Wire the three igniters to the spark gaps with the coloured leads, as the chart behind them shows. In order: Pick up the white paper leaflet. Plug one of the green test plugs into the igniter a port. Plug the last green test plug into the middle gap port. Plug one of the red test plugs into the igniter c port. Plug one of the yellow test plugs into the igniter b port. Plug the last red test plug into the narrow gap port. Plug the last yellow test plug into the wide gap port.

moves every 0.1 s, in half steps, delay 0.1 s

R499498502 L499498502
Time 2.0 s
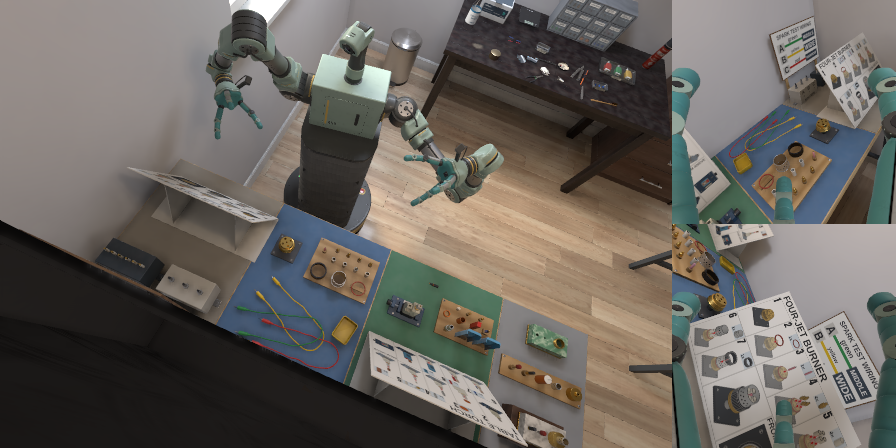C563 R449717441534507406416457467142t500418647i571541647m429541647e463657471 L588694379408507462461474588142t500582647i571459647m429459647e655757418

B503500496
B512502485
L497498501 B525503470
B537504457
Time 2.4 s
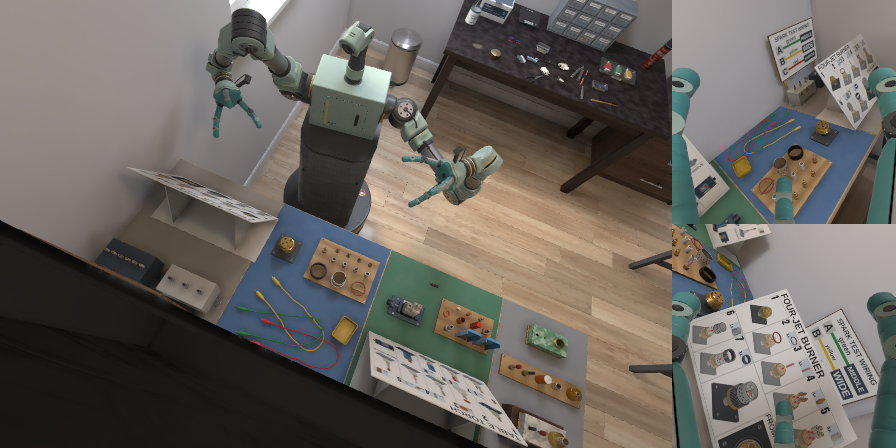C563 R446716442530507405415456470142t500418647i571541647m429541647e461658469 L582694374406507465465475590142t500582647i571459647m429459647e651757408

B546504446
B551504439
B553504437
B552504438
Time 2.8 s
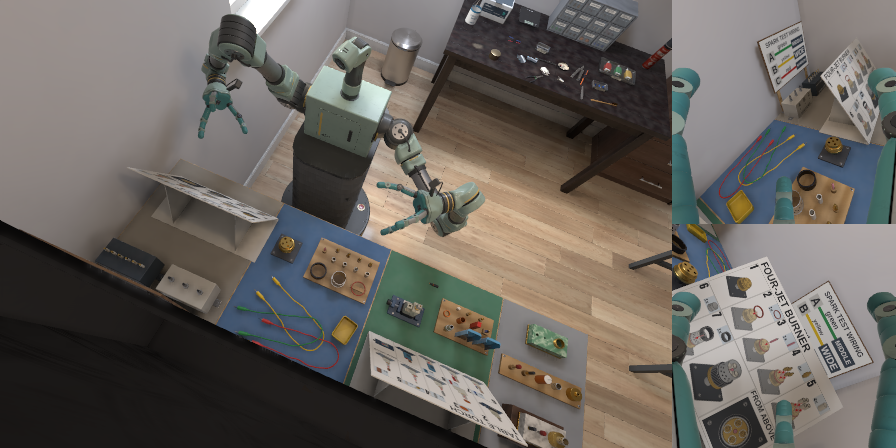C563 R433717437513508401411457485142t500418647i571541647m429541647e453658464 L555695347402507482481474594142t500582647i571459647m429459647e629757372

B547504443
B539504453
B529503465
B517502480
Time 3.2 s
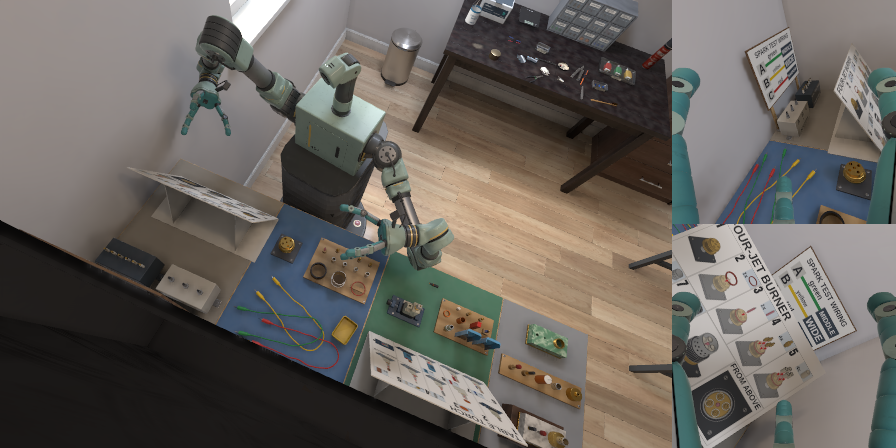C563 R421717438499508400410457497142t500418647i571541647m429541647e445657462 L530695331400507496494474596142t500582647i571459647m429459647e607756345

R504496509
hold
hold
hold
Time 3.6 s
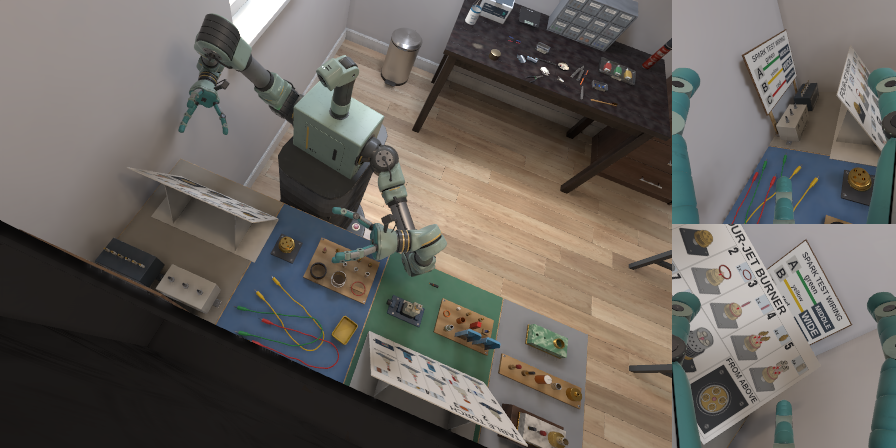C563 R421716439498507400410456499142t500418647i571541647m429541647e444657462 L529694332400507497495474597142t500582647i571459647m429459647e605756343

hold
hold
hold
hold
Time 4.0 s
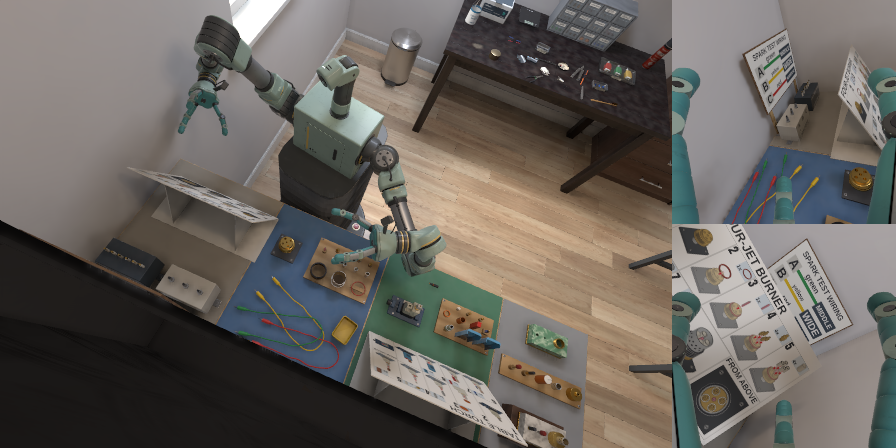C563 R420717438498508400410457498142t500418647i571541647m429541647e444657461 L528695330400507497495474596142t500582647i571459647m429459647e605757343

L483494513500504493500t500497500i497502500m503502500
R501498503 L459494518502508485500t500488500i490506500m510506500
L428490527504512474500t500488500i490506500m510506500
L410488534504516465500t500490500i490505500m509505500
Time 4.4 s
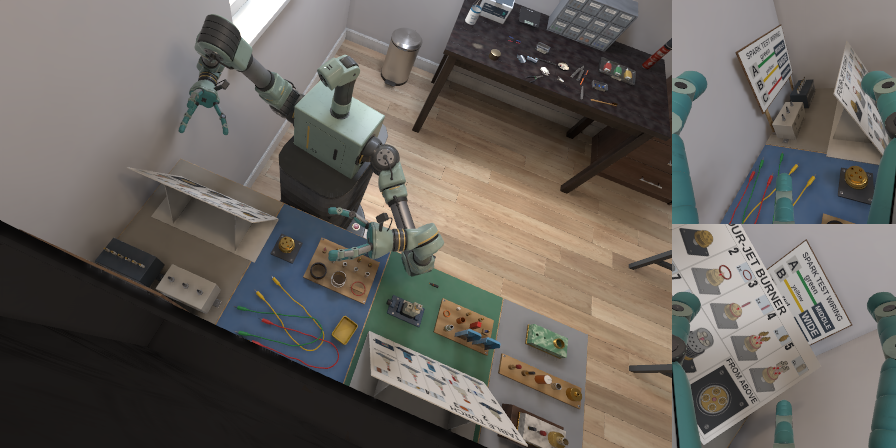C563 R421717438498507400410456499142t500418647i571541647m429541647e444657461 L522694333401515501497473596127t500572647i562464647m438464647e602751341

L395486542503518460500t500494500i490505500m510505500e420404471
Re497500498 L392486545504520458500t500495500i490506500m510506500e405398476
L389486545504520458500t500495500i491506500m510506500e397396485
L389488545504520458500t500494500i491506500m509506500e394400495
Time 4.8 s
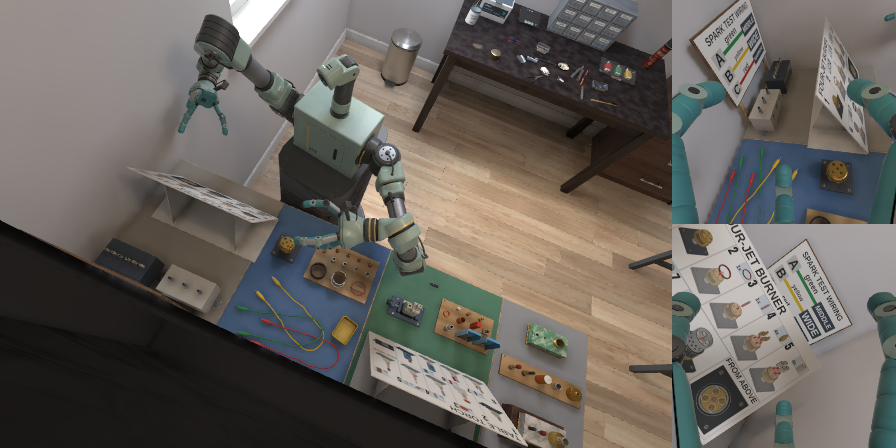C563 R421717438498507400410457499142t500418647i571541647m429541647e444657461 L503693340409539514502471596105t500564647i551471647m449471647e587733336

L383492547505522461500t500493500i490506500m510506500
L378496548506522466500t500492500i490506500m510506500
L375510549509524473500t500491500i490506500m510506500
L375520549510524480500t500491500i491505500m509505500
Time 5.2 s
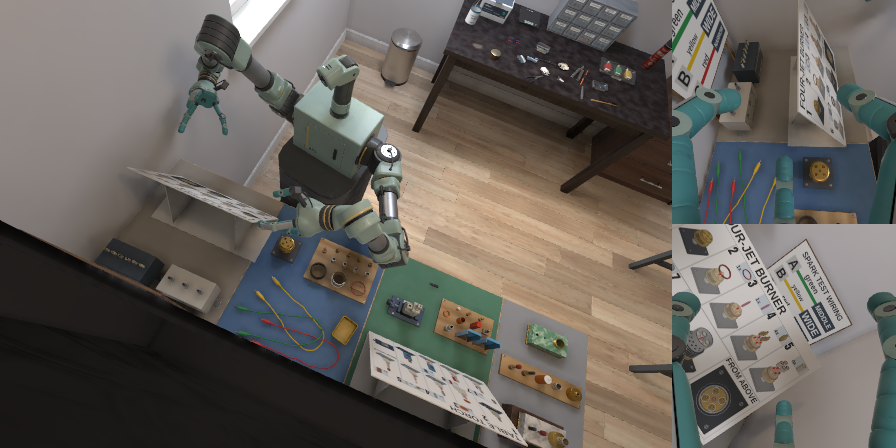C563 R421717438498507400410457499142t500418647i571541647m429541647e444657461 L482693349422557528508466594081t500555647i540477647m461477647e567718338

L378528548512524488500t500491500i495502500m505502500
L379534547512524496500t500490500i496502500m504502500e388508528
L382540546513524498500i499501500m501501500e387518533
L382544546513524501500t500494498i489506497m511506497
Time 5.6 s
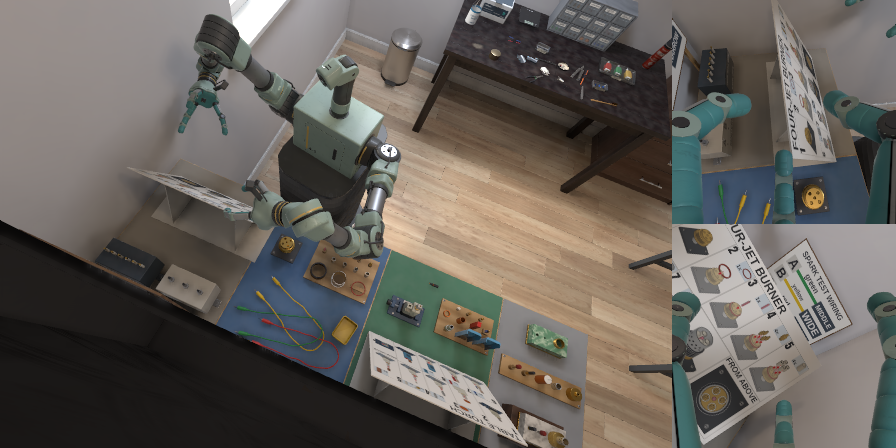C563 R420717438498507400410457499142t500418647i571541647m429541647e444657461 L460700357431558543520458589065t500543647i534480647m466480647e547717343

L387542544513522501500t500497500i499501500m501501500
L395540542513520501500t500494499i494504498m506504498
L417530534509516501500t500498501i504498501m496498501
L441520525506512501500
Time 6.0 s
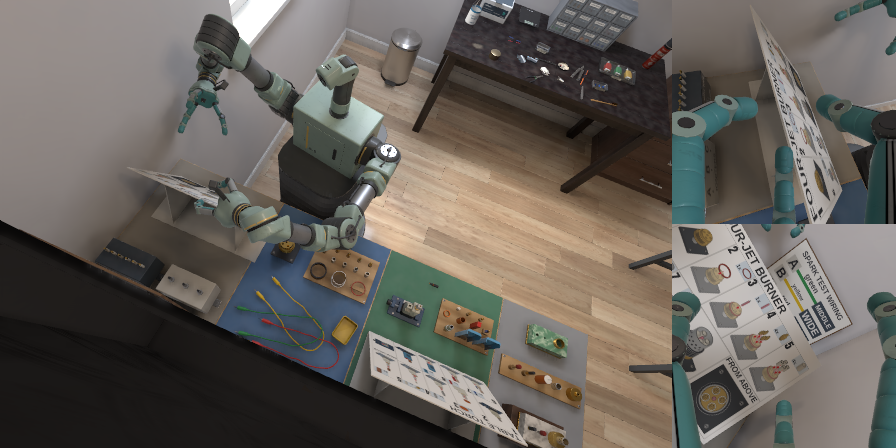C563 R420717438498507400410457499142t500418647i571541647m429541647e444657461 L441707365438555557531451581053t500537646i529484646m471484646e530718351

L470510515
L490502506502502501500
hold
L503498502
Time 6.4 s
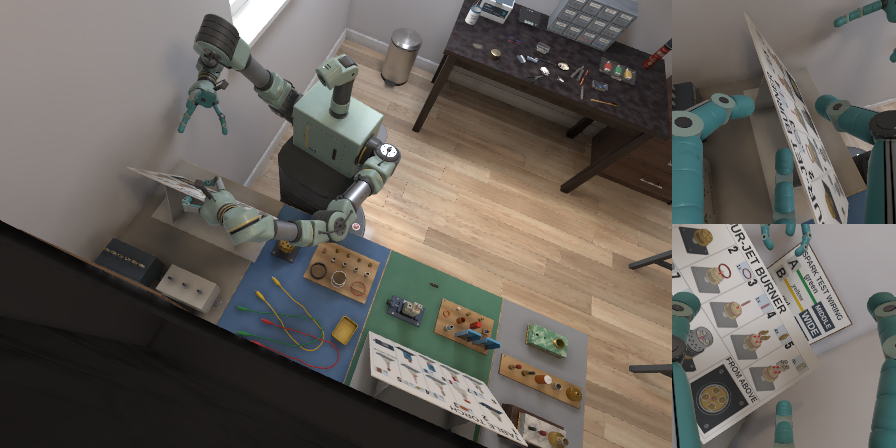C563 R420717438498507400410457499142t500418647i571541647m429541647e444657461 L437708366440554559534450580059t500538647i532482647m468482647e526717353

hold
R502498501
L502500504t500495500i496502500m504502500
L495514509t500494500
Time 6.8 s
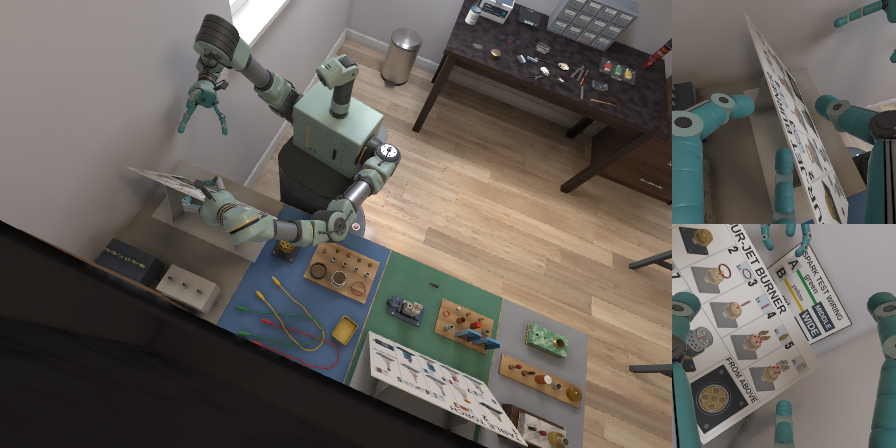C563 R420717438498507400410457499142t500418647i571541647m429541647e444657461 L436709367440554559534450580059t500538647i532482647m468482647e526717353

L484536519t500494500i496502500m504502500
L469562533t500498500i499501500m501501500
L460580544t500494498i493504498m507504498
L457580544t500496500i497501500m503501500e469572517
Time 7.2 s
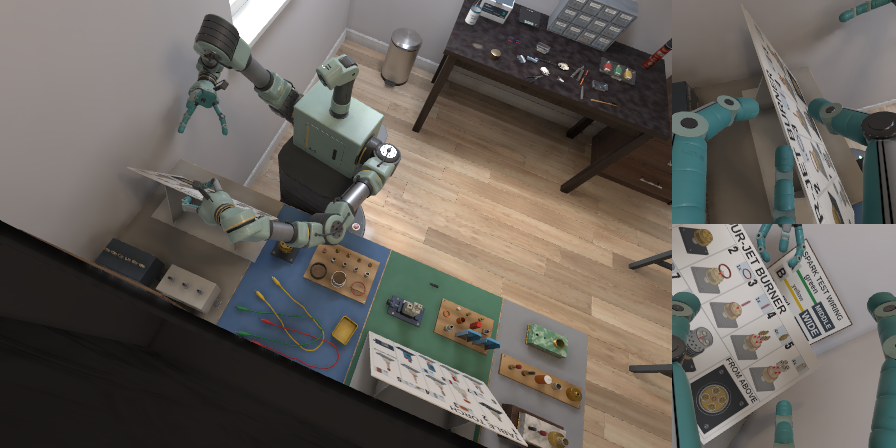C563 R420717438498507400410457499142t500418647i571541647m429541647e444657461 L432716370440554559534450580049t500532647i529484647m472484646e524722353

L461568542t500495500i496502500m503502500
L470548535t500497501i497501501m502502501
L479532527t500495500i497502500m503502500
L490518517i496502500m504502500
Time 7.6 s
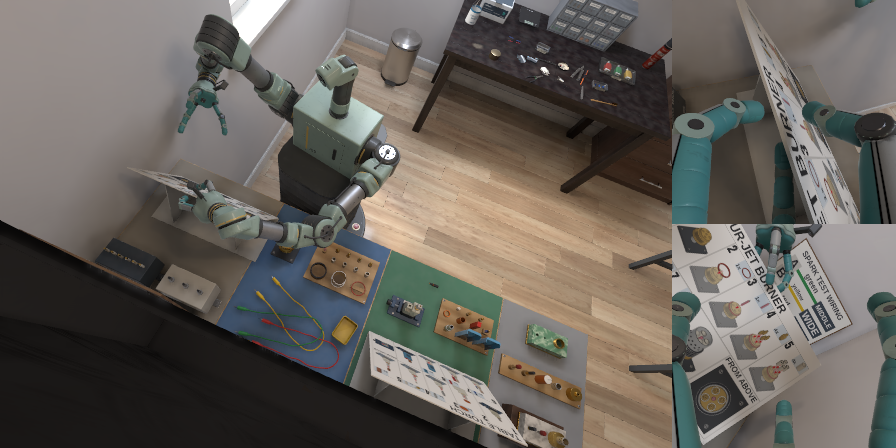C563 R420717438498507400410457499142t500418647i571541647m429541647e445657461 L425728377440554559534450580038t500526647i524486646m476486646e519733356

Lt500496499i496503499m504502499
Lt500488495i485509493m515508493
Lt500496500i497502500m503502500
Lt500498502i499500502m500501502
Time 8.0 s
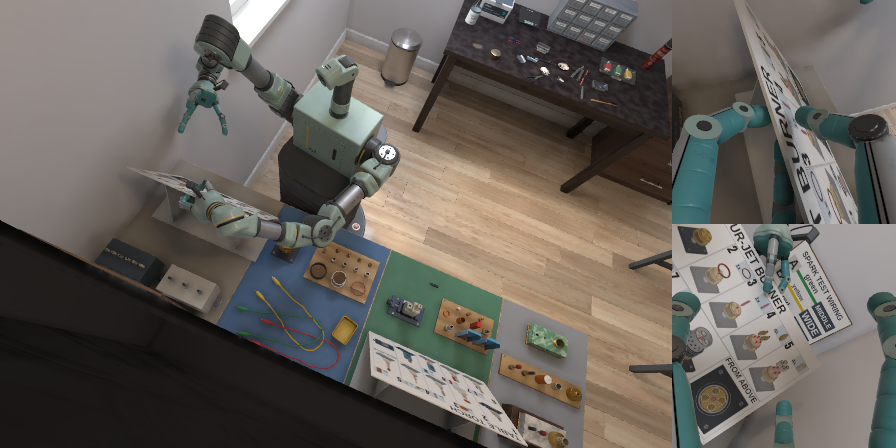C563 R420717438498507400410457499142t500418647i571541647m429541647e445657461 L424730379440554559534450580017t500517644i514492643m485491643e518735357

Lt500501503i502499504m498499504
Lt500497501i499501502m501501502
Lt500495500i496502500m504502500
Lt500494500i495503500m505503500
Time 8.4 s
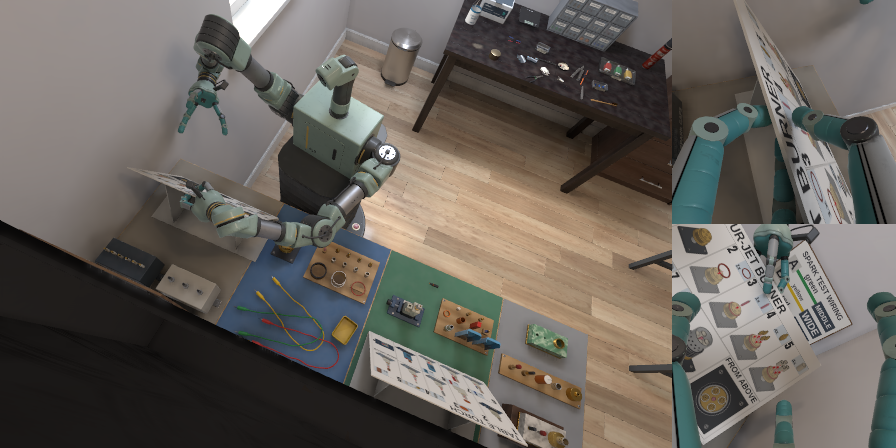C563 R420717438498507400410457499142t500418647i571541647m429541647e445657461 L424730379440554559534450580017t500515647i515492647m485491647e518735357

Lt500494500i495503500m505503500
Lt500494500i495503500m505503500
Lt500494500i495503500m505503500
Lt500500499i494504499m501500499
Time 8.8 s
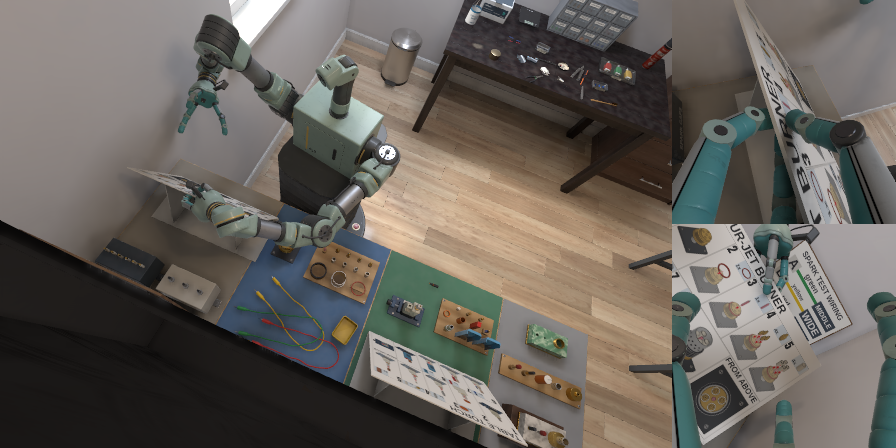C563 R420717438498507400410457499142t500418647i571541647m429541647e445657461 L424730379440554559534450580007t500510648i511493648m489494647e518735357

Li494504499
Lt500490495i491507494m510507494
Lt500479490i480513484m522513486
Lt500472483i472518473m530518476
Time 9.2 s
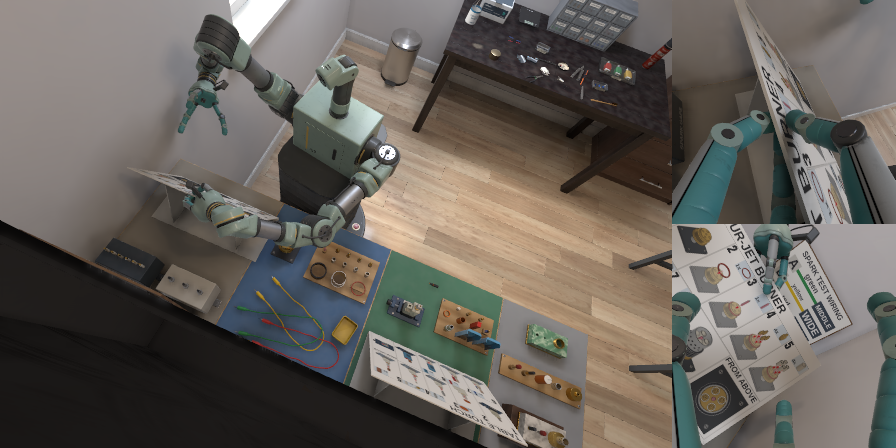C563 R420717438498507400410457499142t500418647i571541647m429541647e445657461 L424730379440554559534450580000t500509647i506495647m494495645e518735357

Lt500472481i471519472m528518475
Lm527518476
Li472519473m527518475
Li472519474
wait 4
L506494501
L507494500
hold
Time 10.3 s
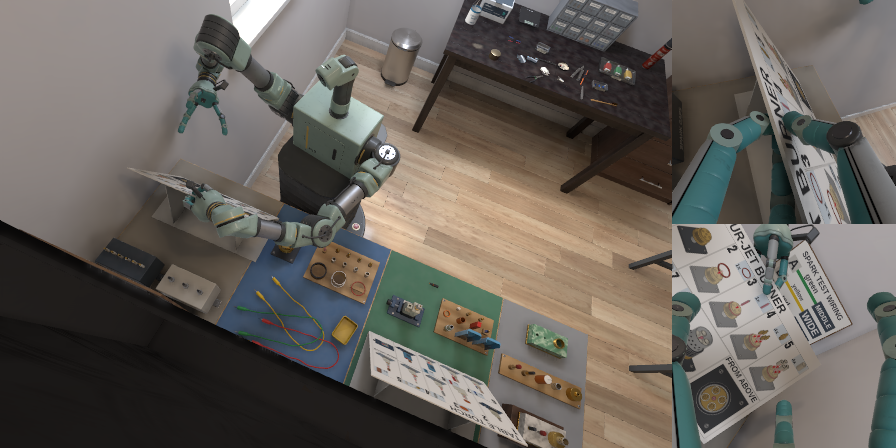C563 R420717438498507400410457499142t500418647i571541647m429541647e445657461 L424730379440554559534450580000t500507647i505495646m495495645e518735357

hold
hold
L507490511496500502500
L513486522492500505500
L516482528490500506500
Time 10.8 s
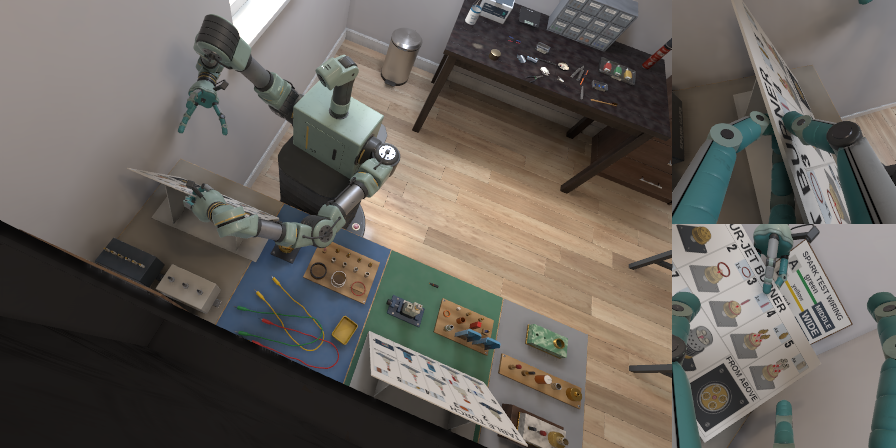C563 R420717438498507400410457499142t500418647i571541647m429541647e445657461 L424729379439554558534451580000t500507647i505495646m495494645e519735356

L518482529490500506500
L515482530488500504500i473519475
L515482530487500506500t500473481i472519473
L515480530487500506500
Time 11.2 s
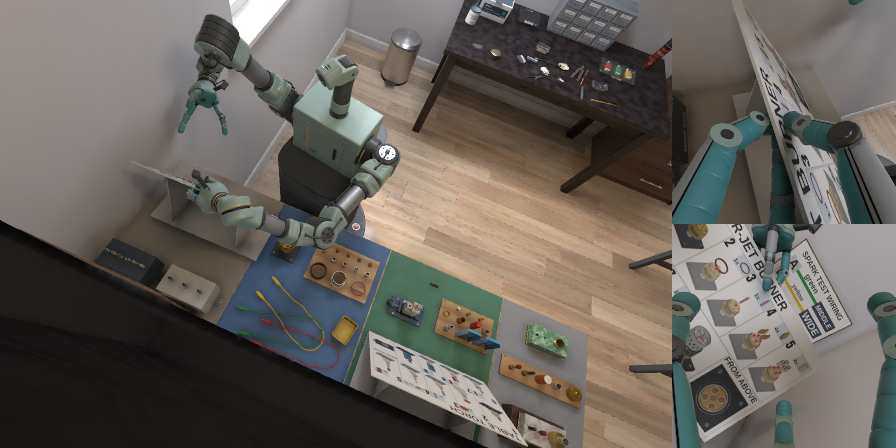C563 R420717438498507400410457499142t500418647i571541647m429541647e445657461 L426727383438556555535457583000t500507647i505495646m495494645e520735356

L517480531487500506500
L518480532487500506500
L519480535487500506500
L521480536487500506500
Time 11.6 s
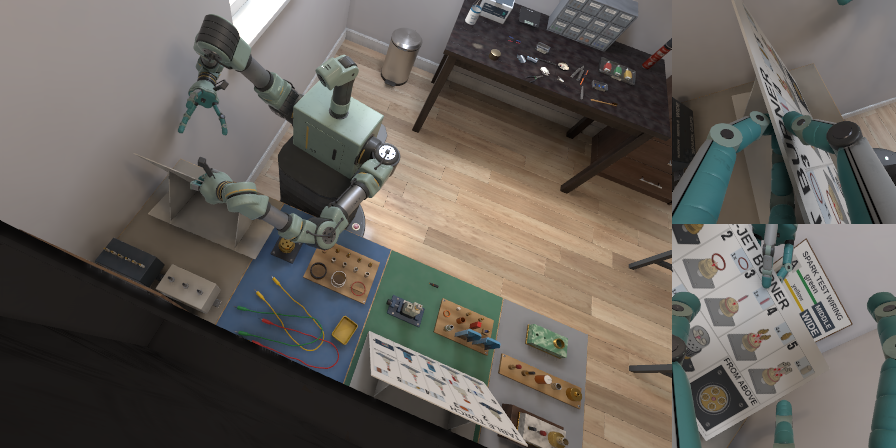C563 R420717438498507400410457499142t500418647i571541647m429541647e445657461 L429724389435558550537466587000t500507647i505495646m495494645e521734355

L520480537487500506500
L520474537484502507500
L519466535485502505500
L515446525491500504500e492464509
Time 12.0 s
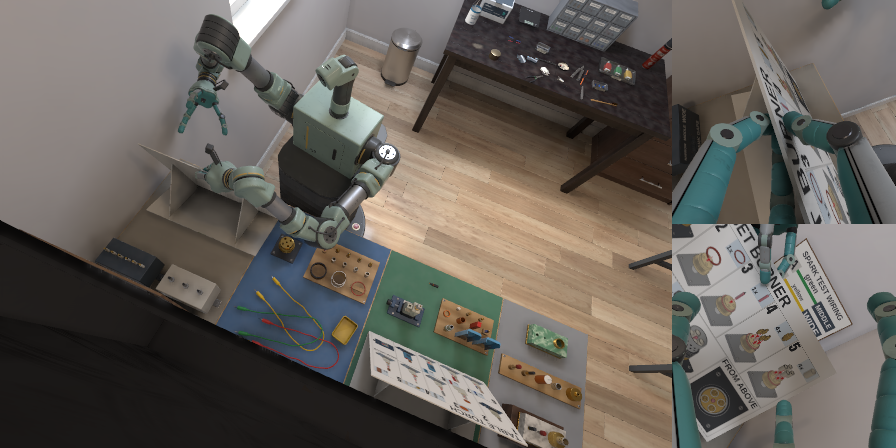C563 R420717438498507400410457499142t500418647i571541647m429541647e445657461 L431721396433560544538476589000t500507647i505494646m495494645e522730354

L512428512496500502500
L514414499
L526410492
L544414484
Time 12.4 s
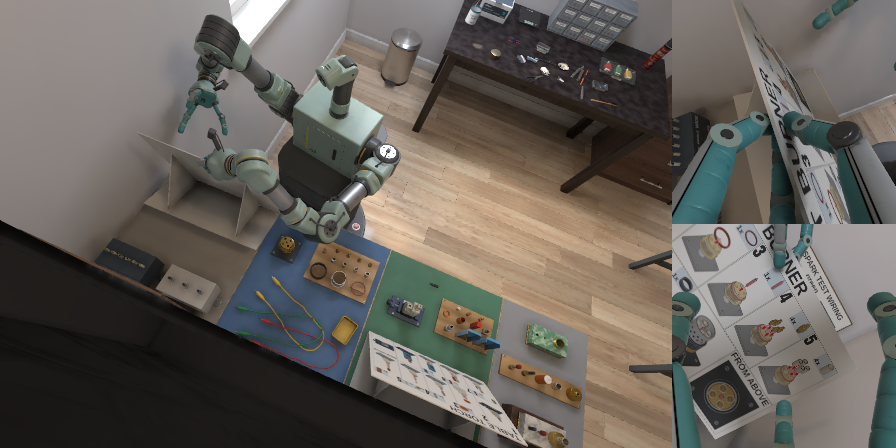C563 R420717438498507400410457499142t500418647i571541647m429541647e445657461 L433711398433560543538479590000t500507647i505494646m495494645e521723356

L560418478
L573424471
L582432468
L586436465e550466479
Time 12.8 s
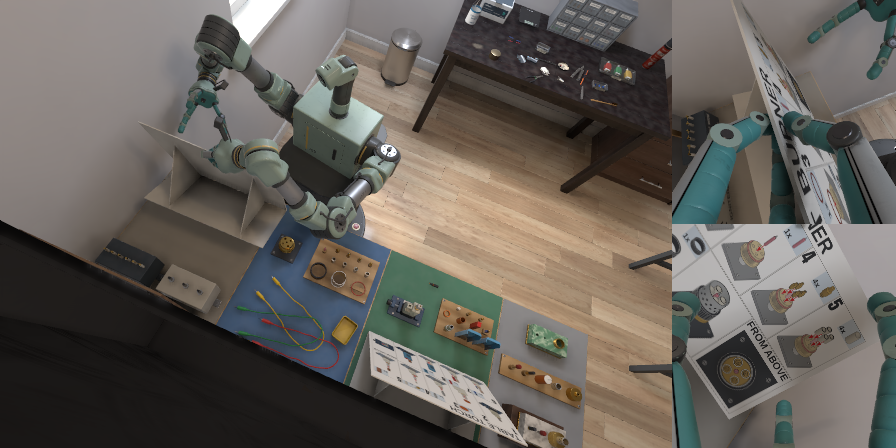C563 R420717438498507400410457499142t500418647i571541647m429541647e445657461 L443695393432560543538479590000t500507647i505494646m495494645e529711353

L589438465
L588438466
L585442467
L572450473
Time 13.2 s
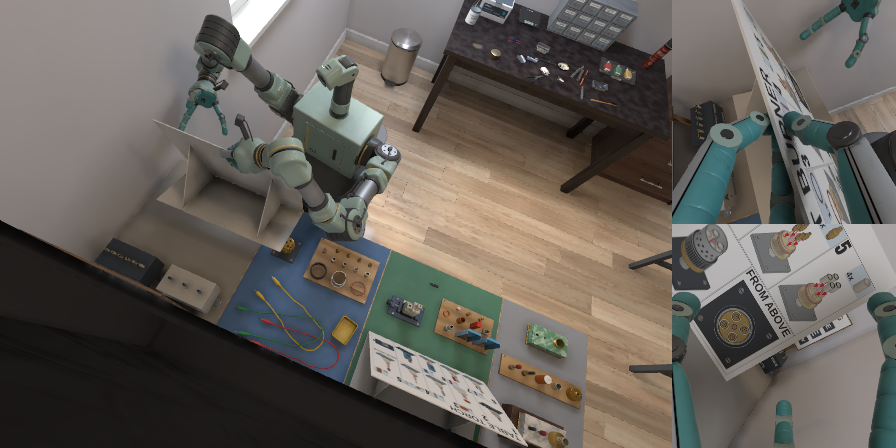C563 R420717438498507400410457499142t500418647i571541647m429541647e445657461 L458685387432560543538479590000t500507647i505494646m495494645e539705350

L556460480
L534476490
L516488496
hold
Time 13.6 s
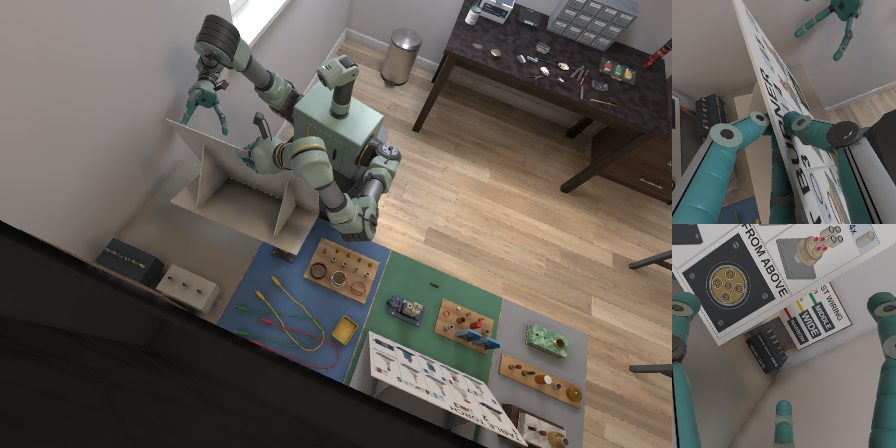C563 R421717438498507400410457499142t500418647i571541647m429541647e445657461 L467679383432560543538479590000t500507647i505494646m495494645e544701349

hold
hold
hold
hold
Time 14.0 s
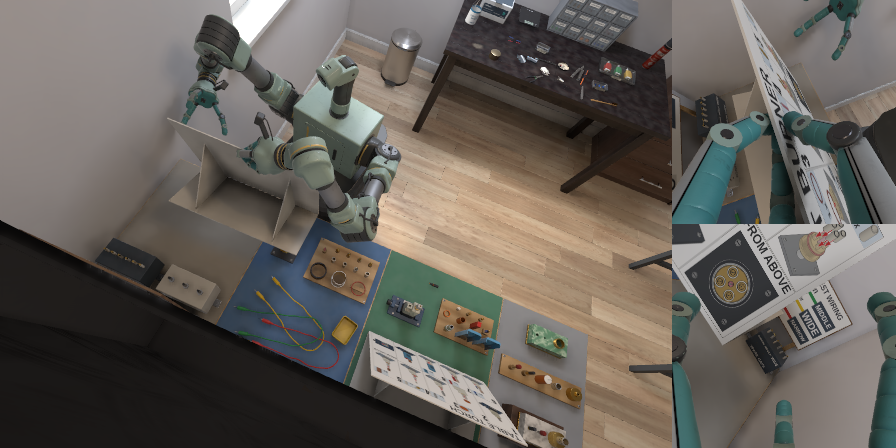C563 R420717438498507400410457499142t500418647i571541647m429541647e445657461 L467679383433560543538479590000t500507647i505494646m495494645e544701349

hold
hold
hold
Lt500473482
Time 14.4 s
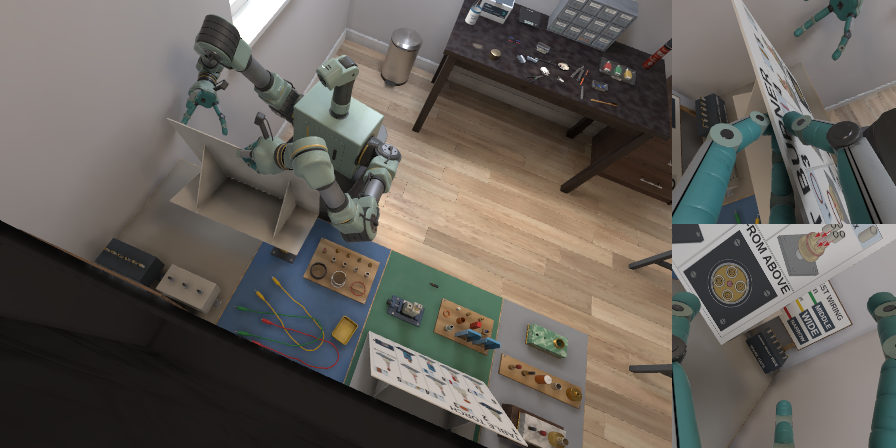C563 R420717438498507400410457499142t500418647i571541647m429541647e445657461 L467679383433560543538479590000t500507647i505494646m495494645e544701349

L503496502
hold
hold
hold
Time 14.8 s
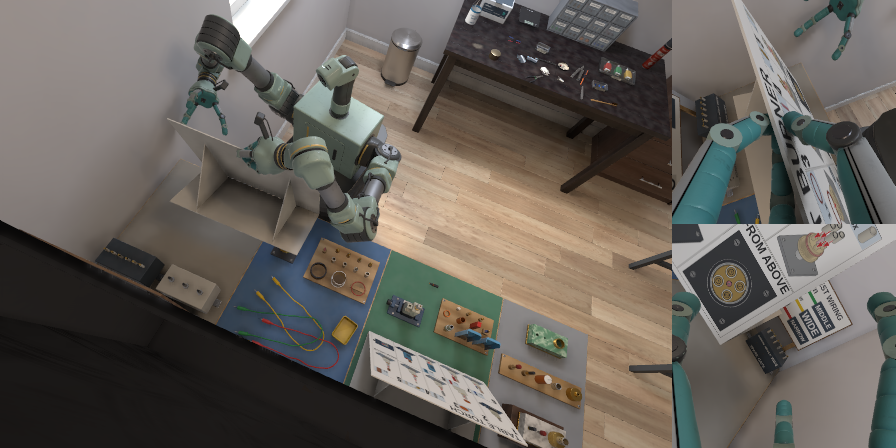C563 R420717438498507400410457499142t500418647i571541647m429541647e445657461 L467679383433560543538479590000t500507647i505494646m495494645e544701349

hold
hold
Li473519473m526519475
hold
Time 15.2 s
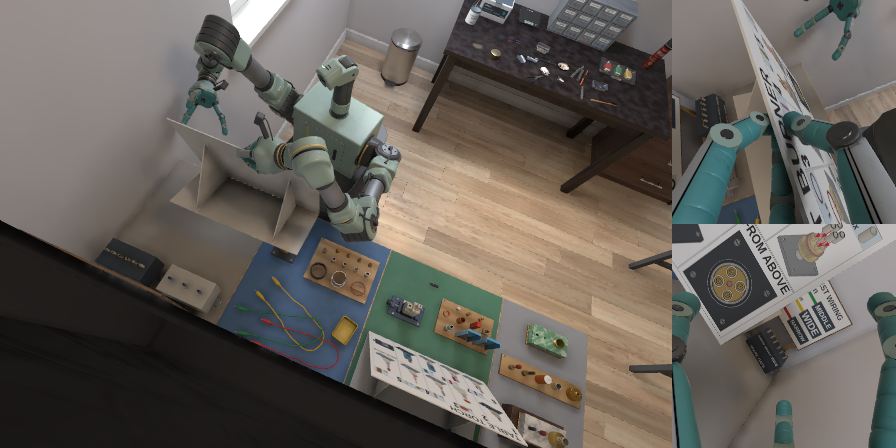C563 R420717438498507400410457499142t500418647i571541647m429541647e445657461 L467679383433560543538479590000t500507647i505494646m495494645e544701349

R503494502 L503494502
R503488502e498494492 L503488502e497494501
R503478502e498484492 L503478502e496484500
R502468501e495472492 L504466500e498472499
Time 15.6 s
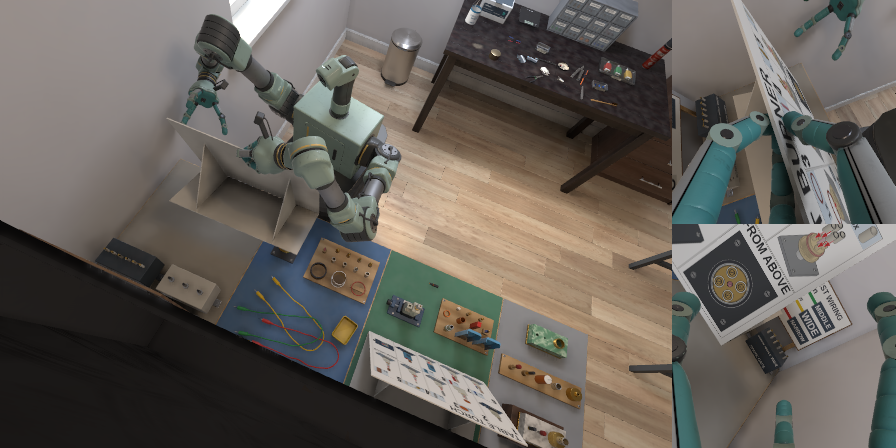C563 R420716438498507400410457498142t500418647i571541647m429541647e445656461 L467678383433560543538479590000t500507647i505494646m495494645e544700349

R502456501e497462493 L504456500m527518475e498460499
R502446501e501454494 L504446500i472519473e500450500
R504436500e510448492 L503436502e500440504
R504438500e510448492 L503438502e500442504
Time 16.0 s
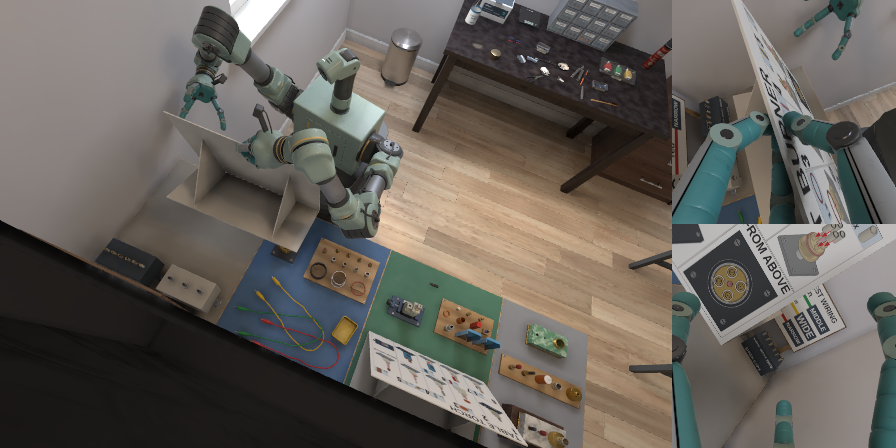C563 R420708438498507400410457498142t500418647i571541647m429541647e446648461 L467670383433560543538479590000t500507647i505494646m495494645e544692349

R503442502e504452493 L503442502e499446502
R503448502e499454495 L504448500e500452500
R502452501e494456494 L504450500e498454499
R503450502e497454493 L504448500e498454499
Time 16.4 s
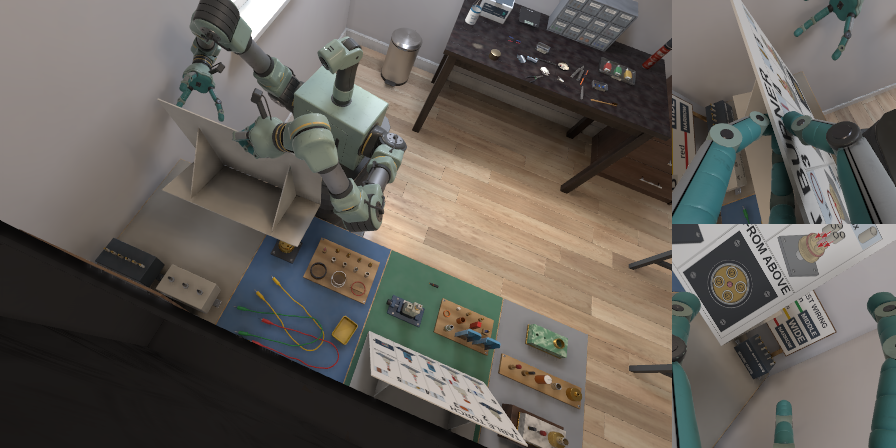C563 R420698438498507400410457499142t500418647i571541647m429541647e446639461 L467660383433560543538479590000t500507647i505494646m495494645e544682349

R503450502e497454493 L503450502e498454499
R503446502e500452493 L505446503e500450500
R504448500e497454493 L505448503e500452500
R504446500e500452493 L504446500e500450500
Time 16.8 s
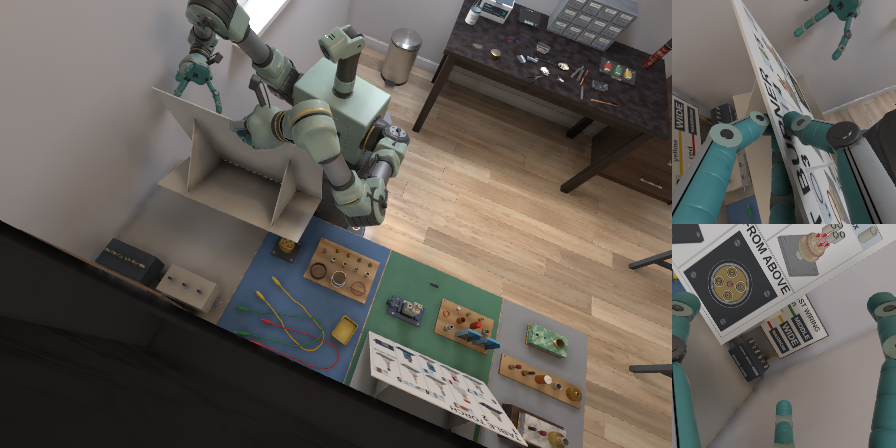C563 R420690438498507400410457499142t500418647i571541647m429541647e446630461 L467652383433560543538479590000t500507647i505494646m495494645e544673349

R504448500e497454493 L504448500e498452499
R503446502e499452495 L504446500e500450500
R503448502e497452493 L503448502e498452499
R503448502e497452493 L503446502e500450500
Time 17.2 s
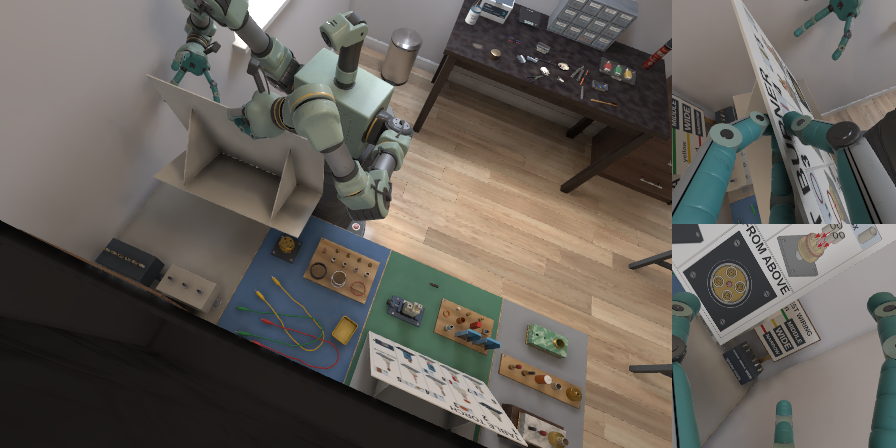C563 R420682438498507400410457499142t500418647i571541647m429541647e446623461 L467644383433560543538479590000t500507647i505494646m495494645e544667349

R503448502e497452493 L503446502e498450499
R502448501e497452493 L504446500e500450500
R503446502e500452493 L504444500e500450500
R503448502e498454492 L504448500e498452499
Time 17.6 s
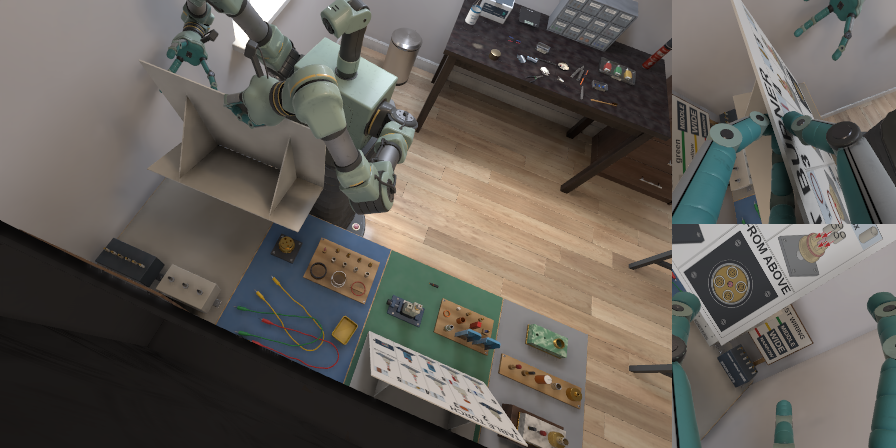C563 R420673438498507400410457498142t500418647i571541647m429541647e446614461 L467635383433560543538479590000t500507647i505494646m495494645e544658349

R503448502e498454492 L505448503e498452499
R504450500e497454493 L505450503e498454499
R504448500e498452492 L505448503e500452500
R503450502e495454492 L504450500e499454497
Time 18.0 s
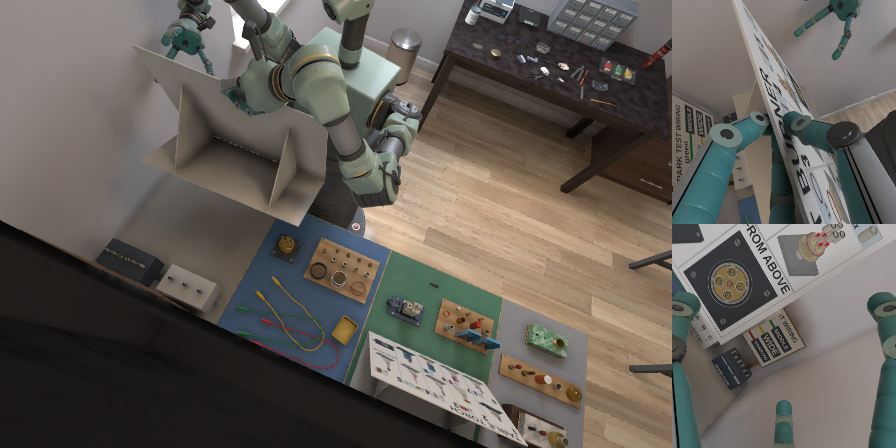C563 R420663438498507400410457498142t500418647i571541647m429541647e446603461 L467625383433560543538479590000t500507647i505494646m495494645e544647349

R503456502e488458493 L504456500e500460496
R503468502e485468494 L504468500e499472495
Re490482494 L503480502
hold
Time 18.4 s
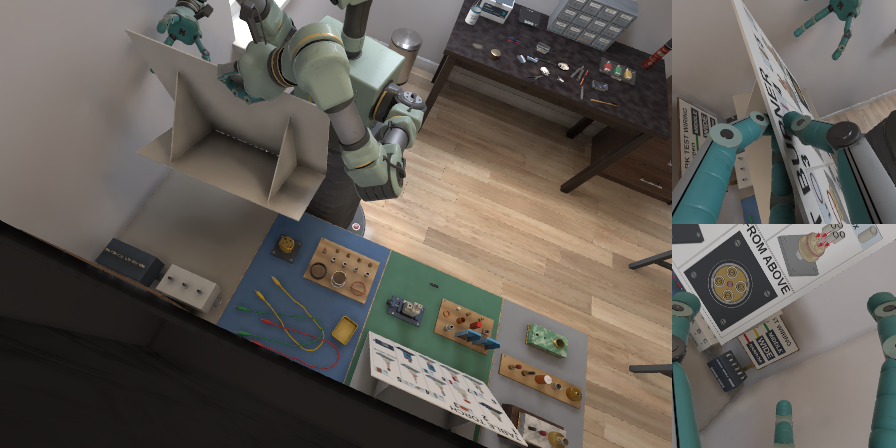C563 R420656438498507400410457499142t500418647i571541647m429541647e444596461 L467618383432560543538479590000t500507647i505494646m495494645e544641348

R502496501
hold
hold
hold
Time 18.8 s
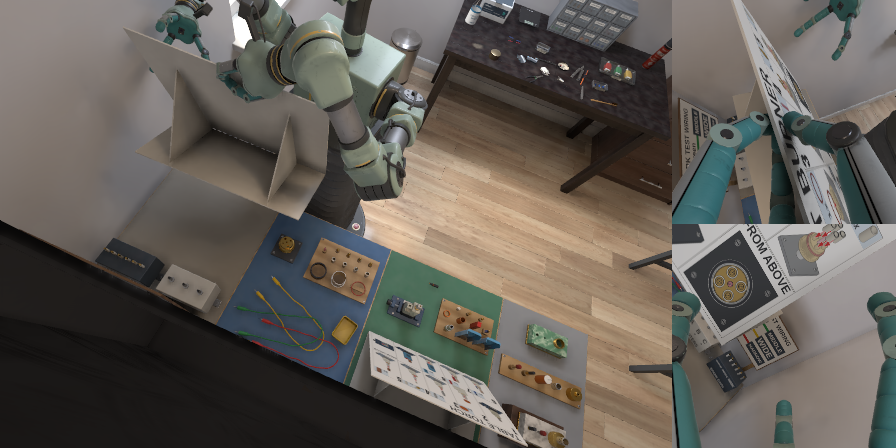C563 R420656438498507400410457499142t500418647i571541647m429541647e444596461 L467618383433560543538479590000t500507647i505494646m495494645e544641349

hold
B500500502
B501501507
L504496500 B501502515
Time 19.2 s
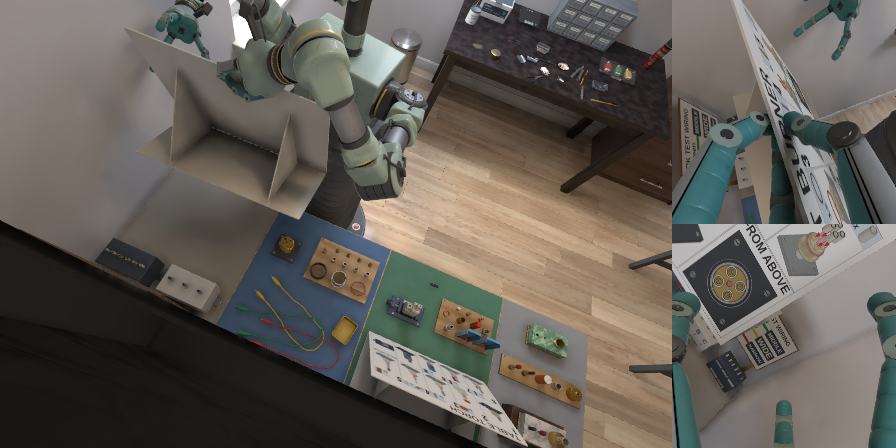C563 R420656438499507400410457498142t500418647i571541647m429541647e444596460 L467618383432560543538479590000t500507647i505494646m495494645e545641348

B501503524
B501503533
B502504541
B503506548
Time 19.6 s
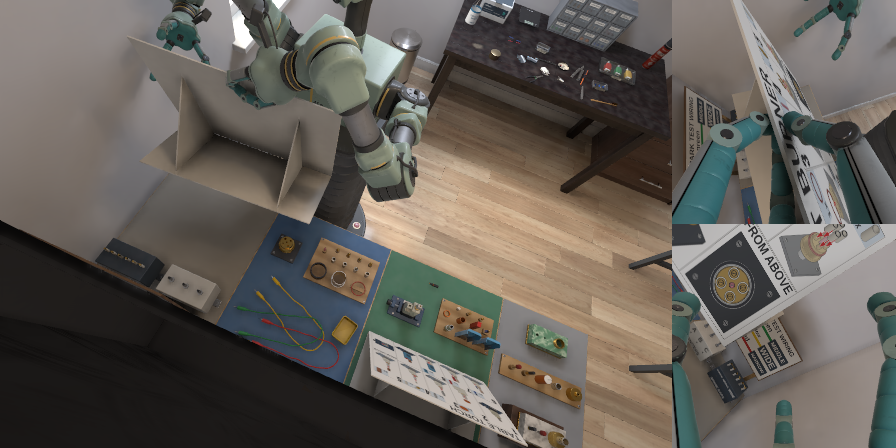C563 R423656428506507400410457491142t500418647i571541647m429541647e446596451 L474618377429560537531479593000t500507647i505494646m495494645e556641348

B503507554
B503507561
B503507567
B504508572
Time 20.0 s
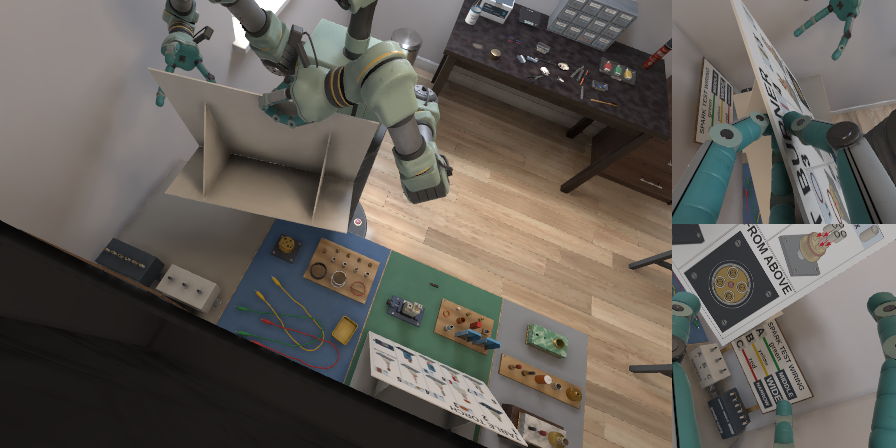C563 R431656410520507402412457479142t500418647i571541647m429541647e450596438 L489618367425560527518479596000t500507647i505494646m495494645e572641350

B504509576
R505496503 B504509580
B504510583
B504510585
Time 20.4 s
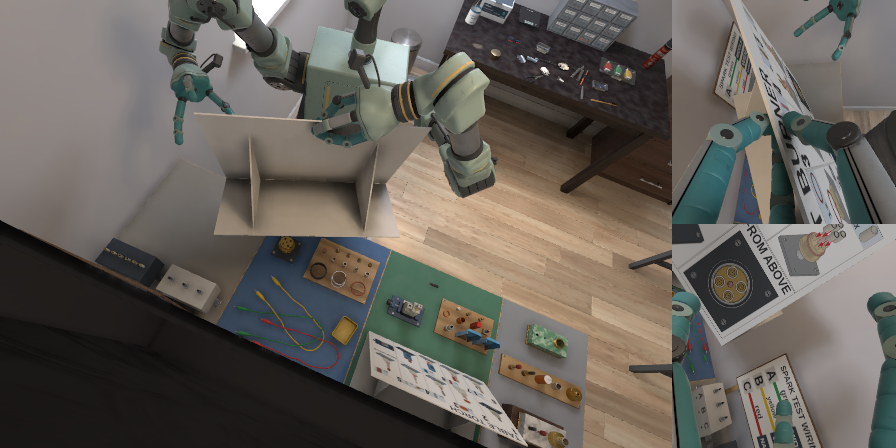C563 R451656382544507410420457458142t500418647i571541647m429541647e464596411 L518618354420560507493479597000t500507647i505494646m495494645e606641360

B504510586
B504510586
B504510585
B504510583
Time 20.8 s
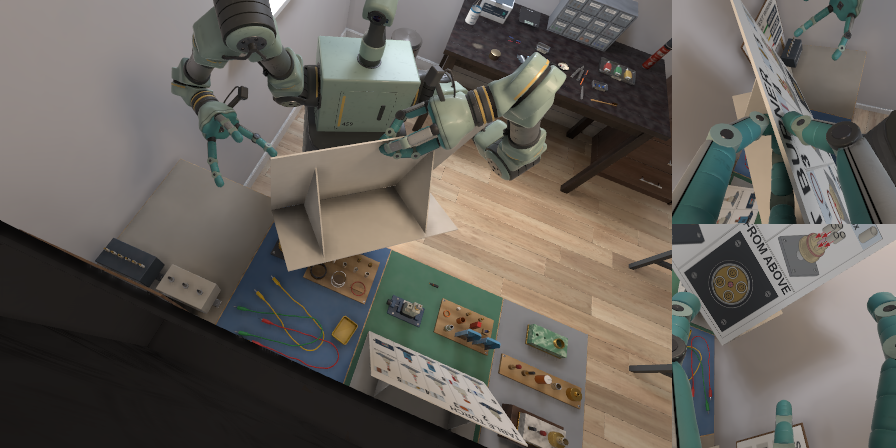C563 R474656362562507422432457441142t500418647i571541647m429541647e478596395 L545618349421560490472479594000t500507647i505494646m495494645e626641372

B503509581
B503509578
B504509575
B504508570
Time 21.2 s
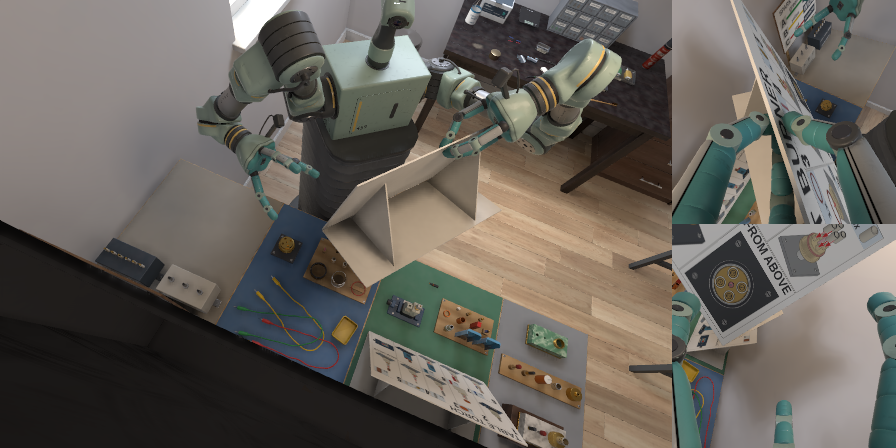C563 R503656347579507439448457427142t500418647i571541647m429541647e498596380 L575618351425560471451479584000t500507647i505494646m495494645e648641393

B503507564
B503507558
B503506551
B502505544
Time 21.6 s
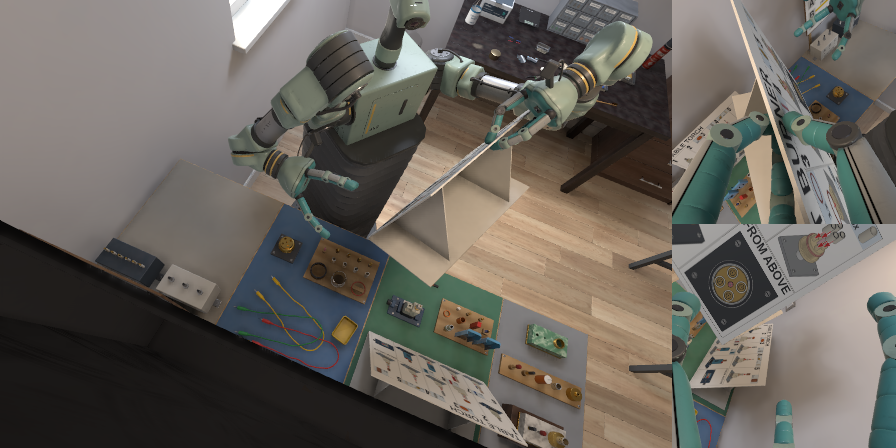C563 R531656339590507457464457417142t500418647i571541647m429541647e521596370 L600618359433560456434479572000t500507647i505494646m495494645e665641416

B501504536
B501503529
B501502520
B501501512
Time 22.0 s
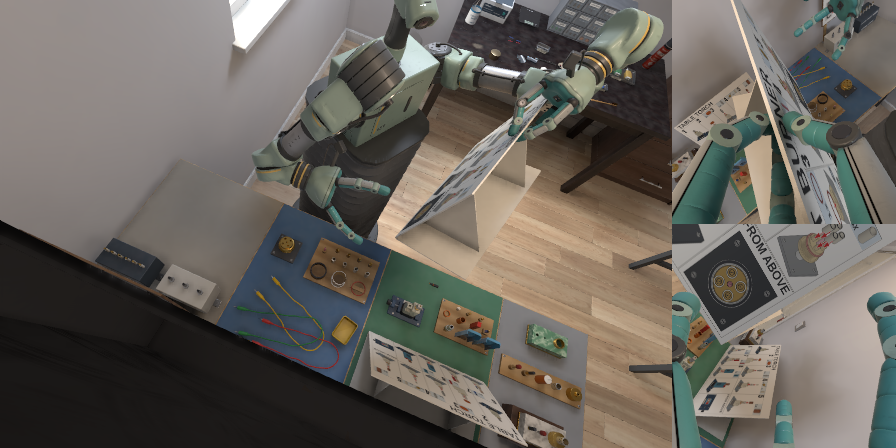C563 R544656338594507466473457414142t500418647i571541647m429541647e531596368 L611618365438560450427479565000t500507647i505494646m495494645e669641427

hold
hold
hold
hold
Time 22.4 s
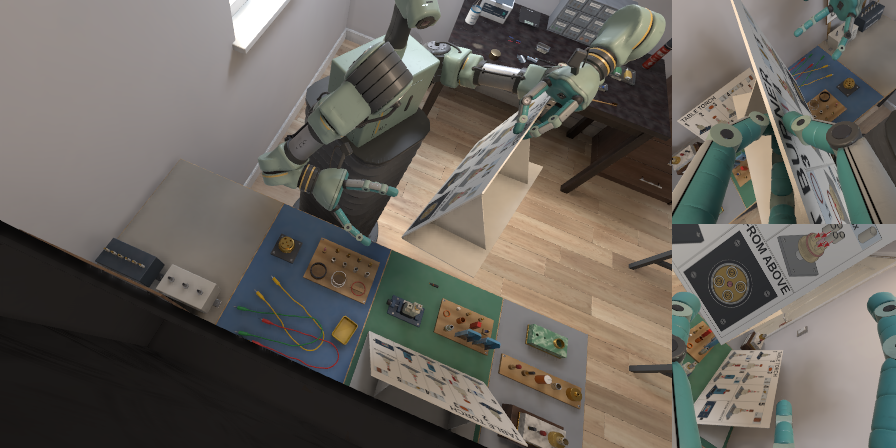C563 R546656337594507468474457414142t500418647i571541647m429541647e532596368 L613618365438560449426479564000t500507647i505494646m495494645e669641428

hold
hold
hold
hold
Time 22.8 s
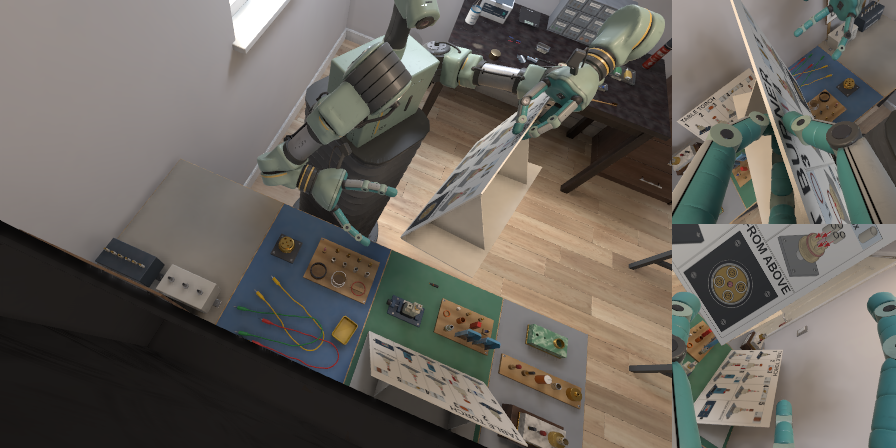C563 R546656338594507468474457414142t500418647i571541647m429541647e532596368 L613618365438560449426479564000t500507647i505494646m495494645e669641427

hold
R466506491492504516500t500502500i498499500m502499500e500504496
R427518477484510535500t500511500i491495500m509495500e496506488
R374530462474518563500t500512500i490494500m510494500e498516473
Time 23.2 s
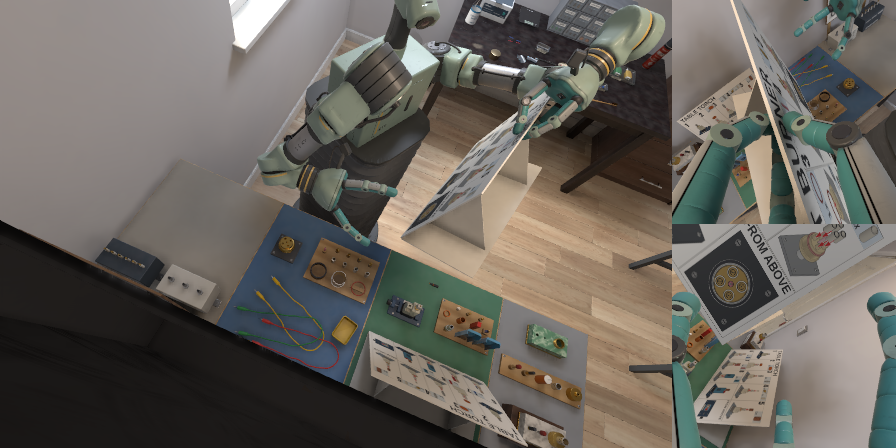C563 R543657336593511466475453415142t500420647i569540647m431540647e530596367 L613618365438560449426479564000t500507647i505494646m495494645e669641427

R334536454469522584500t500510499i491495499m509495499e503530455
R306528458469520598500t500507499i491495499m509495499e508540444
R295516468476516607500t500506500i490494500m510494500
R294494486482512613500t500505500i489494500m511494500
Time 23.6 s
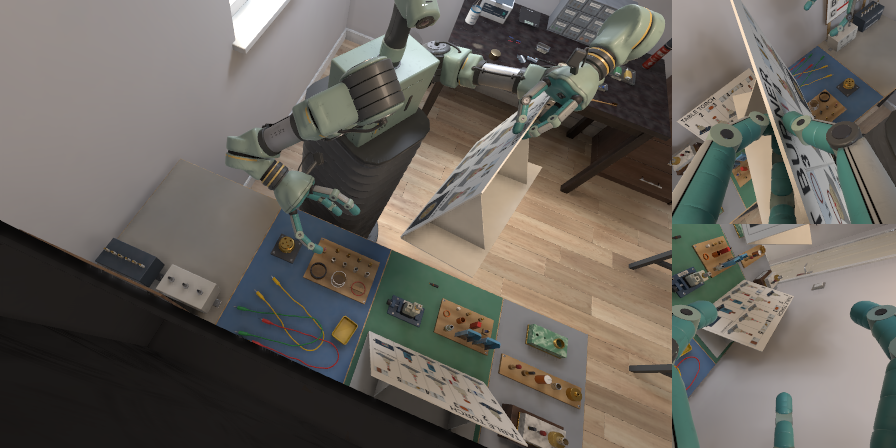C563 R513664328574546451495431428114t500434646i556532646m444532646e529602359 L612618365438560449426479564000t500507647i505494646m495494645e669641427

R296474499491508616500t500506500i489494500m511494500
R303448513499504618500t500507500i490494500m510494500
R313428521509500617500t500508500i490494499m510494499
R328404527518498618500t500509500i490494495m510494495
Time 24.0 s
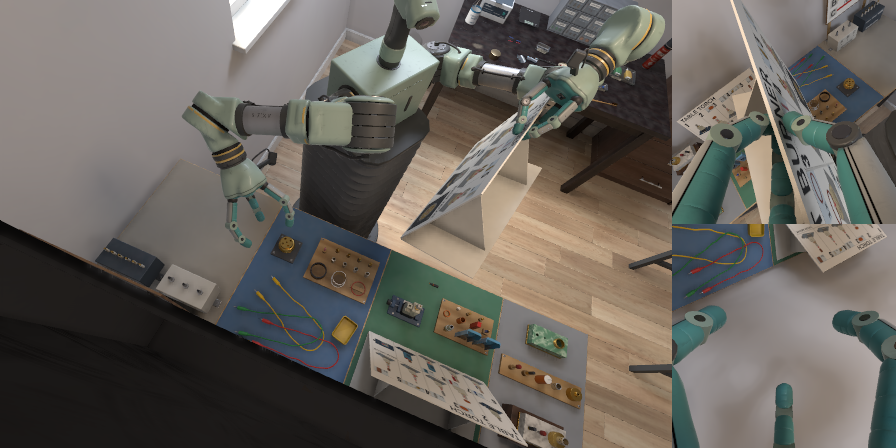C563 R476660327526580446540440431090t500441646i543525646m457525646e529610350 L613618365438560449426479564000t500507647i505494646m495494645e669641428

R343386532526498616500t500509500i490494491m510494491
R367366535534500614500t500509500i488493487m512493487
R391350535542500613500t500511496i489494491m511494491
R419336531548502610500t500512492i490494495m510494495
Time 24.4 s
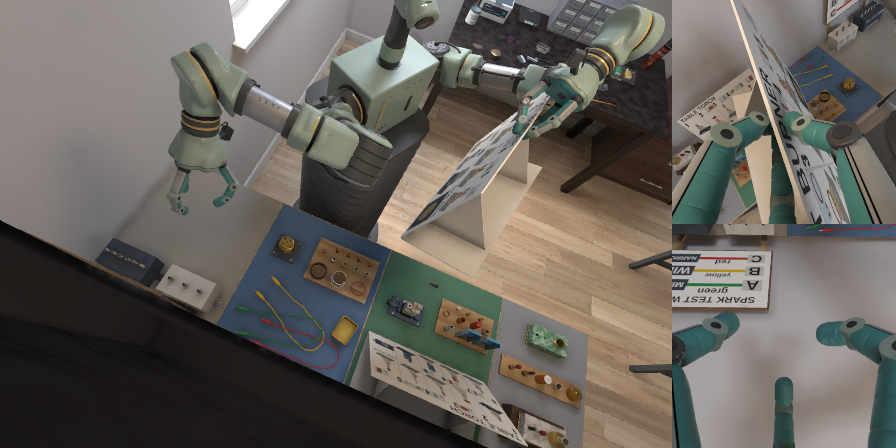C563 R450644332474587458565484426064t500451646i531518638m469518638e528618343 L612618365438560449426479564000t500507647i505494646m495494645e669641428

R443326524555504607500t500512489i491495498m509495498
R474318517560508603500t500513490i495497499m505497499
R497316510563512601500t500510494i496497500m505497500
R527318498565516597500t500507497i497498500
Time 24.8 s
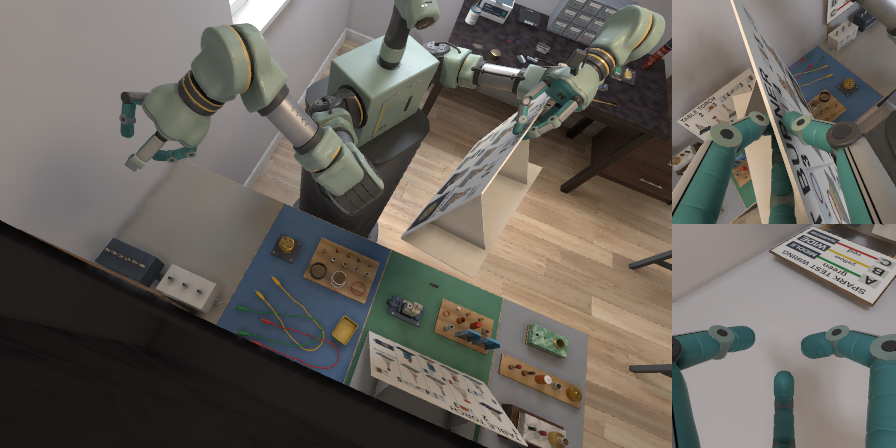C563 R436614337423562484554548431036t500467635i520512632m480512632e526629335 L613618365438560449426479564000t500507647i505494646m495494645e669641428

R552322487568520597500t500505499
R580332476569526595500t500505500
R600344465570530593500t500505500
R624362453571536591500t500503499i498499499m502499499
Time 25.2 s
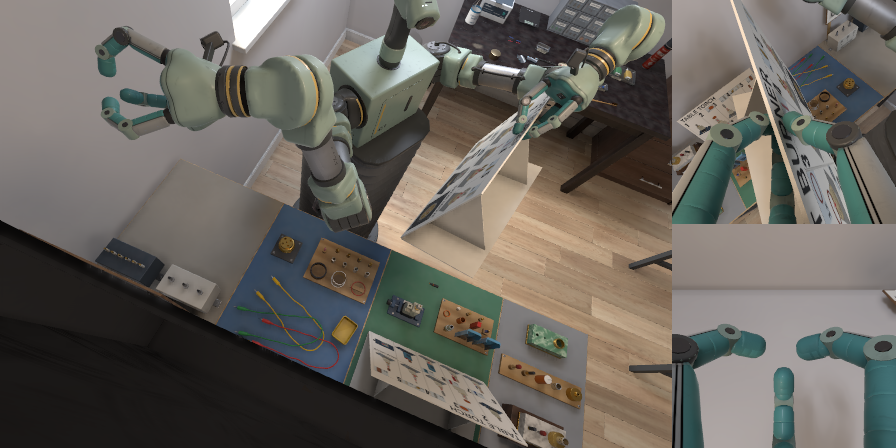C563 R445577335401502512498593462026t500477633i517510632m483510633e523644329 L613618365438560449426479564000t500507647i505494646m495494645e669641428

R640380441570540589500t500504498i495497497m505497497
R655404432567546587500t500502500i500501500m499500500
R665428424564552587500t500501501i502501501m498501501e441582486
R673456417562556588500e428584492
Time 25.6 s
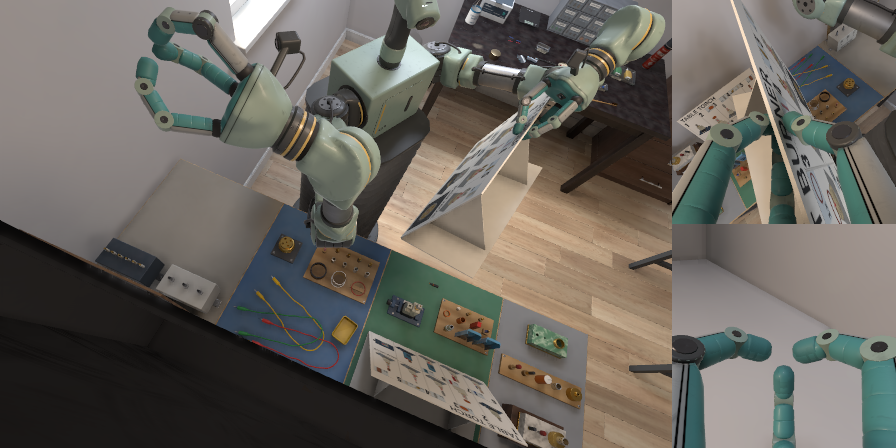C563 R471555324420445524445583509020t500481632i515509631m485508631e516658325 L613618365438560449426479564000t500507647i505494646m495494645e669641428

R674482411557558588500
R669508408554560588500
R663532406550564588500
R650556408546564590500
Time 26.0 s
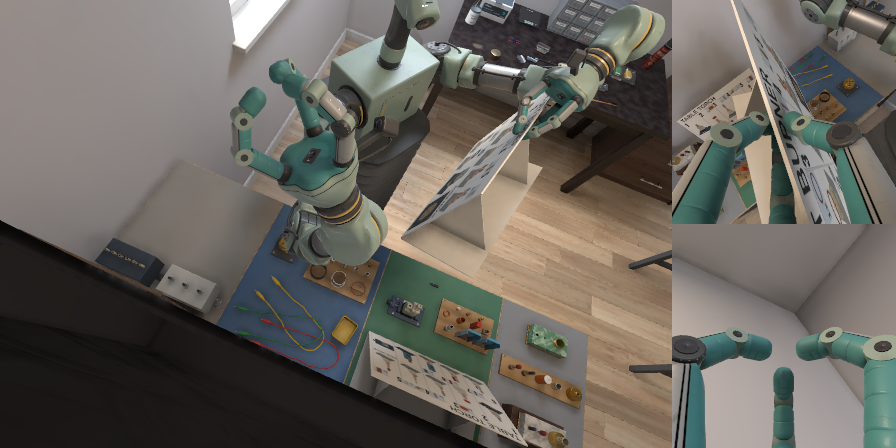C563 R503552306469407517424535555023t500480633i517510632m483510633e502670325 L613618365438560449426479564000t500507647i505494646m495494645e670641428

R636578409545564592500
R613600416544562594500
R592616424546558595500
R565634441547552596500
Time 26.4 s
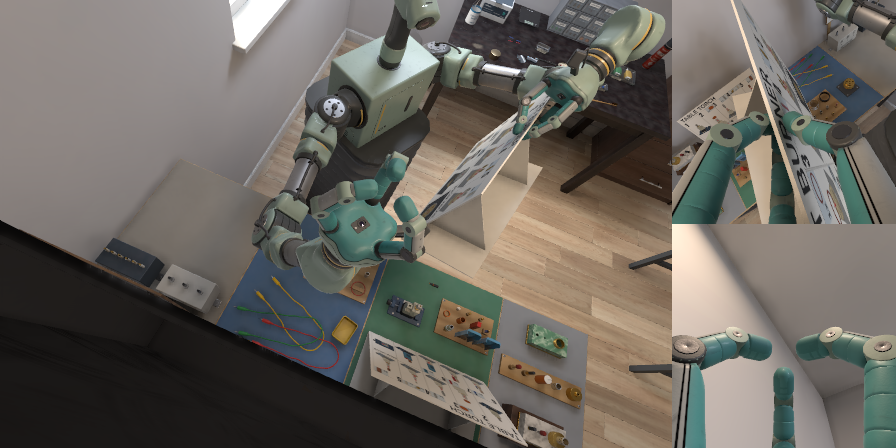C563 R525564291519402495443485581023t500480633i517510632m483510633e487676330 L613618365438560449426479564000t500507647i505494646m495494645e670641428

R545640459549546594500
R523616481542532574500
R507584500531520549500
R502558508523512532500
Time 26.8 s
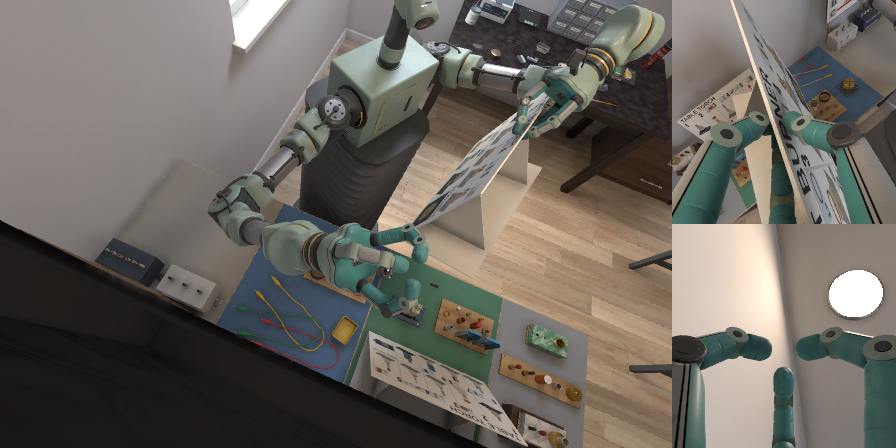C563 R536588279560431459488442581023t500480633i517510632m483510633e463673343 L612618365438560449426479564000t500507647i505494646m495494645e670641428

R502552508520508526500
R502550508518508525500
R501550510518506525500
R500548512518506525500
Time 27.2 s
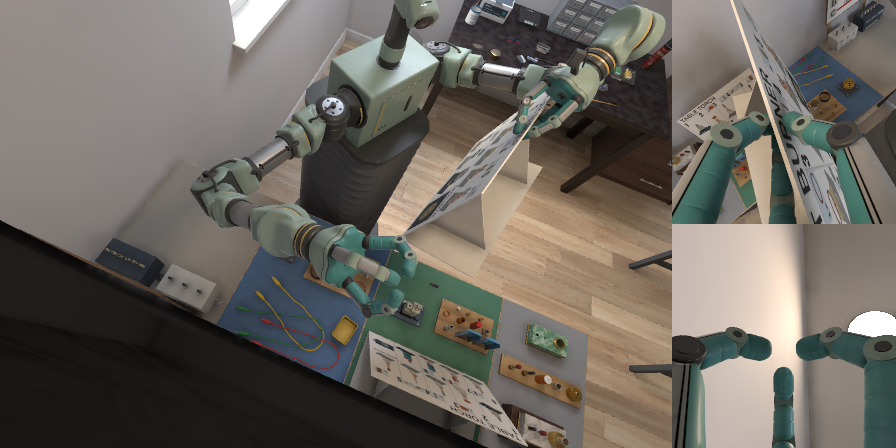C563 R536599279567448447504431572023t500480633i517510632m483510633e455670351 L613618365438560449426479564000t500507647i505494646m495494645e670641428

R496566514525506532500
R494614522543510549500e472506532 Le500500500
R486662527558512563500
R481696528567512571500
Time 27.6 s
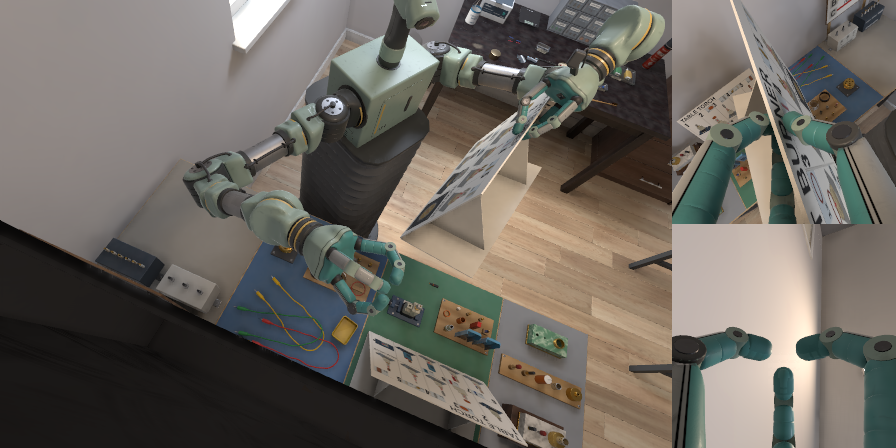C563 R535615280572476435525422557023t500480633i517510632m483510633e448670358 L612618365438560449426479564000t500507647i505494646m495494645e670641428

R474712524571512573500
R472708516567510568500
R466704506564510564500
R462704498562510560500
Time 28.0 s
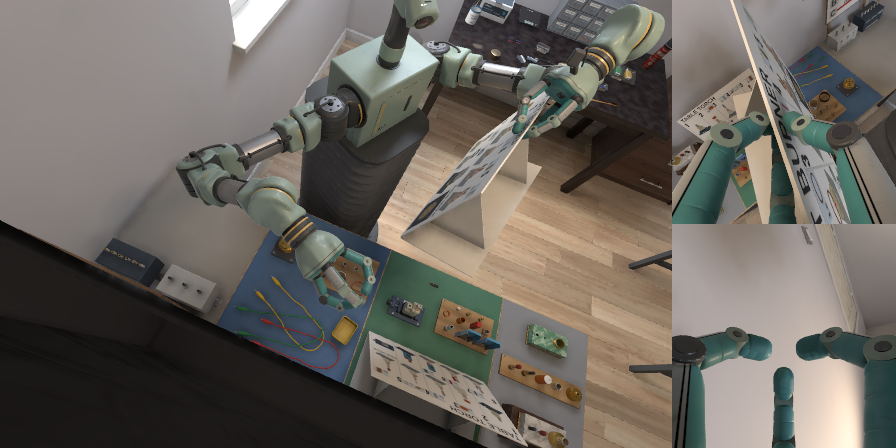C563 R531650284568528432557422525023t500480633i517510632m483510633e445670362 L612618365438560449426479564000t500507647i505494646m495494645e670641428

R455702494558512558500
R450702494555512556500
R445700495551512556500
R437698500549512555500
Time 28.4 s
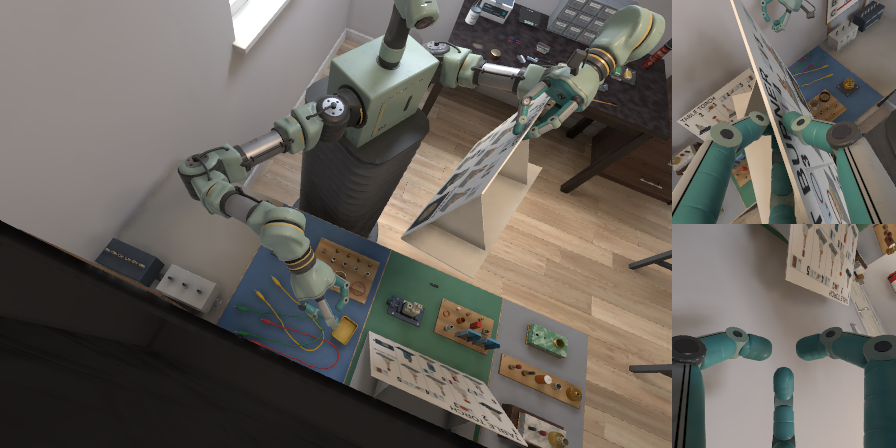C563 R522692282542575449585447492023t500480633i517510632m483510633e448670358 L613618365438560449426479564000t500507647i505494646m495494645e670641428

R430696507546512555500
R421694516544512554500
R415690526543510556500
R405684534542508558500
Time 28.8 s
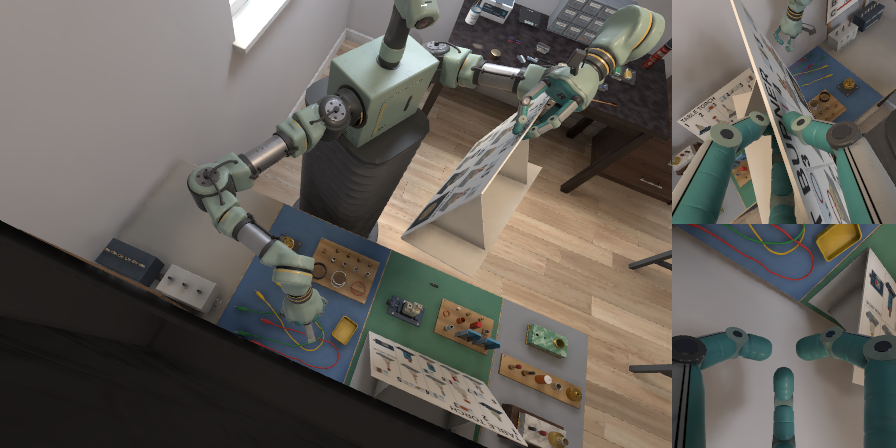C563 R508729284510595472595482476023t500480633i517510632m483510633e454674352 L613618365438560449426479564000t500507647i505494646m495494645e670641428

R398676546540506561500e546544455
R387668556539504563500e547546460
R385650564536502561500
R388626566532498559500
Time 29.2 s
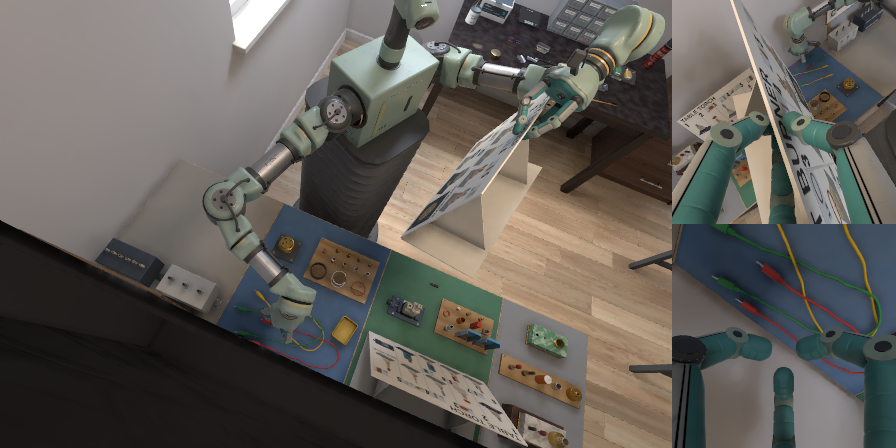C563 R488761292474596497593525473023t500480633i517510632m483510633e461682345 L613618365438560449426479564000t500507647i505494646m495494645e670641428

R402598563527496549500
R425568551520496537500
R448542536512498526500
R474520520
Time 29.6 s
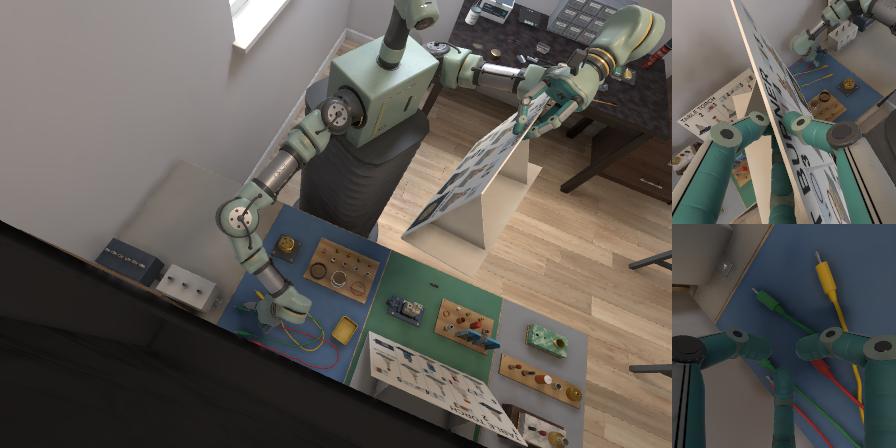C563 R472777302449586510583552480023t500480633i517510632m483510633e465688343 L613618365438560449426479564000t500507647i505494646m495494645e670641428

hold
R500498504502500501500
hold
R501496503500500500500
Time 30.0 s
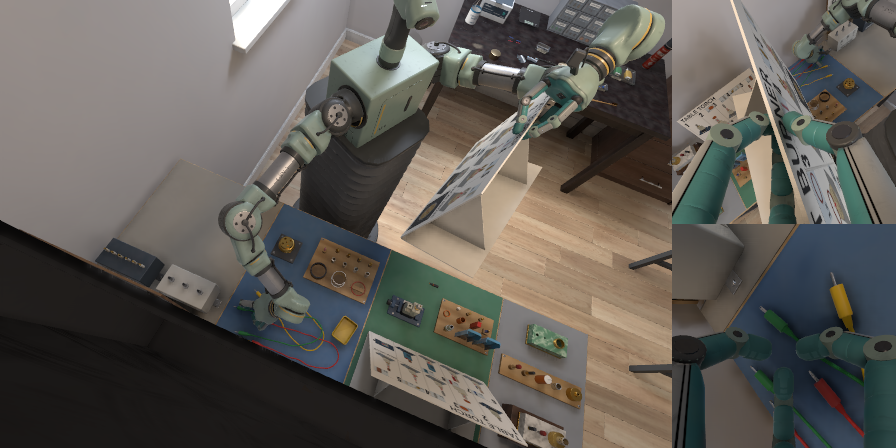C563 R469780304444582512580557483023t500480633i517510632m483510633e467690342 L613618365438560449426479564000t500507647i505494646m495494645e670641428

R501496503
hold
R492504505
R481514508
R468528511
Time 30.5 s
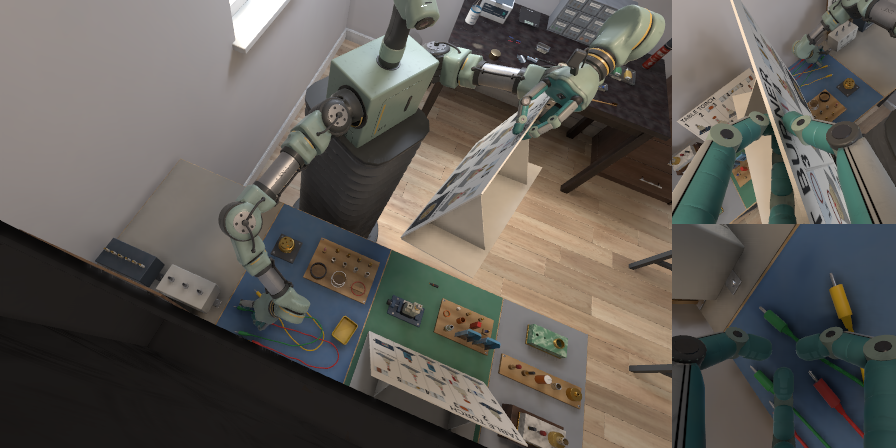C563 R468780304444582512580557482023t500480633i517510632m483510633e466690343 L613618365438560449426479564000t500507647i505494646m495494645e670641428

R461536511
R468536511498498499500
R480530507t500501500i499500500m501500500
R492522505t500502499i497499499m503499499
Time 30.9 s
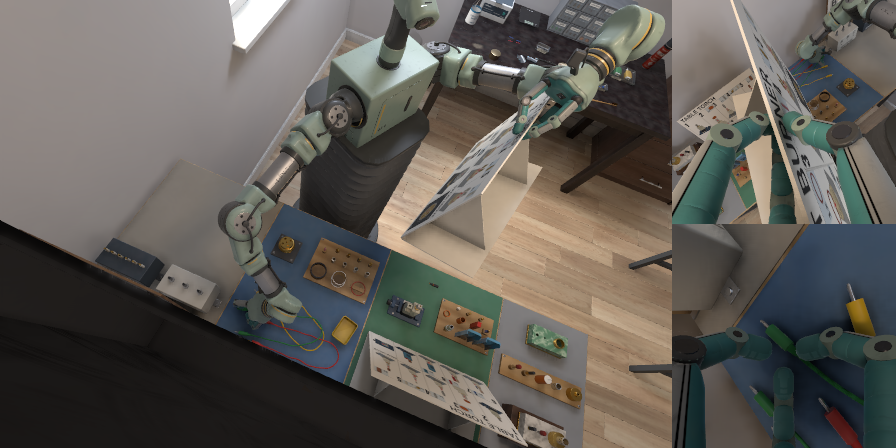C563 R462787305444582512580557483023t500480633i517510632m483510633e466692344 L612618365438560449426479564000t500507647i505494646m495494645e670641428

R498512503t500501500i499500500m501500500
R501504503
Ri500501501
hold
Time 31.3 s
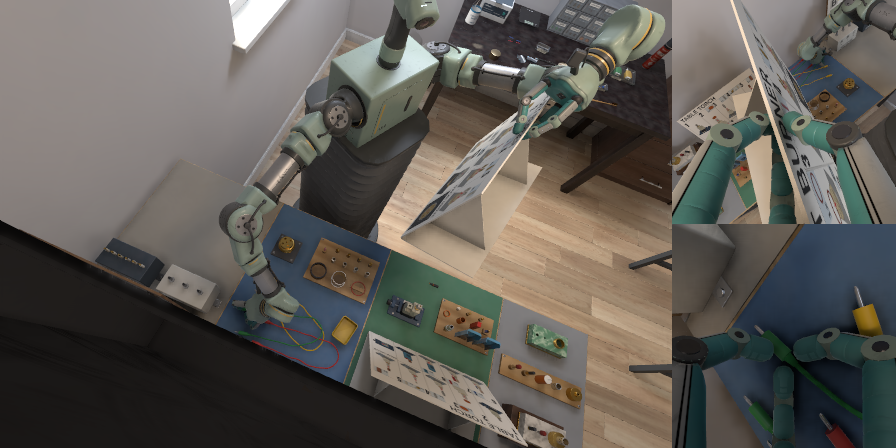C563 R461789305444582511580557483020t500481632i516508632m484509632e466693343 L613618365438560449426479564000t500507647i505494646m495494645e670641428

hold
Ri500502502m500501501
Rt500504500i497500501m503499501
R500498504t500505500i496499501m504499501
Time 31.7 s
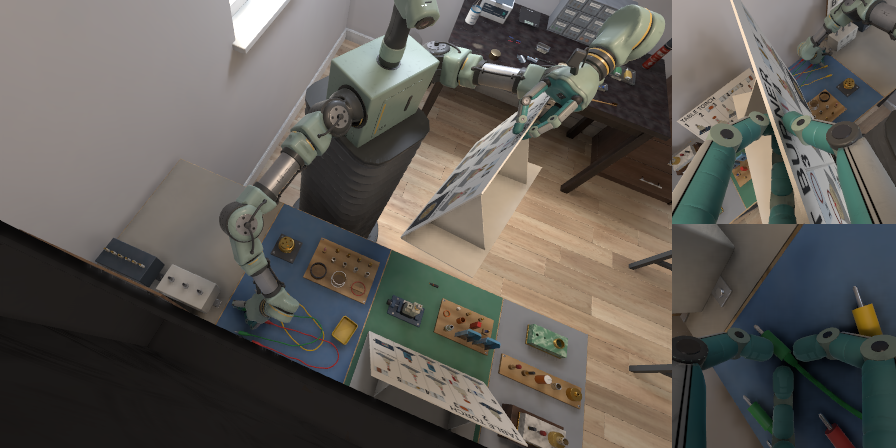C563 R462789305445582511581557483020t500482633i516508632m484508632e466693343 L613618365438560449426479564000t500507647i505494646m495494645e670641428

Rt500505500i495498500m505498500
R498498503t500504500i495498500m505498500
Rt500504500i495498500m505498500
Rt500499500i495498500m505498500
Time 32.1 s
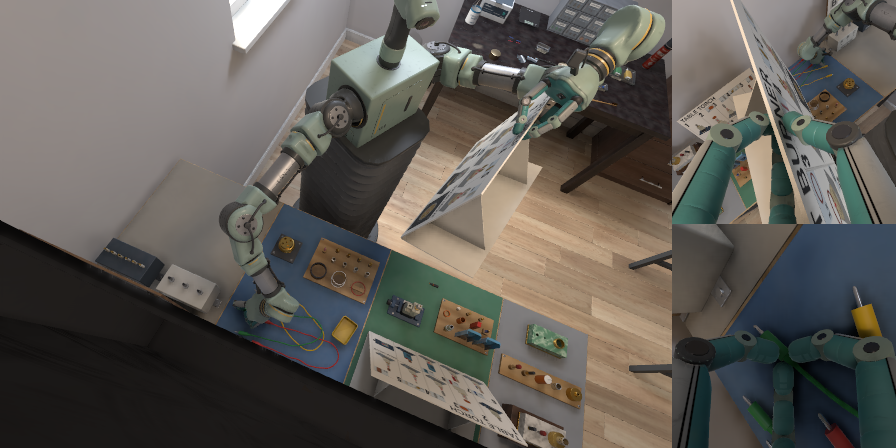C563 R461789305444582511581557483009t500487632i511506633m489506633e466693343 L613618365438560449426479564000t500507647i505494646m495494645e670641428

Ri497499500m501500499
Rt500502498i496499497m504498496
Rt500504497i495498495m505498495
R500488504t500504498m506497496
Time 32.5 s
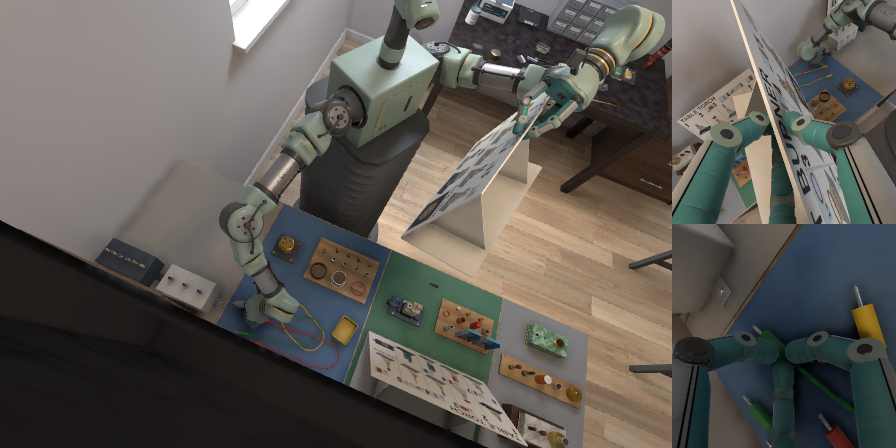C563 R461789305444582511580557483007t500487632i509505633m490505633e466693343 L613618365438560449426479564000t500507647i505494646m495494645e670641428

R501478503501500503500
R501462503502500508500t500501500i494498496
R502454501502500515500t500501500m507497496
R501450503503500518500t500502500i493497495m508497495
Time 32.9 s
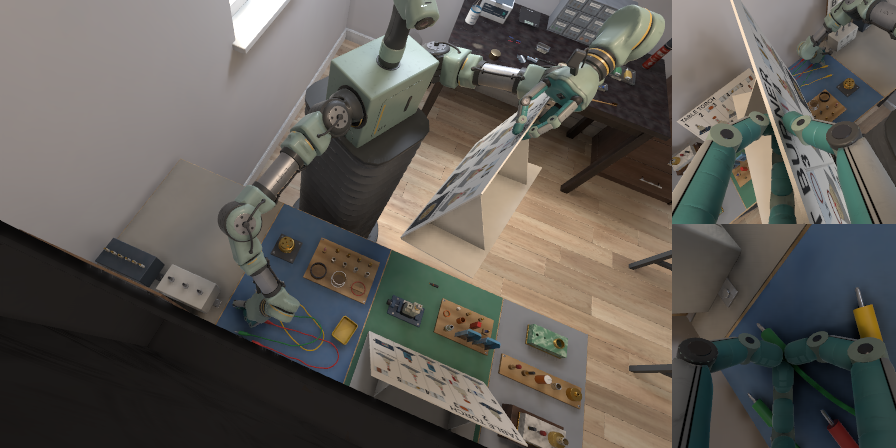C563 R461786305442581512579559483005t500490630i509504632m490504632e466691343 L612618365438560449426479564000t500507647i505494646m495494645e670641428

R503456502504500516500t500503499i492497495
R501470503503502511500t500504498i491496494m509496494
hold
hold
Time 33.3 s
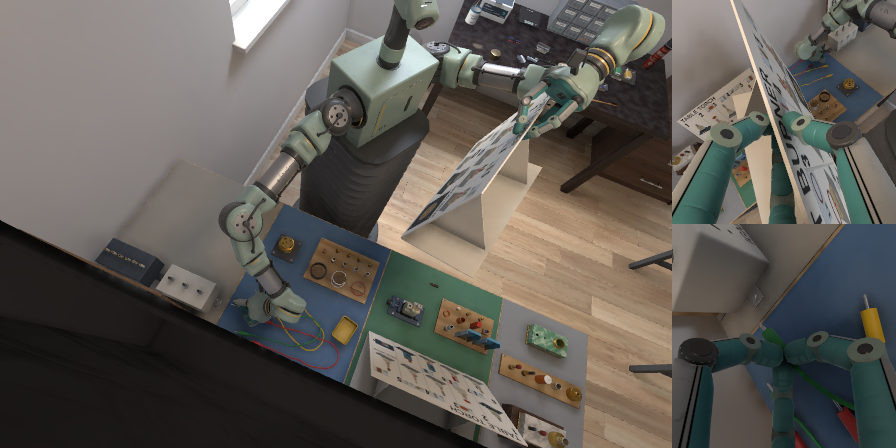C563 R461779305436575513574566484004t500491630i509504633m491504633e467691343 L613618365438560449426479564000t500507647i505494646m495494645e670641428

Rt500502499
hold
Ri491497494
hold
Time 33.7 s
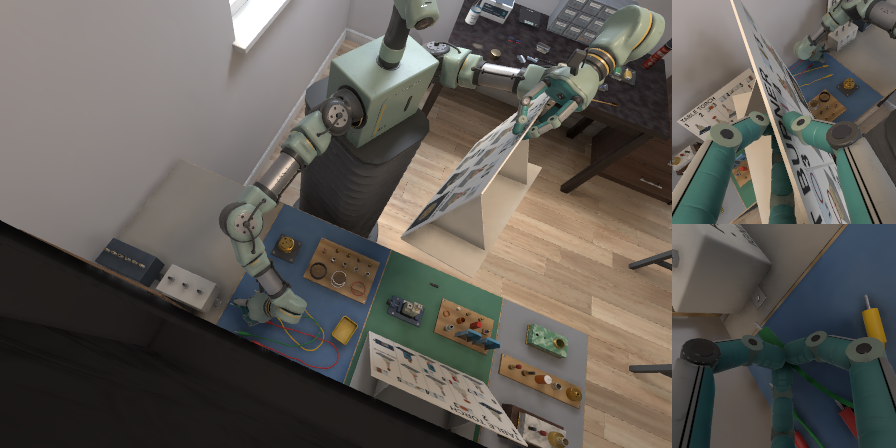C563 R461779305435575514573566484002t500492629i509503632m491503632e467691343 L612618365438560449426479564000t500507647i505494646m495494645e670641428

R501494505
R500492507
Rm509497494
hold
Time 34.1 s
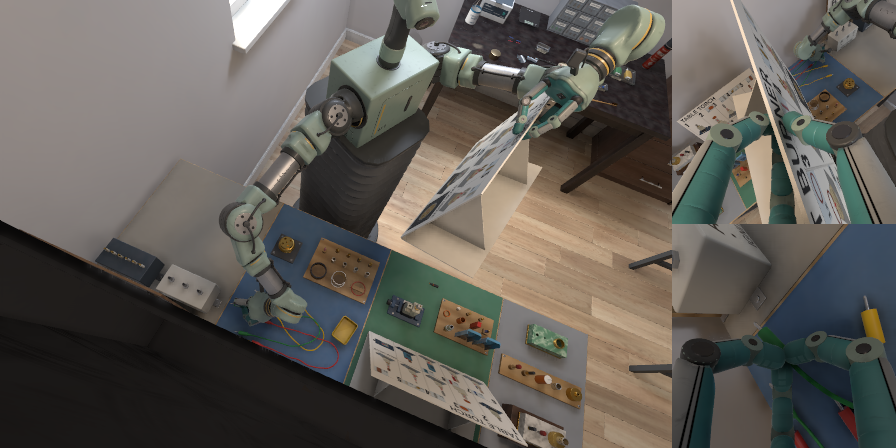C563 R461779306435575514573566484002t500492629i509503632m491503632e466690343 L613618365438560449426479564000t500507647i505494646m495494645e670641428

hold
hold
R501488522501492498500
R500476542503484495500
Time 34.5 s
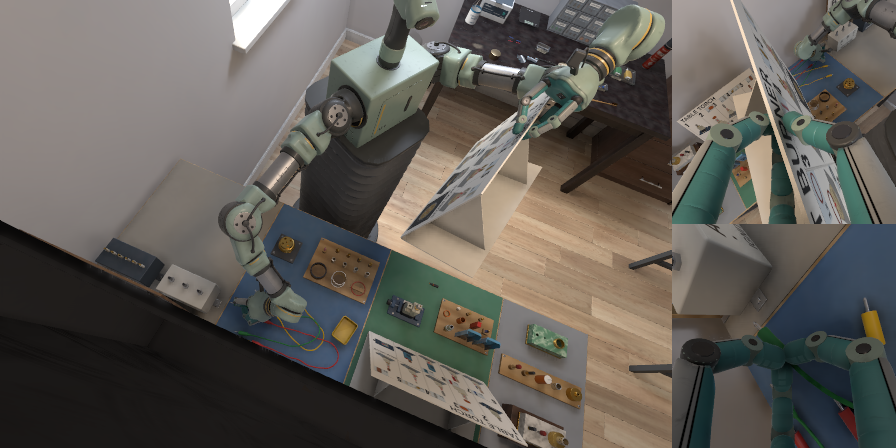C563 R461778306435575514573566484002t500492629i509503632m491503632e466690343 L613618365438560449426479564000t500507647i505494646m495494645e670641428

R497462568503474490500
R494452585505466487500
R493446598506462485500
R494444604506460485500
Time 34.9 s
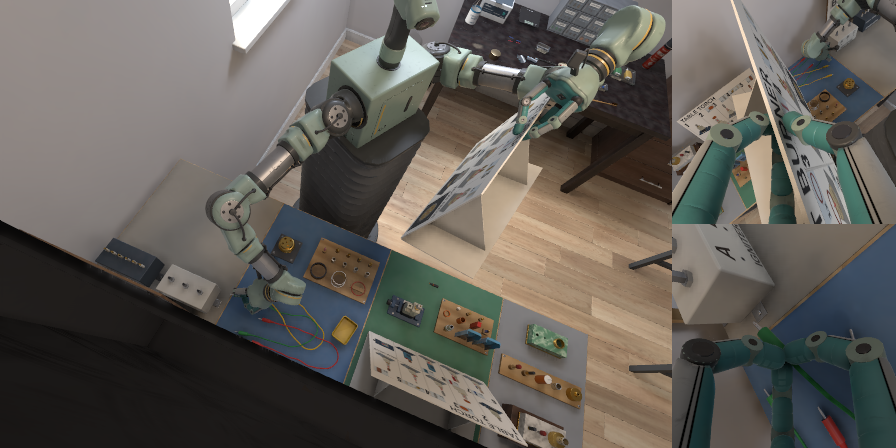C563 R461774315437578506577563496002t500492629i509503632m491503632e457683349 L613618365438560449426479564000t500507647i505494646m495494645e670641428

R493450598506458485500
R489458589507458488500
R485472575509456493500
R480484560507456500500
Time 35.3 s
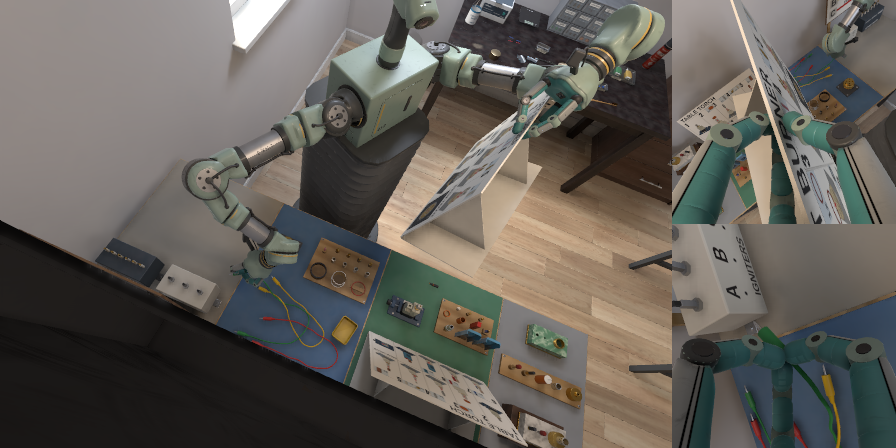C563 R459765333445583493580555522002t500492629i509503633m491503632e444668364 L613618365438560449426479564000t500507647i505494646m495494645e670641428

R476500544505456503500e484480530
R473510530503456507500e487488522
R469518521504456509500e493496512
R469522517503456511500e498500503
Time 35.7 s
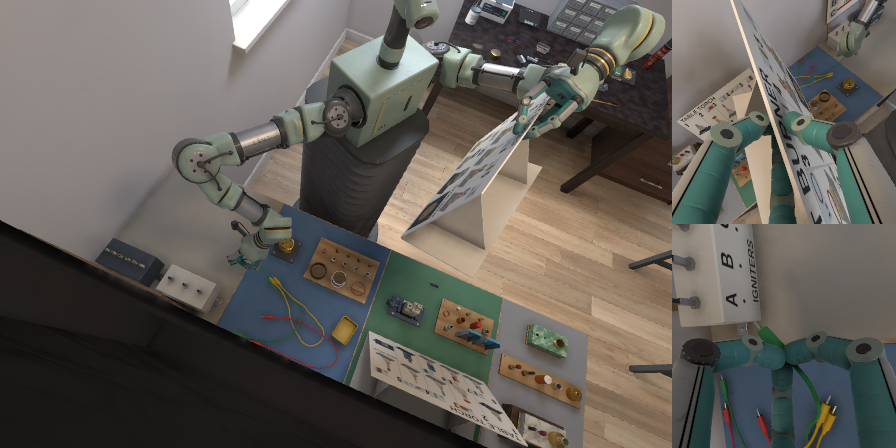C563 R456765340446583482572556542002t500492629i509503633m491503632e442665368 L613618365438560449426479564000t500507647i505494646m495494645e670641428

R468524514502456513500
R468524514502456513500
R468522514502458513500
R468522514503458511500
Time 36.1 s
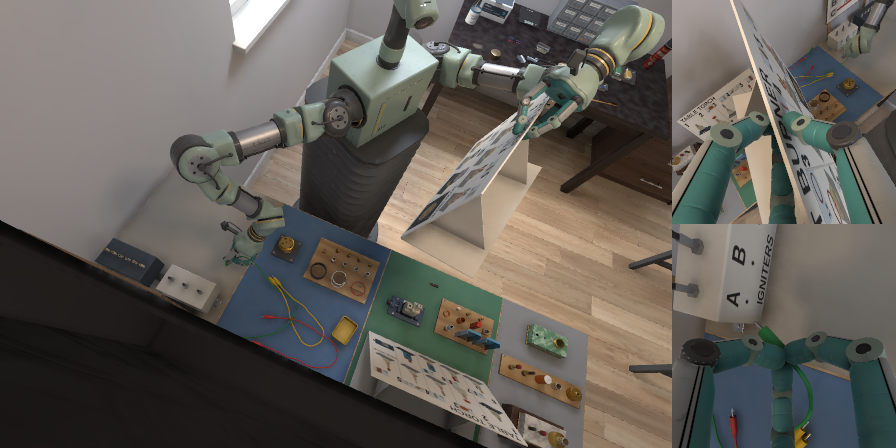C563 R449770342447579467551560562002t500492629i509503633m491503632e442665369 L613618365438560449426479564000t500507647i505494646m495494645e670641428

R468524514501456510500
R467524513501456510500
R465528507501458510500
R465528500501462510500
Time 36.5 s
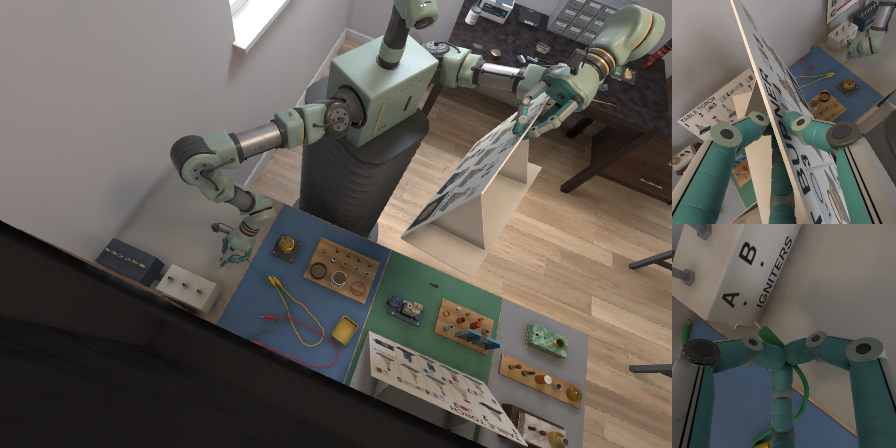C563 R444774343452576456532562572002t500492629i509503633m491503632e442665368 L613618365438560449426479564000t500507647i505494646m495494645e670641428

R470530487502472508500
R477526479501484505500
R487518483
hold
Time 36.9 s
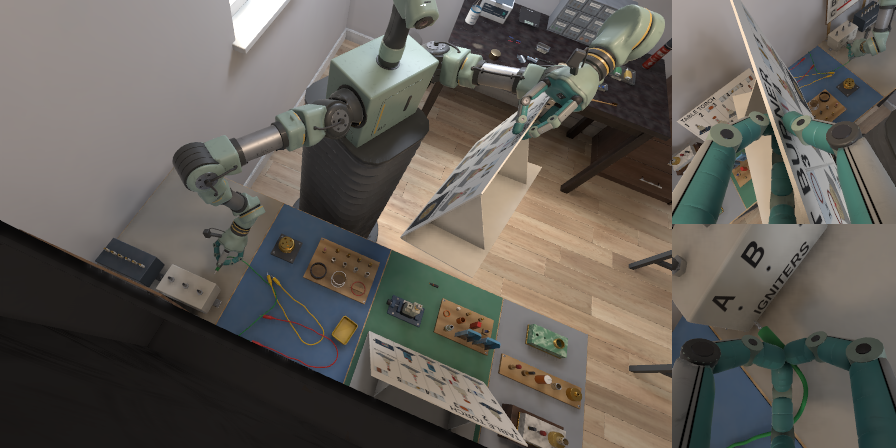C563 R439780340457574448514562577002t500492629i509503633m491503632e444669365 L612618365438560449426479564000t500507647i505494646m495494645e670641428

hold
hold
hold
hold
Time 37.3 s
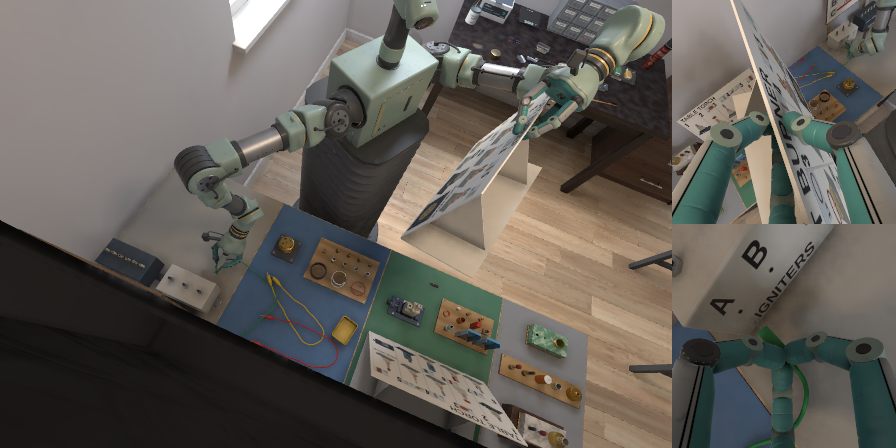C563 R438781339457574448514562577002t500492629i509503633m491503633e444670364 L613618365438560449426479564000t500507647i505494646m495494645e670641428

hold
hold
hold
hold
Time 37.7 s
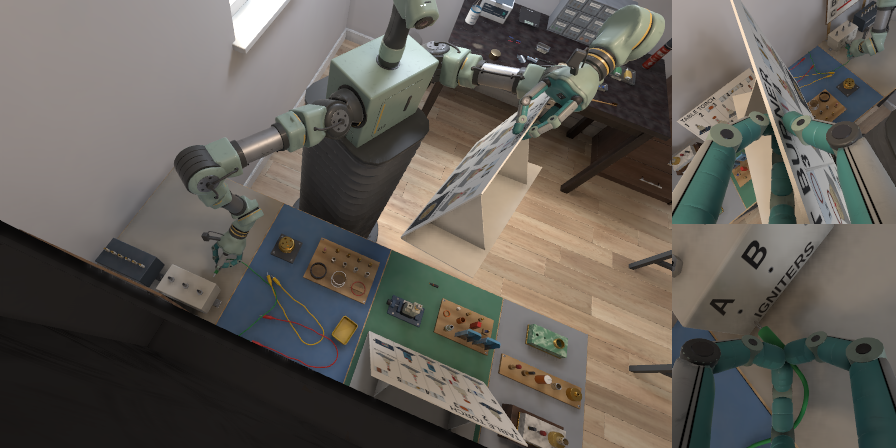C563 R438781339457574448514562577002t500492629i509503633m491503633e444670364 L613618365438560449426479564000t500507647i505494646m495494645e670641428

R500496500
R497496489497498501500
R494496475496496500500
R491496472
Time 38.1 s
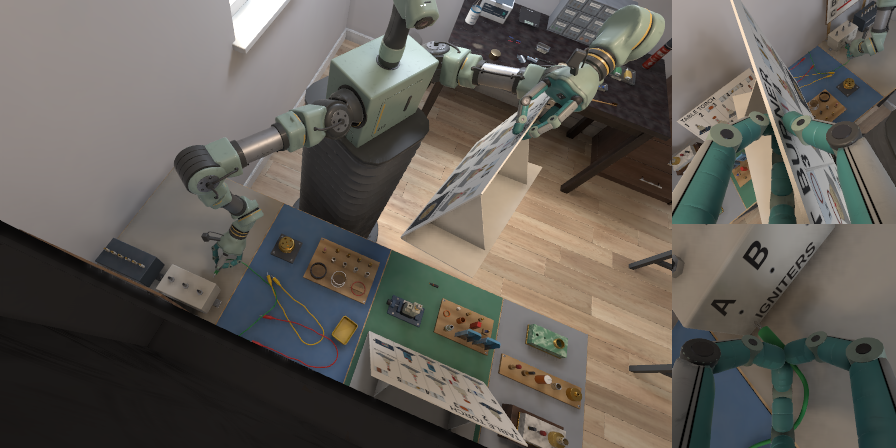C563 R438780338457574448513562577002t500492629i509503633m491503633e444669364 L613618365438560449426479564000t500507647i505494646m495494645e670641428

R491496476
R492496481
R494496487
hold
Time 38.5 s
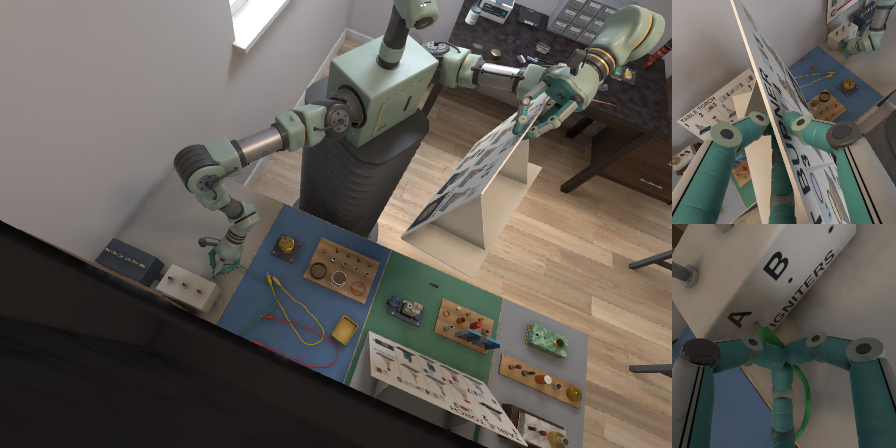C563 R437780334458573446512563577002t500492629i509503633m491503632e444669365 L613618365438560449426479564000t500507647i505494646m495494645e670641428

R496494495
Rt500502500
hold
Rm509496494
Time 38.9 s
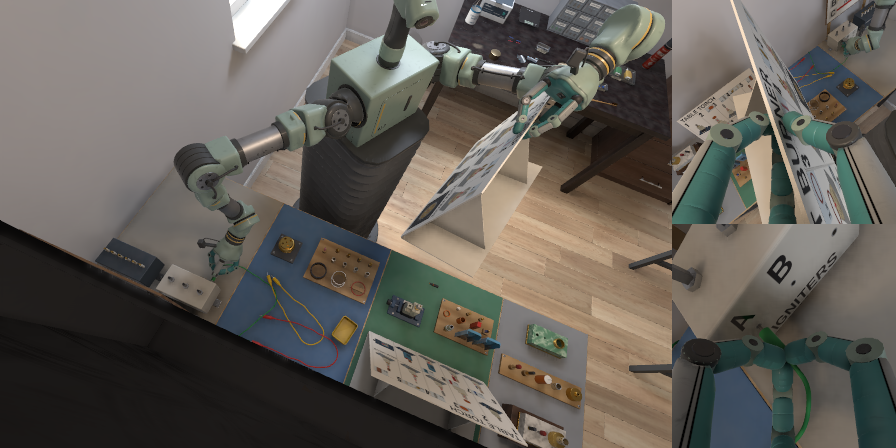C563 R436780333458574447513563577001t500493629i509504633m491504633e444669365 L613618365438560449426479564000t500507647i505494646m495494645e670641428

hold
R498496496
R496496491
R495496485
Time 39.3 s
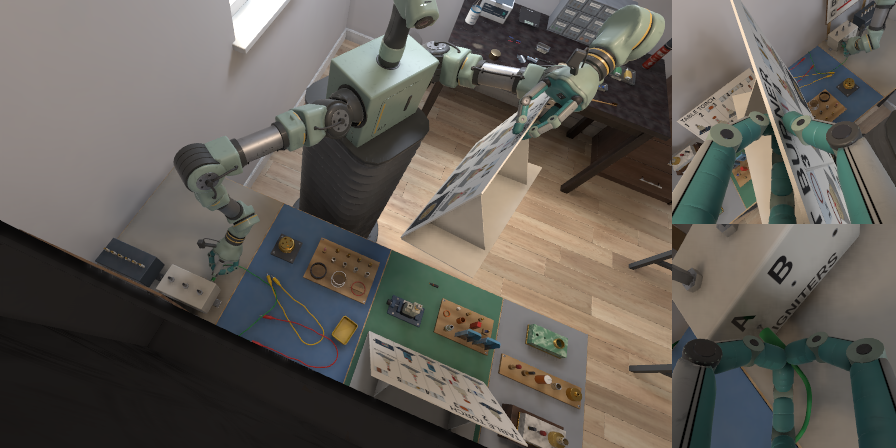C563 R436780333458574447513563577001t500493629i509504633m491504633e444669365 L613618365438560449426479564000t500507647i505494646m495494645e670641428

R493498484
R491496483497498501500
R491496480
R491496480t500501500i490494494
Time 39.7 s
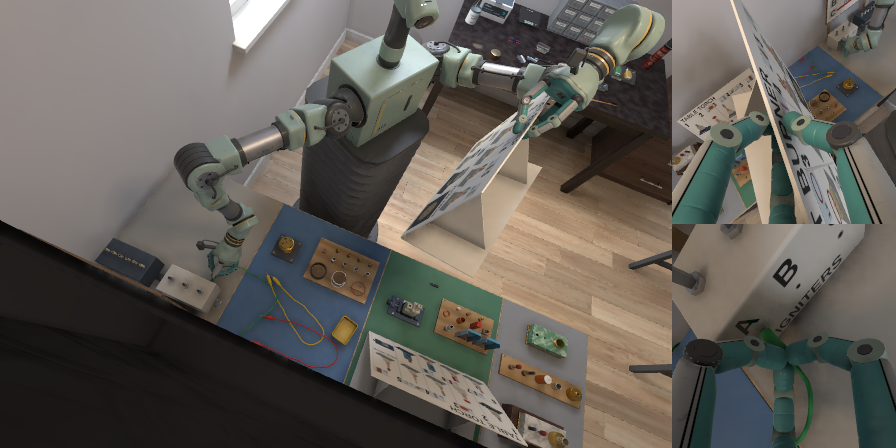C563 R436780332458574447513563577002t500494629i509505633m491505633e444668365 L613618365438560449426479564000t500507647i505494646m495494645e670641428

hold
hold
Rm510494493
hold
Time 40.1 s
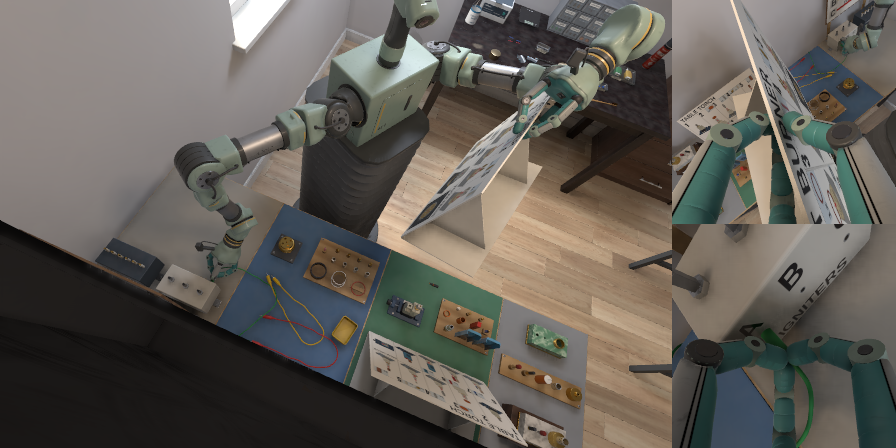C563 R436780330459574447513563577002t500494629i509506633m491506633e444668365 L613618365438560449426479564000t500507647i505494646m495494645e669641428

hold
R497496498
R500498504
R502498508t500501499
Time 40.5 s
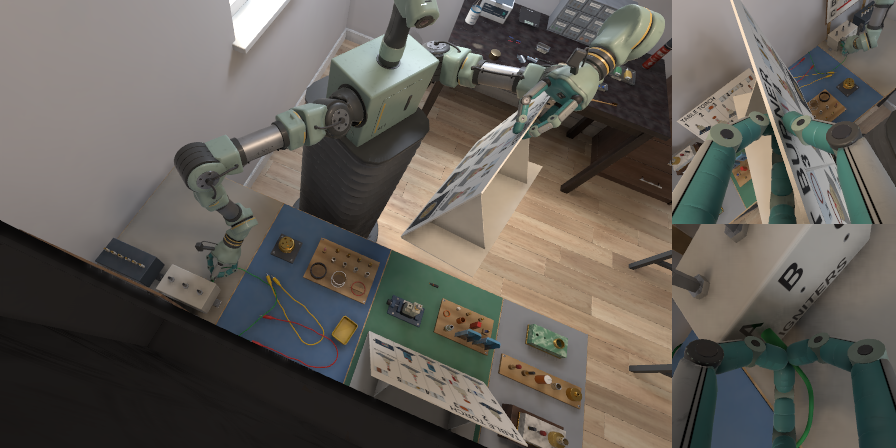C563 R436780331459574446512563577002t500494629i509506633m491505633e444668365 L613618365438560449426479564000t500507647i505494646m495494645e669641428

R504498509
Rt500499500i494497495m506497495
R502496508t500493502i501502498m499502498
Rt500490503i506505499m494505499
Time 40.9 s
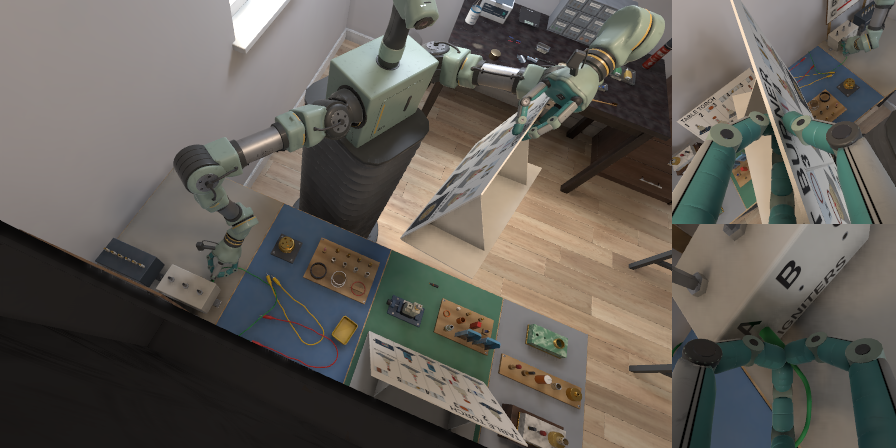C563 R436780331458573446512564576002t500492630i509504633m491503633e444669364 L612618364438560449426479564000t500507647i505494646m495494645e670641428

Rt500490503i507506500m493506500
hold
Rt500498500i503502501m497502501
R499498502i501500500
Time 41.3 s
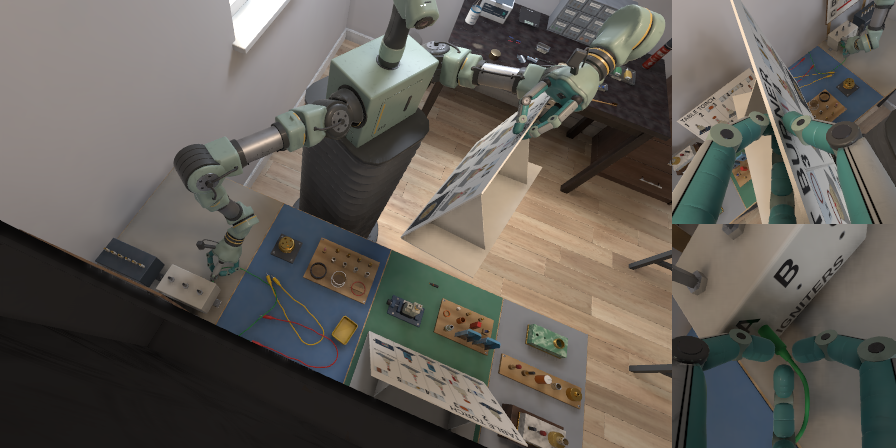C563 R436780332458573446512564576019t500482633i515509632m485509632e444669365 L613618365438560449426479564000t500507647i505494646m495494645e670641428

R501496503
R506488513
R510478527
R514468539e487478522
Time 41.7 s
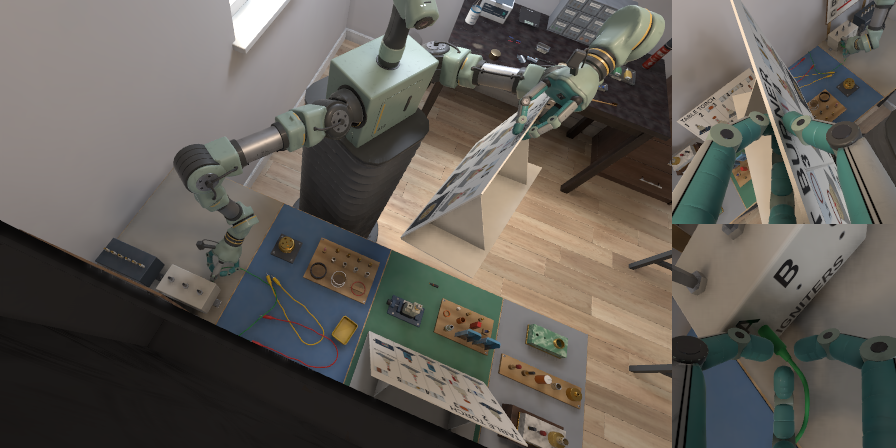C563 R436779332459573446512563576020t500482633i515509633m484509633e444668365 L612618365438560449426479564000t500507647i505494646m495494645e670641428

R517464545
R518466541
R513474533
R507484520
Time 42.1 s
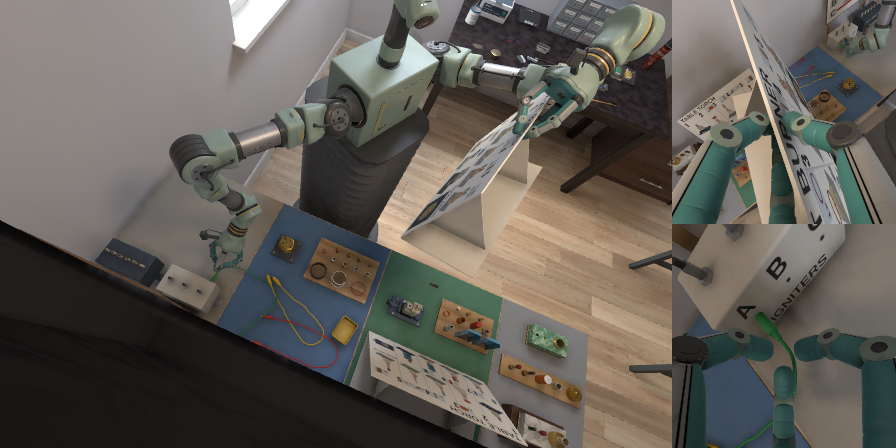C563 R439774339459573446512564576020t500482633i515509633m484509633e442664369 L613618365438560449426479564000t500507647i505494646m495494645e670641428

hold
hold
hold
hold
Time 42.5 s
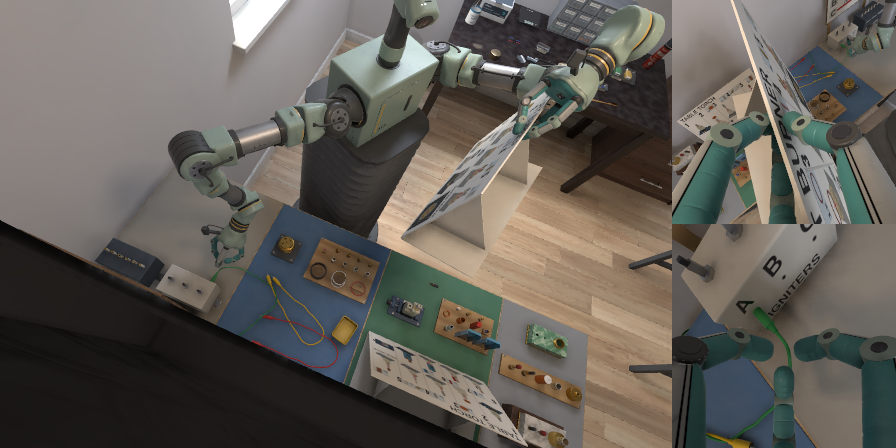C563 R440773341459573446512564576020t500482633i515509633m484509633e441663370 L613618365438560449426479564000t500507647i505494646m495494645e670641428

R517494494498504499500t500498500i502501500m499501500
R541492482498510496500
R568488464494518494500
R585488451491524492500
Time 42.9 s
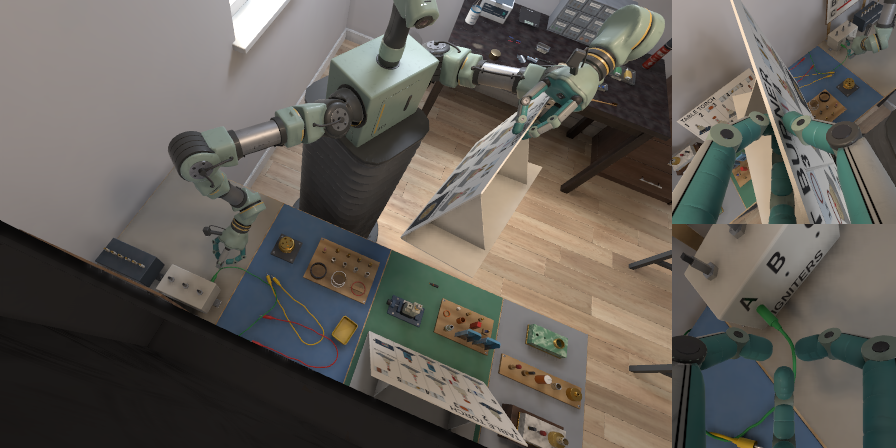C563 R444772339457573447516564575023t500480633i517510633m483510633e442665368 L612618365438560449426479564000t500507647i505494646m495494645e670641428

R591490433489528491500
R588496420487528490500
R574504404487530490500
R558510395487530490500
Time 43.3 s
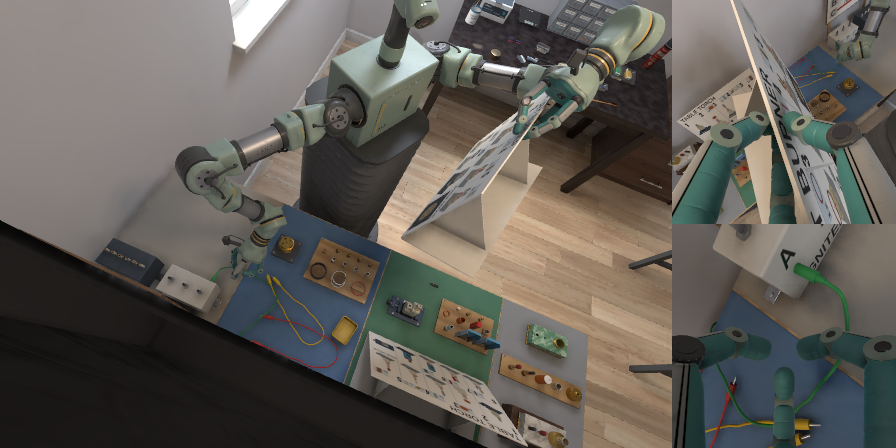C563 R459771326453572449531567567024t500480633i517510633m483510633e446673361 L613618365438560449426479564000t500507647i505494646m495494645e670641428

R542516387487530490500
R531518386487528490500
R523520391486526492500
R520518400488524493500
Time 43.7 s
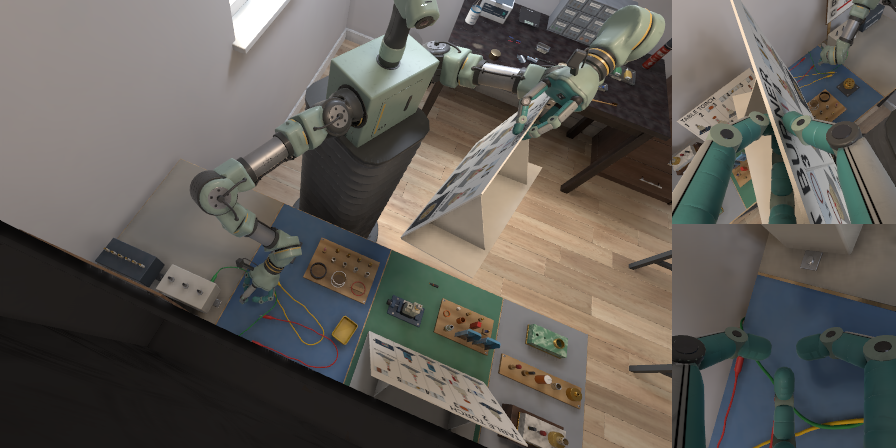C563 R466775306448571453546570555024t500480633i517510633m483510633e454682352 L612618365438560449426479564000t500507647i505494646m495494645e670641428

R515514420491520495500
R511508443493514496500
R507502469
hold
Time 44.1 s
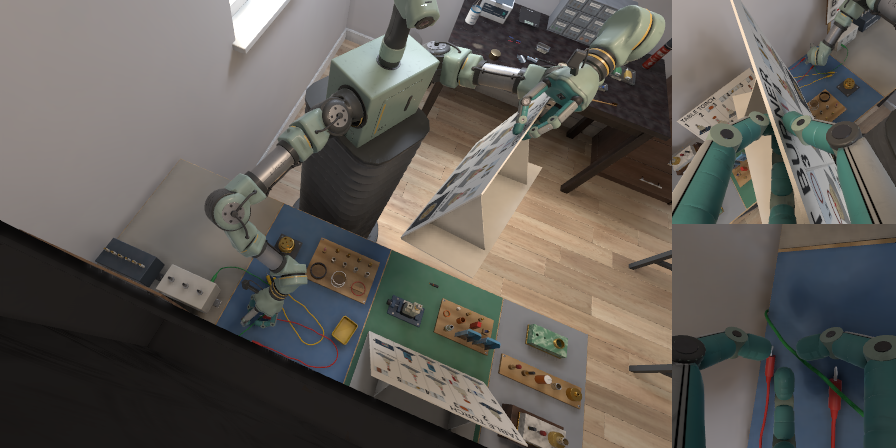C563 R469778293445571456554570546024t500480633i517510633m483510633e460686348 L613618365438560449426479564000t500507647i505494646m495494645e670641428

hold
hold
hold
R489514496
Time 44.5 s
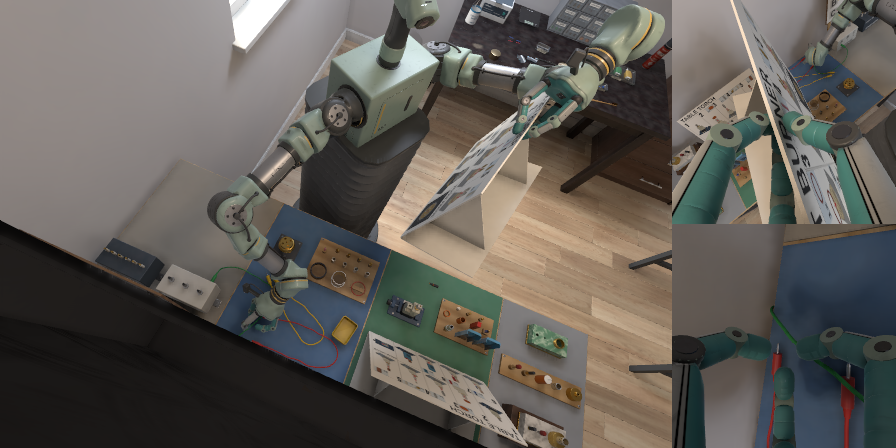C563 R469778291445571455555571545024t500480633i517510633m483510633e460687347 L612618365438560449426479564000t500507647i505494646m495494645e670641428

R478532487
R474544485
R479542488
R490526494
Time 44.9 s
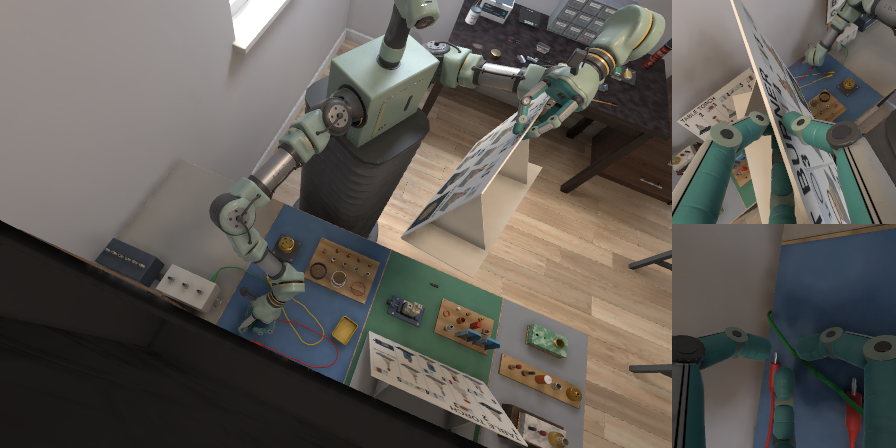C563 R466784289445571456555571545024t500480633i517510633m483510633e463690346 L613618365438560449426479564000t500507647i505494646m495494645e670641428

R496510500
hold
Rt500505500i496498500m504498500
Rm505497500
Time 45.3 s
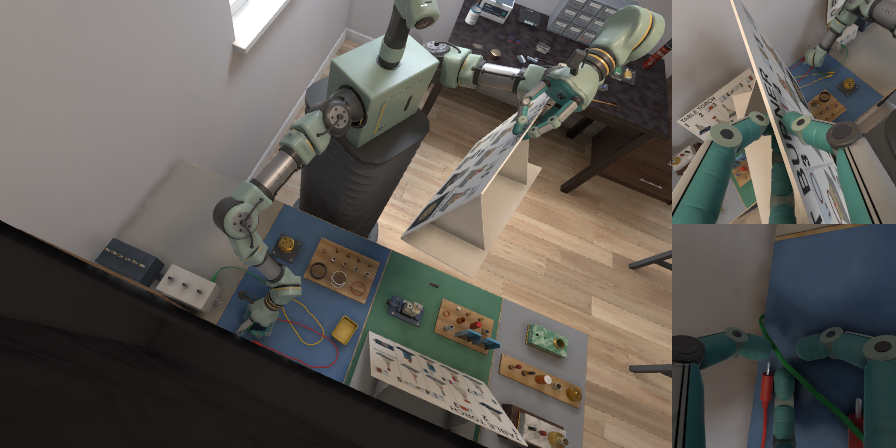C563 R465787288445571455555571545024t500480633i517510633m483510633e463691345 L613618365438560449426479564000t500507647i505494646m495494645e670641428

Rt500505500i496498500
Rt500504500i496497500m505497500
Rt500504500i496497500m505497500
Rt500504500i496497500m505497500
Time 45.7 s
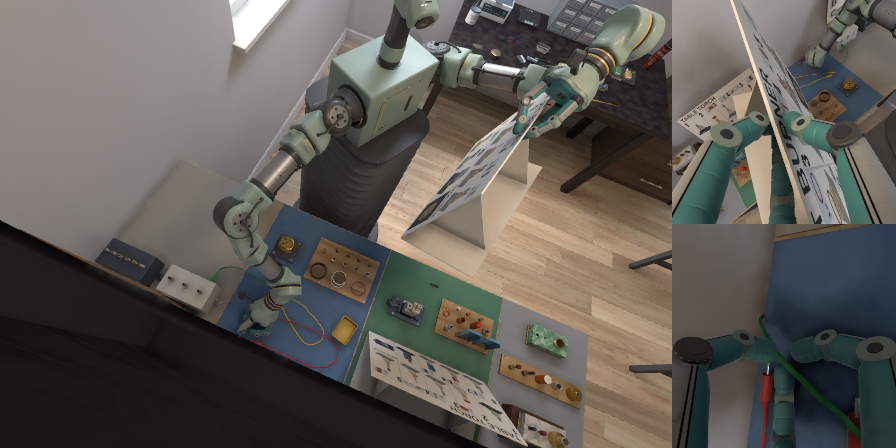C563 R465787288445571455555571545011t500486633i512507633m489507633e463691345 L613618365438560449426479564000t500507647i505494646m495494645e670641428

Rt500504500i495498500m505497500
Rt500505500i495498500m505497500
Rt500505500i495498500m505497500
Rt500506499i495497499m504498498
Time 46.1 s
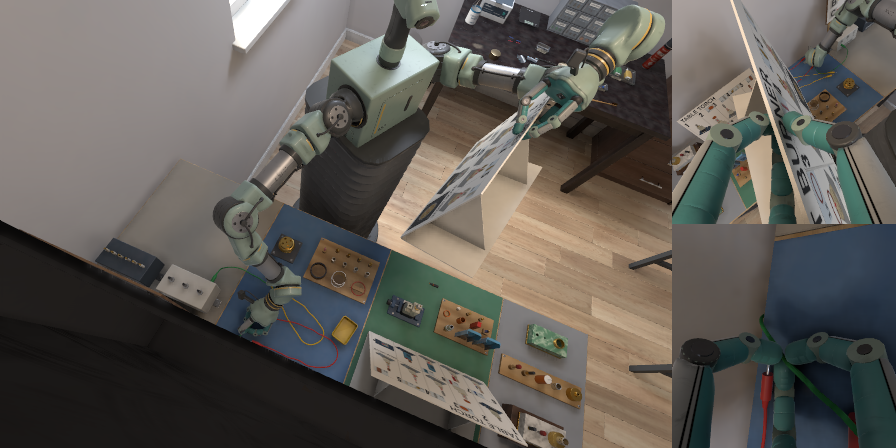C563 R465787288445571455555571545002t500490634i509505634m493505634e463691345 L613618365438560449426479564000t500507647i505494646m495494645e670641428

Rt500507499i494497499m502499498
Rt500504497i496498497m505497496
Rt500506495i493496494m509494494
Rt500508493i490494492m513492491
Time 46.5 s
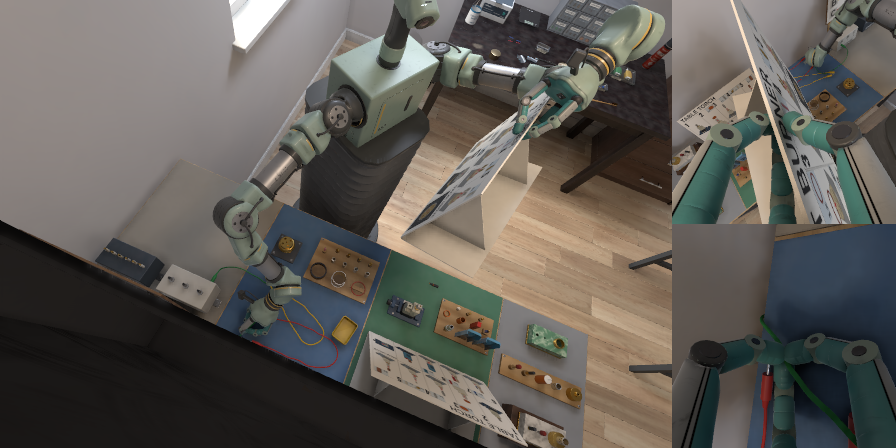C563 R465787288445571455555571545000t500493635i507504634m492505635e463691345 L613618365438560449426479564000t500507647i505494646m495494645e670641428

Ri489494492m513493491
R501486503
R500474504501500498500
R497458505502496497500
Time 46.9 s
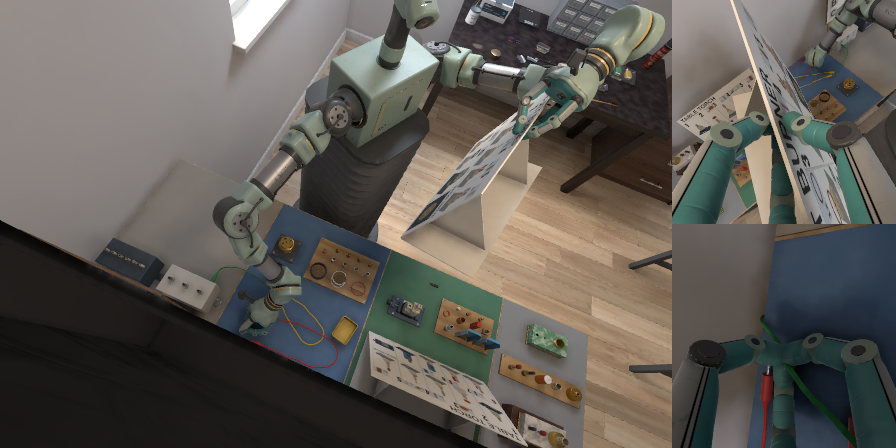C563 R465786288445571455555571545000t500493634i506503633m493503634e463690346 L613618365438560449426479564000t500507647i505494646m495494645e670641428

R492448509503494495500
R487438511506490494500
R485432510508488491500
R483430509508486491500
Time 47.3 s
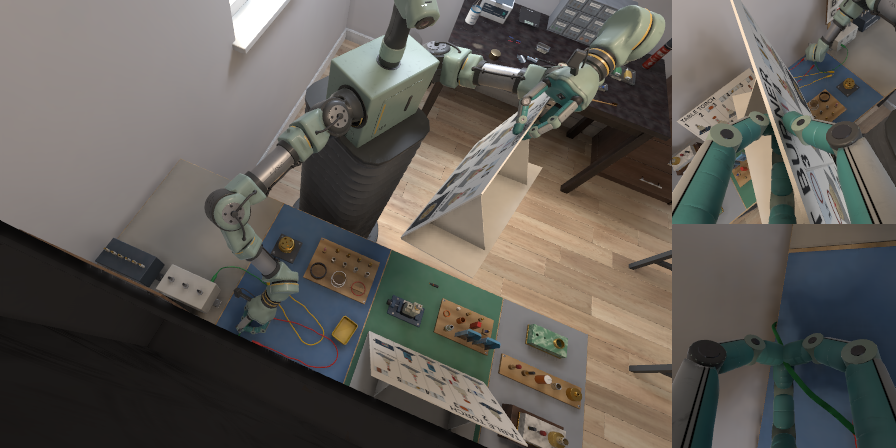C563 R464779289448573455555568548000t500493634i506503633m493503634e458685349 L613618365438560449426479564000t500507647i505494646m495494645e670641428

R482430510510486492500
R484430511510486492500
R484428511510486492500e461462546
R482428510508486491500e462468547
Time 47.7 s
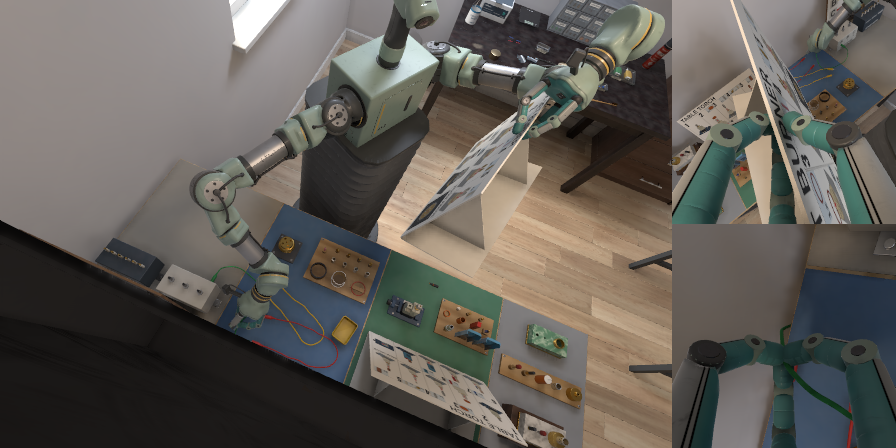C563 R461766290457579456554562558000t500493634i506503633m493503634e448673359 L613618365438560449426479564000t500507647i505494646m495494645e670641428

R483430509508488491500e467472548
R485436510507488492500e473476542
R488446509507490492500
R493466508
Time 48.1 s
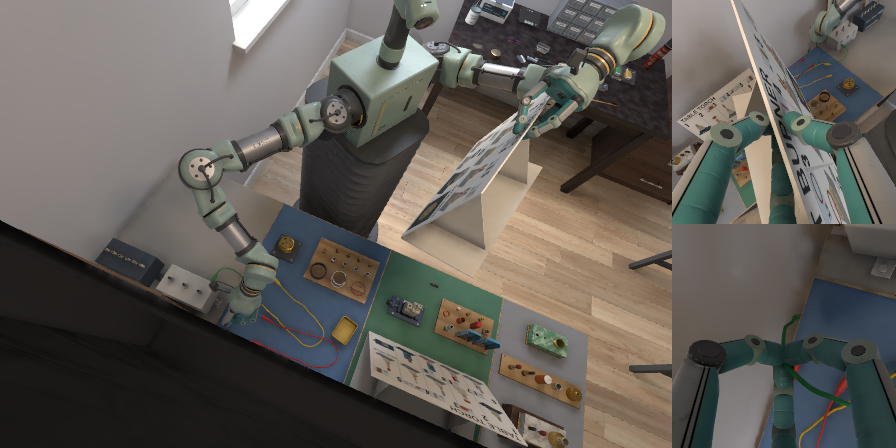C563 R458755291464582456552557564000t500493634i506503633m493503634e443669366 L612618365438560449426479564000t500507647i505494646m495494645e670641428

hold
hold
hold
hold
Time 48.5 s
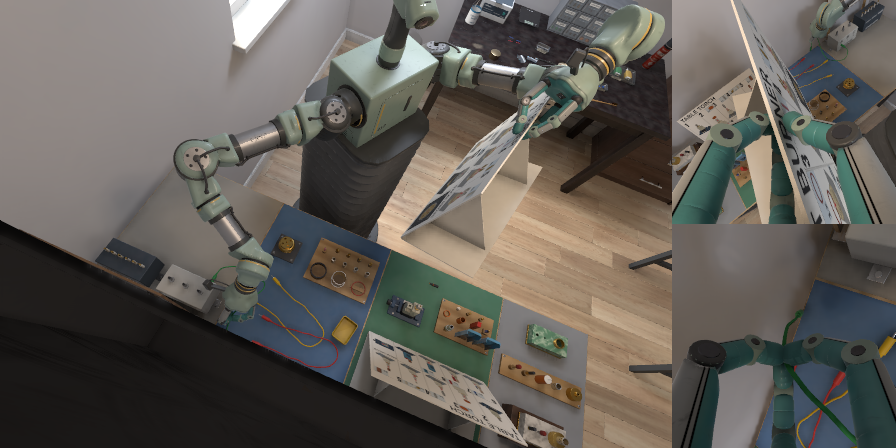C563 R457751292467584457552554566000t500493634i506503633m493503634e442668368 L613618365438560449426479564000t500507647i505494646m495494645e670641428

hold
hold
R500474504
R500454507
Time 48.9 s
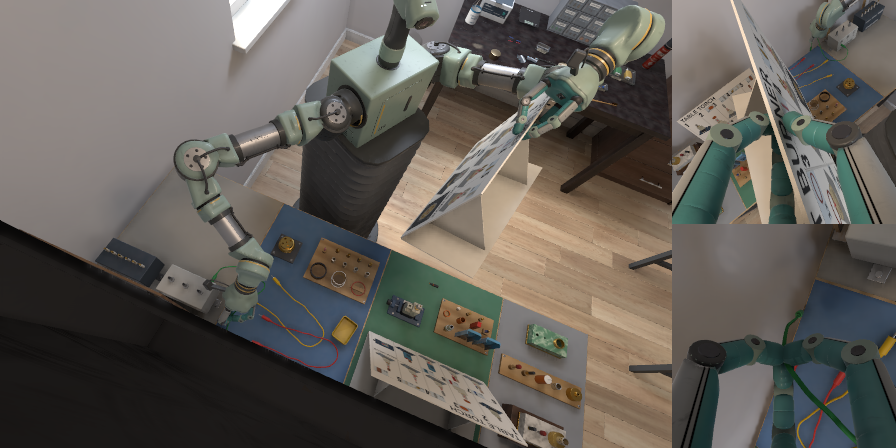C563 R457751292467584457552554566000t500493634i506503633m493503634e442668369 L612618365438560449426479564000t500507647i505494646m495494645e670641428

R502434515501498503500
R507432527502498504500
R510444553508498507500
R512462577513498510500e489482526
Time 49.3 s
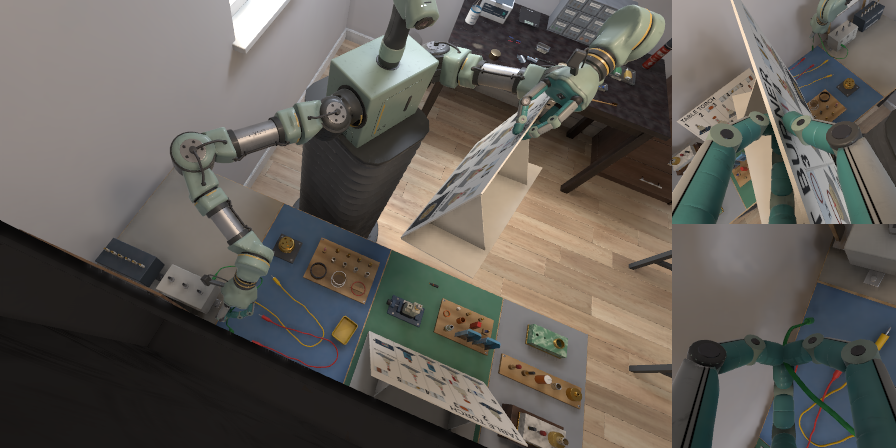C563 R458741294466584458550554567000t500493634i506503633m493503634e439664374 L613618365438560449426479564000t500507647i505494646m495494645e670641428

R515478595515496514500e489482526
R516484603517496515500e490482524
R516488605517496515500
R515490604520496514500
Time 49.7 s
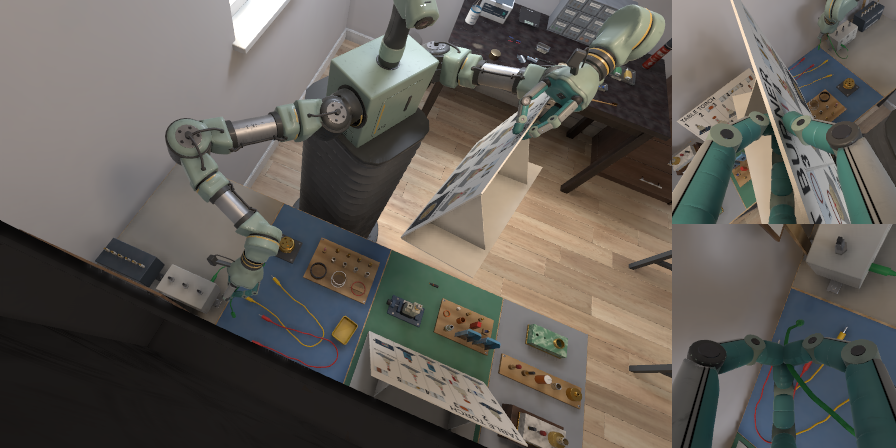C563 R460737311460585464545552573000t500493634i506503633m493503634e437660379 L613618365438560449426479564000t500507647i505494646m495494645e670641428

R512492605517498515500
R507492605517500515500
R496494605514506515500e503478507
R480496600510512518500e503480507
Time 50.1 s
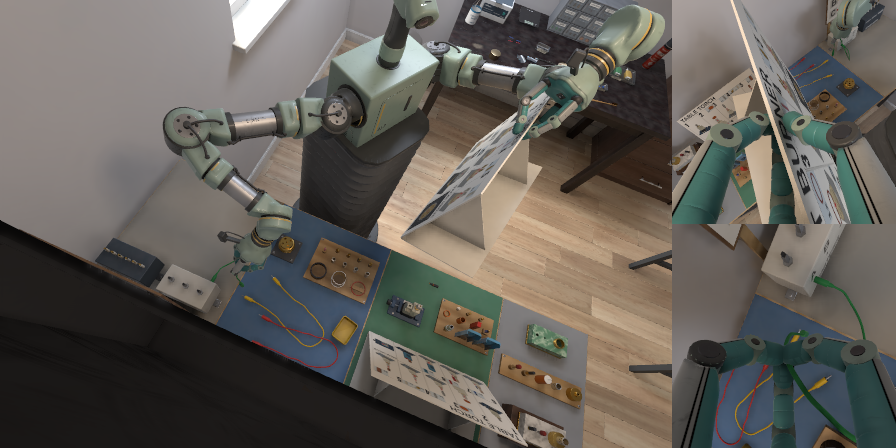C563 R462736329453584472539548579000t500493634i506503633m493503634e437655381 L613618365438560449426479564000t500507647i505494646m495494645e670641428

R460502586506520517500e503482507
R445504572500526519500e500482507
R435506554495532516500
R430508542492532516500
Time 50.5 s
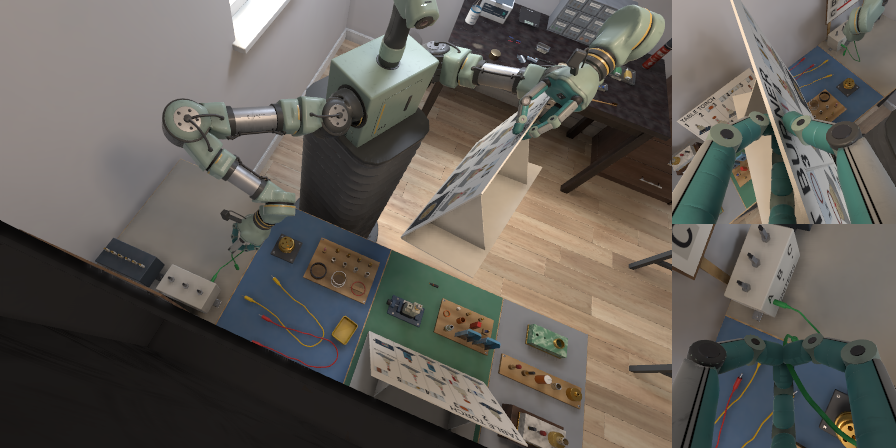C563 R455737344442579481543550575000t500493634i506503633m494503634e437651384 L613618365438560449426479564000t500507647i505494646m495494645e670641428

R428508534491532515500
R429506532491532515500
R431506533490532513500e501496505
R431508533490532513500e498500508
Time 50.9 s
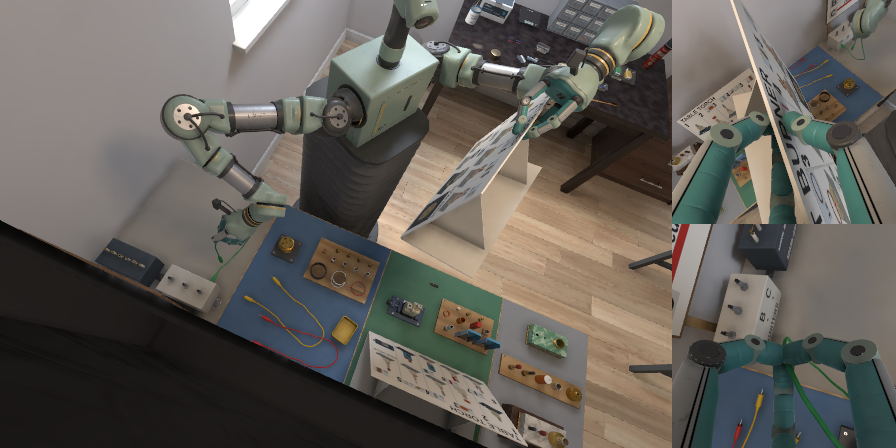C563 R443738349433573488551557564000t500493634i506503633m494503634e437649385 L612618365438560449426479564000t500507647i505494646m495494645e670641428

R428510534490532513500e495502509
R425510532490530513500e500502504
R423514531491526511500e498502508
R424522529494520510500e495508509
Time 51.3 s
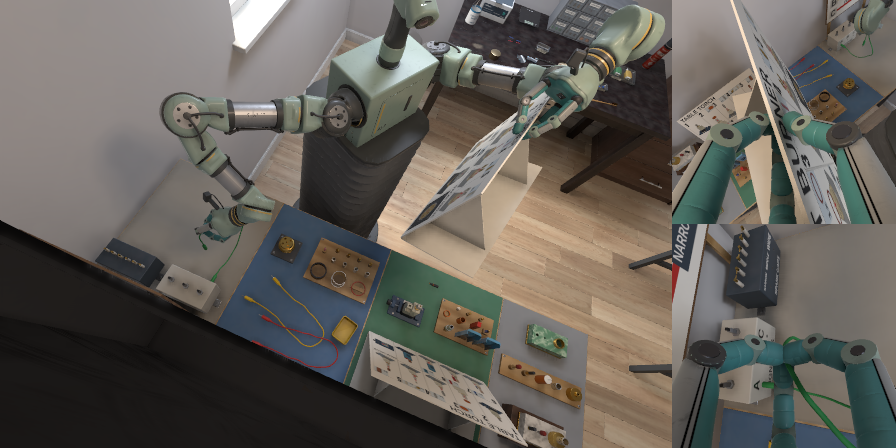C563 R429740355425566499558566548000t500493634i506502633m494503634e437649387 L612618365438560449426479564000t500507647i505494646m495494645e670641428

R428526527496512507500
R438530526498508503500
R469534528496504500500
R506536529494502499500
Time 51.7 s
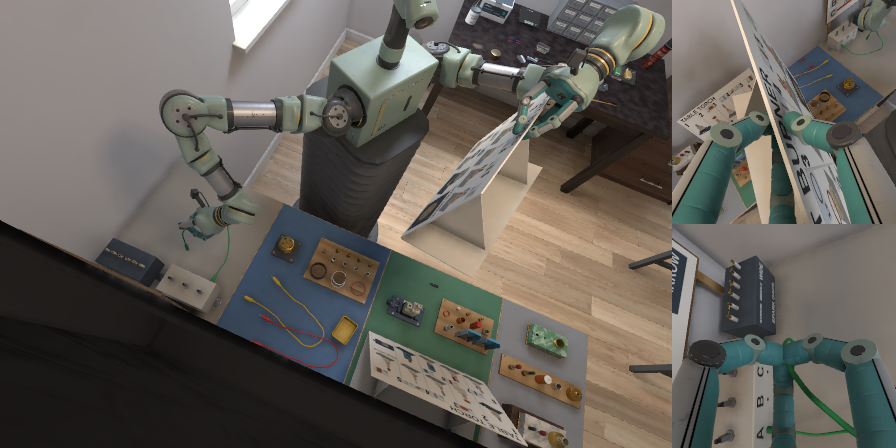C563 R416746360423563504559569541000t500493634i506502633m494503634e436651389 L612618365438560449426479564000t500507647i505494646m495494645e670641428

R536540529493500496500
R549540527495500497500e504538465
R555544526495500497500
R556548524495500497500
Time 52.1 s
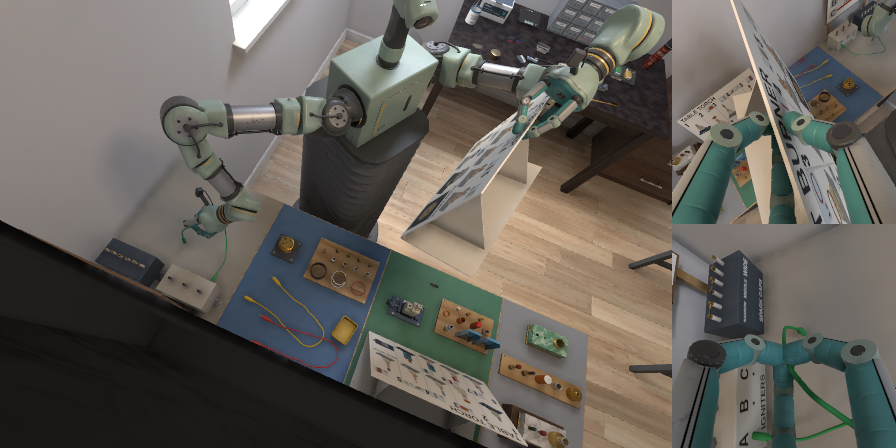C563 R422753365424565502560570539000t500493634i506502633m494503634e436656383 L613618365438560449426479564000t500507647i505494646m495494645e670641428

R556552524495500497500
R554556523495500497500
R551560519493500496500
R548562517493502496500
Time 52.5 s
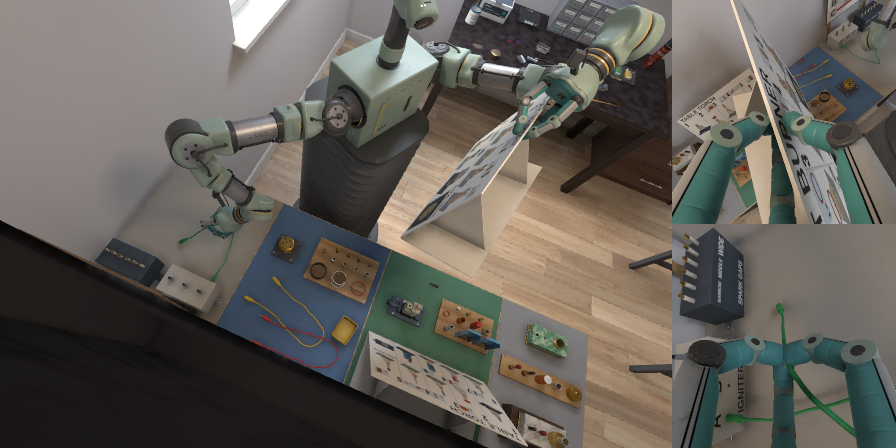C563 R432763368425566499561570537000t500493634i506502633m494503634e440666372 L612618365438560449426479564000t500507647i505494646m495494645e670641428

R542566516493502496500
R537566515
R533566515497500498500
R527564514497500498500
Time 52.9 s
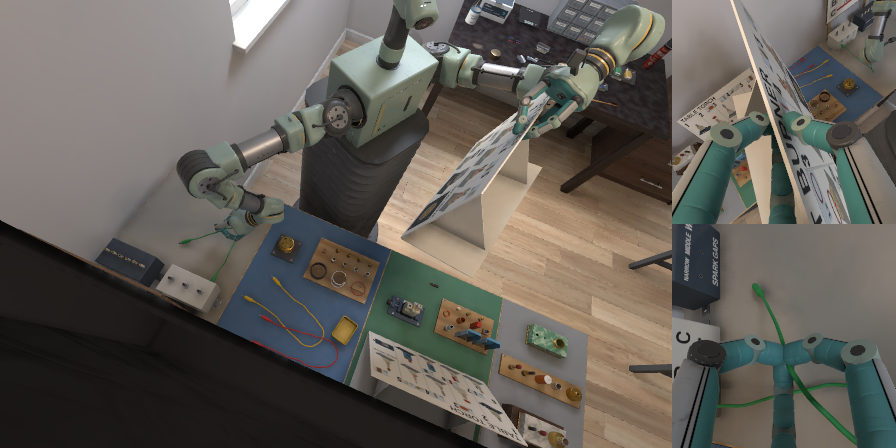C563 R439775370426567498563570534000t500493634i506502633m494503634e447678360 L613618365438560449426479564000t500507647i505494646m495494645e670641428

R522558511
R515548509
R510528506
R506512506
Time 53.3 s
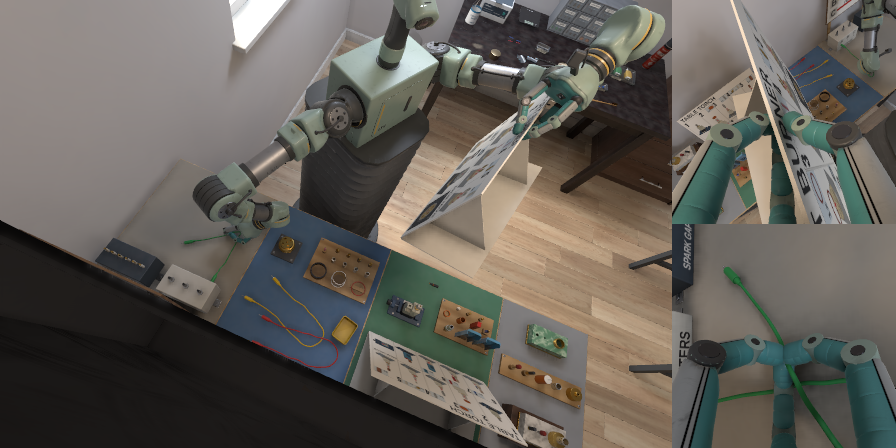C563 R443786371427568496563570533000t500493634i506502633m494503634e454687353 L613618365438560449426479564000t500507647i505494646m495494645e670641428

hold
hold
Rt500509494
Rt500508494
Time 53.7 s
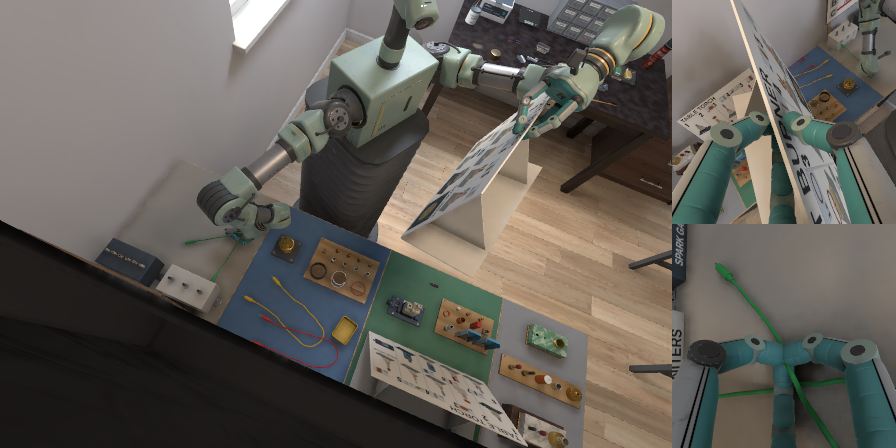C563 R443787372427568497564570533000t500493634i506502633m494503634e454688353 L613618365438560449426479564000t500507647i505494646m495494645e670641428

Rt500503495i495498495m507497494
Rt500494497i504504498m497502497
Rt500488500i510508500m490507499
Rt500488502i511509501m489508500
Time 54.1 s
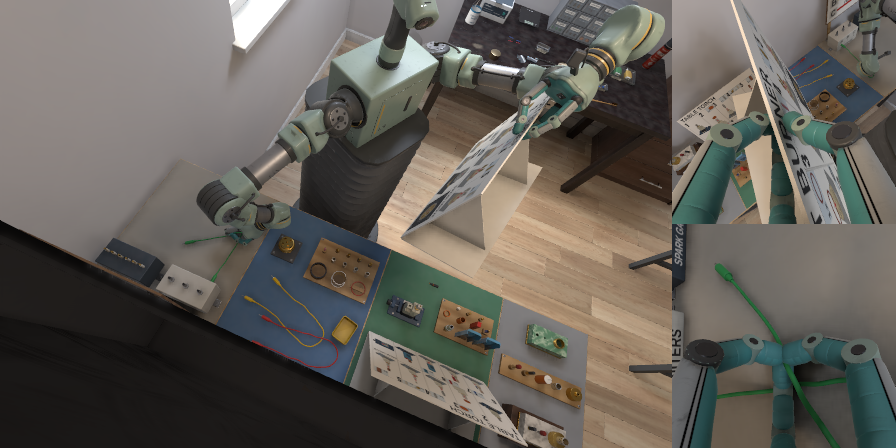C563 R443787372427568497564570533000t500491633i507502632m493503633e454688353 L613618365438560449426479564000t500507647i505494646m495494645e670641428

Rt500492500i509506501m489508501
Rt500497499i504502500m490508502
Rt500500499m491507503
R498496499m492507503
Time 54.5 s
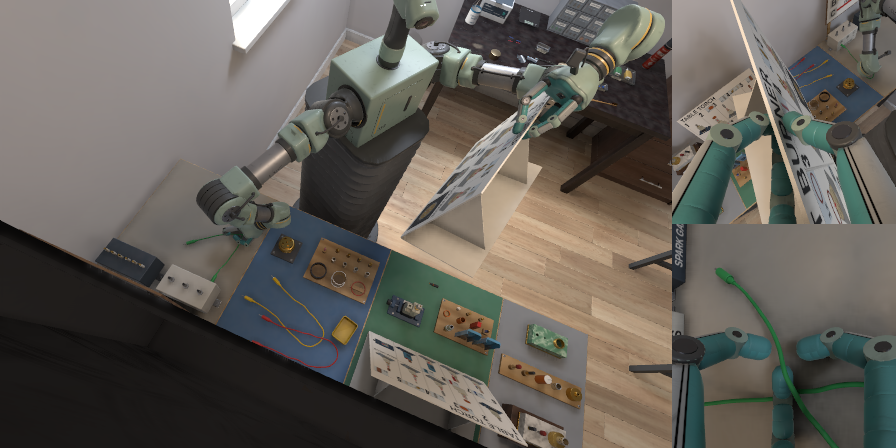C563 R443786372427568497564570533022t500480633i518510633m486507630e454687353 L613618365438560449426479564000t500507647i505494646m495494645e670641428

R490480497m492508504
R476462493497498498500
R443456487491498488500m494506504
R409462485485498479500m500499501e441392572
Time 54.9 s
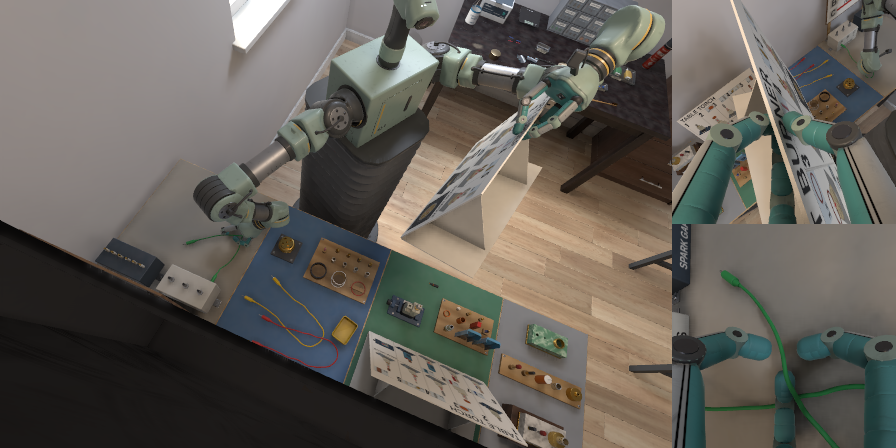C563 R441783371428569496564569532028t500480633i518510633m478514633e449680358 L613618365438560449426479564000t500507647i505494646m495494645e669641428

R385474485481496473500m504496499e451390571
R385484485480494472500m505495498e472408551
R408490487483494474500
R434492489489496479500
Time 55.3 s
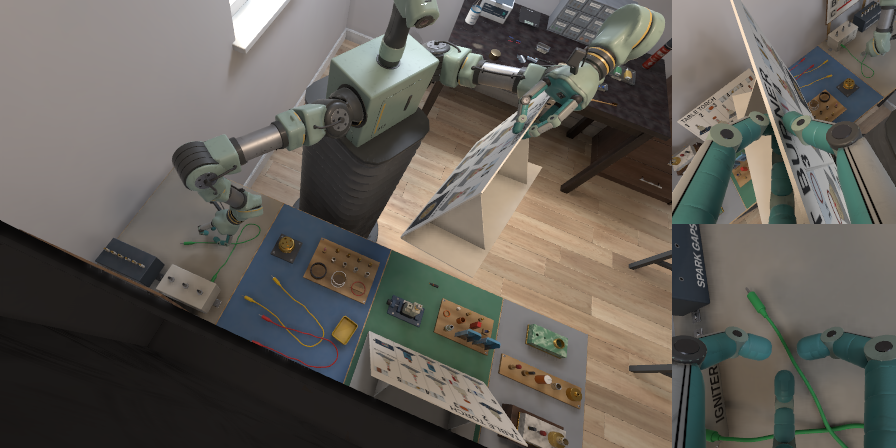C563 R422779367439578486574562526025t500480633i518510633m481511633e442664368 L612618365438560449426479564000t500507647i505494646m495494645e670641428

R464492495m501499500
R484494500496500495500
R498496503498500499500
hold
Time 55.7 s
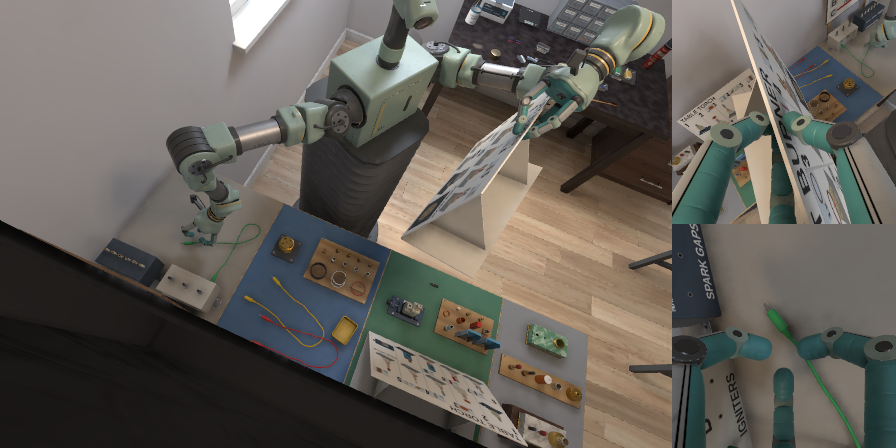C563 R415779366445582483578557525024t500480633i518510633m482510633e441661371 L613618365438560449426479564000t500507647i505494646m495494645e670641428

hold
R491508499500508500500
R482518494500516500500
R469530489500524500500
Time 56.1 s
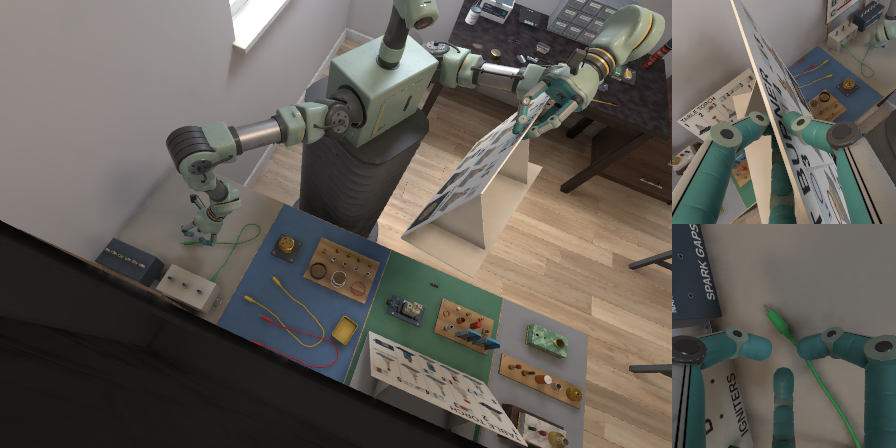C563 R415779366445582484578557523024t500480633i518510633m482510633e442662370 L613618365438560449426479564000t500507647i505494646m495494645e670641428

R466536487498528499500
R471540490498526499500
R481538493500518500500
R491528499500510500500t500502498i497498498m503498498
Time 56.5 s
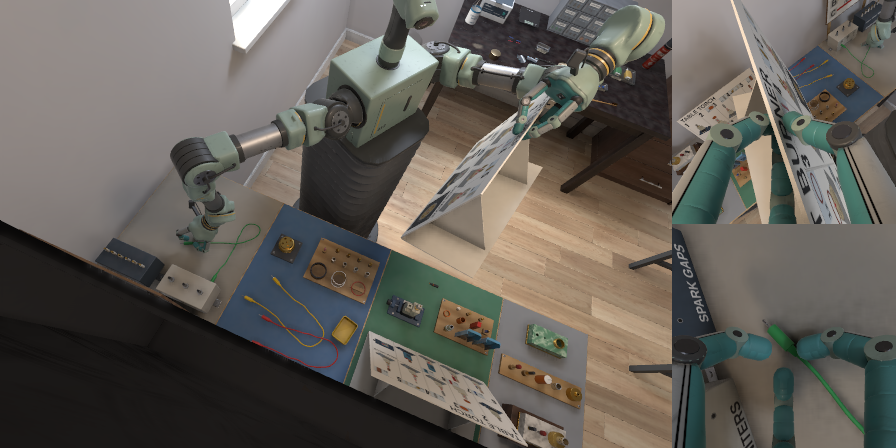C563 R409786363443582492581557510024t500480633i518510633m482510633e444668365 L612618365438560449426479564000t500507647i505494646m495494645e670641428

R496516502t500501500i498499500m502499500
Rt500502499i497499499m503499499
Rt500504498i495498497m505498497
Rt500500501i500501501m500501501
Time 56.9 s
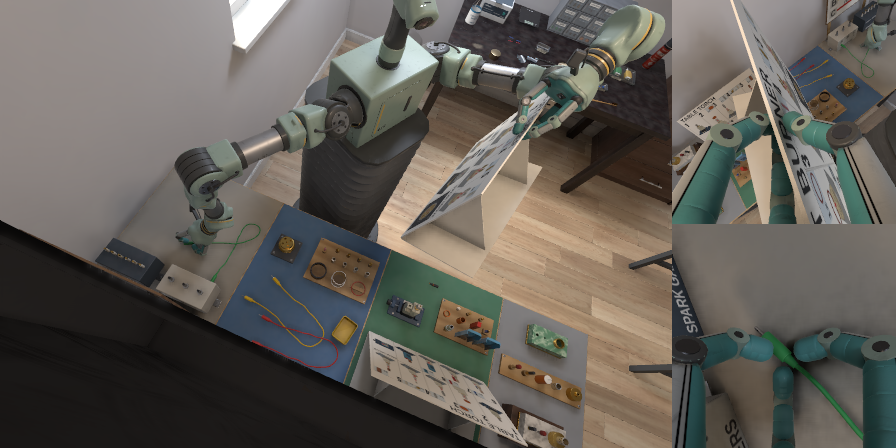C563 R409789363443582494582557508019t500482632i516508631m485508632e444671364 L613618365438560449426479564000t500507647i505494646m495494645e670641428

Rt500502502i498500502m502499502
Rt500503501i498499502m502499502
Rt500505500i497499501m503498501
Rt500505500i496498501m505498500
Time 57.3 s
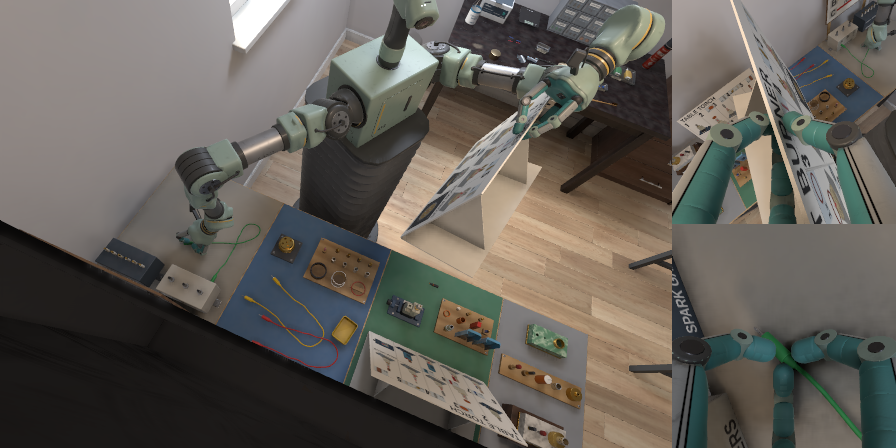C563 R409789363443582494582557508013t500485633i513507632m487507633e444671364 L613618365438560449426479564000t500507647i505494646m495494645e670641428

Rt500504500i496498500m505498500
Rt500499500i496498500m501500500
Rt500500499i499500500m502499499
Rt500502498i496498497m505498496
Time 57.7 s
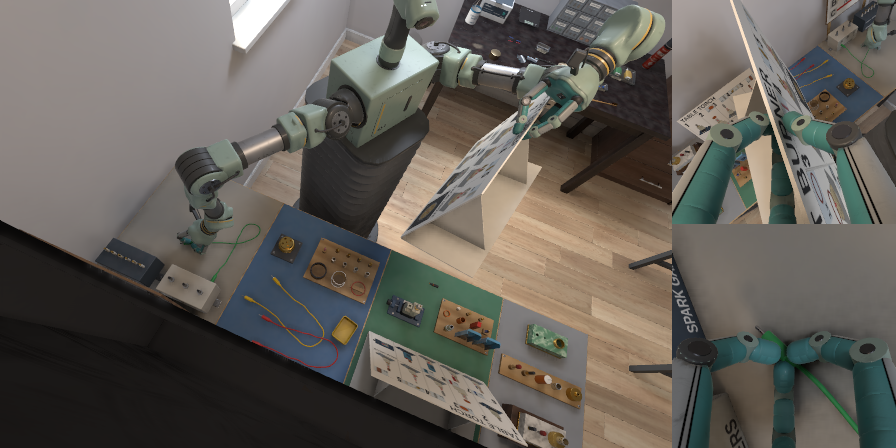C563 R409789363443582494582557508008t500487632i510505633m489506634e444671364 L613618365438560449426479564000t500507647i505494646m495494645e670641428

Rt500504498i495498496m506497496
R501490503i494497496m507497496
R501480503501500503500t500502500i495498497m506498497e499486502
R501464503499500509500i495498496m506498496e501478503
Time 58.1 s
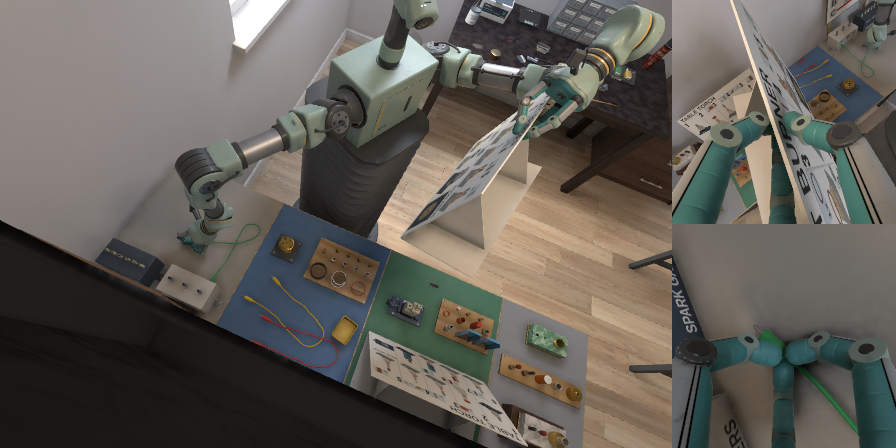C563 R409789363443582494582557508005t500490631i510505633m490505633e444670364 L612618365438560449426479564000t500507647i505494646m495494645e670641428

R501454503498500515500t500501500i494498496m506498496e501476503
R501454505499500518500e499482506
R501454503497500517500t500503499i494497496m506497496e494480510
R501470503498500511500
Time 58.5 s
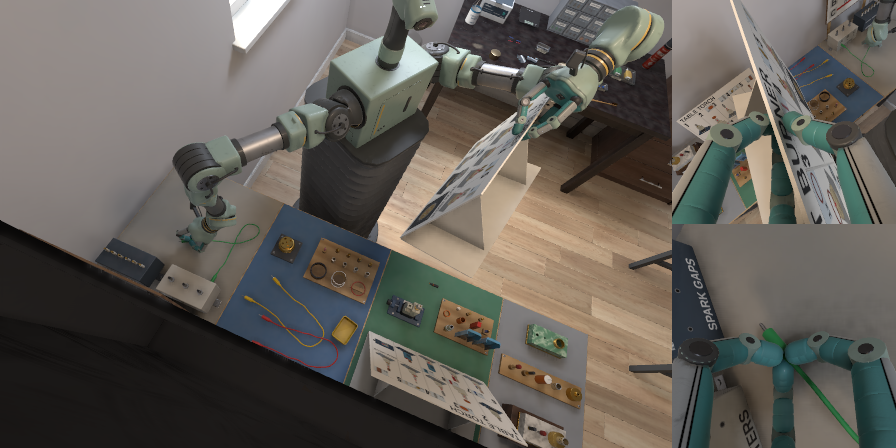C563 R408782363436577494577564508004t500490631i510504632m491505633e444666366 L613618365438560449426479564000t500507647i505494646m495494645e669641428

R499484502499500506500
Ri493497496m507497496
hold
hold
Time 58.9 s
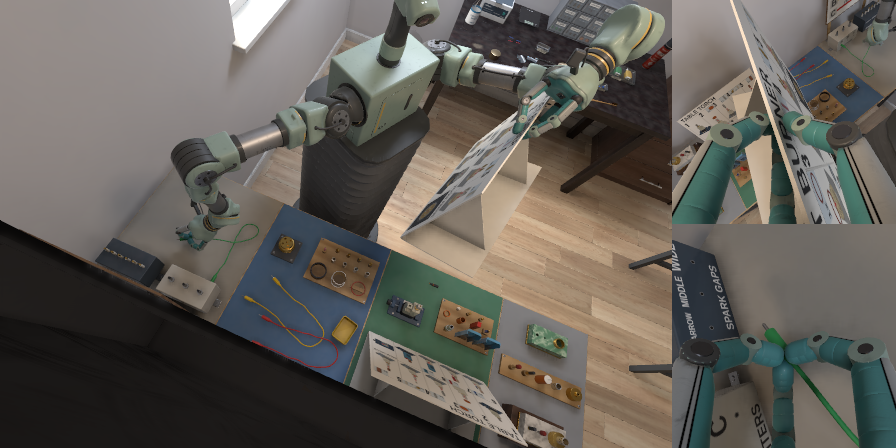C563 R408779363434575493574567508004t500491631i509504633m491504633e444665366 L612618365438560449426479564000t500507647i505494646m495494645e670641428

hold
hold
hold
hold
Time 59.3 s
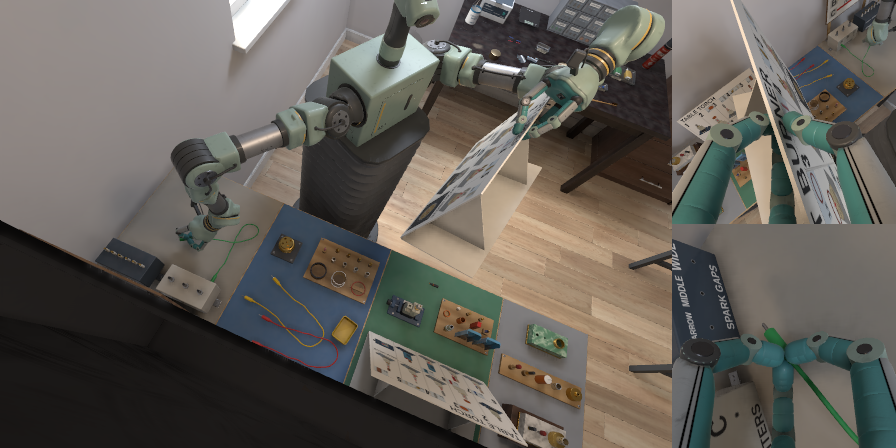C563 R408779363434574493574567508003t500491631i509504633m491504633e444665366 L613618365438560449426479564000t500507647i505494646m495494645e670641428

hold
Rt500502499m507498495
R498496503501496503500
R492492505503492507500
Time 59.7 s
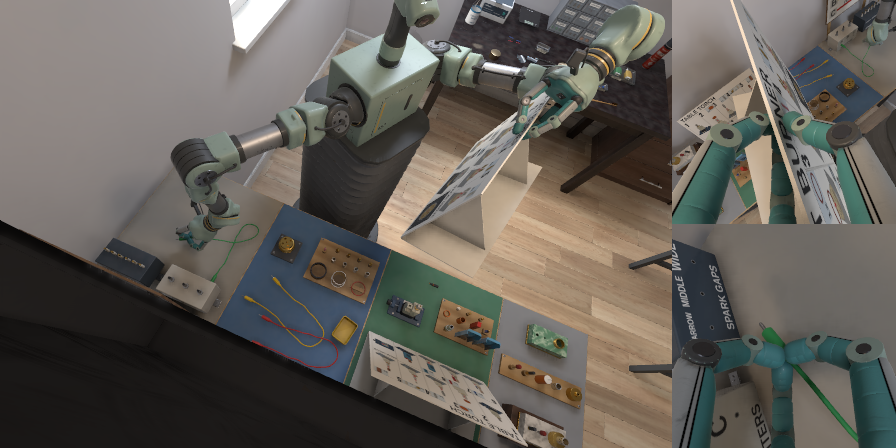C563 R408779363434574493574567508002t500492631i509503633m491503633e444665366 L613618365438560449426479564000t500507647i505494646m495494645e670641428

R486488508506484513500
R478484510511478521500i493498495
R475482511513474524500
R472478511515472525500
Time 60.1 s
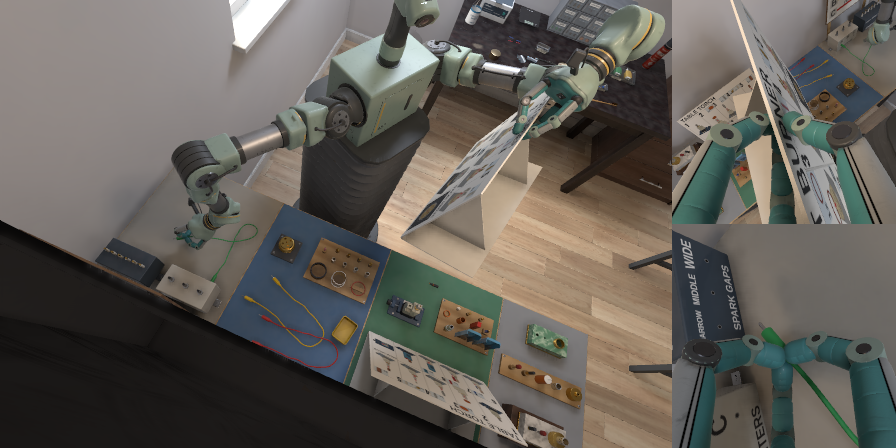C563 R405777364428569490567572518002t500492630i509504633m491503633e444667364 L613618365438560449426479564000t500507647i505494646m495494645e670641428

R471478510514470527500
R469478512516468528500
R469478512516468528500
R468478511517468526500
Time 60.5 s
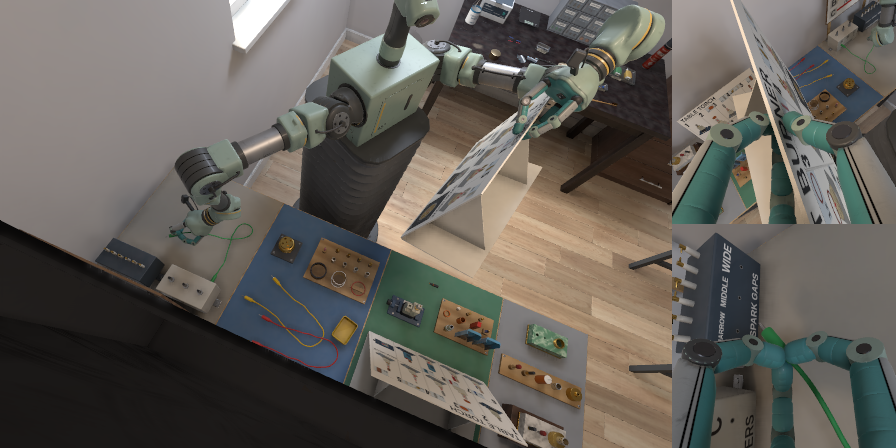C563 R400773365420558481549579536002t500492630i509504633m491504633e446671362 L613618365438560449426479564000t500507647i505494646m495494645e670641428

R468482511515468525500
R466484510516466524500
R466488510518466520500
R466490510520464517500
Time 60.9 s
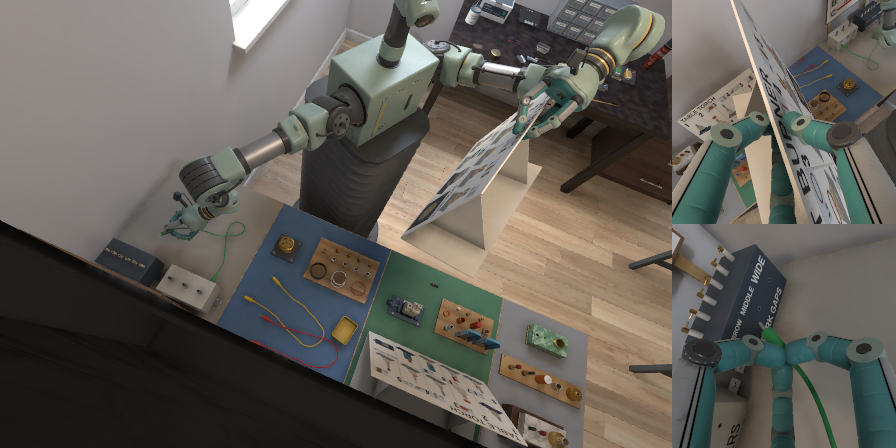C563 R394770366417548470528580553002t500492630i509504633m491504633e447677361 L613618365438560449426479564000t500507647i505494646m495494645e670641428

R464492509520464514500
R465494507521464512500
R465496507522464511500
R465496507522464511500e497524510
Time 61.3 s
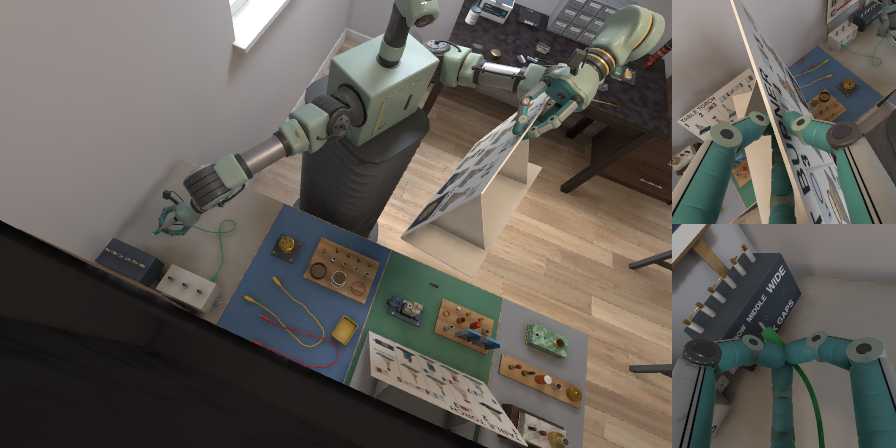C563 R388770367421546458508574566002t500492630i509504633m491504633e448682360 L613618365438560449426479564000t500507647i505494646m495494645e670641428

R465498507522464511500
R462498505522462511500
R462508498520466510500
R468534488515474506500e497544517
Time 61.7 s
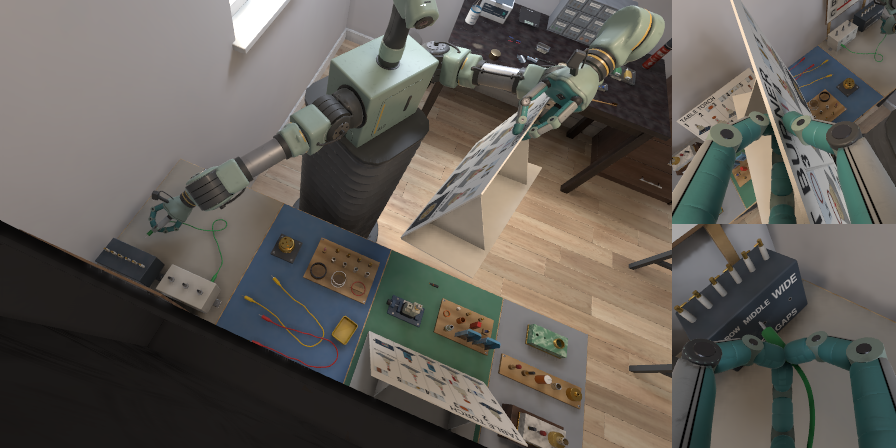C563 R382770367429547448487565575002t500492630i509504633m491504633e447688362 L613618365438560449426479564000t500507647i505494646m495494645e670641428

R476550481509484505500e499548518
R484552481505492503500
R489536487t500502499i492497495m508497495
R497518493i493497495
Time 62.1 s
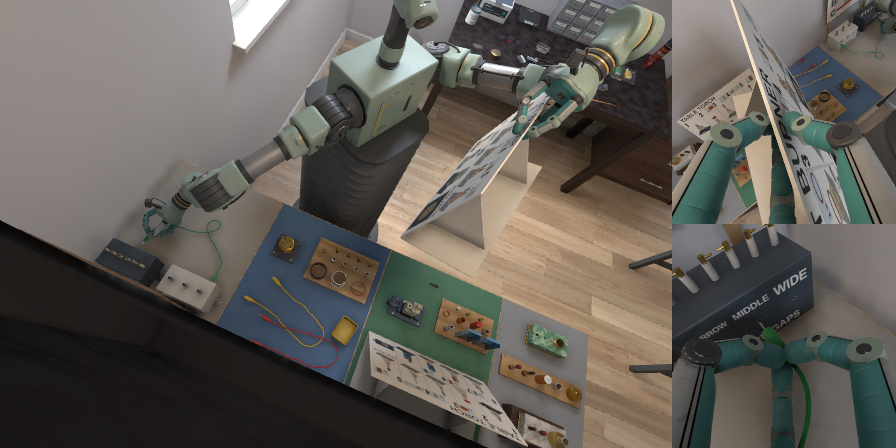C563 R377778363433548443478560577002t500492630i509504633m491504633e447696365 L612618365438560449426479564000t500507647i505494646m495494645e670641428

R500504500
hold
hold
hold
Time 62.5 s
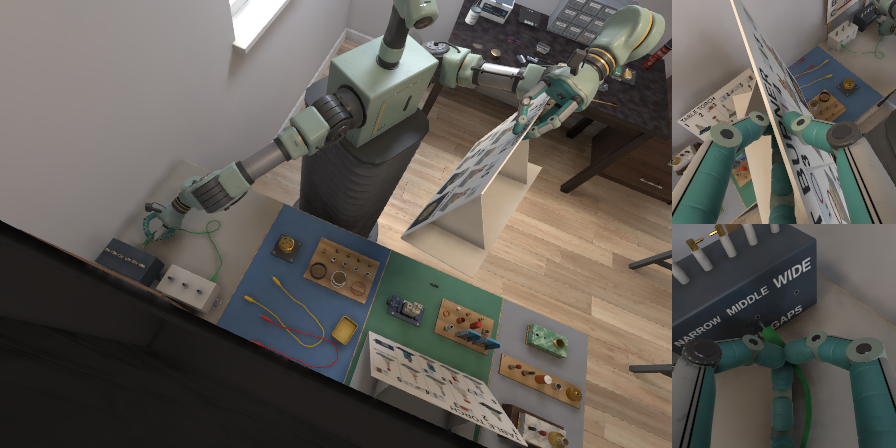C563 R377780362433548444478559577002t500493630i509503633m491503633e447696365 L613618365438560449426479564000t500507647i505494646m495494645e670641428

R497498498504502498500
R493500491509504496500
R490498485
R491498483
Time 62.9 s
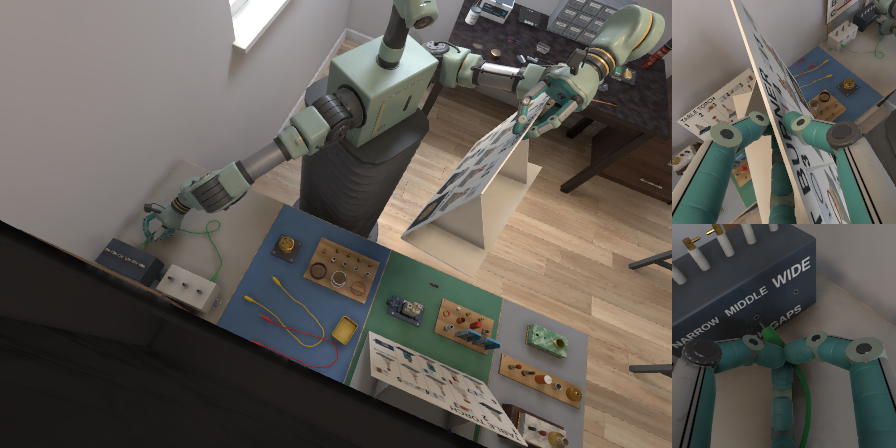C563 R376780361433551446480557579002t500493630i509503633m491503633e447694364 L612618365438560449426479564000t500507647i505494646m495494645e670641428

R495498485
R495496485501500498500
R495496485
R494496483i492497494
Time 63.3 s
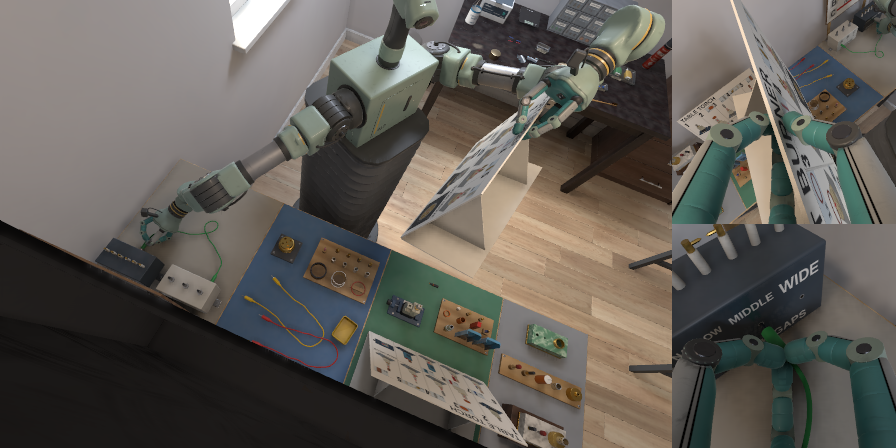C563 R375781359433552447481556580002t500493630i509504633m491504633e447693364 L613618365438560449426479564000t500507647i505494646m495494645e670641428

R495496481t500502499i491496494m509496494
R495496481t500503499i490496493m510496493
R493496480
R492496479
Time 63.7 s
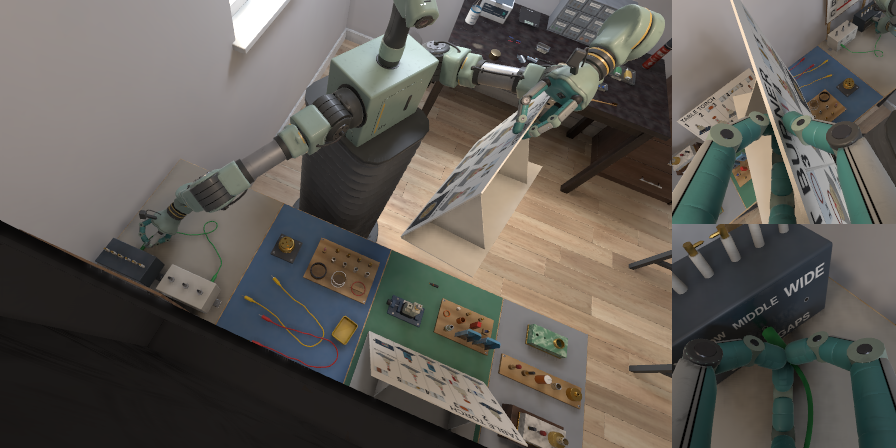C563 R375781358433553448481556581002t500494630i509505633m491504633e447693363 L613618365438560449426479564000t500507647i505494646m495494645e670641428

hold
R492496481
hold
hold
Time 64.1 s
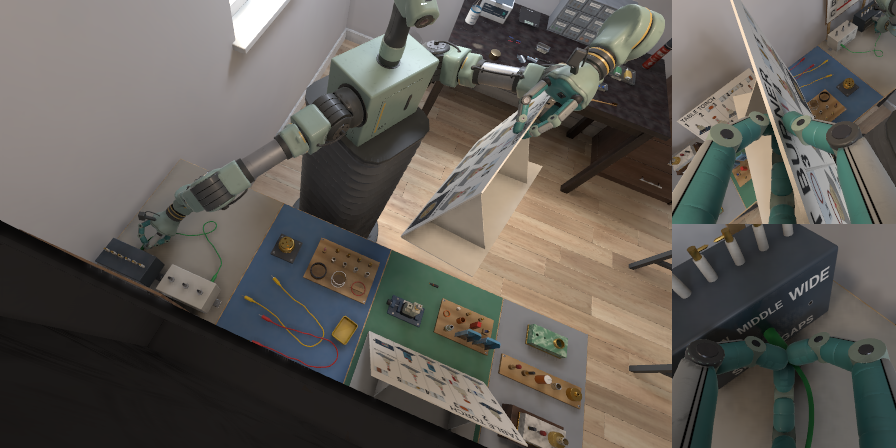C563 R375781356433553448481556581002t500495630i509506633m491505633e447692363 L613618365438560449426479564000t500507647i505494646m495494645e669641428

hold
R497496498
R499496506
R499496509
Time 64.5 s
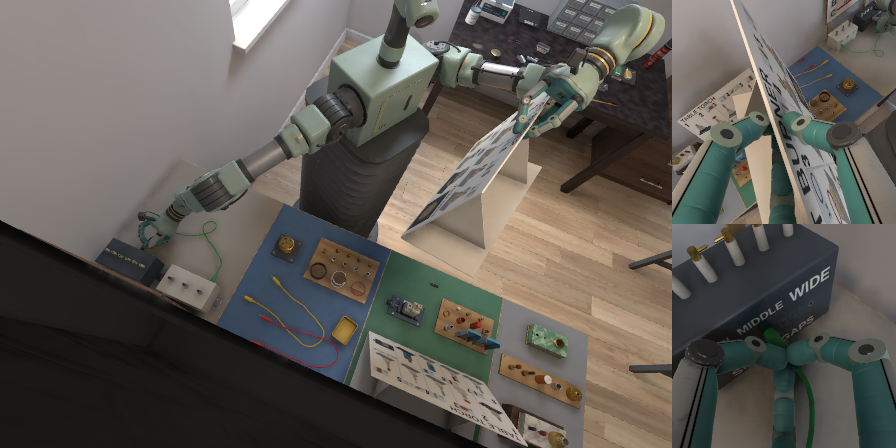C563 R375780356433553448481556581002t500494630i509505633m491505633e447693363 L613618365438560449426479564000t500507647i505494646m495494645e669641428

R501498510
Rt500499500i494497495m506497495
Rt500493502i501501498m499501498
Rt500489502i506504499m494505499
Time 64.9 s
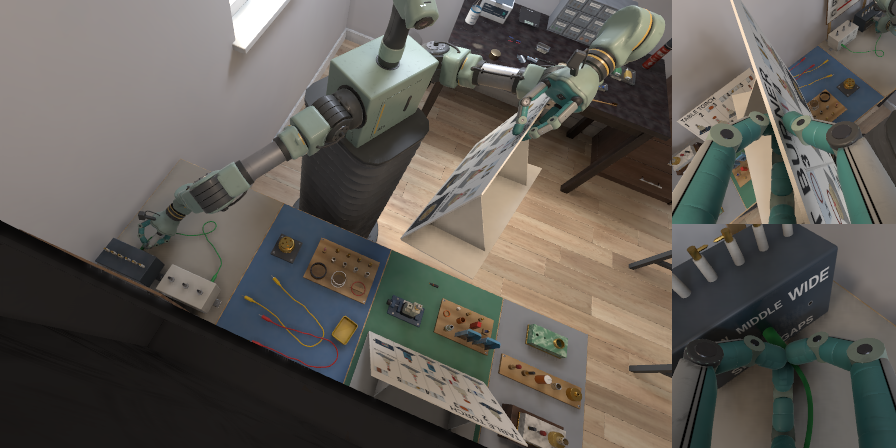C563 R375781357433553447480556580002t500493630i509504633m491504633e447693363 L612618364438560449426479564000t500507647i505494646m495494645e670641428

R501496505t500489502i507505500m493506500
hold
Rt500498501
Ri500501500m499500500
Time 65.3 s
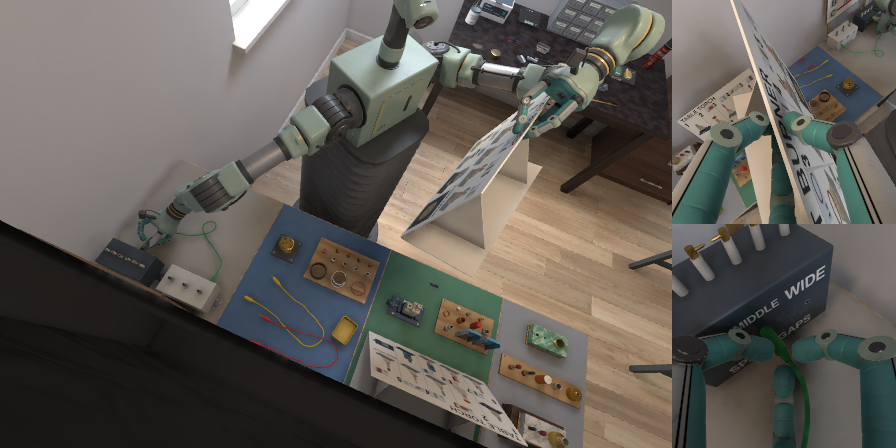C563 R375780357433553447481556580020t500481632i516509632m484509632e447693364 L613618365438560449426479564000t500507647i505494646m495494645e670641428

R501494505t500501500
R507482520
R519468535t500498499i502501500m499501500
R548456540498506496500t500498500
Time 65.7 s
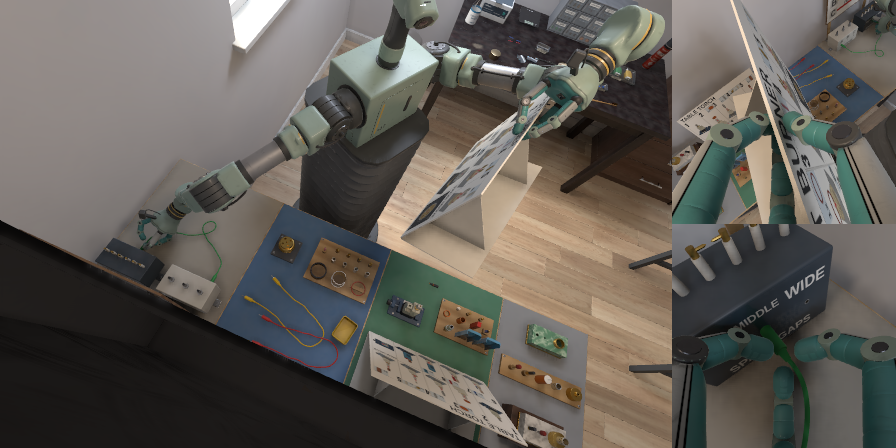C563 R375779359433553447481556580020t500482633i515509632m484509632e447691363 L612618365438560449426479564000t500507647i505494646m495494645e670641428

R578454533499512490500
R604464506498520485500
R617478479498524480500
R626490461496526476500
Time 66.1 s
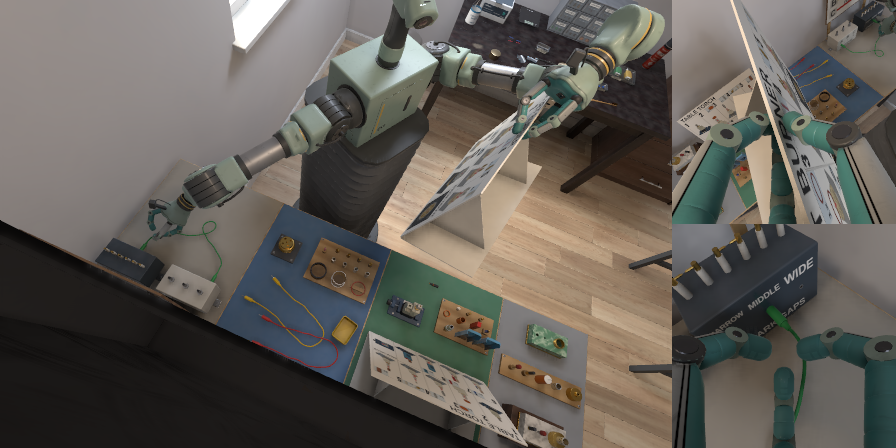C563 R389772363432556452491558581024t500480633i517510632m483510633e447677360 L613618365438560449426479564000t500507647i505494646m495494645e670641428

R629492456497528475500
R629492456497528475500
R628490458497528475500
R626490457497526475500
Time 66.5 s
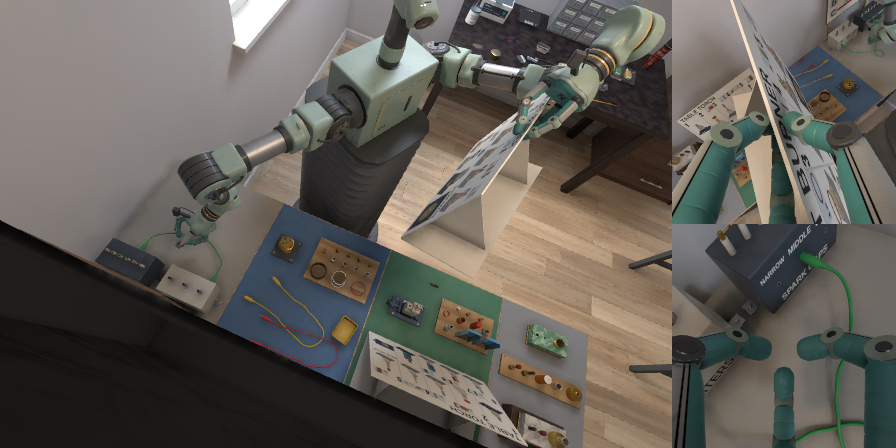C563 R409772356433564462511559580024t500480633i518510632m483510633e448667360 L613618365438560449426479564000t500507647i505494646m495494645e670641428

R625490458497526475500
R626490457497526477500e500488504
R626492457497528477500e494500506
R624492453497528477500e498514499
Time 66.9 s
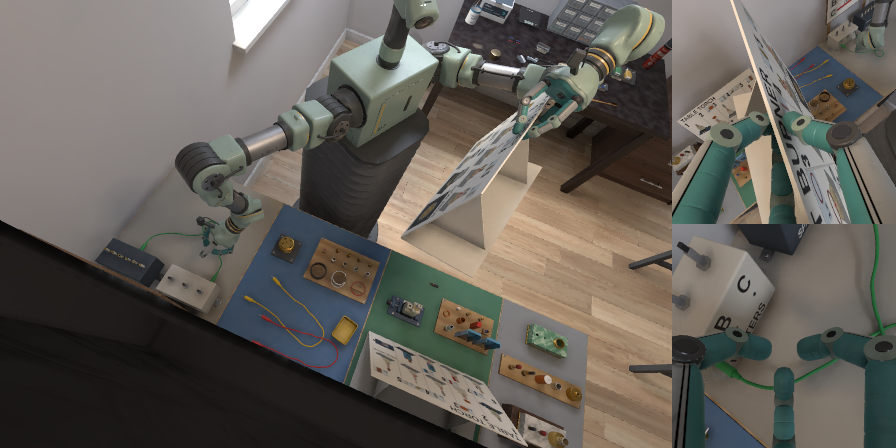C563 R434771347438574472535557574024t500480633i518510632m483510633e448661360 L613618365438560449426479564000t500507647i505494646m495494645e670641428

R621492446496528476500
R612492434493530480500
R602494419491530483500
R584496403489530487500
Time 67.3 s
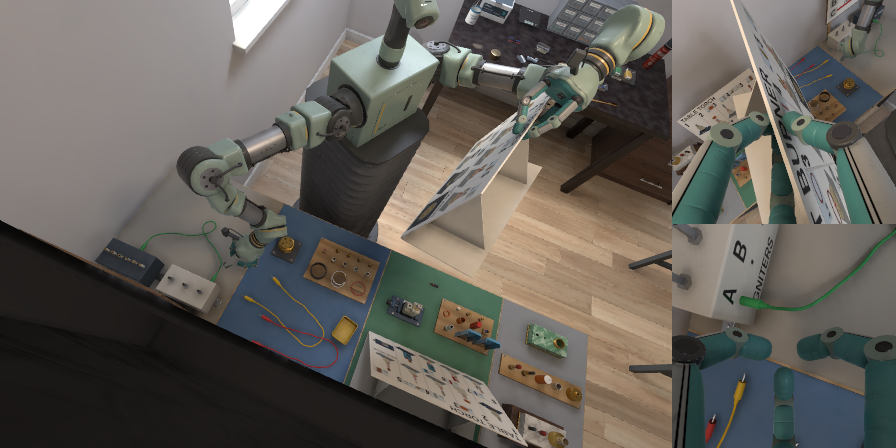C563 R455770337444581481555553564024t500480633i518510632m483510633e449666358 L612618365438560449426479564000t500507647i505494646m495494645e670641428

R567498391489530491500
R555500381488530493500
R550500378489528496500
R545500378488528497500
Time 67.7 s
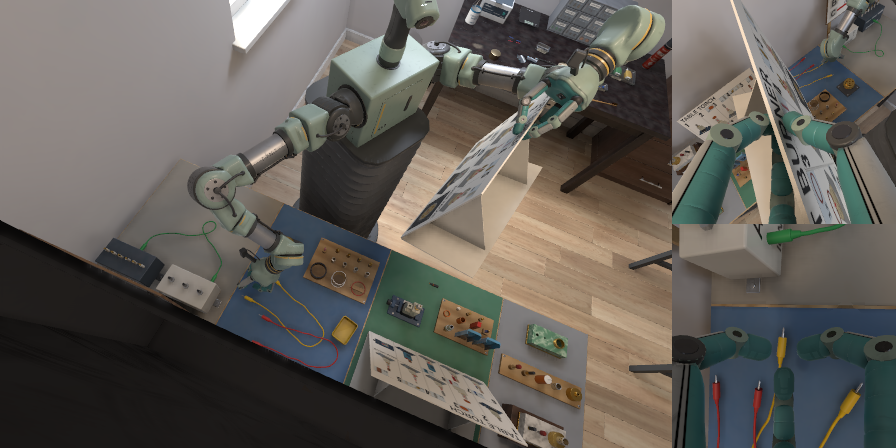C563 R466770320446583485567553552024t500480633i518510632m483510633e451675355 L613618365438560449426479564000t500507647i505494646m495494645e670641428

R545500378487528499500
R543500377485528498500
R543502377485528498500
R541512385485528498500
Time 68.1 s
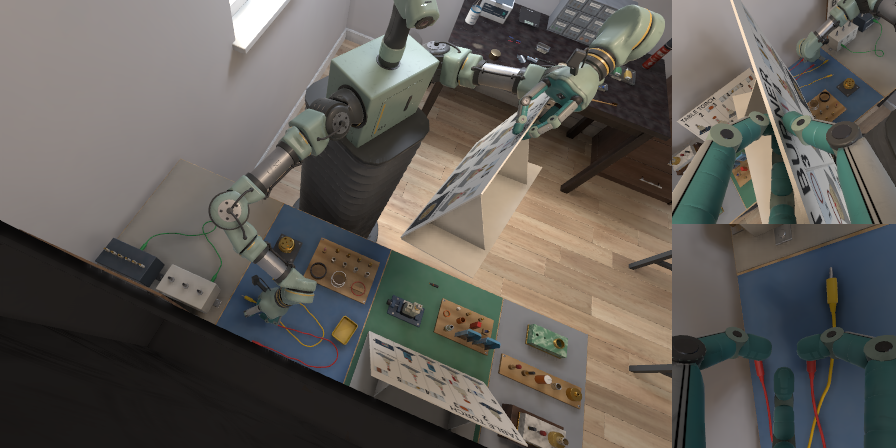C563 R476771294445583489577555533024t500480633i518510632m483510633e464694345 L613618365438560449426479564000t500507647i505494646m495494645e670641428

R538526397484528500500e606568451
R527536428486522501500e593556462
R516536458489516503500
R504524486492508502500
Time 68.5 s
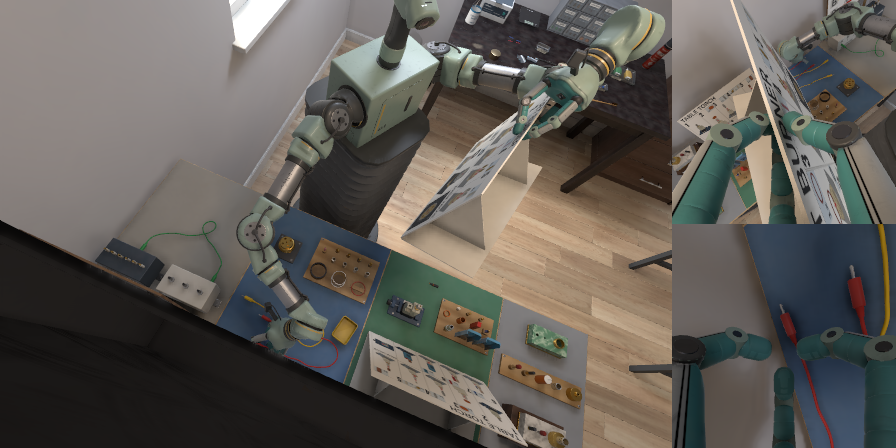C563 R482775278445583492581556517024t500480633i518510632m483510633e477703339 L613618365438560449426479564000t500507647i505494646m495494645e670641428

hold
R498500503
hold
hold
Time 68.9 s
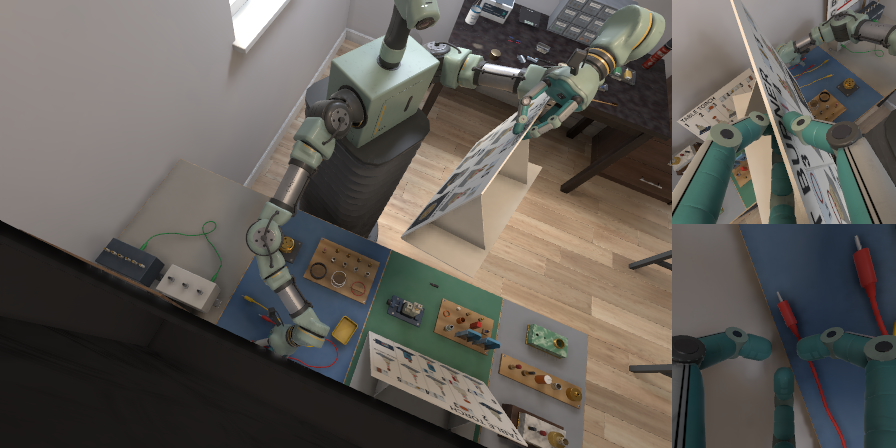C563 R482779276444582492581557512024t500480633i518510632m483510633e481705339 L612618365438560449426479564000t500507647i505494646m495494645e670641428

R492508502t500502500i498498500m502499500
R480520502500498500500t500503499i498498499m503498499
R470534503500496500500t500502500i498499500m502499500
R470542503499494502500t500502499i498499499m502499499
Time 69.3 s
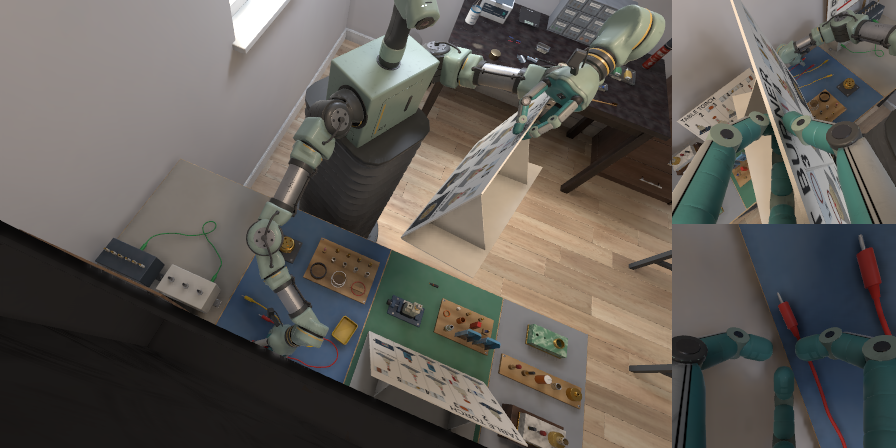C563 R481780276444582491581557512021t500482632i516509632m484509632e481706339 L613618365438560449426479564000t500507647i505494646m495494645e670641428

R479540504t500499500i500501500m500500501
R488532504t500501499i498499499m503498499
R487516511500498500500t500502501i498499501m502499501
R479506520500496500500t500501500i499499500m501499499
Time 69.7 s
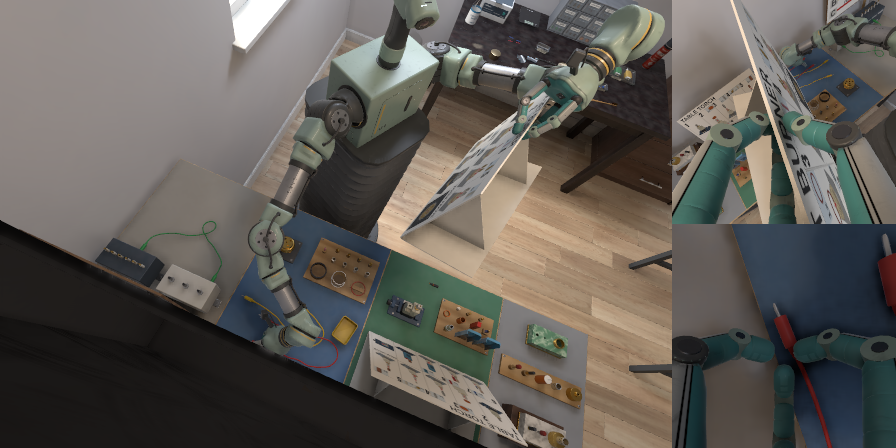C563 R476789276443582490580558514017t500483632i515509632m486508632e482710340 L612618365438560449426479564000t500507647i505494646m495494645e670641428

R468498534500488500500t500503499i496498498m504498497
R461496546498482499500t500501500i499500500m501499500
R458496554498478499500t500502499i497498499m504498499
R457496556500476500500t500503498i495497497m506497497
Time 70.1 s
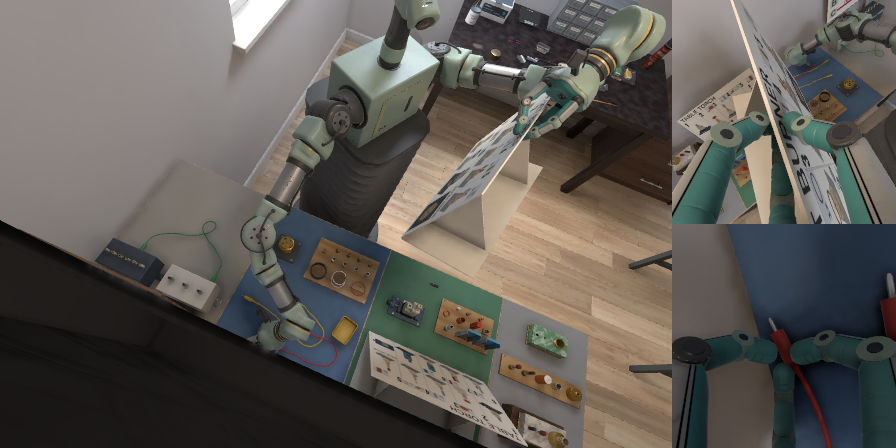C563 R471789281444582485579558520012t500485632i513507631m488506631e471705344 L613618365438560449426479564000t500507647i505494646m495494645e670641428

R458496554500476500500t500504497i494496495m507497495
R461496554500476500500t500504498i493497496m507497496
R466496549501478498500t500498503i500501502m498503502
R470496543503480499500t500497503i500501501m500502501
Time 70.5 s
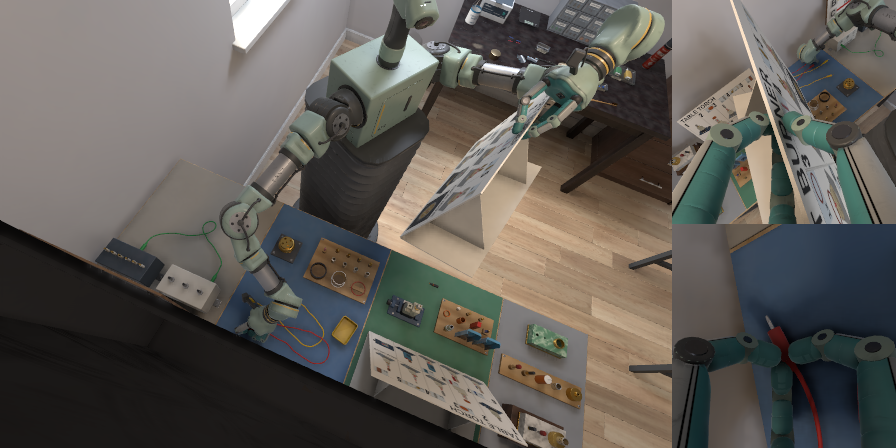C563 R463789290447582477575558532008t500489629i512506631m489504631e461696349 L612618365438560449426479564000t500507647i505494646m495494645e670641428

R481496528t500499501m500501500
R492496514500494500500t500501498i501500499m500499499
R499496506t500499498i502500499m498500499
Rt500497498i503501499m497501499
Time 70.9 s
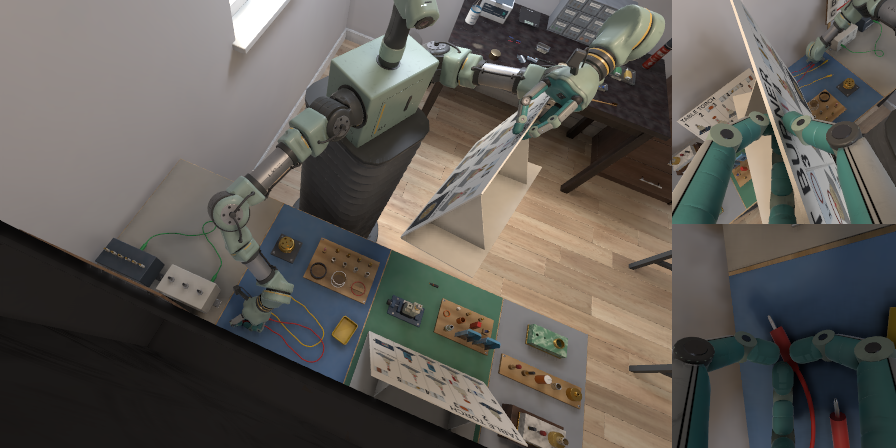C563 R460789294449582474573557538010t500488630i513507632m489505631e458693351 L613618365438560449426479564000t500507647i505494646m495494645e670641428

hold
Rt500497501i502501500m497503501
Rt500497502i501501501
R499494502t500496502i502502501m497503501
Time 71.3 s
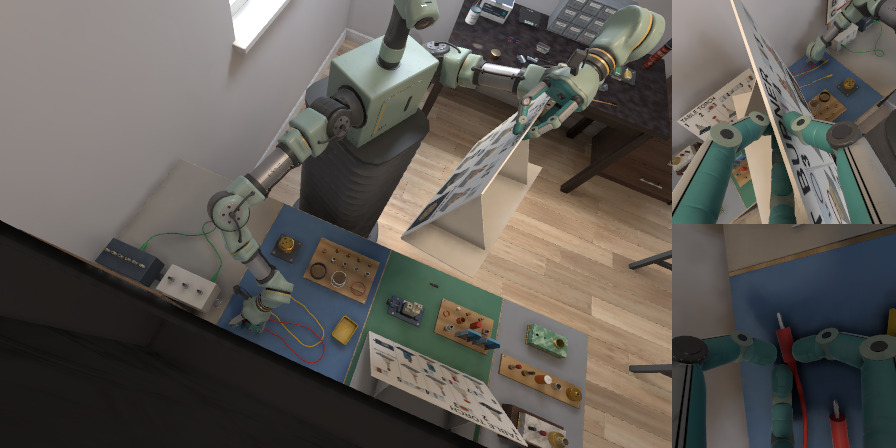C563 R460789294449582474573557538017t500484630i516508631m485507631e458693351 L613618365438560449426479564000t500507647i505494646m495494645e670641428

R501480503500504500500t500497502m498502501
R503466502500508500500
R508462502500518500500
R512470503500526500500
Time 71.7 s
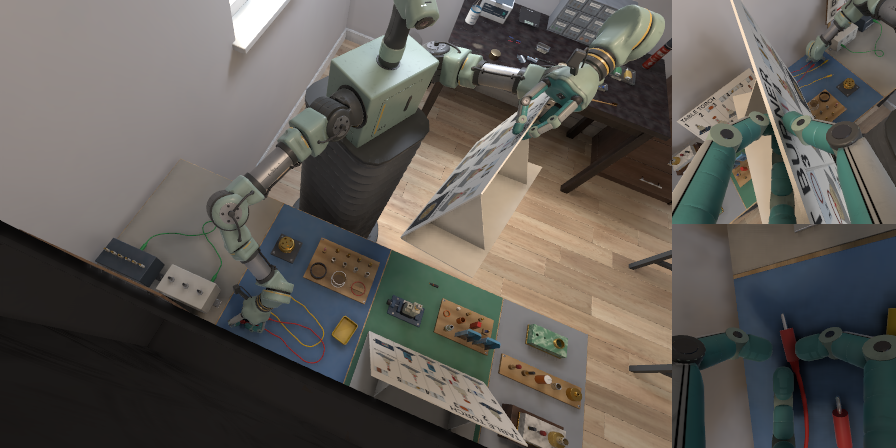C563 R461786294448582475574557535023t500480632i517509632m483509632e457691351 L612618365438560449426479564000t500507647i505494646m495494645e670641428

R514478504500534500500m499501500
R517480503500538500500
R517480503500540500500
R515478502500540500500
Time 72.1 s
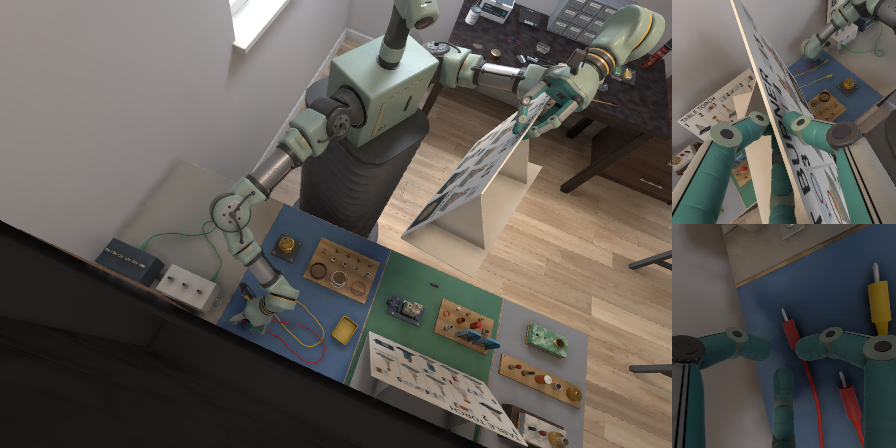C563 R463782295444582486580557520023t500480632i517510632m483510632e460694349 L613618365438560449426479564000t500507647i505494646m495494645e670641428

R514480504500538500500
R514482504499534502500
R511486504499526502500
R507488504500518500500
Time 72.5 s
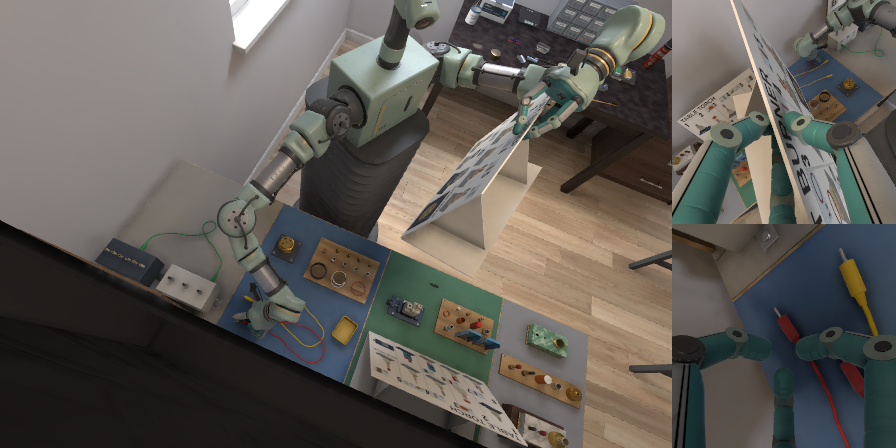C563 R465780295443582498582557503024t500480632i517510632m482510632e463696347 L613618365438560449426479564000t500507647i505494646m495494645e670641428

R502492504500510500500
hold
hold
hold
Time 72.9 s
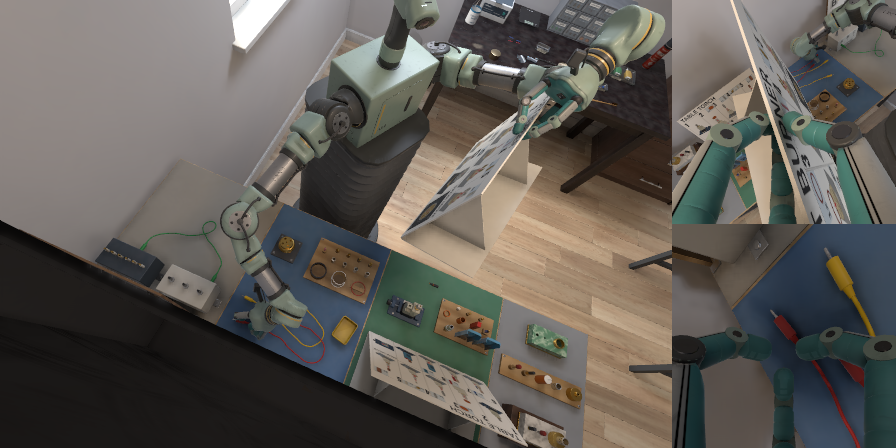C563 R466779295443582503582557496024t500480632i517510632m482510632e465697346 L613618365438560449426479564000t500507647i505494646m495494645e670641428

R493506503500506500500
R487516502500514500500
R480528502500522500500
R478534501498524499500
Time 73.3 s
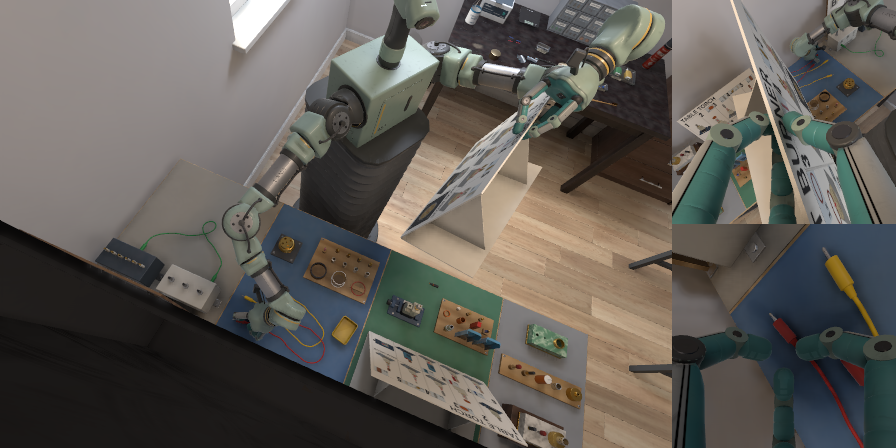C563 R464782295443582507581557491024t500480632i517510632m482510632e467699345 L613618365438560449426479564000t500507647i505494646m495494645e670641428

R483538501498520499500
R487536502498514499500
R493526503t500502499i497499499m503499499
R498514503t500501500i499500500m502499500
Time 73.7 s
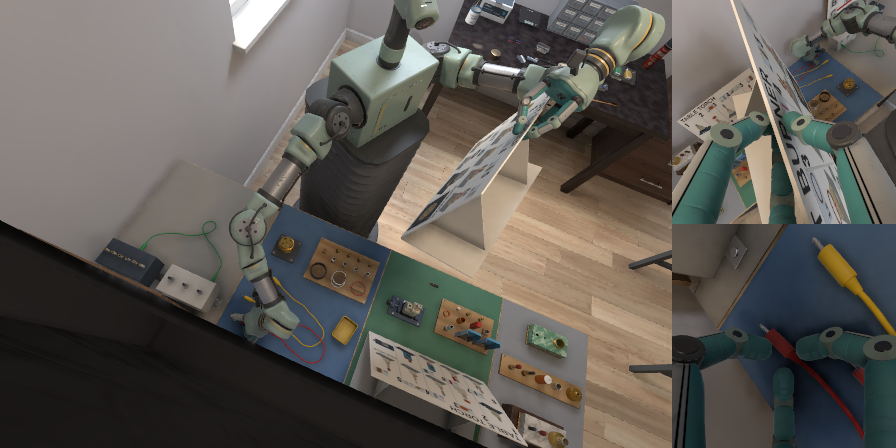C563 R462789295445582512580557482023t500481632i517509632m483510632e470704345 L612618365438560449426479564000t500507647i505494646m495494645e670641428

R500502504499500502500t500502499i497499499m502499499
R500498504t500504498i495497497m505497497
Rt500505498i494497497m506497497
Rt500502502i498499502m502499502
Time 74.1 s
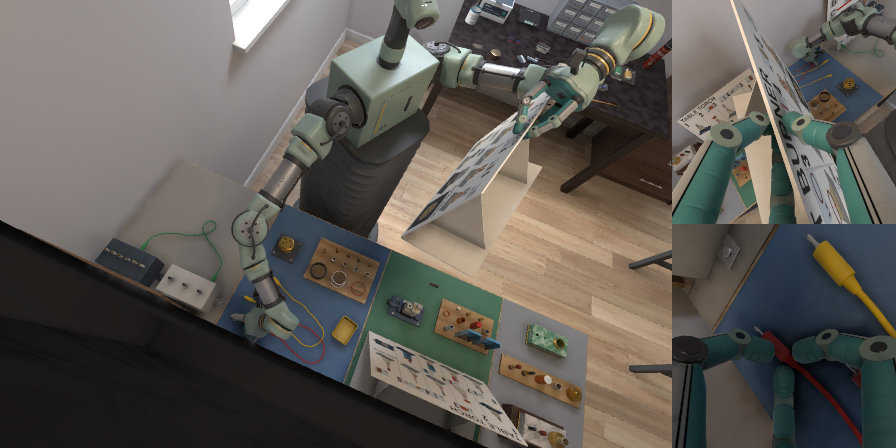C563 R462789295444582512580557482013t500485630i512507630m488507630e471705345 L613618365438560449426479564000t500507647i505494646m495494645e670641428

Rt500502502i499500503m501499503
Rt500502502i498499503m502499503
Rt500504500i497498501m503498501
Rt500505500i496498500m504498500
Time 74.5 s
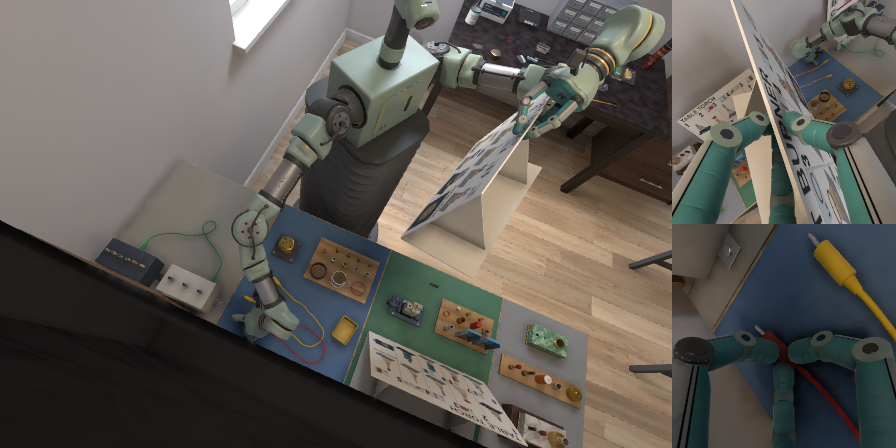C563 R462789295444582512580557482008t500487632i510506633m489506633e471705345 L613618365438560449426479564000t500507647i505494646m495494645e670641428

Rt500499500i499500499m501500499
Rt500501499i496498497m504498497
Rt500502498i494497495m506497495
hold
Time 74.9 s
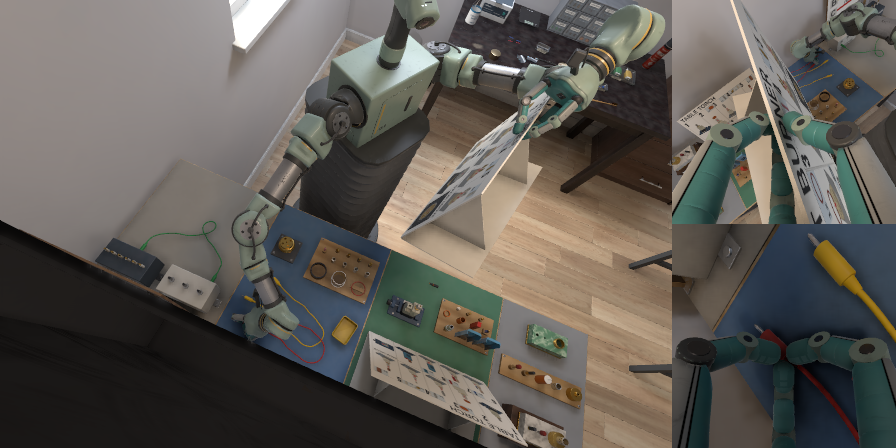C563 R462789295444582512580557482007t500488632i510505633m490505633e471705345 L613618365438560449426479564000t500507647i505494646m495494645e670641428

R501488503
R501476503501500503500t500502499i494497496m506497496
R501462503502500508500t500502499i493497495m507497495
R501452503503500514500t500503499i492497495m508497495
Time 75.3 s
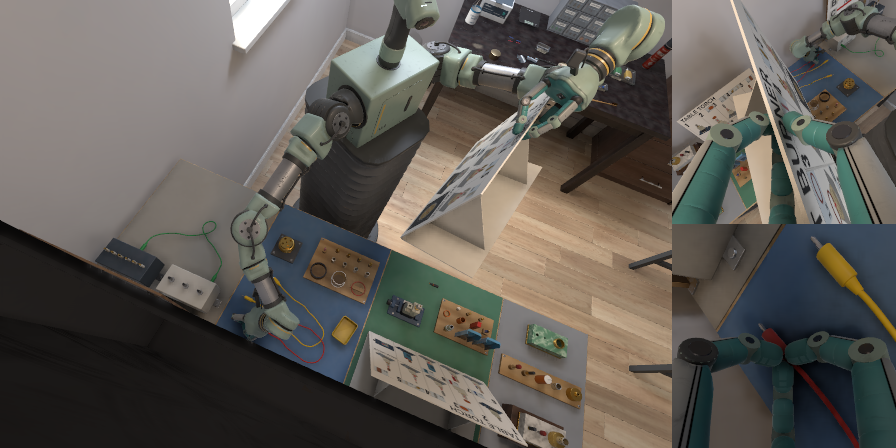C563 R461787295442581513579559482005t500490631i510504632m490504632e470704344 L612618365438560449426479564000t500507647i505494646m495494645e670641428

R501452503504500516500
R501456503504500516500i491497494m509497494
R503470502t500504498i491496494m509496494
R502484504
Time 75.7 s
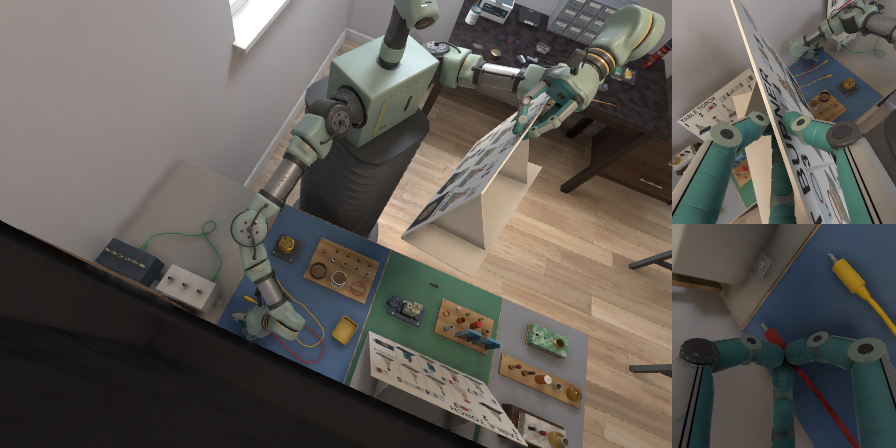C563 R462779295435575514573566484004t500491631i509505632m490504633e471702343 L613618365438560449426479564000t500507647i505494646m495494645e670641428

hold
R498496503499502502500
Ri491496494m509496494
hold
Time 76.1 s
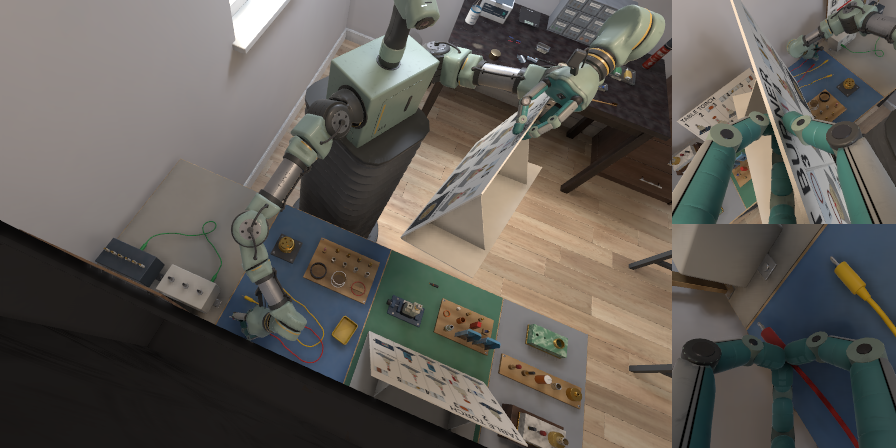C563 R461779295435574515573567483002t500492630i509504632m491504632e471703343 L612618365438560449426479564000t500507647i505494646m495494645e670641428

hold
hold
R500490519500492496500
R500482535502484492500
R496472558504474486500
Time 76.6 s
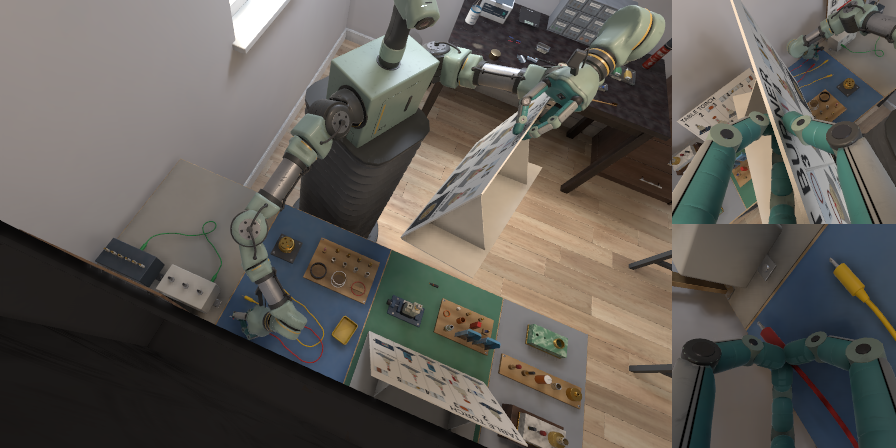C563 R462778296435575513574566485001t500492630i509503632m491503633e471702343 L613618365438560449426479564000t500507647i505494646m495494645e670641428

R495468574506468482500
R495462586505464480500
R498460590506462478500
R498460590508462479500
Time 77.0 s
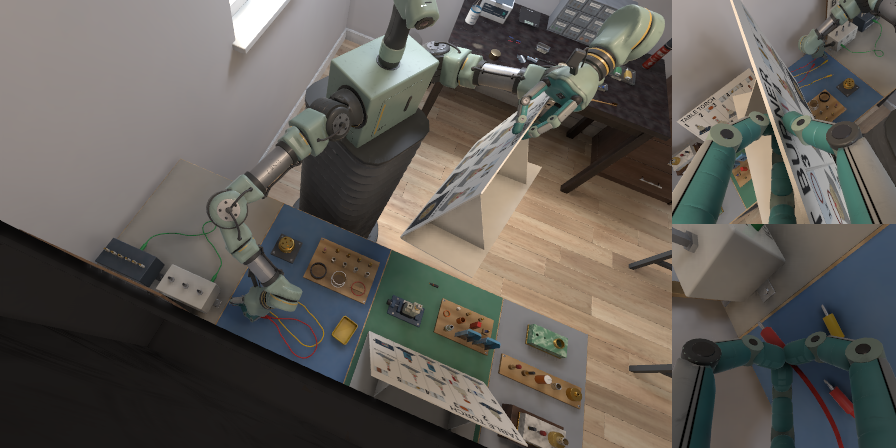C563 R461773310443582502582557505001t500492630i509503632m491503632e455683351 L612618365438560449426479564000t500507647i505494646m495494645e670641428

R498460590509462477500t500503499m509497494
R496460588509462477500
R494460587507460476500
R490464587507458481500e480404549
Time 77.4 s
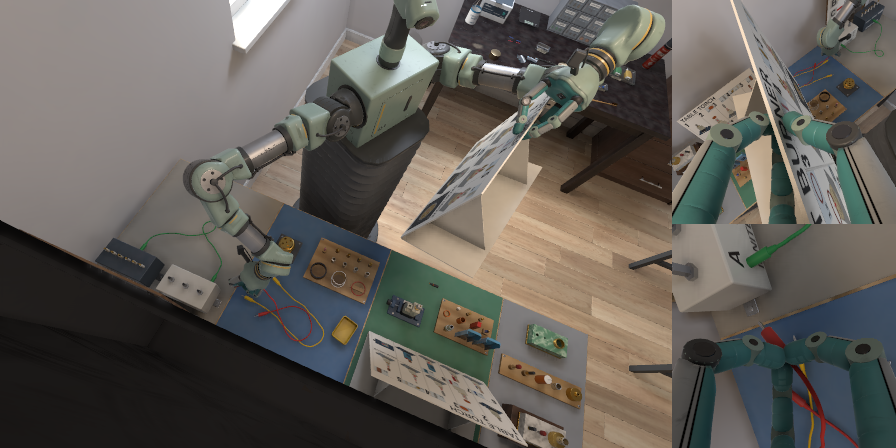C563 R461767323453588494585547525001t500493630i509504633m491503633e450667357 L613618365438560449426479564000t500507647i505494646m495494645e670641428

R480470584505458487500e482416550
R467478576503458495500e488436544
R454486566499458502500e488448539
R441498551497458510500
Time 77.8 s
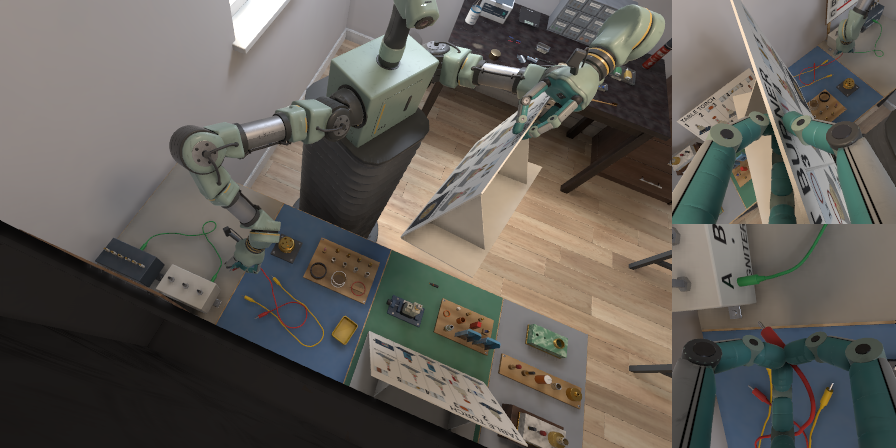C563 R455763338462591484576541550001t500493630i509504633m491503633e446649367 L613618365438560449426479564000t500507647i505494646m495494645e670641428

R433506542494460515500
R427512533492462521500
R426514530489462522500
R425514528488462523500
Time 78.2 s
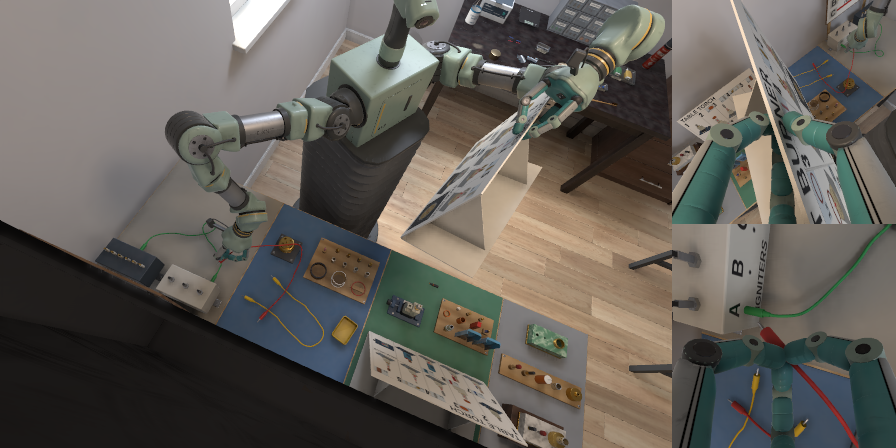C563 R443765344458586471558550565001t500493630i509504633m491503633e445648370 L613618365438560449426479564000t500507647i505494646m495494645e670641428

R425514528488462523500
R425512528487462525500
R425514528488462523500
R425514528488462523500
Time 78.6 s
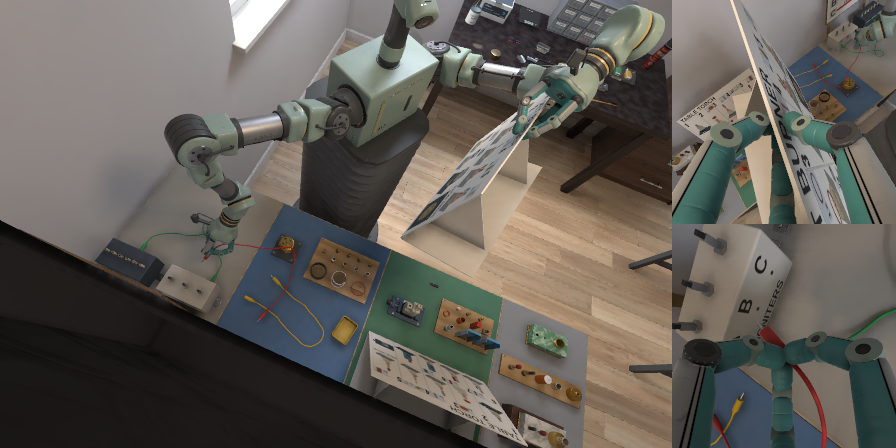C563 R431767347455578457536561571001t500493630i509504633m491503633e443651371 L613618365438560449426479564000t500507647i505494646m495494645e670641428

R427520524488464523500
R438536510490470520500e509578461
R450554494494478515500e521594450
R467558485498486508500e522584455
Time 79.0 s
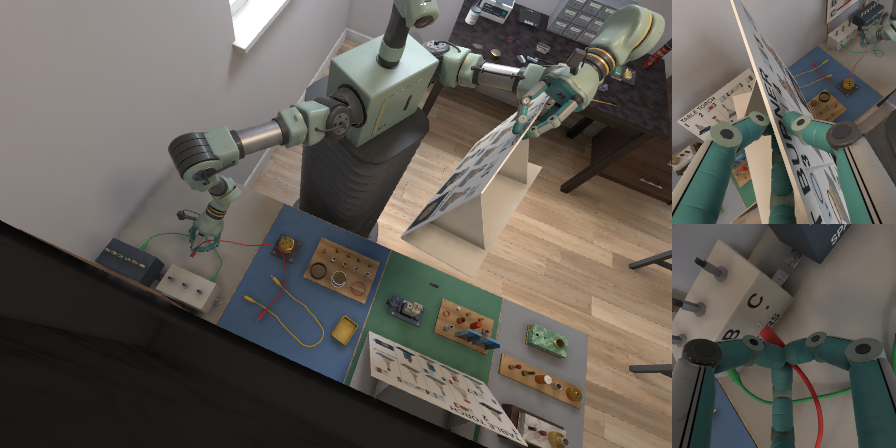C563 R418773349456568442511569572001t500493630i509504633m491503633e444665365 L612618365438560449426479564000t500507647i505494646m495494645e670641428

R480552486
R492528490
hold
hold
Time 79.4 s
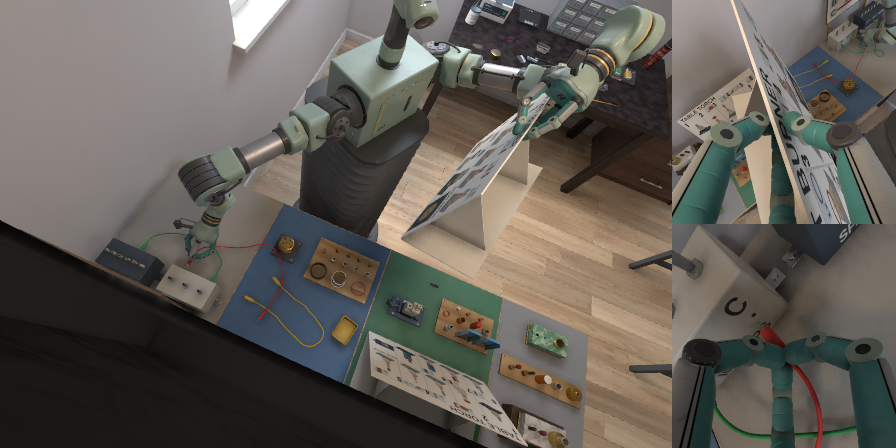C563 R415780346457568440508569572001t500493630i509504633m491503633e446673361 L612618365438560449426479564000t500507647i505494646m495494645e670641428

hold
hold
R496496495
R492498486
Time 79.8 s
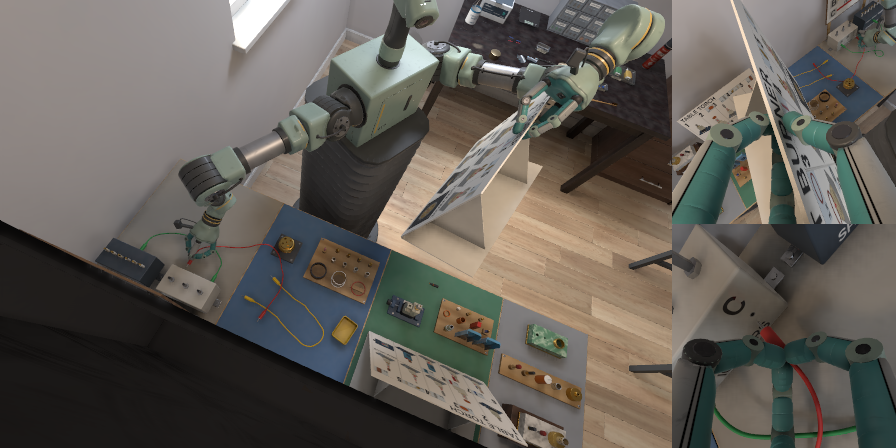C563 R415780347457568440508569572001t500493630i509504633m491503633e446674361 L613618365438560449426479564000t500507647i505494646m495494645e670641428

R490498482501500498500
R492498486
R494496490
R496496488
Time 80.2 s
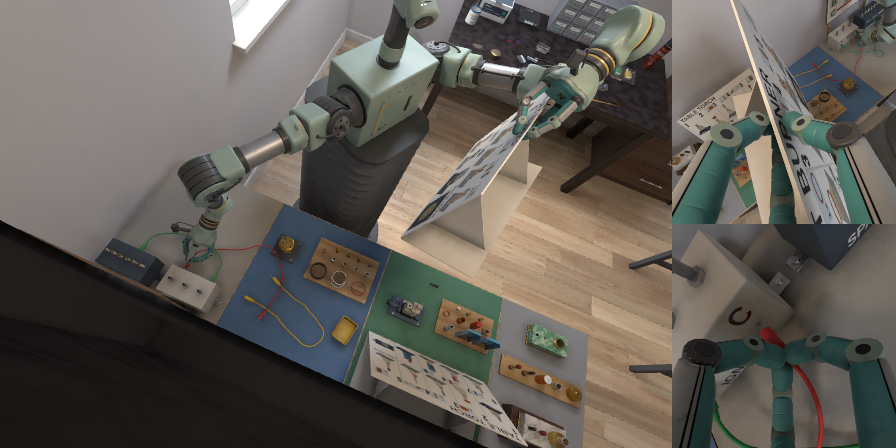C563 R414781343457569441509568573001t500493630i509504633m491504633e446673361 L612618365438560449426479564000t500507647i505494646m495494645e670641428

R495494485
R494496483
R492496481
R491496483
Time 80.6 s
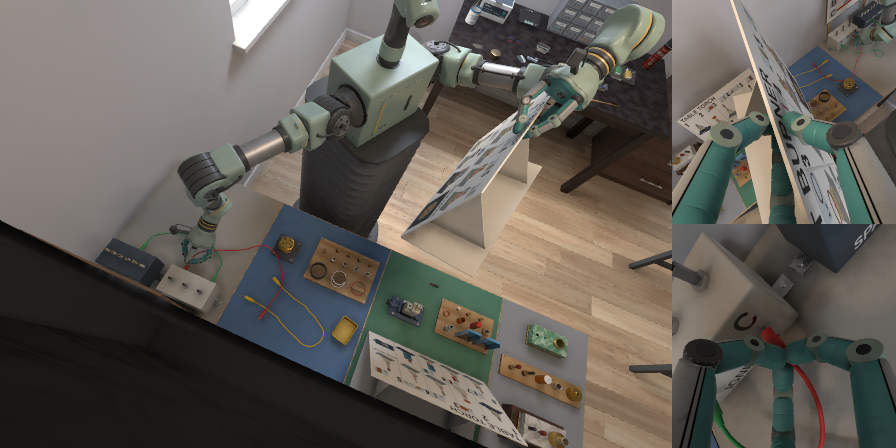C563 R413780342457569441509568573001t500494630i509505633m491505633e446672361 L613618365438560449426479564000t500507647i505494646m495494645e670641428

R491496480
R491496480
R491496480i490494494
hold
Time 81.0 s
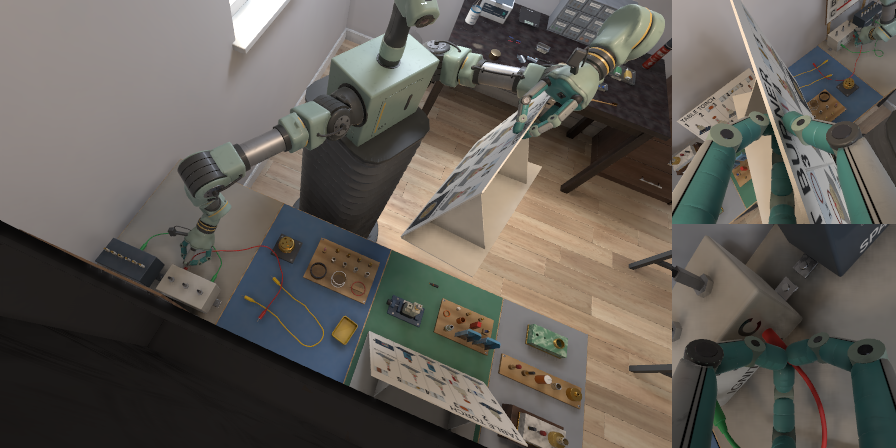C563 R412780340457569441510568573002t500494629i509506633m491505633e446671361 L613618365438560449426479564000t500507647i505494646m495494645e670641428

hold
R498496496
R500498504
R502498508
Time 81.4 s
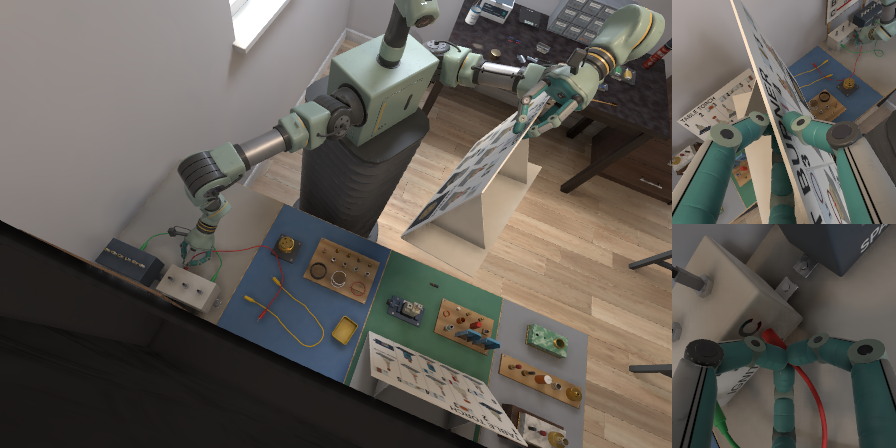C563 R413780340457569441509568573002t500494630i509505633m491505633e446672361 L613618365438560449426479564000t500507647i505494646m495494645e670641428

R501498510
Rt500499500i495497495m506497495
Rt500493502i502501498m499502498
Rt500490502i506505499m494505499
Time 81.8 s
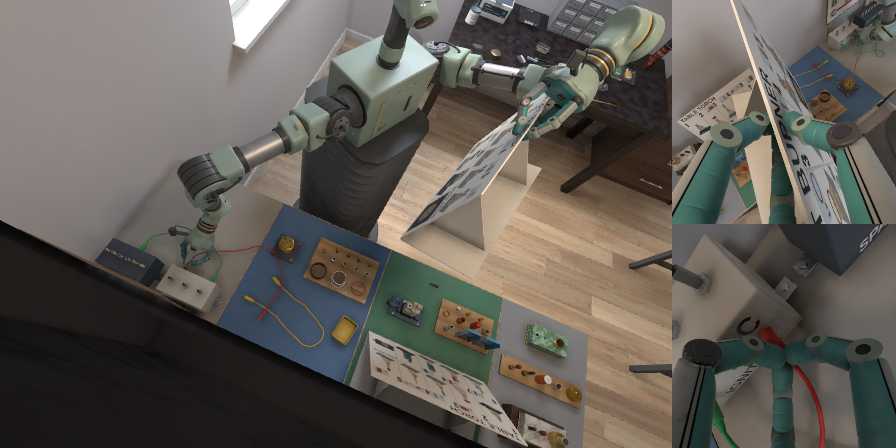C563 R413781341457568441509568572003t500491630i509504632m490504632e446672361 L612618365438560449426479564000t500507647i505494646m495494645e670641428

R501496505t500490502i507506500m493506500
Rt500494502i506504501
Rt500498501m498502501
hold
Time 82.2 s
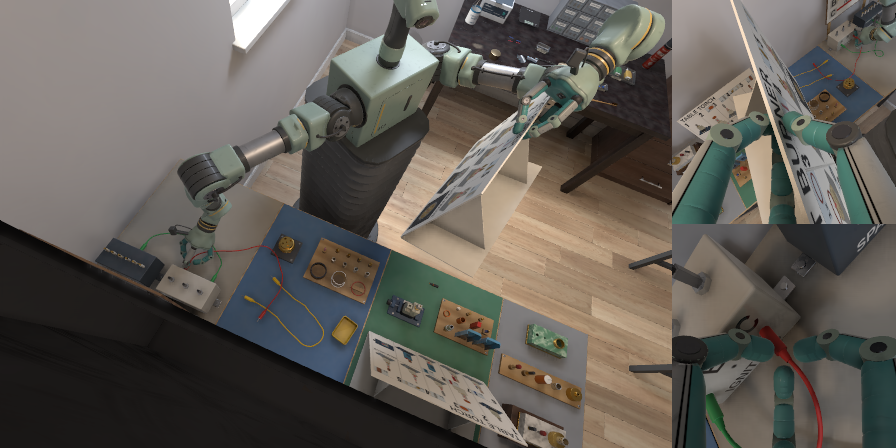C563 R413780341457568441509568572020t500482633i516509632m484509632e446672361 L613618365438560449426479564000t500507647i505494646m495494645e670641428

R501496505
R508484521
R518468536t500498500i501501500m498500500
R538452546498510499500
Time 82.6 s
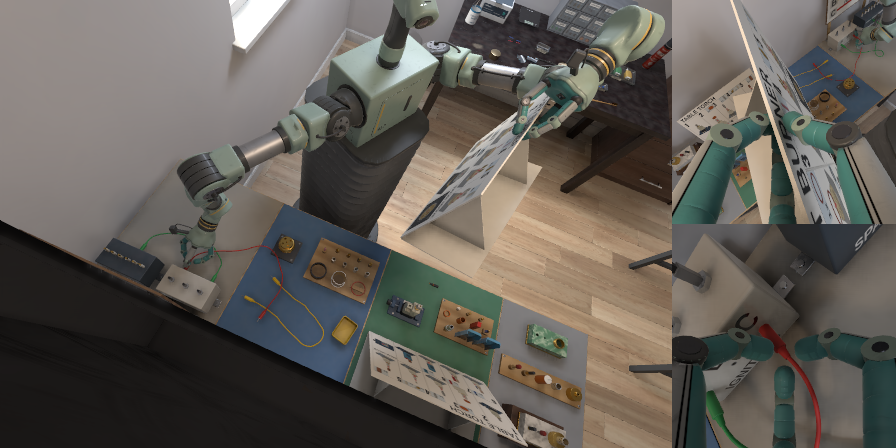C563 R414778344457568441509568572021t500482633i516509632m484510633e446670362 L612618365438560449426479564000t500507647i505494646m495494645e670641428

R557444541498522496500
R572452520497534493500
R578462498497540493500
R579472484498542492500
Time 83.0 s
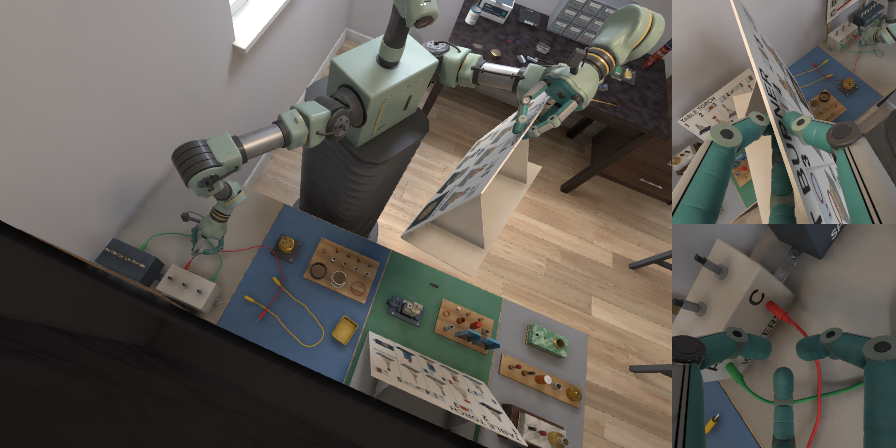C563 R423771348451569446521569569023t500480633i517510633m483510633e445663364 L613618365438560449426479564000t500507647i505494646m495494645e670641428

R578474479496544491500
R576474478496544491500
R577474481496546491500
R577474481498546492500
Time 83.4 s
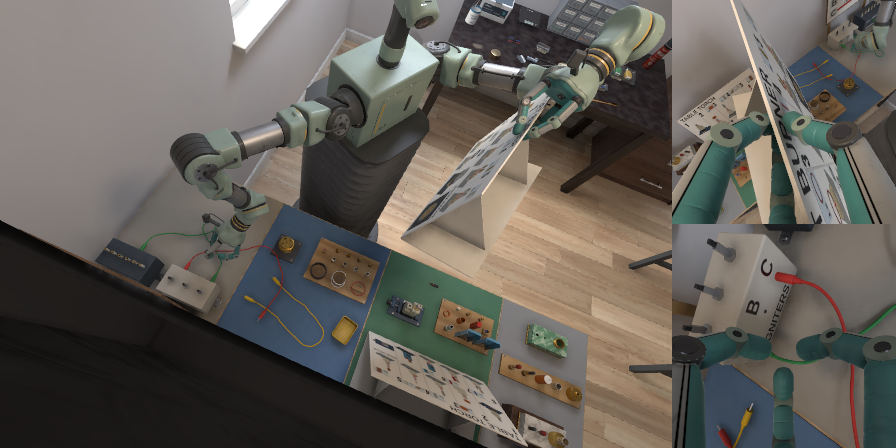C563 R438766344441571462545568558024t500480633i517510633m482510633e445660365 L613618365438560449426479564000t500507647i505494646m495494645e670641428

R579474482499546490500
R577476481499544490500
R574478477498544492500
R567484470497546493500
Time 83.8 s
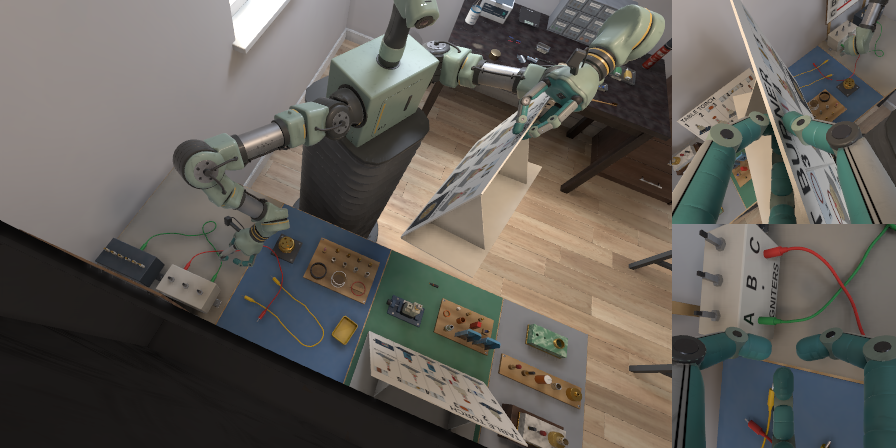C563 R452762340437574478562566542024t500480633i517510633m482510633e446664363 L613618365438560449426479564000t500507647i505494646m495494645e670641428

R559492463495546492500
R552500456495546492500
R545508448495546492500
R539514439494546494500
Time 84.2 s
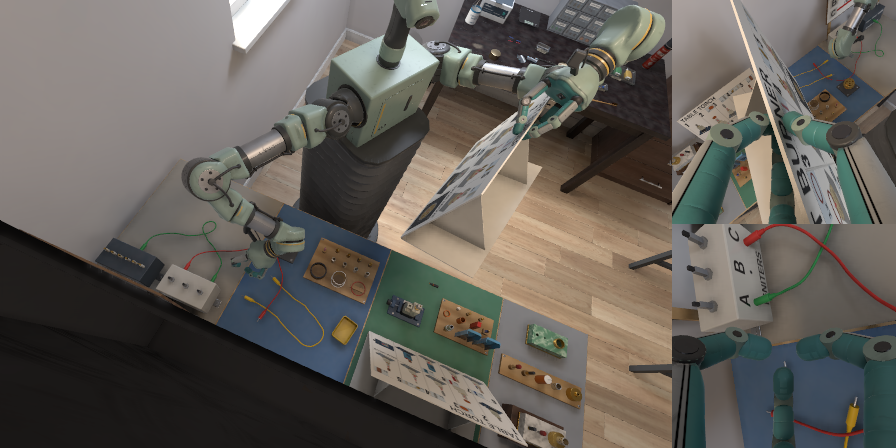C563 R462762333436577494574564521024t500480633i517510633m482510633e449672357 L613618365438560449426479564000t500507647i505494646m495494645e670641428

R533520433494544494500
R529524431491544495500
R528526430491544495500
R526528434491546495500
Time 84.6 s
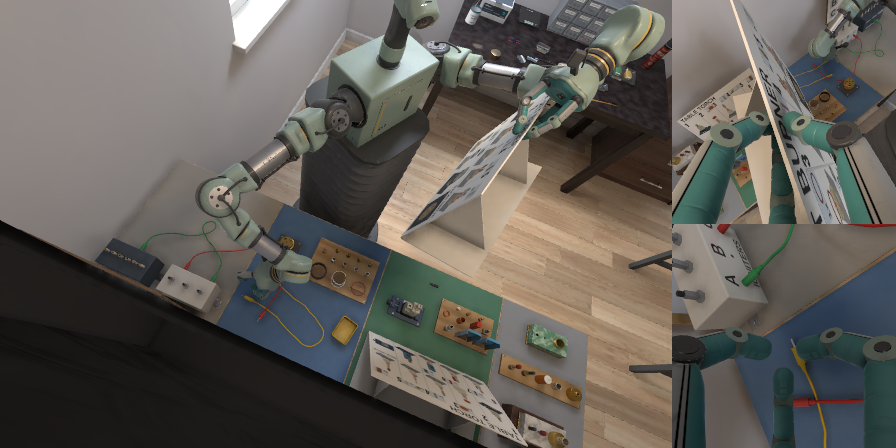C563 R467766322439579507579562500024t500480633i517510633m482510633e454679352 L613618365438560449426479564000t500507647i505494646m495494645e670641428

R522532441491544495500
R516538454493542496500
R513542466493538496500
R507538481493532496500
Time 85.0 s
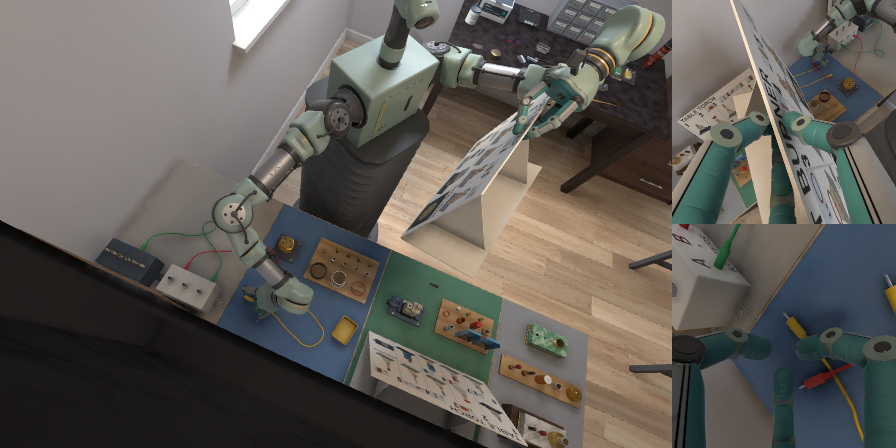C563 R471774311445581521577559474024t500480633i517510633m482510633e463690346 L613618365438560449426479564000t500507647i505494646m495494645e670641428

R505530491494524499500
R501518498
hold
hold
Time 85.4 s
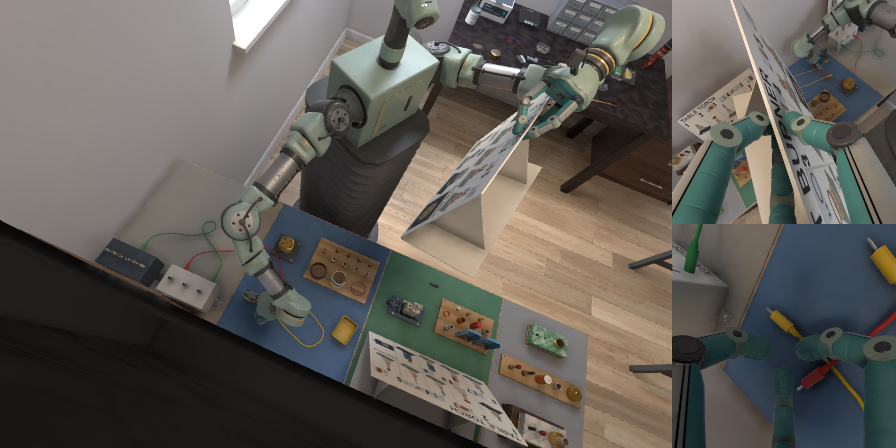C563 R472778310448582525573558464024t500480633i517510633m482510633e466694344 L613618365438560449426479564000t500507647i505494646m495494645e670641428

hold
R492506509
R483520513
R474534520
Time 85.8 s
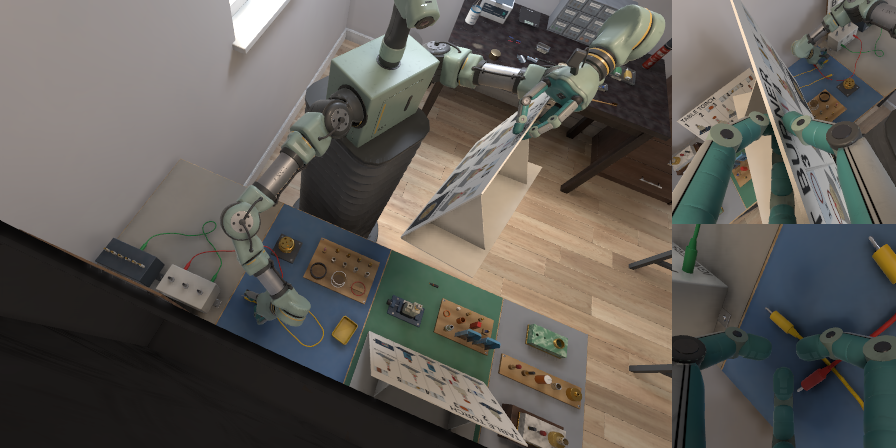C563 R470780311448582525574558464024t500480633i517510633m482510633e465694345 L613618365438560449426479564000t500507647i505494646m495494645e670641428

R472540520499500497500
R478538517
R486532512t500501500m501500500
R496522507i499499500
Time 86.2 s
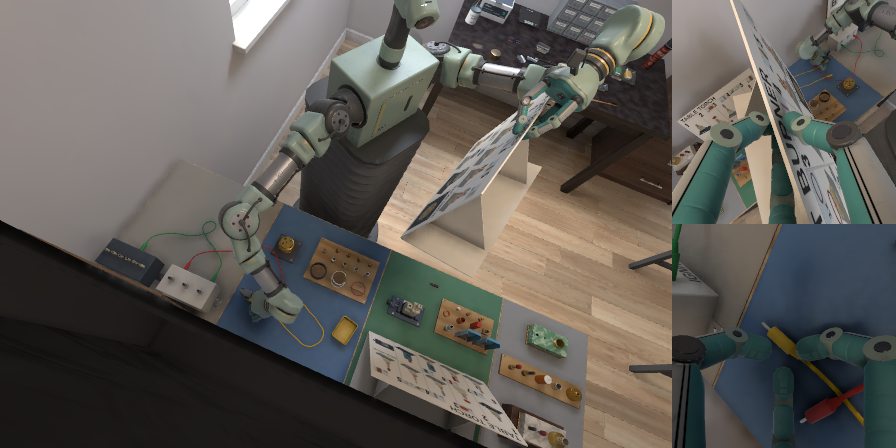C563 R467787313449582525574557464024t500480633i517510633m482510633e465695346 L612618365438560449426479564000t500507647i505494646m495494645e670641428

R500512504
R501504503t500501500m501500500
hold
hold
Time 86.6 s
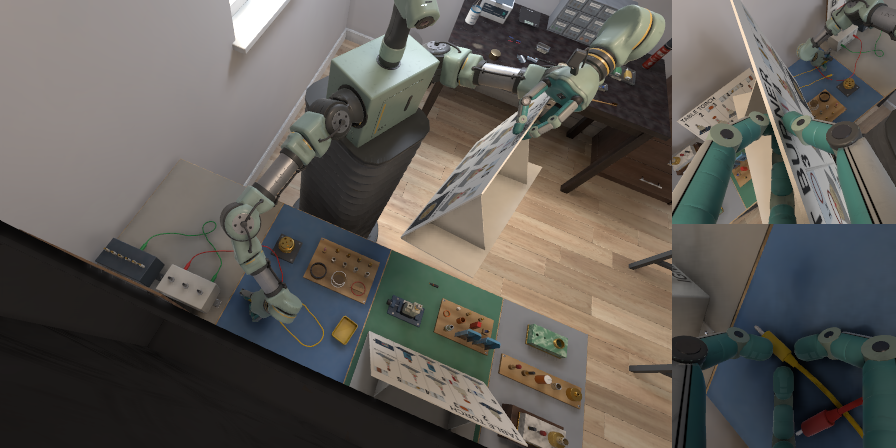C563 R466789313449583524574556464021t500481633i516509632m483509633e465697346 L613618365438560449426479564000t500507647i505494646m495494645e670641428

Rt500504500i496499500m504498500
Rt500505500i496498500m505498500
Rt500505500i496498500m505498500
Rt500505500i496498500m505498500
Rt500504500i496498500m505498500
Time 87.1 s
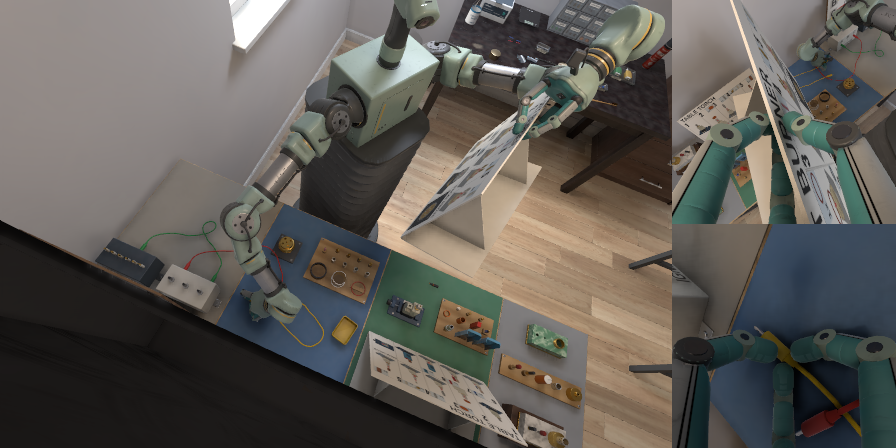C563 R466789313449583524574556464012t500487633i513507632m488507633e465697346 L613618365438560449426479564000t500507647i505494646m495494645e670641428

Rt500499500i496498500m505498500
Ri496498500m500500499
Rt500502498i498499498m503498497
Rt500505497i496498496m505498496
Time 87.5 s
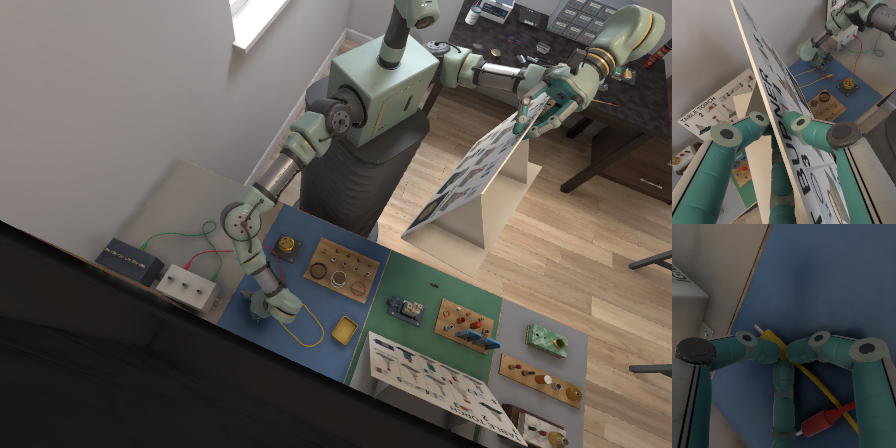C563 R466789313449582525574557464008t500487633i510505633m490505634e465697346 L613618365438560449426479564000t500507647i505494646m495494645e670641428

Rt500505498
R498496503
R500488504t500502500m505497497
R501478503501500503500t500501501i495498496
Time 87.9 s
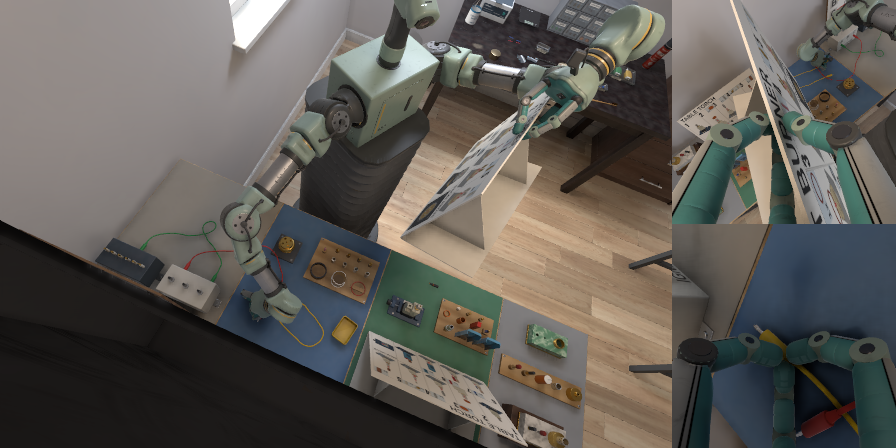C563 R466789313449582525574557464005t500490631i510505633m490506633e465697346 L613618365438560449426479564000t500507647i505494646m495494645e670641428

R501462503504500509500i494497496
R502454501506500513500i494497495m506497496
R502452501507500516500t500503498i494497496
R502456501507500516500
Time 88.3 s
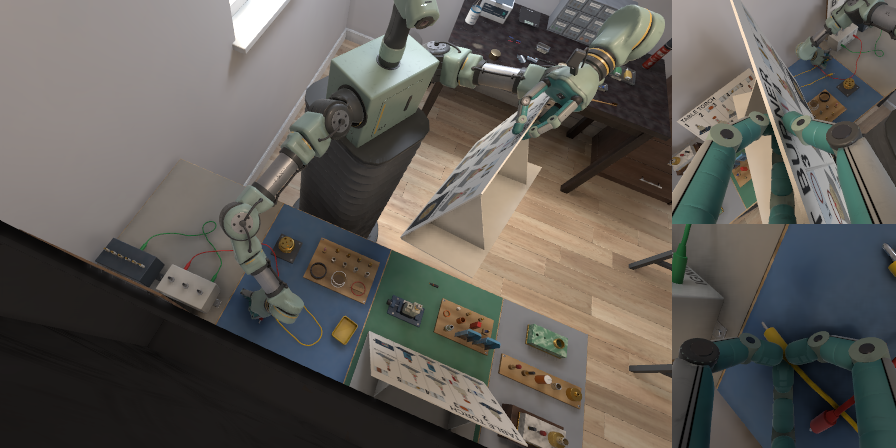C563 R466783313445579527571561466005t500490632i510505632m491505633e465695345 L612618365438560449426479564000t500507647i505494646m495494645e670641428

R501470503
hold
hold
hold
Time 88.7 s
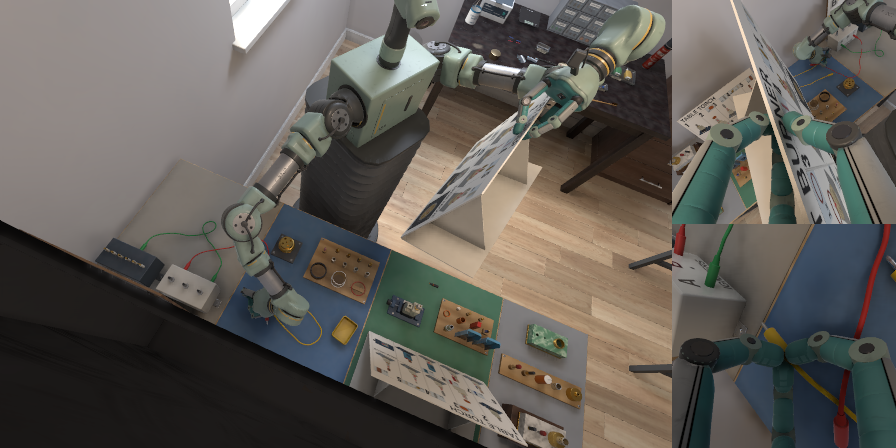C563 R466779313440575528568566467004t500491631i510505632m491505633e466695344 L613618365438560449426479564000t500507647i505494646m495494645e670641428

hold
hold
hold
hold
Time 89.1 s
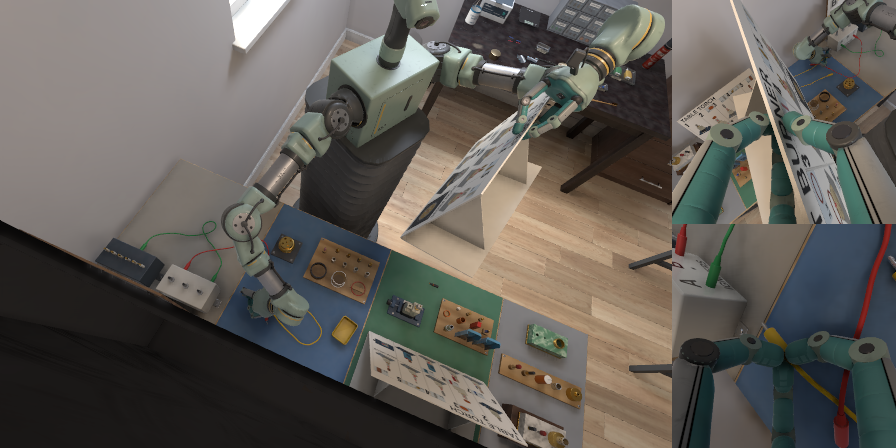C563 R466779313440575529567566467004t500491631i510505632m491505633e466695344 L612618365438560449426479564000t500507647i505494646m495494645e670641428

hold
R497484521501492498500
R493470540500484496500
R486452566497472493500
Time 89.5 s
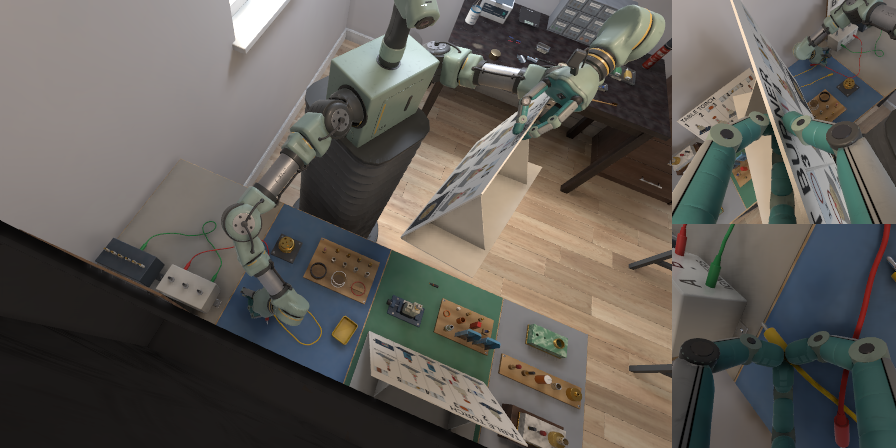C563 R466778315440575527569566469004t500491631i510505632m491505633e464692346 L613618365438560449426479564000t500507647i505494646m495494645e670641428

R483442583496466491500
R478436592497460489500
R476438591499458490500t500503498i493497495m507496495
R472448581499456495500t500504498i492496495m508496494
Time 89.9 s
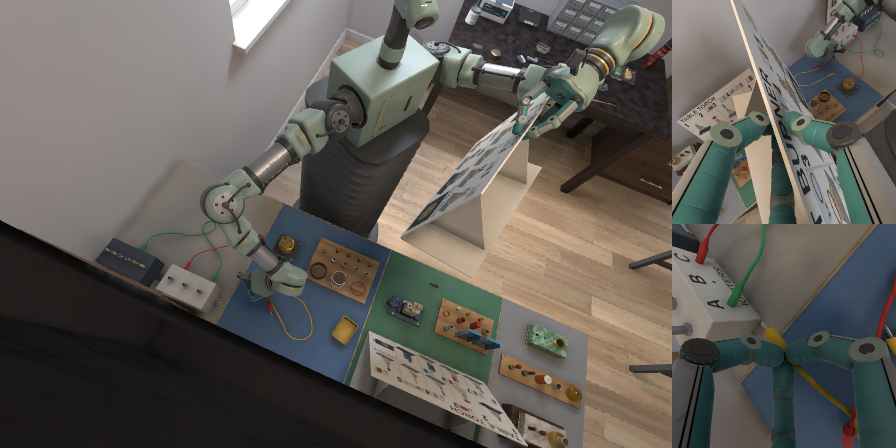C563 R463770326440578515576562481004t500491631i510505632m491505633e454681352 L612618365438560449426479564000t500507647i505494646m495494645e670641428

R473460568498456496500t500502499i494497496m507497495e466432545
R469476551498456499500t500500501i495499498m505499497e475448538
R466488538497456501500t500501501i494498497m506498497e479460534
R462498529497456505500t500501500i494498496m507498496
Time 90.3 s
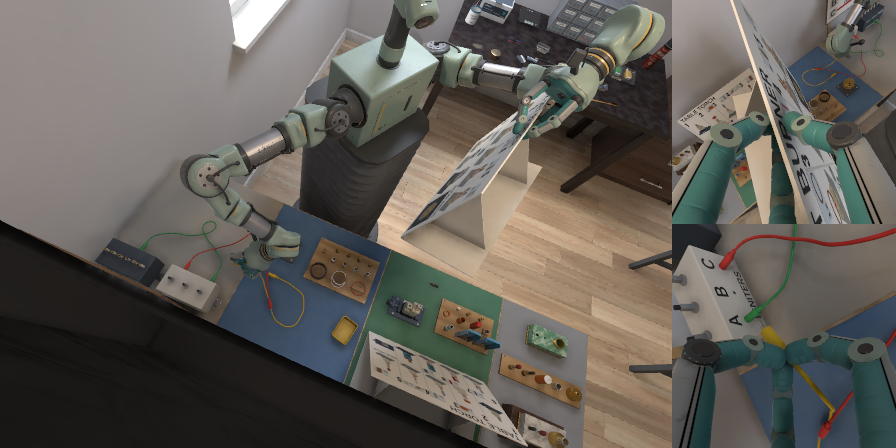C563 R457763338440580495580560505002t500492630i509504632m491504632e446665362 L613618365438560449426479564000t500507647i505494646m495494645e670641428

R461504523496456507500
R461506519496456507500t500502500
R460506516495456509500
R460508516495456509500
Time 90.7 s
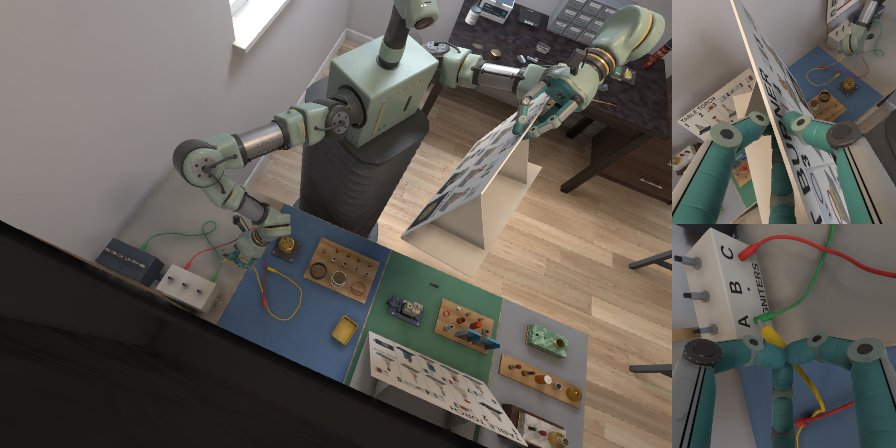C563 R451763341441578479575563522002t500493630i509504633m491504633e445661365 L612618365438560449426479564000t500507647i505494646m495494645e670641428

R460508516493456508500i493497495m507497495
R459508515493454508500
R459508515493454508500
R459508515495454509500
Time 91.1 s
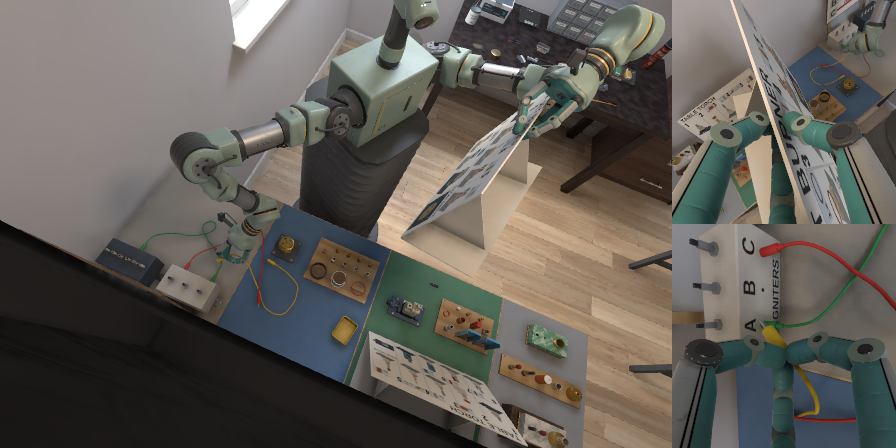C563 R443765343446573459561568541002t500493631i509505633m491504633e445659366 L613618365438560449426479564000t500507647i505494646m495494645e670641428

R459508515496456507500
R460508513496456507500
R459508515496456507500
R459508515493456508500
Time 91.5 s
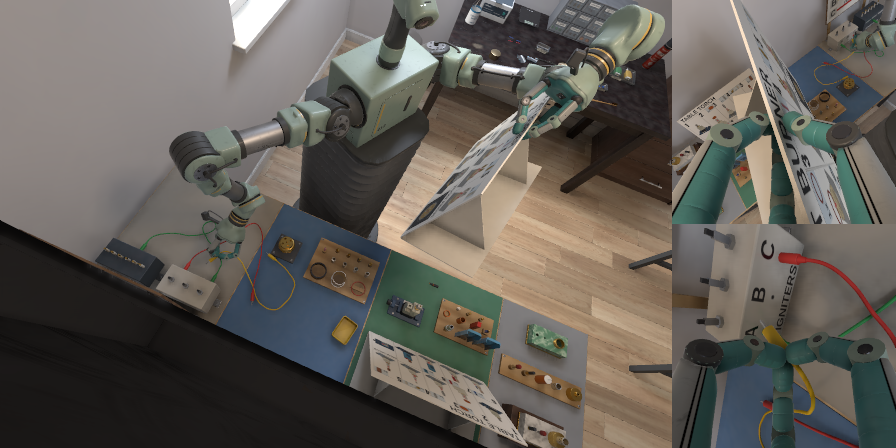C563 R436767344456570443545572553002t500493631i509505633m491504633e445660365 L613618365438560449426479564000t500507647i505494646m495494645e670641428

R460514513493456508500
R464532502494464506500
R467550489497472505500
R476556481
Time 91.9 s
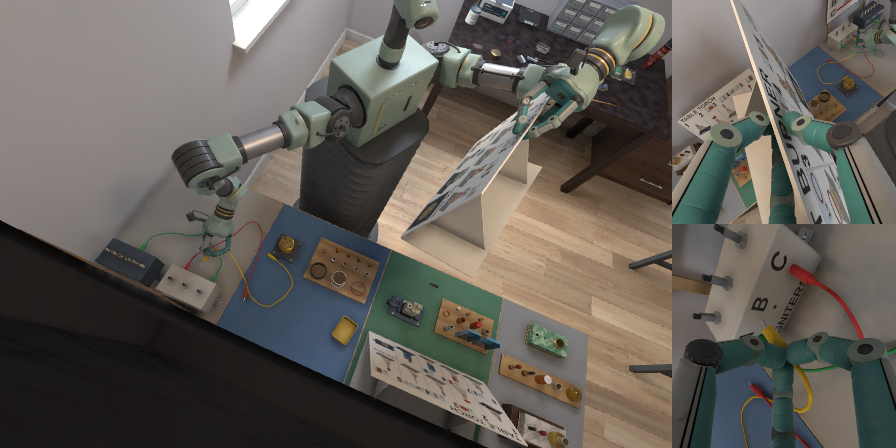C563 R429771345469566432528575560002t500493631i509505633m491504633e445668363 L613618365438560449426479564000t500507647i505494646m495494645e670641428

R485548482
R494530490
R499512497500500500500
hold
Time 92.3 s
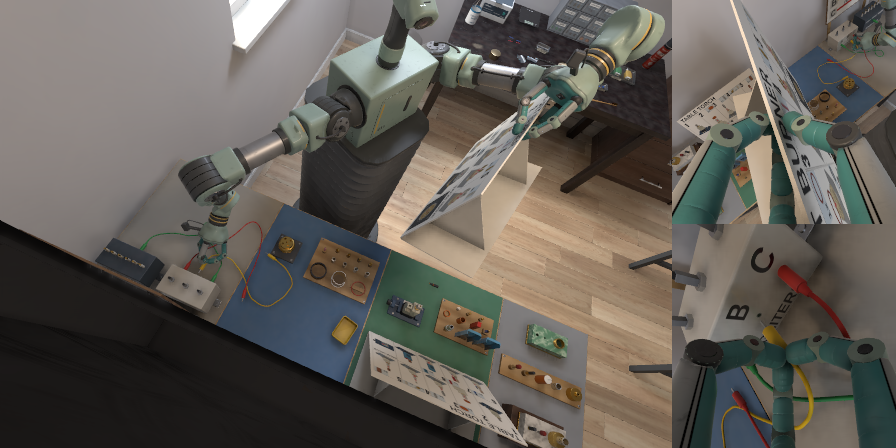C563 R427780342472566430524575561002t500493631i509505633m491504633e446675361 L612618365438560449426479564000t500507647i505494646m495494645e670641428

hold
hold
R495498497503496499500
R492498490503490499500
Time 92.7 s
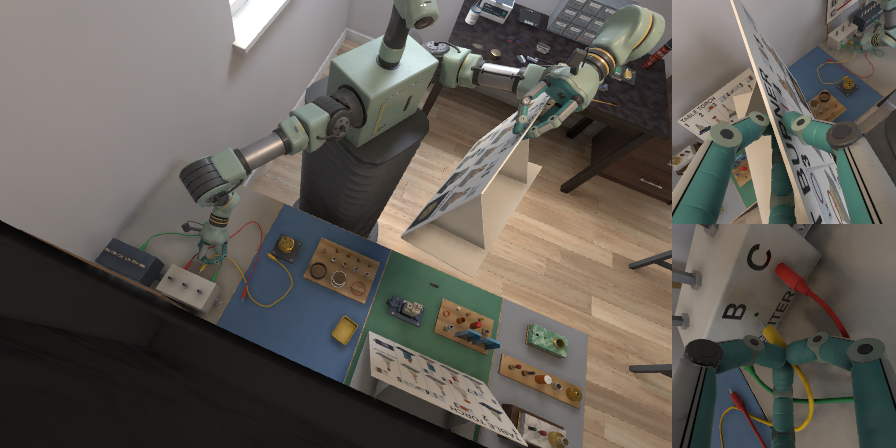C563 R427780342472566430524575561002t500493631i509505633m491504633e446675361 L613618365438560449426479564000t500507647i505494646m495494645e670641428

R490498485503490499500
R490498485
R492496486
R494494487
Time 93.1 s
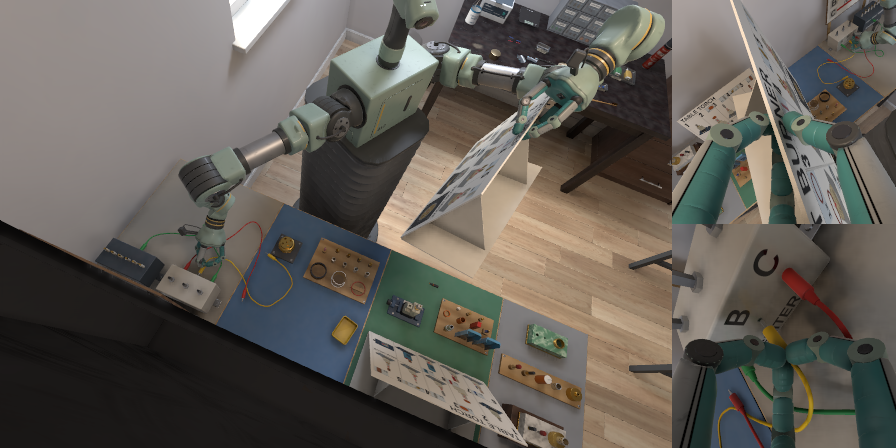C563 R425780339476567430522574564002t500493631i509505633m491504633e446673361 L612618365438560449426479564000t500507647i505494646m495494645e670641428

R494494487
R493496484t500502499i492496495m508496495
R492498481m509495494
R492498481t500503498i491495493m510495493
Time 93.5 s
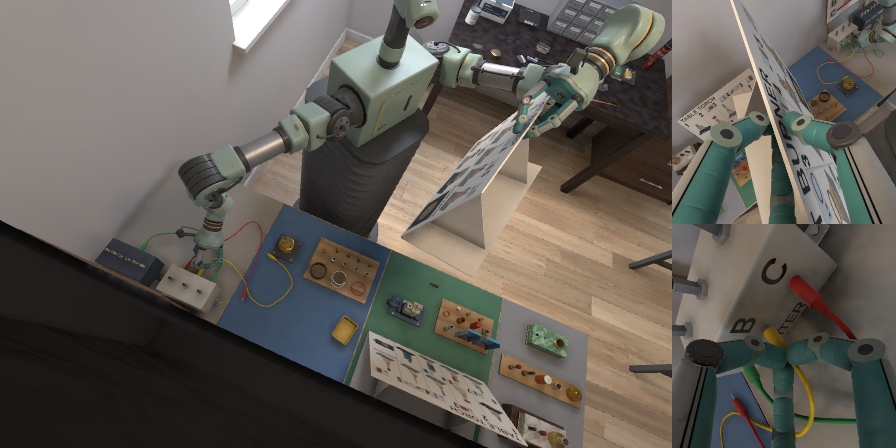C563 R424780337476567430522574564002t500494630i509505633m491505633e446673361 L613618365438560449426479564000t500507647i505494646m495494645e670641428

R492496481
R491496480
R492496481i491494494
hold
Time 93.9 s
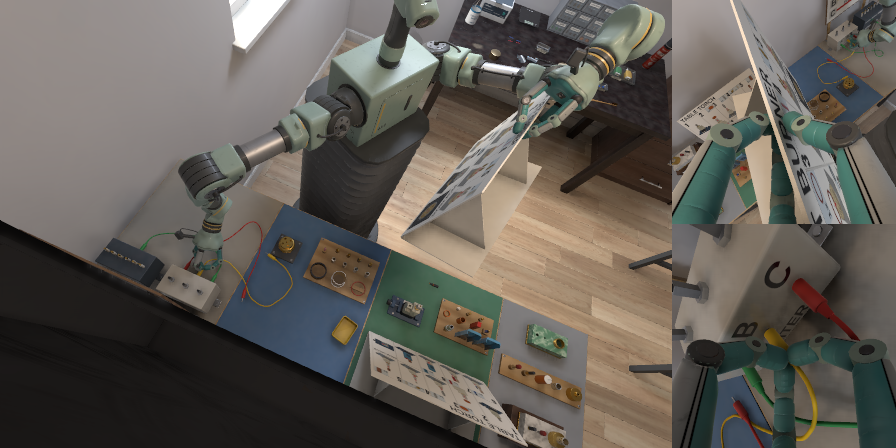C563 R424780336476568431522573564002t500495629i509506632m491506633e446672361 L613618365438560449426479564000t500507647i505494646m495494645e669641428

hold
hold
hold
R497496498
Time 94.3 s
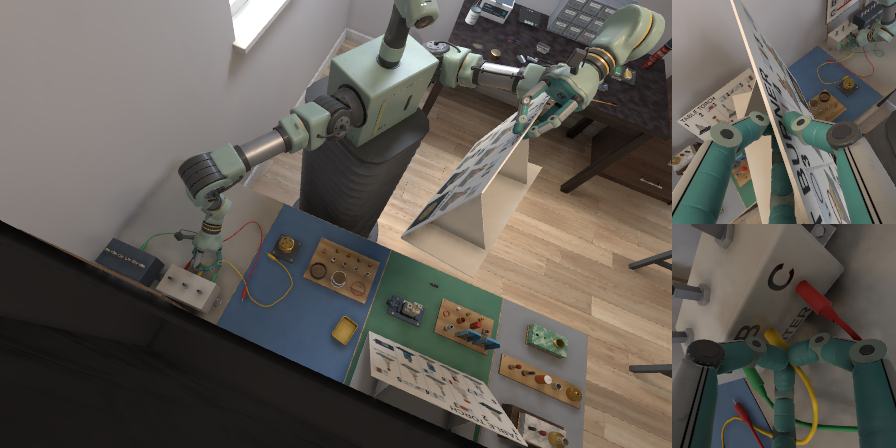C563 R424780335476568431522573564002t500495629i509506632m491506633e446672361 L613618365438560449426479564000t500507647i505494646m495494645e669641428

R500498504
R501498510
R503498511
Rt500499500i495497496m506497495
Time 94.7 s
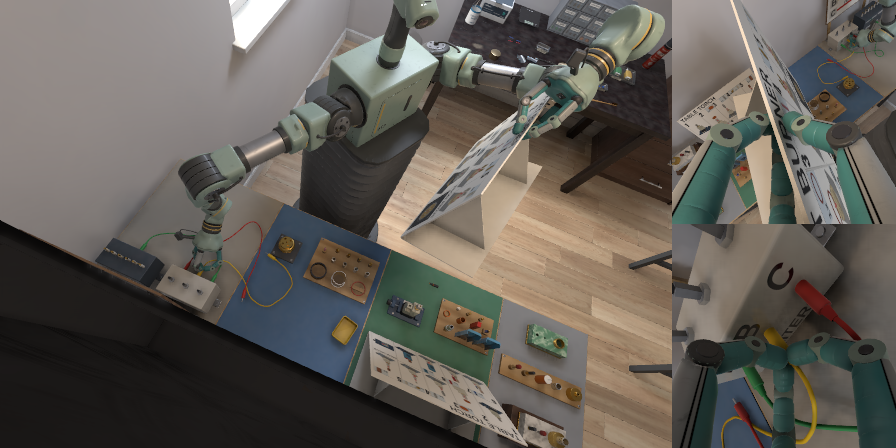C563 R424780335476567430522574564002t500494630i509505633m491505633e446673361 L612618364438560449426479564000t500507647i505494646m495494645e669641428

Rt500493502i501501498m499501498
Rt500489502i506504499m494505499
Rt500490502i507505500m493506500
hold
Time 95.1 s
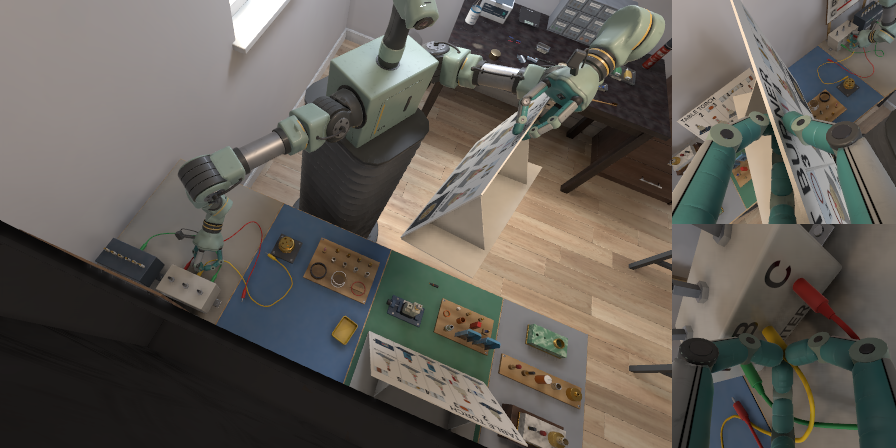C563 R424780336476567430522574564011t500486632i512507631m488507632e446673361 L613618365438560449426479564000t500507647i505494646m495494645e670641428

hold
Rm499500500
R500494504
R505482515
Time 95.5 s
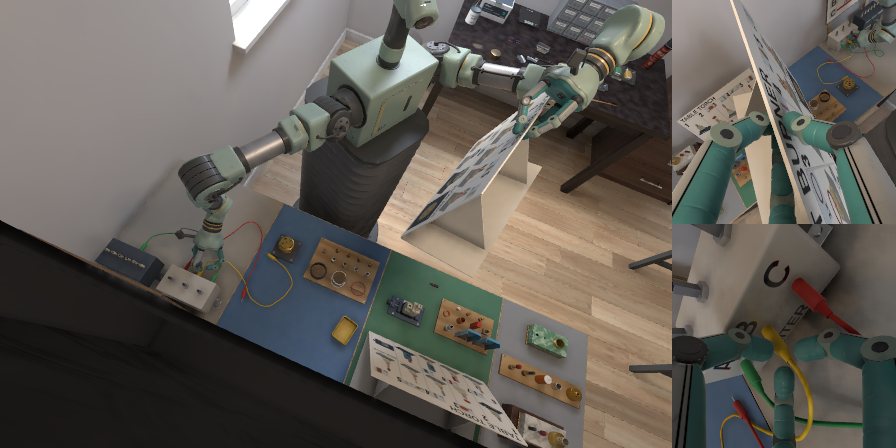C563 R424780336476567430522574564021t500482633i516509632m484509633e446673361 L613618365438560449426479564000t500507647i505494646m495494645e670641428

R513464529t500499500
R533444538503498499500
R551436535505494499500
R576452506509488496500
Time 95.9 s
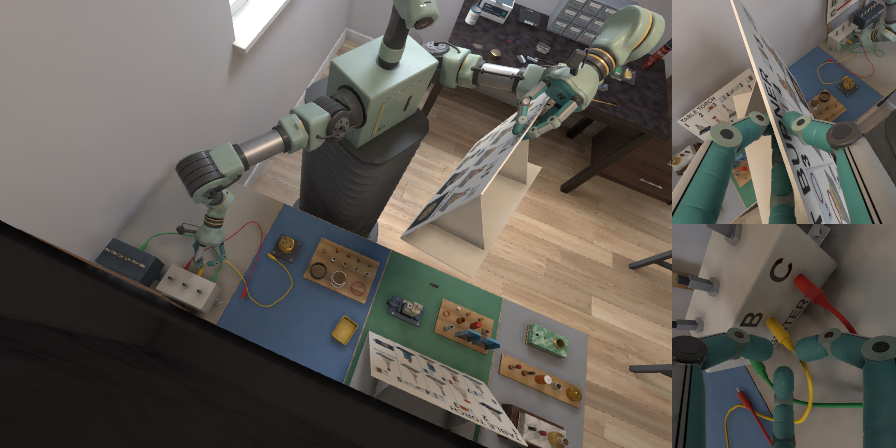C563 R428774341476568431521573564021t500481632i516509632m484509633e445665363 L612618365438560449426479564000t500507647i505494646m495494645e670641428

R594478472515484495500
R605498446517482494500
R604508439519480495500
R597520444519480495500
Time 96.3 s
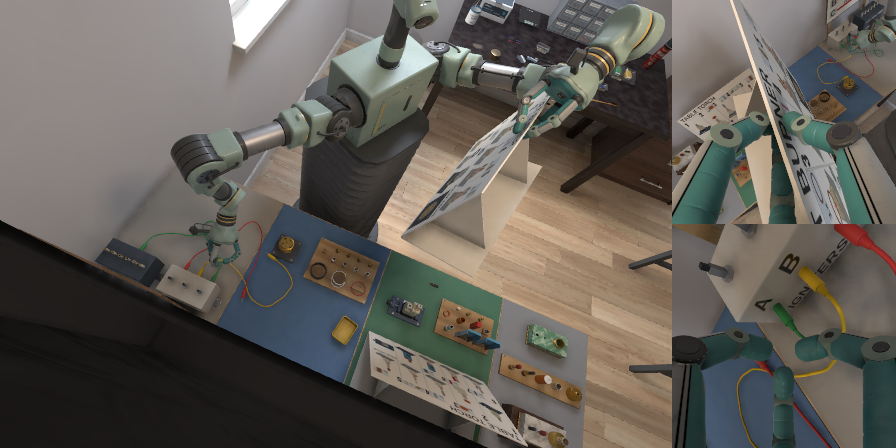C563 R444771336484574435517567572021t500481633i516509632m484509633e446657364 L613618365438560449426479564000t500507647i505494646m495494645e670641428

R586532454516482496500
R565536469514486497500
R544532482509490496500
R523520493
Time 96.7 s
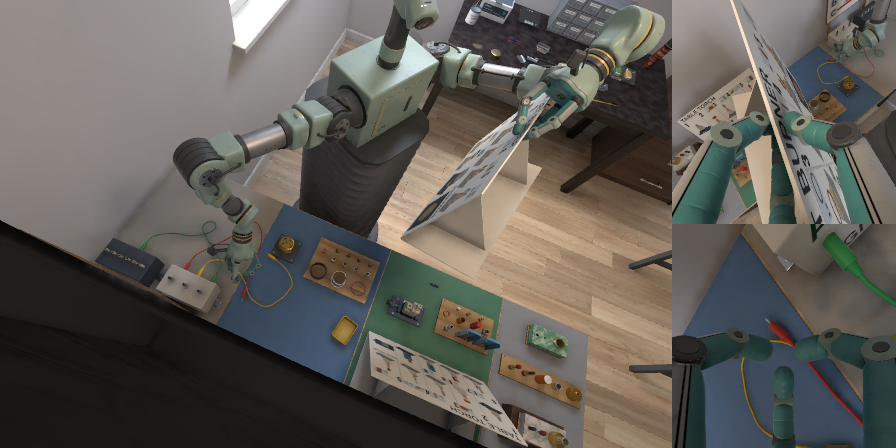C563 R459777328492581442510559580021t500481633i516509632m484509633e448661361 L613618365438560449426479564000t500507647i505494646m495494645e670641428

R510508499503498499500
hold
hold
hold
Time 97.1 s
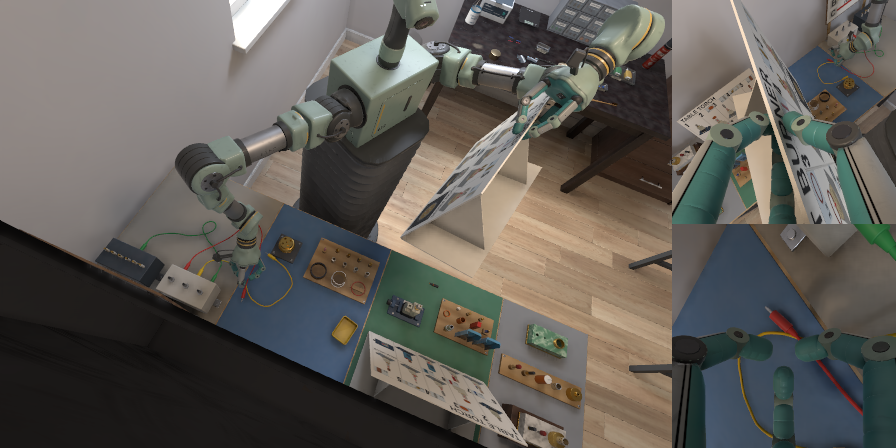C563 R461779327493582443509557581021t500481633i516509632m484509633e448662360 L612618365438560449426479564000t500507647i505494646m495494645e670641428

R495510485500502500500t500503500i498499500m502499500
R492524470498504499500t500502499i498498499m503499499
R491542460498506499500t500503500i498499500m503499500
R493548465498506499500t500501499i498499499m502499499
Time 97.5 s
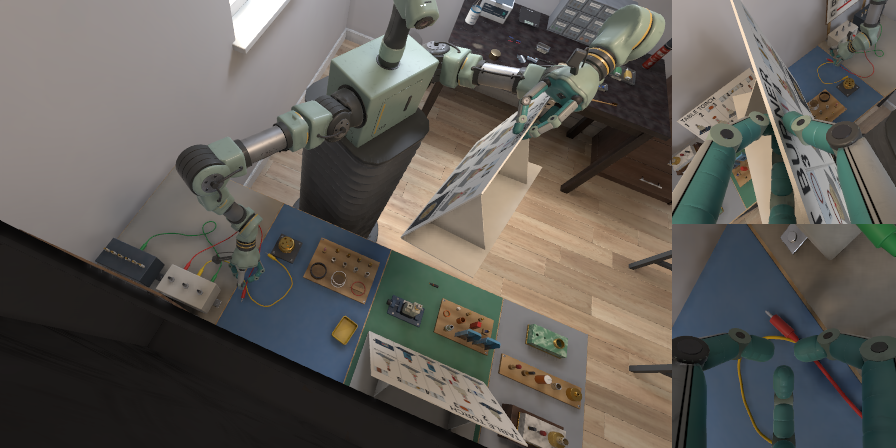C563 R460782323493582443511557581017t500483632i515508632m486508632e448666359 L613618365438560449426479564000t500507647i505494646m495494645e670641428

R491538480500508500500t500503499i496498498m504497498
R490520494500510500500t500499500i500500501m500499500
R487504502500512500500t500502500i498499499m503498499
R487498506500514500500t500501501i500500501m500501501
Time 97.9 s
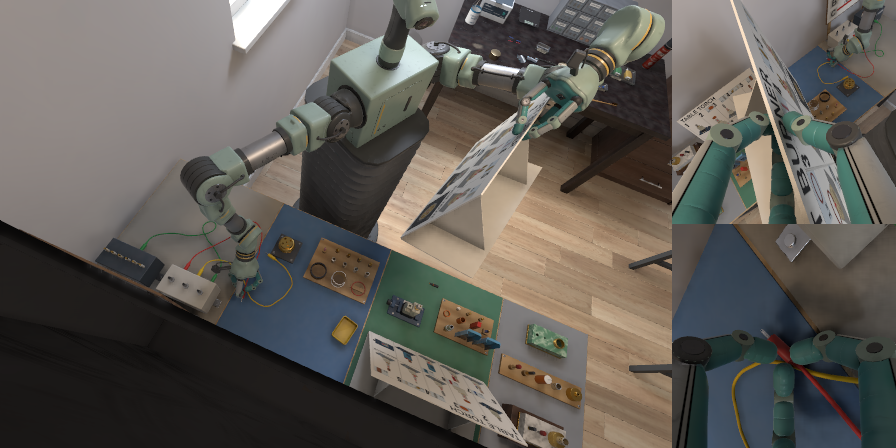C563 R458788319490582443515557581013t500484632i513507632m488506631e449671358 L612618365438560449426479564000t500507647i505494646m495494645e670641428

R485496505500514500500t500501500i498499499m502500500
R486498503500514500500t500503498i496498498m504498498
R487498502500512500500t500503498i495497497m505498498
R487498502500512500500t500500501i501501502m498502502
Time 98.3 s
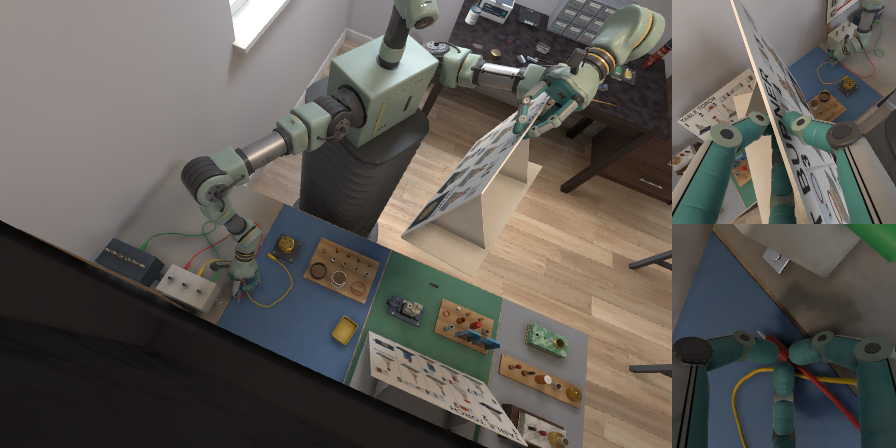C563 R455788320485582445522557579007t500487631i510506630m491505630e449671358 L613618365438560449426479564000t500507647i505494646m495494645e670641428

R490498501499512502500m496503503
R490498501499514502500m494504504
R494500499500514500500m494503504
R494502499500516500500i501500500m494503504
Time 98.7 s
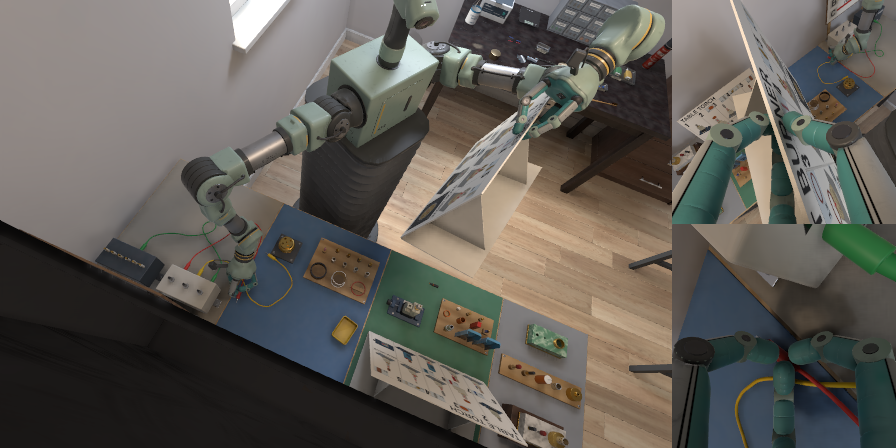C563 R454788320481582446528557577009t500486632i511507633m490506630e449671358 L613618365438560449426479564000t500507647i505494646m495494645e670641428

R495504497500514500500m495504505
R494504499500514500500
R494504499500514500500
R492504498500516500500m496505505
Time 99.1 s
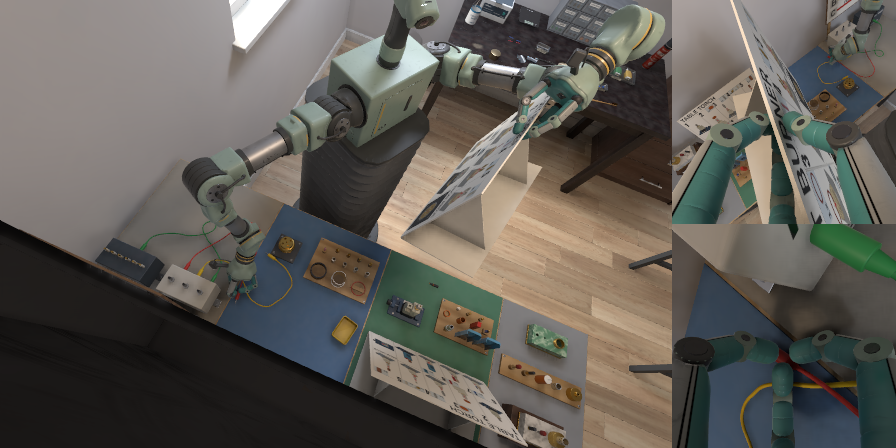C563 R453788319476582448535557574011t500486632i512507632m488505631e449672358 L613618365438560449426479564000t500507647i505494646m495494645e670641428

R492504498500516500500m496505505
R490504497500518500500m496505506
R489506496499520502500m495505507
R489504496501520503500
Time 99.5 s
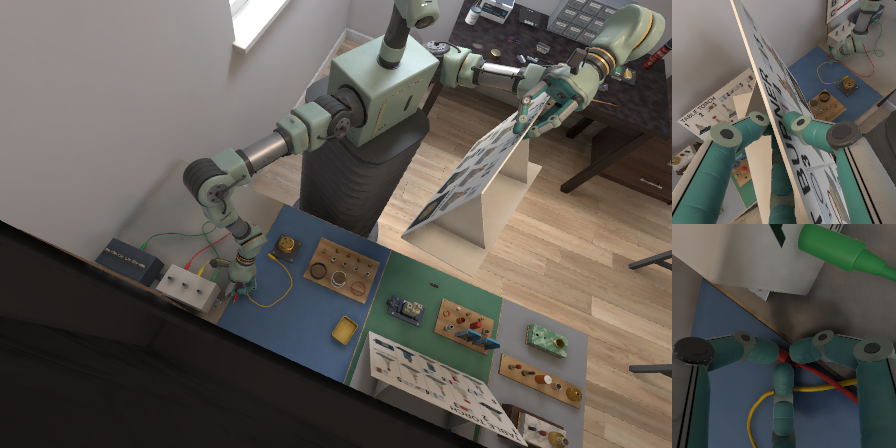C563 R452788319472582450542557570011t500486632i512507632m489506631e449673357 L613618365438560449426479564000t500507647i505494646m495494645e669641428

R489504496500520500500m494506507
R490500497500520500500m499502501
R488500497500520500500m499501500
R490502497501520503500m500500499
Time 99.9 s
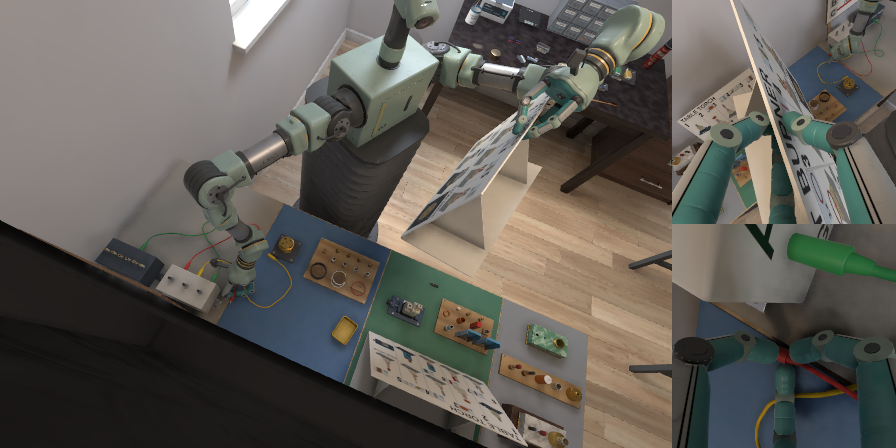C563 R450789318466582455551557565013t500486632i512507632m486509635e449674357 L613618365438560449426479564000t500507647i505494646m495494645e669641428

R490500497499518502500
R492498498499516502500t500496500i504502500m496502500
R495498501500512500500t500495500i504503500m495503500
Rm495503500
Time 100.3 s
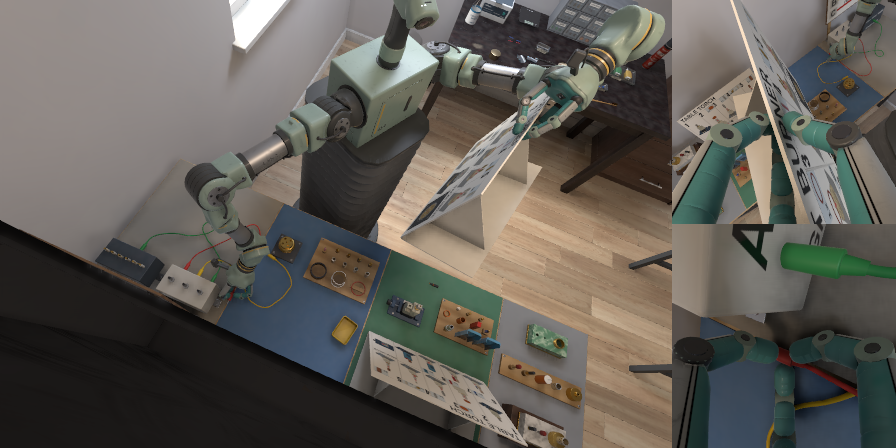C563 R448789317461582458557557559016t500484633i514508632m485509633e450675357 L613618365438560449426479564000t500507647i505494646m495494645e670641428

R501498503500502500500i502501500m496502500
R501496503t500498500i502501500m496502500
R502482504499498502500
R502466508499494502500i502501500
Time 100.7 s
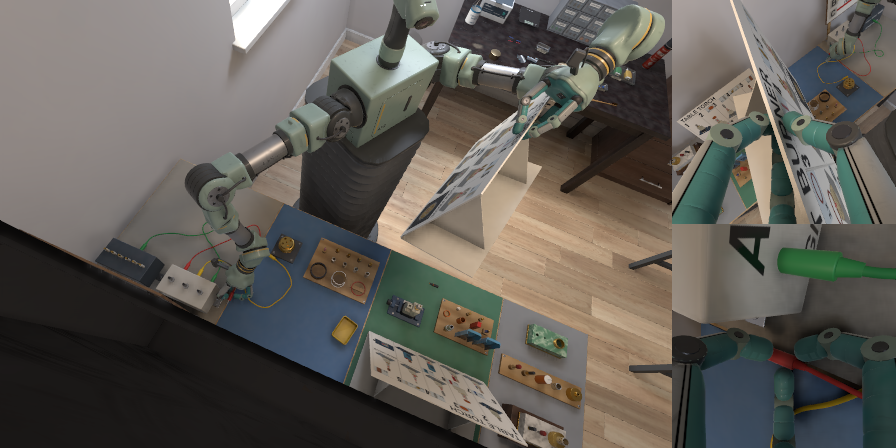C563 R448789317460582459558557558024t500481632i517509632m481511633e450675357 L613618365438560449426479564000t500507647i505494646m495494645e670641428

R507456516500484500500i501501500m501500500
R513458524500476500500m502499500
R517464531500472500500
R517470531500472500500m502499500
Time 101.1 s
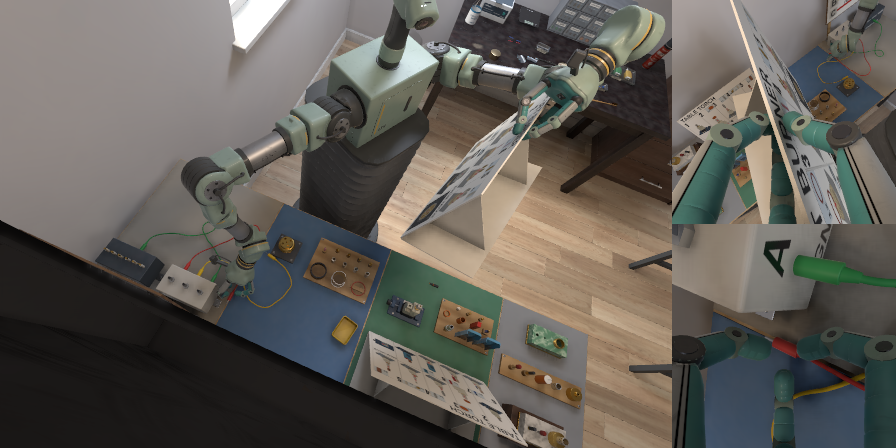C563 R449783319463582456553557563026t500480633i518510632m481511633e449669358 L613618365438560449426479564000t500507647i505494646m495494645e670641428

R512476523500476500500
R509482517500482500500
R506488510
hold
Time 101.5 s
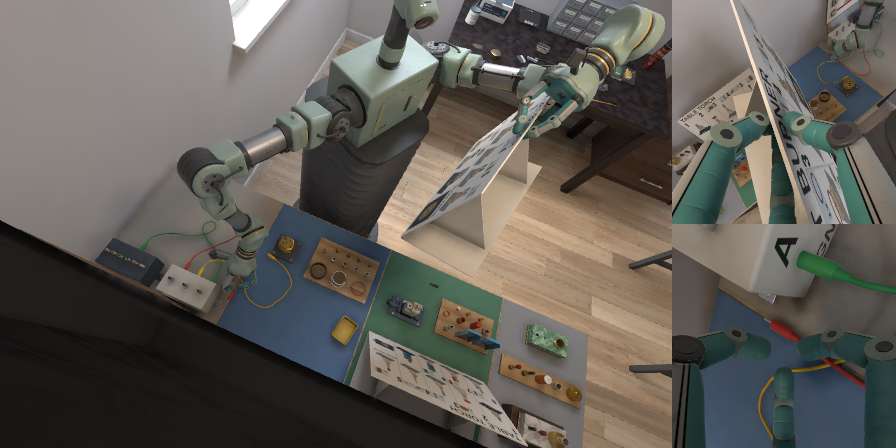C563 R452779323470582451542557570024t500480633i518510632m483510633e448664360 L613618365438560449426479564000t500507647i505494646m495494645e670641428

hold
hold
R495506497501494498500
R490518489505488496500
R485532482508482495500
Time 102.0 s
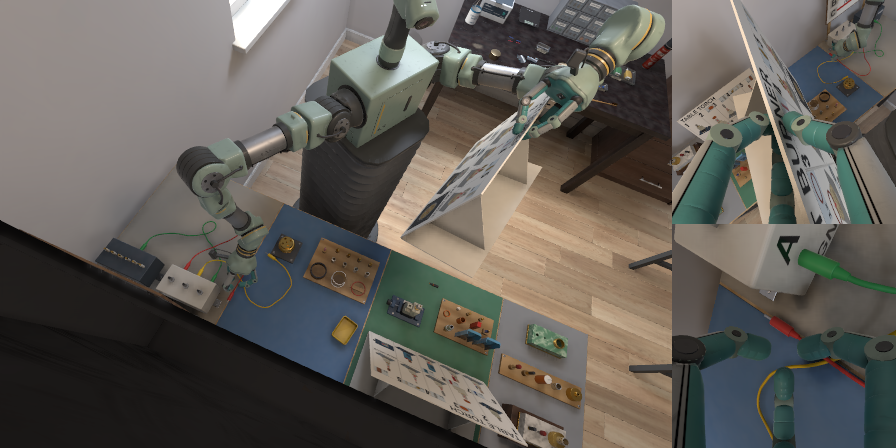C563 R452779322472582451541557572024t500480633i518510632m483510633e448664360 L613618365438560449426479564000t500507647i505494646m495494645e670641428

R485538479510480494500
R487540483509482496500
R493536489507488497500
R498524496t500502499i497498499m503498498
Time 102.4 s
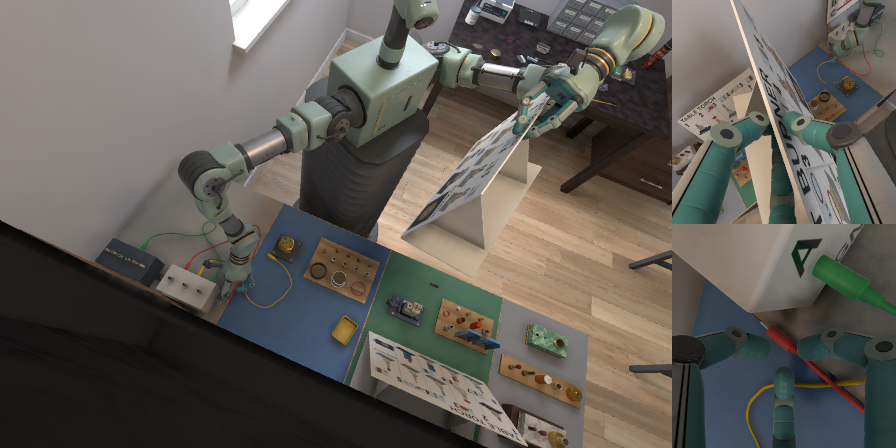C563 R450786319479586453535552578024t500480633i518510632m483510633e448667359 L612618365438560449426479564000t500507647i505494646m495494645e670641428

R500514500t500502500i498499500m501499500
Rt500502499i497498498m503498498
Rt500499501i501500501m500501501
Rt500500501i500500501m500501501
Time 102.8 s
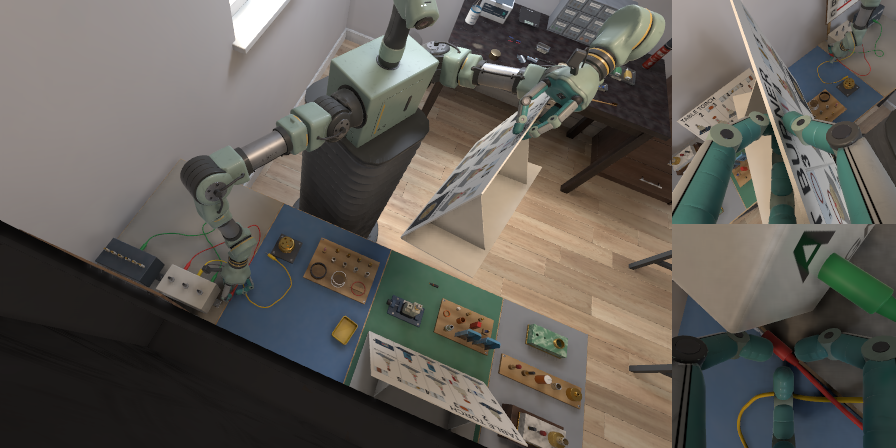C563 R450789318481586453533550580020t500482632i515509631m484508631e449670358 L613618365438560449426479564000t500507647i505494646m495494645e670641428

Rt500503500i498499501m503499501
Rt500505500i496498500
Rt500505500i496498500m504498500
Rt500504500i496498500m505498500
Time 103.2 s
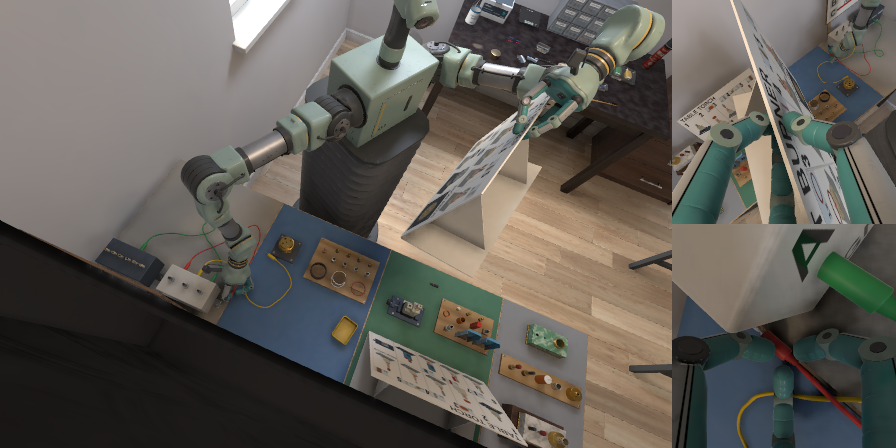C563 R450789318481587453533550580017t500484632i514508633m485508633e449670358 L613618365438560449426479564000t500507647i505494646m495494645e670641428

Rt500504500i496498500
Rt500499500i496497500m505498500
Ri498499500m505498500
Rt500500499i499499499m501500499
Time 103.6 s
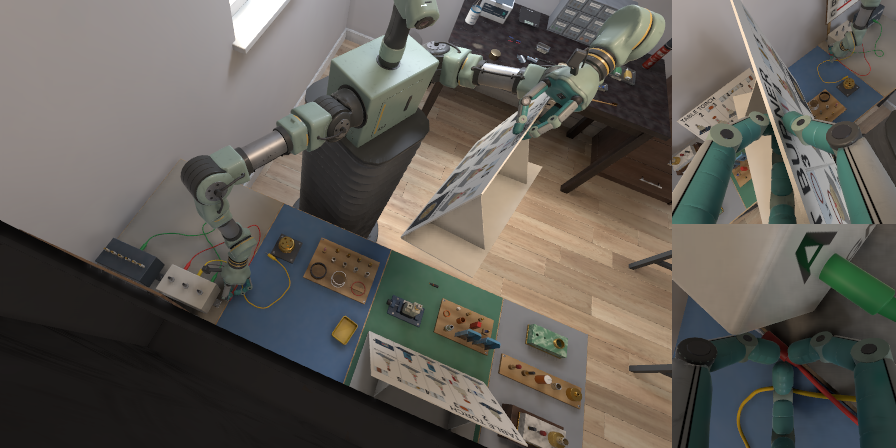C563 R449789318481586453533550580008t500487633i510506633m489505633e449670358 L613618365438560449426479564000t500507647i505494646m495494645e670641428

Rt500504498i496498497m504499497
Rt500506497i494497495m506498495
R498498503i493496495m507498495
R498490503m508497495
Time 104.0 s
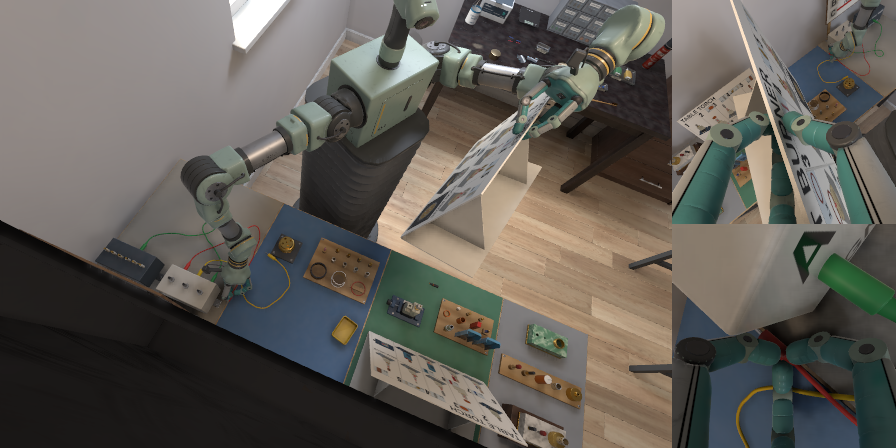C563 R449789318481586453533550580006t500490630i510505633m490504632e449670358 L613618365438560449426479564000t500507647i505494646m495494645e670641428

R498480503497500501500t500503499i492496494m508497494
R500464504492500502500t500503499i492496494m509497494
R501454505485500505500
R501450505483500509500t500502500i492497495
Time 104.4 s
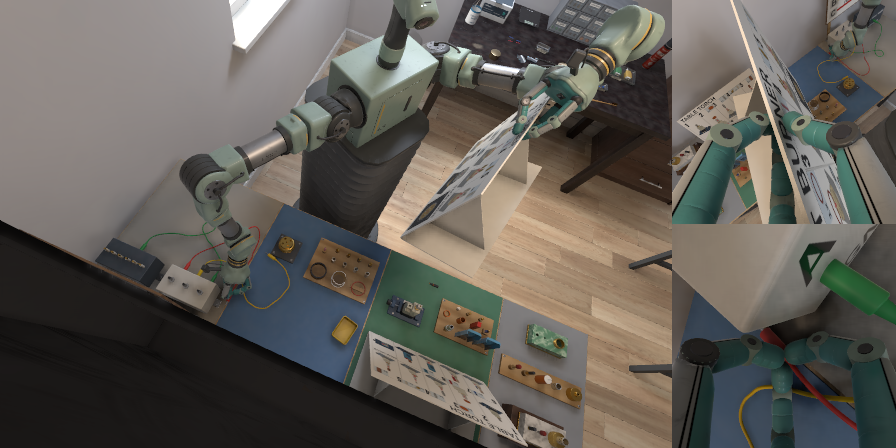C563 R449786318481585451533553578002t500492629i509504632m491504632e448666359 L612618365438560449426479564000t500507647i505494646m495494645e670641428

R501456505484500507500
R501470503m508497495
R501484503495500501500t500502500
Ri491496494
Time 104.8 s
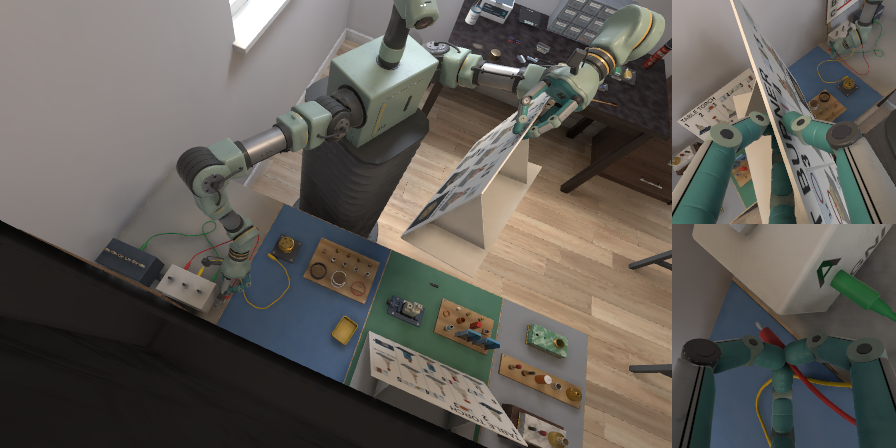C563 R449780318478580445531560574002t500493629i509504632m491504632e448664360 L613618365438560449426479564000t500507647i505494646m495494645e670641428

Rm509497494
hold
R497496505
R485492517500500507500e493498508
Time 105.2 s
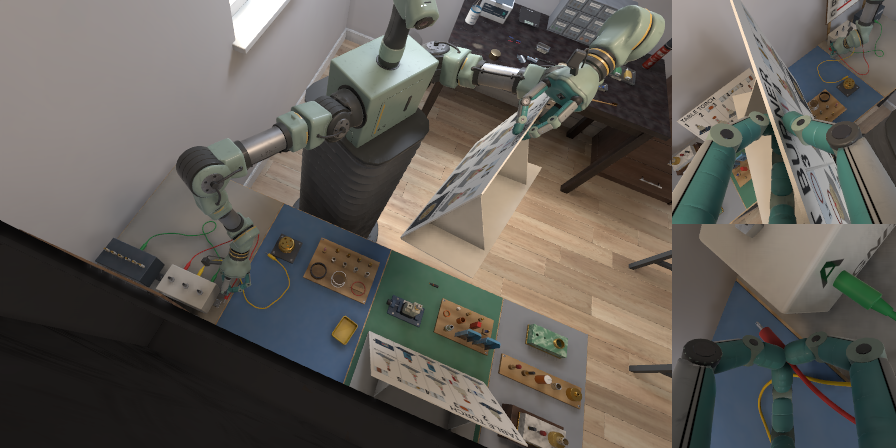C563 R449779318477580444531560574002t500493630i509504633m491504632e448664360 L612618365438560449426479564000t500507647i505494646m495494645e670641428

R467484532502500513500e495492509
R445476549502500520500
R427472564502498527500
R417468572502498532500
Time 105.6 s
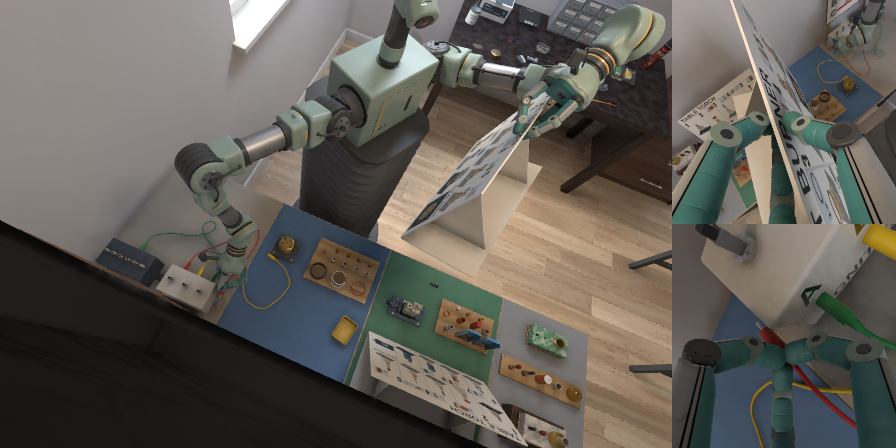C563 R444777322472579445527562574002t500493630i509504633m491504632e447662361 L613618365438560449426479564000t500507647i505494646m495494645e670641428

R403466580503500534500
R400470578504500533500i492498494m507496496
R402474579506500534500t500501500i494500496m503498499
R403480577507500535500i493500496m503498499
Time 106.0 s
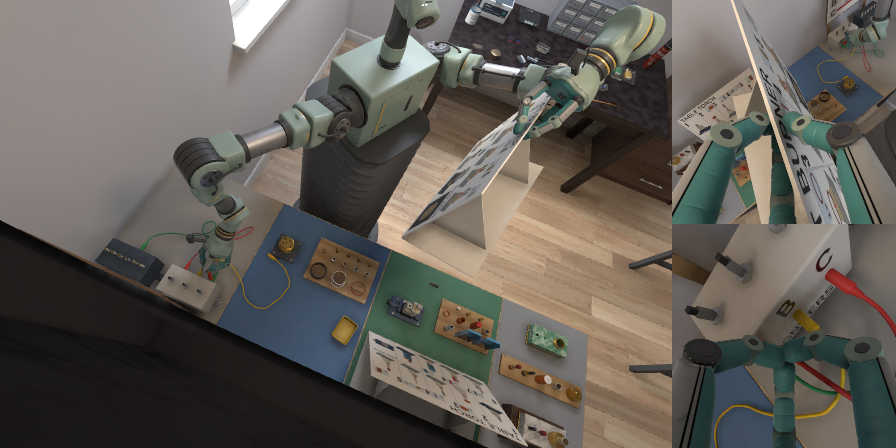C563 R426771337457572446512564576001t500492631i509502633m493504630e447659362 L612618365438560449426479564000t500507647i505494646m495494645e670641428

R404486578508500533500t500502499i492499495m505497498
R403492577510500534500i493499496m504497498
R401498576513498533500i492498495m505497497
R400504573513498533500m506497497
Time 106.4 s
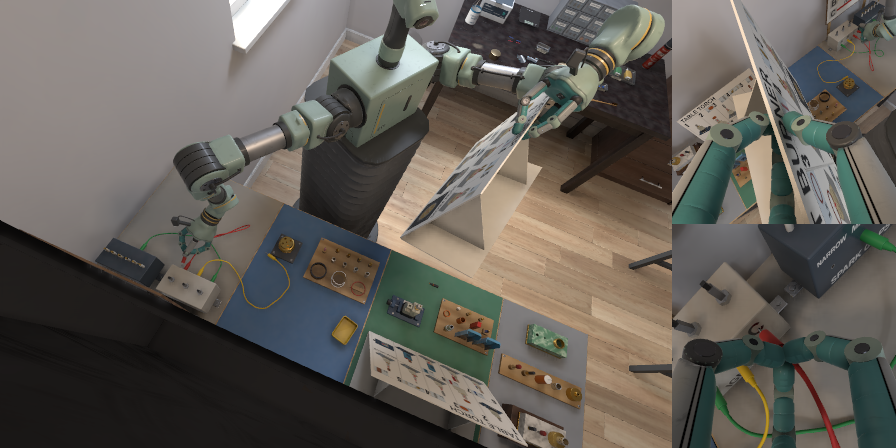C563 R408769350443565449499561579001t500492631i509502633m492504632e447665361 L613618365438560449426479564000t500507647i505494646m495494645e670641428

R403512568512500531500
R419530545509500524500t500503499
R439548520506500517500t500503498i491498494m507496496
R463552499t500504498i490497493m508496495
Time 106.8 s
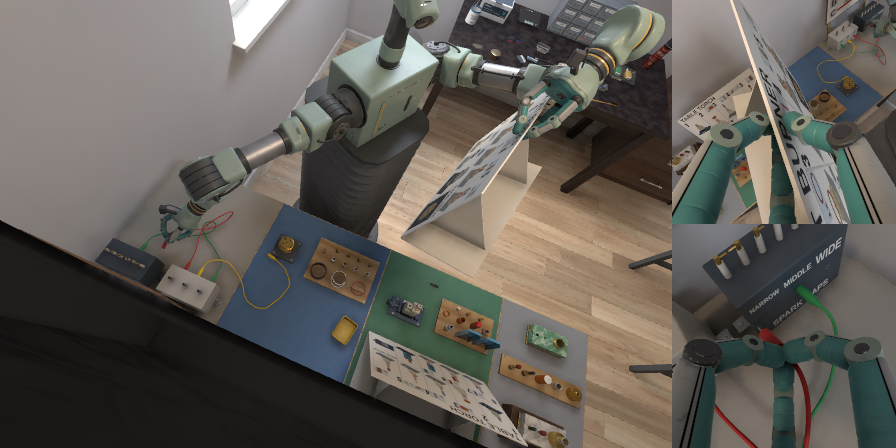C563 R392773360433557453488554583001t500493631i509502633m493504632e447678360 L612618365438560449426479564000t500507647i505494646m495494645e670641428

R483546490501502505500t500504497
R493526491
hold
hold
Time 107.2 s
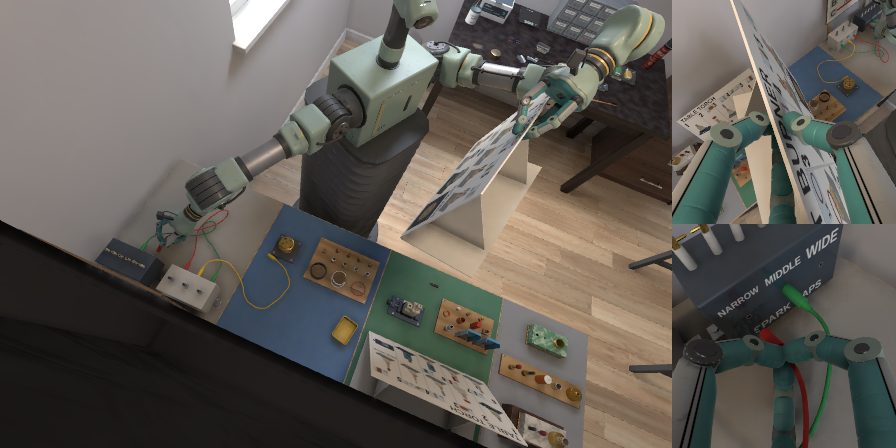C563 R388780358431556454487553584001t500493631i509502633m493504632e447685361 L613618365438560449426479564000t500507647i505494646m495494645e670641428

R501498503i489497493
hold
hold
hold
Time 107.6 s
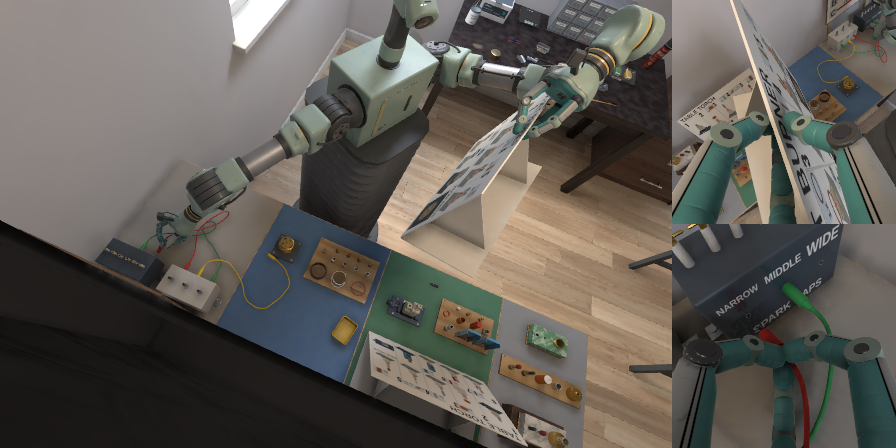C563 R388781358431556454487553584001t500493631i509502633m493504632e448685361 L613618365438560449426479564000t500507647i505494646m495494645e670641428

hold
hold
hold
R500498500496500502500
R501498498490502506500
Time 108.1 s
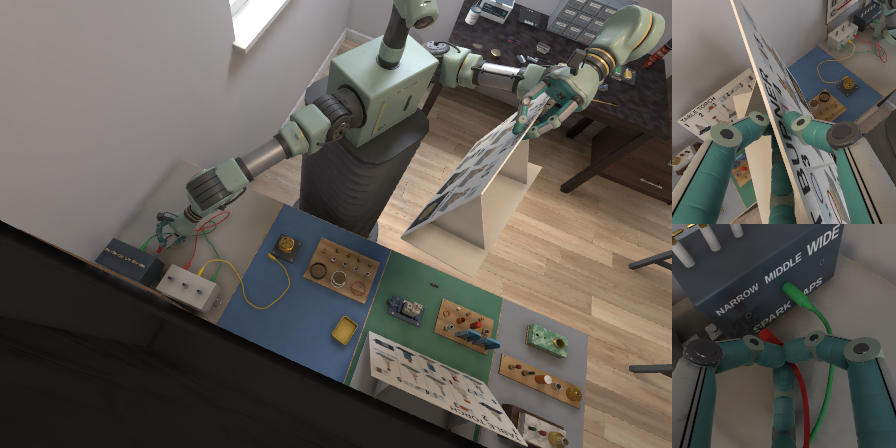C563 R388781358431556454487553584001t500493631i509502633m493504632e448685361 L613618365438560449426479564000t500507647i505494646m495494645e670641428

R501498498484502507500
R501498498484504507500
R500498500484504507500
R499496497484504507500
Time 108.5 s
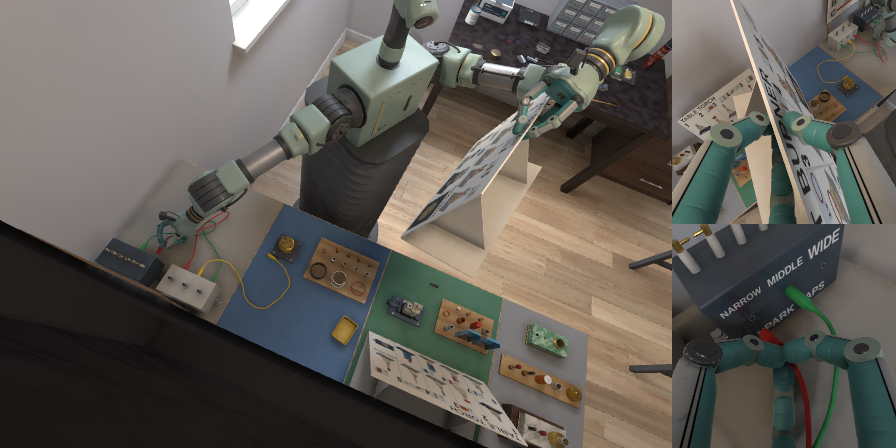C563 R388781357428549451486559580001t500493631i509502633m493504632e448689361 L613618365438560449426479564000t500507647i505494646m495494645e670641428

R499498495487502506500
R496496488
R493498484
R492496481m508495494
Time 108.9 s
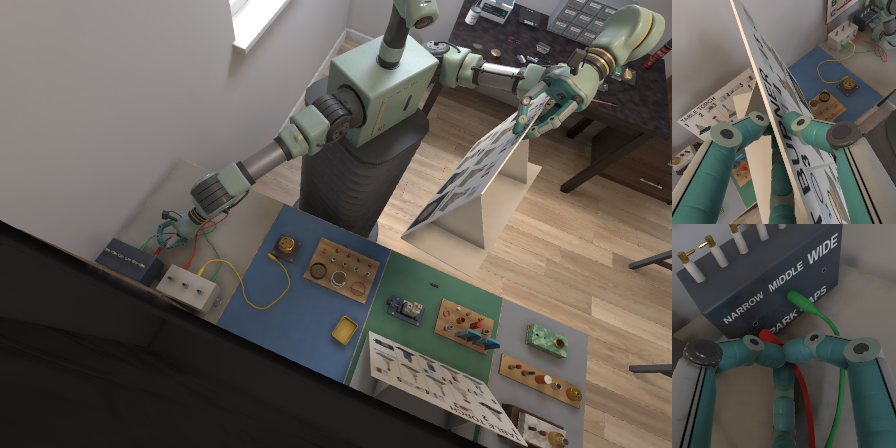C563 R388781356426544449486563576001t500493631i509502633m493504632e448691361 L613618365438560449426479564000t500507647i505494646m495494645e670641428

R494498483t500504498
hold
hold
hold
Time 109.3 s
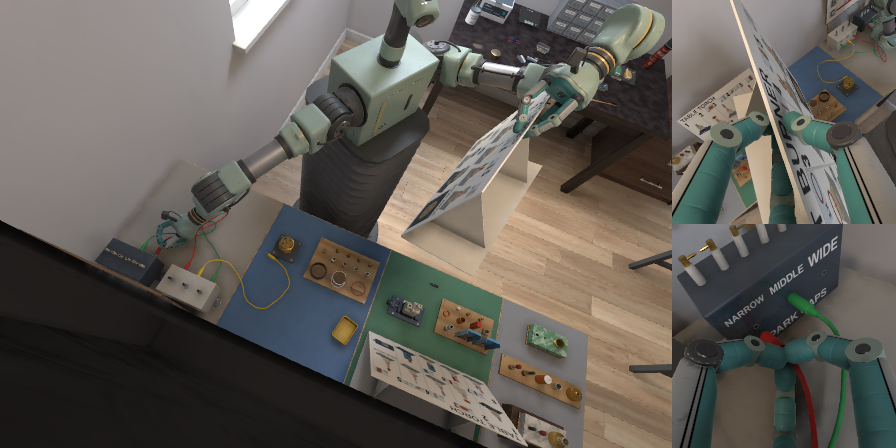C563 R388780356425544450486563576001t500494630i509504633m493505632e448691361 L613618366438560449426479564000t500507647i505494646m495494645e670641428

hold
R495498485
hold
hold
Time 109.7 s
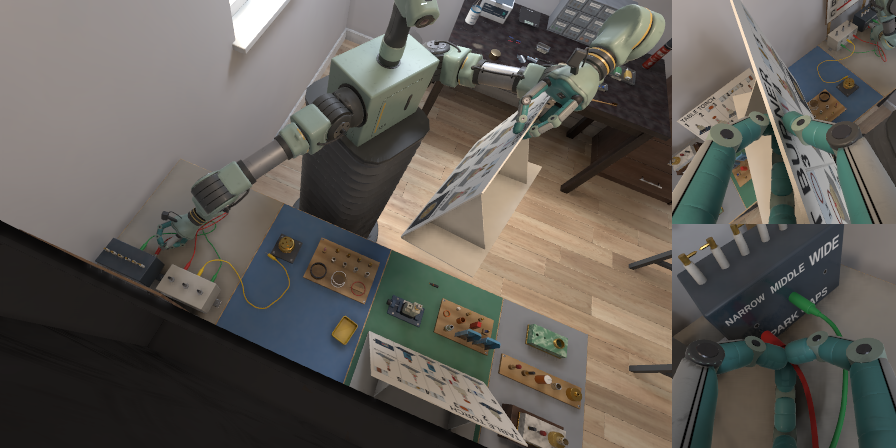C563 R388780356425544450486563576001t500494630i509504633m493506632e448691361 L613618365438560449426479564000t500507647i505494646m495494645e669641428

R496498491
R498498499
R502498508
R506500517
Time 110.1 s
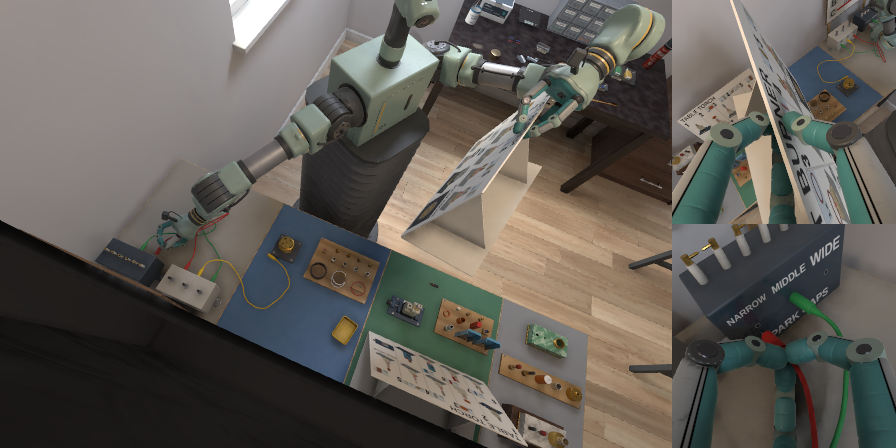C563 R388780356426543449485564576001t500494631i509504633m493505632e448691361 L613618365438560449426479564000t500507647i505494646m495494645e670641428

R505498519
R504496516
hold
hold
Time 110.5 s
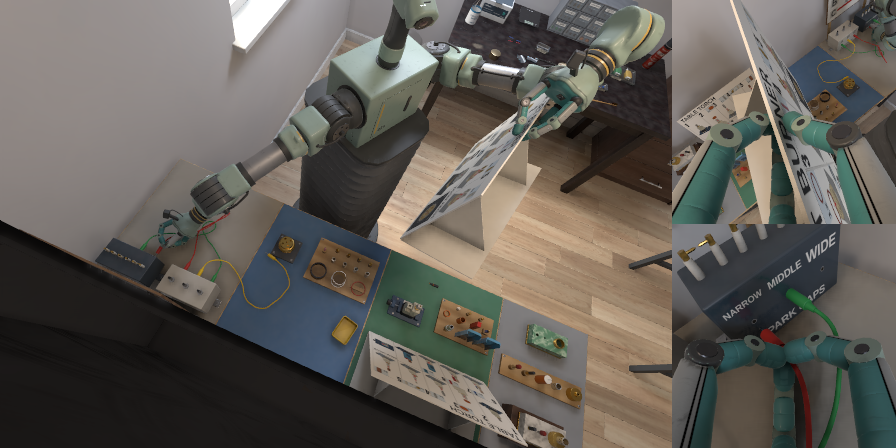C563 R389780358426543449485564576000t500494631i509503634m492504632e448692361 L612618365439560449426479564000t500507647i505494646m495494645e670641428

hold
hold
hold
R498496496501500498500
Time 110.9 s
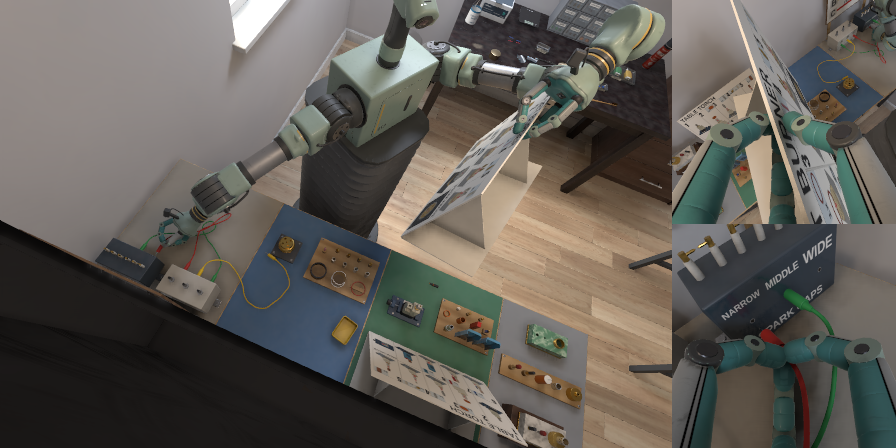C563 R389780358426543449485564576000t500494631i509503634m492504632e448692361 L613618365438560449426479564000t500507647i505494646m495494645e670641428

R497494493504500498500
R494492490
R496494488
R494494487
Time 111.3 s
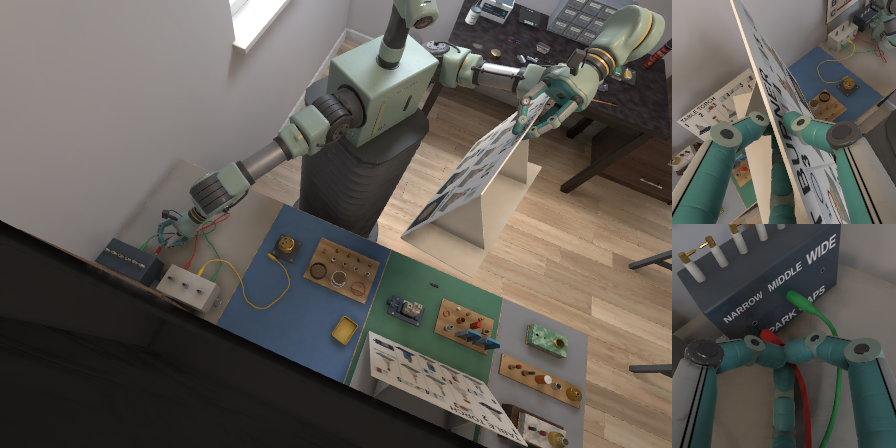C563 R388780356426545450486563577000t500494631i509503634m492504632e448690361 L612618365438560449426479564000t500507647i505494646m495494645e670641428

R494496487
hold
hold
hold
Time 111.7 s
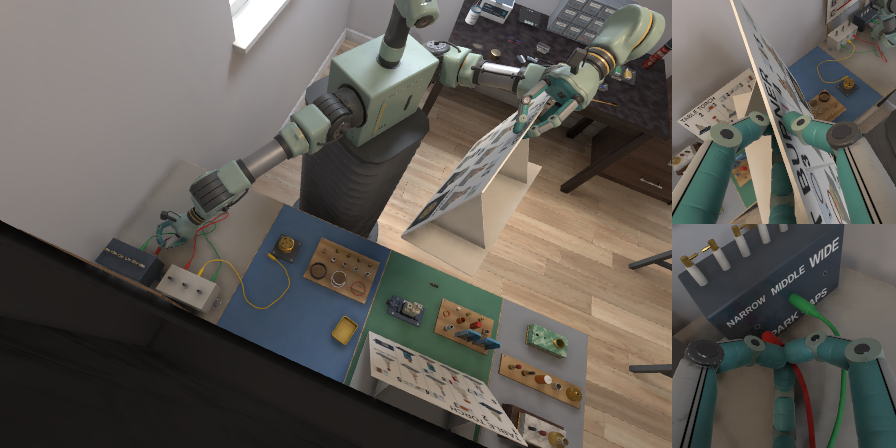C563 R388779356426545450486562577001t500494631i509503633m492505632e448689361 L613618365438560449426479564000t500507647i505494646m495494645e670641428

R498500499
R501498505
R504498516
R507498523
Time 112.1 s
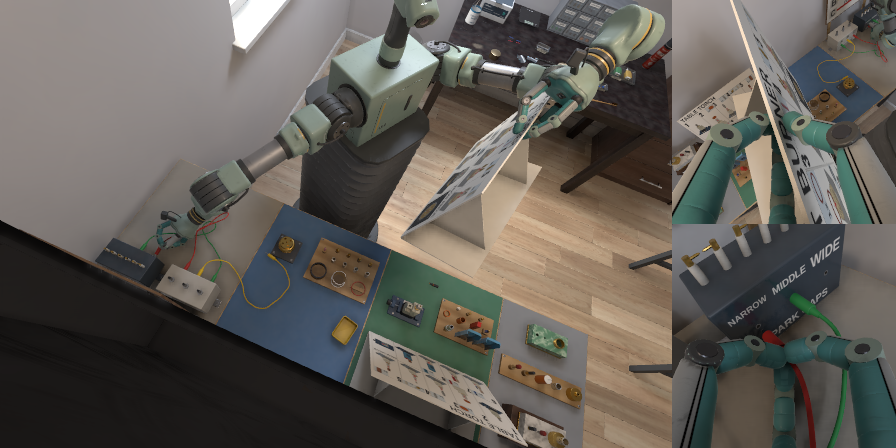C563 R388780356426545450486562577000t500494631i509503633m492505632e448690361 L613618365438560449426479564000t500507647i505494646m495494645e670641428

R507498523
Rm509495494
hold
hold
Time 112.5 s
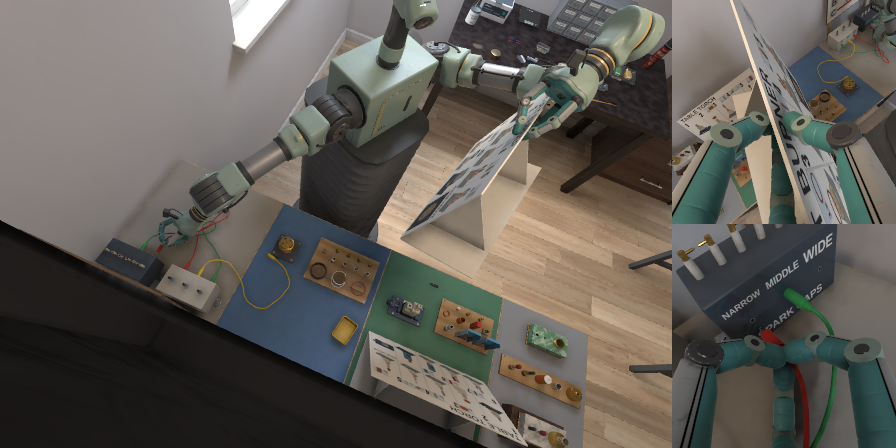C563 R389780358426545450486562577000t500494631i509503634m492504632e448691361 L613618365438560449426479564000t500507647i505494646m495494645e670641428

R501496503t500504497
R500496500501500498500i489496492
R498496496504498498500
R496494491508498495500
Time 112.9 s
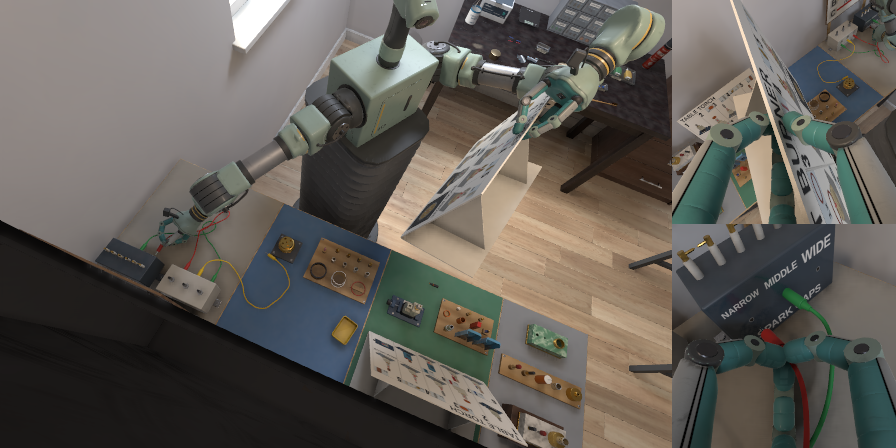C563 R389780359426545450486562577000t500494631i509503634m492504632e448690361 L613618365438560449426479564000t500507647i505494646m495494645e670641428

R494494487508498495500
R493496484
R493496484
R494498487
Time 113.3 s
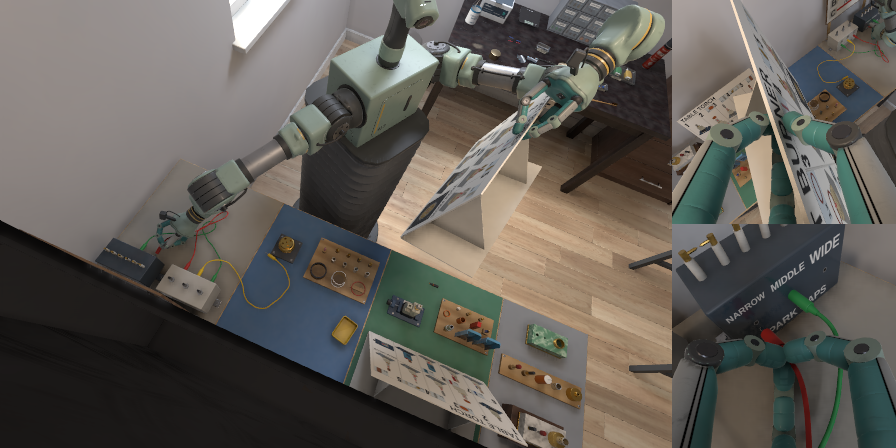C563 R388780356428549451487559579000t500494631i509503634m493504632e448687361 L613618365438560449426479564000t500507647i505494646m495494645e670641428

R494496487
hold
hold
hold
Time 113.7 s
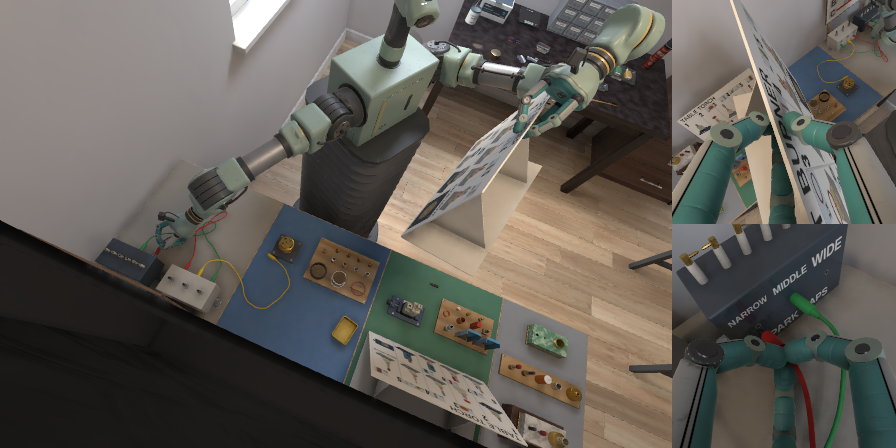C563 R388779356428550452487559580000t500494631i509503633m493505632e448686361 L613618365438560449426479564000t500507647i505494646m495494645e670641428

R499500497
R501500505
R504500516
R507500523
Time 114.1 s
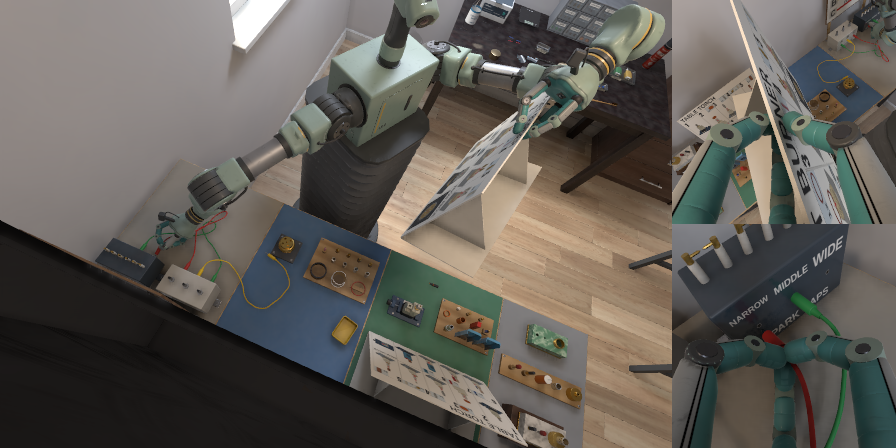C563 R388779356428549451487559579000t500494631i509503633m493505632e448687361 L613618365438560449426479564000t500507647i505494646m495494645e670641428

R507498523
hold
hold
hold
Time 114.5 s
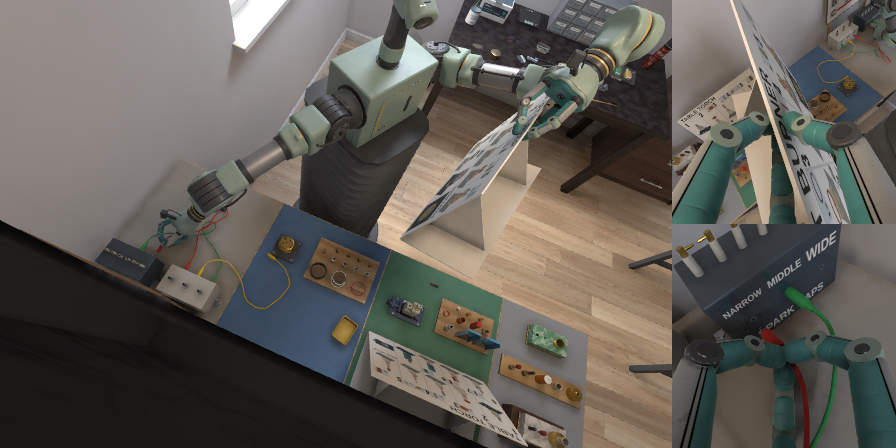C563 R389780358428549451487559579000t500494631i509503633m493504632e448688361 L612618365438560449426479564000t500507647i505494646m495494645e670641428

R501496503
hold
R499498502496500495500
R501498503489500491500
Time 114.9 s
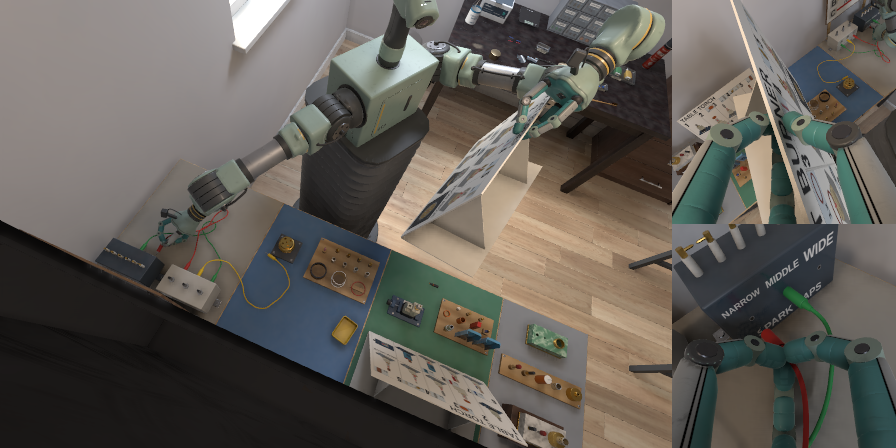C563 R389779358428549451487560579000t500494631i509503633m493504632e448688361 L613618365438560449426479564000t500507647i505494646m495494645e670641428

R500498504485502486500
R500498504481502484500
R498498503481502482500
R498498503481500482500
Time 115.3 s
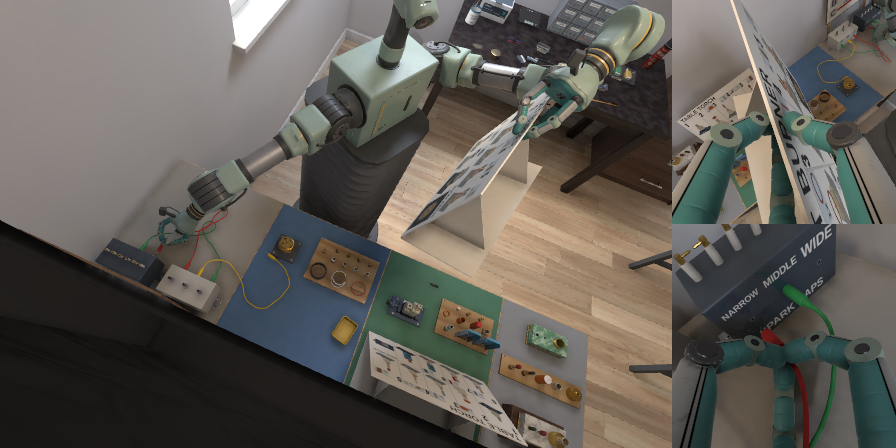C563 R389780358432550447493567574000t500494631i509503633m493504632e447689362 L613618365438560449426479564000t500507647i505494646m495494645e670641428

R498498503481500482500
R500500504481500482500
R500498504480502483500
R498498503481502484500
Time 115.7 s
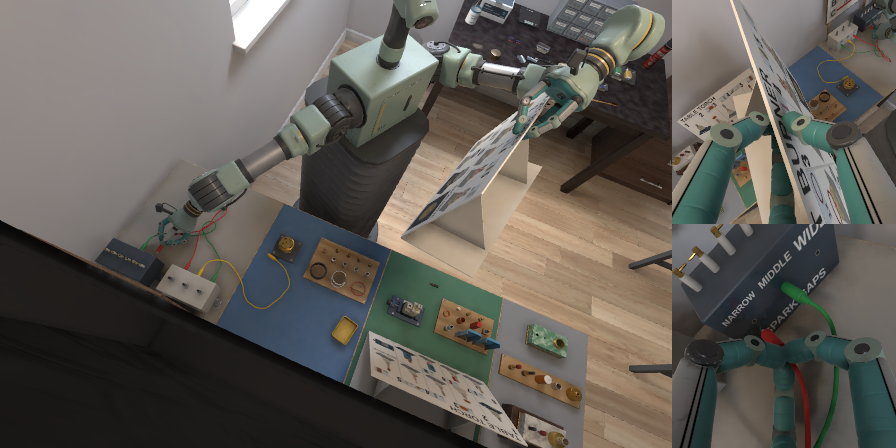C563 R389780358438552441501576565000t500494631i509503633m493504632e447691363 L613618365438560449426479564000t500507647i505494646m495494645e670641428

R498498503481502484500
R500500504481502482500e502518504
R500500504481502482500
R499498502481500482500
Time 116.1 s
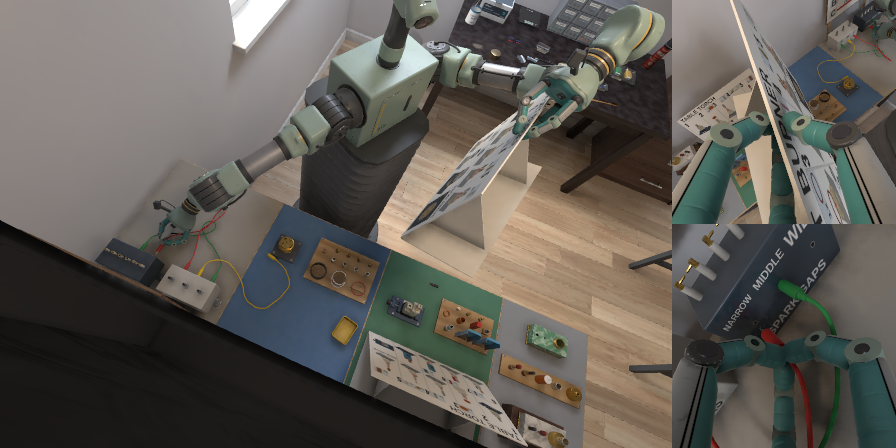C563 R389780359442551436511582556000t500494631i509503633m493504632e447694364 L613618365438560449426479564000t500507647i505494646m495494645e670641428

R498498503483500485500
R498498503487500487500
hold
hold
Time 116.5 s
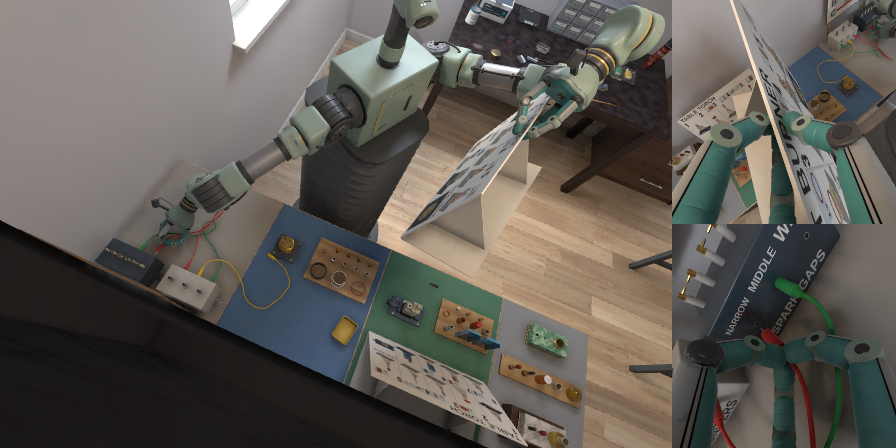C563 R389780358447550431518586548000t500494631i509503633m493504632e447696365 L612618365438560449426479564000t500507647i505494646m495494645e670641428

hold
hold
R499498497497502501500
R498498492495502501500
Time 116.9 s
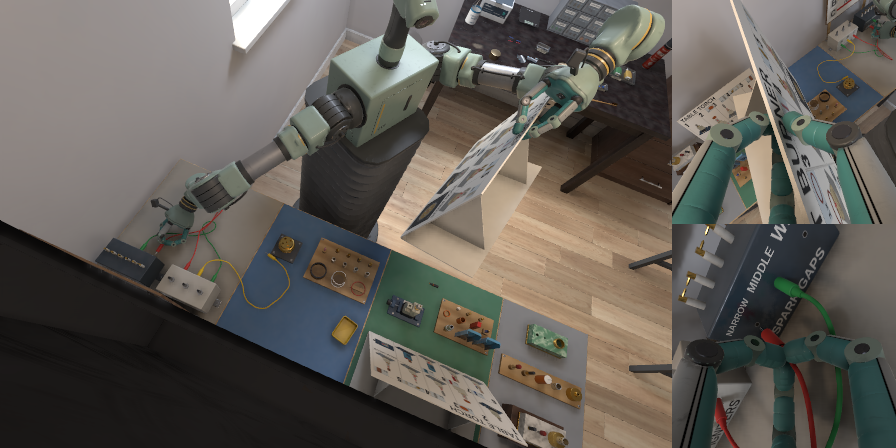C563 R389780358447550431519586547000t500494631i509503633m493504632e447696365 L613618365438560449426479564000t500507647i505494646m495494645e670641428

R497498489
R494496490
R494496490
R494496490
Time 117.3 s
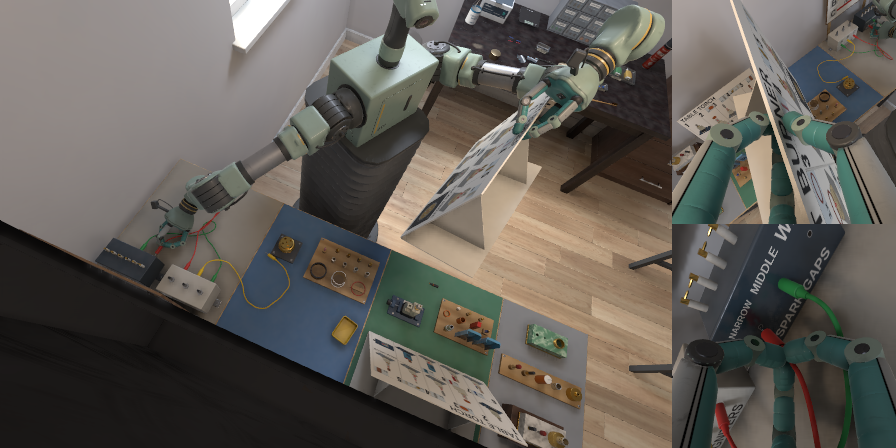C563 R388780356446548431519587545000t500494631i509503633m493504632e447696365 L613618365438560449426479564000t500507647i505494646m495494645e670641428

R496496491
hold
hold
hold
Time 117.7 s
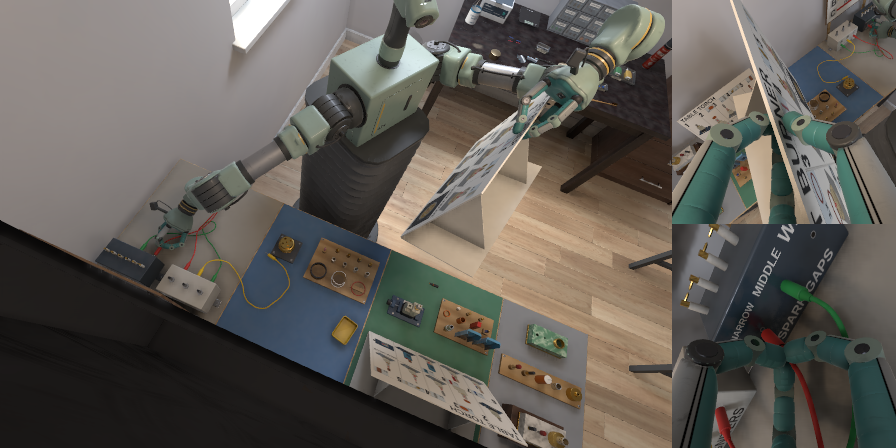C563 R388780355446548431519587545000t500494631i509503633m493505632e447696365 L613618365438560449426479564000t500507647i505494646m495494645e670641428

R496496491
R495494485
R493496484
R492494481
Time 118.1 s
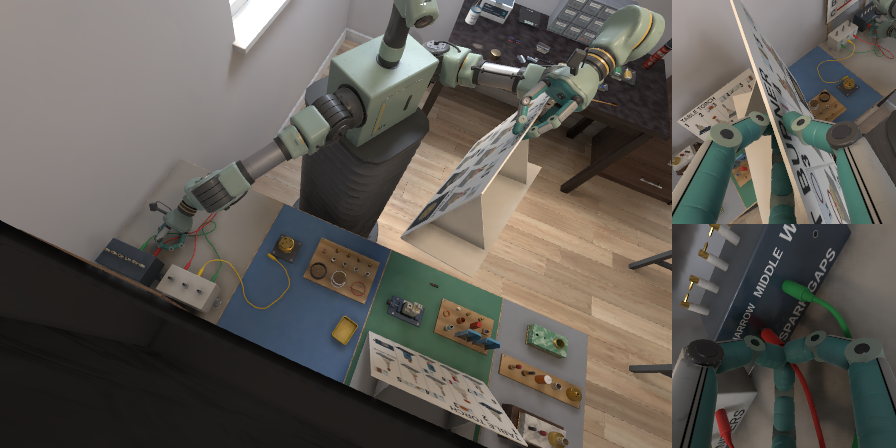C563 R387781354446548431519587546000t500494631i509503633m493505632e447696365 L612618365438560449426479564000t500507647i505494646m495494645e670641428

R492494479
R490494478
hold
R493496484
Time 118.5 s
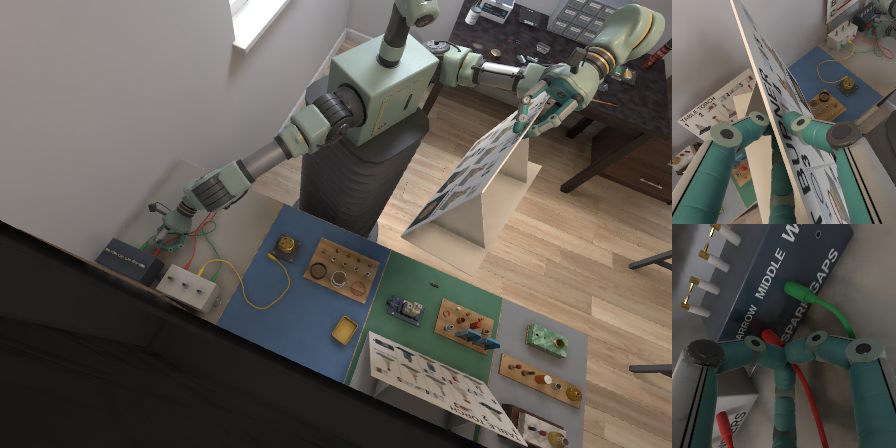C563 R387780353446548431519587546001t500494630i509504633m493505632e447695364 L613618365438560449426479564000t500507647i505494646m495494645e670641428

hold
hold
R498496496
R501498503
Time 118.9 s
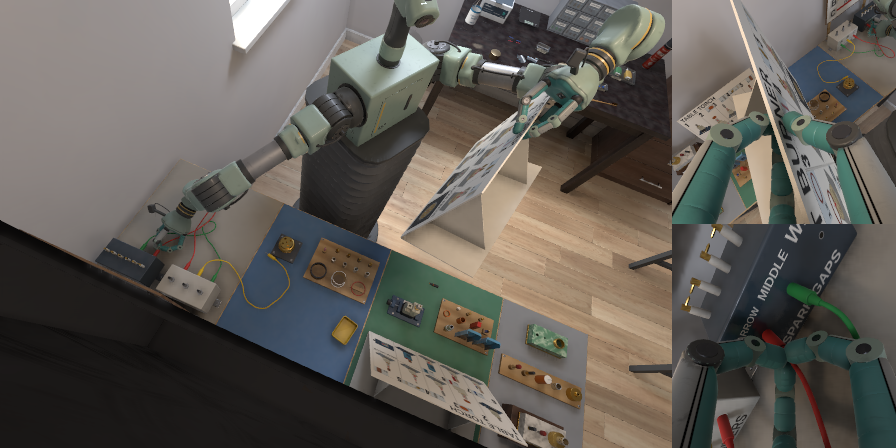C563 R387780353446548431520587546001t500494630i509504633m493505632e447695364 L613618365438560449426479564000t500507647i505494646m495494645e670641428

R500498507
R502498508
Rt500500499i493498495m505497496
Rt500494501i500503498m497501499
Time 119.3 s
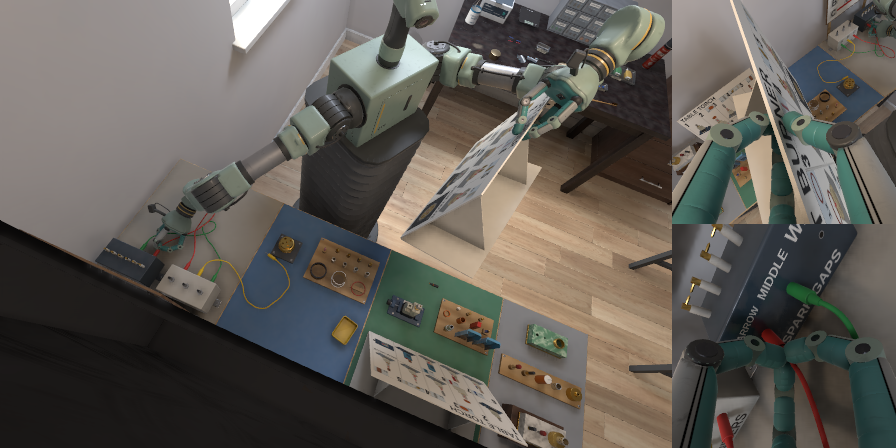C563 R387780353446548431519587545000t500493631i509503633m493504632e447696365 L612618364439560449426479564000t500507647i505494646m495494645e670641428

Rt500489502i506506499m492504500
Rt500490502i507507500m491505501
Ri507506501
Ri503502501m497502501
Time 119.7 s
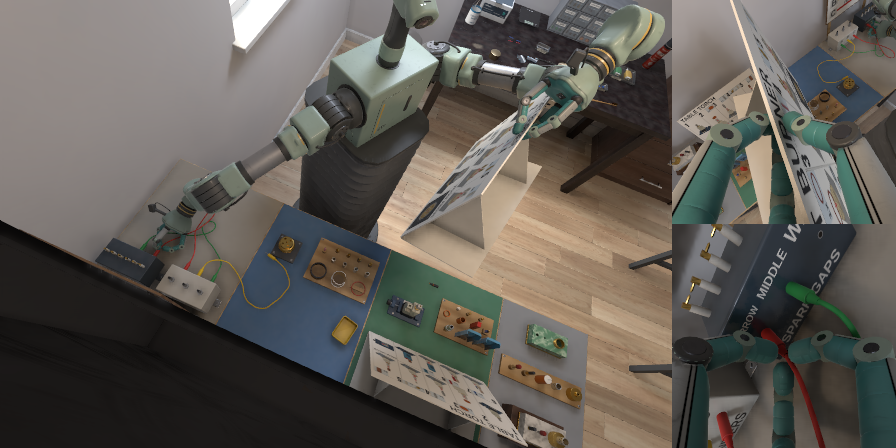C563 R387780354446548431519587545017t500483633i514508632m486508632e447696365 L613618365438560449426479564000t500507647i505494646m495494645e670641428

hold
R501496505
R508482521
R518468536500502500500t500501500m501500500
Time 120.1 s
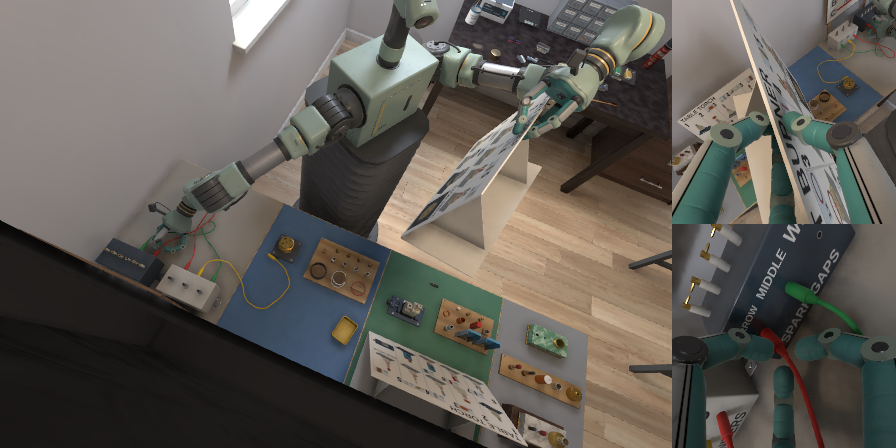C563 R387780354446548431519587545020t500482633i516509633m484509633e447696365 L613618365438560449426479564000t500507647i505494646m495494645e670641428

R535454547498510499500t500503499i496498498m504498498
R550450544499522495500t500502500i498499500m502499500
R561458527498534492500t500502499i497498498m503498498
R562470505499540490500t500500501i500500501m500500501
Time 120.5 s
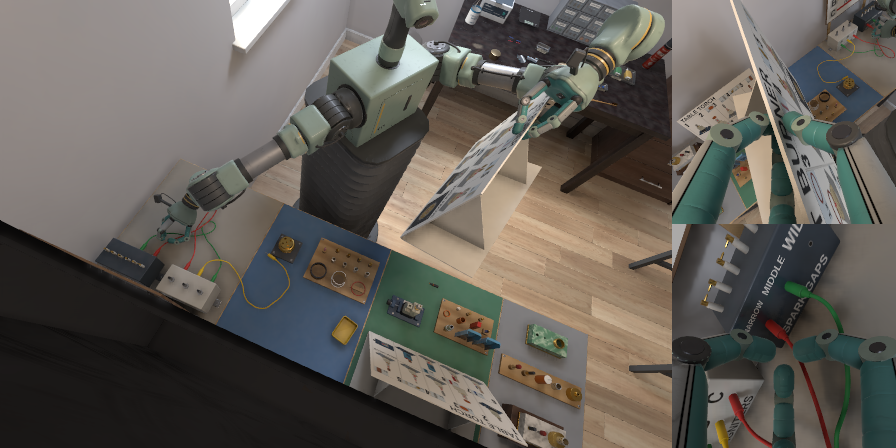C563 R393773361441549435524587543016t500484632i514508632m486508632e447686362 L612618365438560449426479564000t500507647i505494646m495494645e670641428

R562480490500544488500t500499500
R559482487500546488500
R559482487500546488500
R558484488500544488500
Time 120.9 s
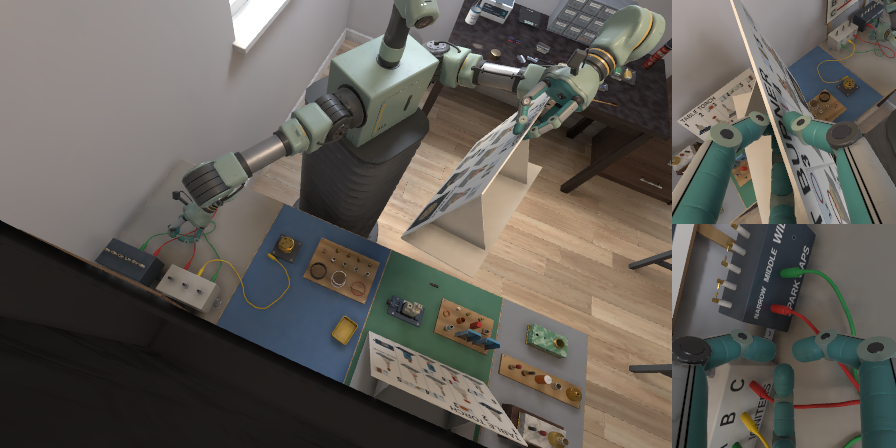C563 R403770360430552450538585536016t500484633i514508633m486508633e447676360 L613618365438560449426479564000t500507647i505494646m495494645e670641428

R560484489501544487500t500501500
R560482489501544487500
R561482488501546487500
R559482487502546489500e497464510
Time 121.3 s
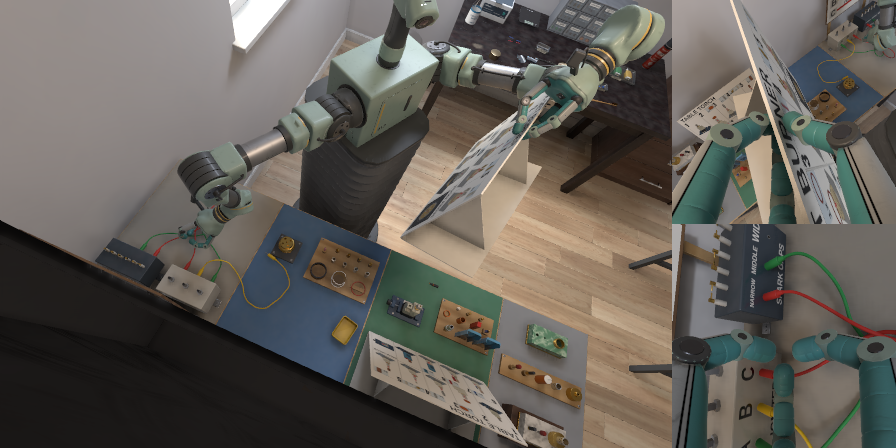C563 R414767358423558474554581521016t500484632i514508633m486508633e448664359 L613618365438560449426479564000t500507647i505494646m495494645e670641428

R557482487502546489500
R558482488500546488500
R557482490500546488500
R557482487500546488500
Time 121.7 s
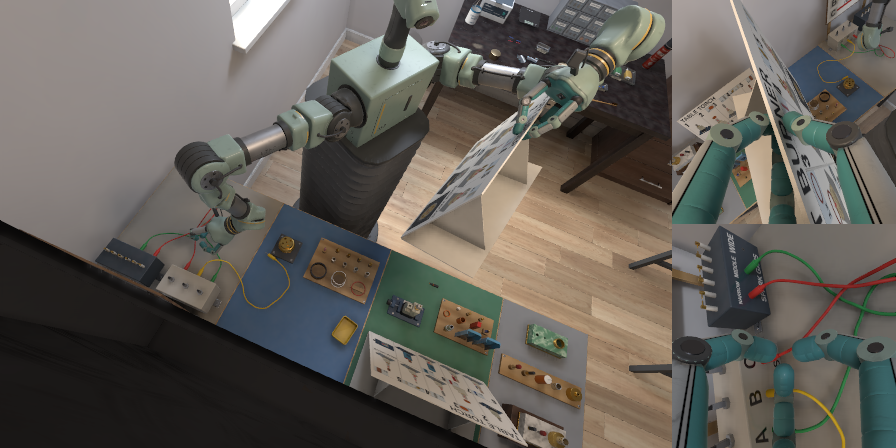C563 R425765356423564496564577505016t500484632i514508633m486508633e448660361 L613618365438560449426479564000t500507647i505494646m495494645e670641428

R557484487500546488500
R559486487500546488500
R567490486499546490500
R574494486499546490500
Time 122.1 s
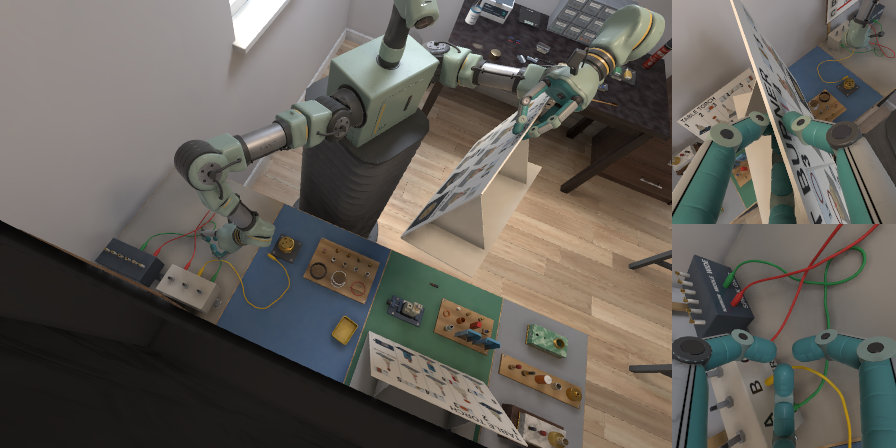C563 R434763354429568515567573488016t500484632i514508633m486508633e448659361 L613618365438560449426479564000t500507647i505494646m495494645e670641428

R584500485496546491500
R590504482495546492500
R599512482493546491500
R605516481492546493500
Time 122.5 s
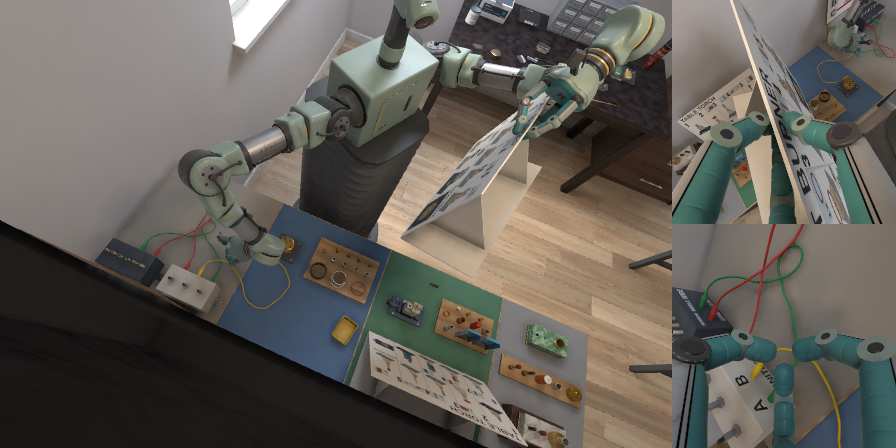C563 R450763351441573534565568466016t500484632i514508633m486508633e449666357 L613618365438560449426479564000t500507647i505494646m495494645e670641428

R608518479492546493500
R608518479491544495500
R608520479491544495500
R605524481490544494500
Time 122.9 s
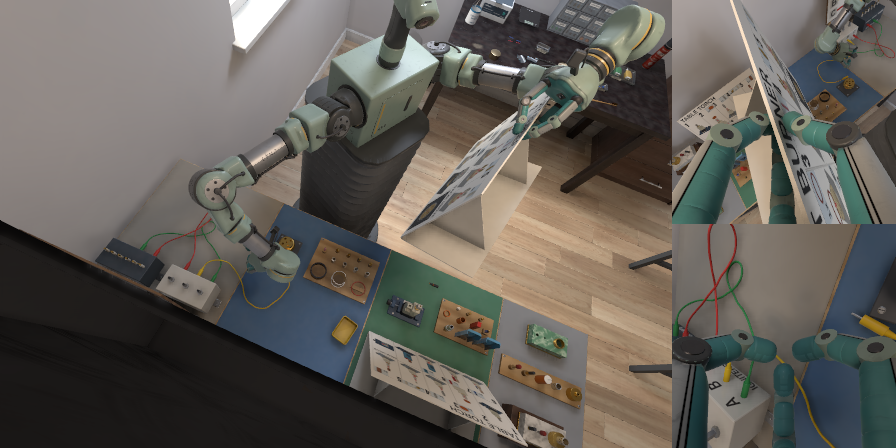C563 R468766348453577544556564448016t500484632i514508633m486508633e452675354 L613618365438560449426479564000t500507647i505494646m495494645e670641428

R594532484492544493500
R578540486492542493500
R553544492493534496500
R530540497495524497500
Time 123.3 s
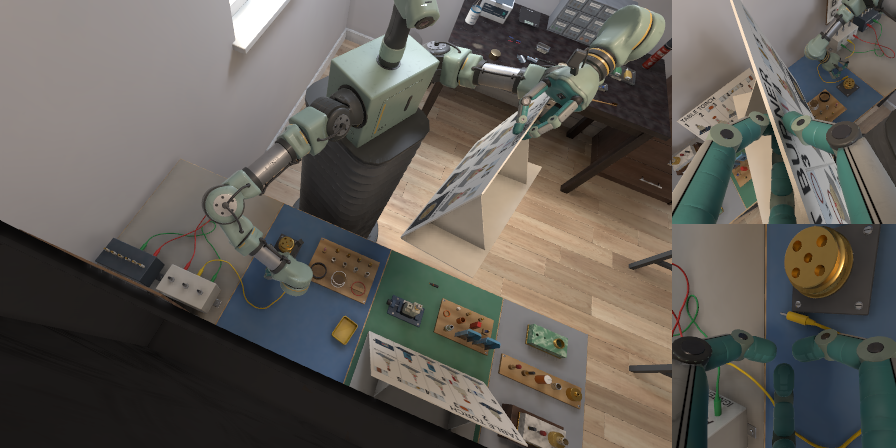C563 R487773344471581551540559430016t500484632i514508633m486508633e457688350 L613618365438560449426479564000t500507647i505494646m495494645e670641428

R512526500497514498500
hold
hold
hold
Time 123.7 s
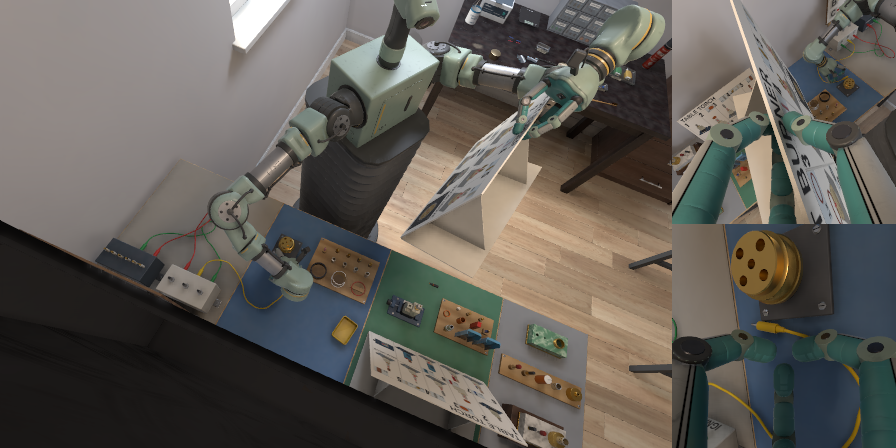C563 R489778343476582552534558426016t500484632i514508633m486508633e458690350 L612618365438560449426479564000t500507647i505494646m495494645e670641428

hold
R498516515497498501500
R495534527i499499499m501500499
R495554532t500502499i496498498m504498498
R495556525500498500500t500502500i498499500m502499500
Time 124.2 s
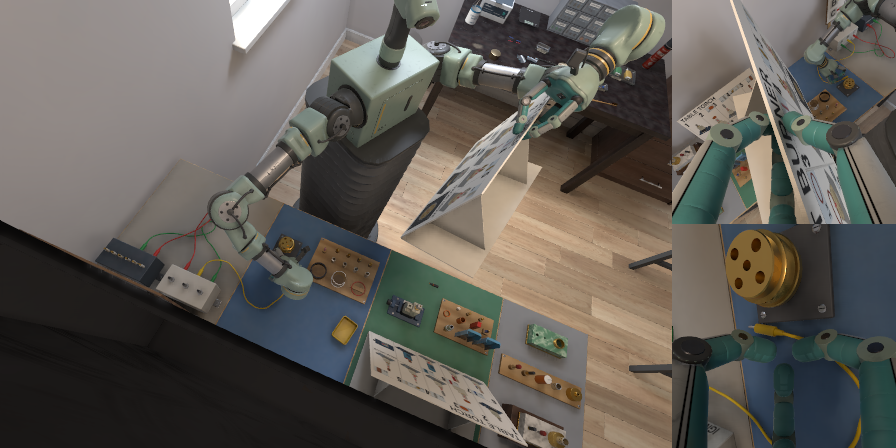C563 R489782346475582551535557426015t500484632i514508633m487508633e458692351 L613618365438560449426479564000t500507647i505494646m495494645e670641428

R491542515500494500500t500502499i497498498m503498498
R484522511500490500500t500499500i501500500m499500500
R480506509500488500500t500500501i501501501m499500501
R479500511500488500500t500500501i503501503
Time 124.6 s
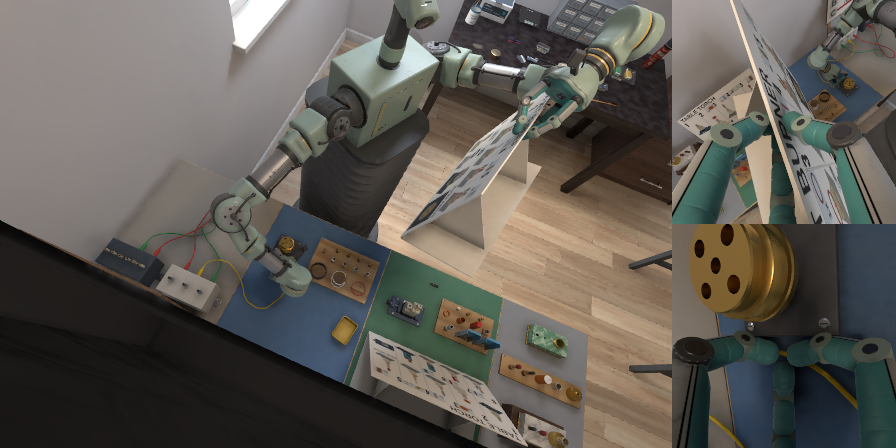C563 R487789348473582550538557427010t500486632i510507630m489506631e459695351 L613618365438560449426479564000t500507647i505494646m495494645e670641428

R479498511500486500500
R478496510500484500500i504499502
R474498508500482500500i504499502
R472498504500478500500
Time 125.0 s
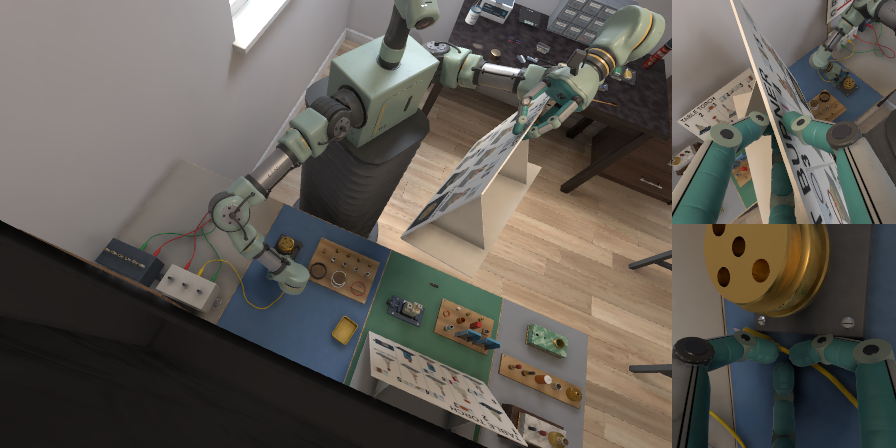C563 R483789348470582548544557430011t500486633i510508632m488507633e457694351 L613618365438560449426479564000t500507647i505494646m495494645e670641428

R471498499499476502500i504498502
R470496496499474502500i504499502
R470496491499472502500
R470496491500472500500i501501501
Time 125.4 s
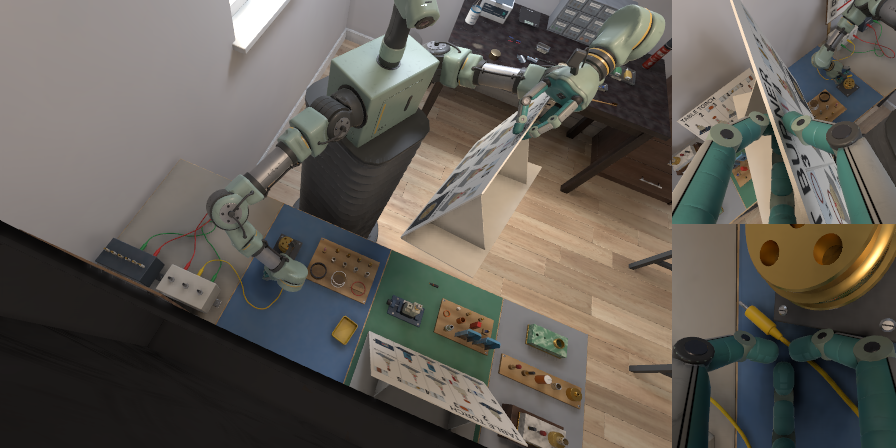C563 R478789347463582543553557437013t500486633i514505633m488507633e457693352 L613618365438560449426479564000t500507647i505494646m495494645e670641428

R473498491500470500500
R475498492500470500500i499502500
R478498494499468502500i498502500
R480498495499466502500
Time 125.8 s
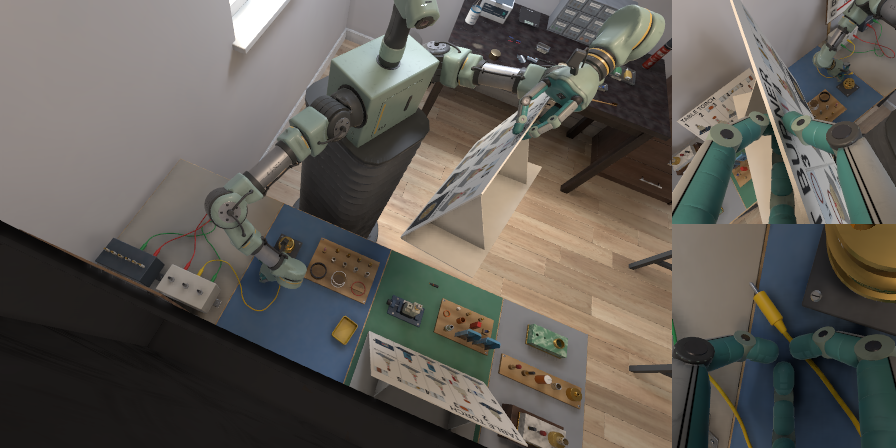C563 R474789346457582537563557447013t500486633i515506633m488507633e456692352 L613618365438560449426479564000t500507647i505494646m495494645e670641428

R483498497500466500500i498502500
R483498497500466500500
R483498497500466500500
R483498497499464502500i499501500
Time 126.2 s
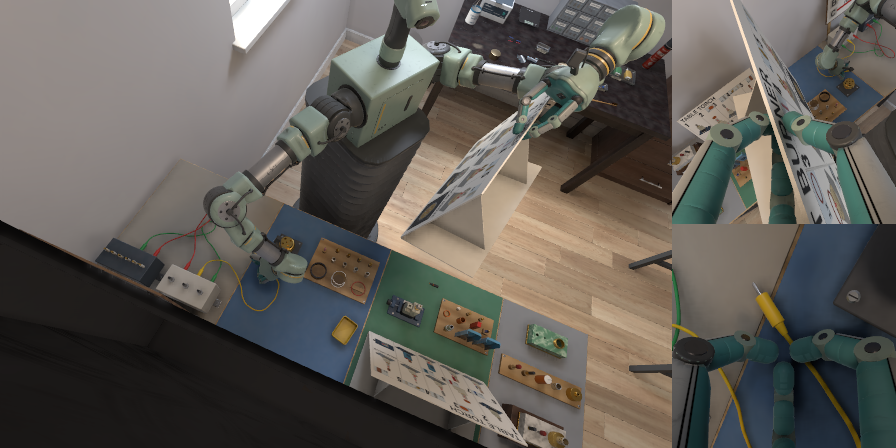C563 R470789344450582527572557461012t500486633i513507633m488507633e456691353 L613618365438560449426479564000t500507647i505494646m495494645e670641428

R483498497499464502500
R485498498500464500500
R485496498500466500500
R485496498500468500500
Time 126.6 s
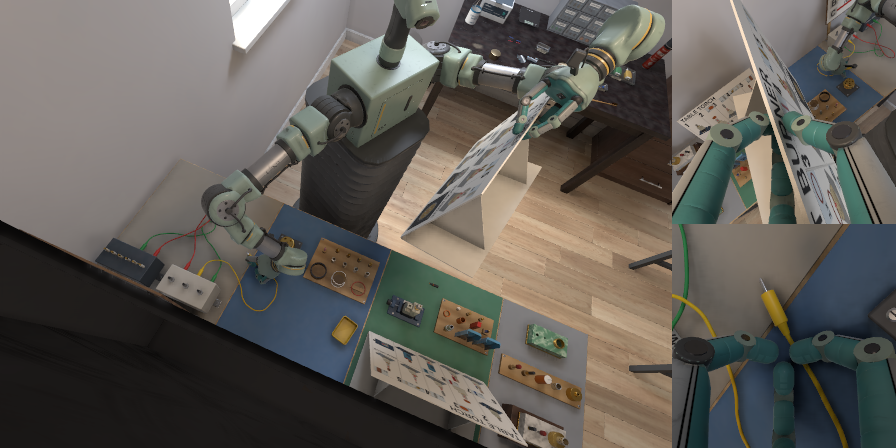C563 R467789342444582514579557480012t500486633i512507632m488507633e454690353 L613618365438560449426479564000t500507647i505494646m495494645e670641428

R487498499500472500500
R488498500500478500500t500496500i504503501m497502500
Rt500495500i506504501m496503500
Ri506504501
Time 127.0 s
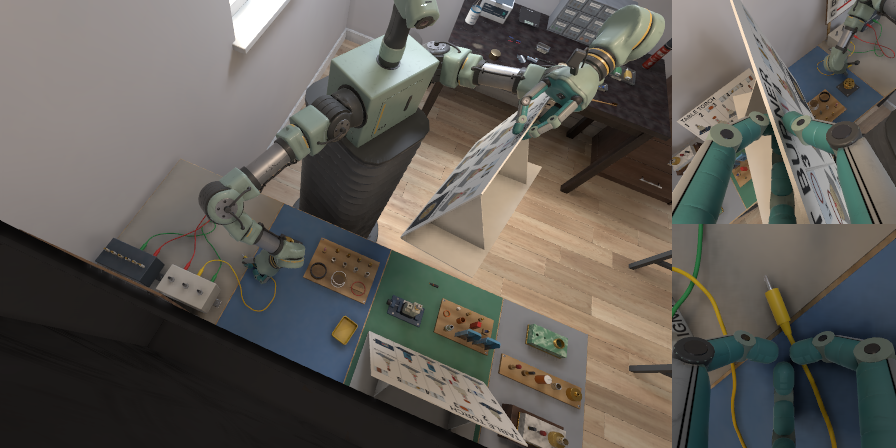C563 R465789341443582505582557493015t500484633i513508632m487508633e454688354 L613618365438560449426479564000t500507647i505494646m495494645e670641428

Ri506503501
R501496503t500498500i506503502m498501500
R503480502498502499500
R506464501498506499500t500499500
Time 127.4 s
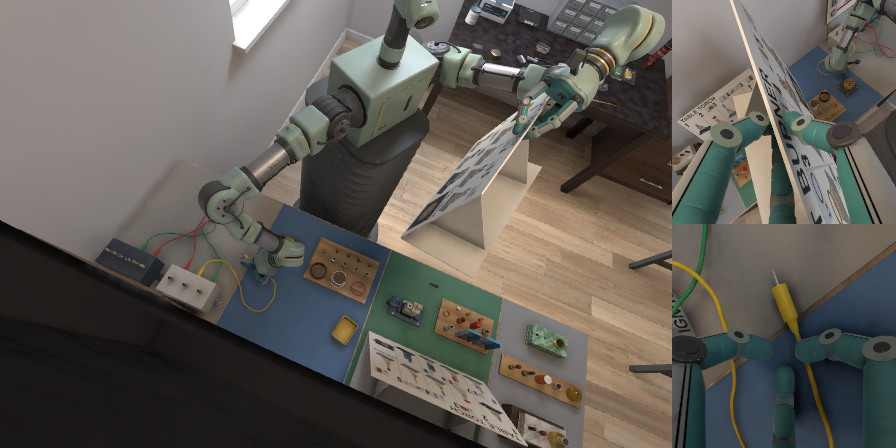C563 R464789341443582505582557494023t500481633i517510632m484510633e454687354 L613618365438560449426479564000t500507647i505494646m495494645e670641428

R515458498498518499500i502501501
R524460496500528500500i498499500
R530466492500532500500i498498499
R528470491500532500500i498498499
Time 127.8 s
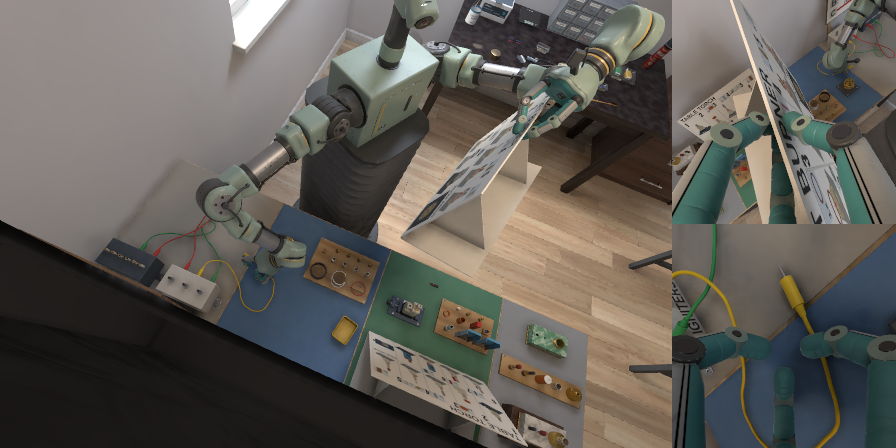C563 R467783341444582509581557486026t500480633i520512634m483510633e453684353 L612618365438560449426479564000t500507647i505494646m495494645e670641428

R523476493500526500500
R518482497500520500500
Ri499500500
hold
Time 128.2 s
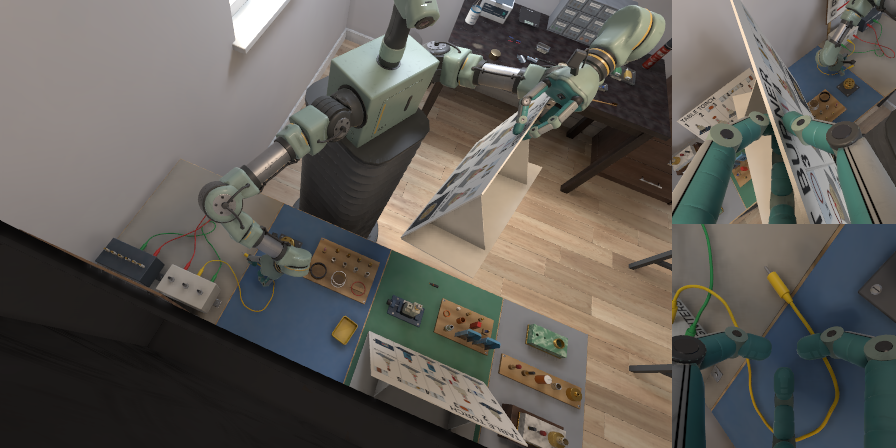C563 R471779339446582518578557473024t500480633i518510633m483510633e454685353 L613618365438560449426479564000t500507647i505494646m495494645e670641428

hold
hold
R486506515499508502500
R472516532499518502500
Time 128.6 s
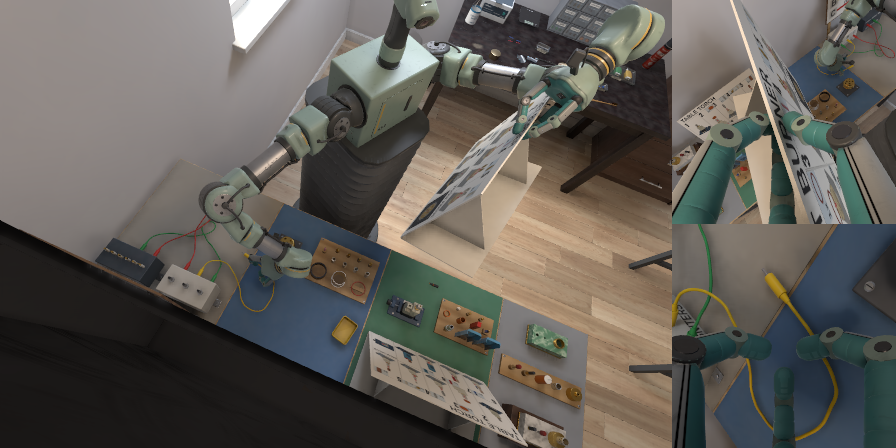C563 R472779340447582519577557471024t500480633i517510633m483510633e454685353 L612618365438560449426479564000t500507647i505494646m495494645e670641428

R453528551502528501500
R446534559500534500500
R453538551500528500500
R470536535500520500500m501499500
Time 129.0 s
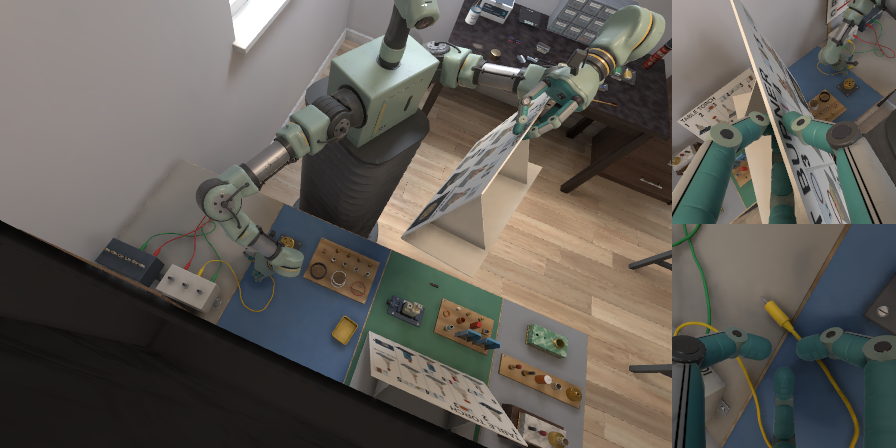C563 R464784348450582528571558459024t500480633i517510633m483510633e453683354 L613618365438560449426479564000t500507647i505494646m495494645e670641428

R486528520500510500500t500502499i497498498m504498498
R495516509t500500499i500499500m501500500
Rt500502499i497498498m503498498
R501500503t500501501i500500501m499500501
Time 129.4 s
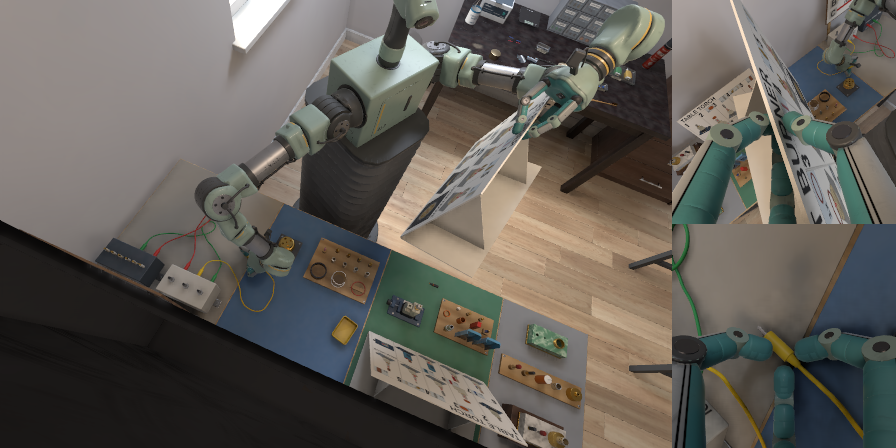C563 R461789351452582532568558454020t500481632i516509632m485509632e453685354 L613618365438560449426479564000t500507647i505494646m495494645e670641428

Ri500501501m499501501
Rt500503501i498500502m503499501
Rt500505500i496499501m504498501
Rt500505500m504498500
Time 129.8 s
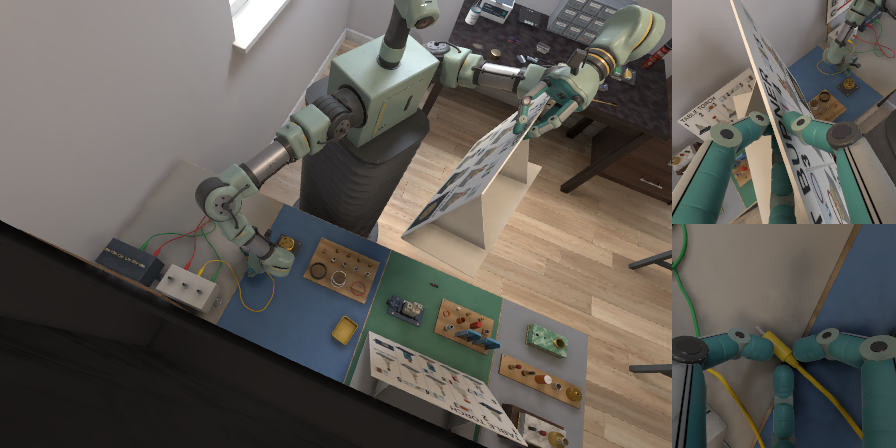C563 R461789351452582532568557454017t500483633i515508633m486508633e453685354 L613618365438560449426479564000t500507647i505494646m495494645e670641428

Rt500505500i495498500m505497500
Rt500504500i495498500m505497500
Rt500499500i495498500m501500500
Rt500501499i498499498m503499498
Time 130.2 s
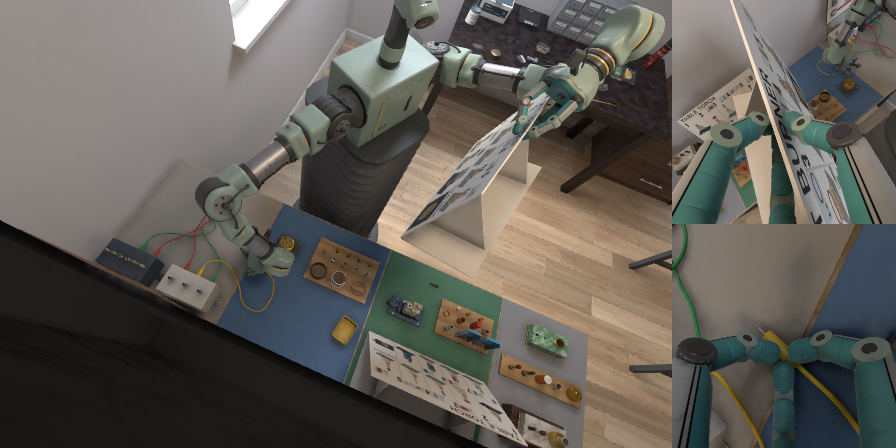C563 R461789351452582532568558454008t500488633i511506634m490506634e453685354 L613618365438560449426479564000t500507647i505494646m495494645e670641428

Rt500503498i495497495m506497495
R500496504t500504498
R500488504
R501478503502500501500t500502499
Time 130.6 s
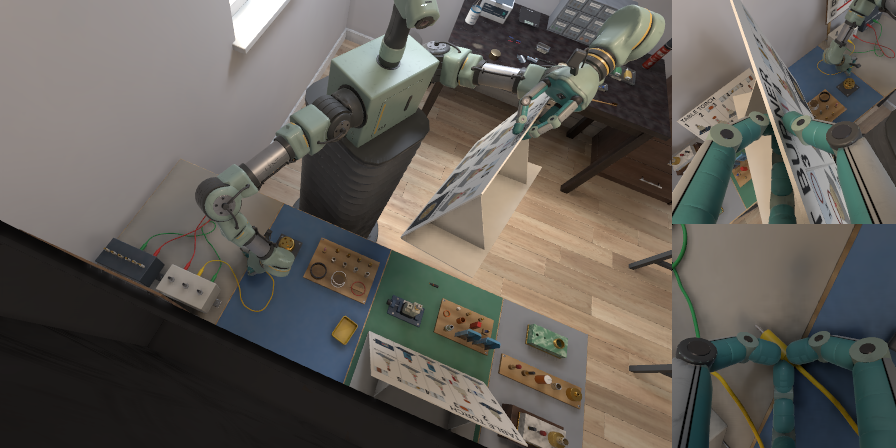C563 R461789351452582532568558454006t500489632i510505632m490505633e453684354 L612618365438560449426479564000t500507647i505494646m495494645e670641428

R501464503505500508500i495498497
R502454501509500512500i494498496m506498496
R502452501510500515500i493498496
R502456501508500514500t500502499i492498495m507497495
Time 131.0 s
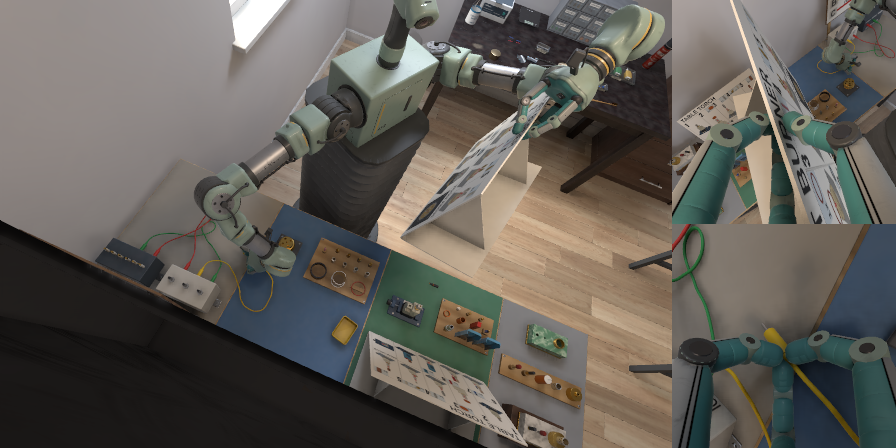C563 R461783351448578535565562457005t500490631i510504632m491504632e453683354 L612618365438560449426479564000t500507647i505494646m495494645e670641428

R502472501506500510500m508497495
Ri491497494m508497494
R500494504t500504498m509496494
hold
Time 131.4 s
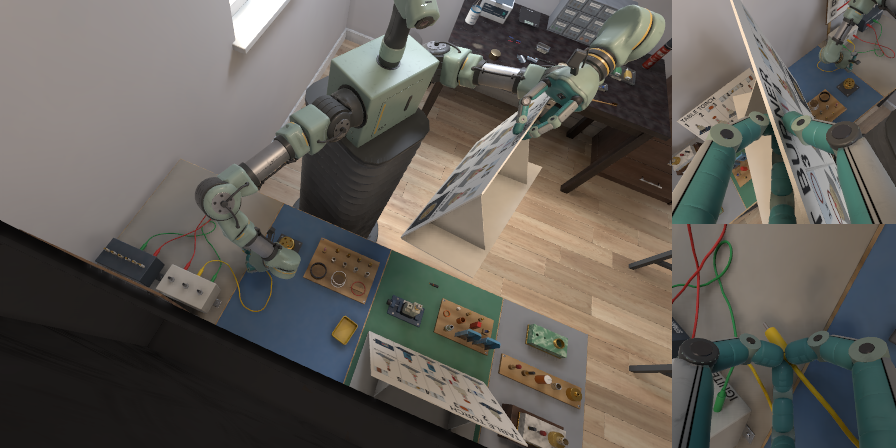C563 R461779351444574537562567459004t500491631i510504632m491504632e453683354 L613618365438560449426479564000t500507647i505494646m495494645e670641428

hold
Rt500503499i492496495
hold
hold
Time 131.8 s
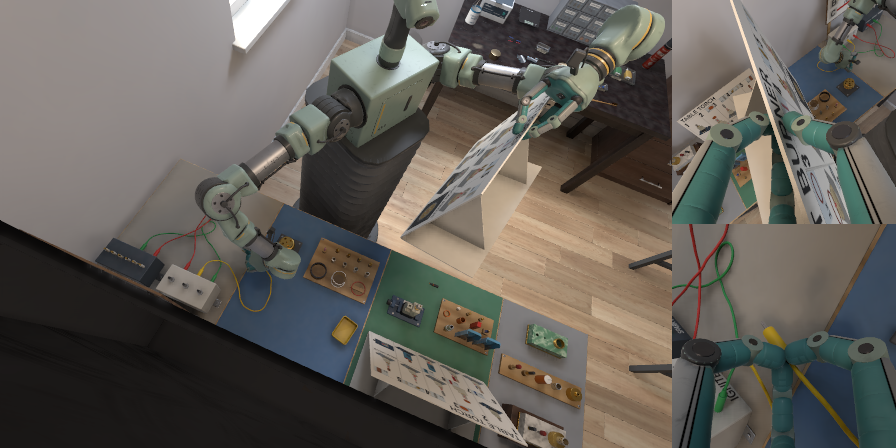C563 R461779351444574537561567459002t500493630i509504632m491503633e453683354 L612618365438560449426479564000t500507647i505494646m495494645e670641428

R490496506503494499500
R473492510504486500500
R453484516506474501500
R436480522508464502500
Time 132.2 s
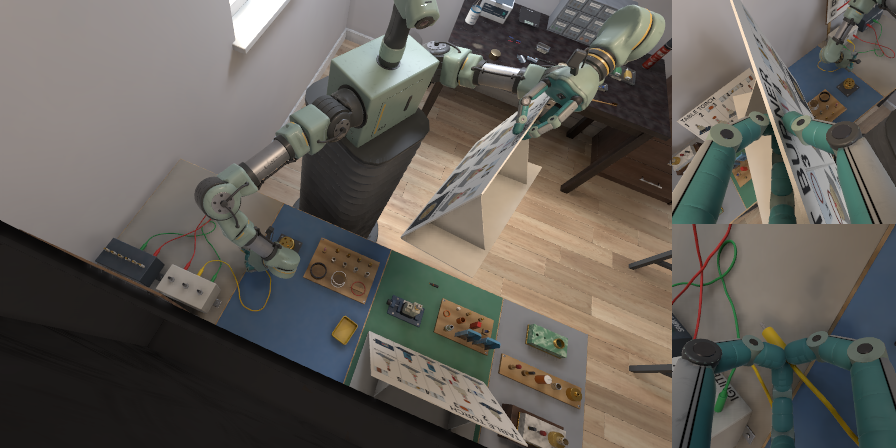C563 R459778352442573536563568463002t500493630i509504632m491503633e452681354 L613618365438560449426479564000t500507647i505494646m495494645e670641428

R426476526511458502500
R421476527512456503500
R420474524512456503500
R420474524512454503500
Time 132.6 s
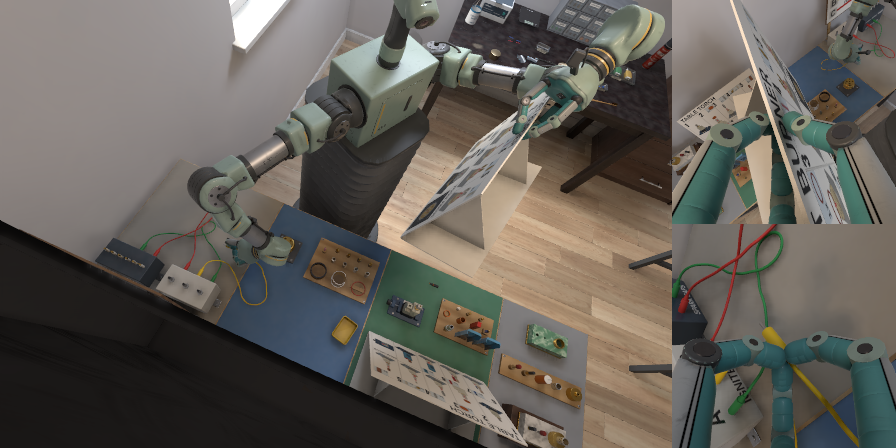C563 R445775355433570524569571484002t500493630i509504632m491503633e451672356 L612618365438560449426479564000t500507647i505494646m495494645e670641428

R419474526513454501500e492452514
R419474526512454503500
R419476526512456503500
R420476529512456503500
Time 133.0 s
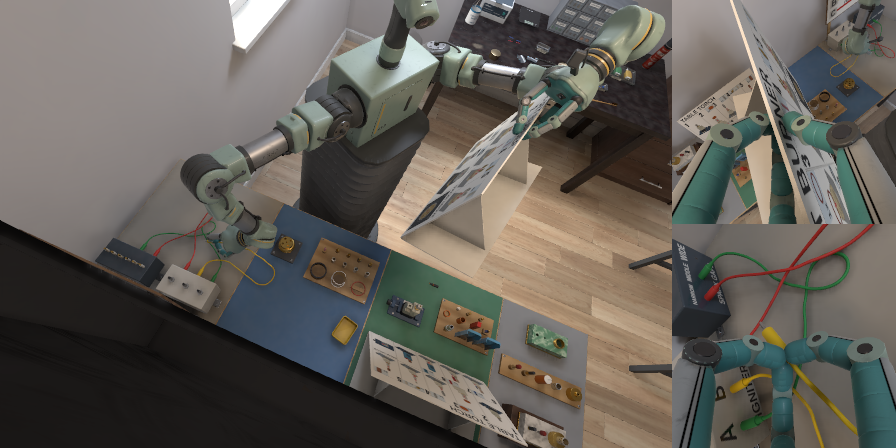C563 R431771359428568510569572510002t500493630i509504632m491503633e450663358 L613618365438560449426479564000t500507647i505494646m495494645e670641428

R418478528512456503500
R419482526511454504500
R420488524510454506500
R420492524509454508500
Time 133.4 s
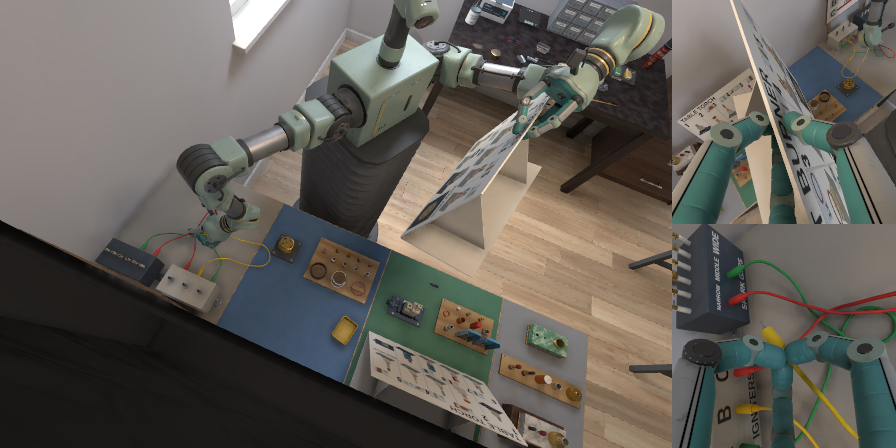C563 R416768363425566495561572534002t500493630i509504632m491503633e450659358 L613618365438560449426479564000t500507647i505494646m495494645e670641428

R418496523509454508500
R419500522508454510500
R419504522508454510500
R419506522507454511500
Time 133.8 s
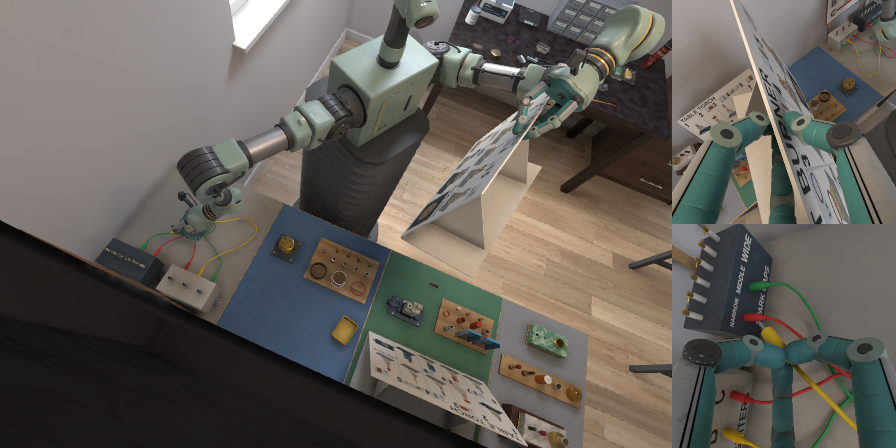C563 R401767366426563477545572553002t500493630i509504632m491503633e449664358 L613618365438560449426479564000t500507647i505494646m495494645e670641428

R419506522507454511500
R419504522507456511500
R421504523508456510500
R418504523508456510500
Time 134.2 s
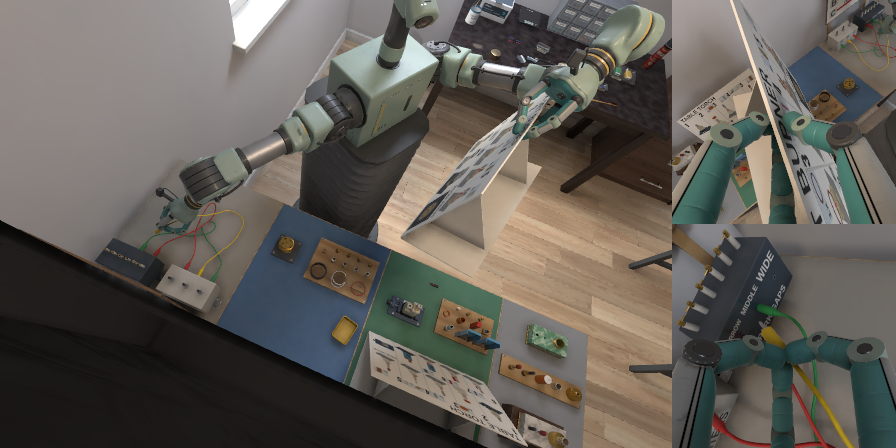C563 R389769368430560462526572565002t500493630i509504632m491503633e447673360 L612618365438560449426479564000t500507647i505494646m495494645e670641428

R418504523508454510500
R419506522507454511500
R428522511507460509500
R439544496505470508500
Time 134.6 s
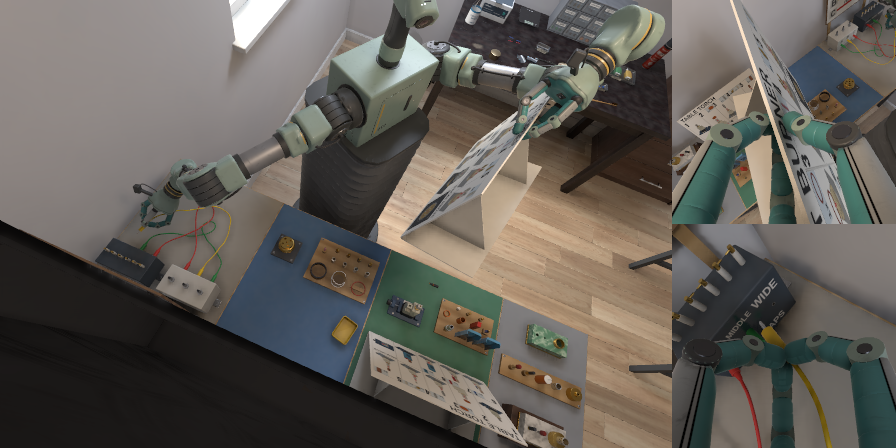C563 R374770371439559447503569573002t500493630i509504632m491503633e445687365 L613618365438560449426479564000t500507647i505494646m495494645e670641428

R460554485501482505500
R478552482
R489534487
R497516493
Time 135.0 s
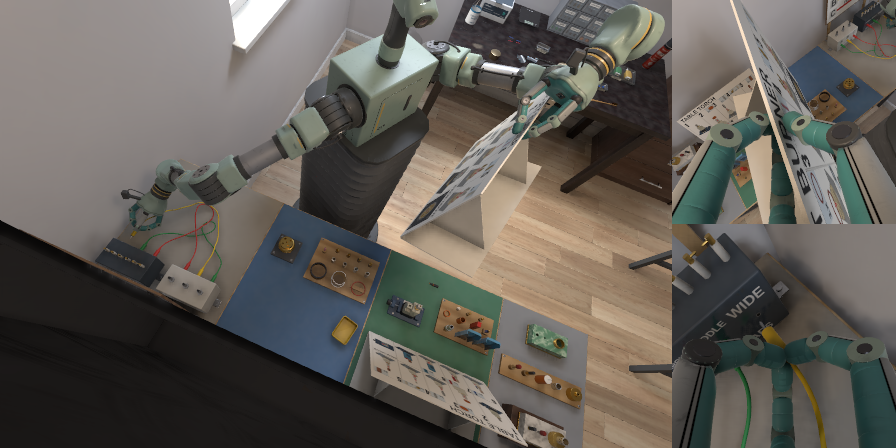C563 R366779369446558439490567574002t500493630i509504632m491503633e443701374 L612618365438560449426479564000t500507647i505494646m495494645e670641428

hold
hold
hold
R497494493502504501500
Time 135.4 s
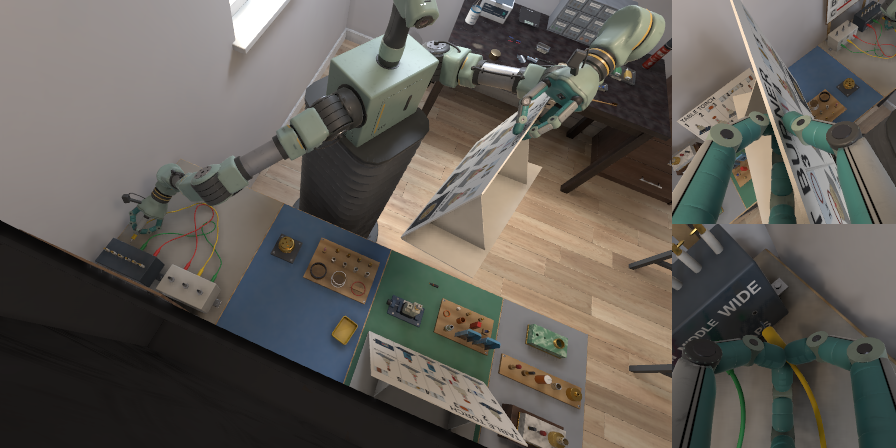C563 R366781368445558440490567573002t500493630i509504632m491504633e444703374 L613618365438560449426479564000t500507647i505494646m495494645e670641428

R492492486502506501500
R491492480
R493496484
R494498487
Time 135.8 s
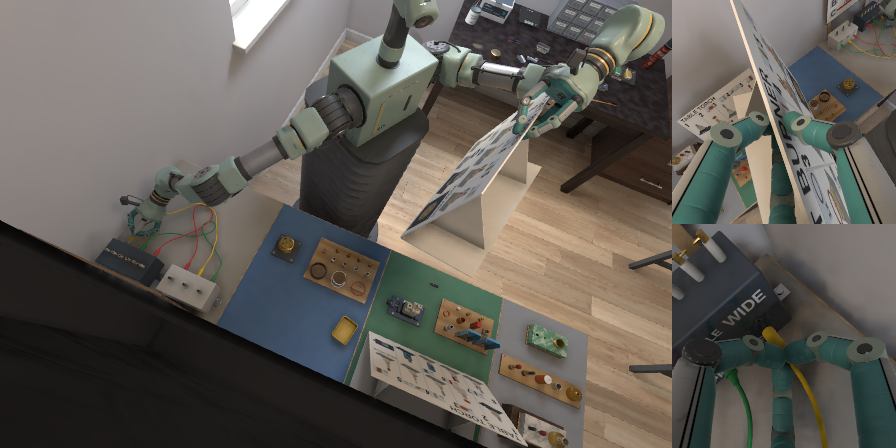C563 R364780365443558442491566574002t500493630i509504633m491504633e444701373 L613618365438560449426479564000t500507647i505494646m495494645e670641428

R496498488
hold
hold
hold
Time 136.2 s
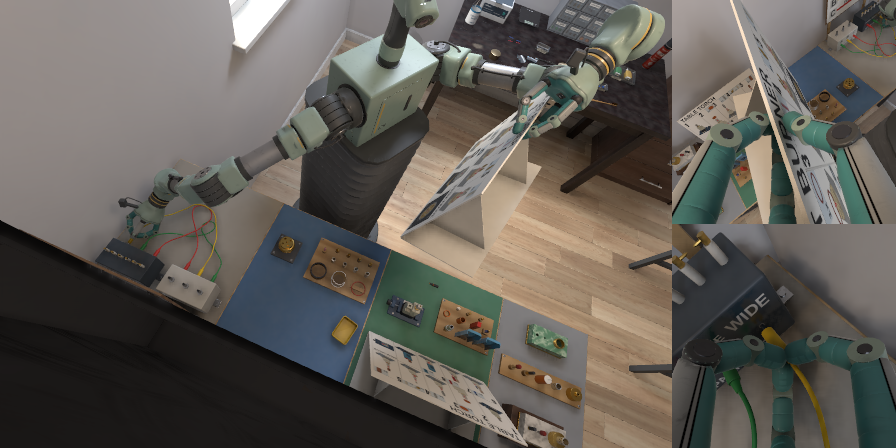C563 R364781364443558442492566575002t500493630i509504633m491504633e444701372 L613618365438560449426479564000t500507647i505494646m495494645e670641428

hold
R501496503
R504494512
R507494523
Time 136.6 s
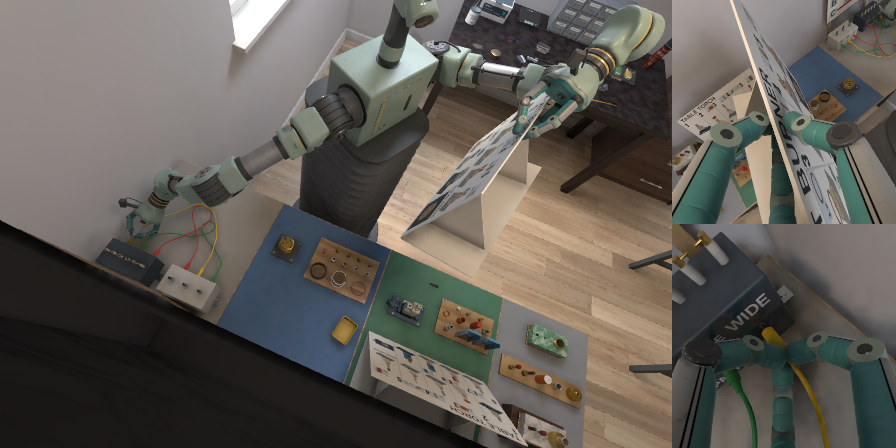C563 R364780364443558442491566574002t500493630i509504633m491504633e444701372 L613618365438560449426479564000t500507647i505494646m495494645e670641428

R510496529t500503499i491496494m510496494
hold
hold
R501498505
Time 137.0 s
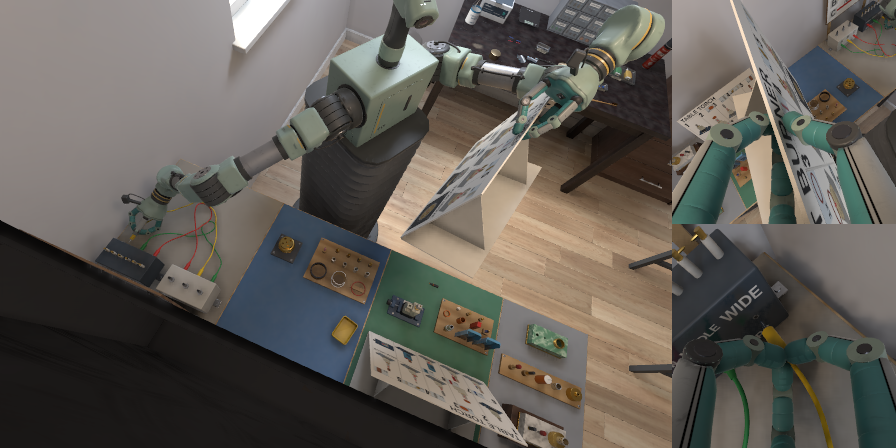C563 R365780367443558442491566574001t500493630i509504633m491504633e444701373 L613618365438560449426479564000t500507647i505494646m495494645e670641428

hold
R501498503
R500498500
R498500492
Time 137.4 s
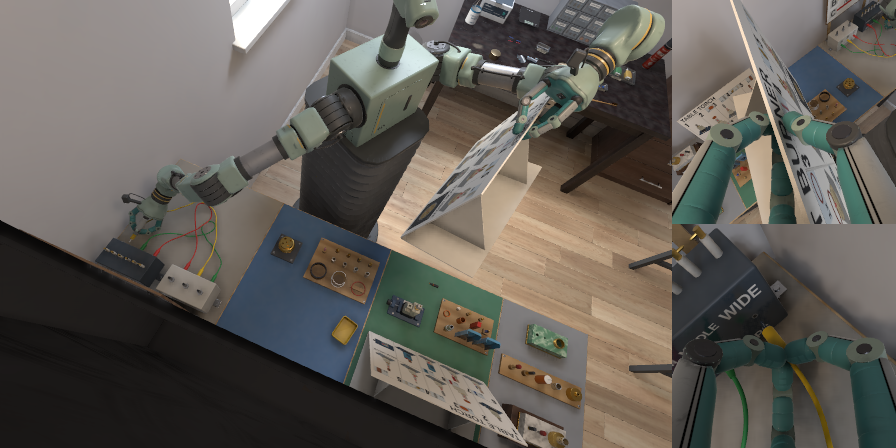C563 R365780367443558442491566574001t500493630i509504633m491504633e444701373 L613618365438560449426479564000t500507647i505494646m495494645e670641428

R496500484501500498500
R494500483
R493498484
R494498487
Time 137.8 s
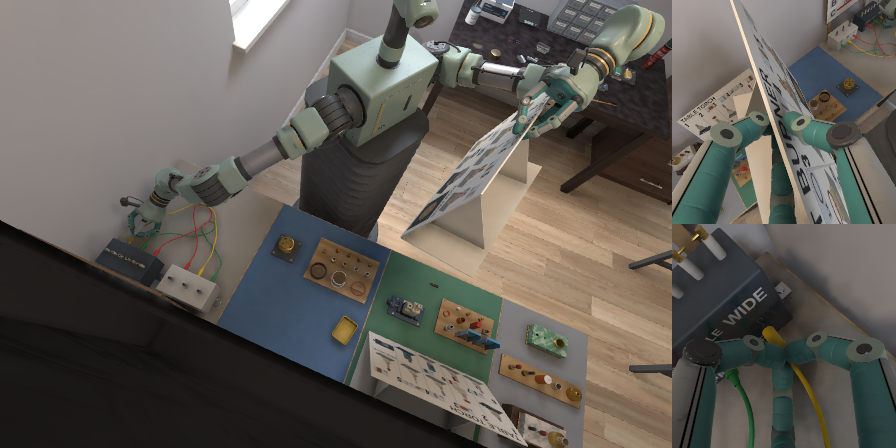C563 R364781364444559442492566575001t500493630i509504633m491504633e444701372 L613618365438560449426479564000t500507647i505494646m495494645e670641428

R494498487
R496496488
hold
hold
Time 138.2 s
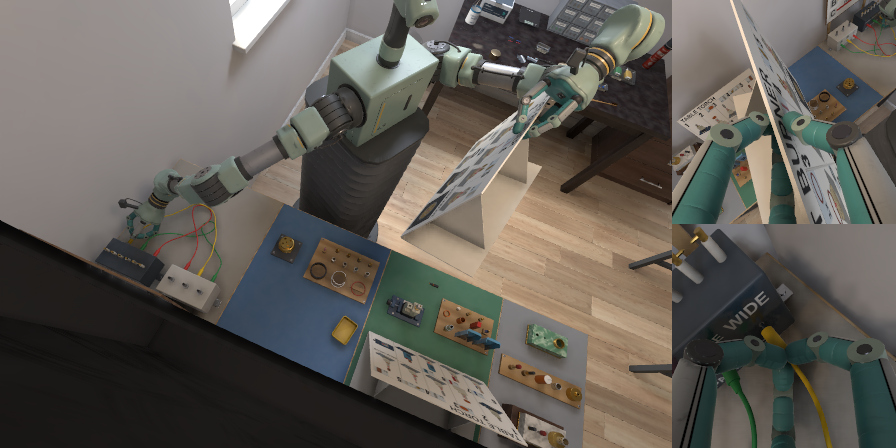C563 R364781363444559442492566575001t500494630i509505633m491504633e444701372 L613618365438560449426479564000t500507647i505494646m495494645e670641428

hold
hold
R498496492
R497496486
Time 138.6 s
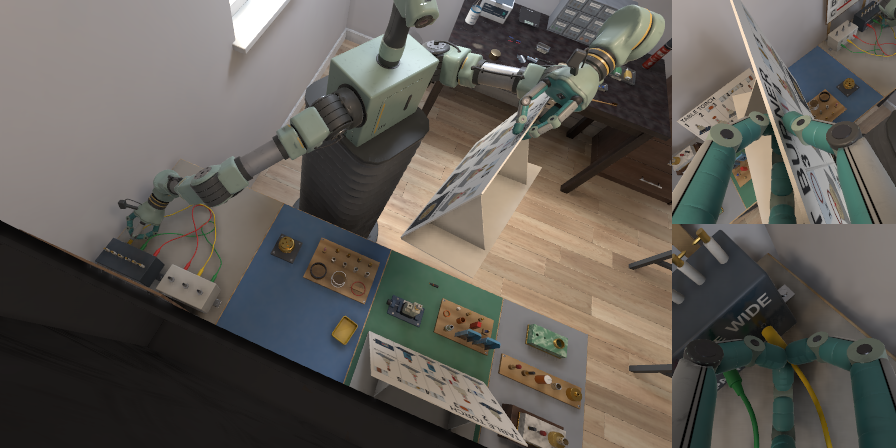C563 R364781363444559442492566575001t500494630i509505633m491504633e444701372 L613618365438560449426479564000t500507647i505494646m495494645e670641428

R495496481
R493496477
R492496474
R491496472
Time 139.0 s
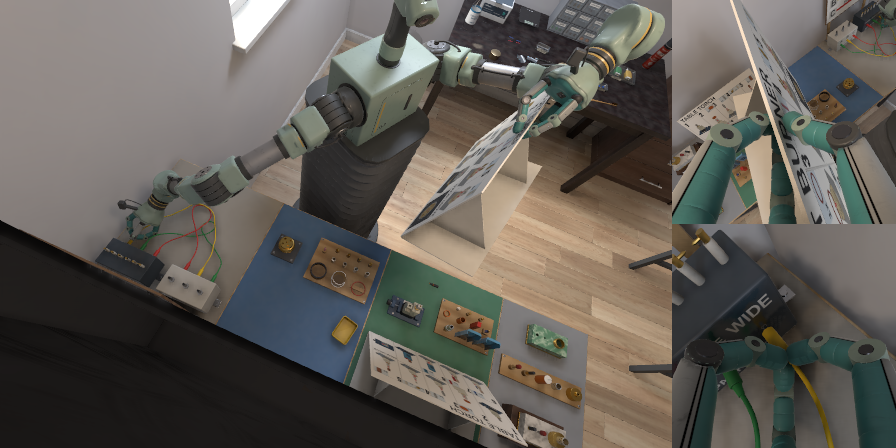C563 R364781362443560443493565575002t500495629i509506632m491505633e444701372 L613618366438560449426479564000t500507647i505494646m495494645e670641428

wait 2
Ri490493494m510493493
Rt500501500
hold
R493496477
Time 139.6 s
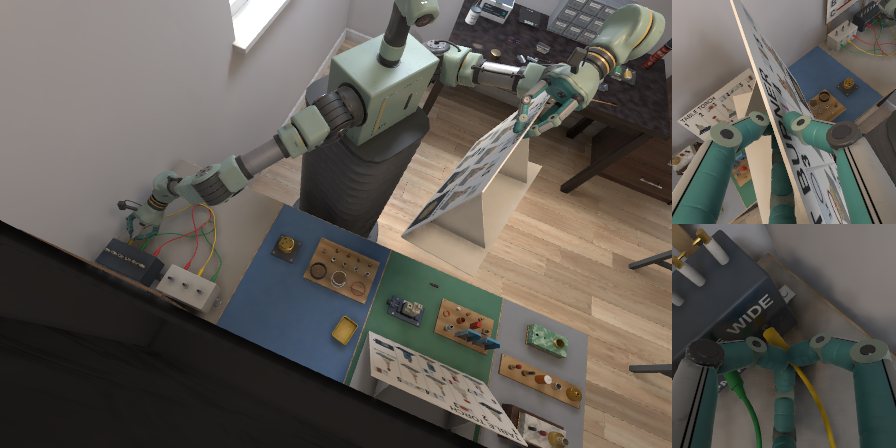C563 R364781362443560443493565576002t500495629i509507632m491506633e444701372 L613618366438560449426479564000t500507647i505494646m495494645e670641428

R497496486
R500496496e501506498
R498496492
R494496483
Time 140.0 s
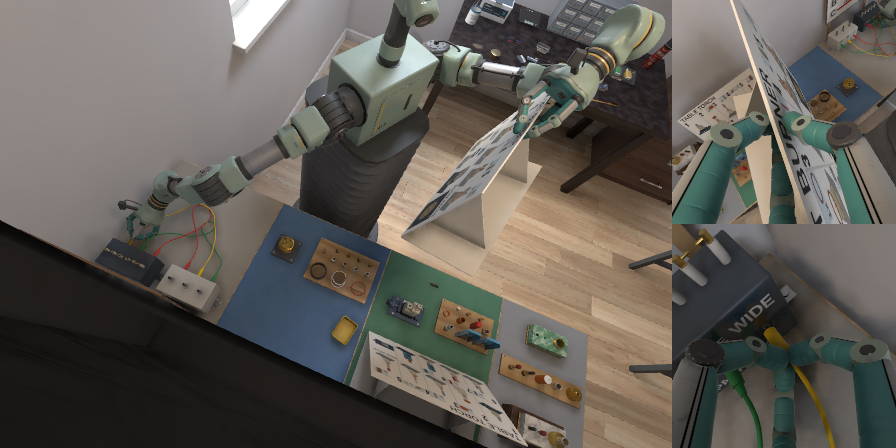C563 R364781362443559443492566575002t500495629i509506632m491505633e444701372 L613618365438560449426479564000t500507647i505494646m495494645e670641428

R491496476
R490496471
hold
hold
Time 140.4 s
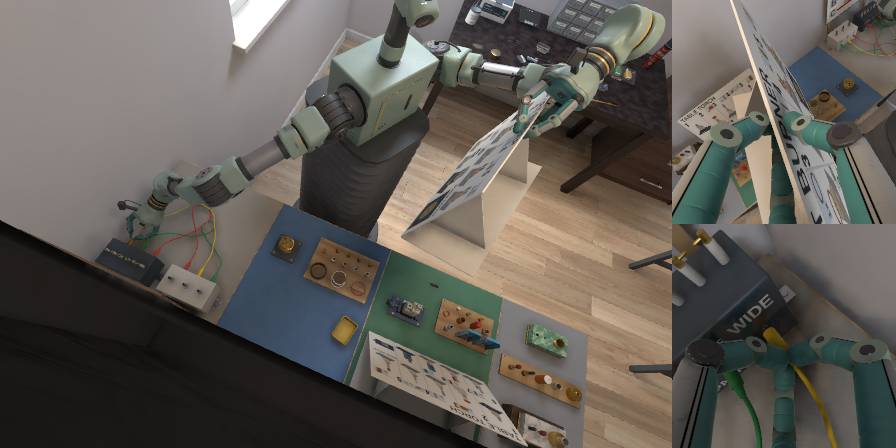C563 R364781362443560443493565575002t500495629i509507632m491506633e445701371 L613618366438560449426479564000t500507647i505494646m495494645e669641428

R490496473
hold
hold
R496496488
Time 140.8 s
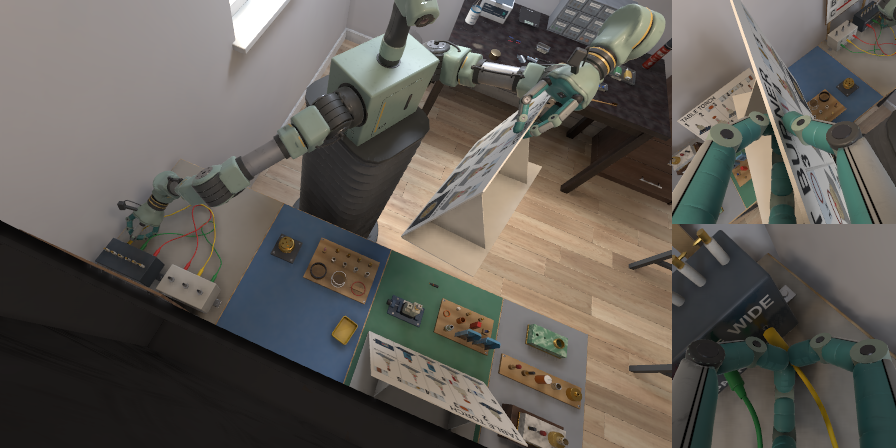C563 R364781362443560443493565576002t500495629i509507632m491506633e445701371 L613618366438560449426479564000t500507647i505494646m495494645e669641428

R499494497
R497496493
R493498484
R491496476
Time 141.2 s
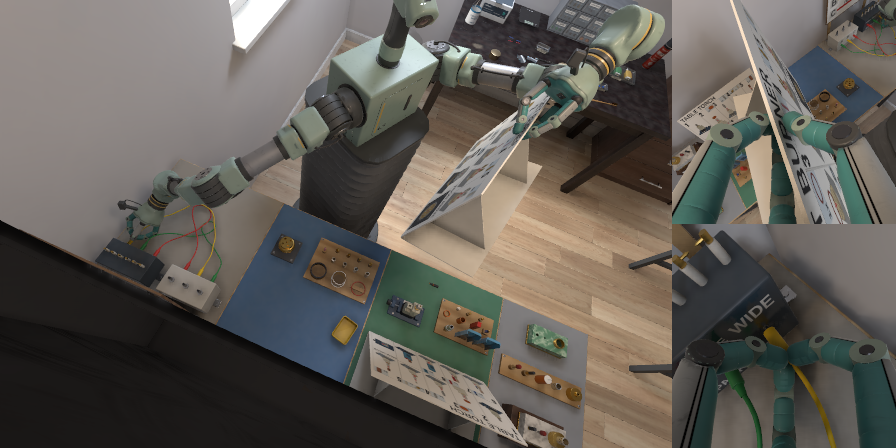C563 R364781362443559443493565575002t500495629i509506632m491505633e445701371 L613618365438560449426479564000t500507647i505494646m495494645e669641428

R490494471
R490494471
hold
hold
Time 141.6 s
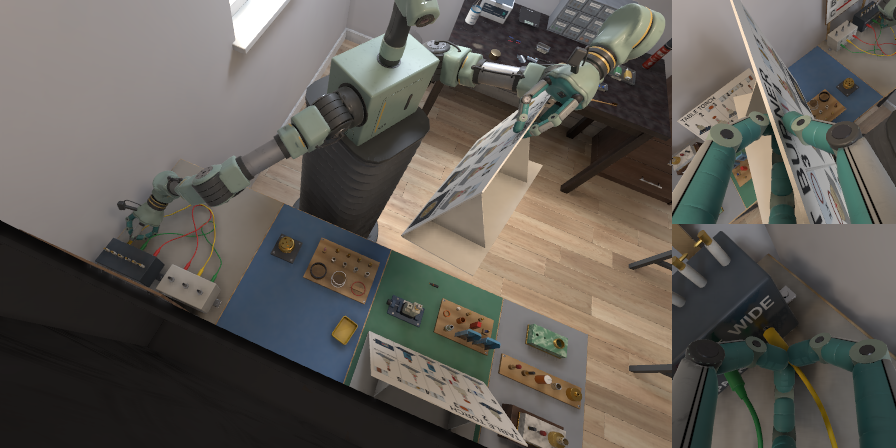C563 R364781362443560443493565575002t500495629i509507632m491506633e445701371 L613618366438560449426479564000t500507647i505494646m495494645e670641428

hold
hold
hold
R496496488
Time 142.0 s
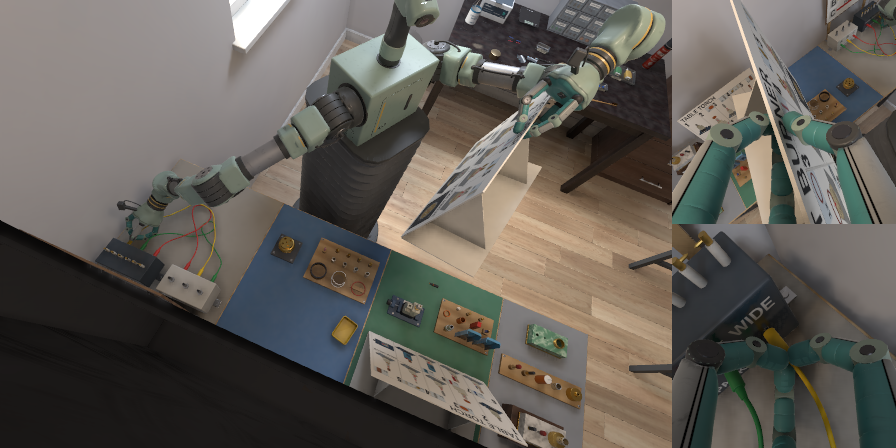C563 R364781362443560443493565576002t500495629i509507632m491506633e445701371 L613618366438560449426479564000t500507647i505494646m495494645e669641428

R499496497
R497498493
R495498485
R493496477
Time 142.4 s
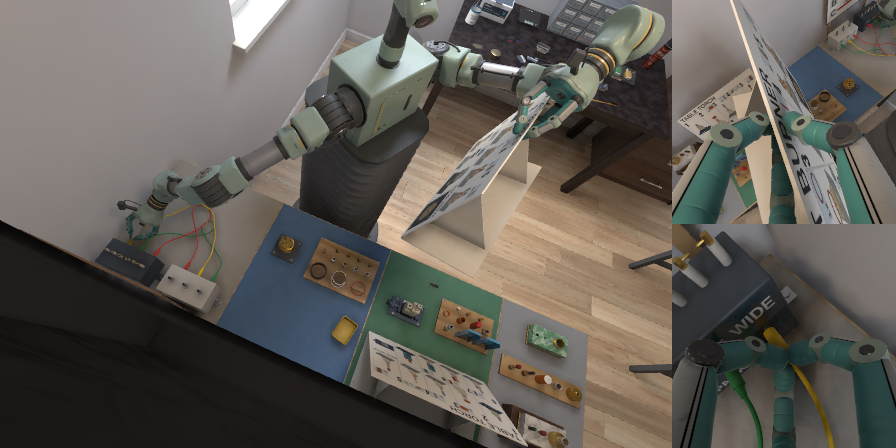C563 R364781362443559443492565575002t500495629i509506632m491505633e444701371 L613618365438560449426479564000t500507647i505494646m495494645e669641428

R490496471
hold
R489496472
hold
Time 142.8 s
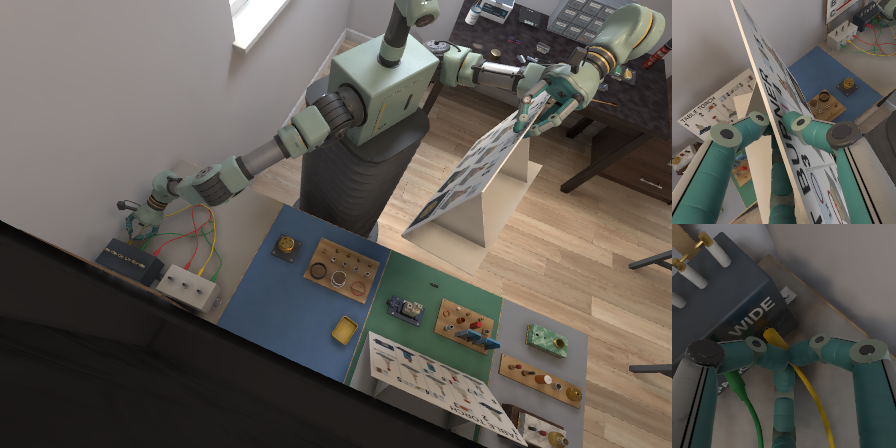C563 R363781362443560443493565575002t500495629i509507632m491506633e444701371 L613618366438560449426479564000t500507647i505494646m495494645e669641428

hold
hold
R497496486
R500496496
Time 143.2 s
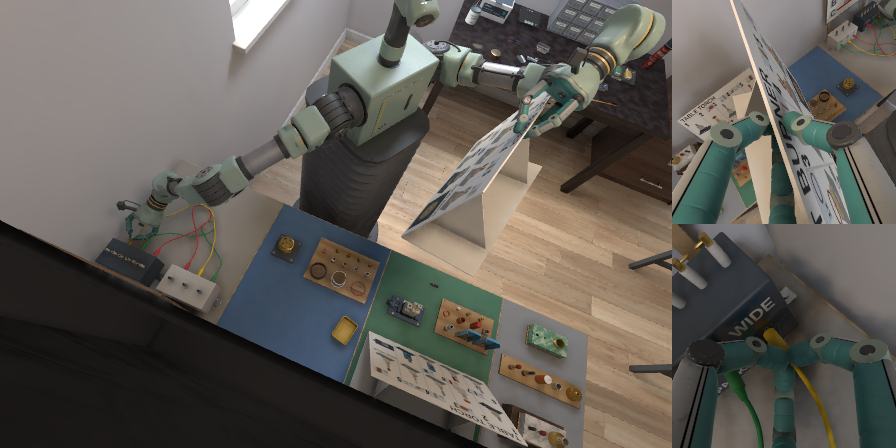C563 R363781362443560443493565576002t500495629i509507632m491506633e444701371 L613618366438560449426479564000t500507647i505494646m495494645e670641428

R499498495
R494498487
R492498479
R491496472
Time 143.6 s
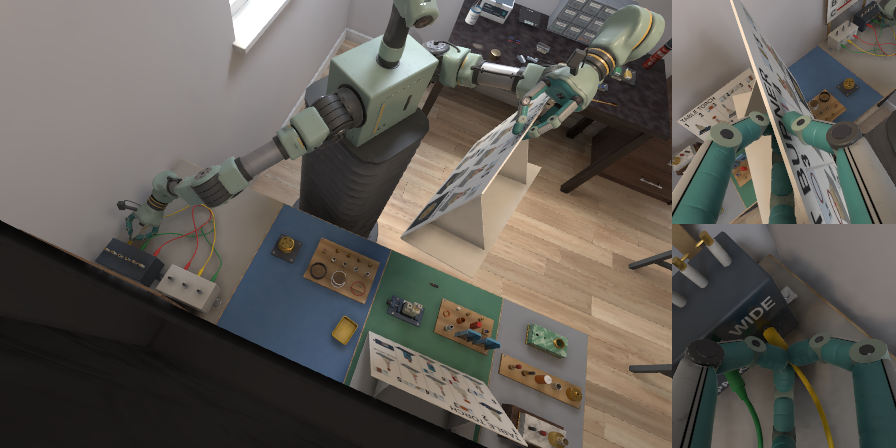C563 R363781362444559443492565575002t500495629i509506632m491505633e444701371 L613618365438560449426479564000t500507647i505494646m495494645e669641428

R490496471
hold
hold
hold
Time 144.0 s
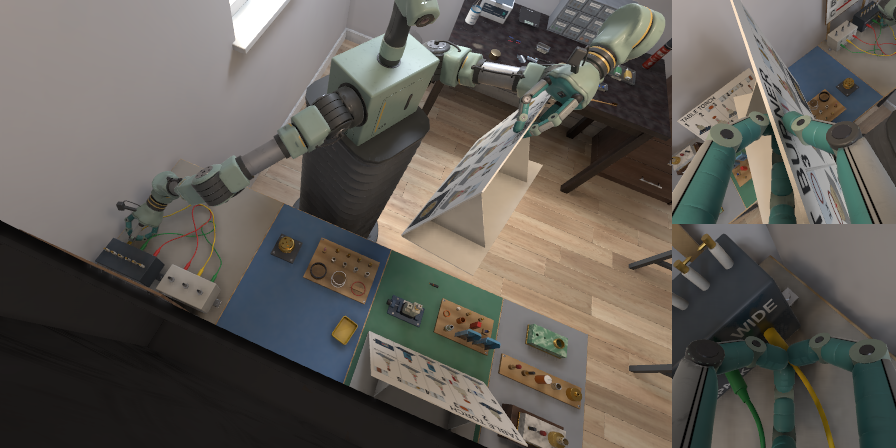C563 R363781361443559443493565575002t500495629i509506632m491505633e444701371 L613618366438560449426479564000t500507647i505494646m495494645e670641428

Rt500501500i491494495m510494494
Rt500500501i492494496m509495495
hold
R493498477t500501500i491494495m510494494
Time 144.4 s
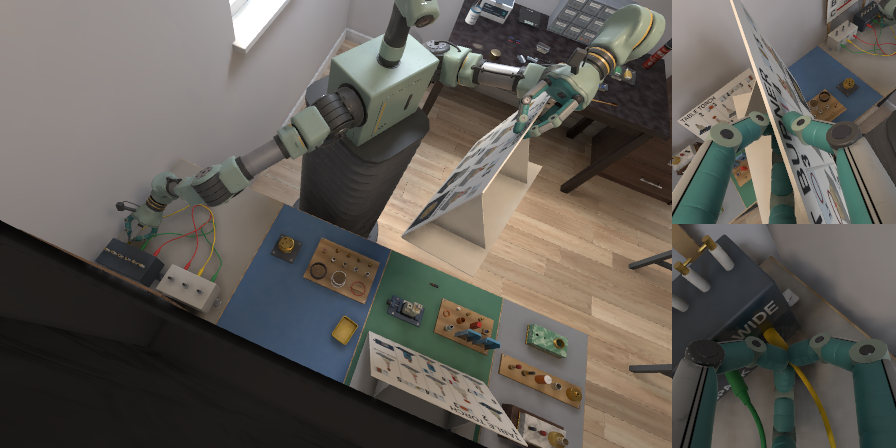C563 R363781361443559443493565575002t500495629i509507632m491506633e444701371 L613618366438560449426479564000t500507647i505494646m495494645e669641428

R491498476i490493494m510494493
Ri491494495m509494494
hold
Ri490493494m511494493
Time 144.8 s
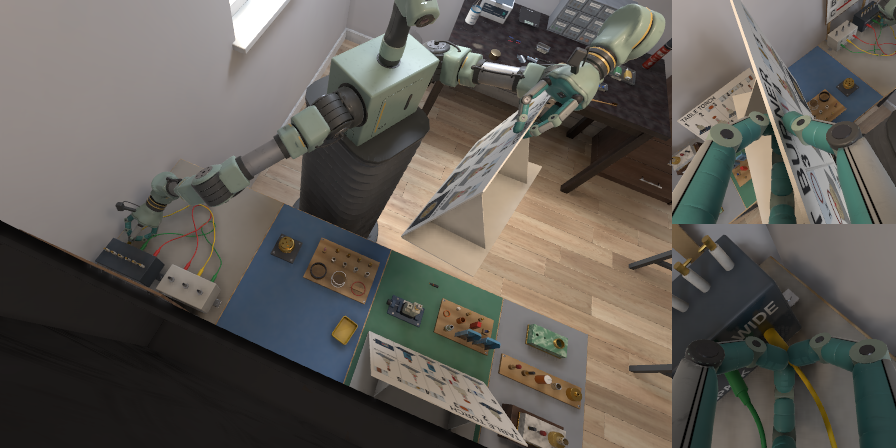C563 R363781361443560443493565576002t500495629i509507632m491506633e444701371 L613618366438560449426479564000t500507647i505494646m495494645e669641428

hold
hold
R494500490
R499500502
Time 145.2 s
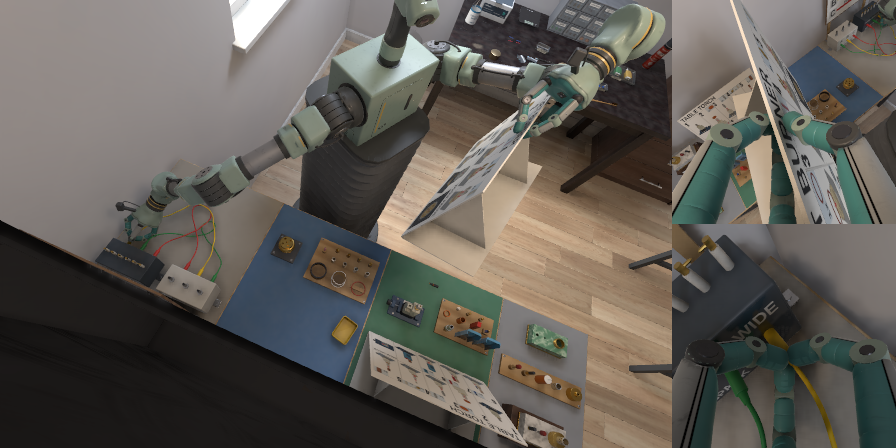C563 R363781361443560443493565575002t500495629i509507632m491506633e444701371 L613618366438560449426479564000t500507647i505494646m495494645e669641428

R501500505
R501500505m510494493
R502500504t500499500i494496495m506497495
Rt500493502i501501498m499501498
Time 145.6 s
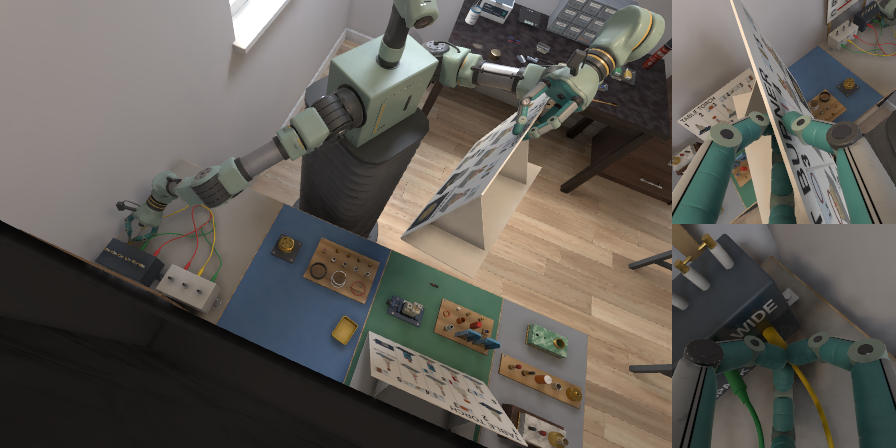C563 R363781361444559442492566575002t500493630i509505633m491504633e444701372 L612618364439560449426479564000t500507647i505494646m495494645e670641428

Rt500489503i506504500m494505500
Rt500489503i506505500m493506500
Rt500492502i506504501
Rt500497500i503502500m497502500
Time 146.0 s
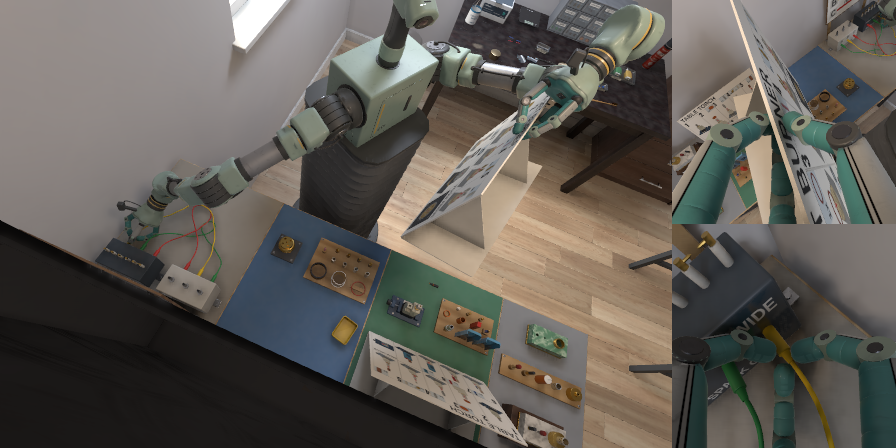C563 R363781361444559442492566575019t500482633i515509632m485509632e444701372 L613618365438560449426479564000t500507647i505494646m495494645e670641428

Rt500500499i501500500m499500500
R500494507t500499500i501501500m498501500
R507482520
R516468535500498500500
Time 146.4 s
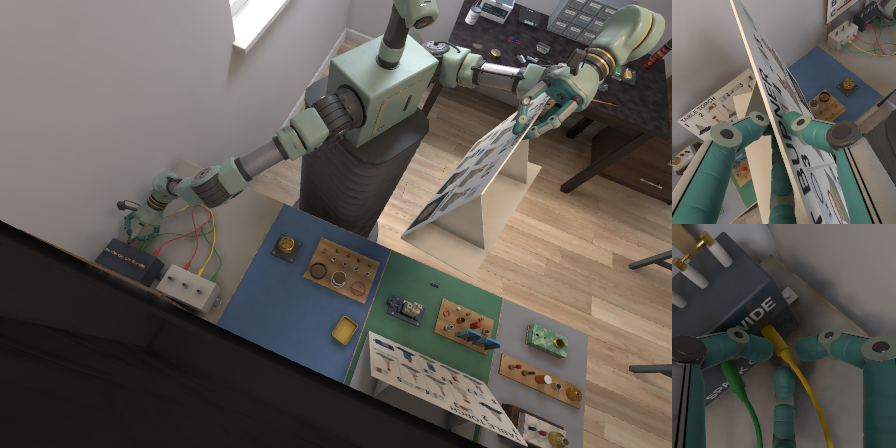C563 R363781362444559442492566575022t500481632i516510632m484510632e444701372 L613618365438560449426479564000t500507647i505494646m495494645e670641428

R538450546501494498500i501500500
R561438546502486497500
R584432527503476495500
R601434507505468491500
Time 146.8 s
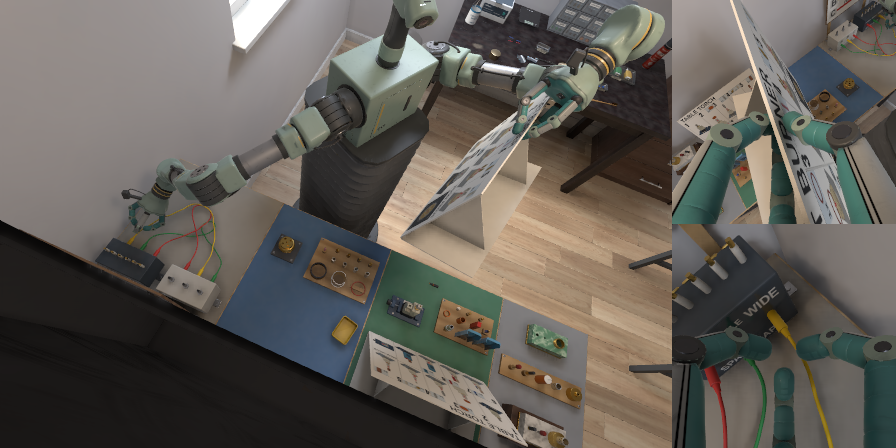C563 R373771369449560439487565575024t500480633i517510632m483510632e444692368 L612618365438560449426479564000t500507647i505494646m495494645e670641428

R610436491507464492500
R613438486508462491500
R614440484506462490500
R613440486506460490500
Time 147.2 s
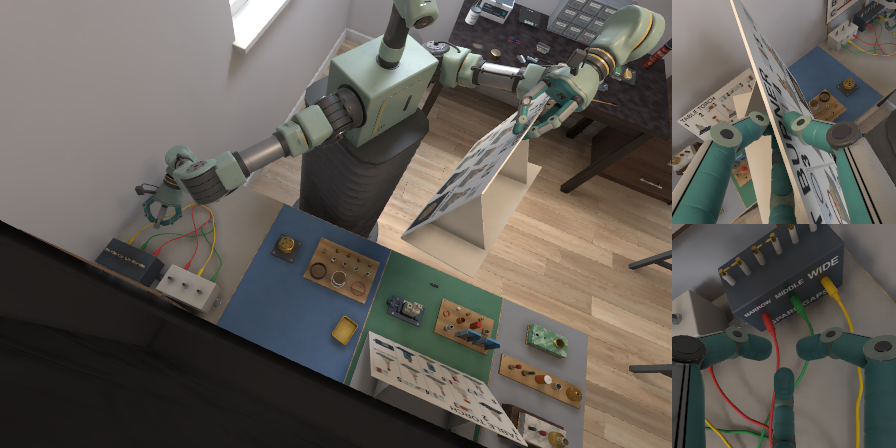C563 R393760367465566433474562574024t500480633i517510632m483510632e445679362 L613618365438560449426479564000t500507647i505494646m495494645e670641428

R613438486506460490500
R613438486508460491500
R614438484506462490500e525416478
R614438484506462490500
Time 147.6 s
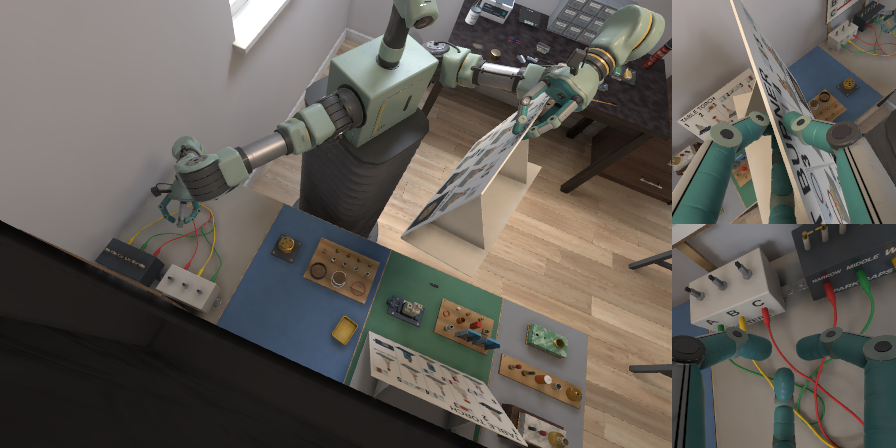C563 R411751364482570430463561570024t500480633i517510632m483510632e448669359 L612618365438560449426479564000t500507647i505494646m495494645e670641428

R612438483506460490500
R611438485508460491500
R611440485508460491500
R613440486508460491500
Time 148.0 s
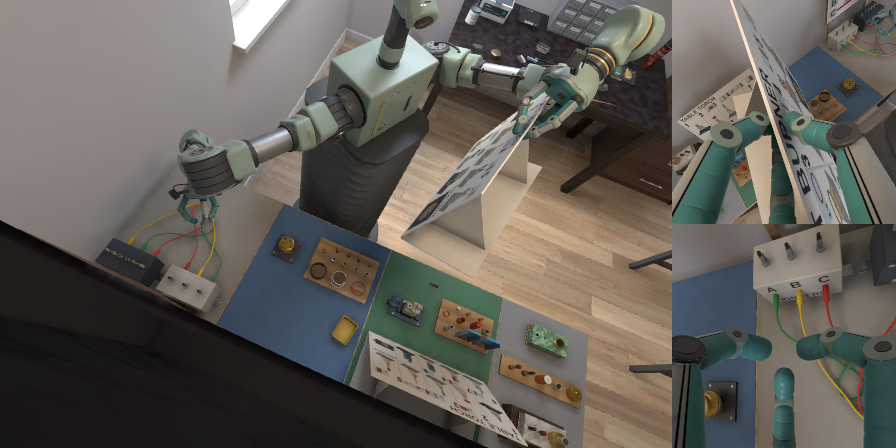C563 R434740361504573432449560562024t500480633i517510632m483510632e456652354 L613618365438560449426479564000t500507647i505494646m495494645e670641428

R614440484508460491500
R614438484508460491500
R614438484506462490500e580448459
R613440486506462490500e588450457
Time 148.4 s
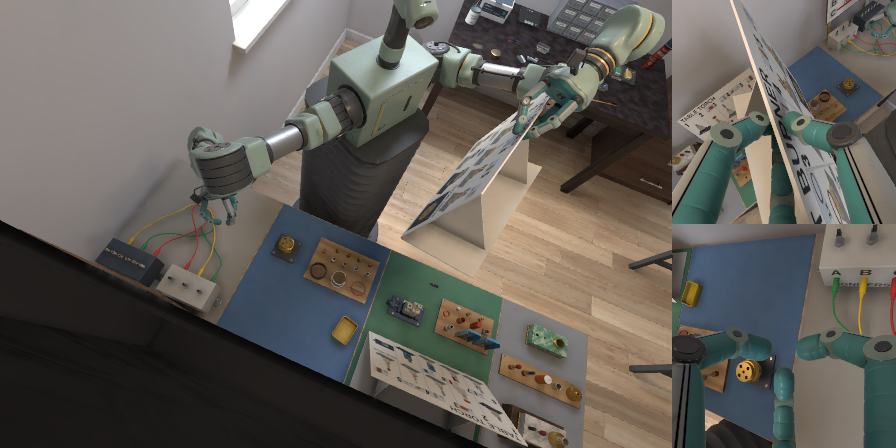C563 R452731358521576438440560553024t500480633i517510632m483510632e464643349 L613618365438560449426479564000t500507647i505494646m495494645e670641428

R611440485508462491500
R611440485508460491500
R607442485507462492500
R599446487505466491500
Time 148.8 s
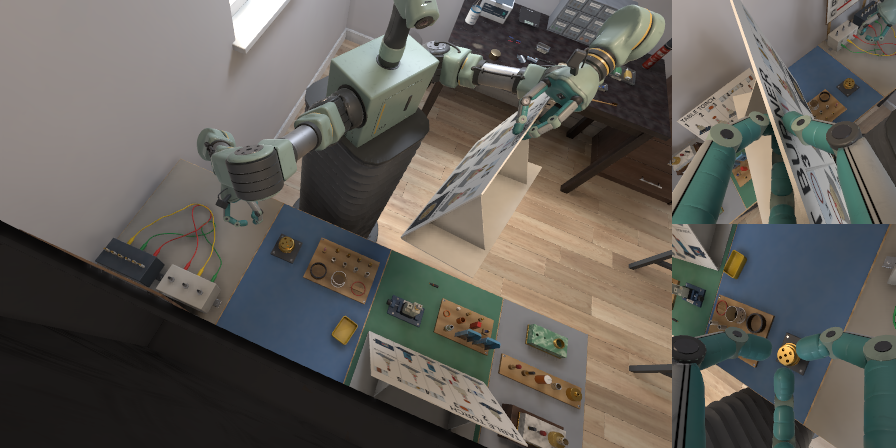C563 R472721355538577448432561541024t500480633i517510632m483510632e481634342 L613618365438560449426479564000t500507647i505494646m495494645e670641428

R578456491504474493500e589470483
R557468494503480495500
R531482500
hold
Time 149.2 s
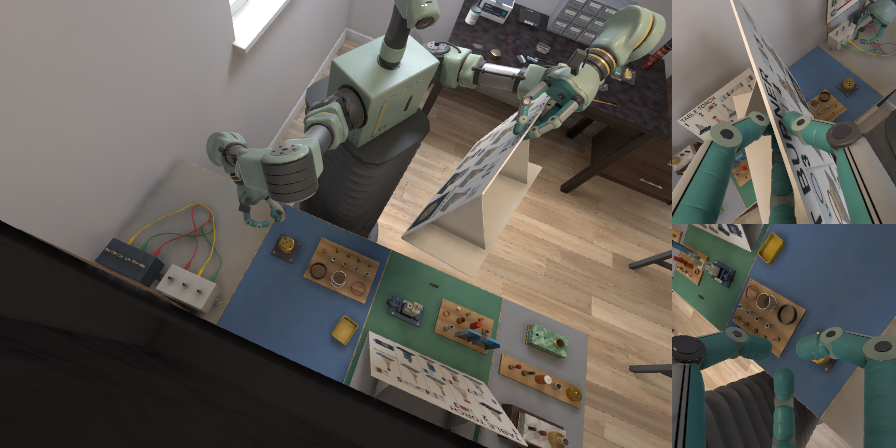C563 R486714353548577457428562532024t500480633i517510632m483510632e497628339 L613618365438560449426479564000t500507647i505494646m495494645e670641428

R502496504
hold
hold
hold
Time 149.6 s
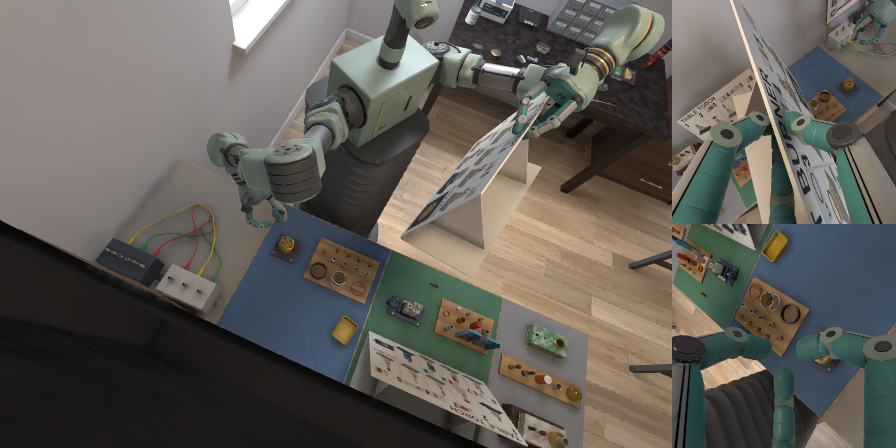C563 R487713353548576457429563531024t500480633i517510632m483510632e499627339 L612618365438560449426479564000t500507647i505494646m495494645e670641428

hold
hold
hold
R500496504
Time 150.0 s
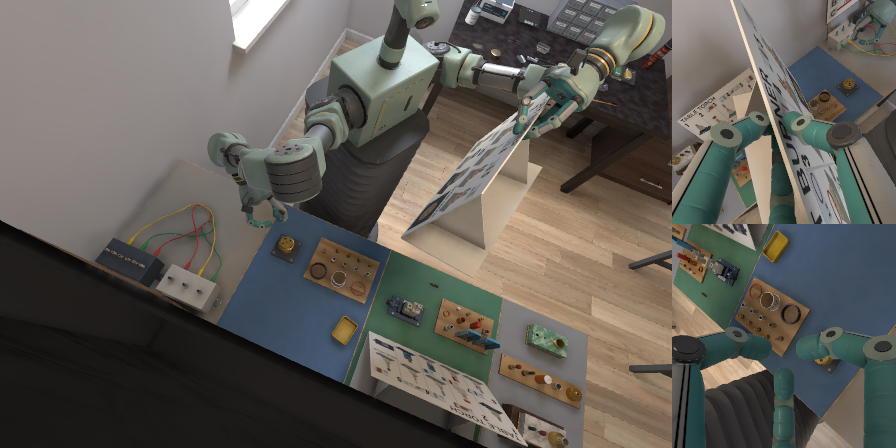C563 R487713353548576457428563531024t500480633i517510632m483510632e499627339 L613618365438560449426479564000t500507647i505494646m495494645e670641428

hold
hold
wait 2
B500500496
B500500489
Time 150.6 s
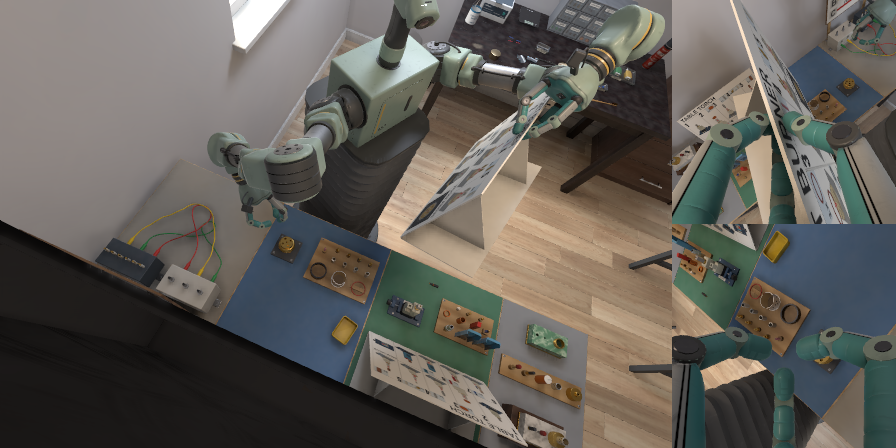C563 R487713353548576457429563531024t500480633i517510632m483510632e498627339 L612618365438560449427479564000t500507647i505494646m495494645e670641427

B500500480
B500500471
B500500463
B500500456
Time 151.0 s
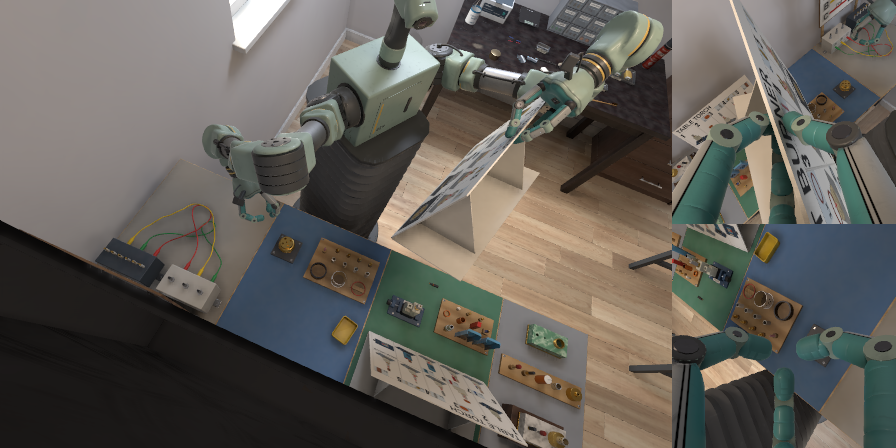C563 R479713359545576454431563537024t500480633i517510632m483510632e489627344 L605618361434560454432479570000t500507647i505494646m495494645e667641419

B500500449
B500500442
B500500435
B500500430
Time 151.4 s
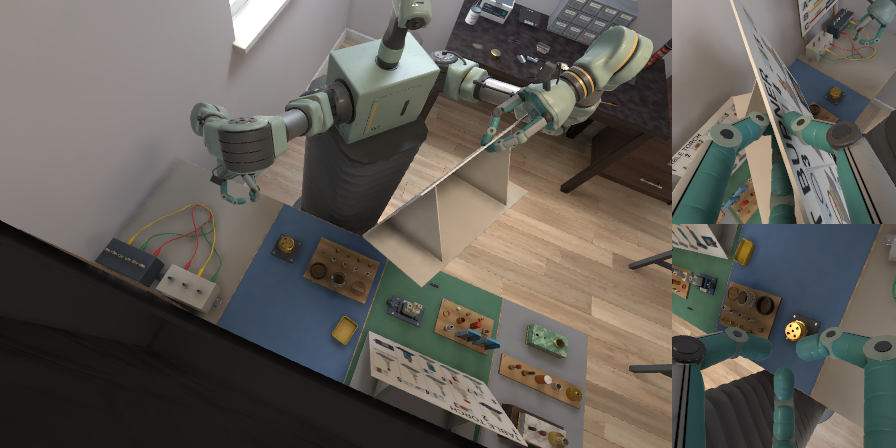C563 R464713373537576447438563548024t500480633i517510632m483510632e472627357 L588618354428560466444479580000t500507647i505494646m495494645e659641401

B500500425
B500500422
B500500418
B500500416
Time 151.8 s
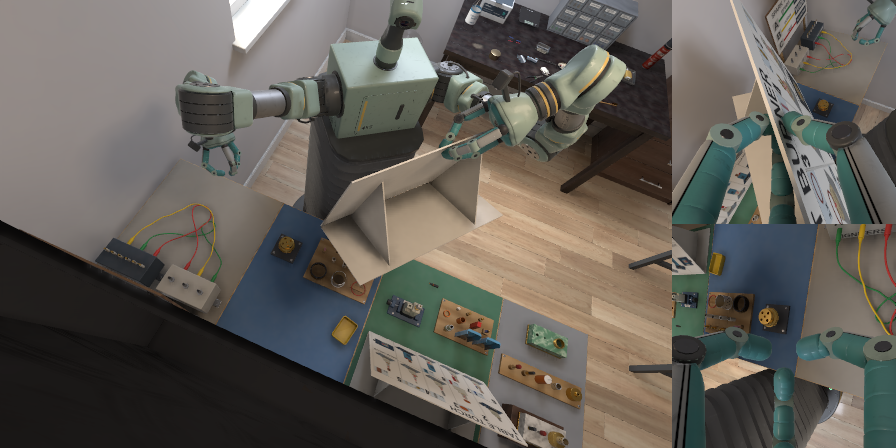C563 R447713396524576440451563560024t500480633i517510632m483510632e451627379 L564618349422560483464479591000t500507647i505494646m495494645e644641379

B500500415
B500500414
B500500414
B500500416
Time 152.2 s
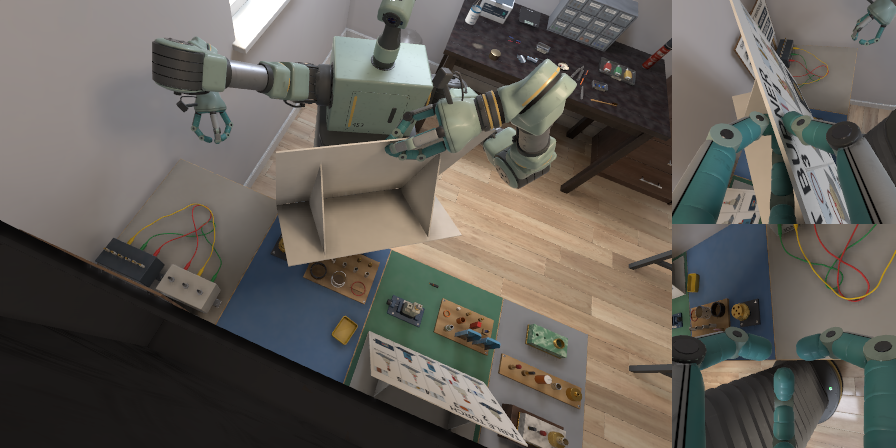C563 R435713425508576436467563571024t500480633i517510632m483510632e435627407 L537618351420560503488479597000t500507647i505494646m495494645e622641360

B500500418
B500500420
B500500424
B500500429
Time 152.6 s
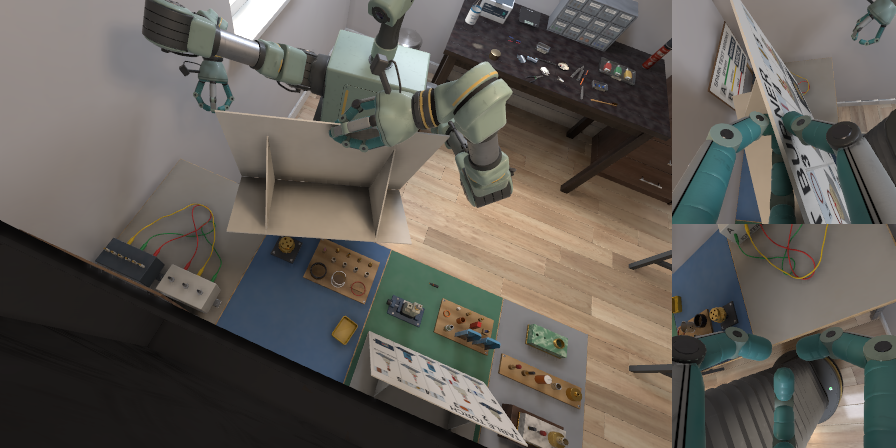C563 R431713454493576436485563576024t500480633i517510632m483510632e427627437 L513618358423560521510479597000t500507647i505494646m495494645e597641347

B500500434
B500500440
B500500447
B500500454
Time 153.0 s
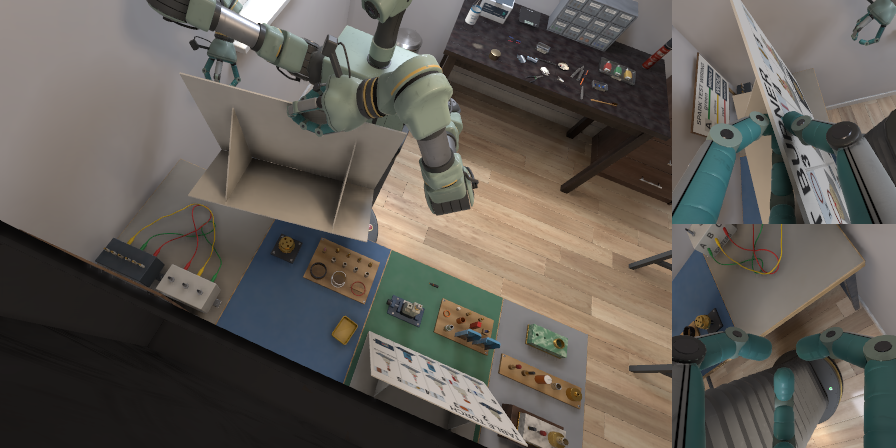C563 R433713476481576438498563578024t500480633i517510632m483510632e425627460 L496618367428560535528479594000t500507647i505494646m495494645e577641342

B500500461
B500500468
B500500477
B500500486
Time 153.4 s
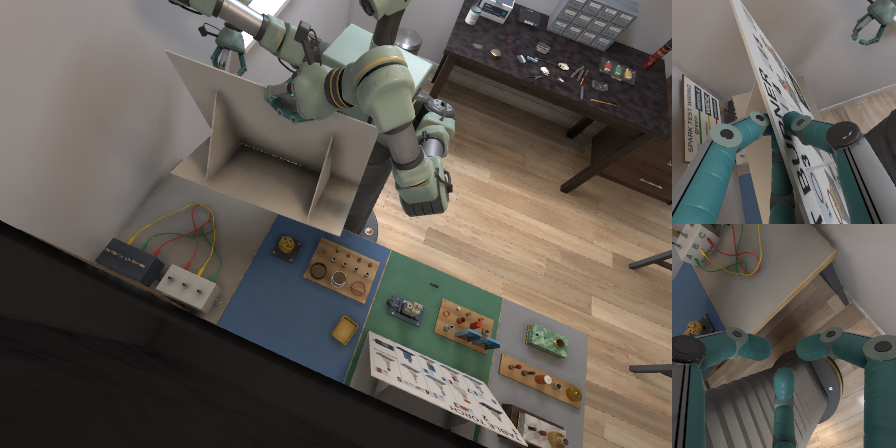C563 R435713488476576440506563578024t500480633i517510632m483510632e426627473 L488618374432560542537479591000t500507647i505494646m495494645e566641340

hold
hold
hold
L493514508 B500500500
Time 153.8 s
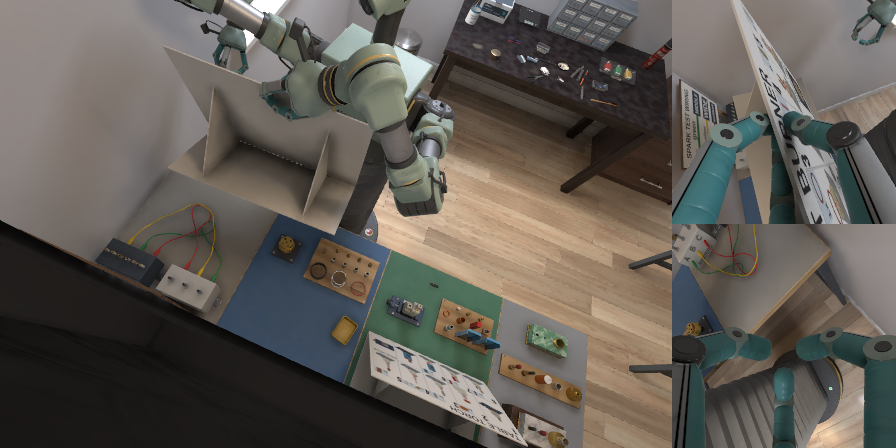C563 R436713489475576441507563578024t500480633i517510632m483510632e426627474 L487618374432560542537479590000t500507647i505494646m495494645e565641340

L476536516
L454564526
L441580532
L433592534500502500500
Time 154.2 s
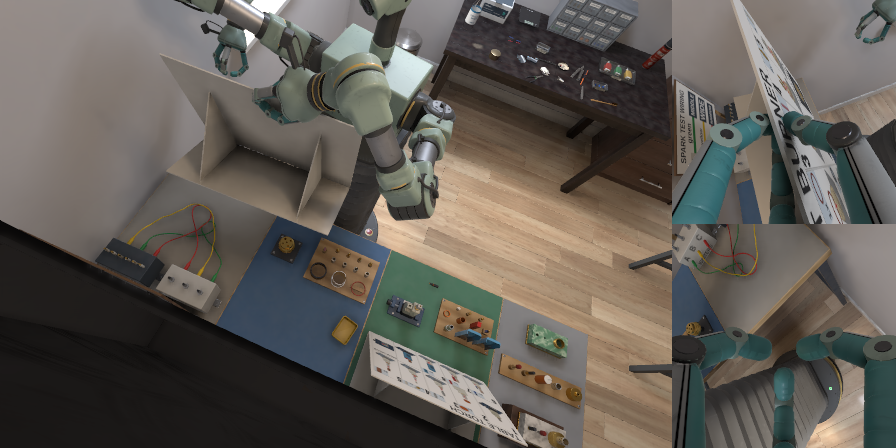C563 R436713489475576441507563578024t500480633i517510632m483510632e426627474 L480628378432560542537479590000t500507647i505494646m495494645e560648339

L431598538e448580506
L431600538e441582513
L431600538
L431600538
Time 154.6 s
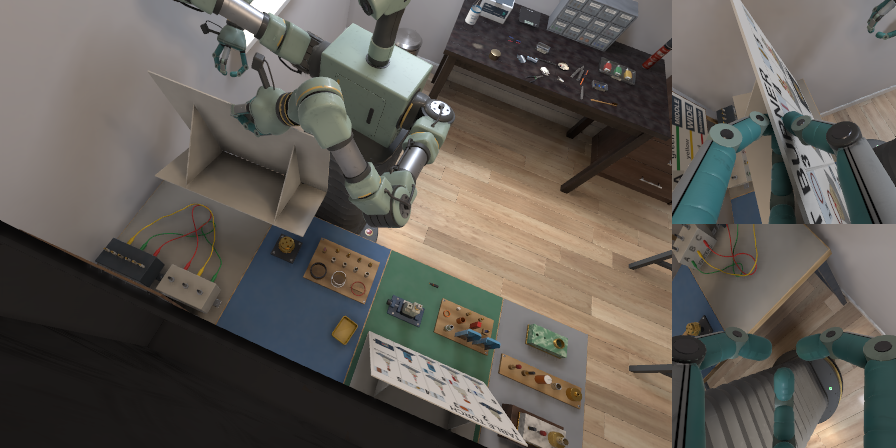C563 R435713489475576441507563578024t500480633i517510632m483510632e426627474 L466646384433560543538479590000t500507647i505494646m495494645e550662341

L431598538499502502500
L430598540
L429598537
L429600537e451572538
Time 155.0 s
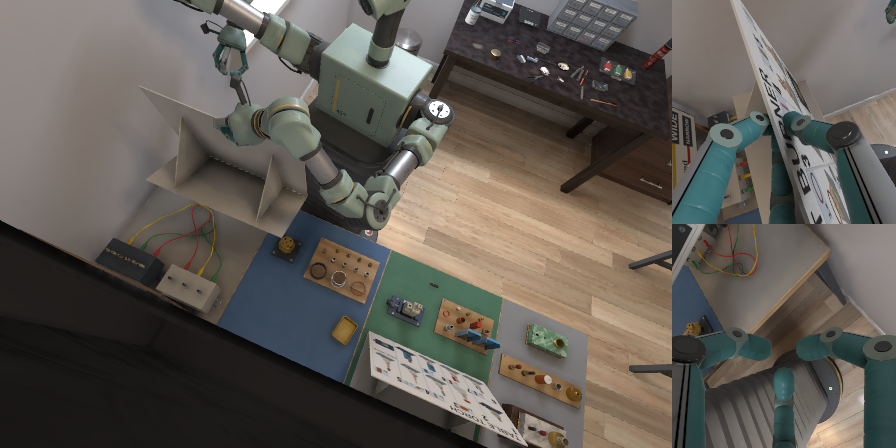C563 R436713489475576441507563578024t500480633i517510632m483510632e426627474 L453664391433560543539479590000t500507647i505494646m495494645e542674345

L431600538
L435600535500502500500
L439598531
L449598523
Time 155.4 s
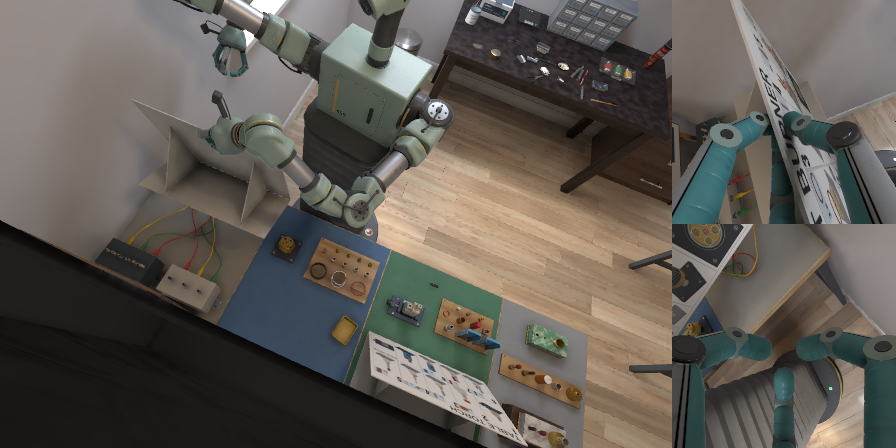C563 R435713489475576441507563578024t500480633i517510632m483510632e426627474 L440683397434560544540479589000t500507647i505494646m495494645e535686352

L459596515502500501500
L471592506e490564529
L479588499e496562526
L489582496e501558522
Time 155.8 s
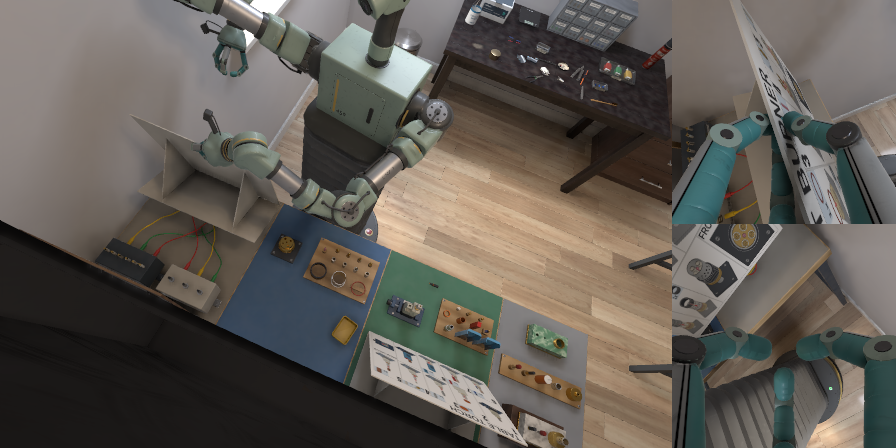C563 R435713489475576441507563578024t500480633i517510632m483510632e426627474 L433700398434560545540478589000t500507647i505494646m495494645e533697357

L492578493500500500500
L496574491
L497570489503500499500
L495560481505500499500
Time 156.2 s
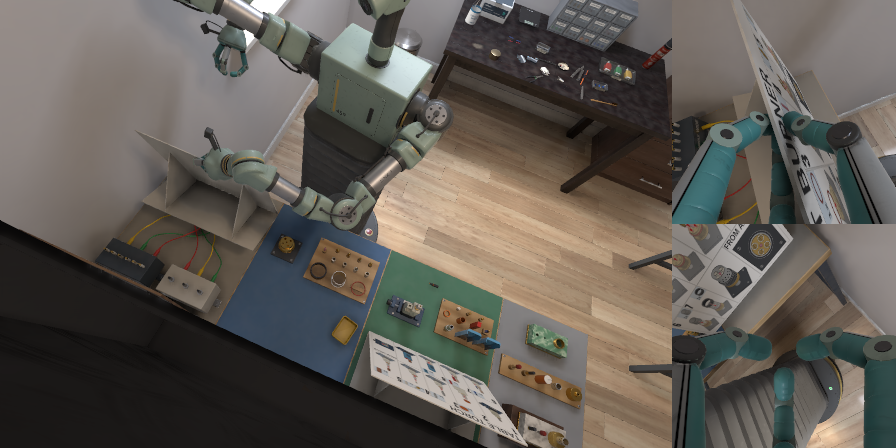C563 R436713489475576441507563578024t500480633i517510632m483510632e426627474 L431714397434560545540478589000t500507647i505494646m495494645e535706360

L493546473509500496500
L490532466512500496500
L490522466513500494500
L491516469513498494500
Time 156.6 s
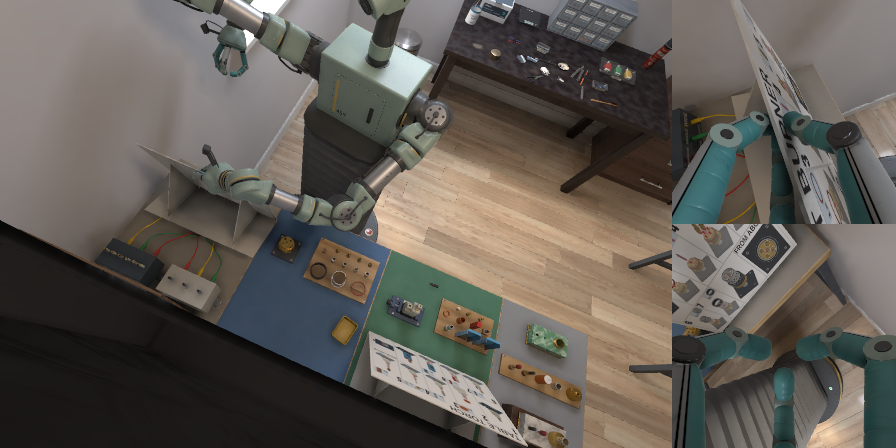C563 R436713489475576441507563578024t500480633i517510632m483510632e426627474 L429722391436559549540471587000t500507647i505494646m495494645e535708361

L492512470513498494500
L491510472513500494500
L493510473512500496500
L494510475512500496500
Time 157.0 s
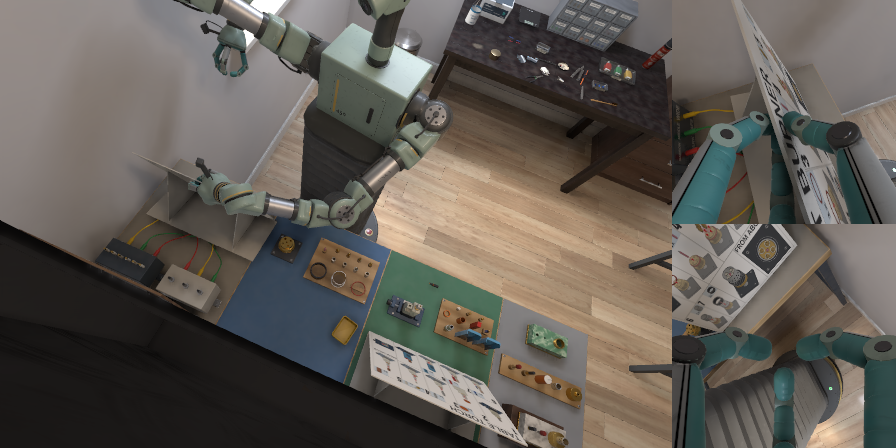C563 R436713489475576441507563578024t500480633i517510632m483510632e426627474 L427725386438557553538462585000t500507647i505494646m495494645e532706362

L494508478509500496500
L498506485507500497500
hold
hold
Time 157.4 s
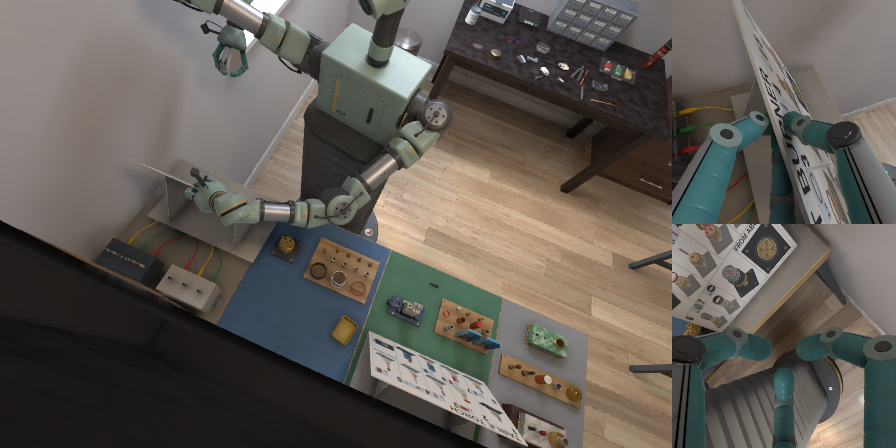C563 R435713489475576441507563578024t500480633i517510632m483510632e426627474 L425726383439556556537458583000t500507647i505494646m495494645e530704363

hold
Lt500479487i478515481m521515483
Lt500493496i492506495m508505495
Lt500501500i501500500m499500500
Lt500502500i501499500m498499500
Lt500503500i502499500m497499500
Lt500503499i503499499m497499499
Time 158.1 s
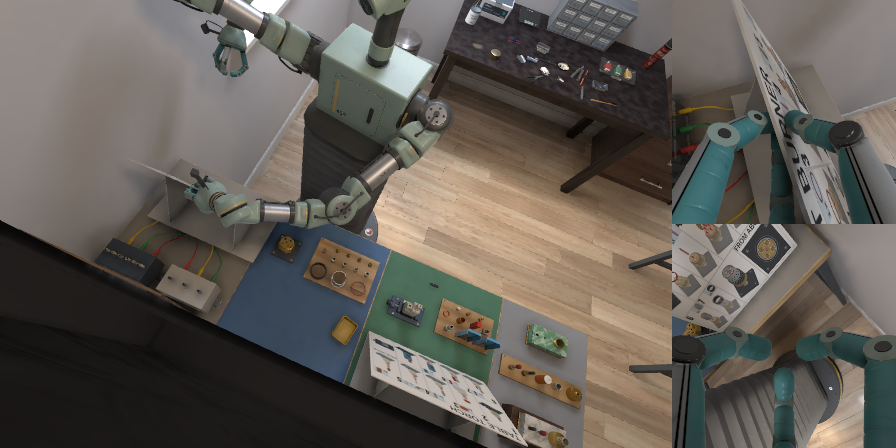C563 R436713489475576441507563578024t500480633i517510632m483510632e426627474 L425727383439556556537458583004t500510647i507493647m493493645e531704363

Lt500513499i511496499m488495500
L503496502500500500500t500517500i519492500m479491501
Li520492499m482493501
Li511496500m492497501
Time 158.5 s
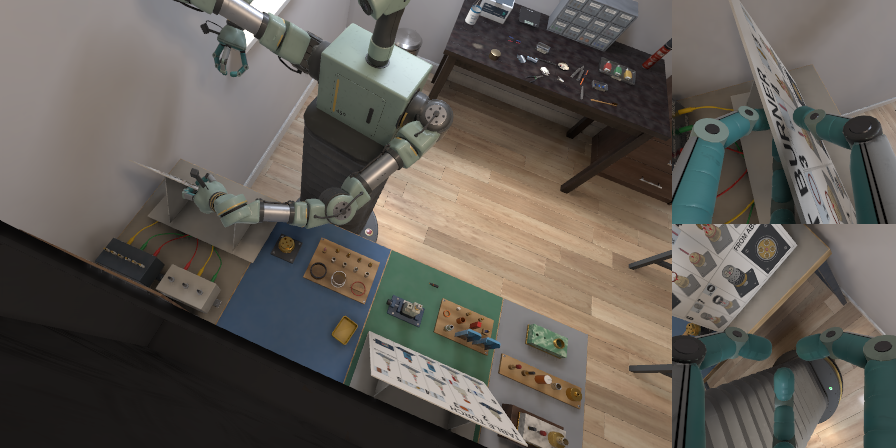C563 R436713489475576441507563578024t500480633i517510632m483510632e426627474 L425727383439556556537458583032t500524647i520487646m479487646e530704363

Li502499501m500500501
Li498501501
L504494500t500506500i502498501m496498501
L507478497t500510500i507496500m492496500
L510458492
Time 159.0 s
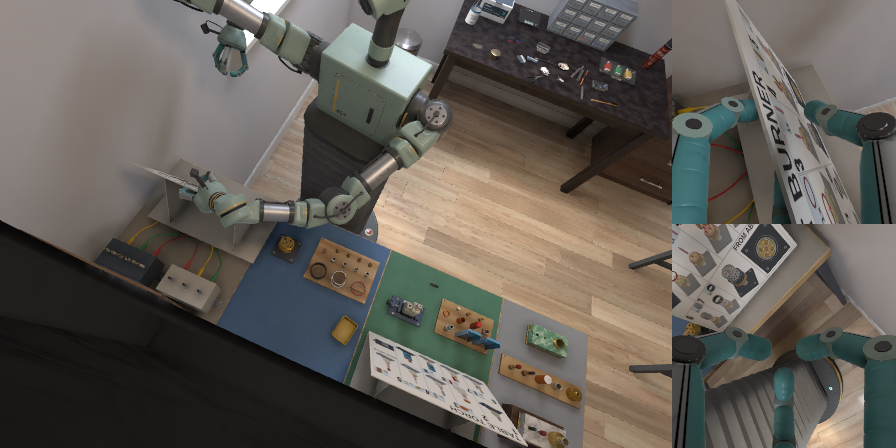C563 R436713489475576441507563578024t500480633i517510632m483510632e426627474 L425726383439556556537458583046t500531647i527484647m474484647e530704363

L511440486
L516430484
L532416489e511470474
L550404498e526478464
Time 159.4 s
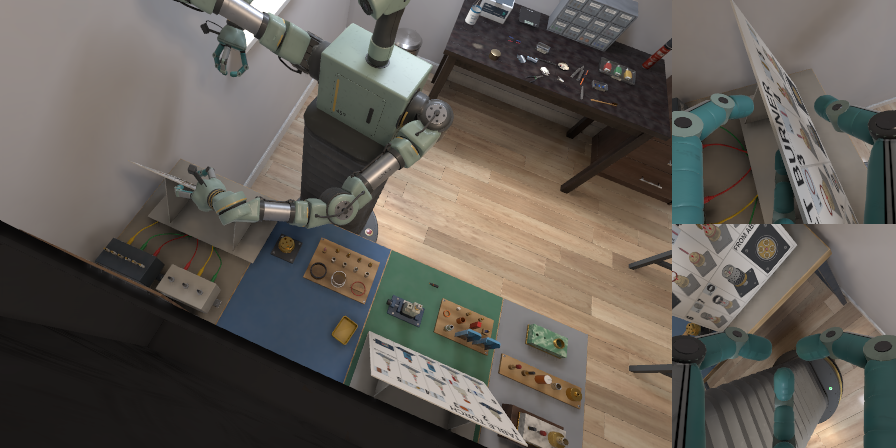C563 R436713489475576441507563578024t500480633i517510632m483510632e426627474 L427717380439556556537458583060t500538647i533481647m467481647e532698359

L566398507
L570402512
L561420511
L546442509
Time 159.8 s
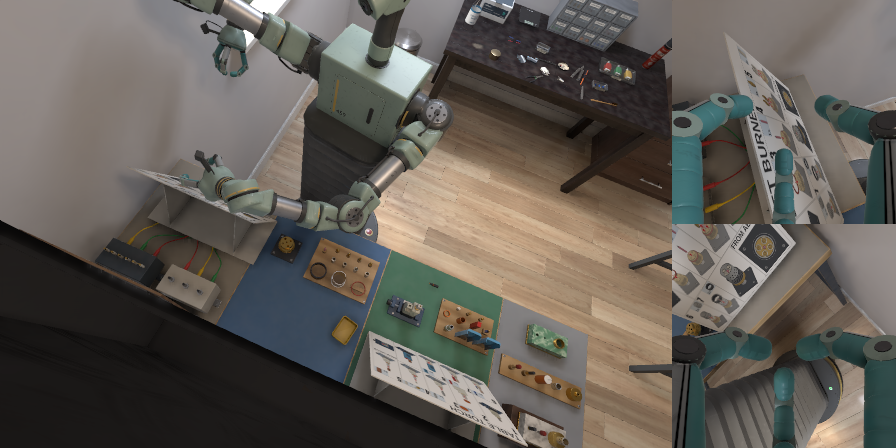C563 R436713489475576441507563578024t500480633i517510632m483510632e426627474 L437700381438556556537458583060t500538647i533481647m467481647e539695351

L527466505
hold
hold
hold
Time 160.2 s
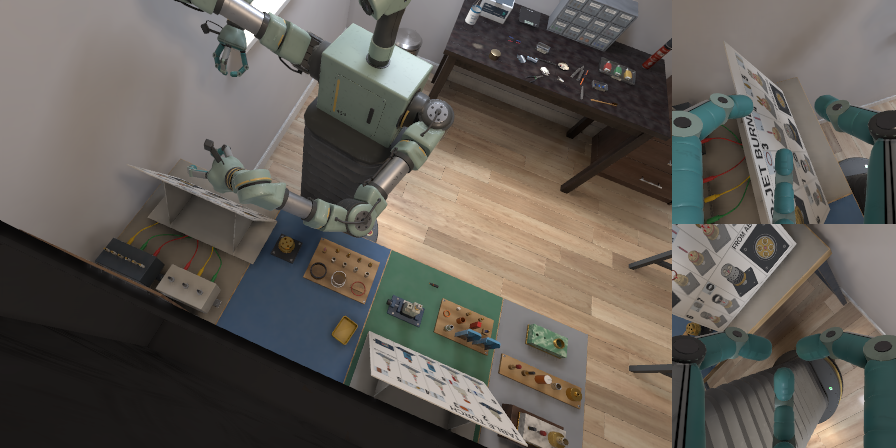C563 R436713489475576441507563578024t500480633i517510632m483510632e426627474 L441694382439556556537458583060t500538647i533481647m467481647e540694350

L503496502
hold
hold
hold
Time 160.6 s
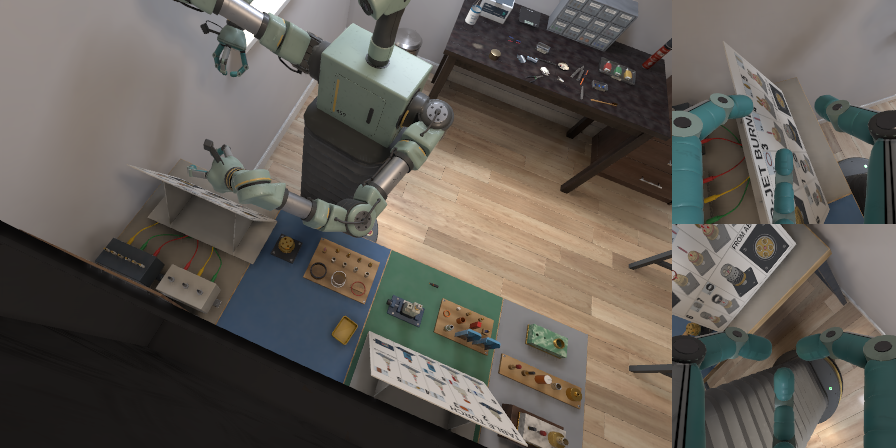C563 R436713489475576441507563578024t500480633i517510632m483510632e426627474 L441694382439556556537458583060t500538647i533481647m467481647e540694350

L503496502
hold
hold
L504496500
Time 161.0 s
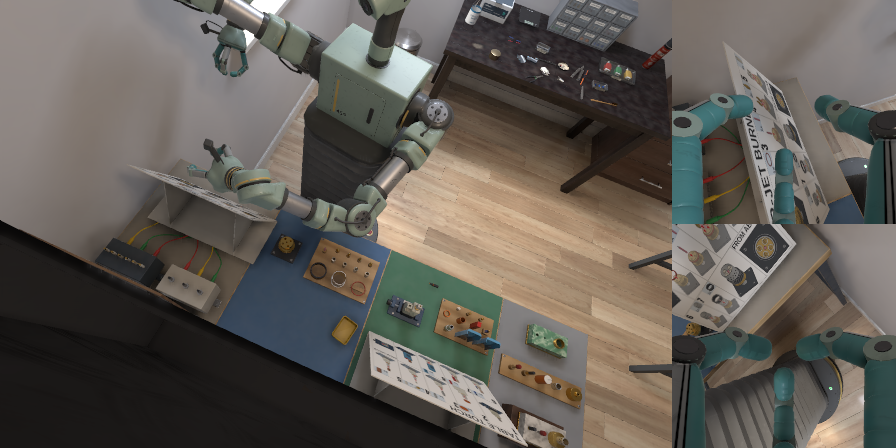C563 R436713489475576441507563578024t500480633i517510632m483510632e426627474 L441694382439556556537458583060t500538647i533481647m467481647e540694350

done
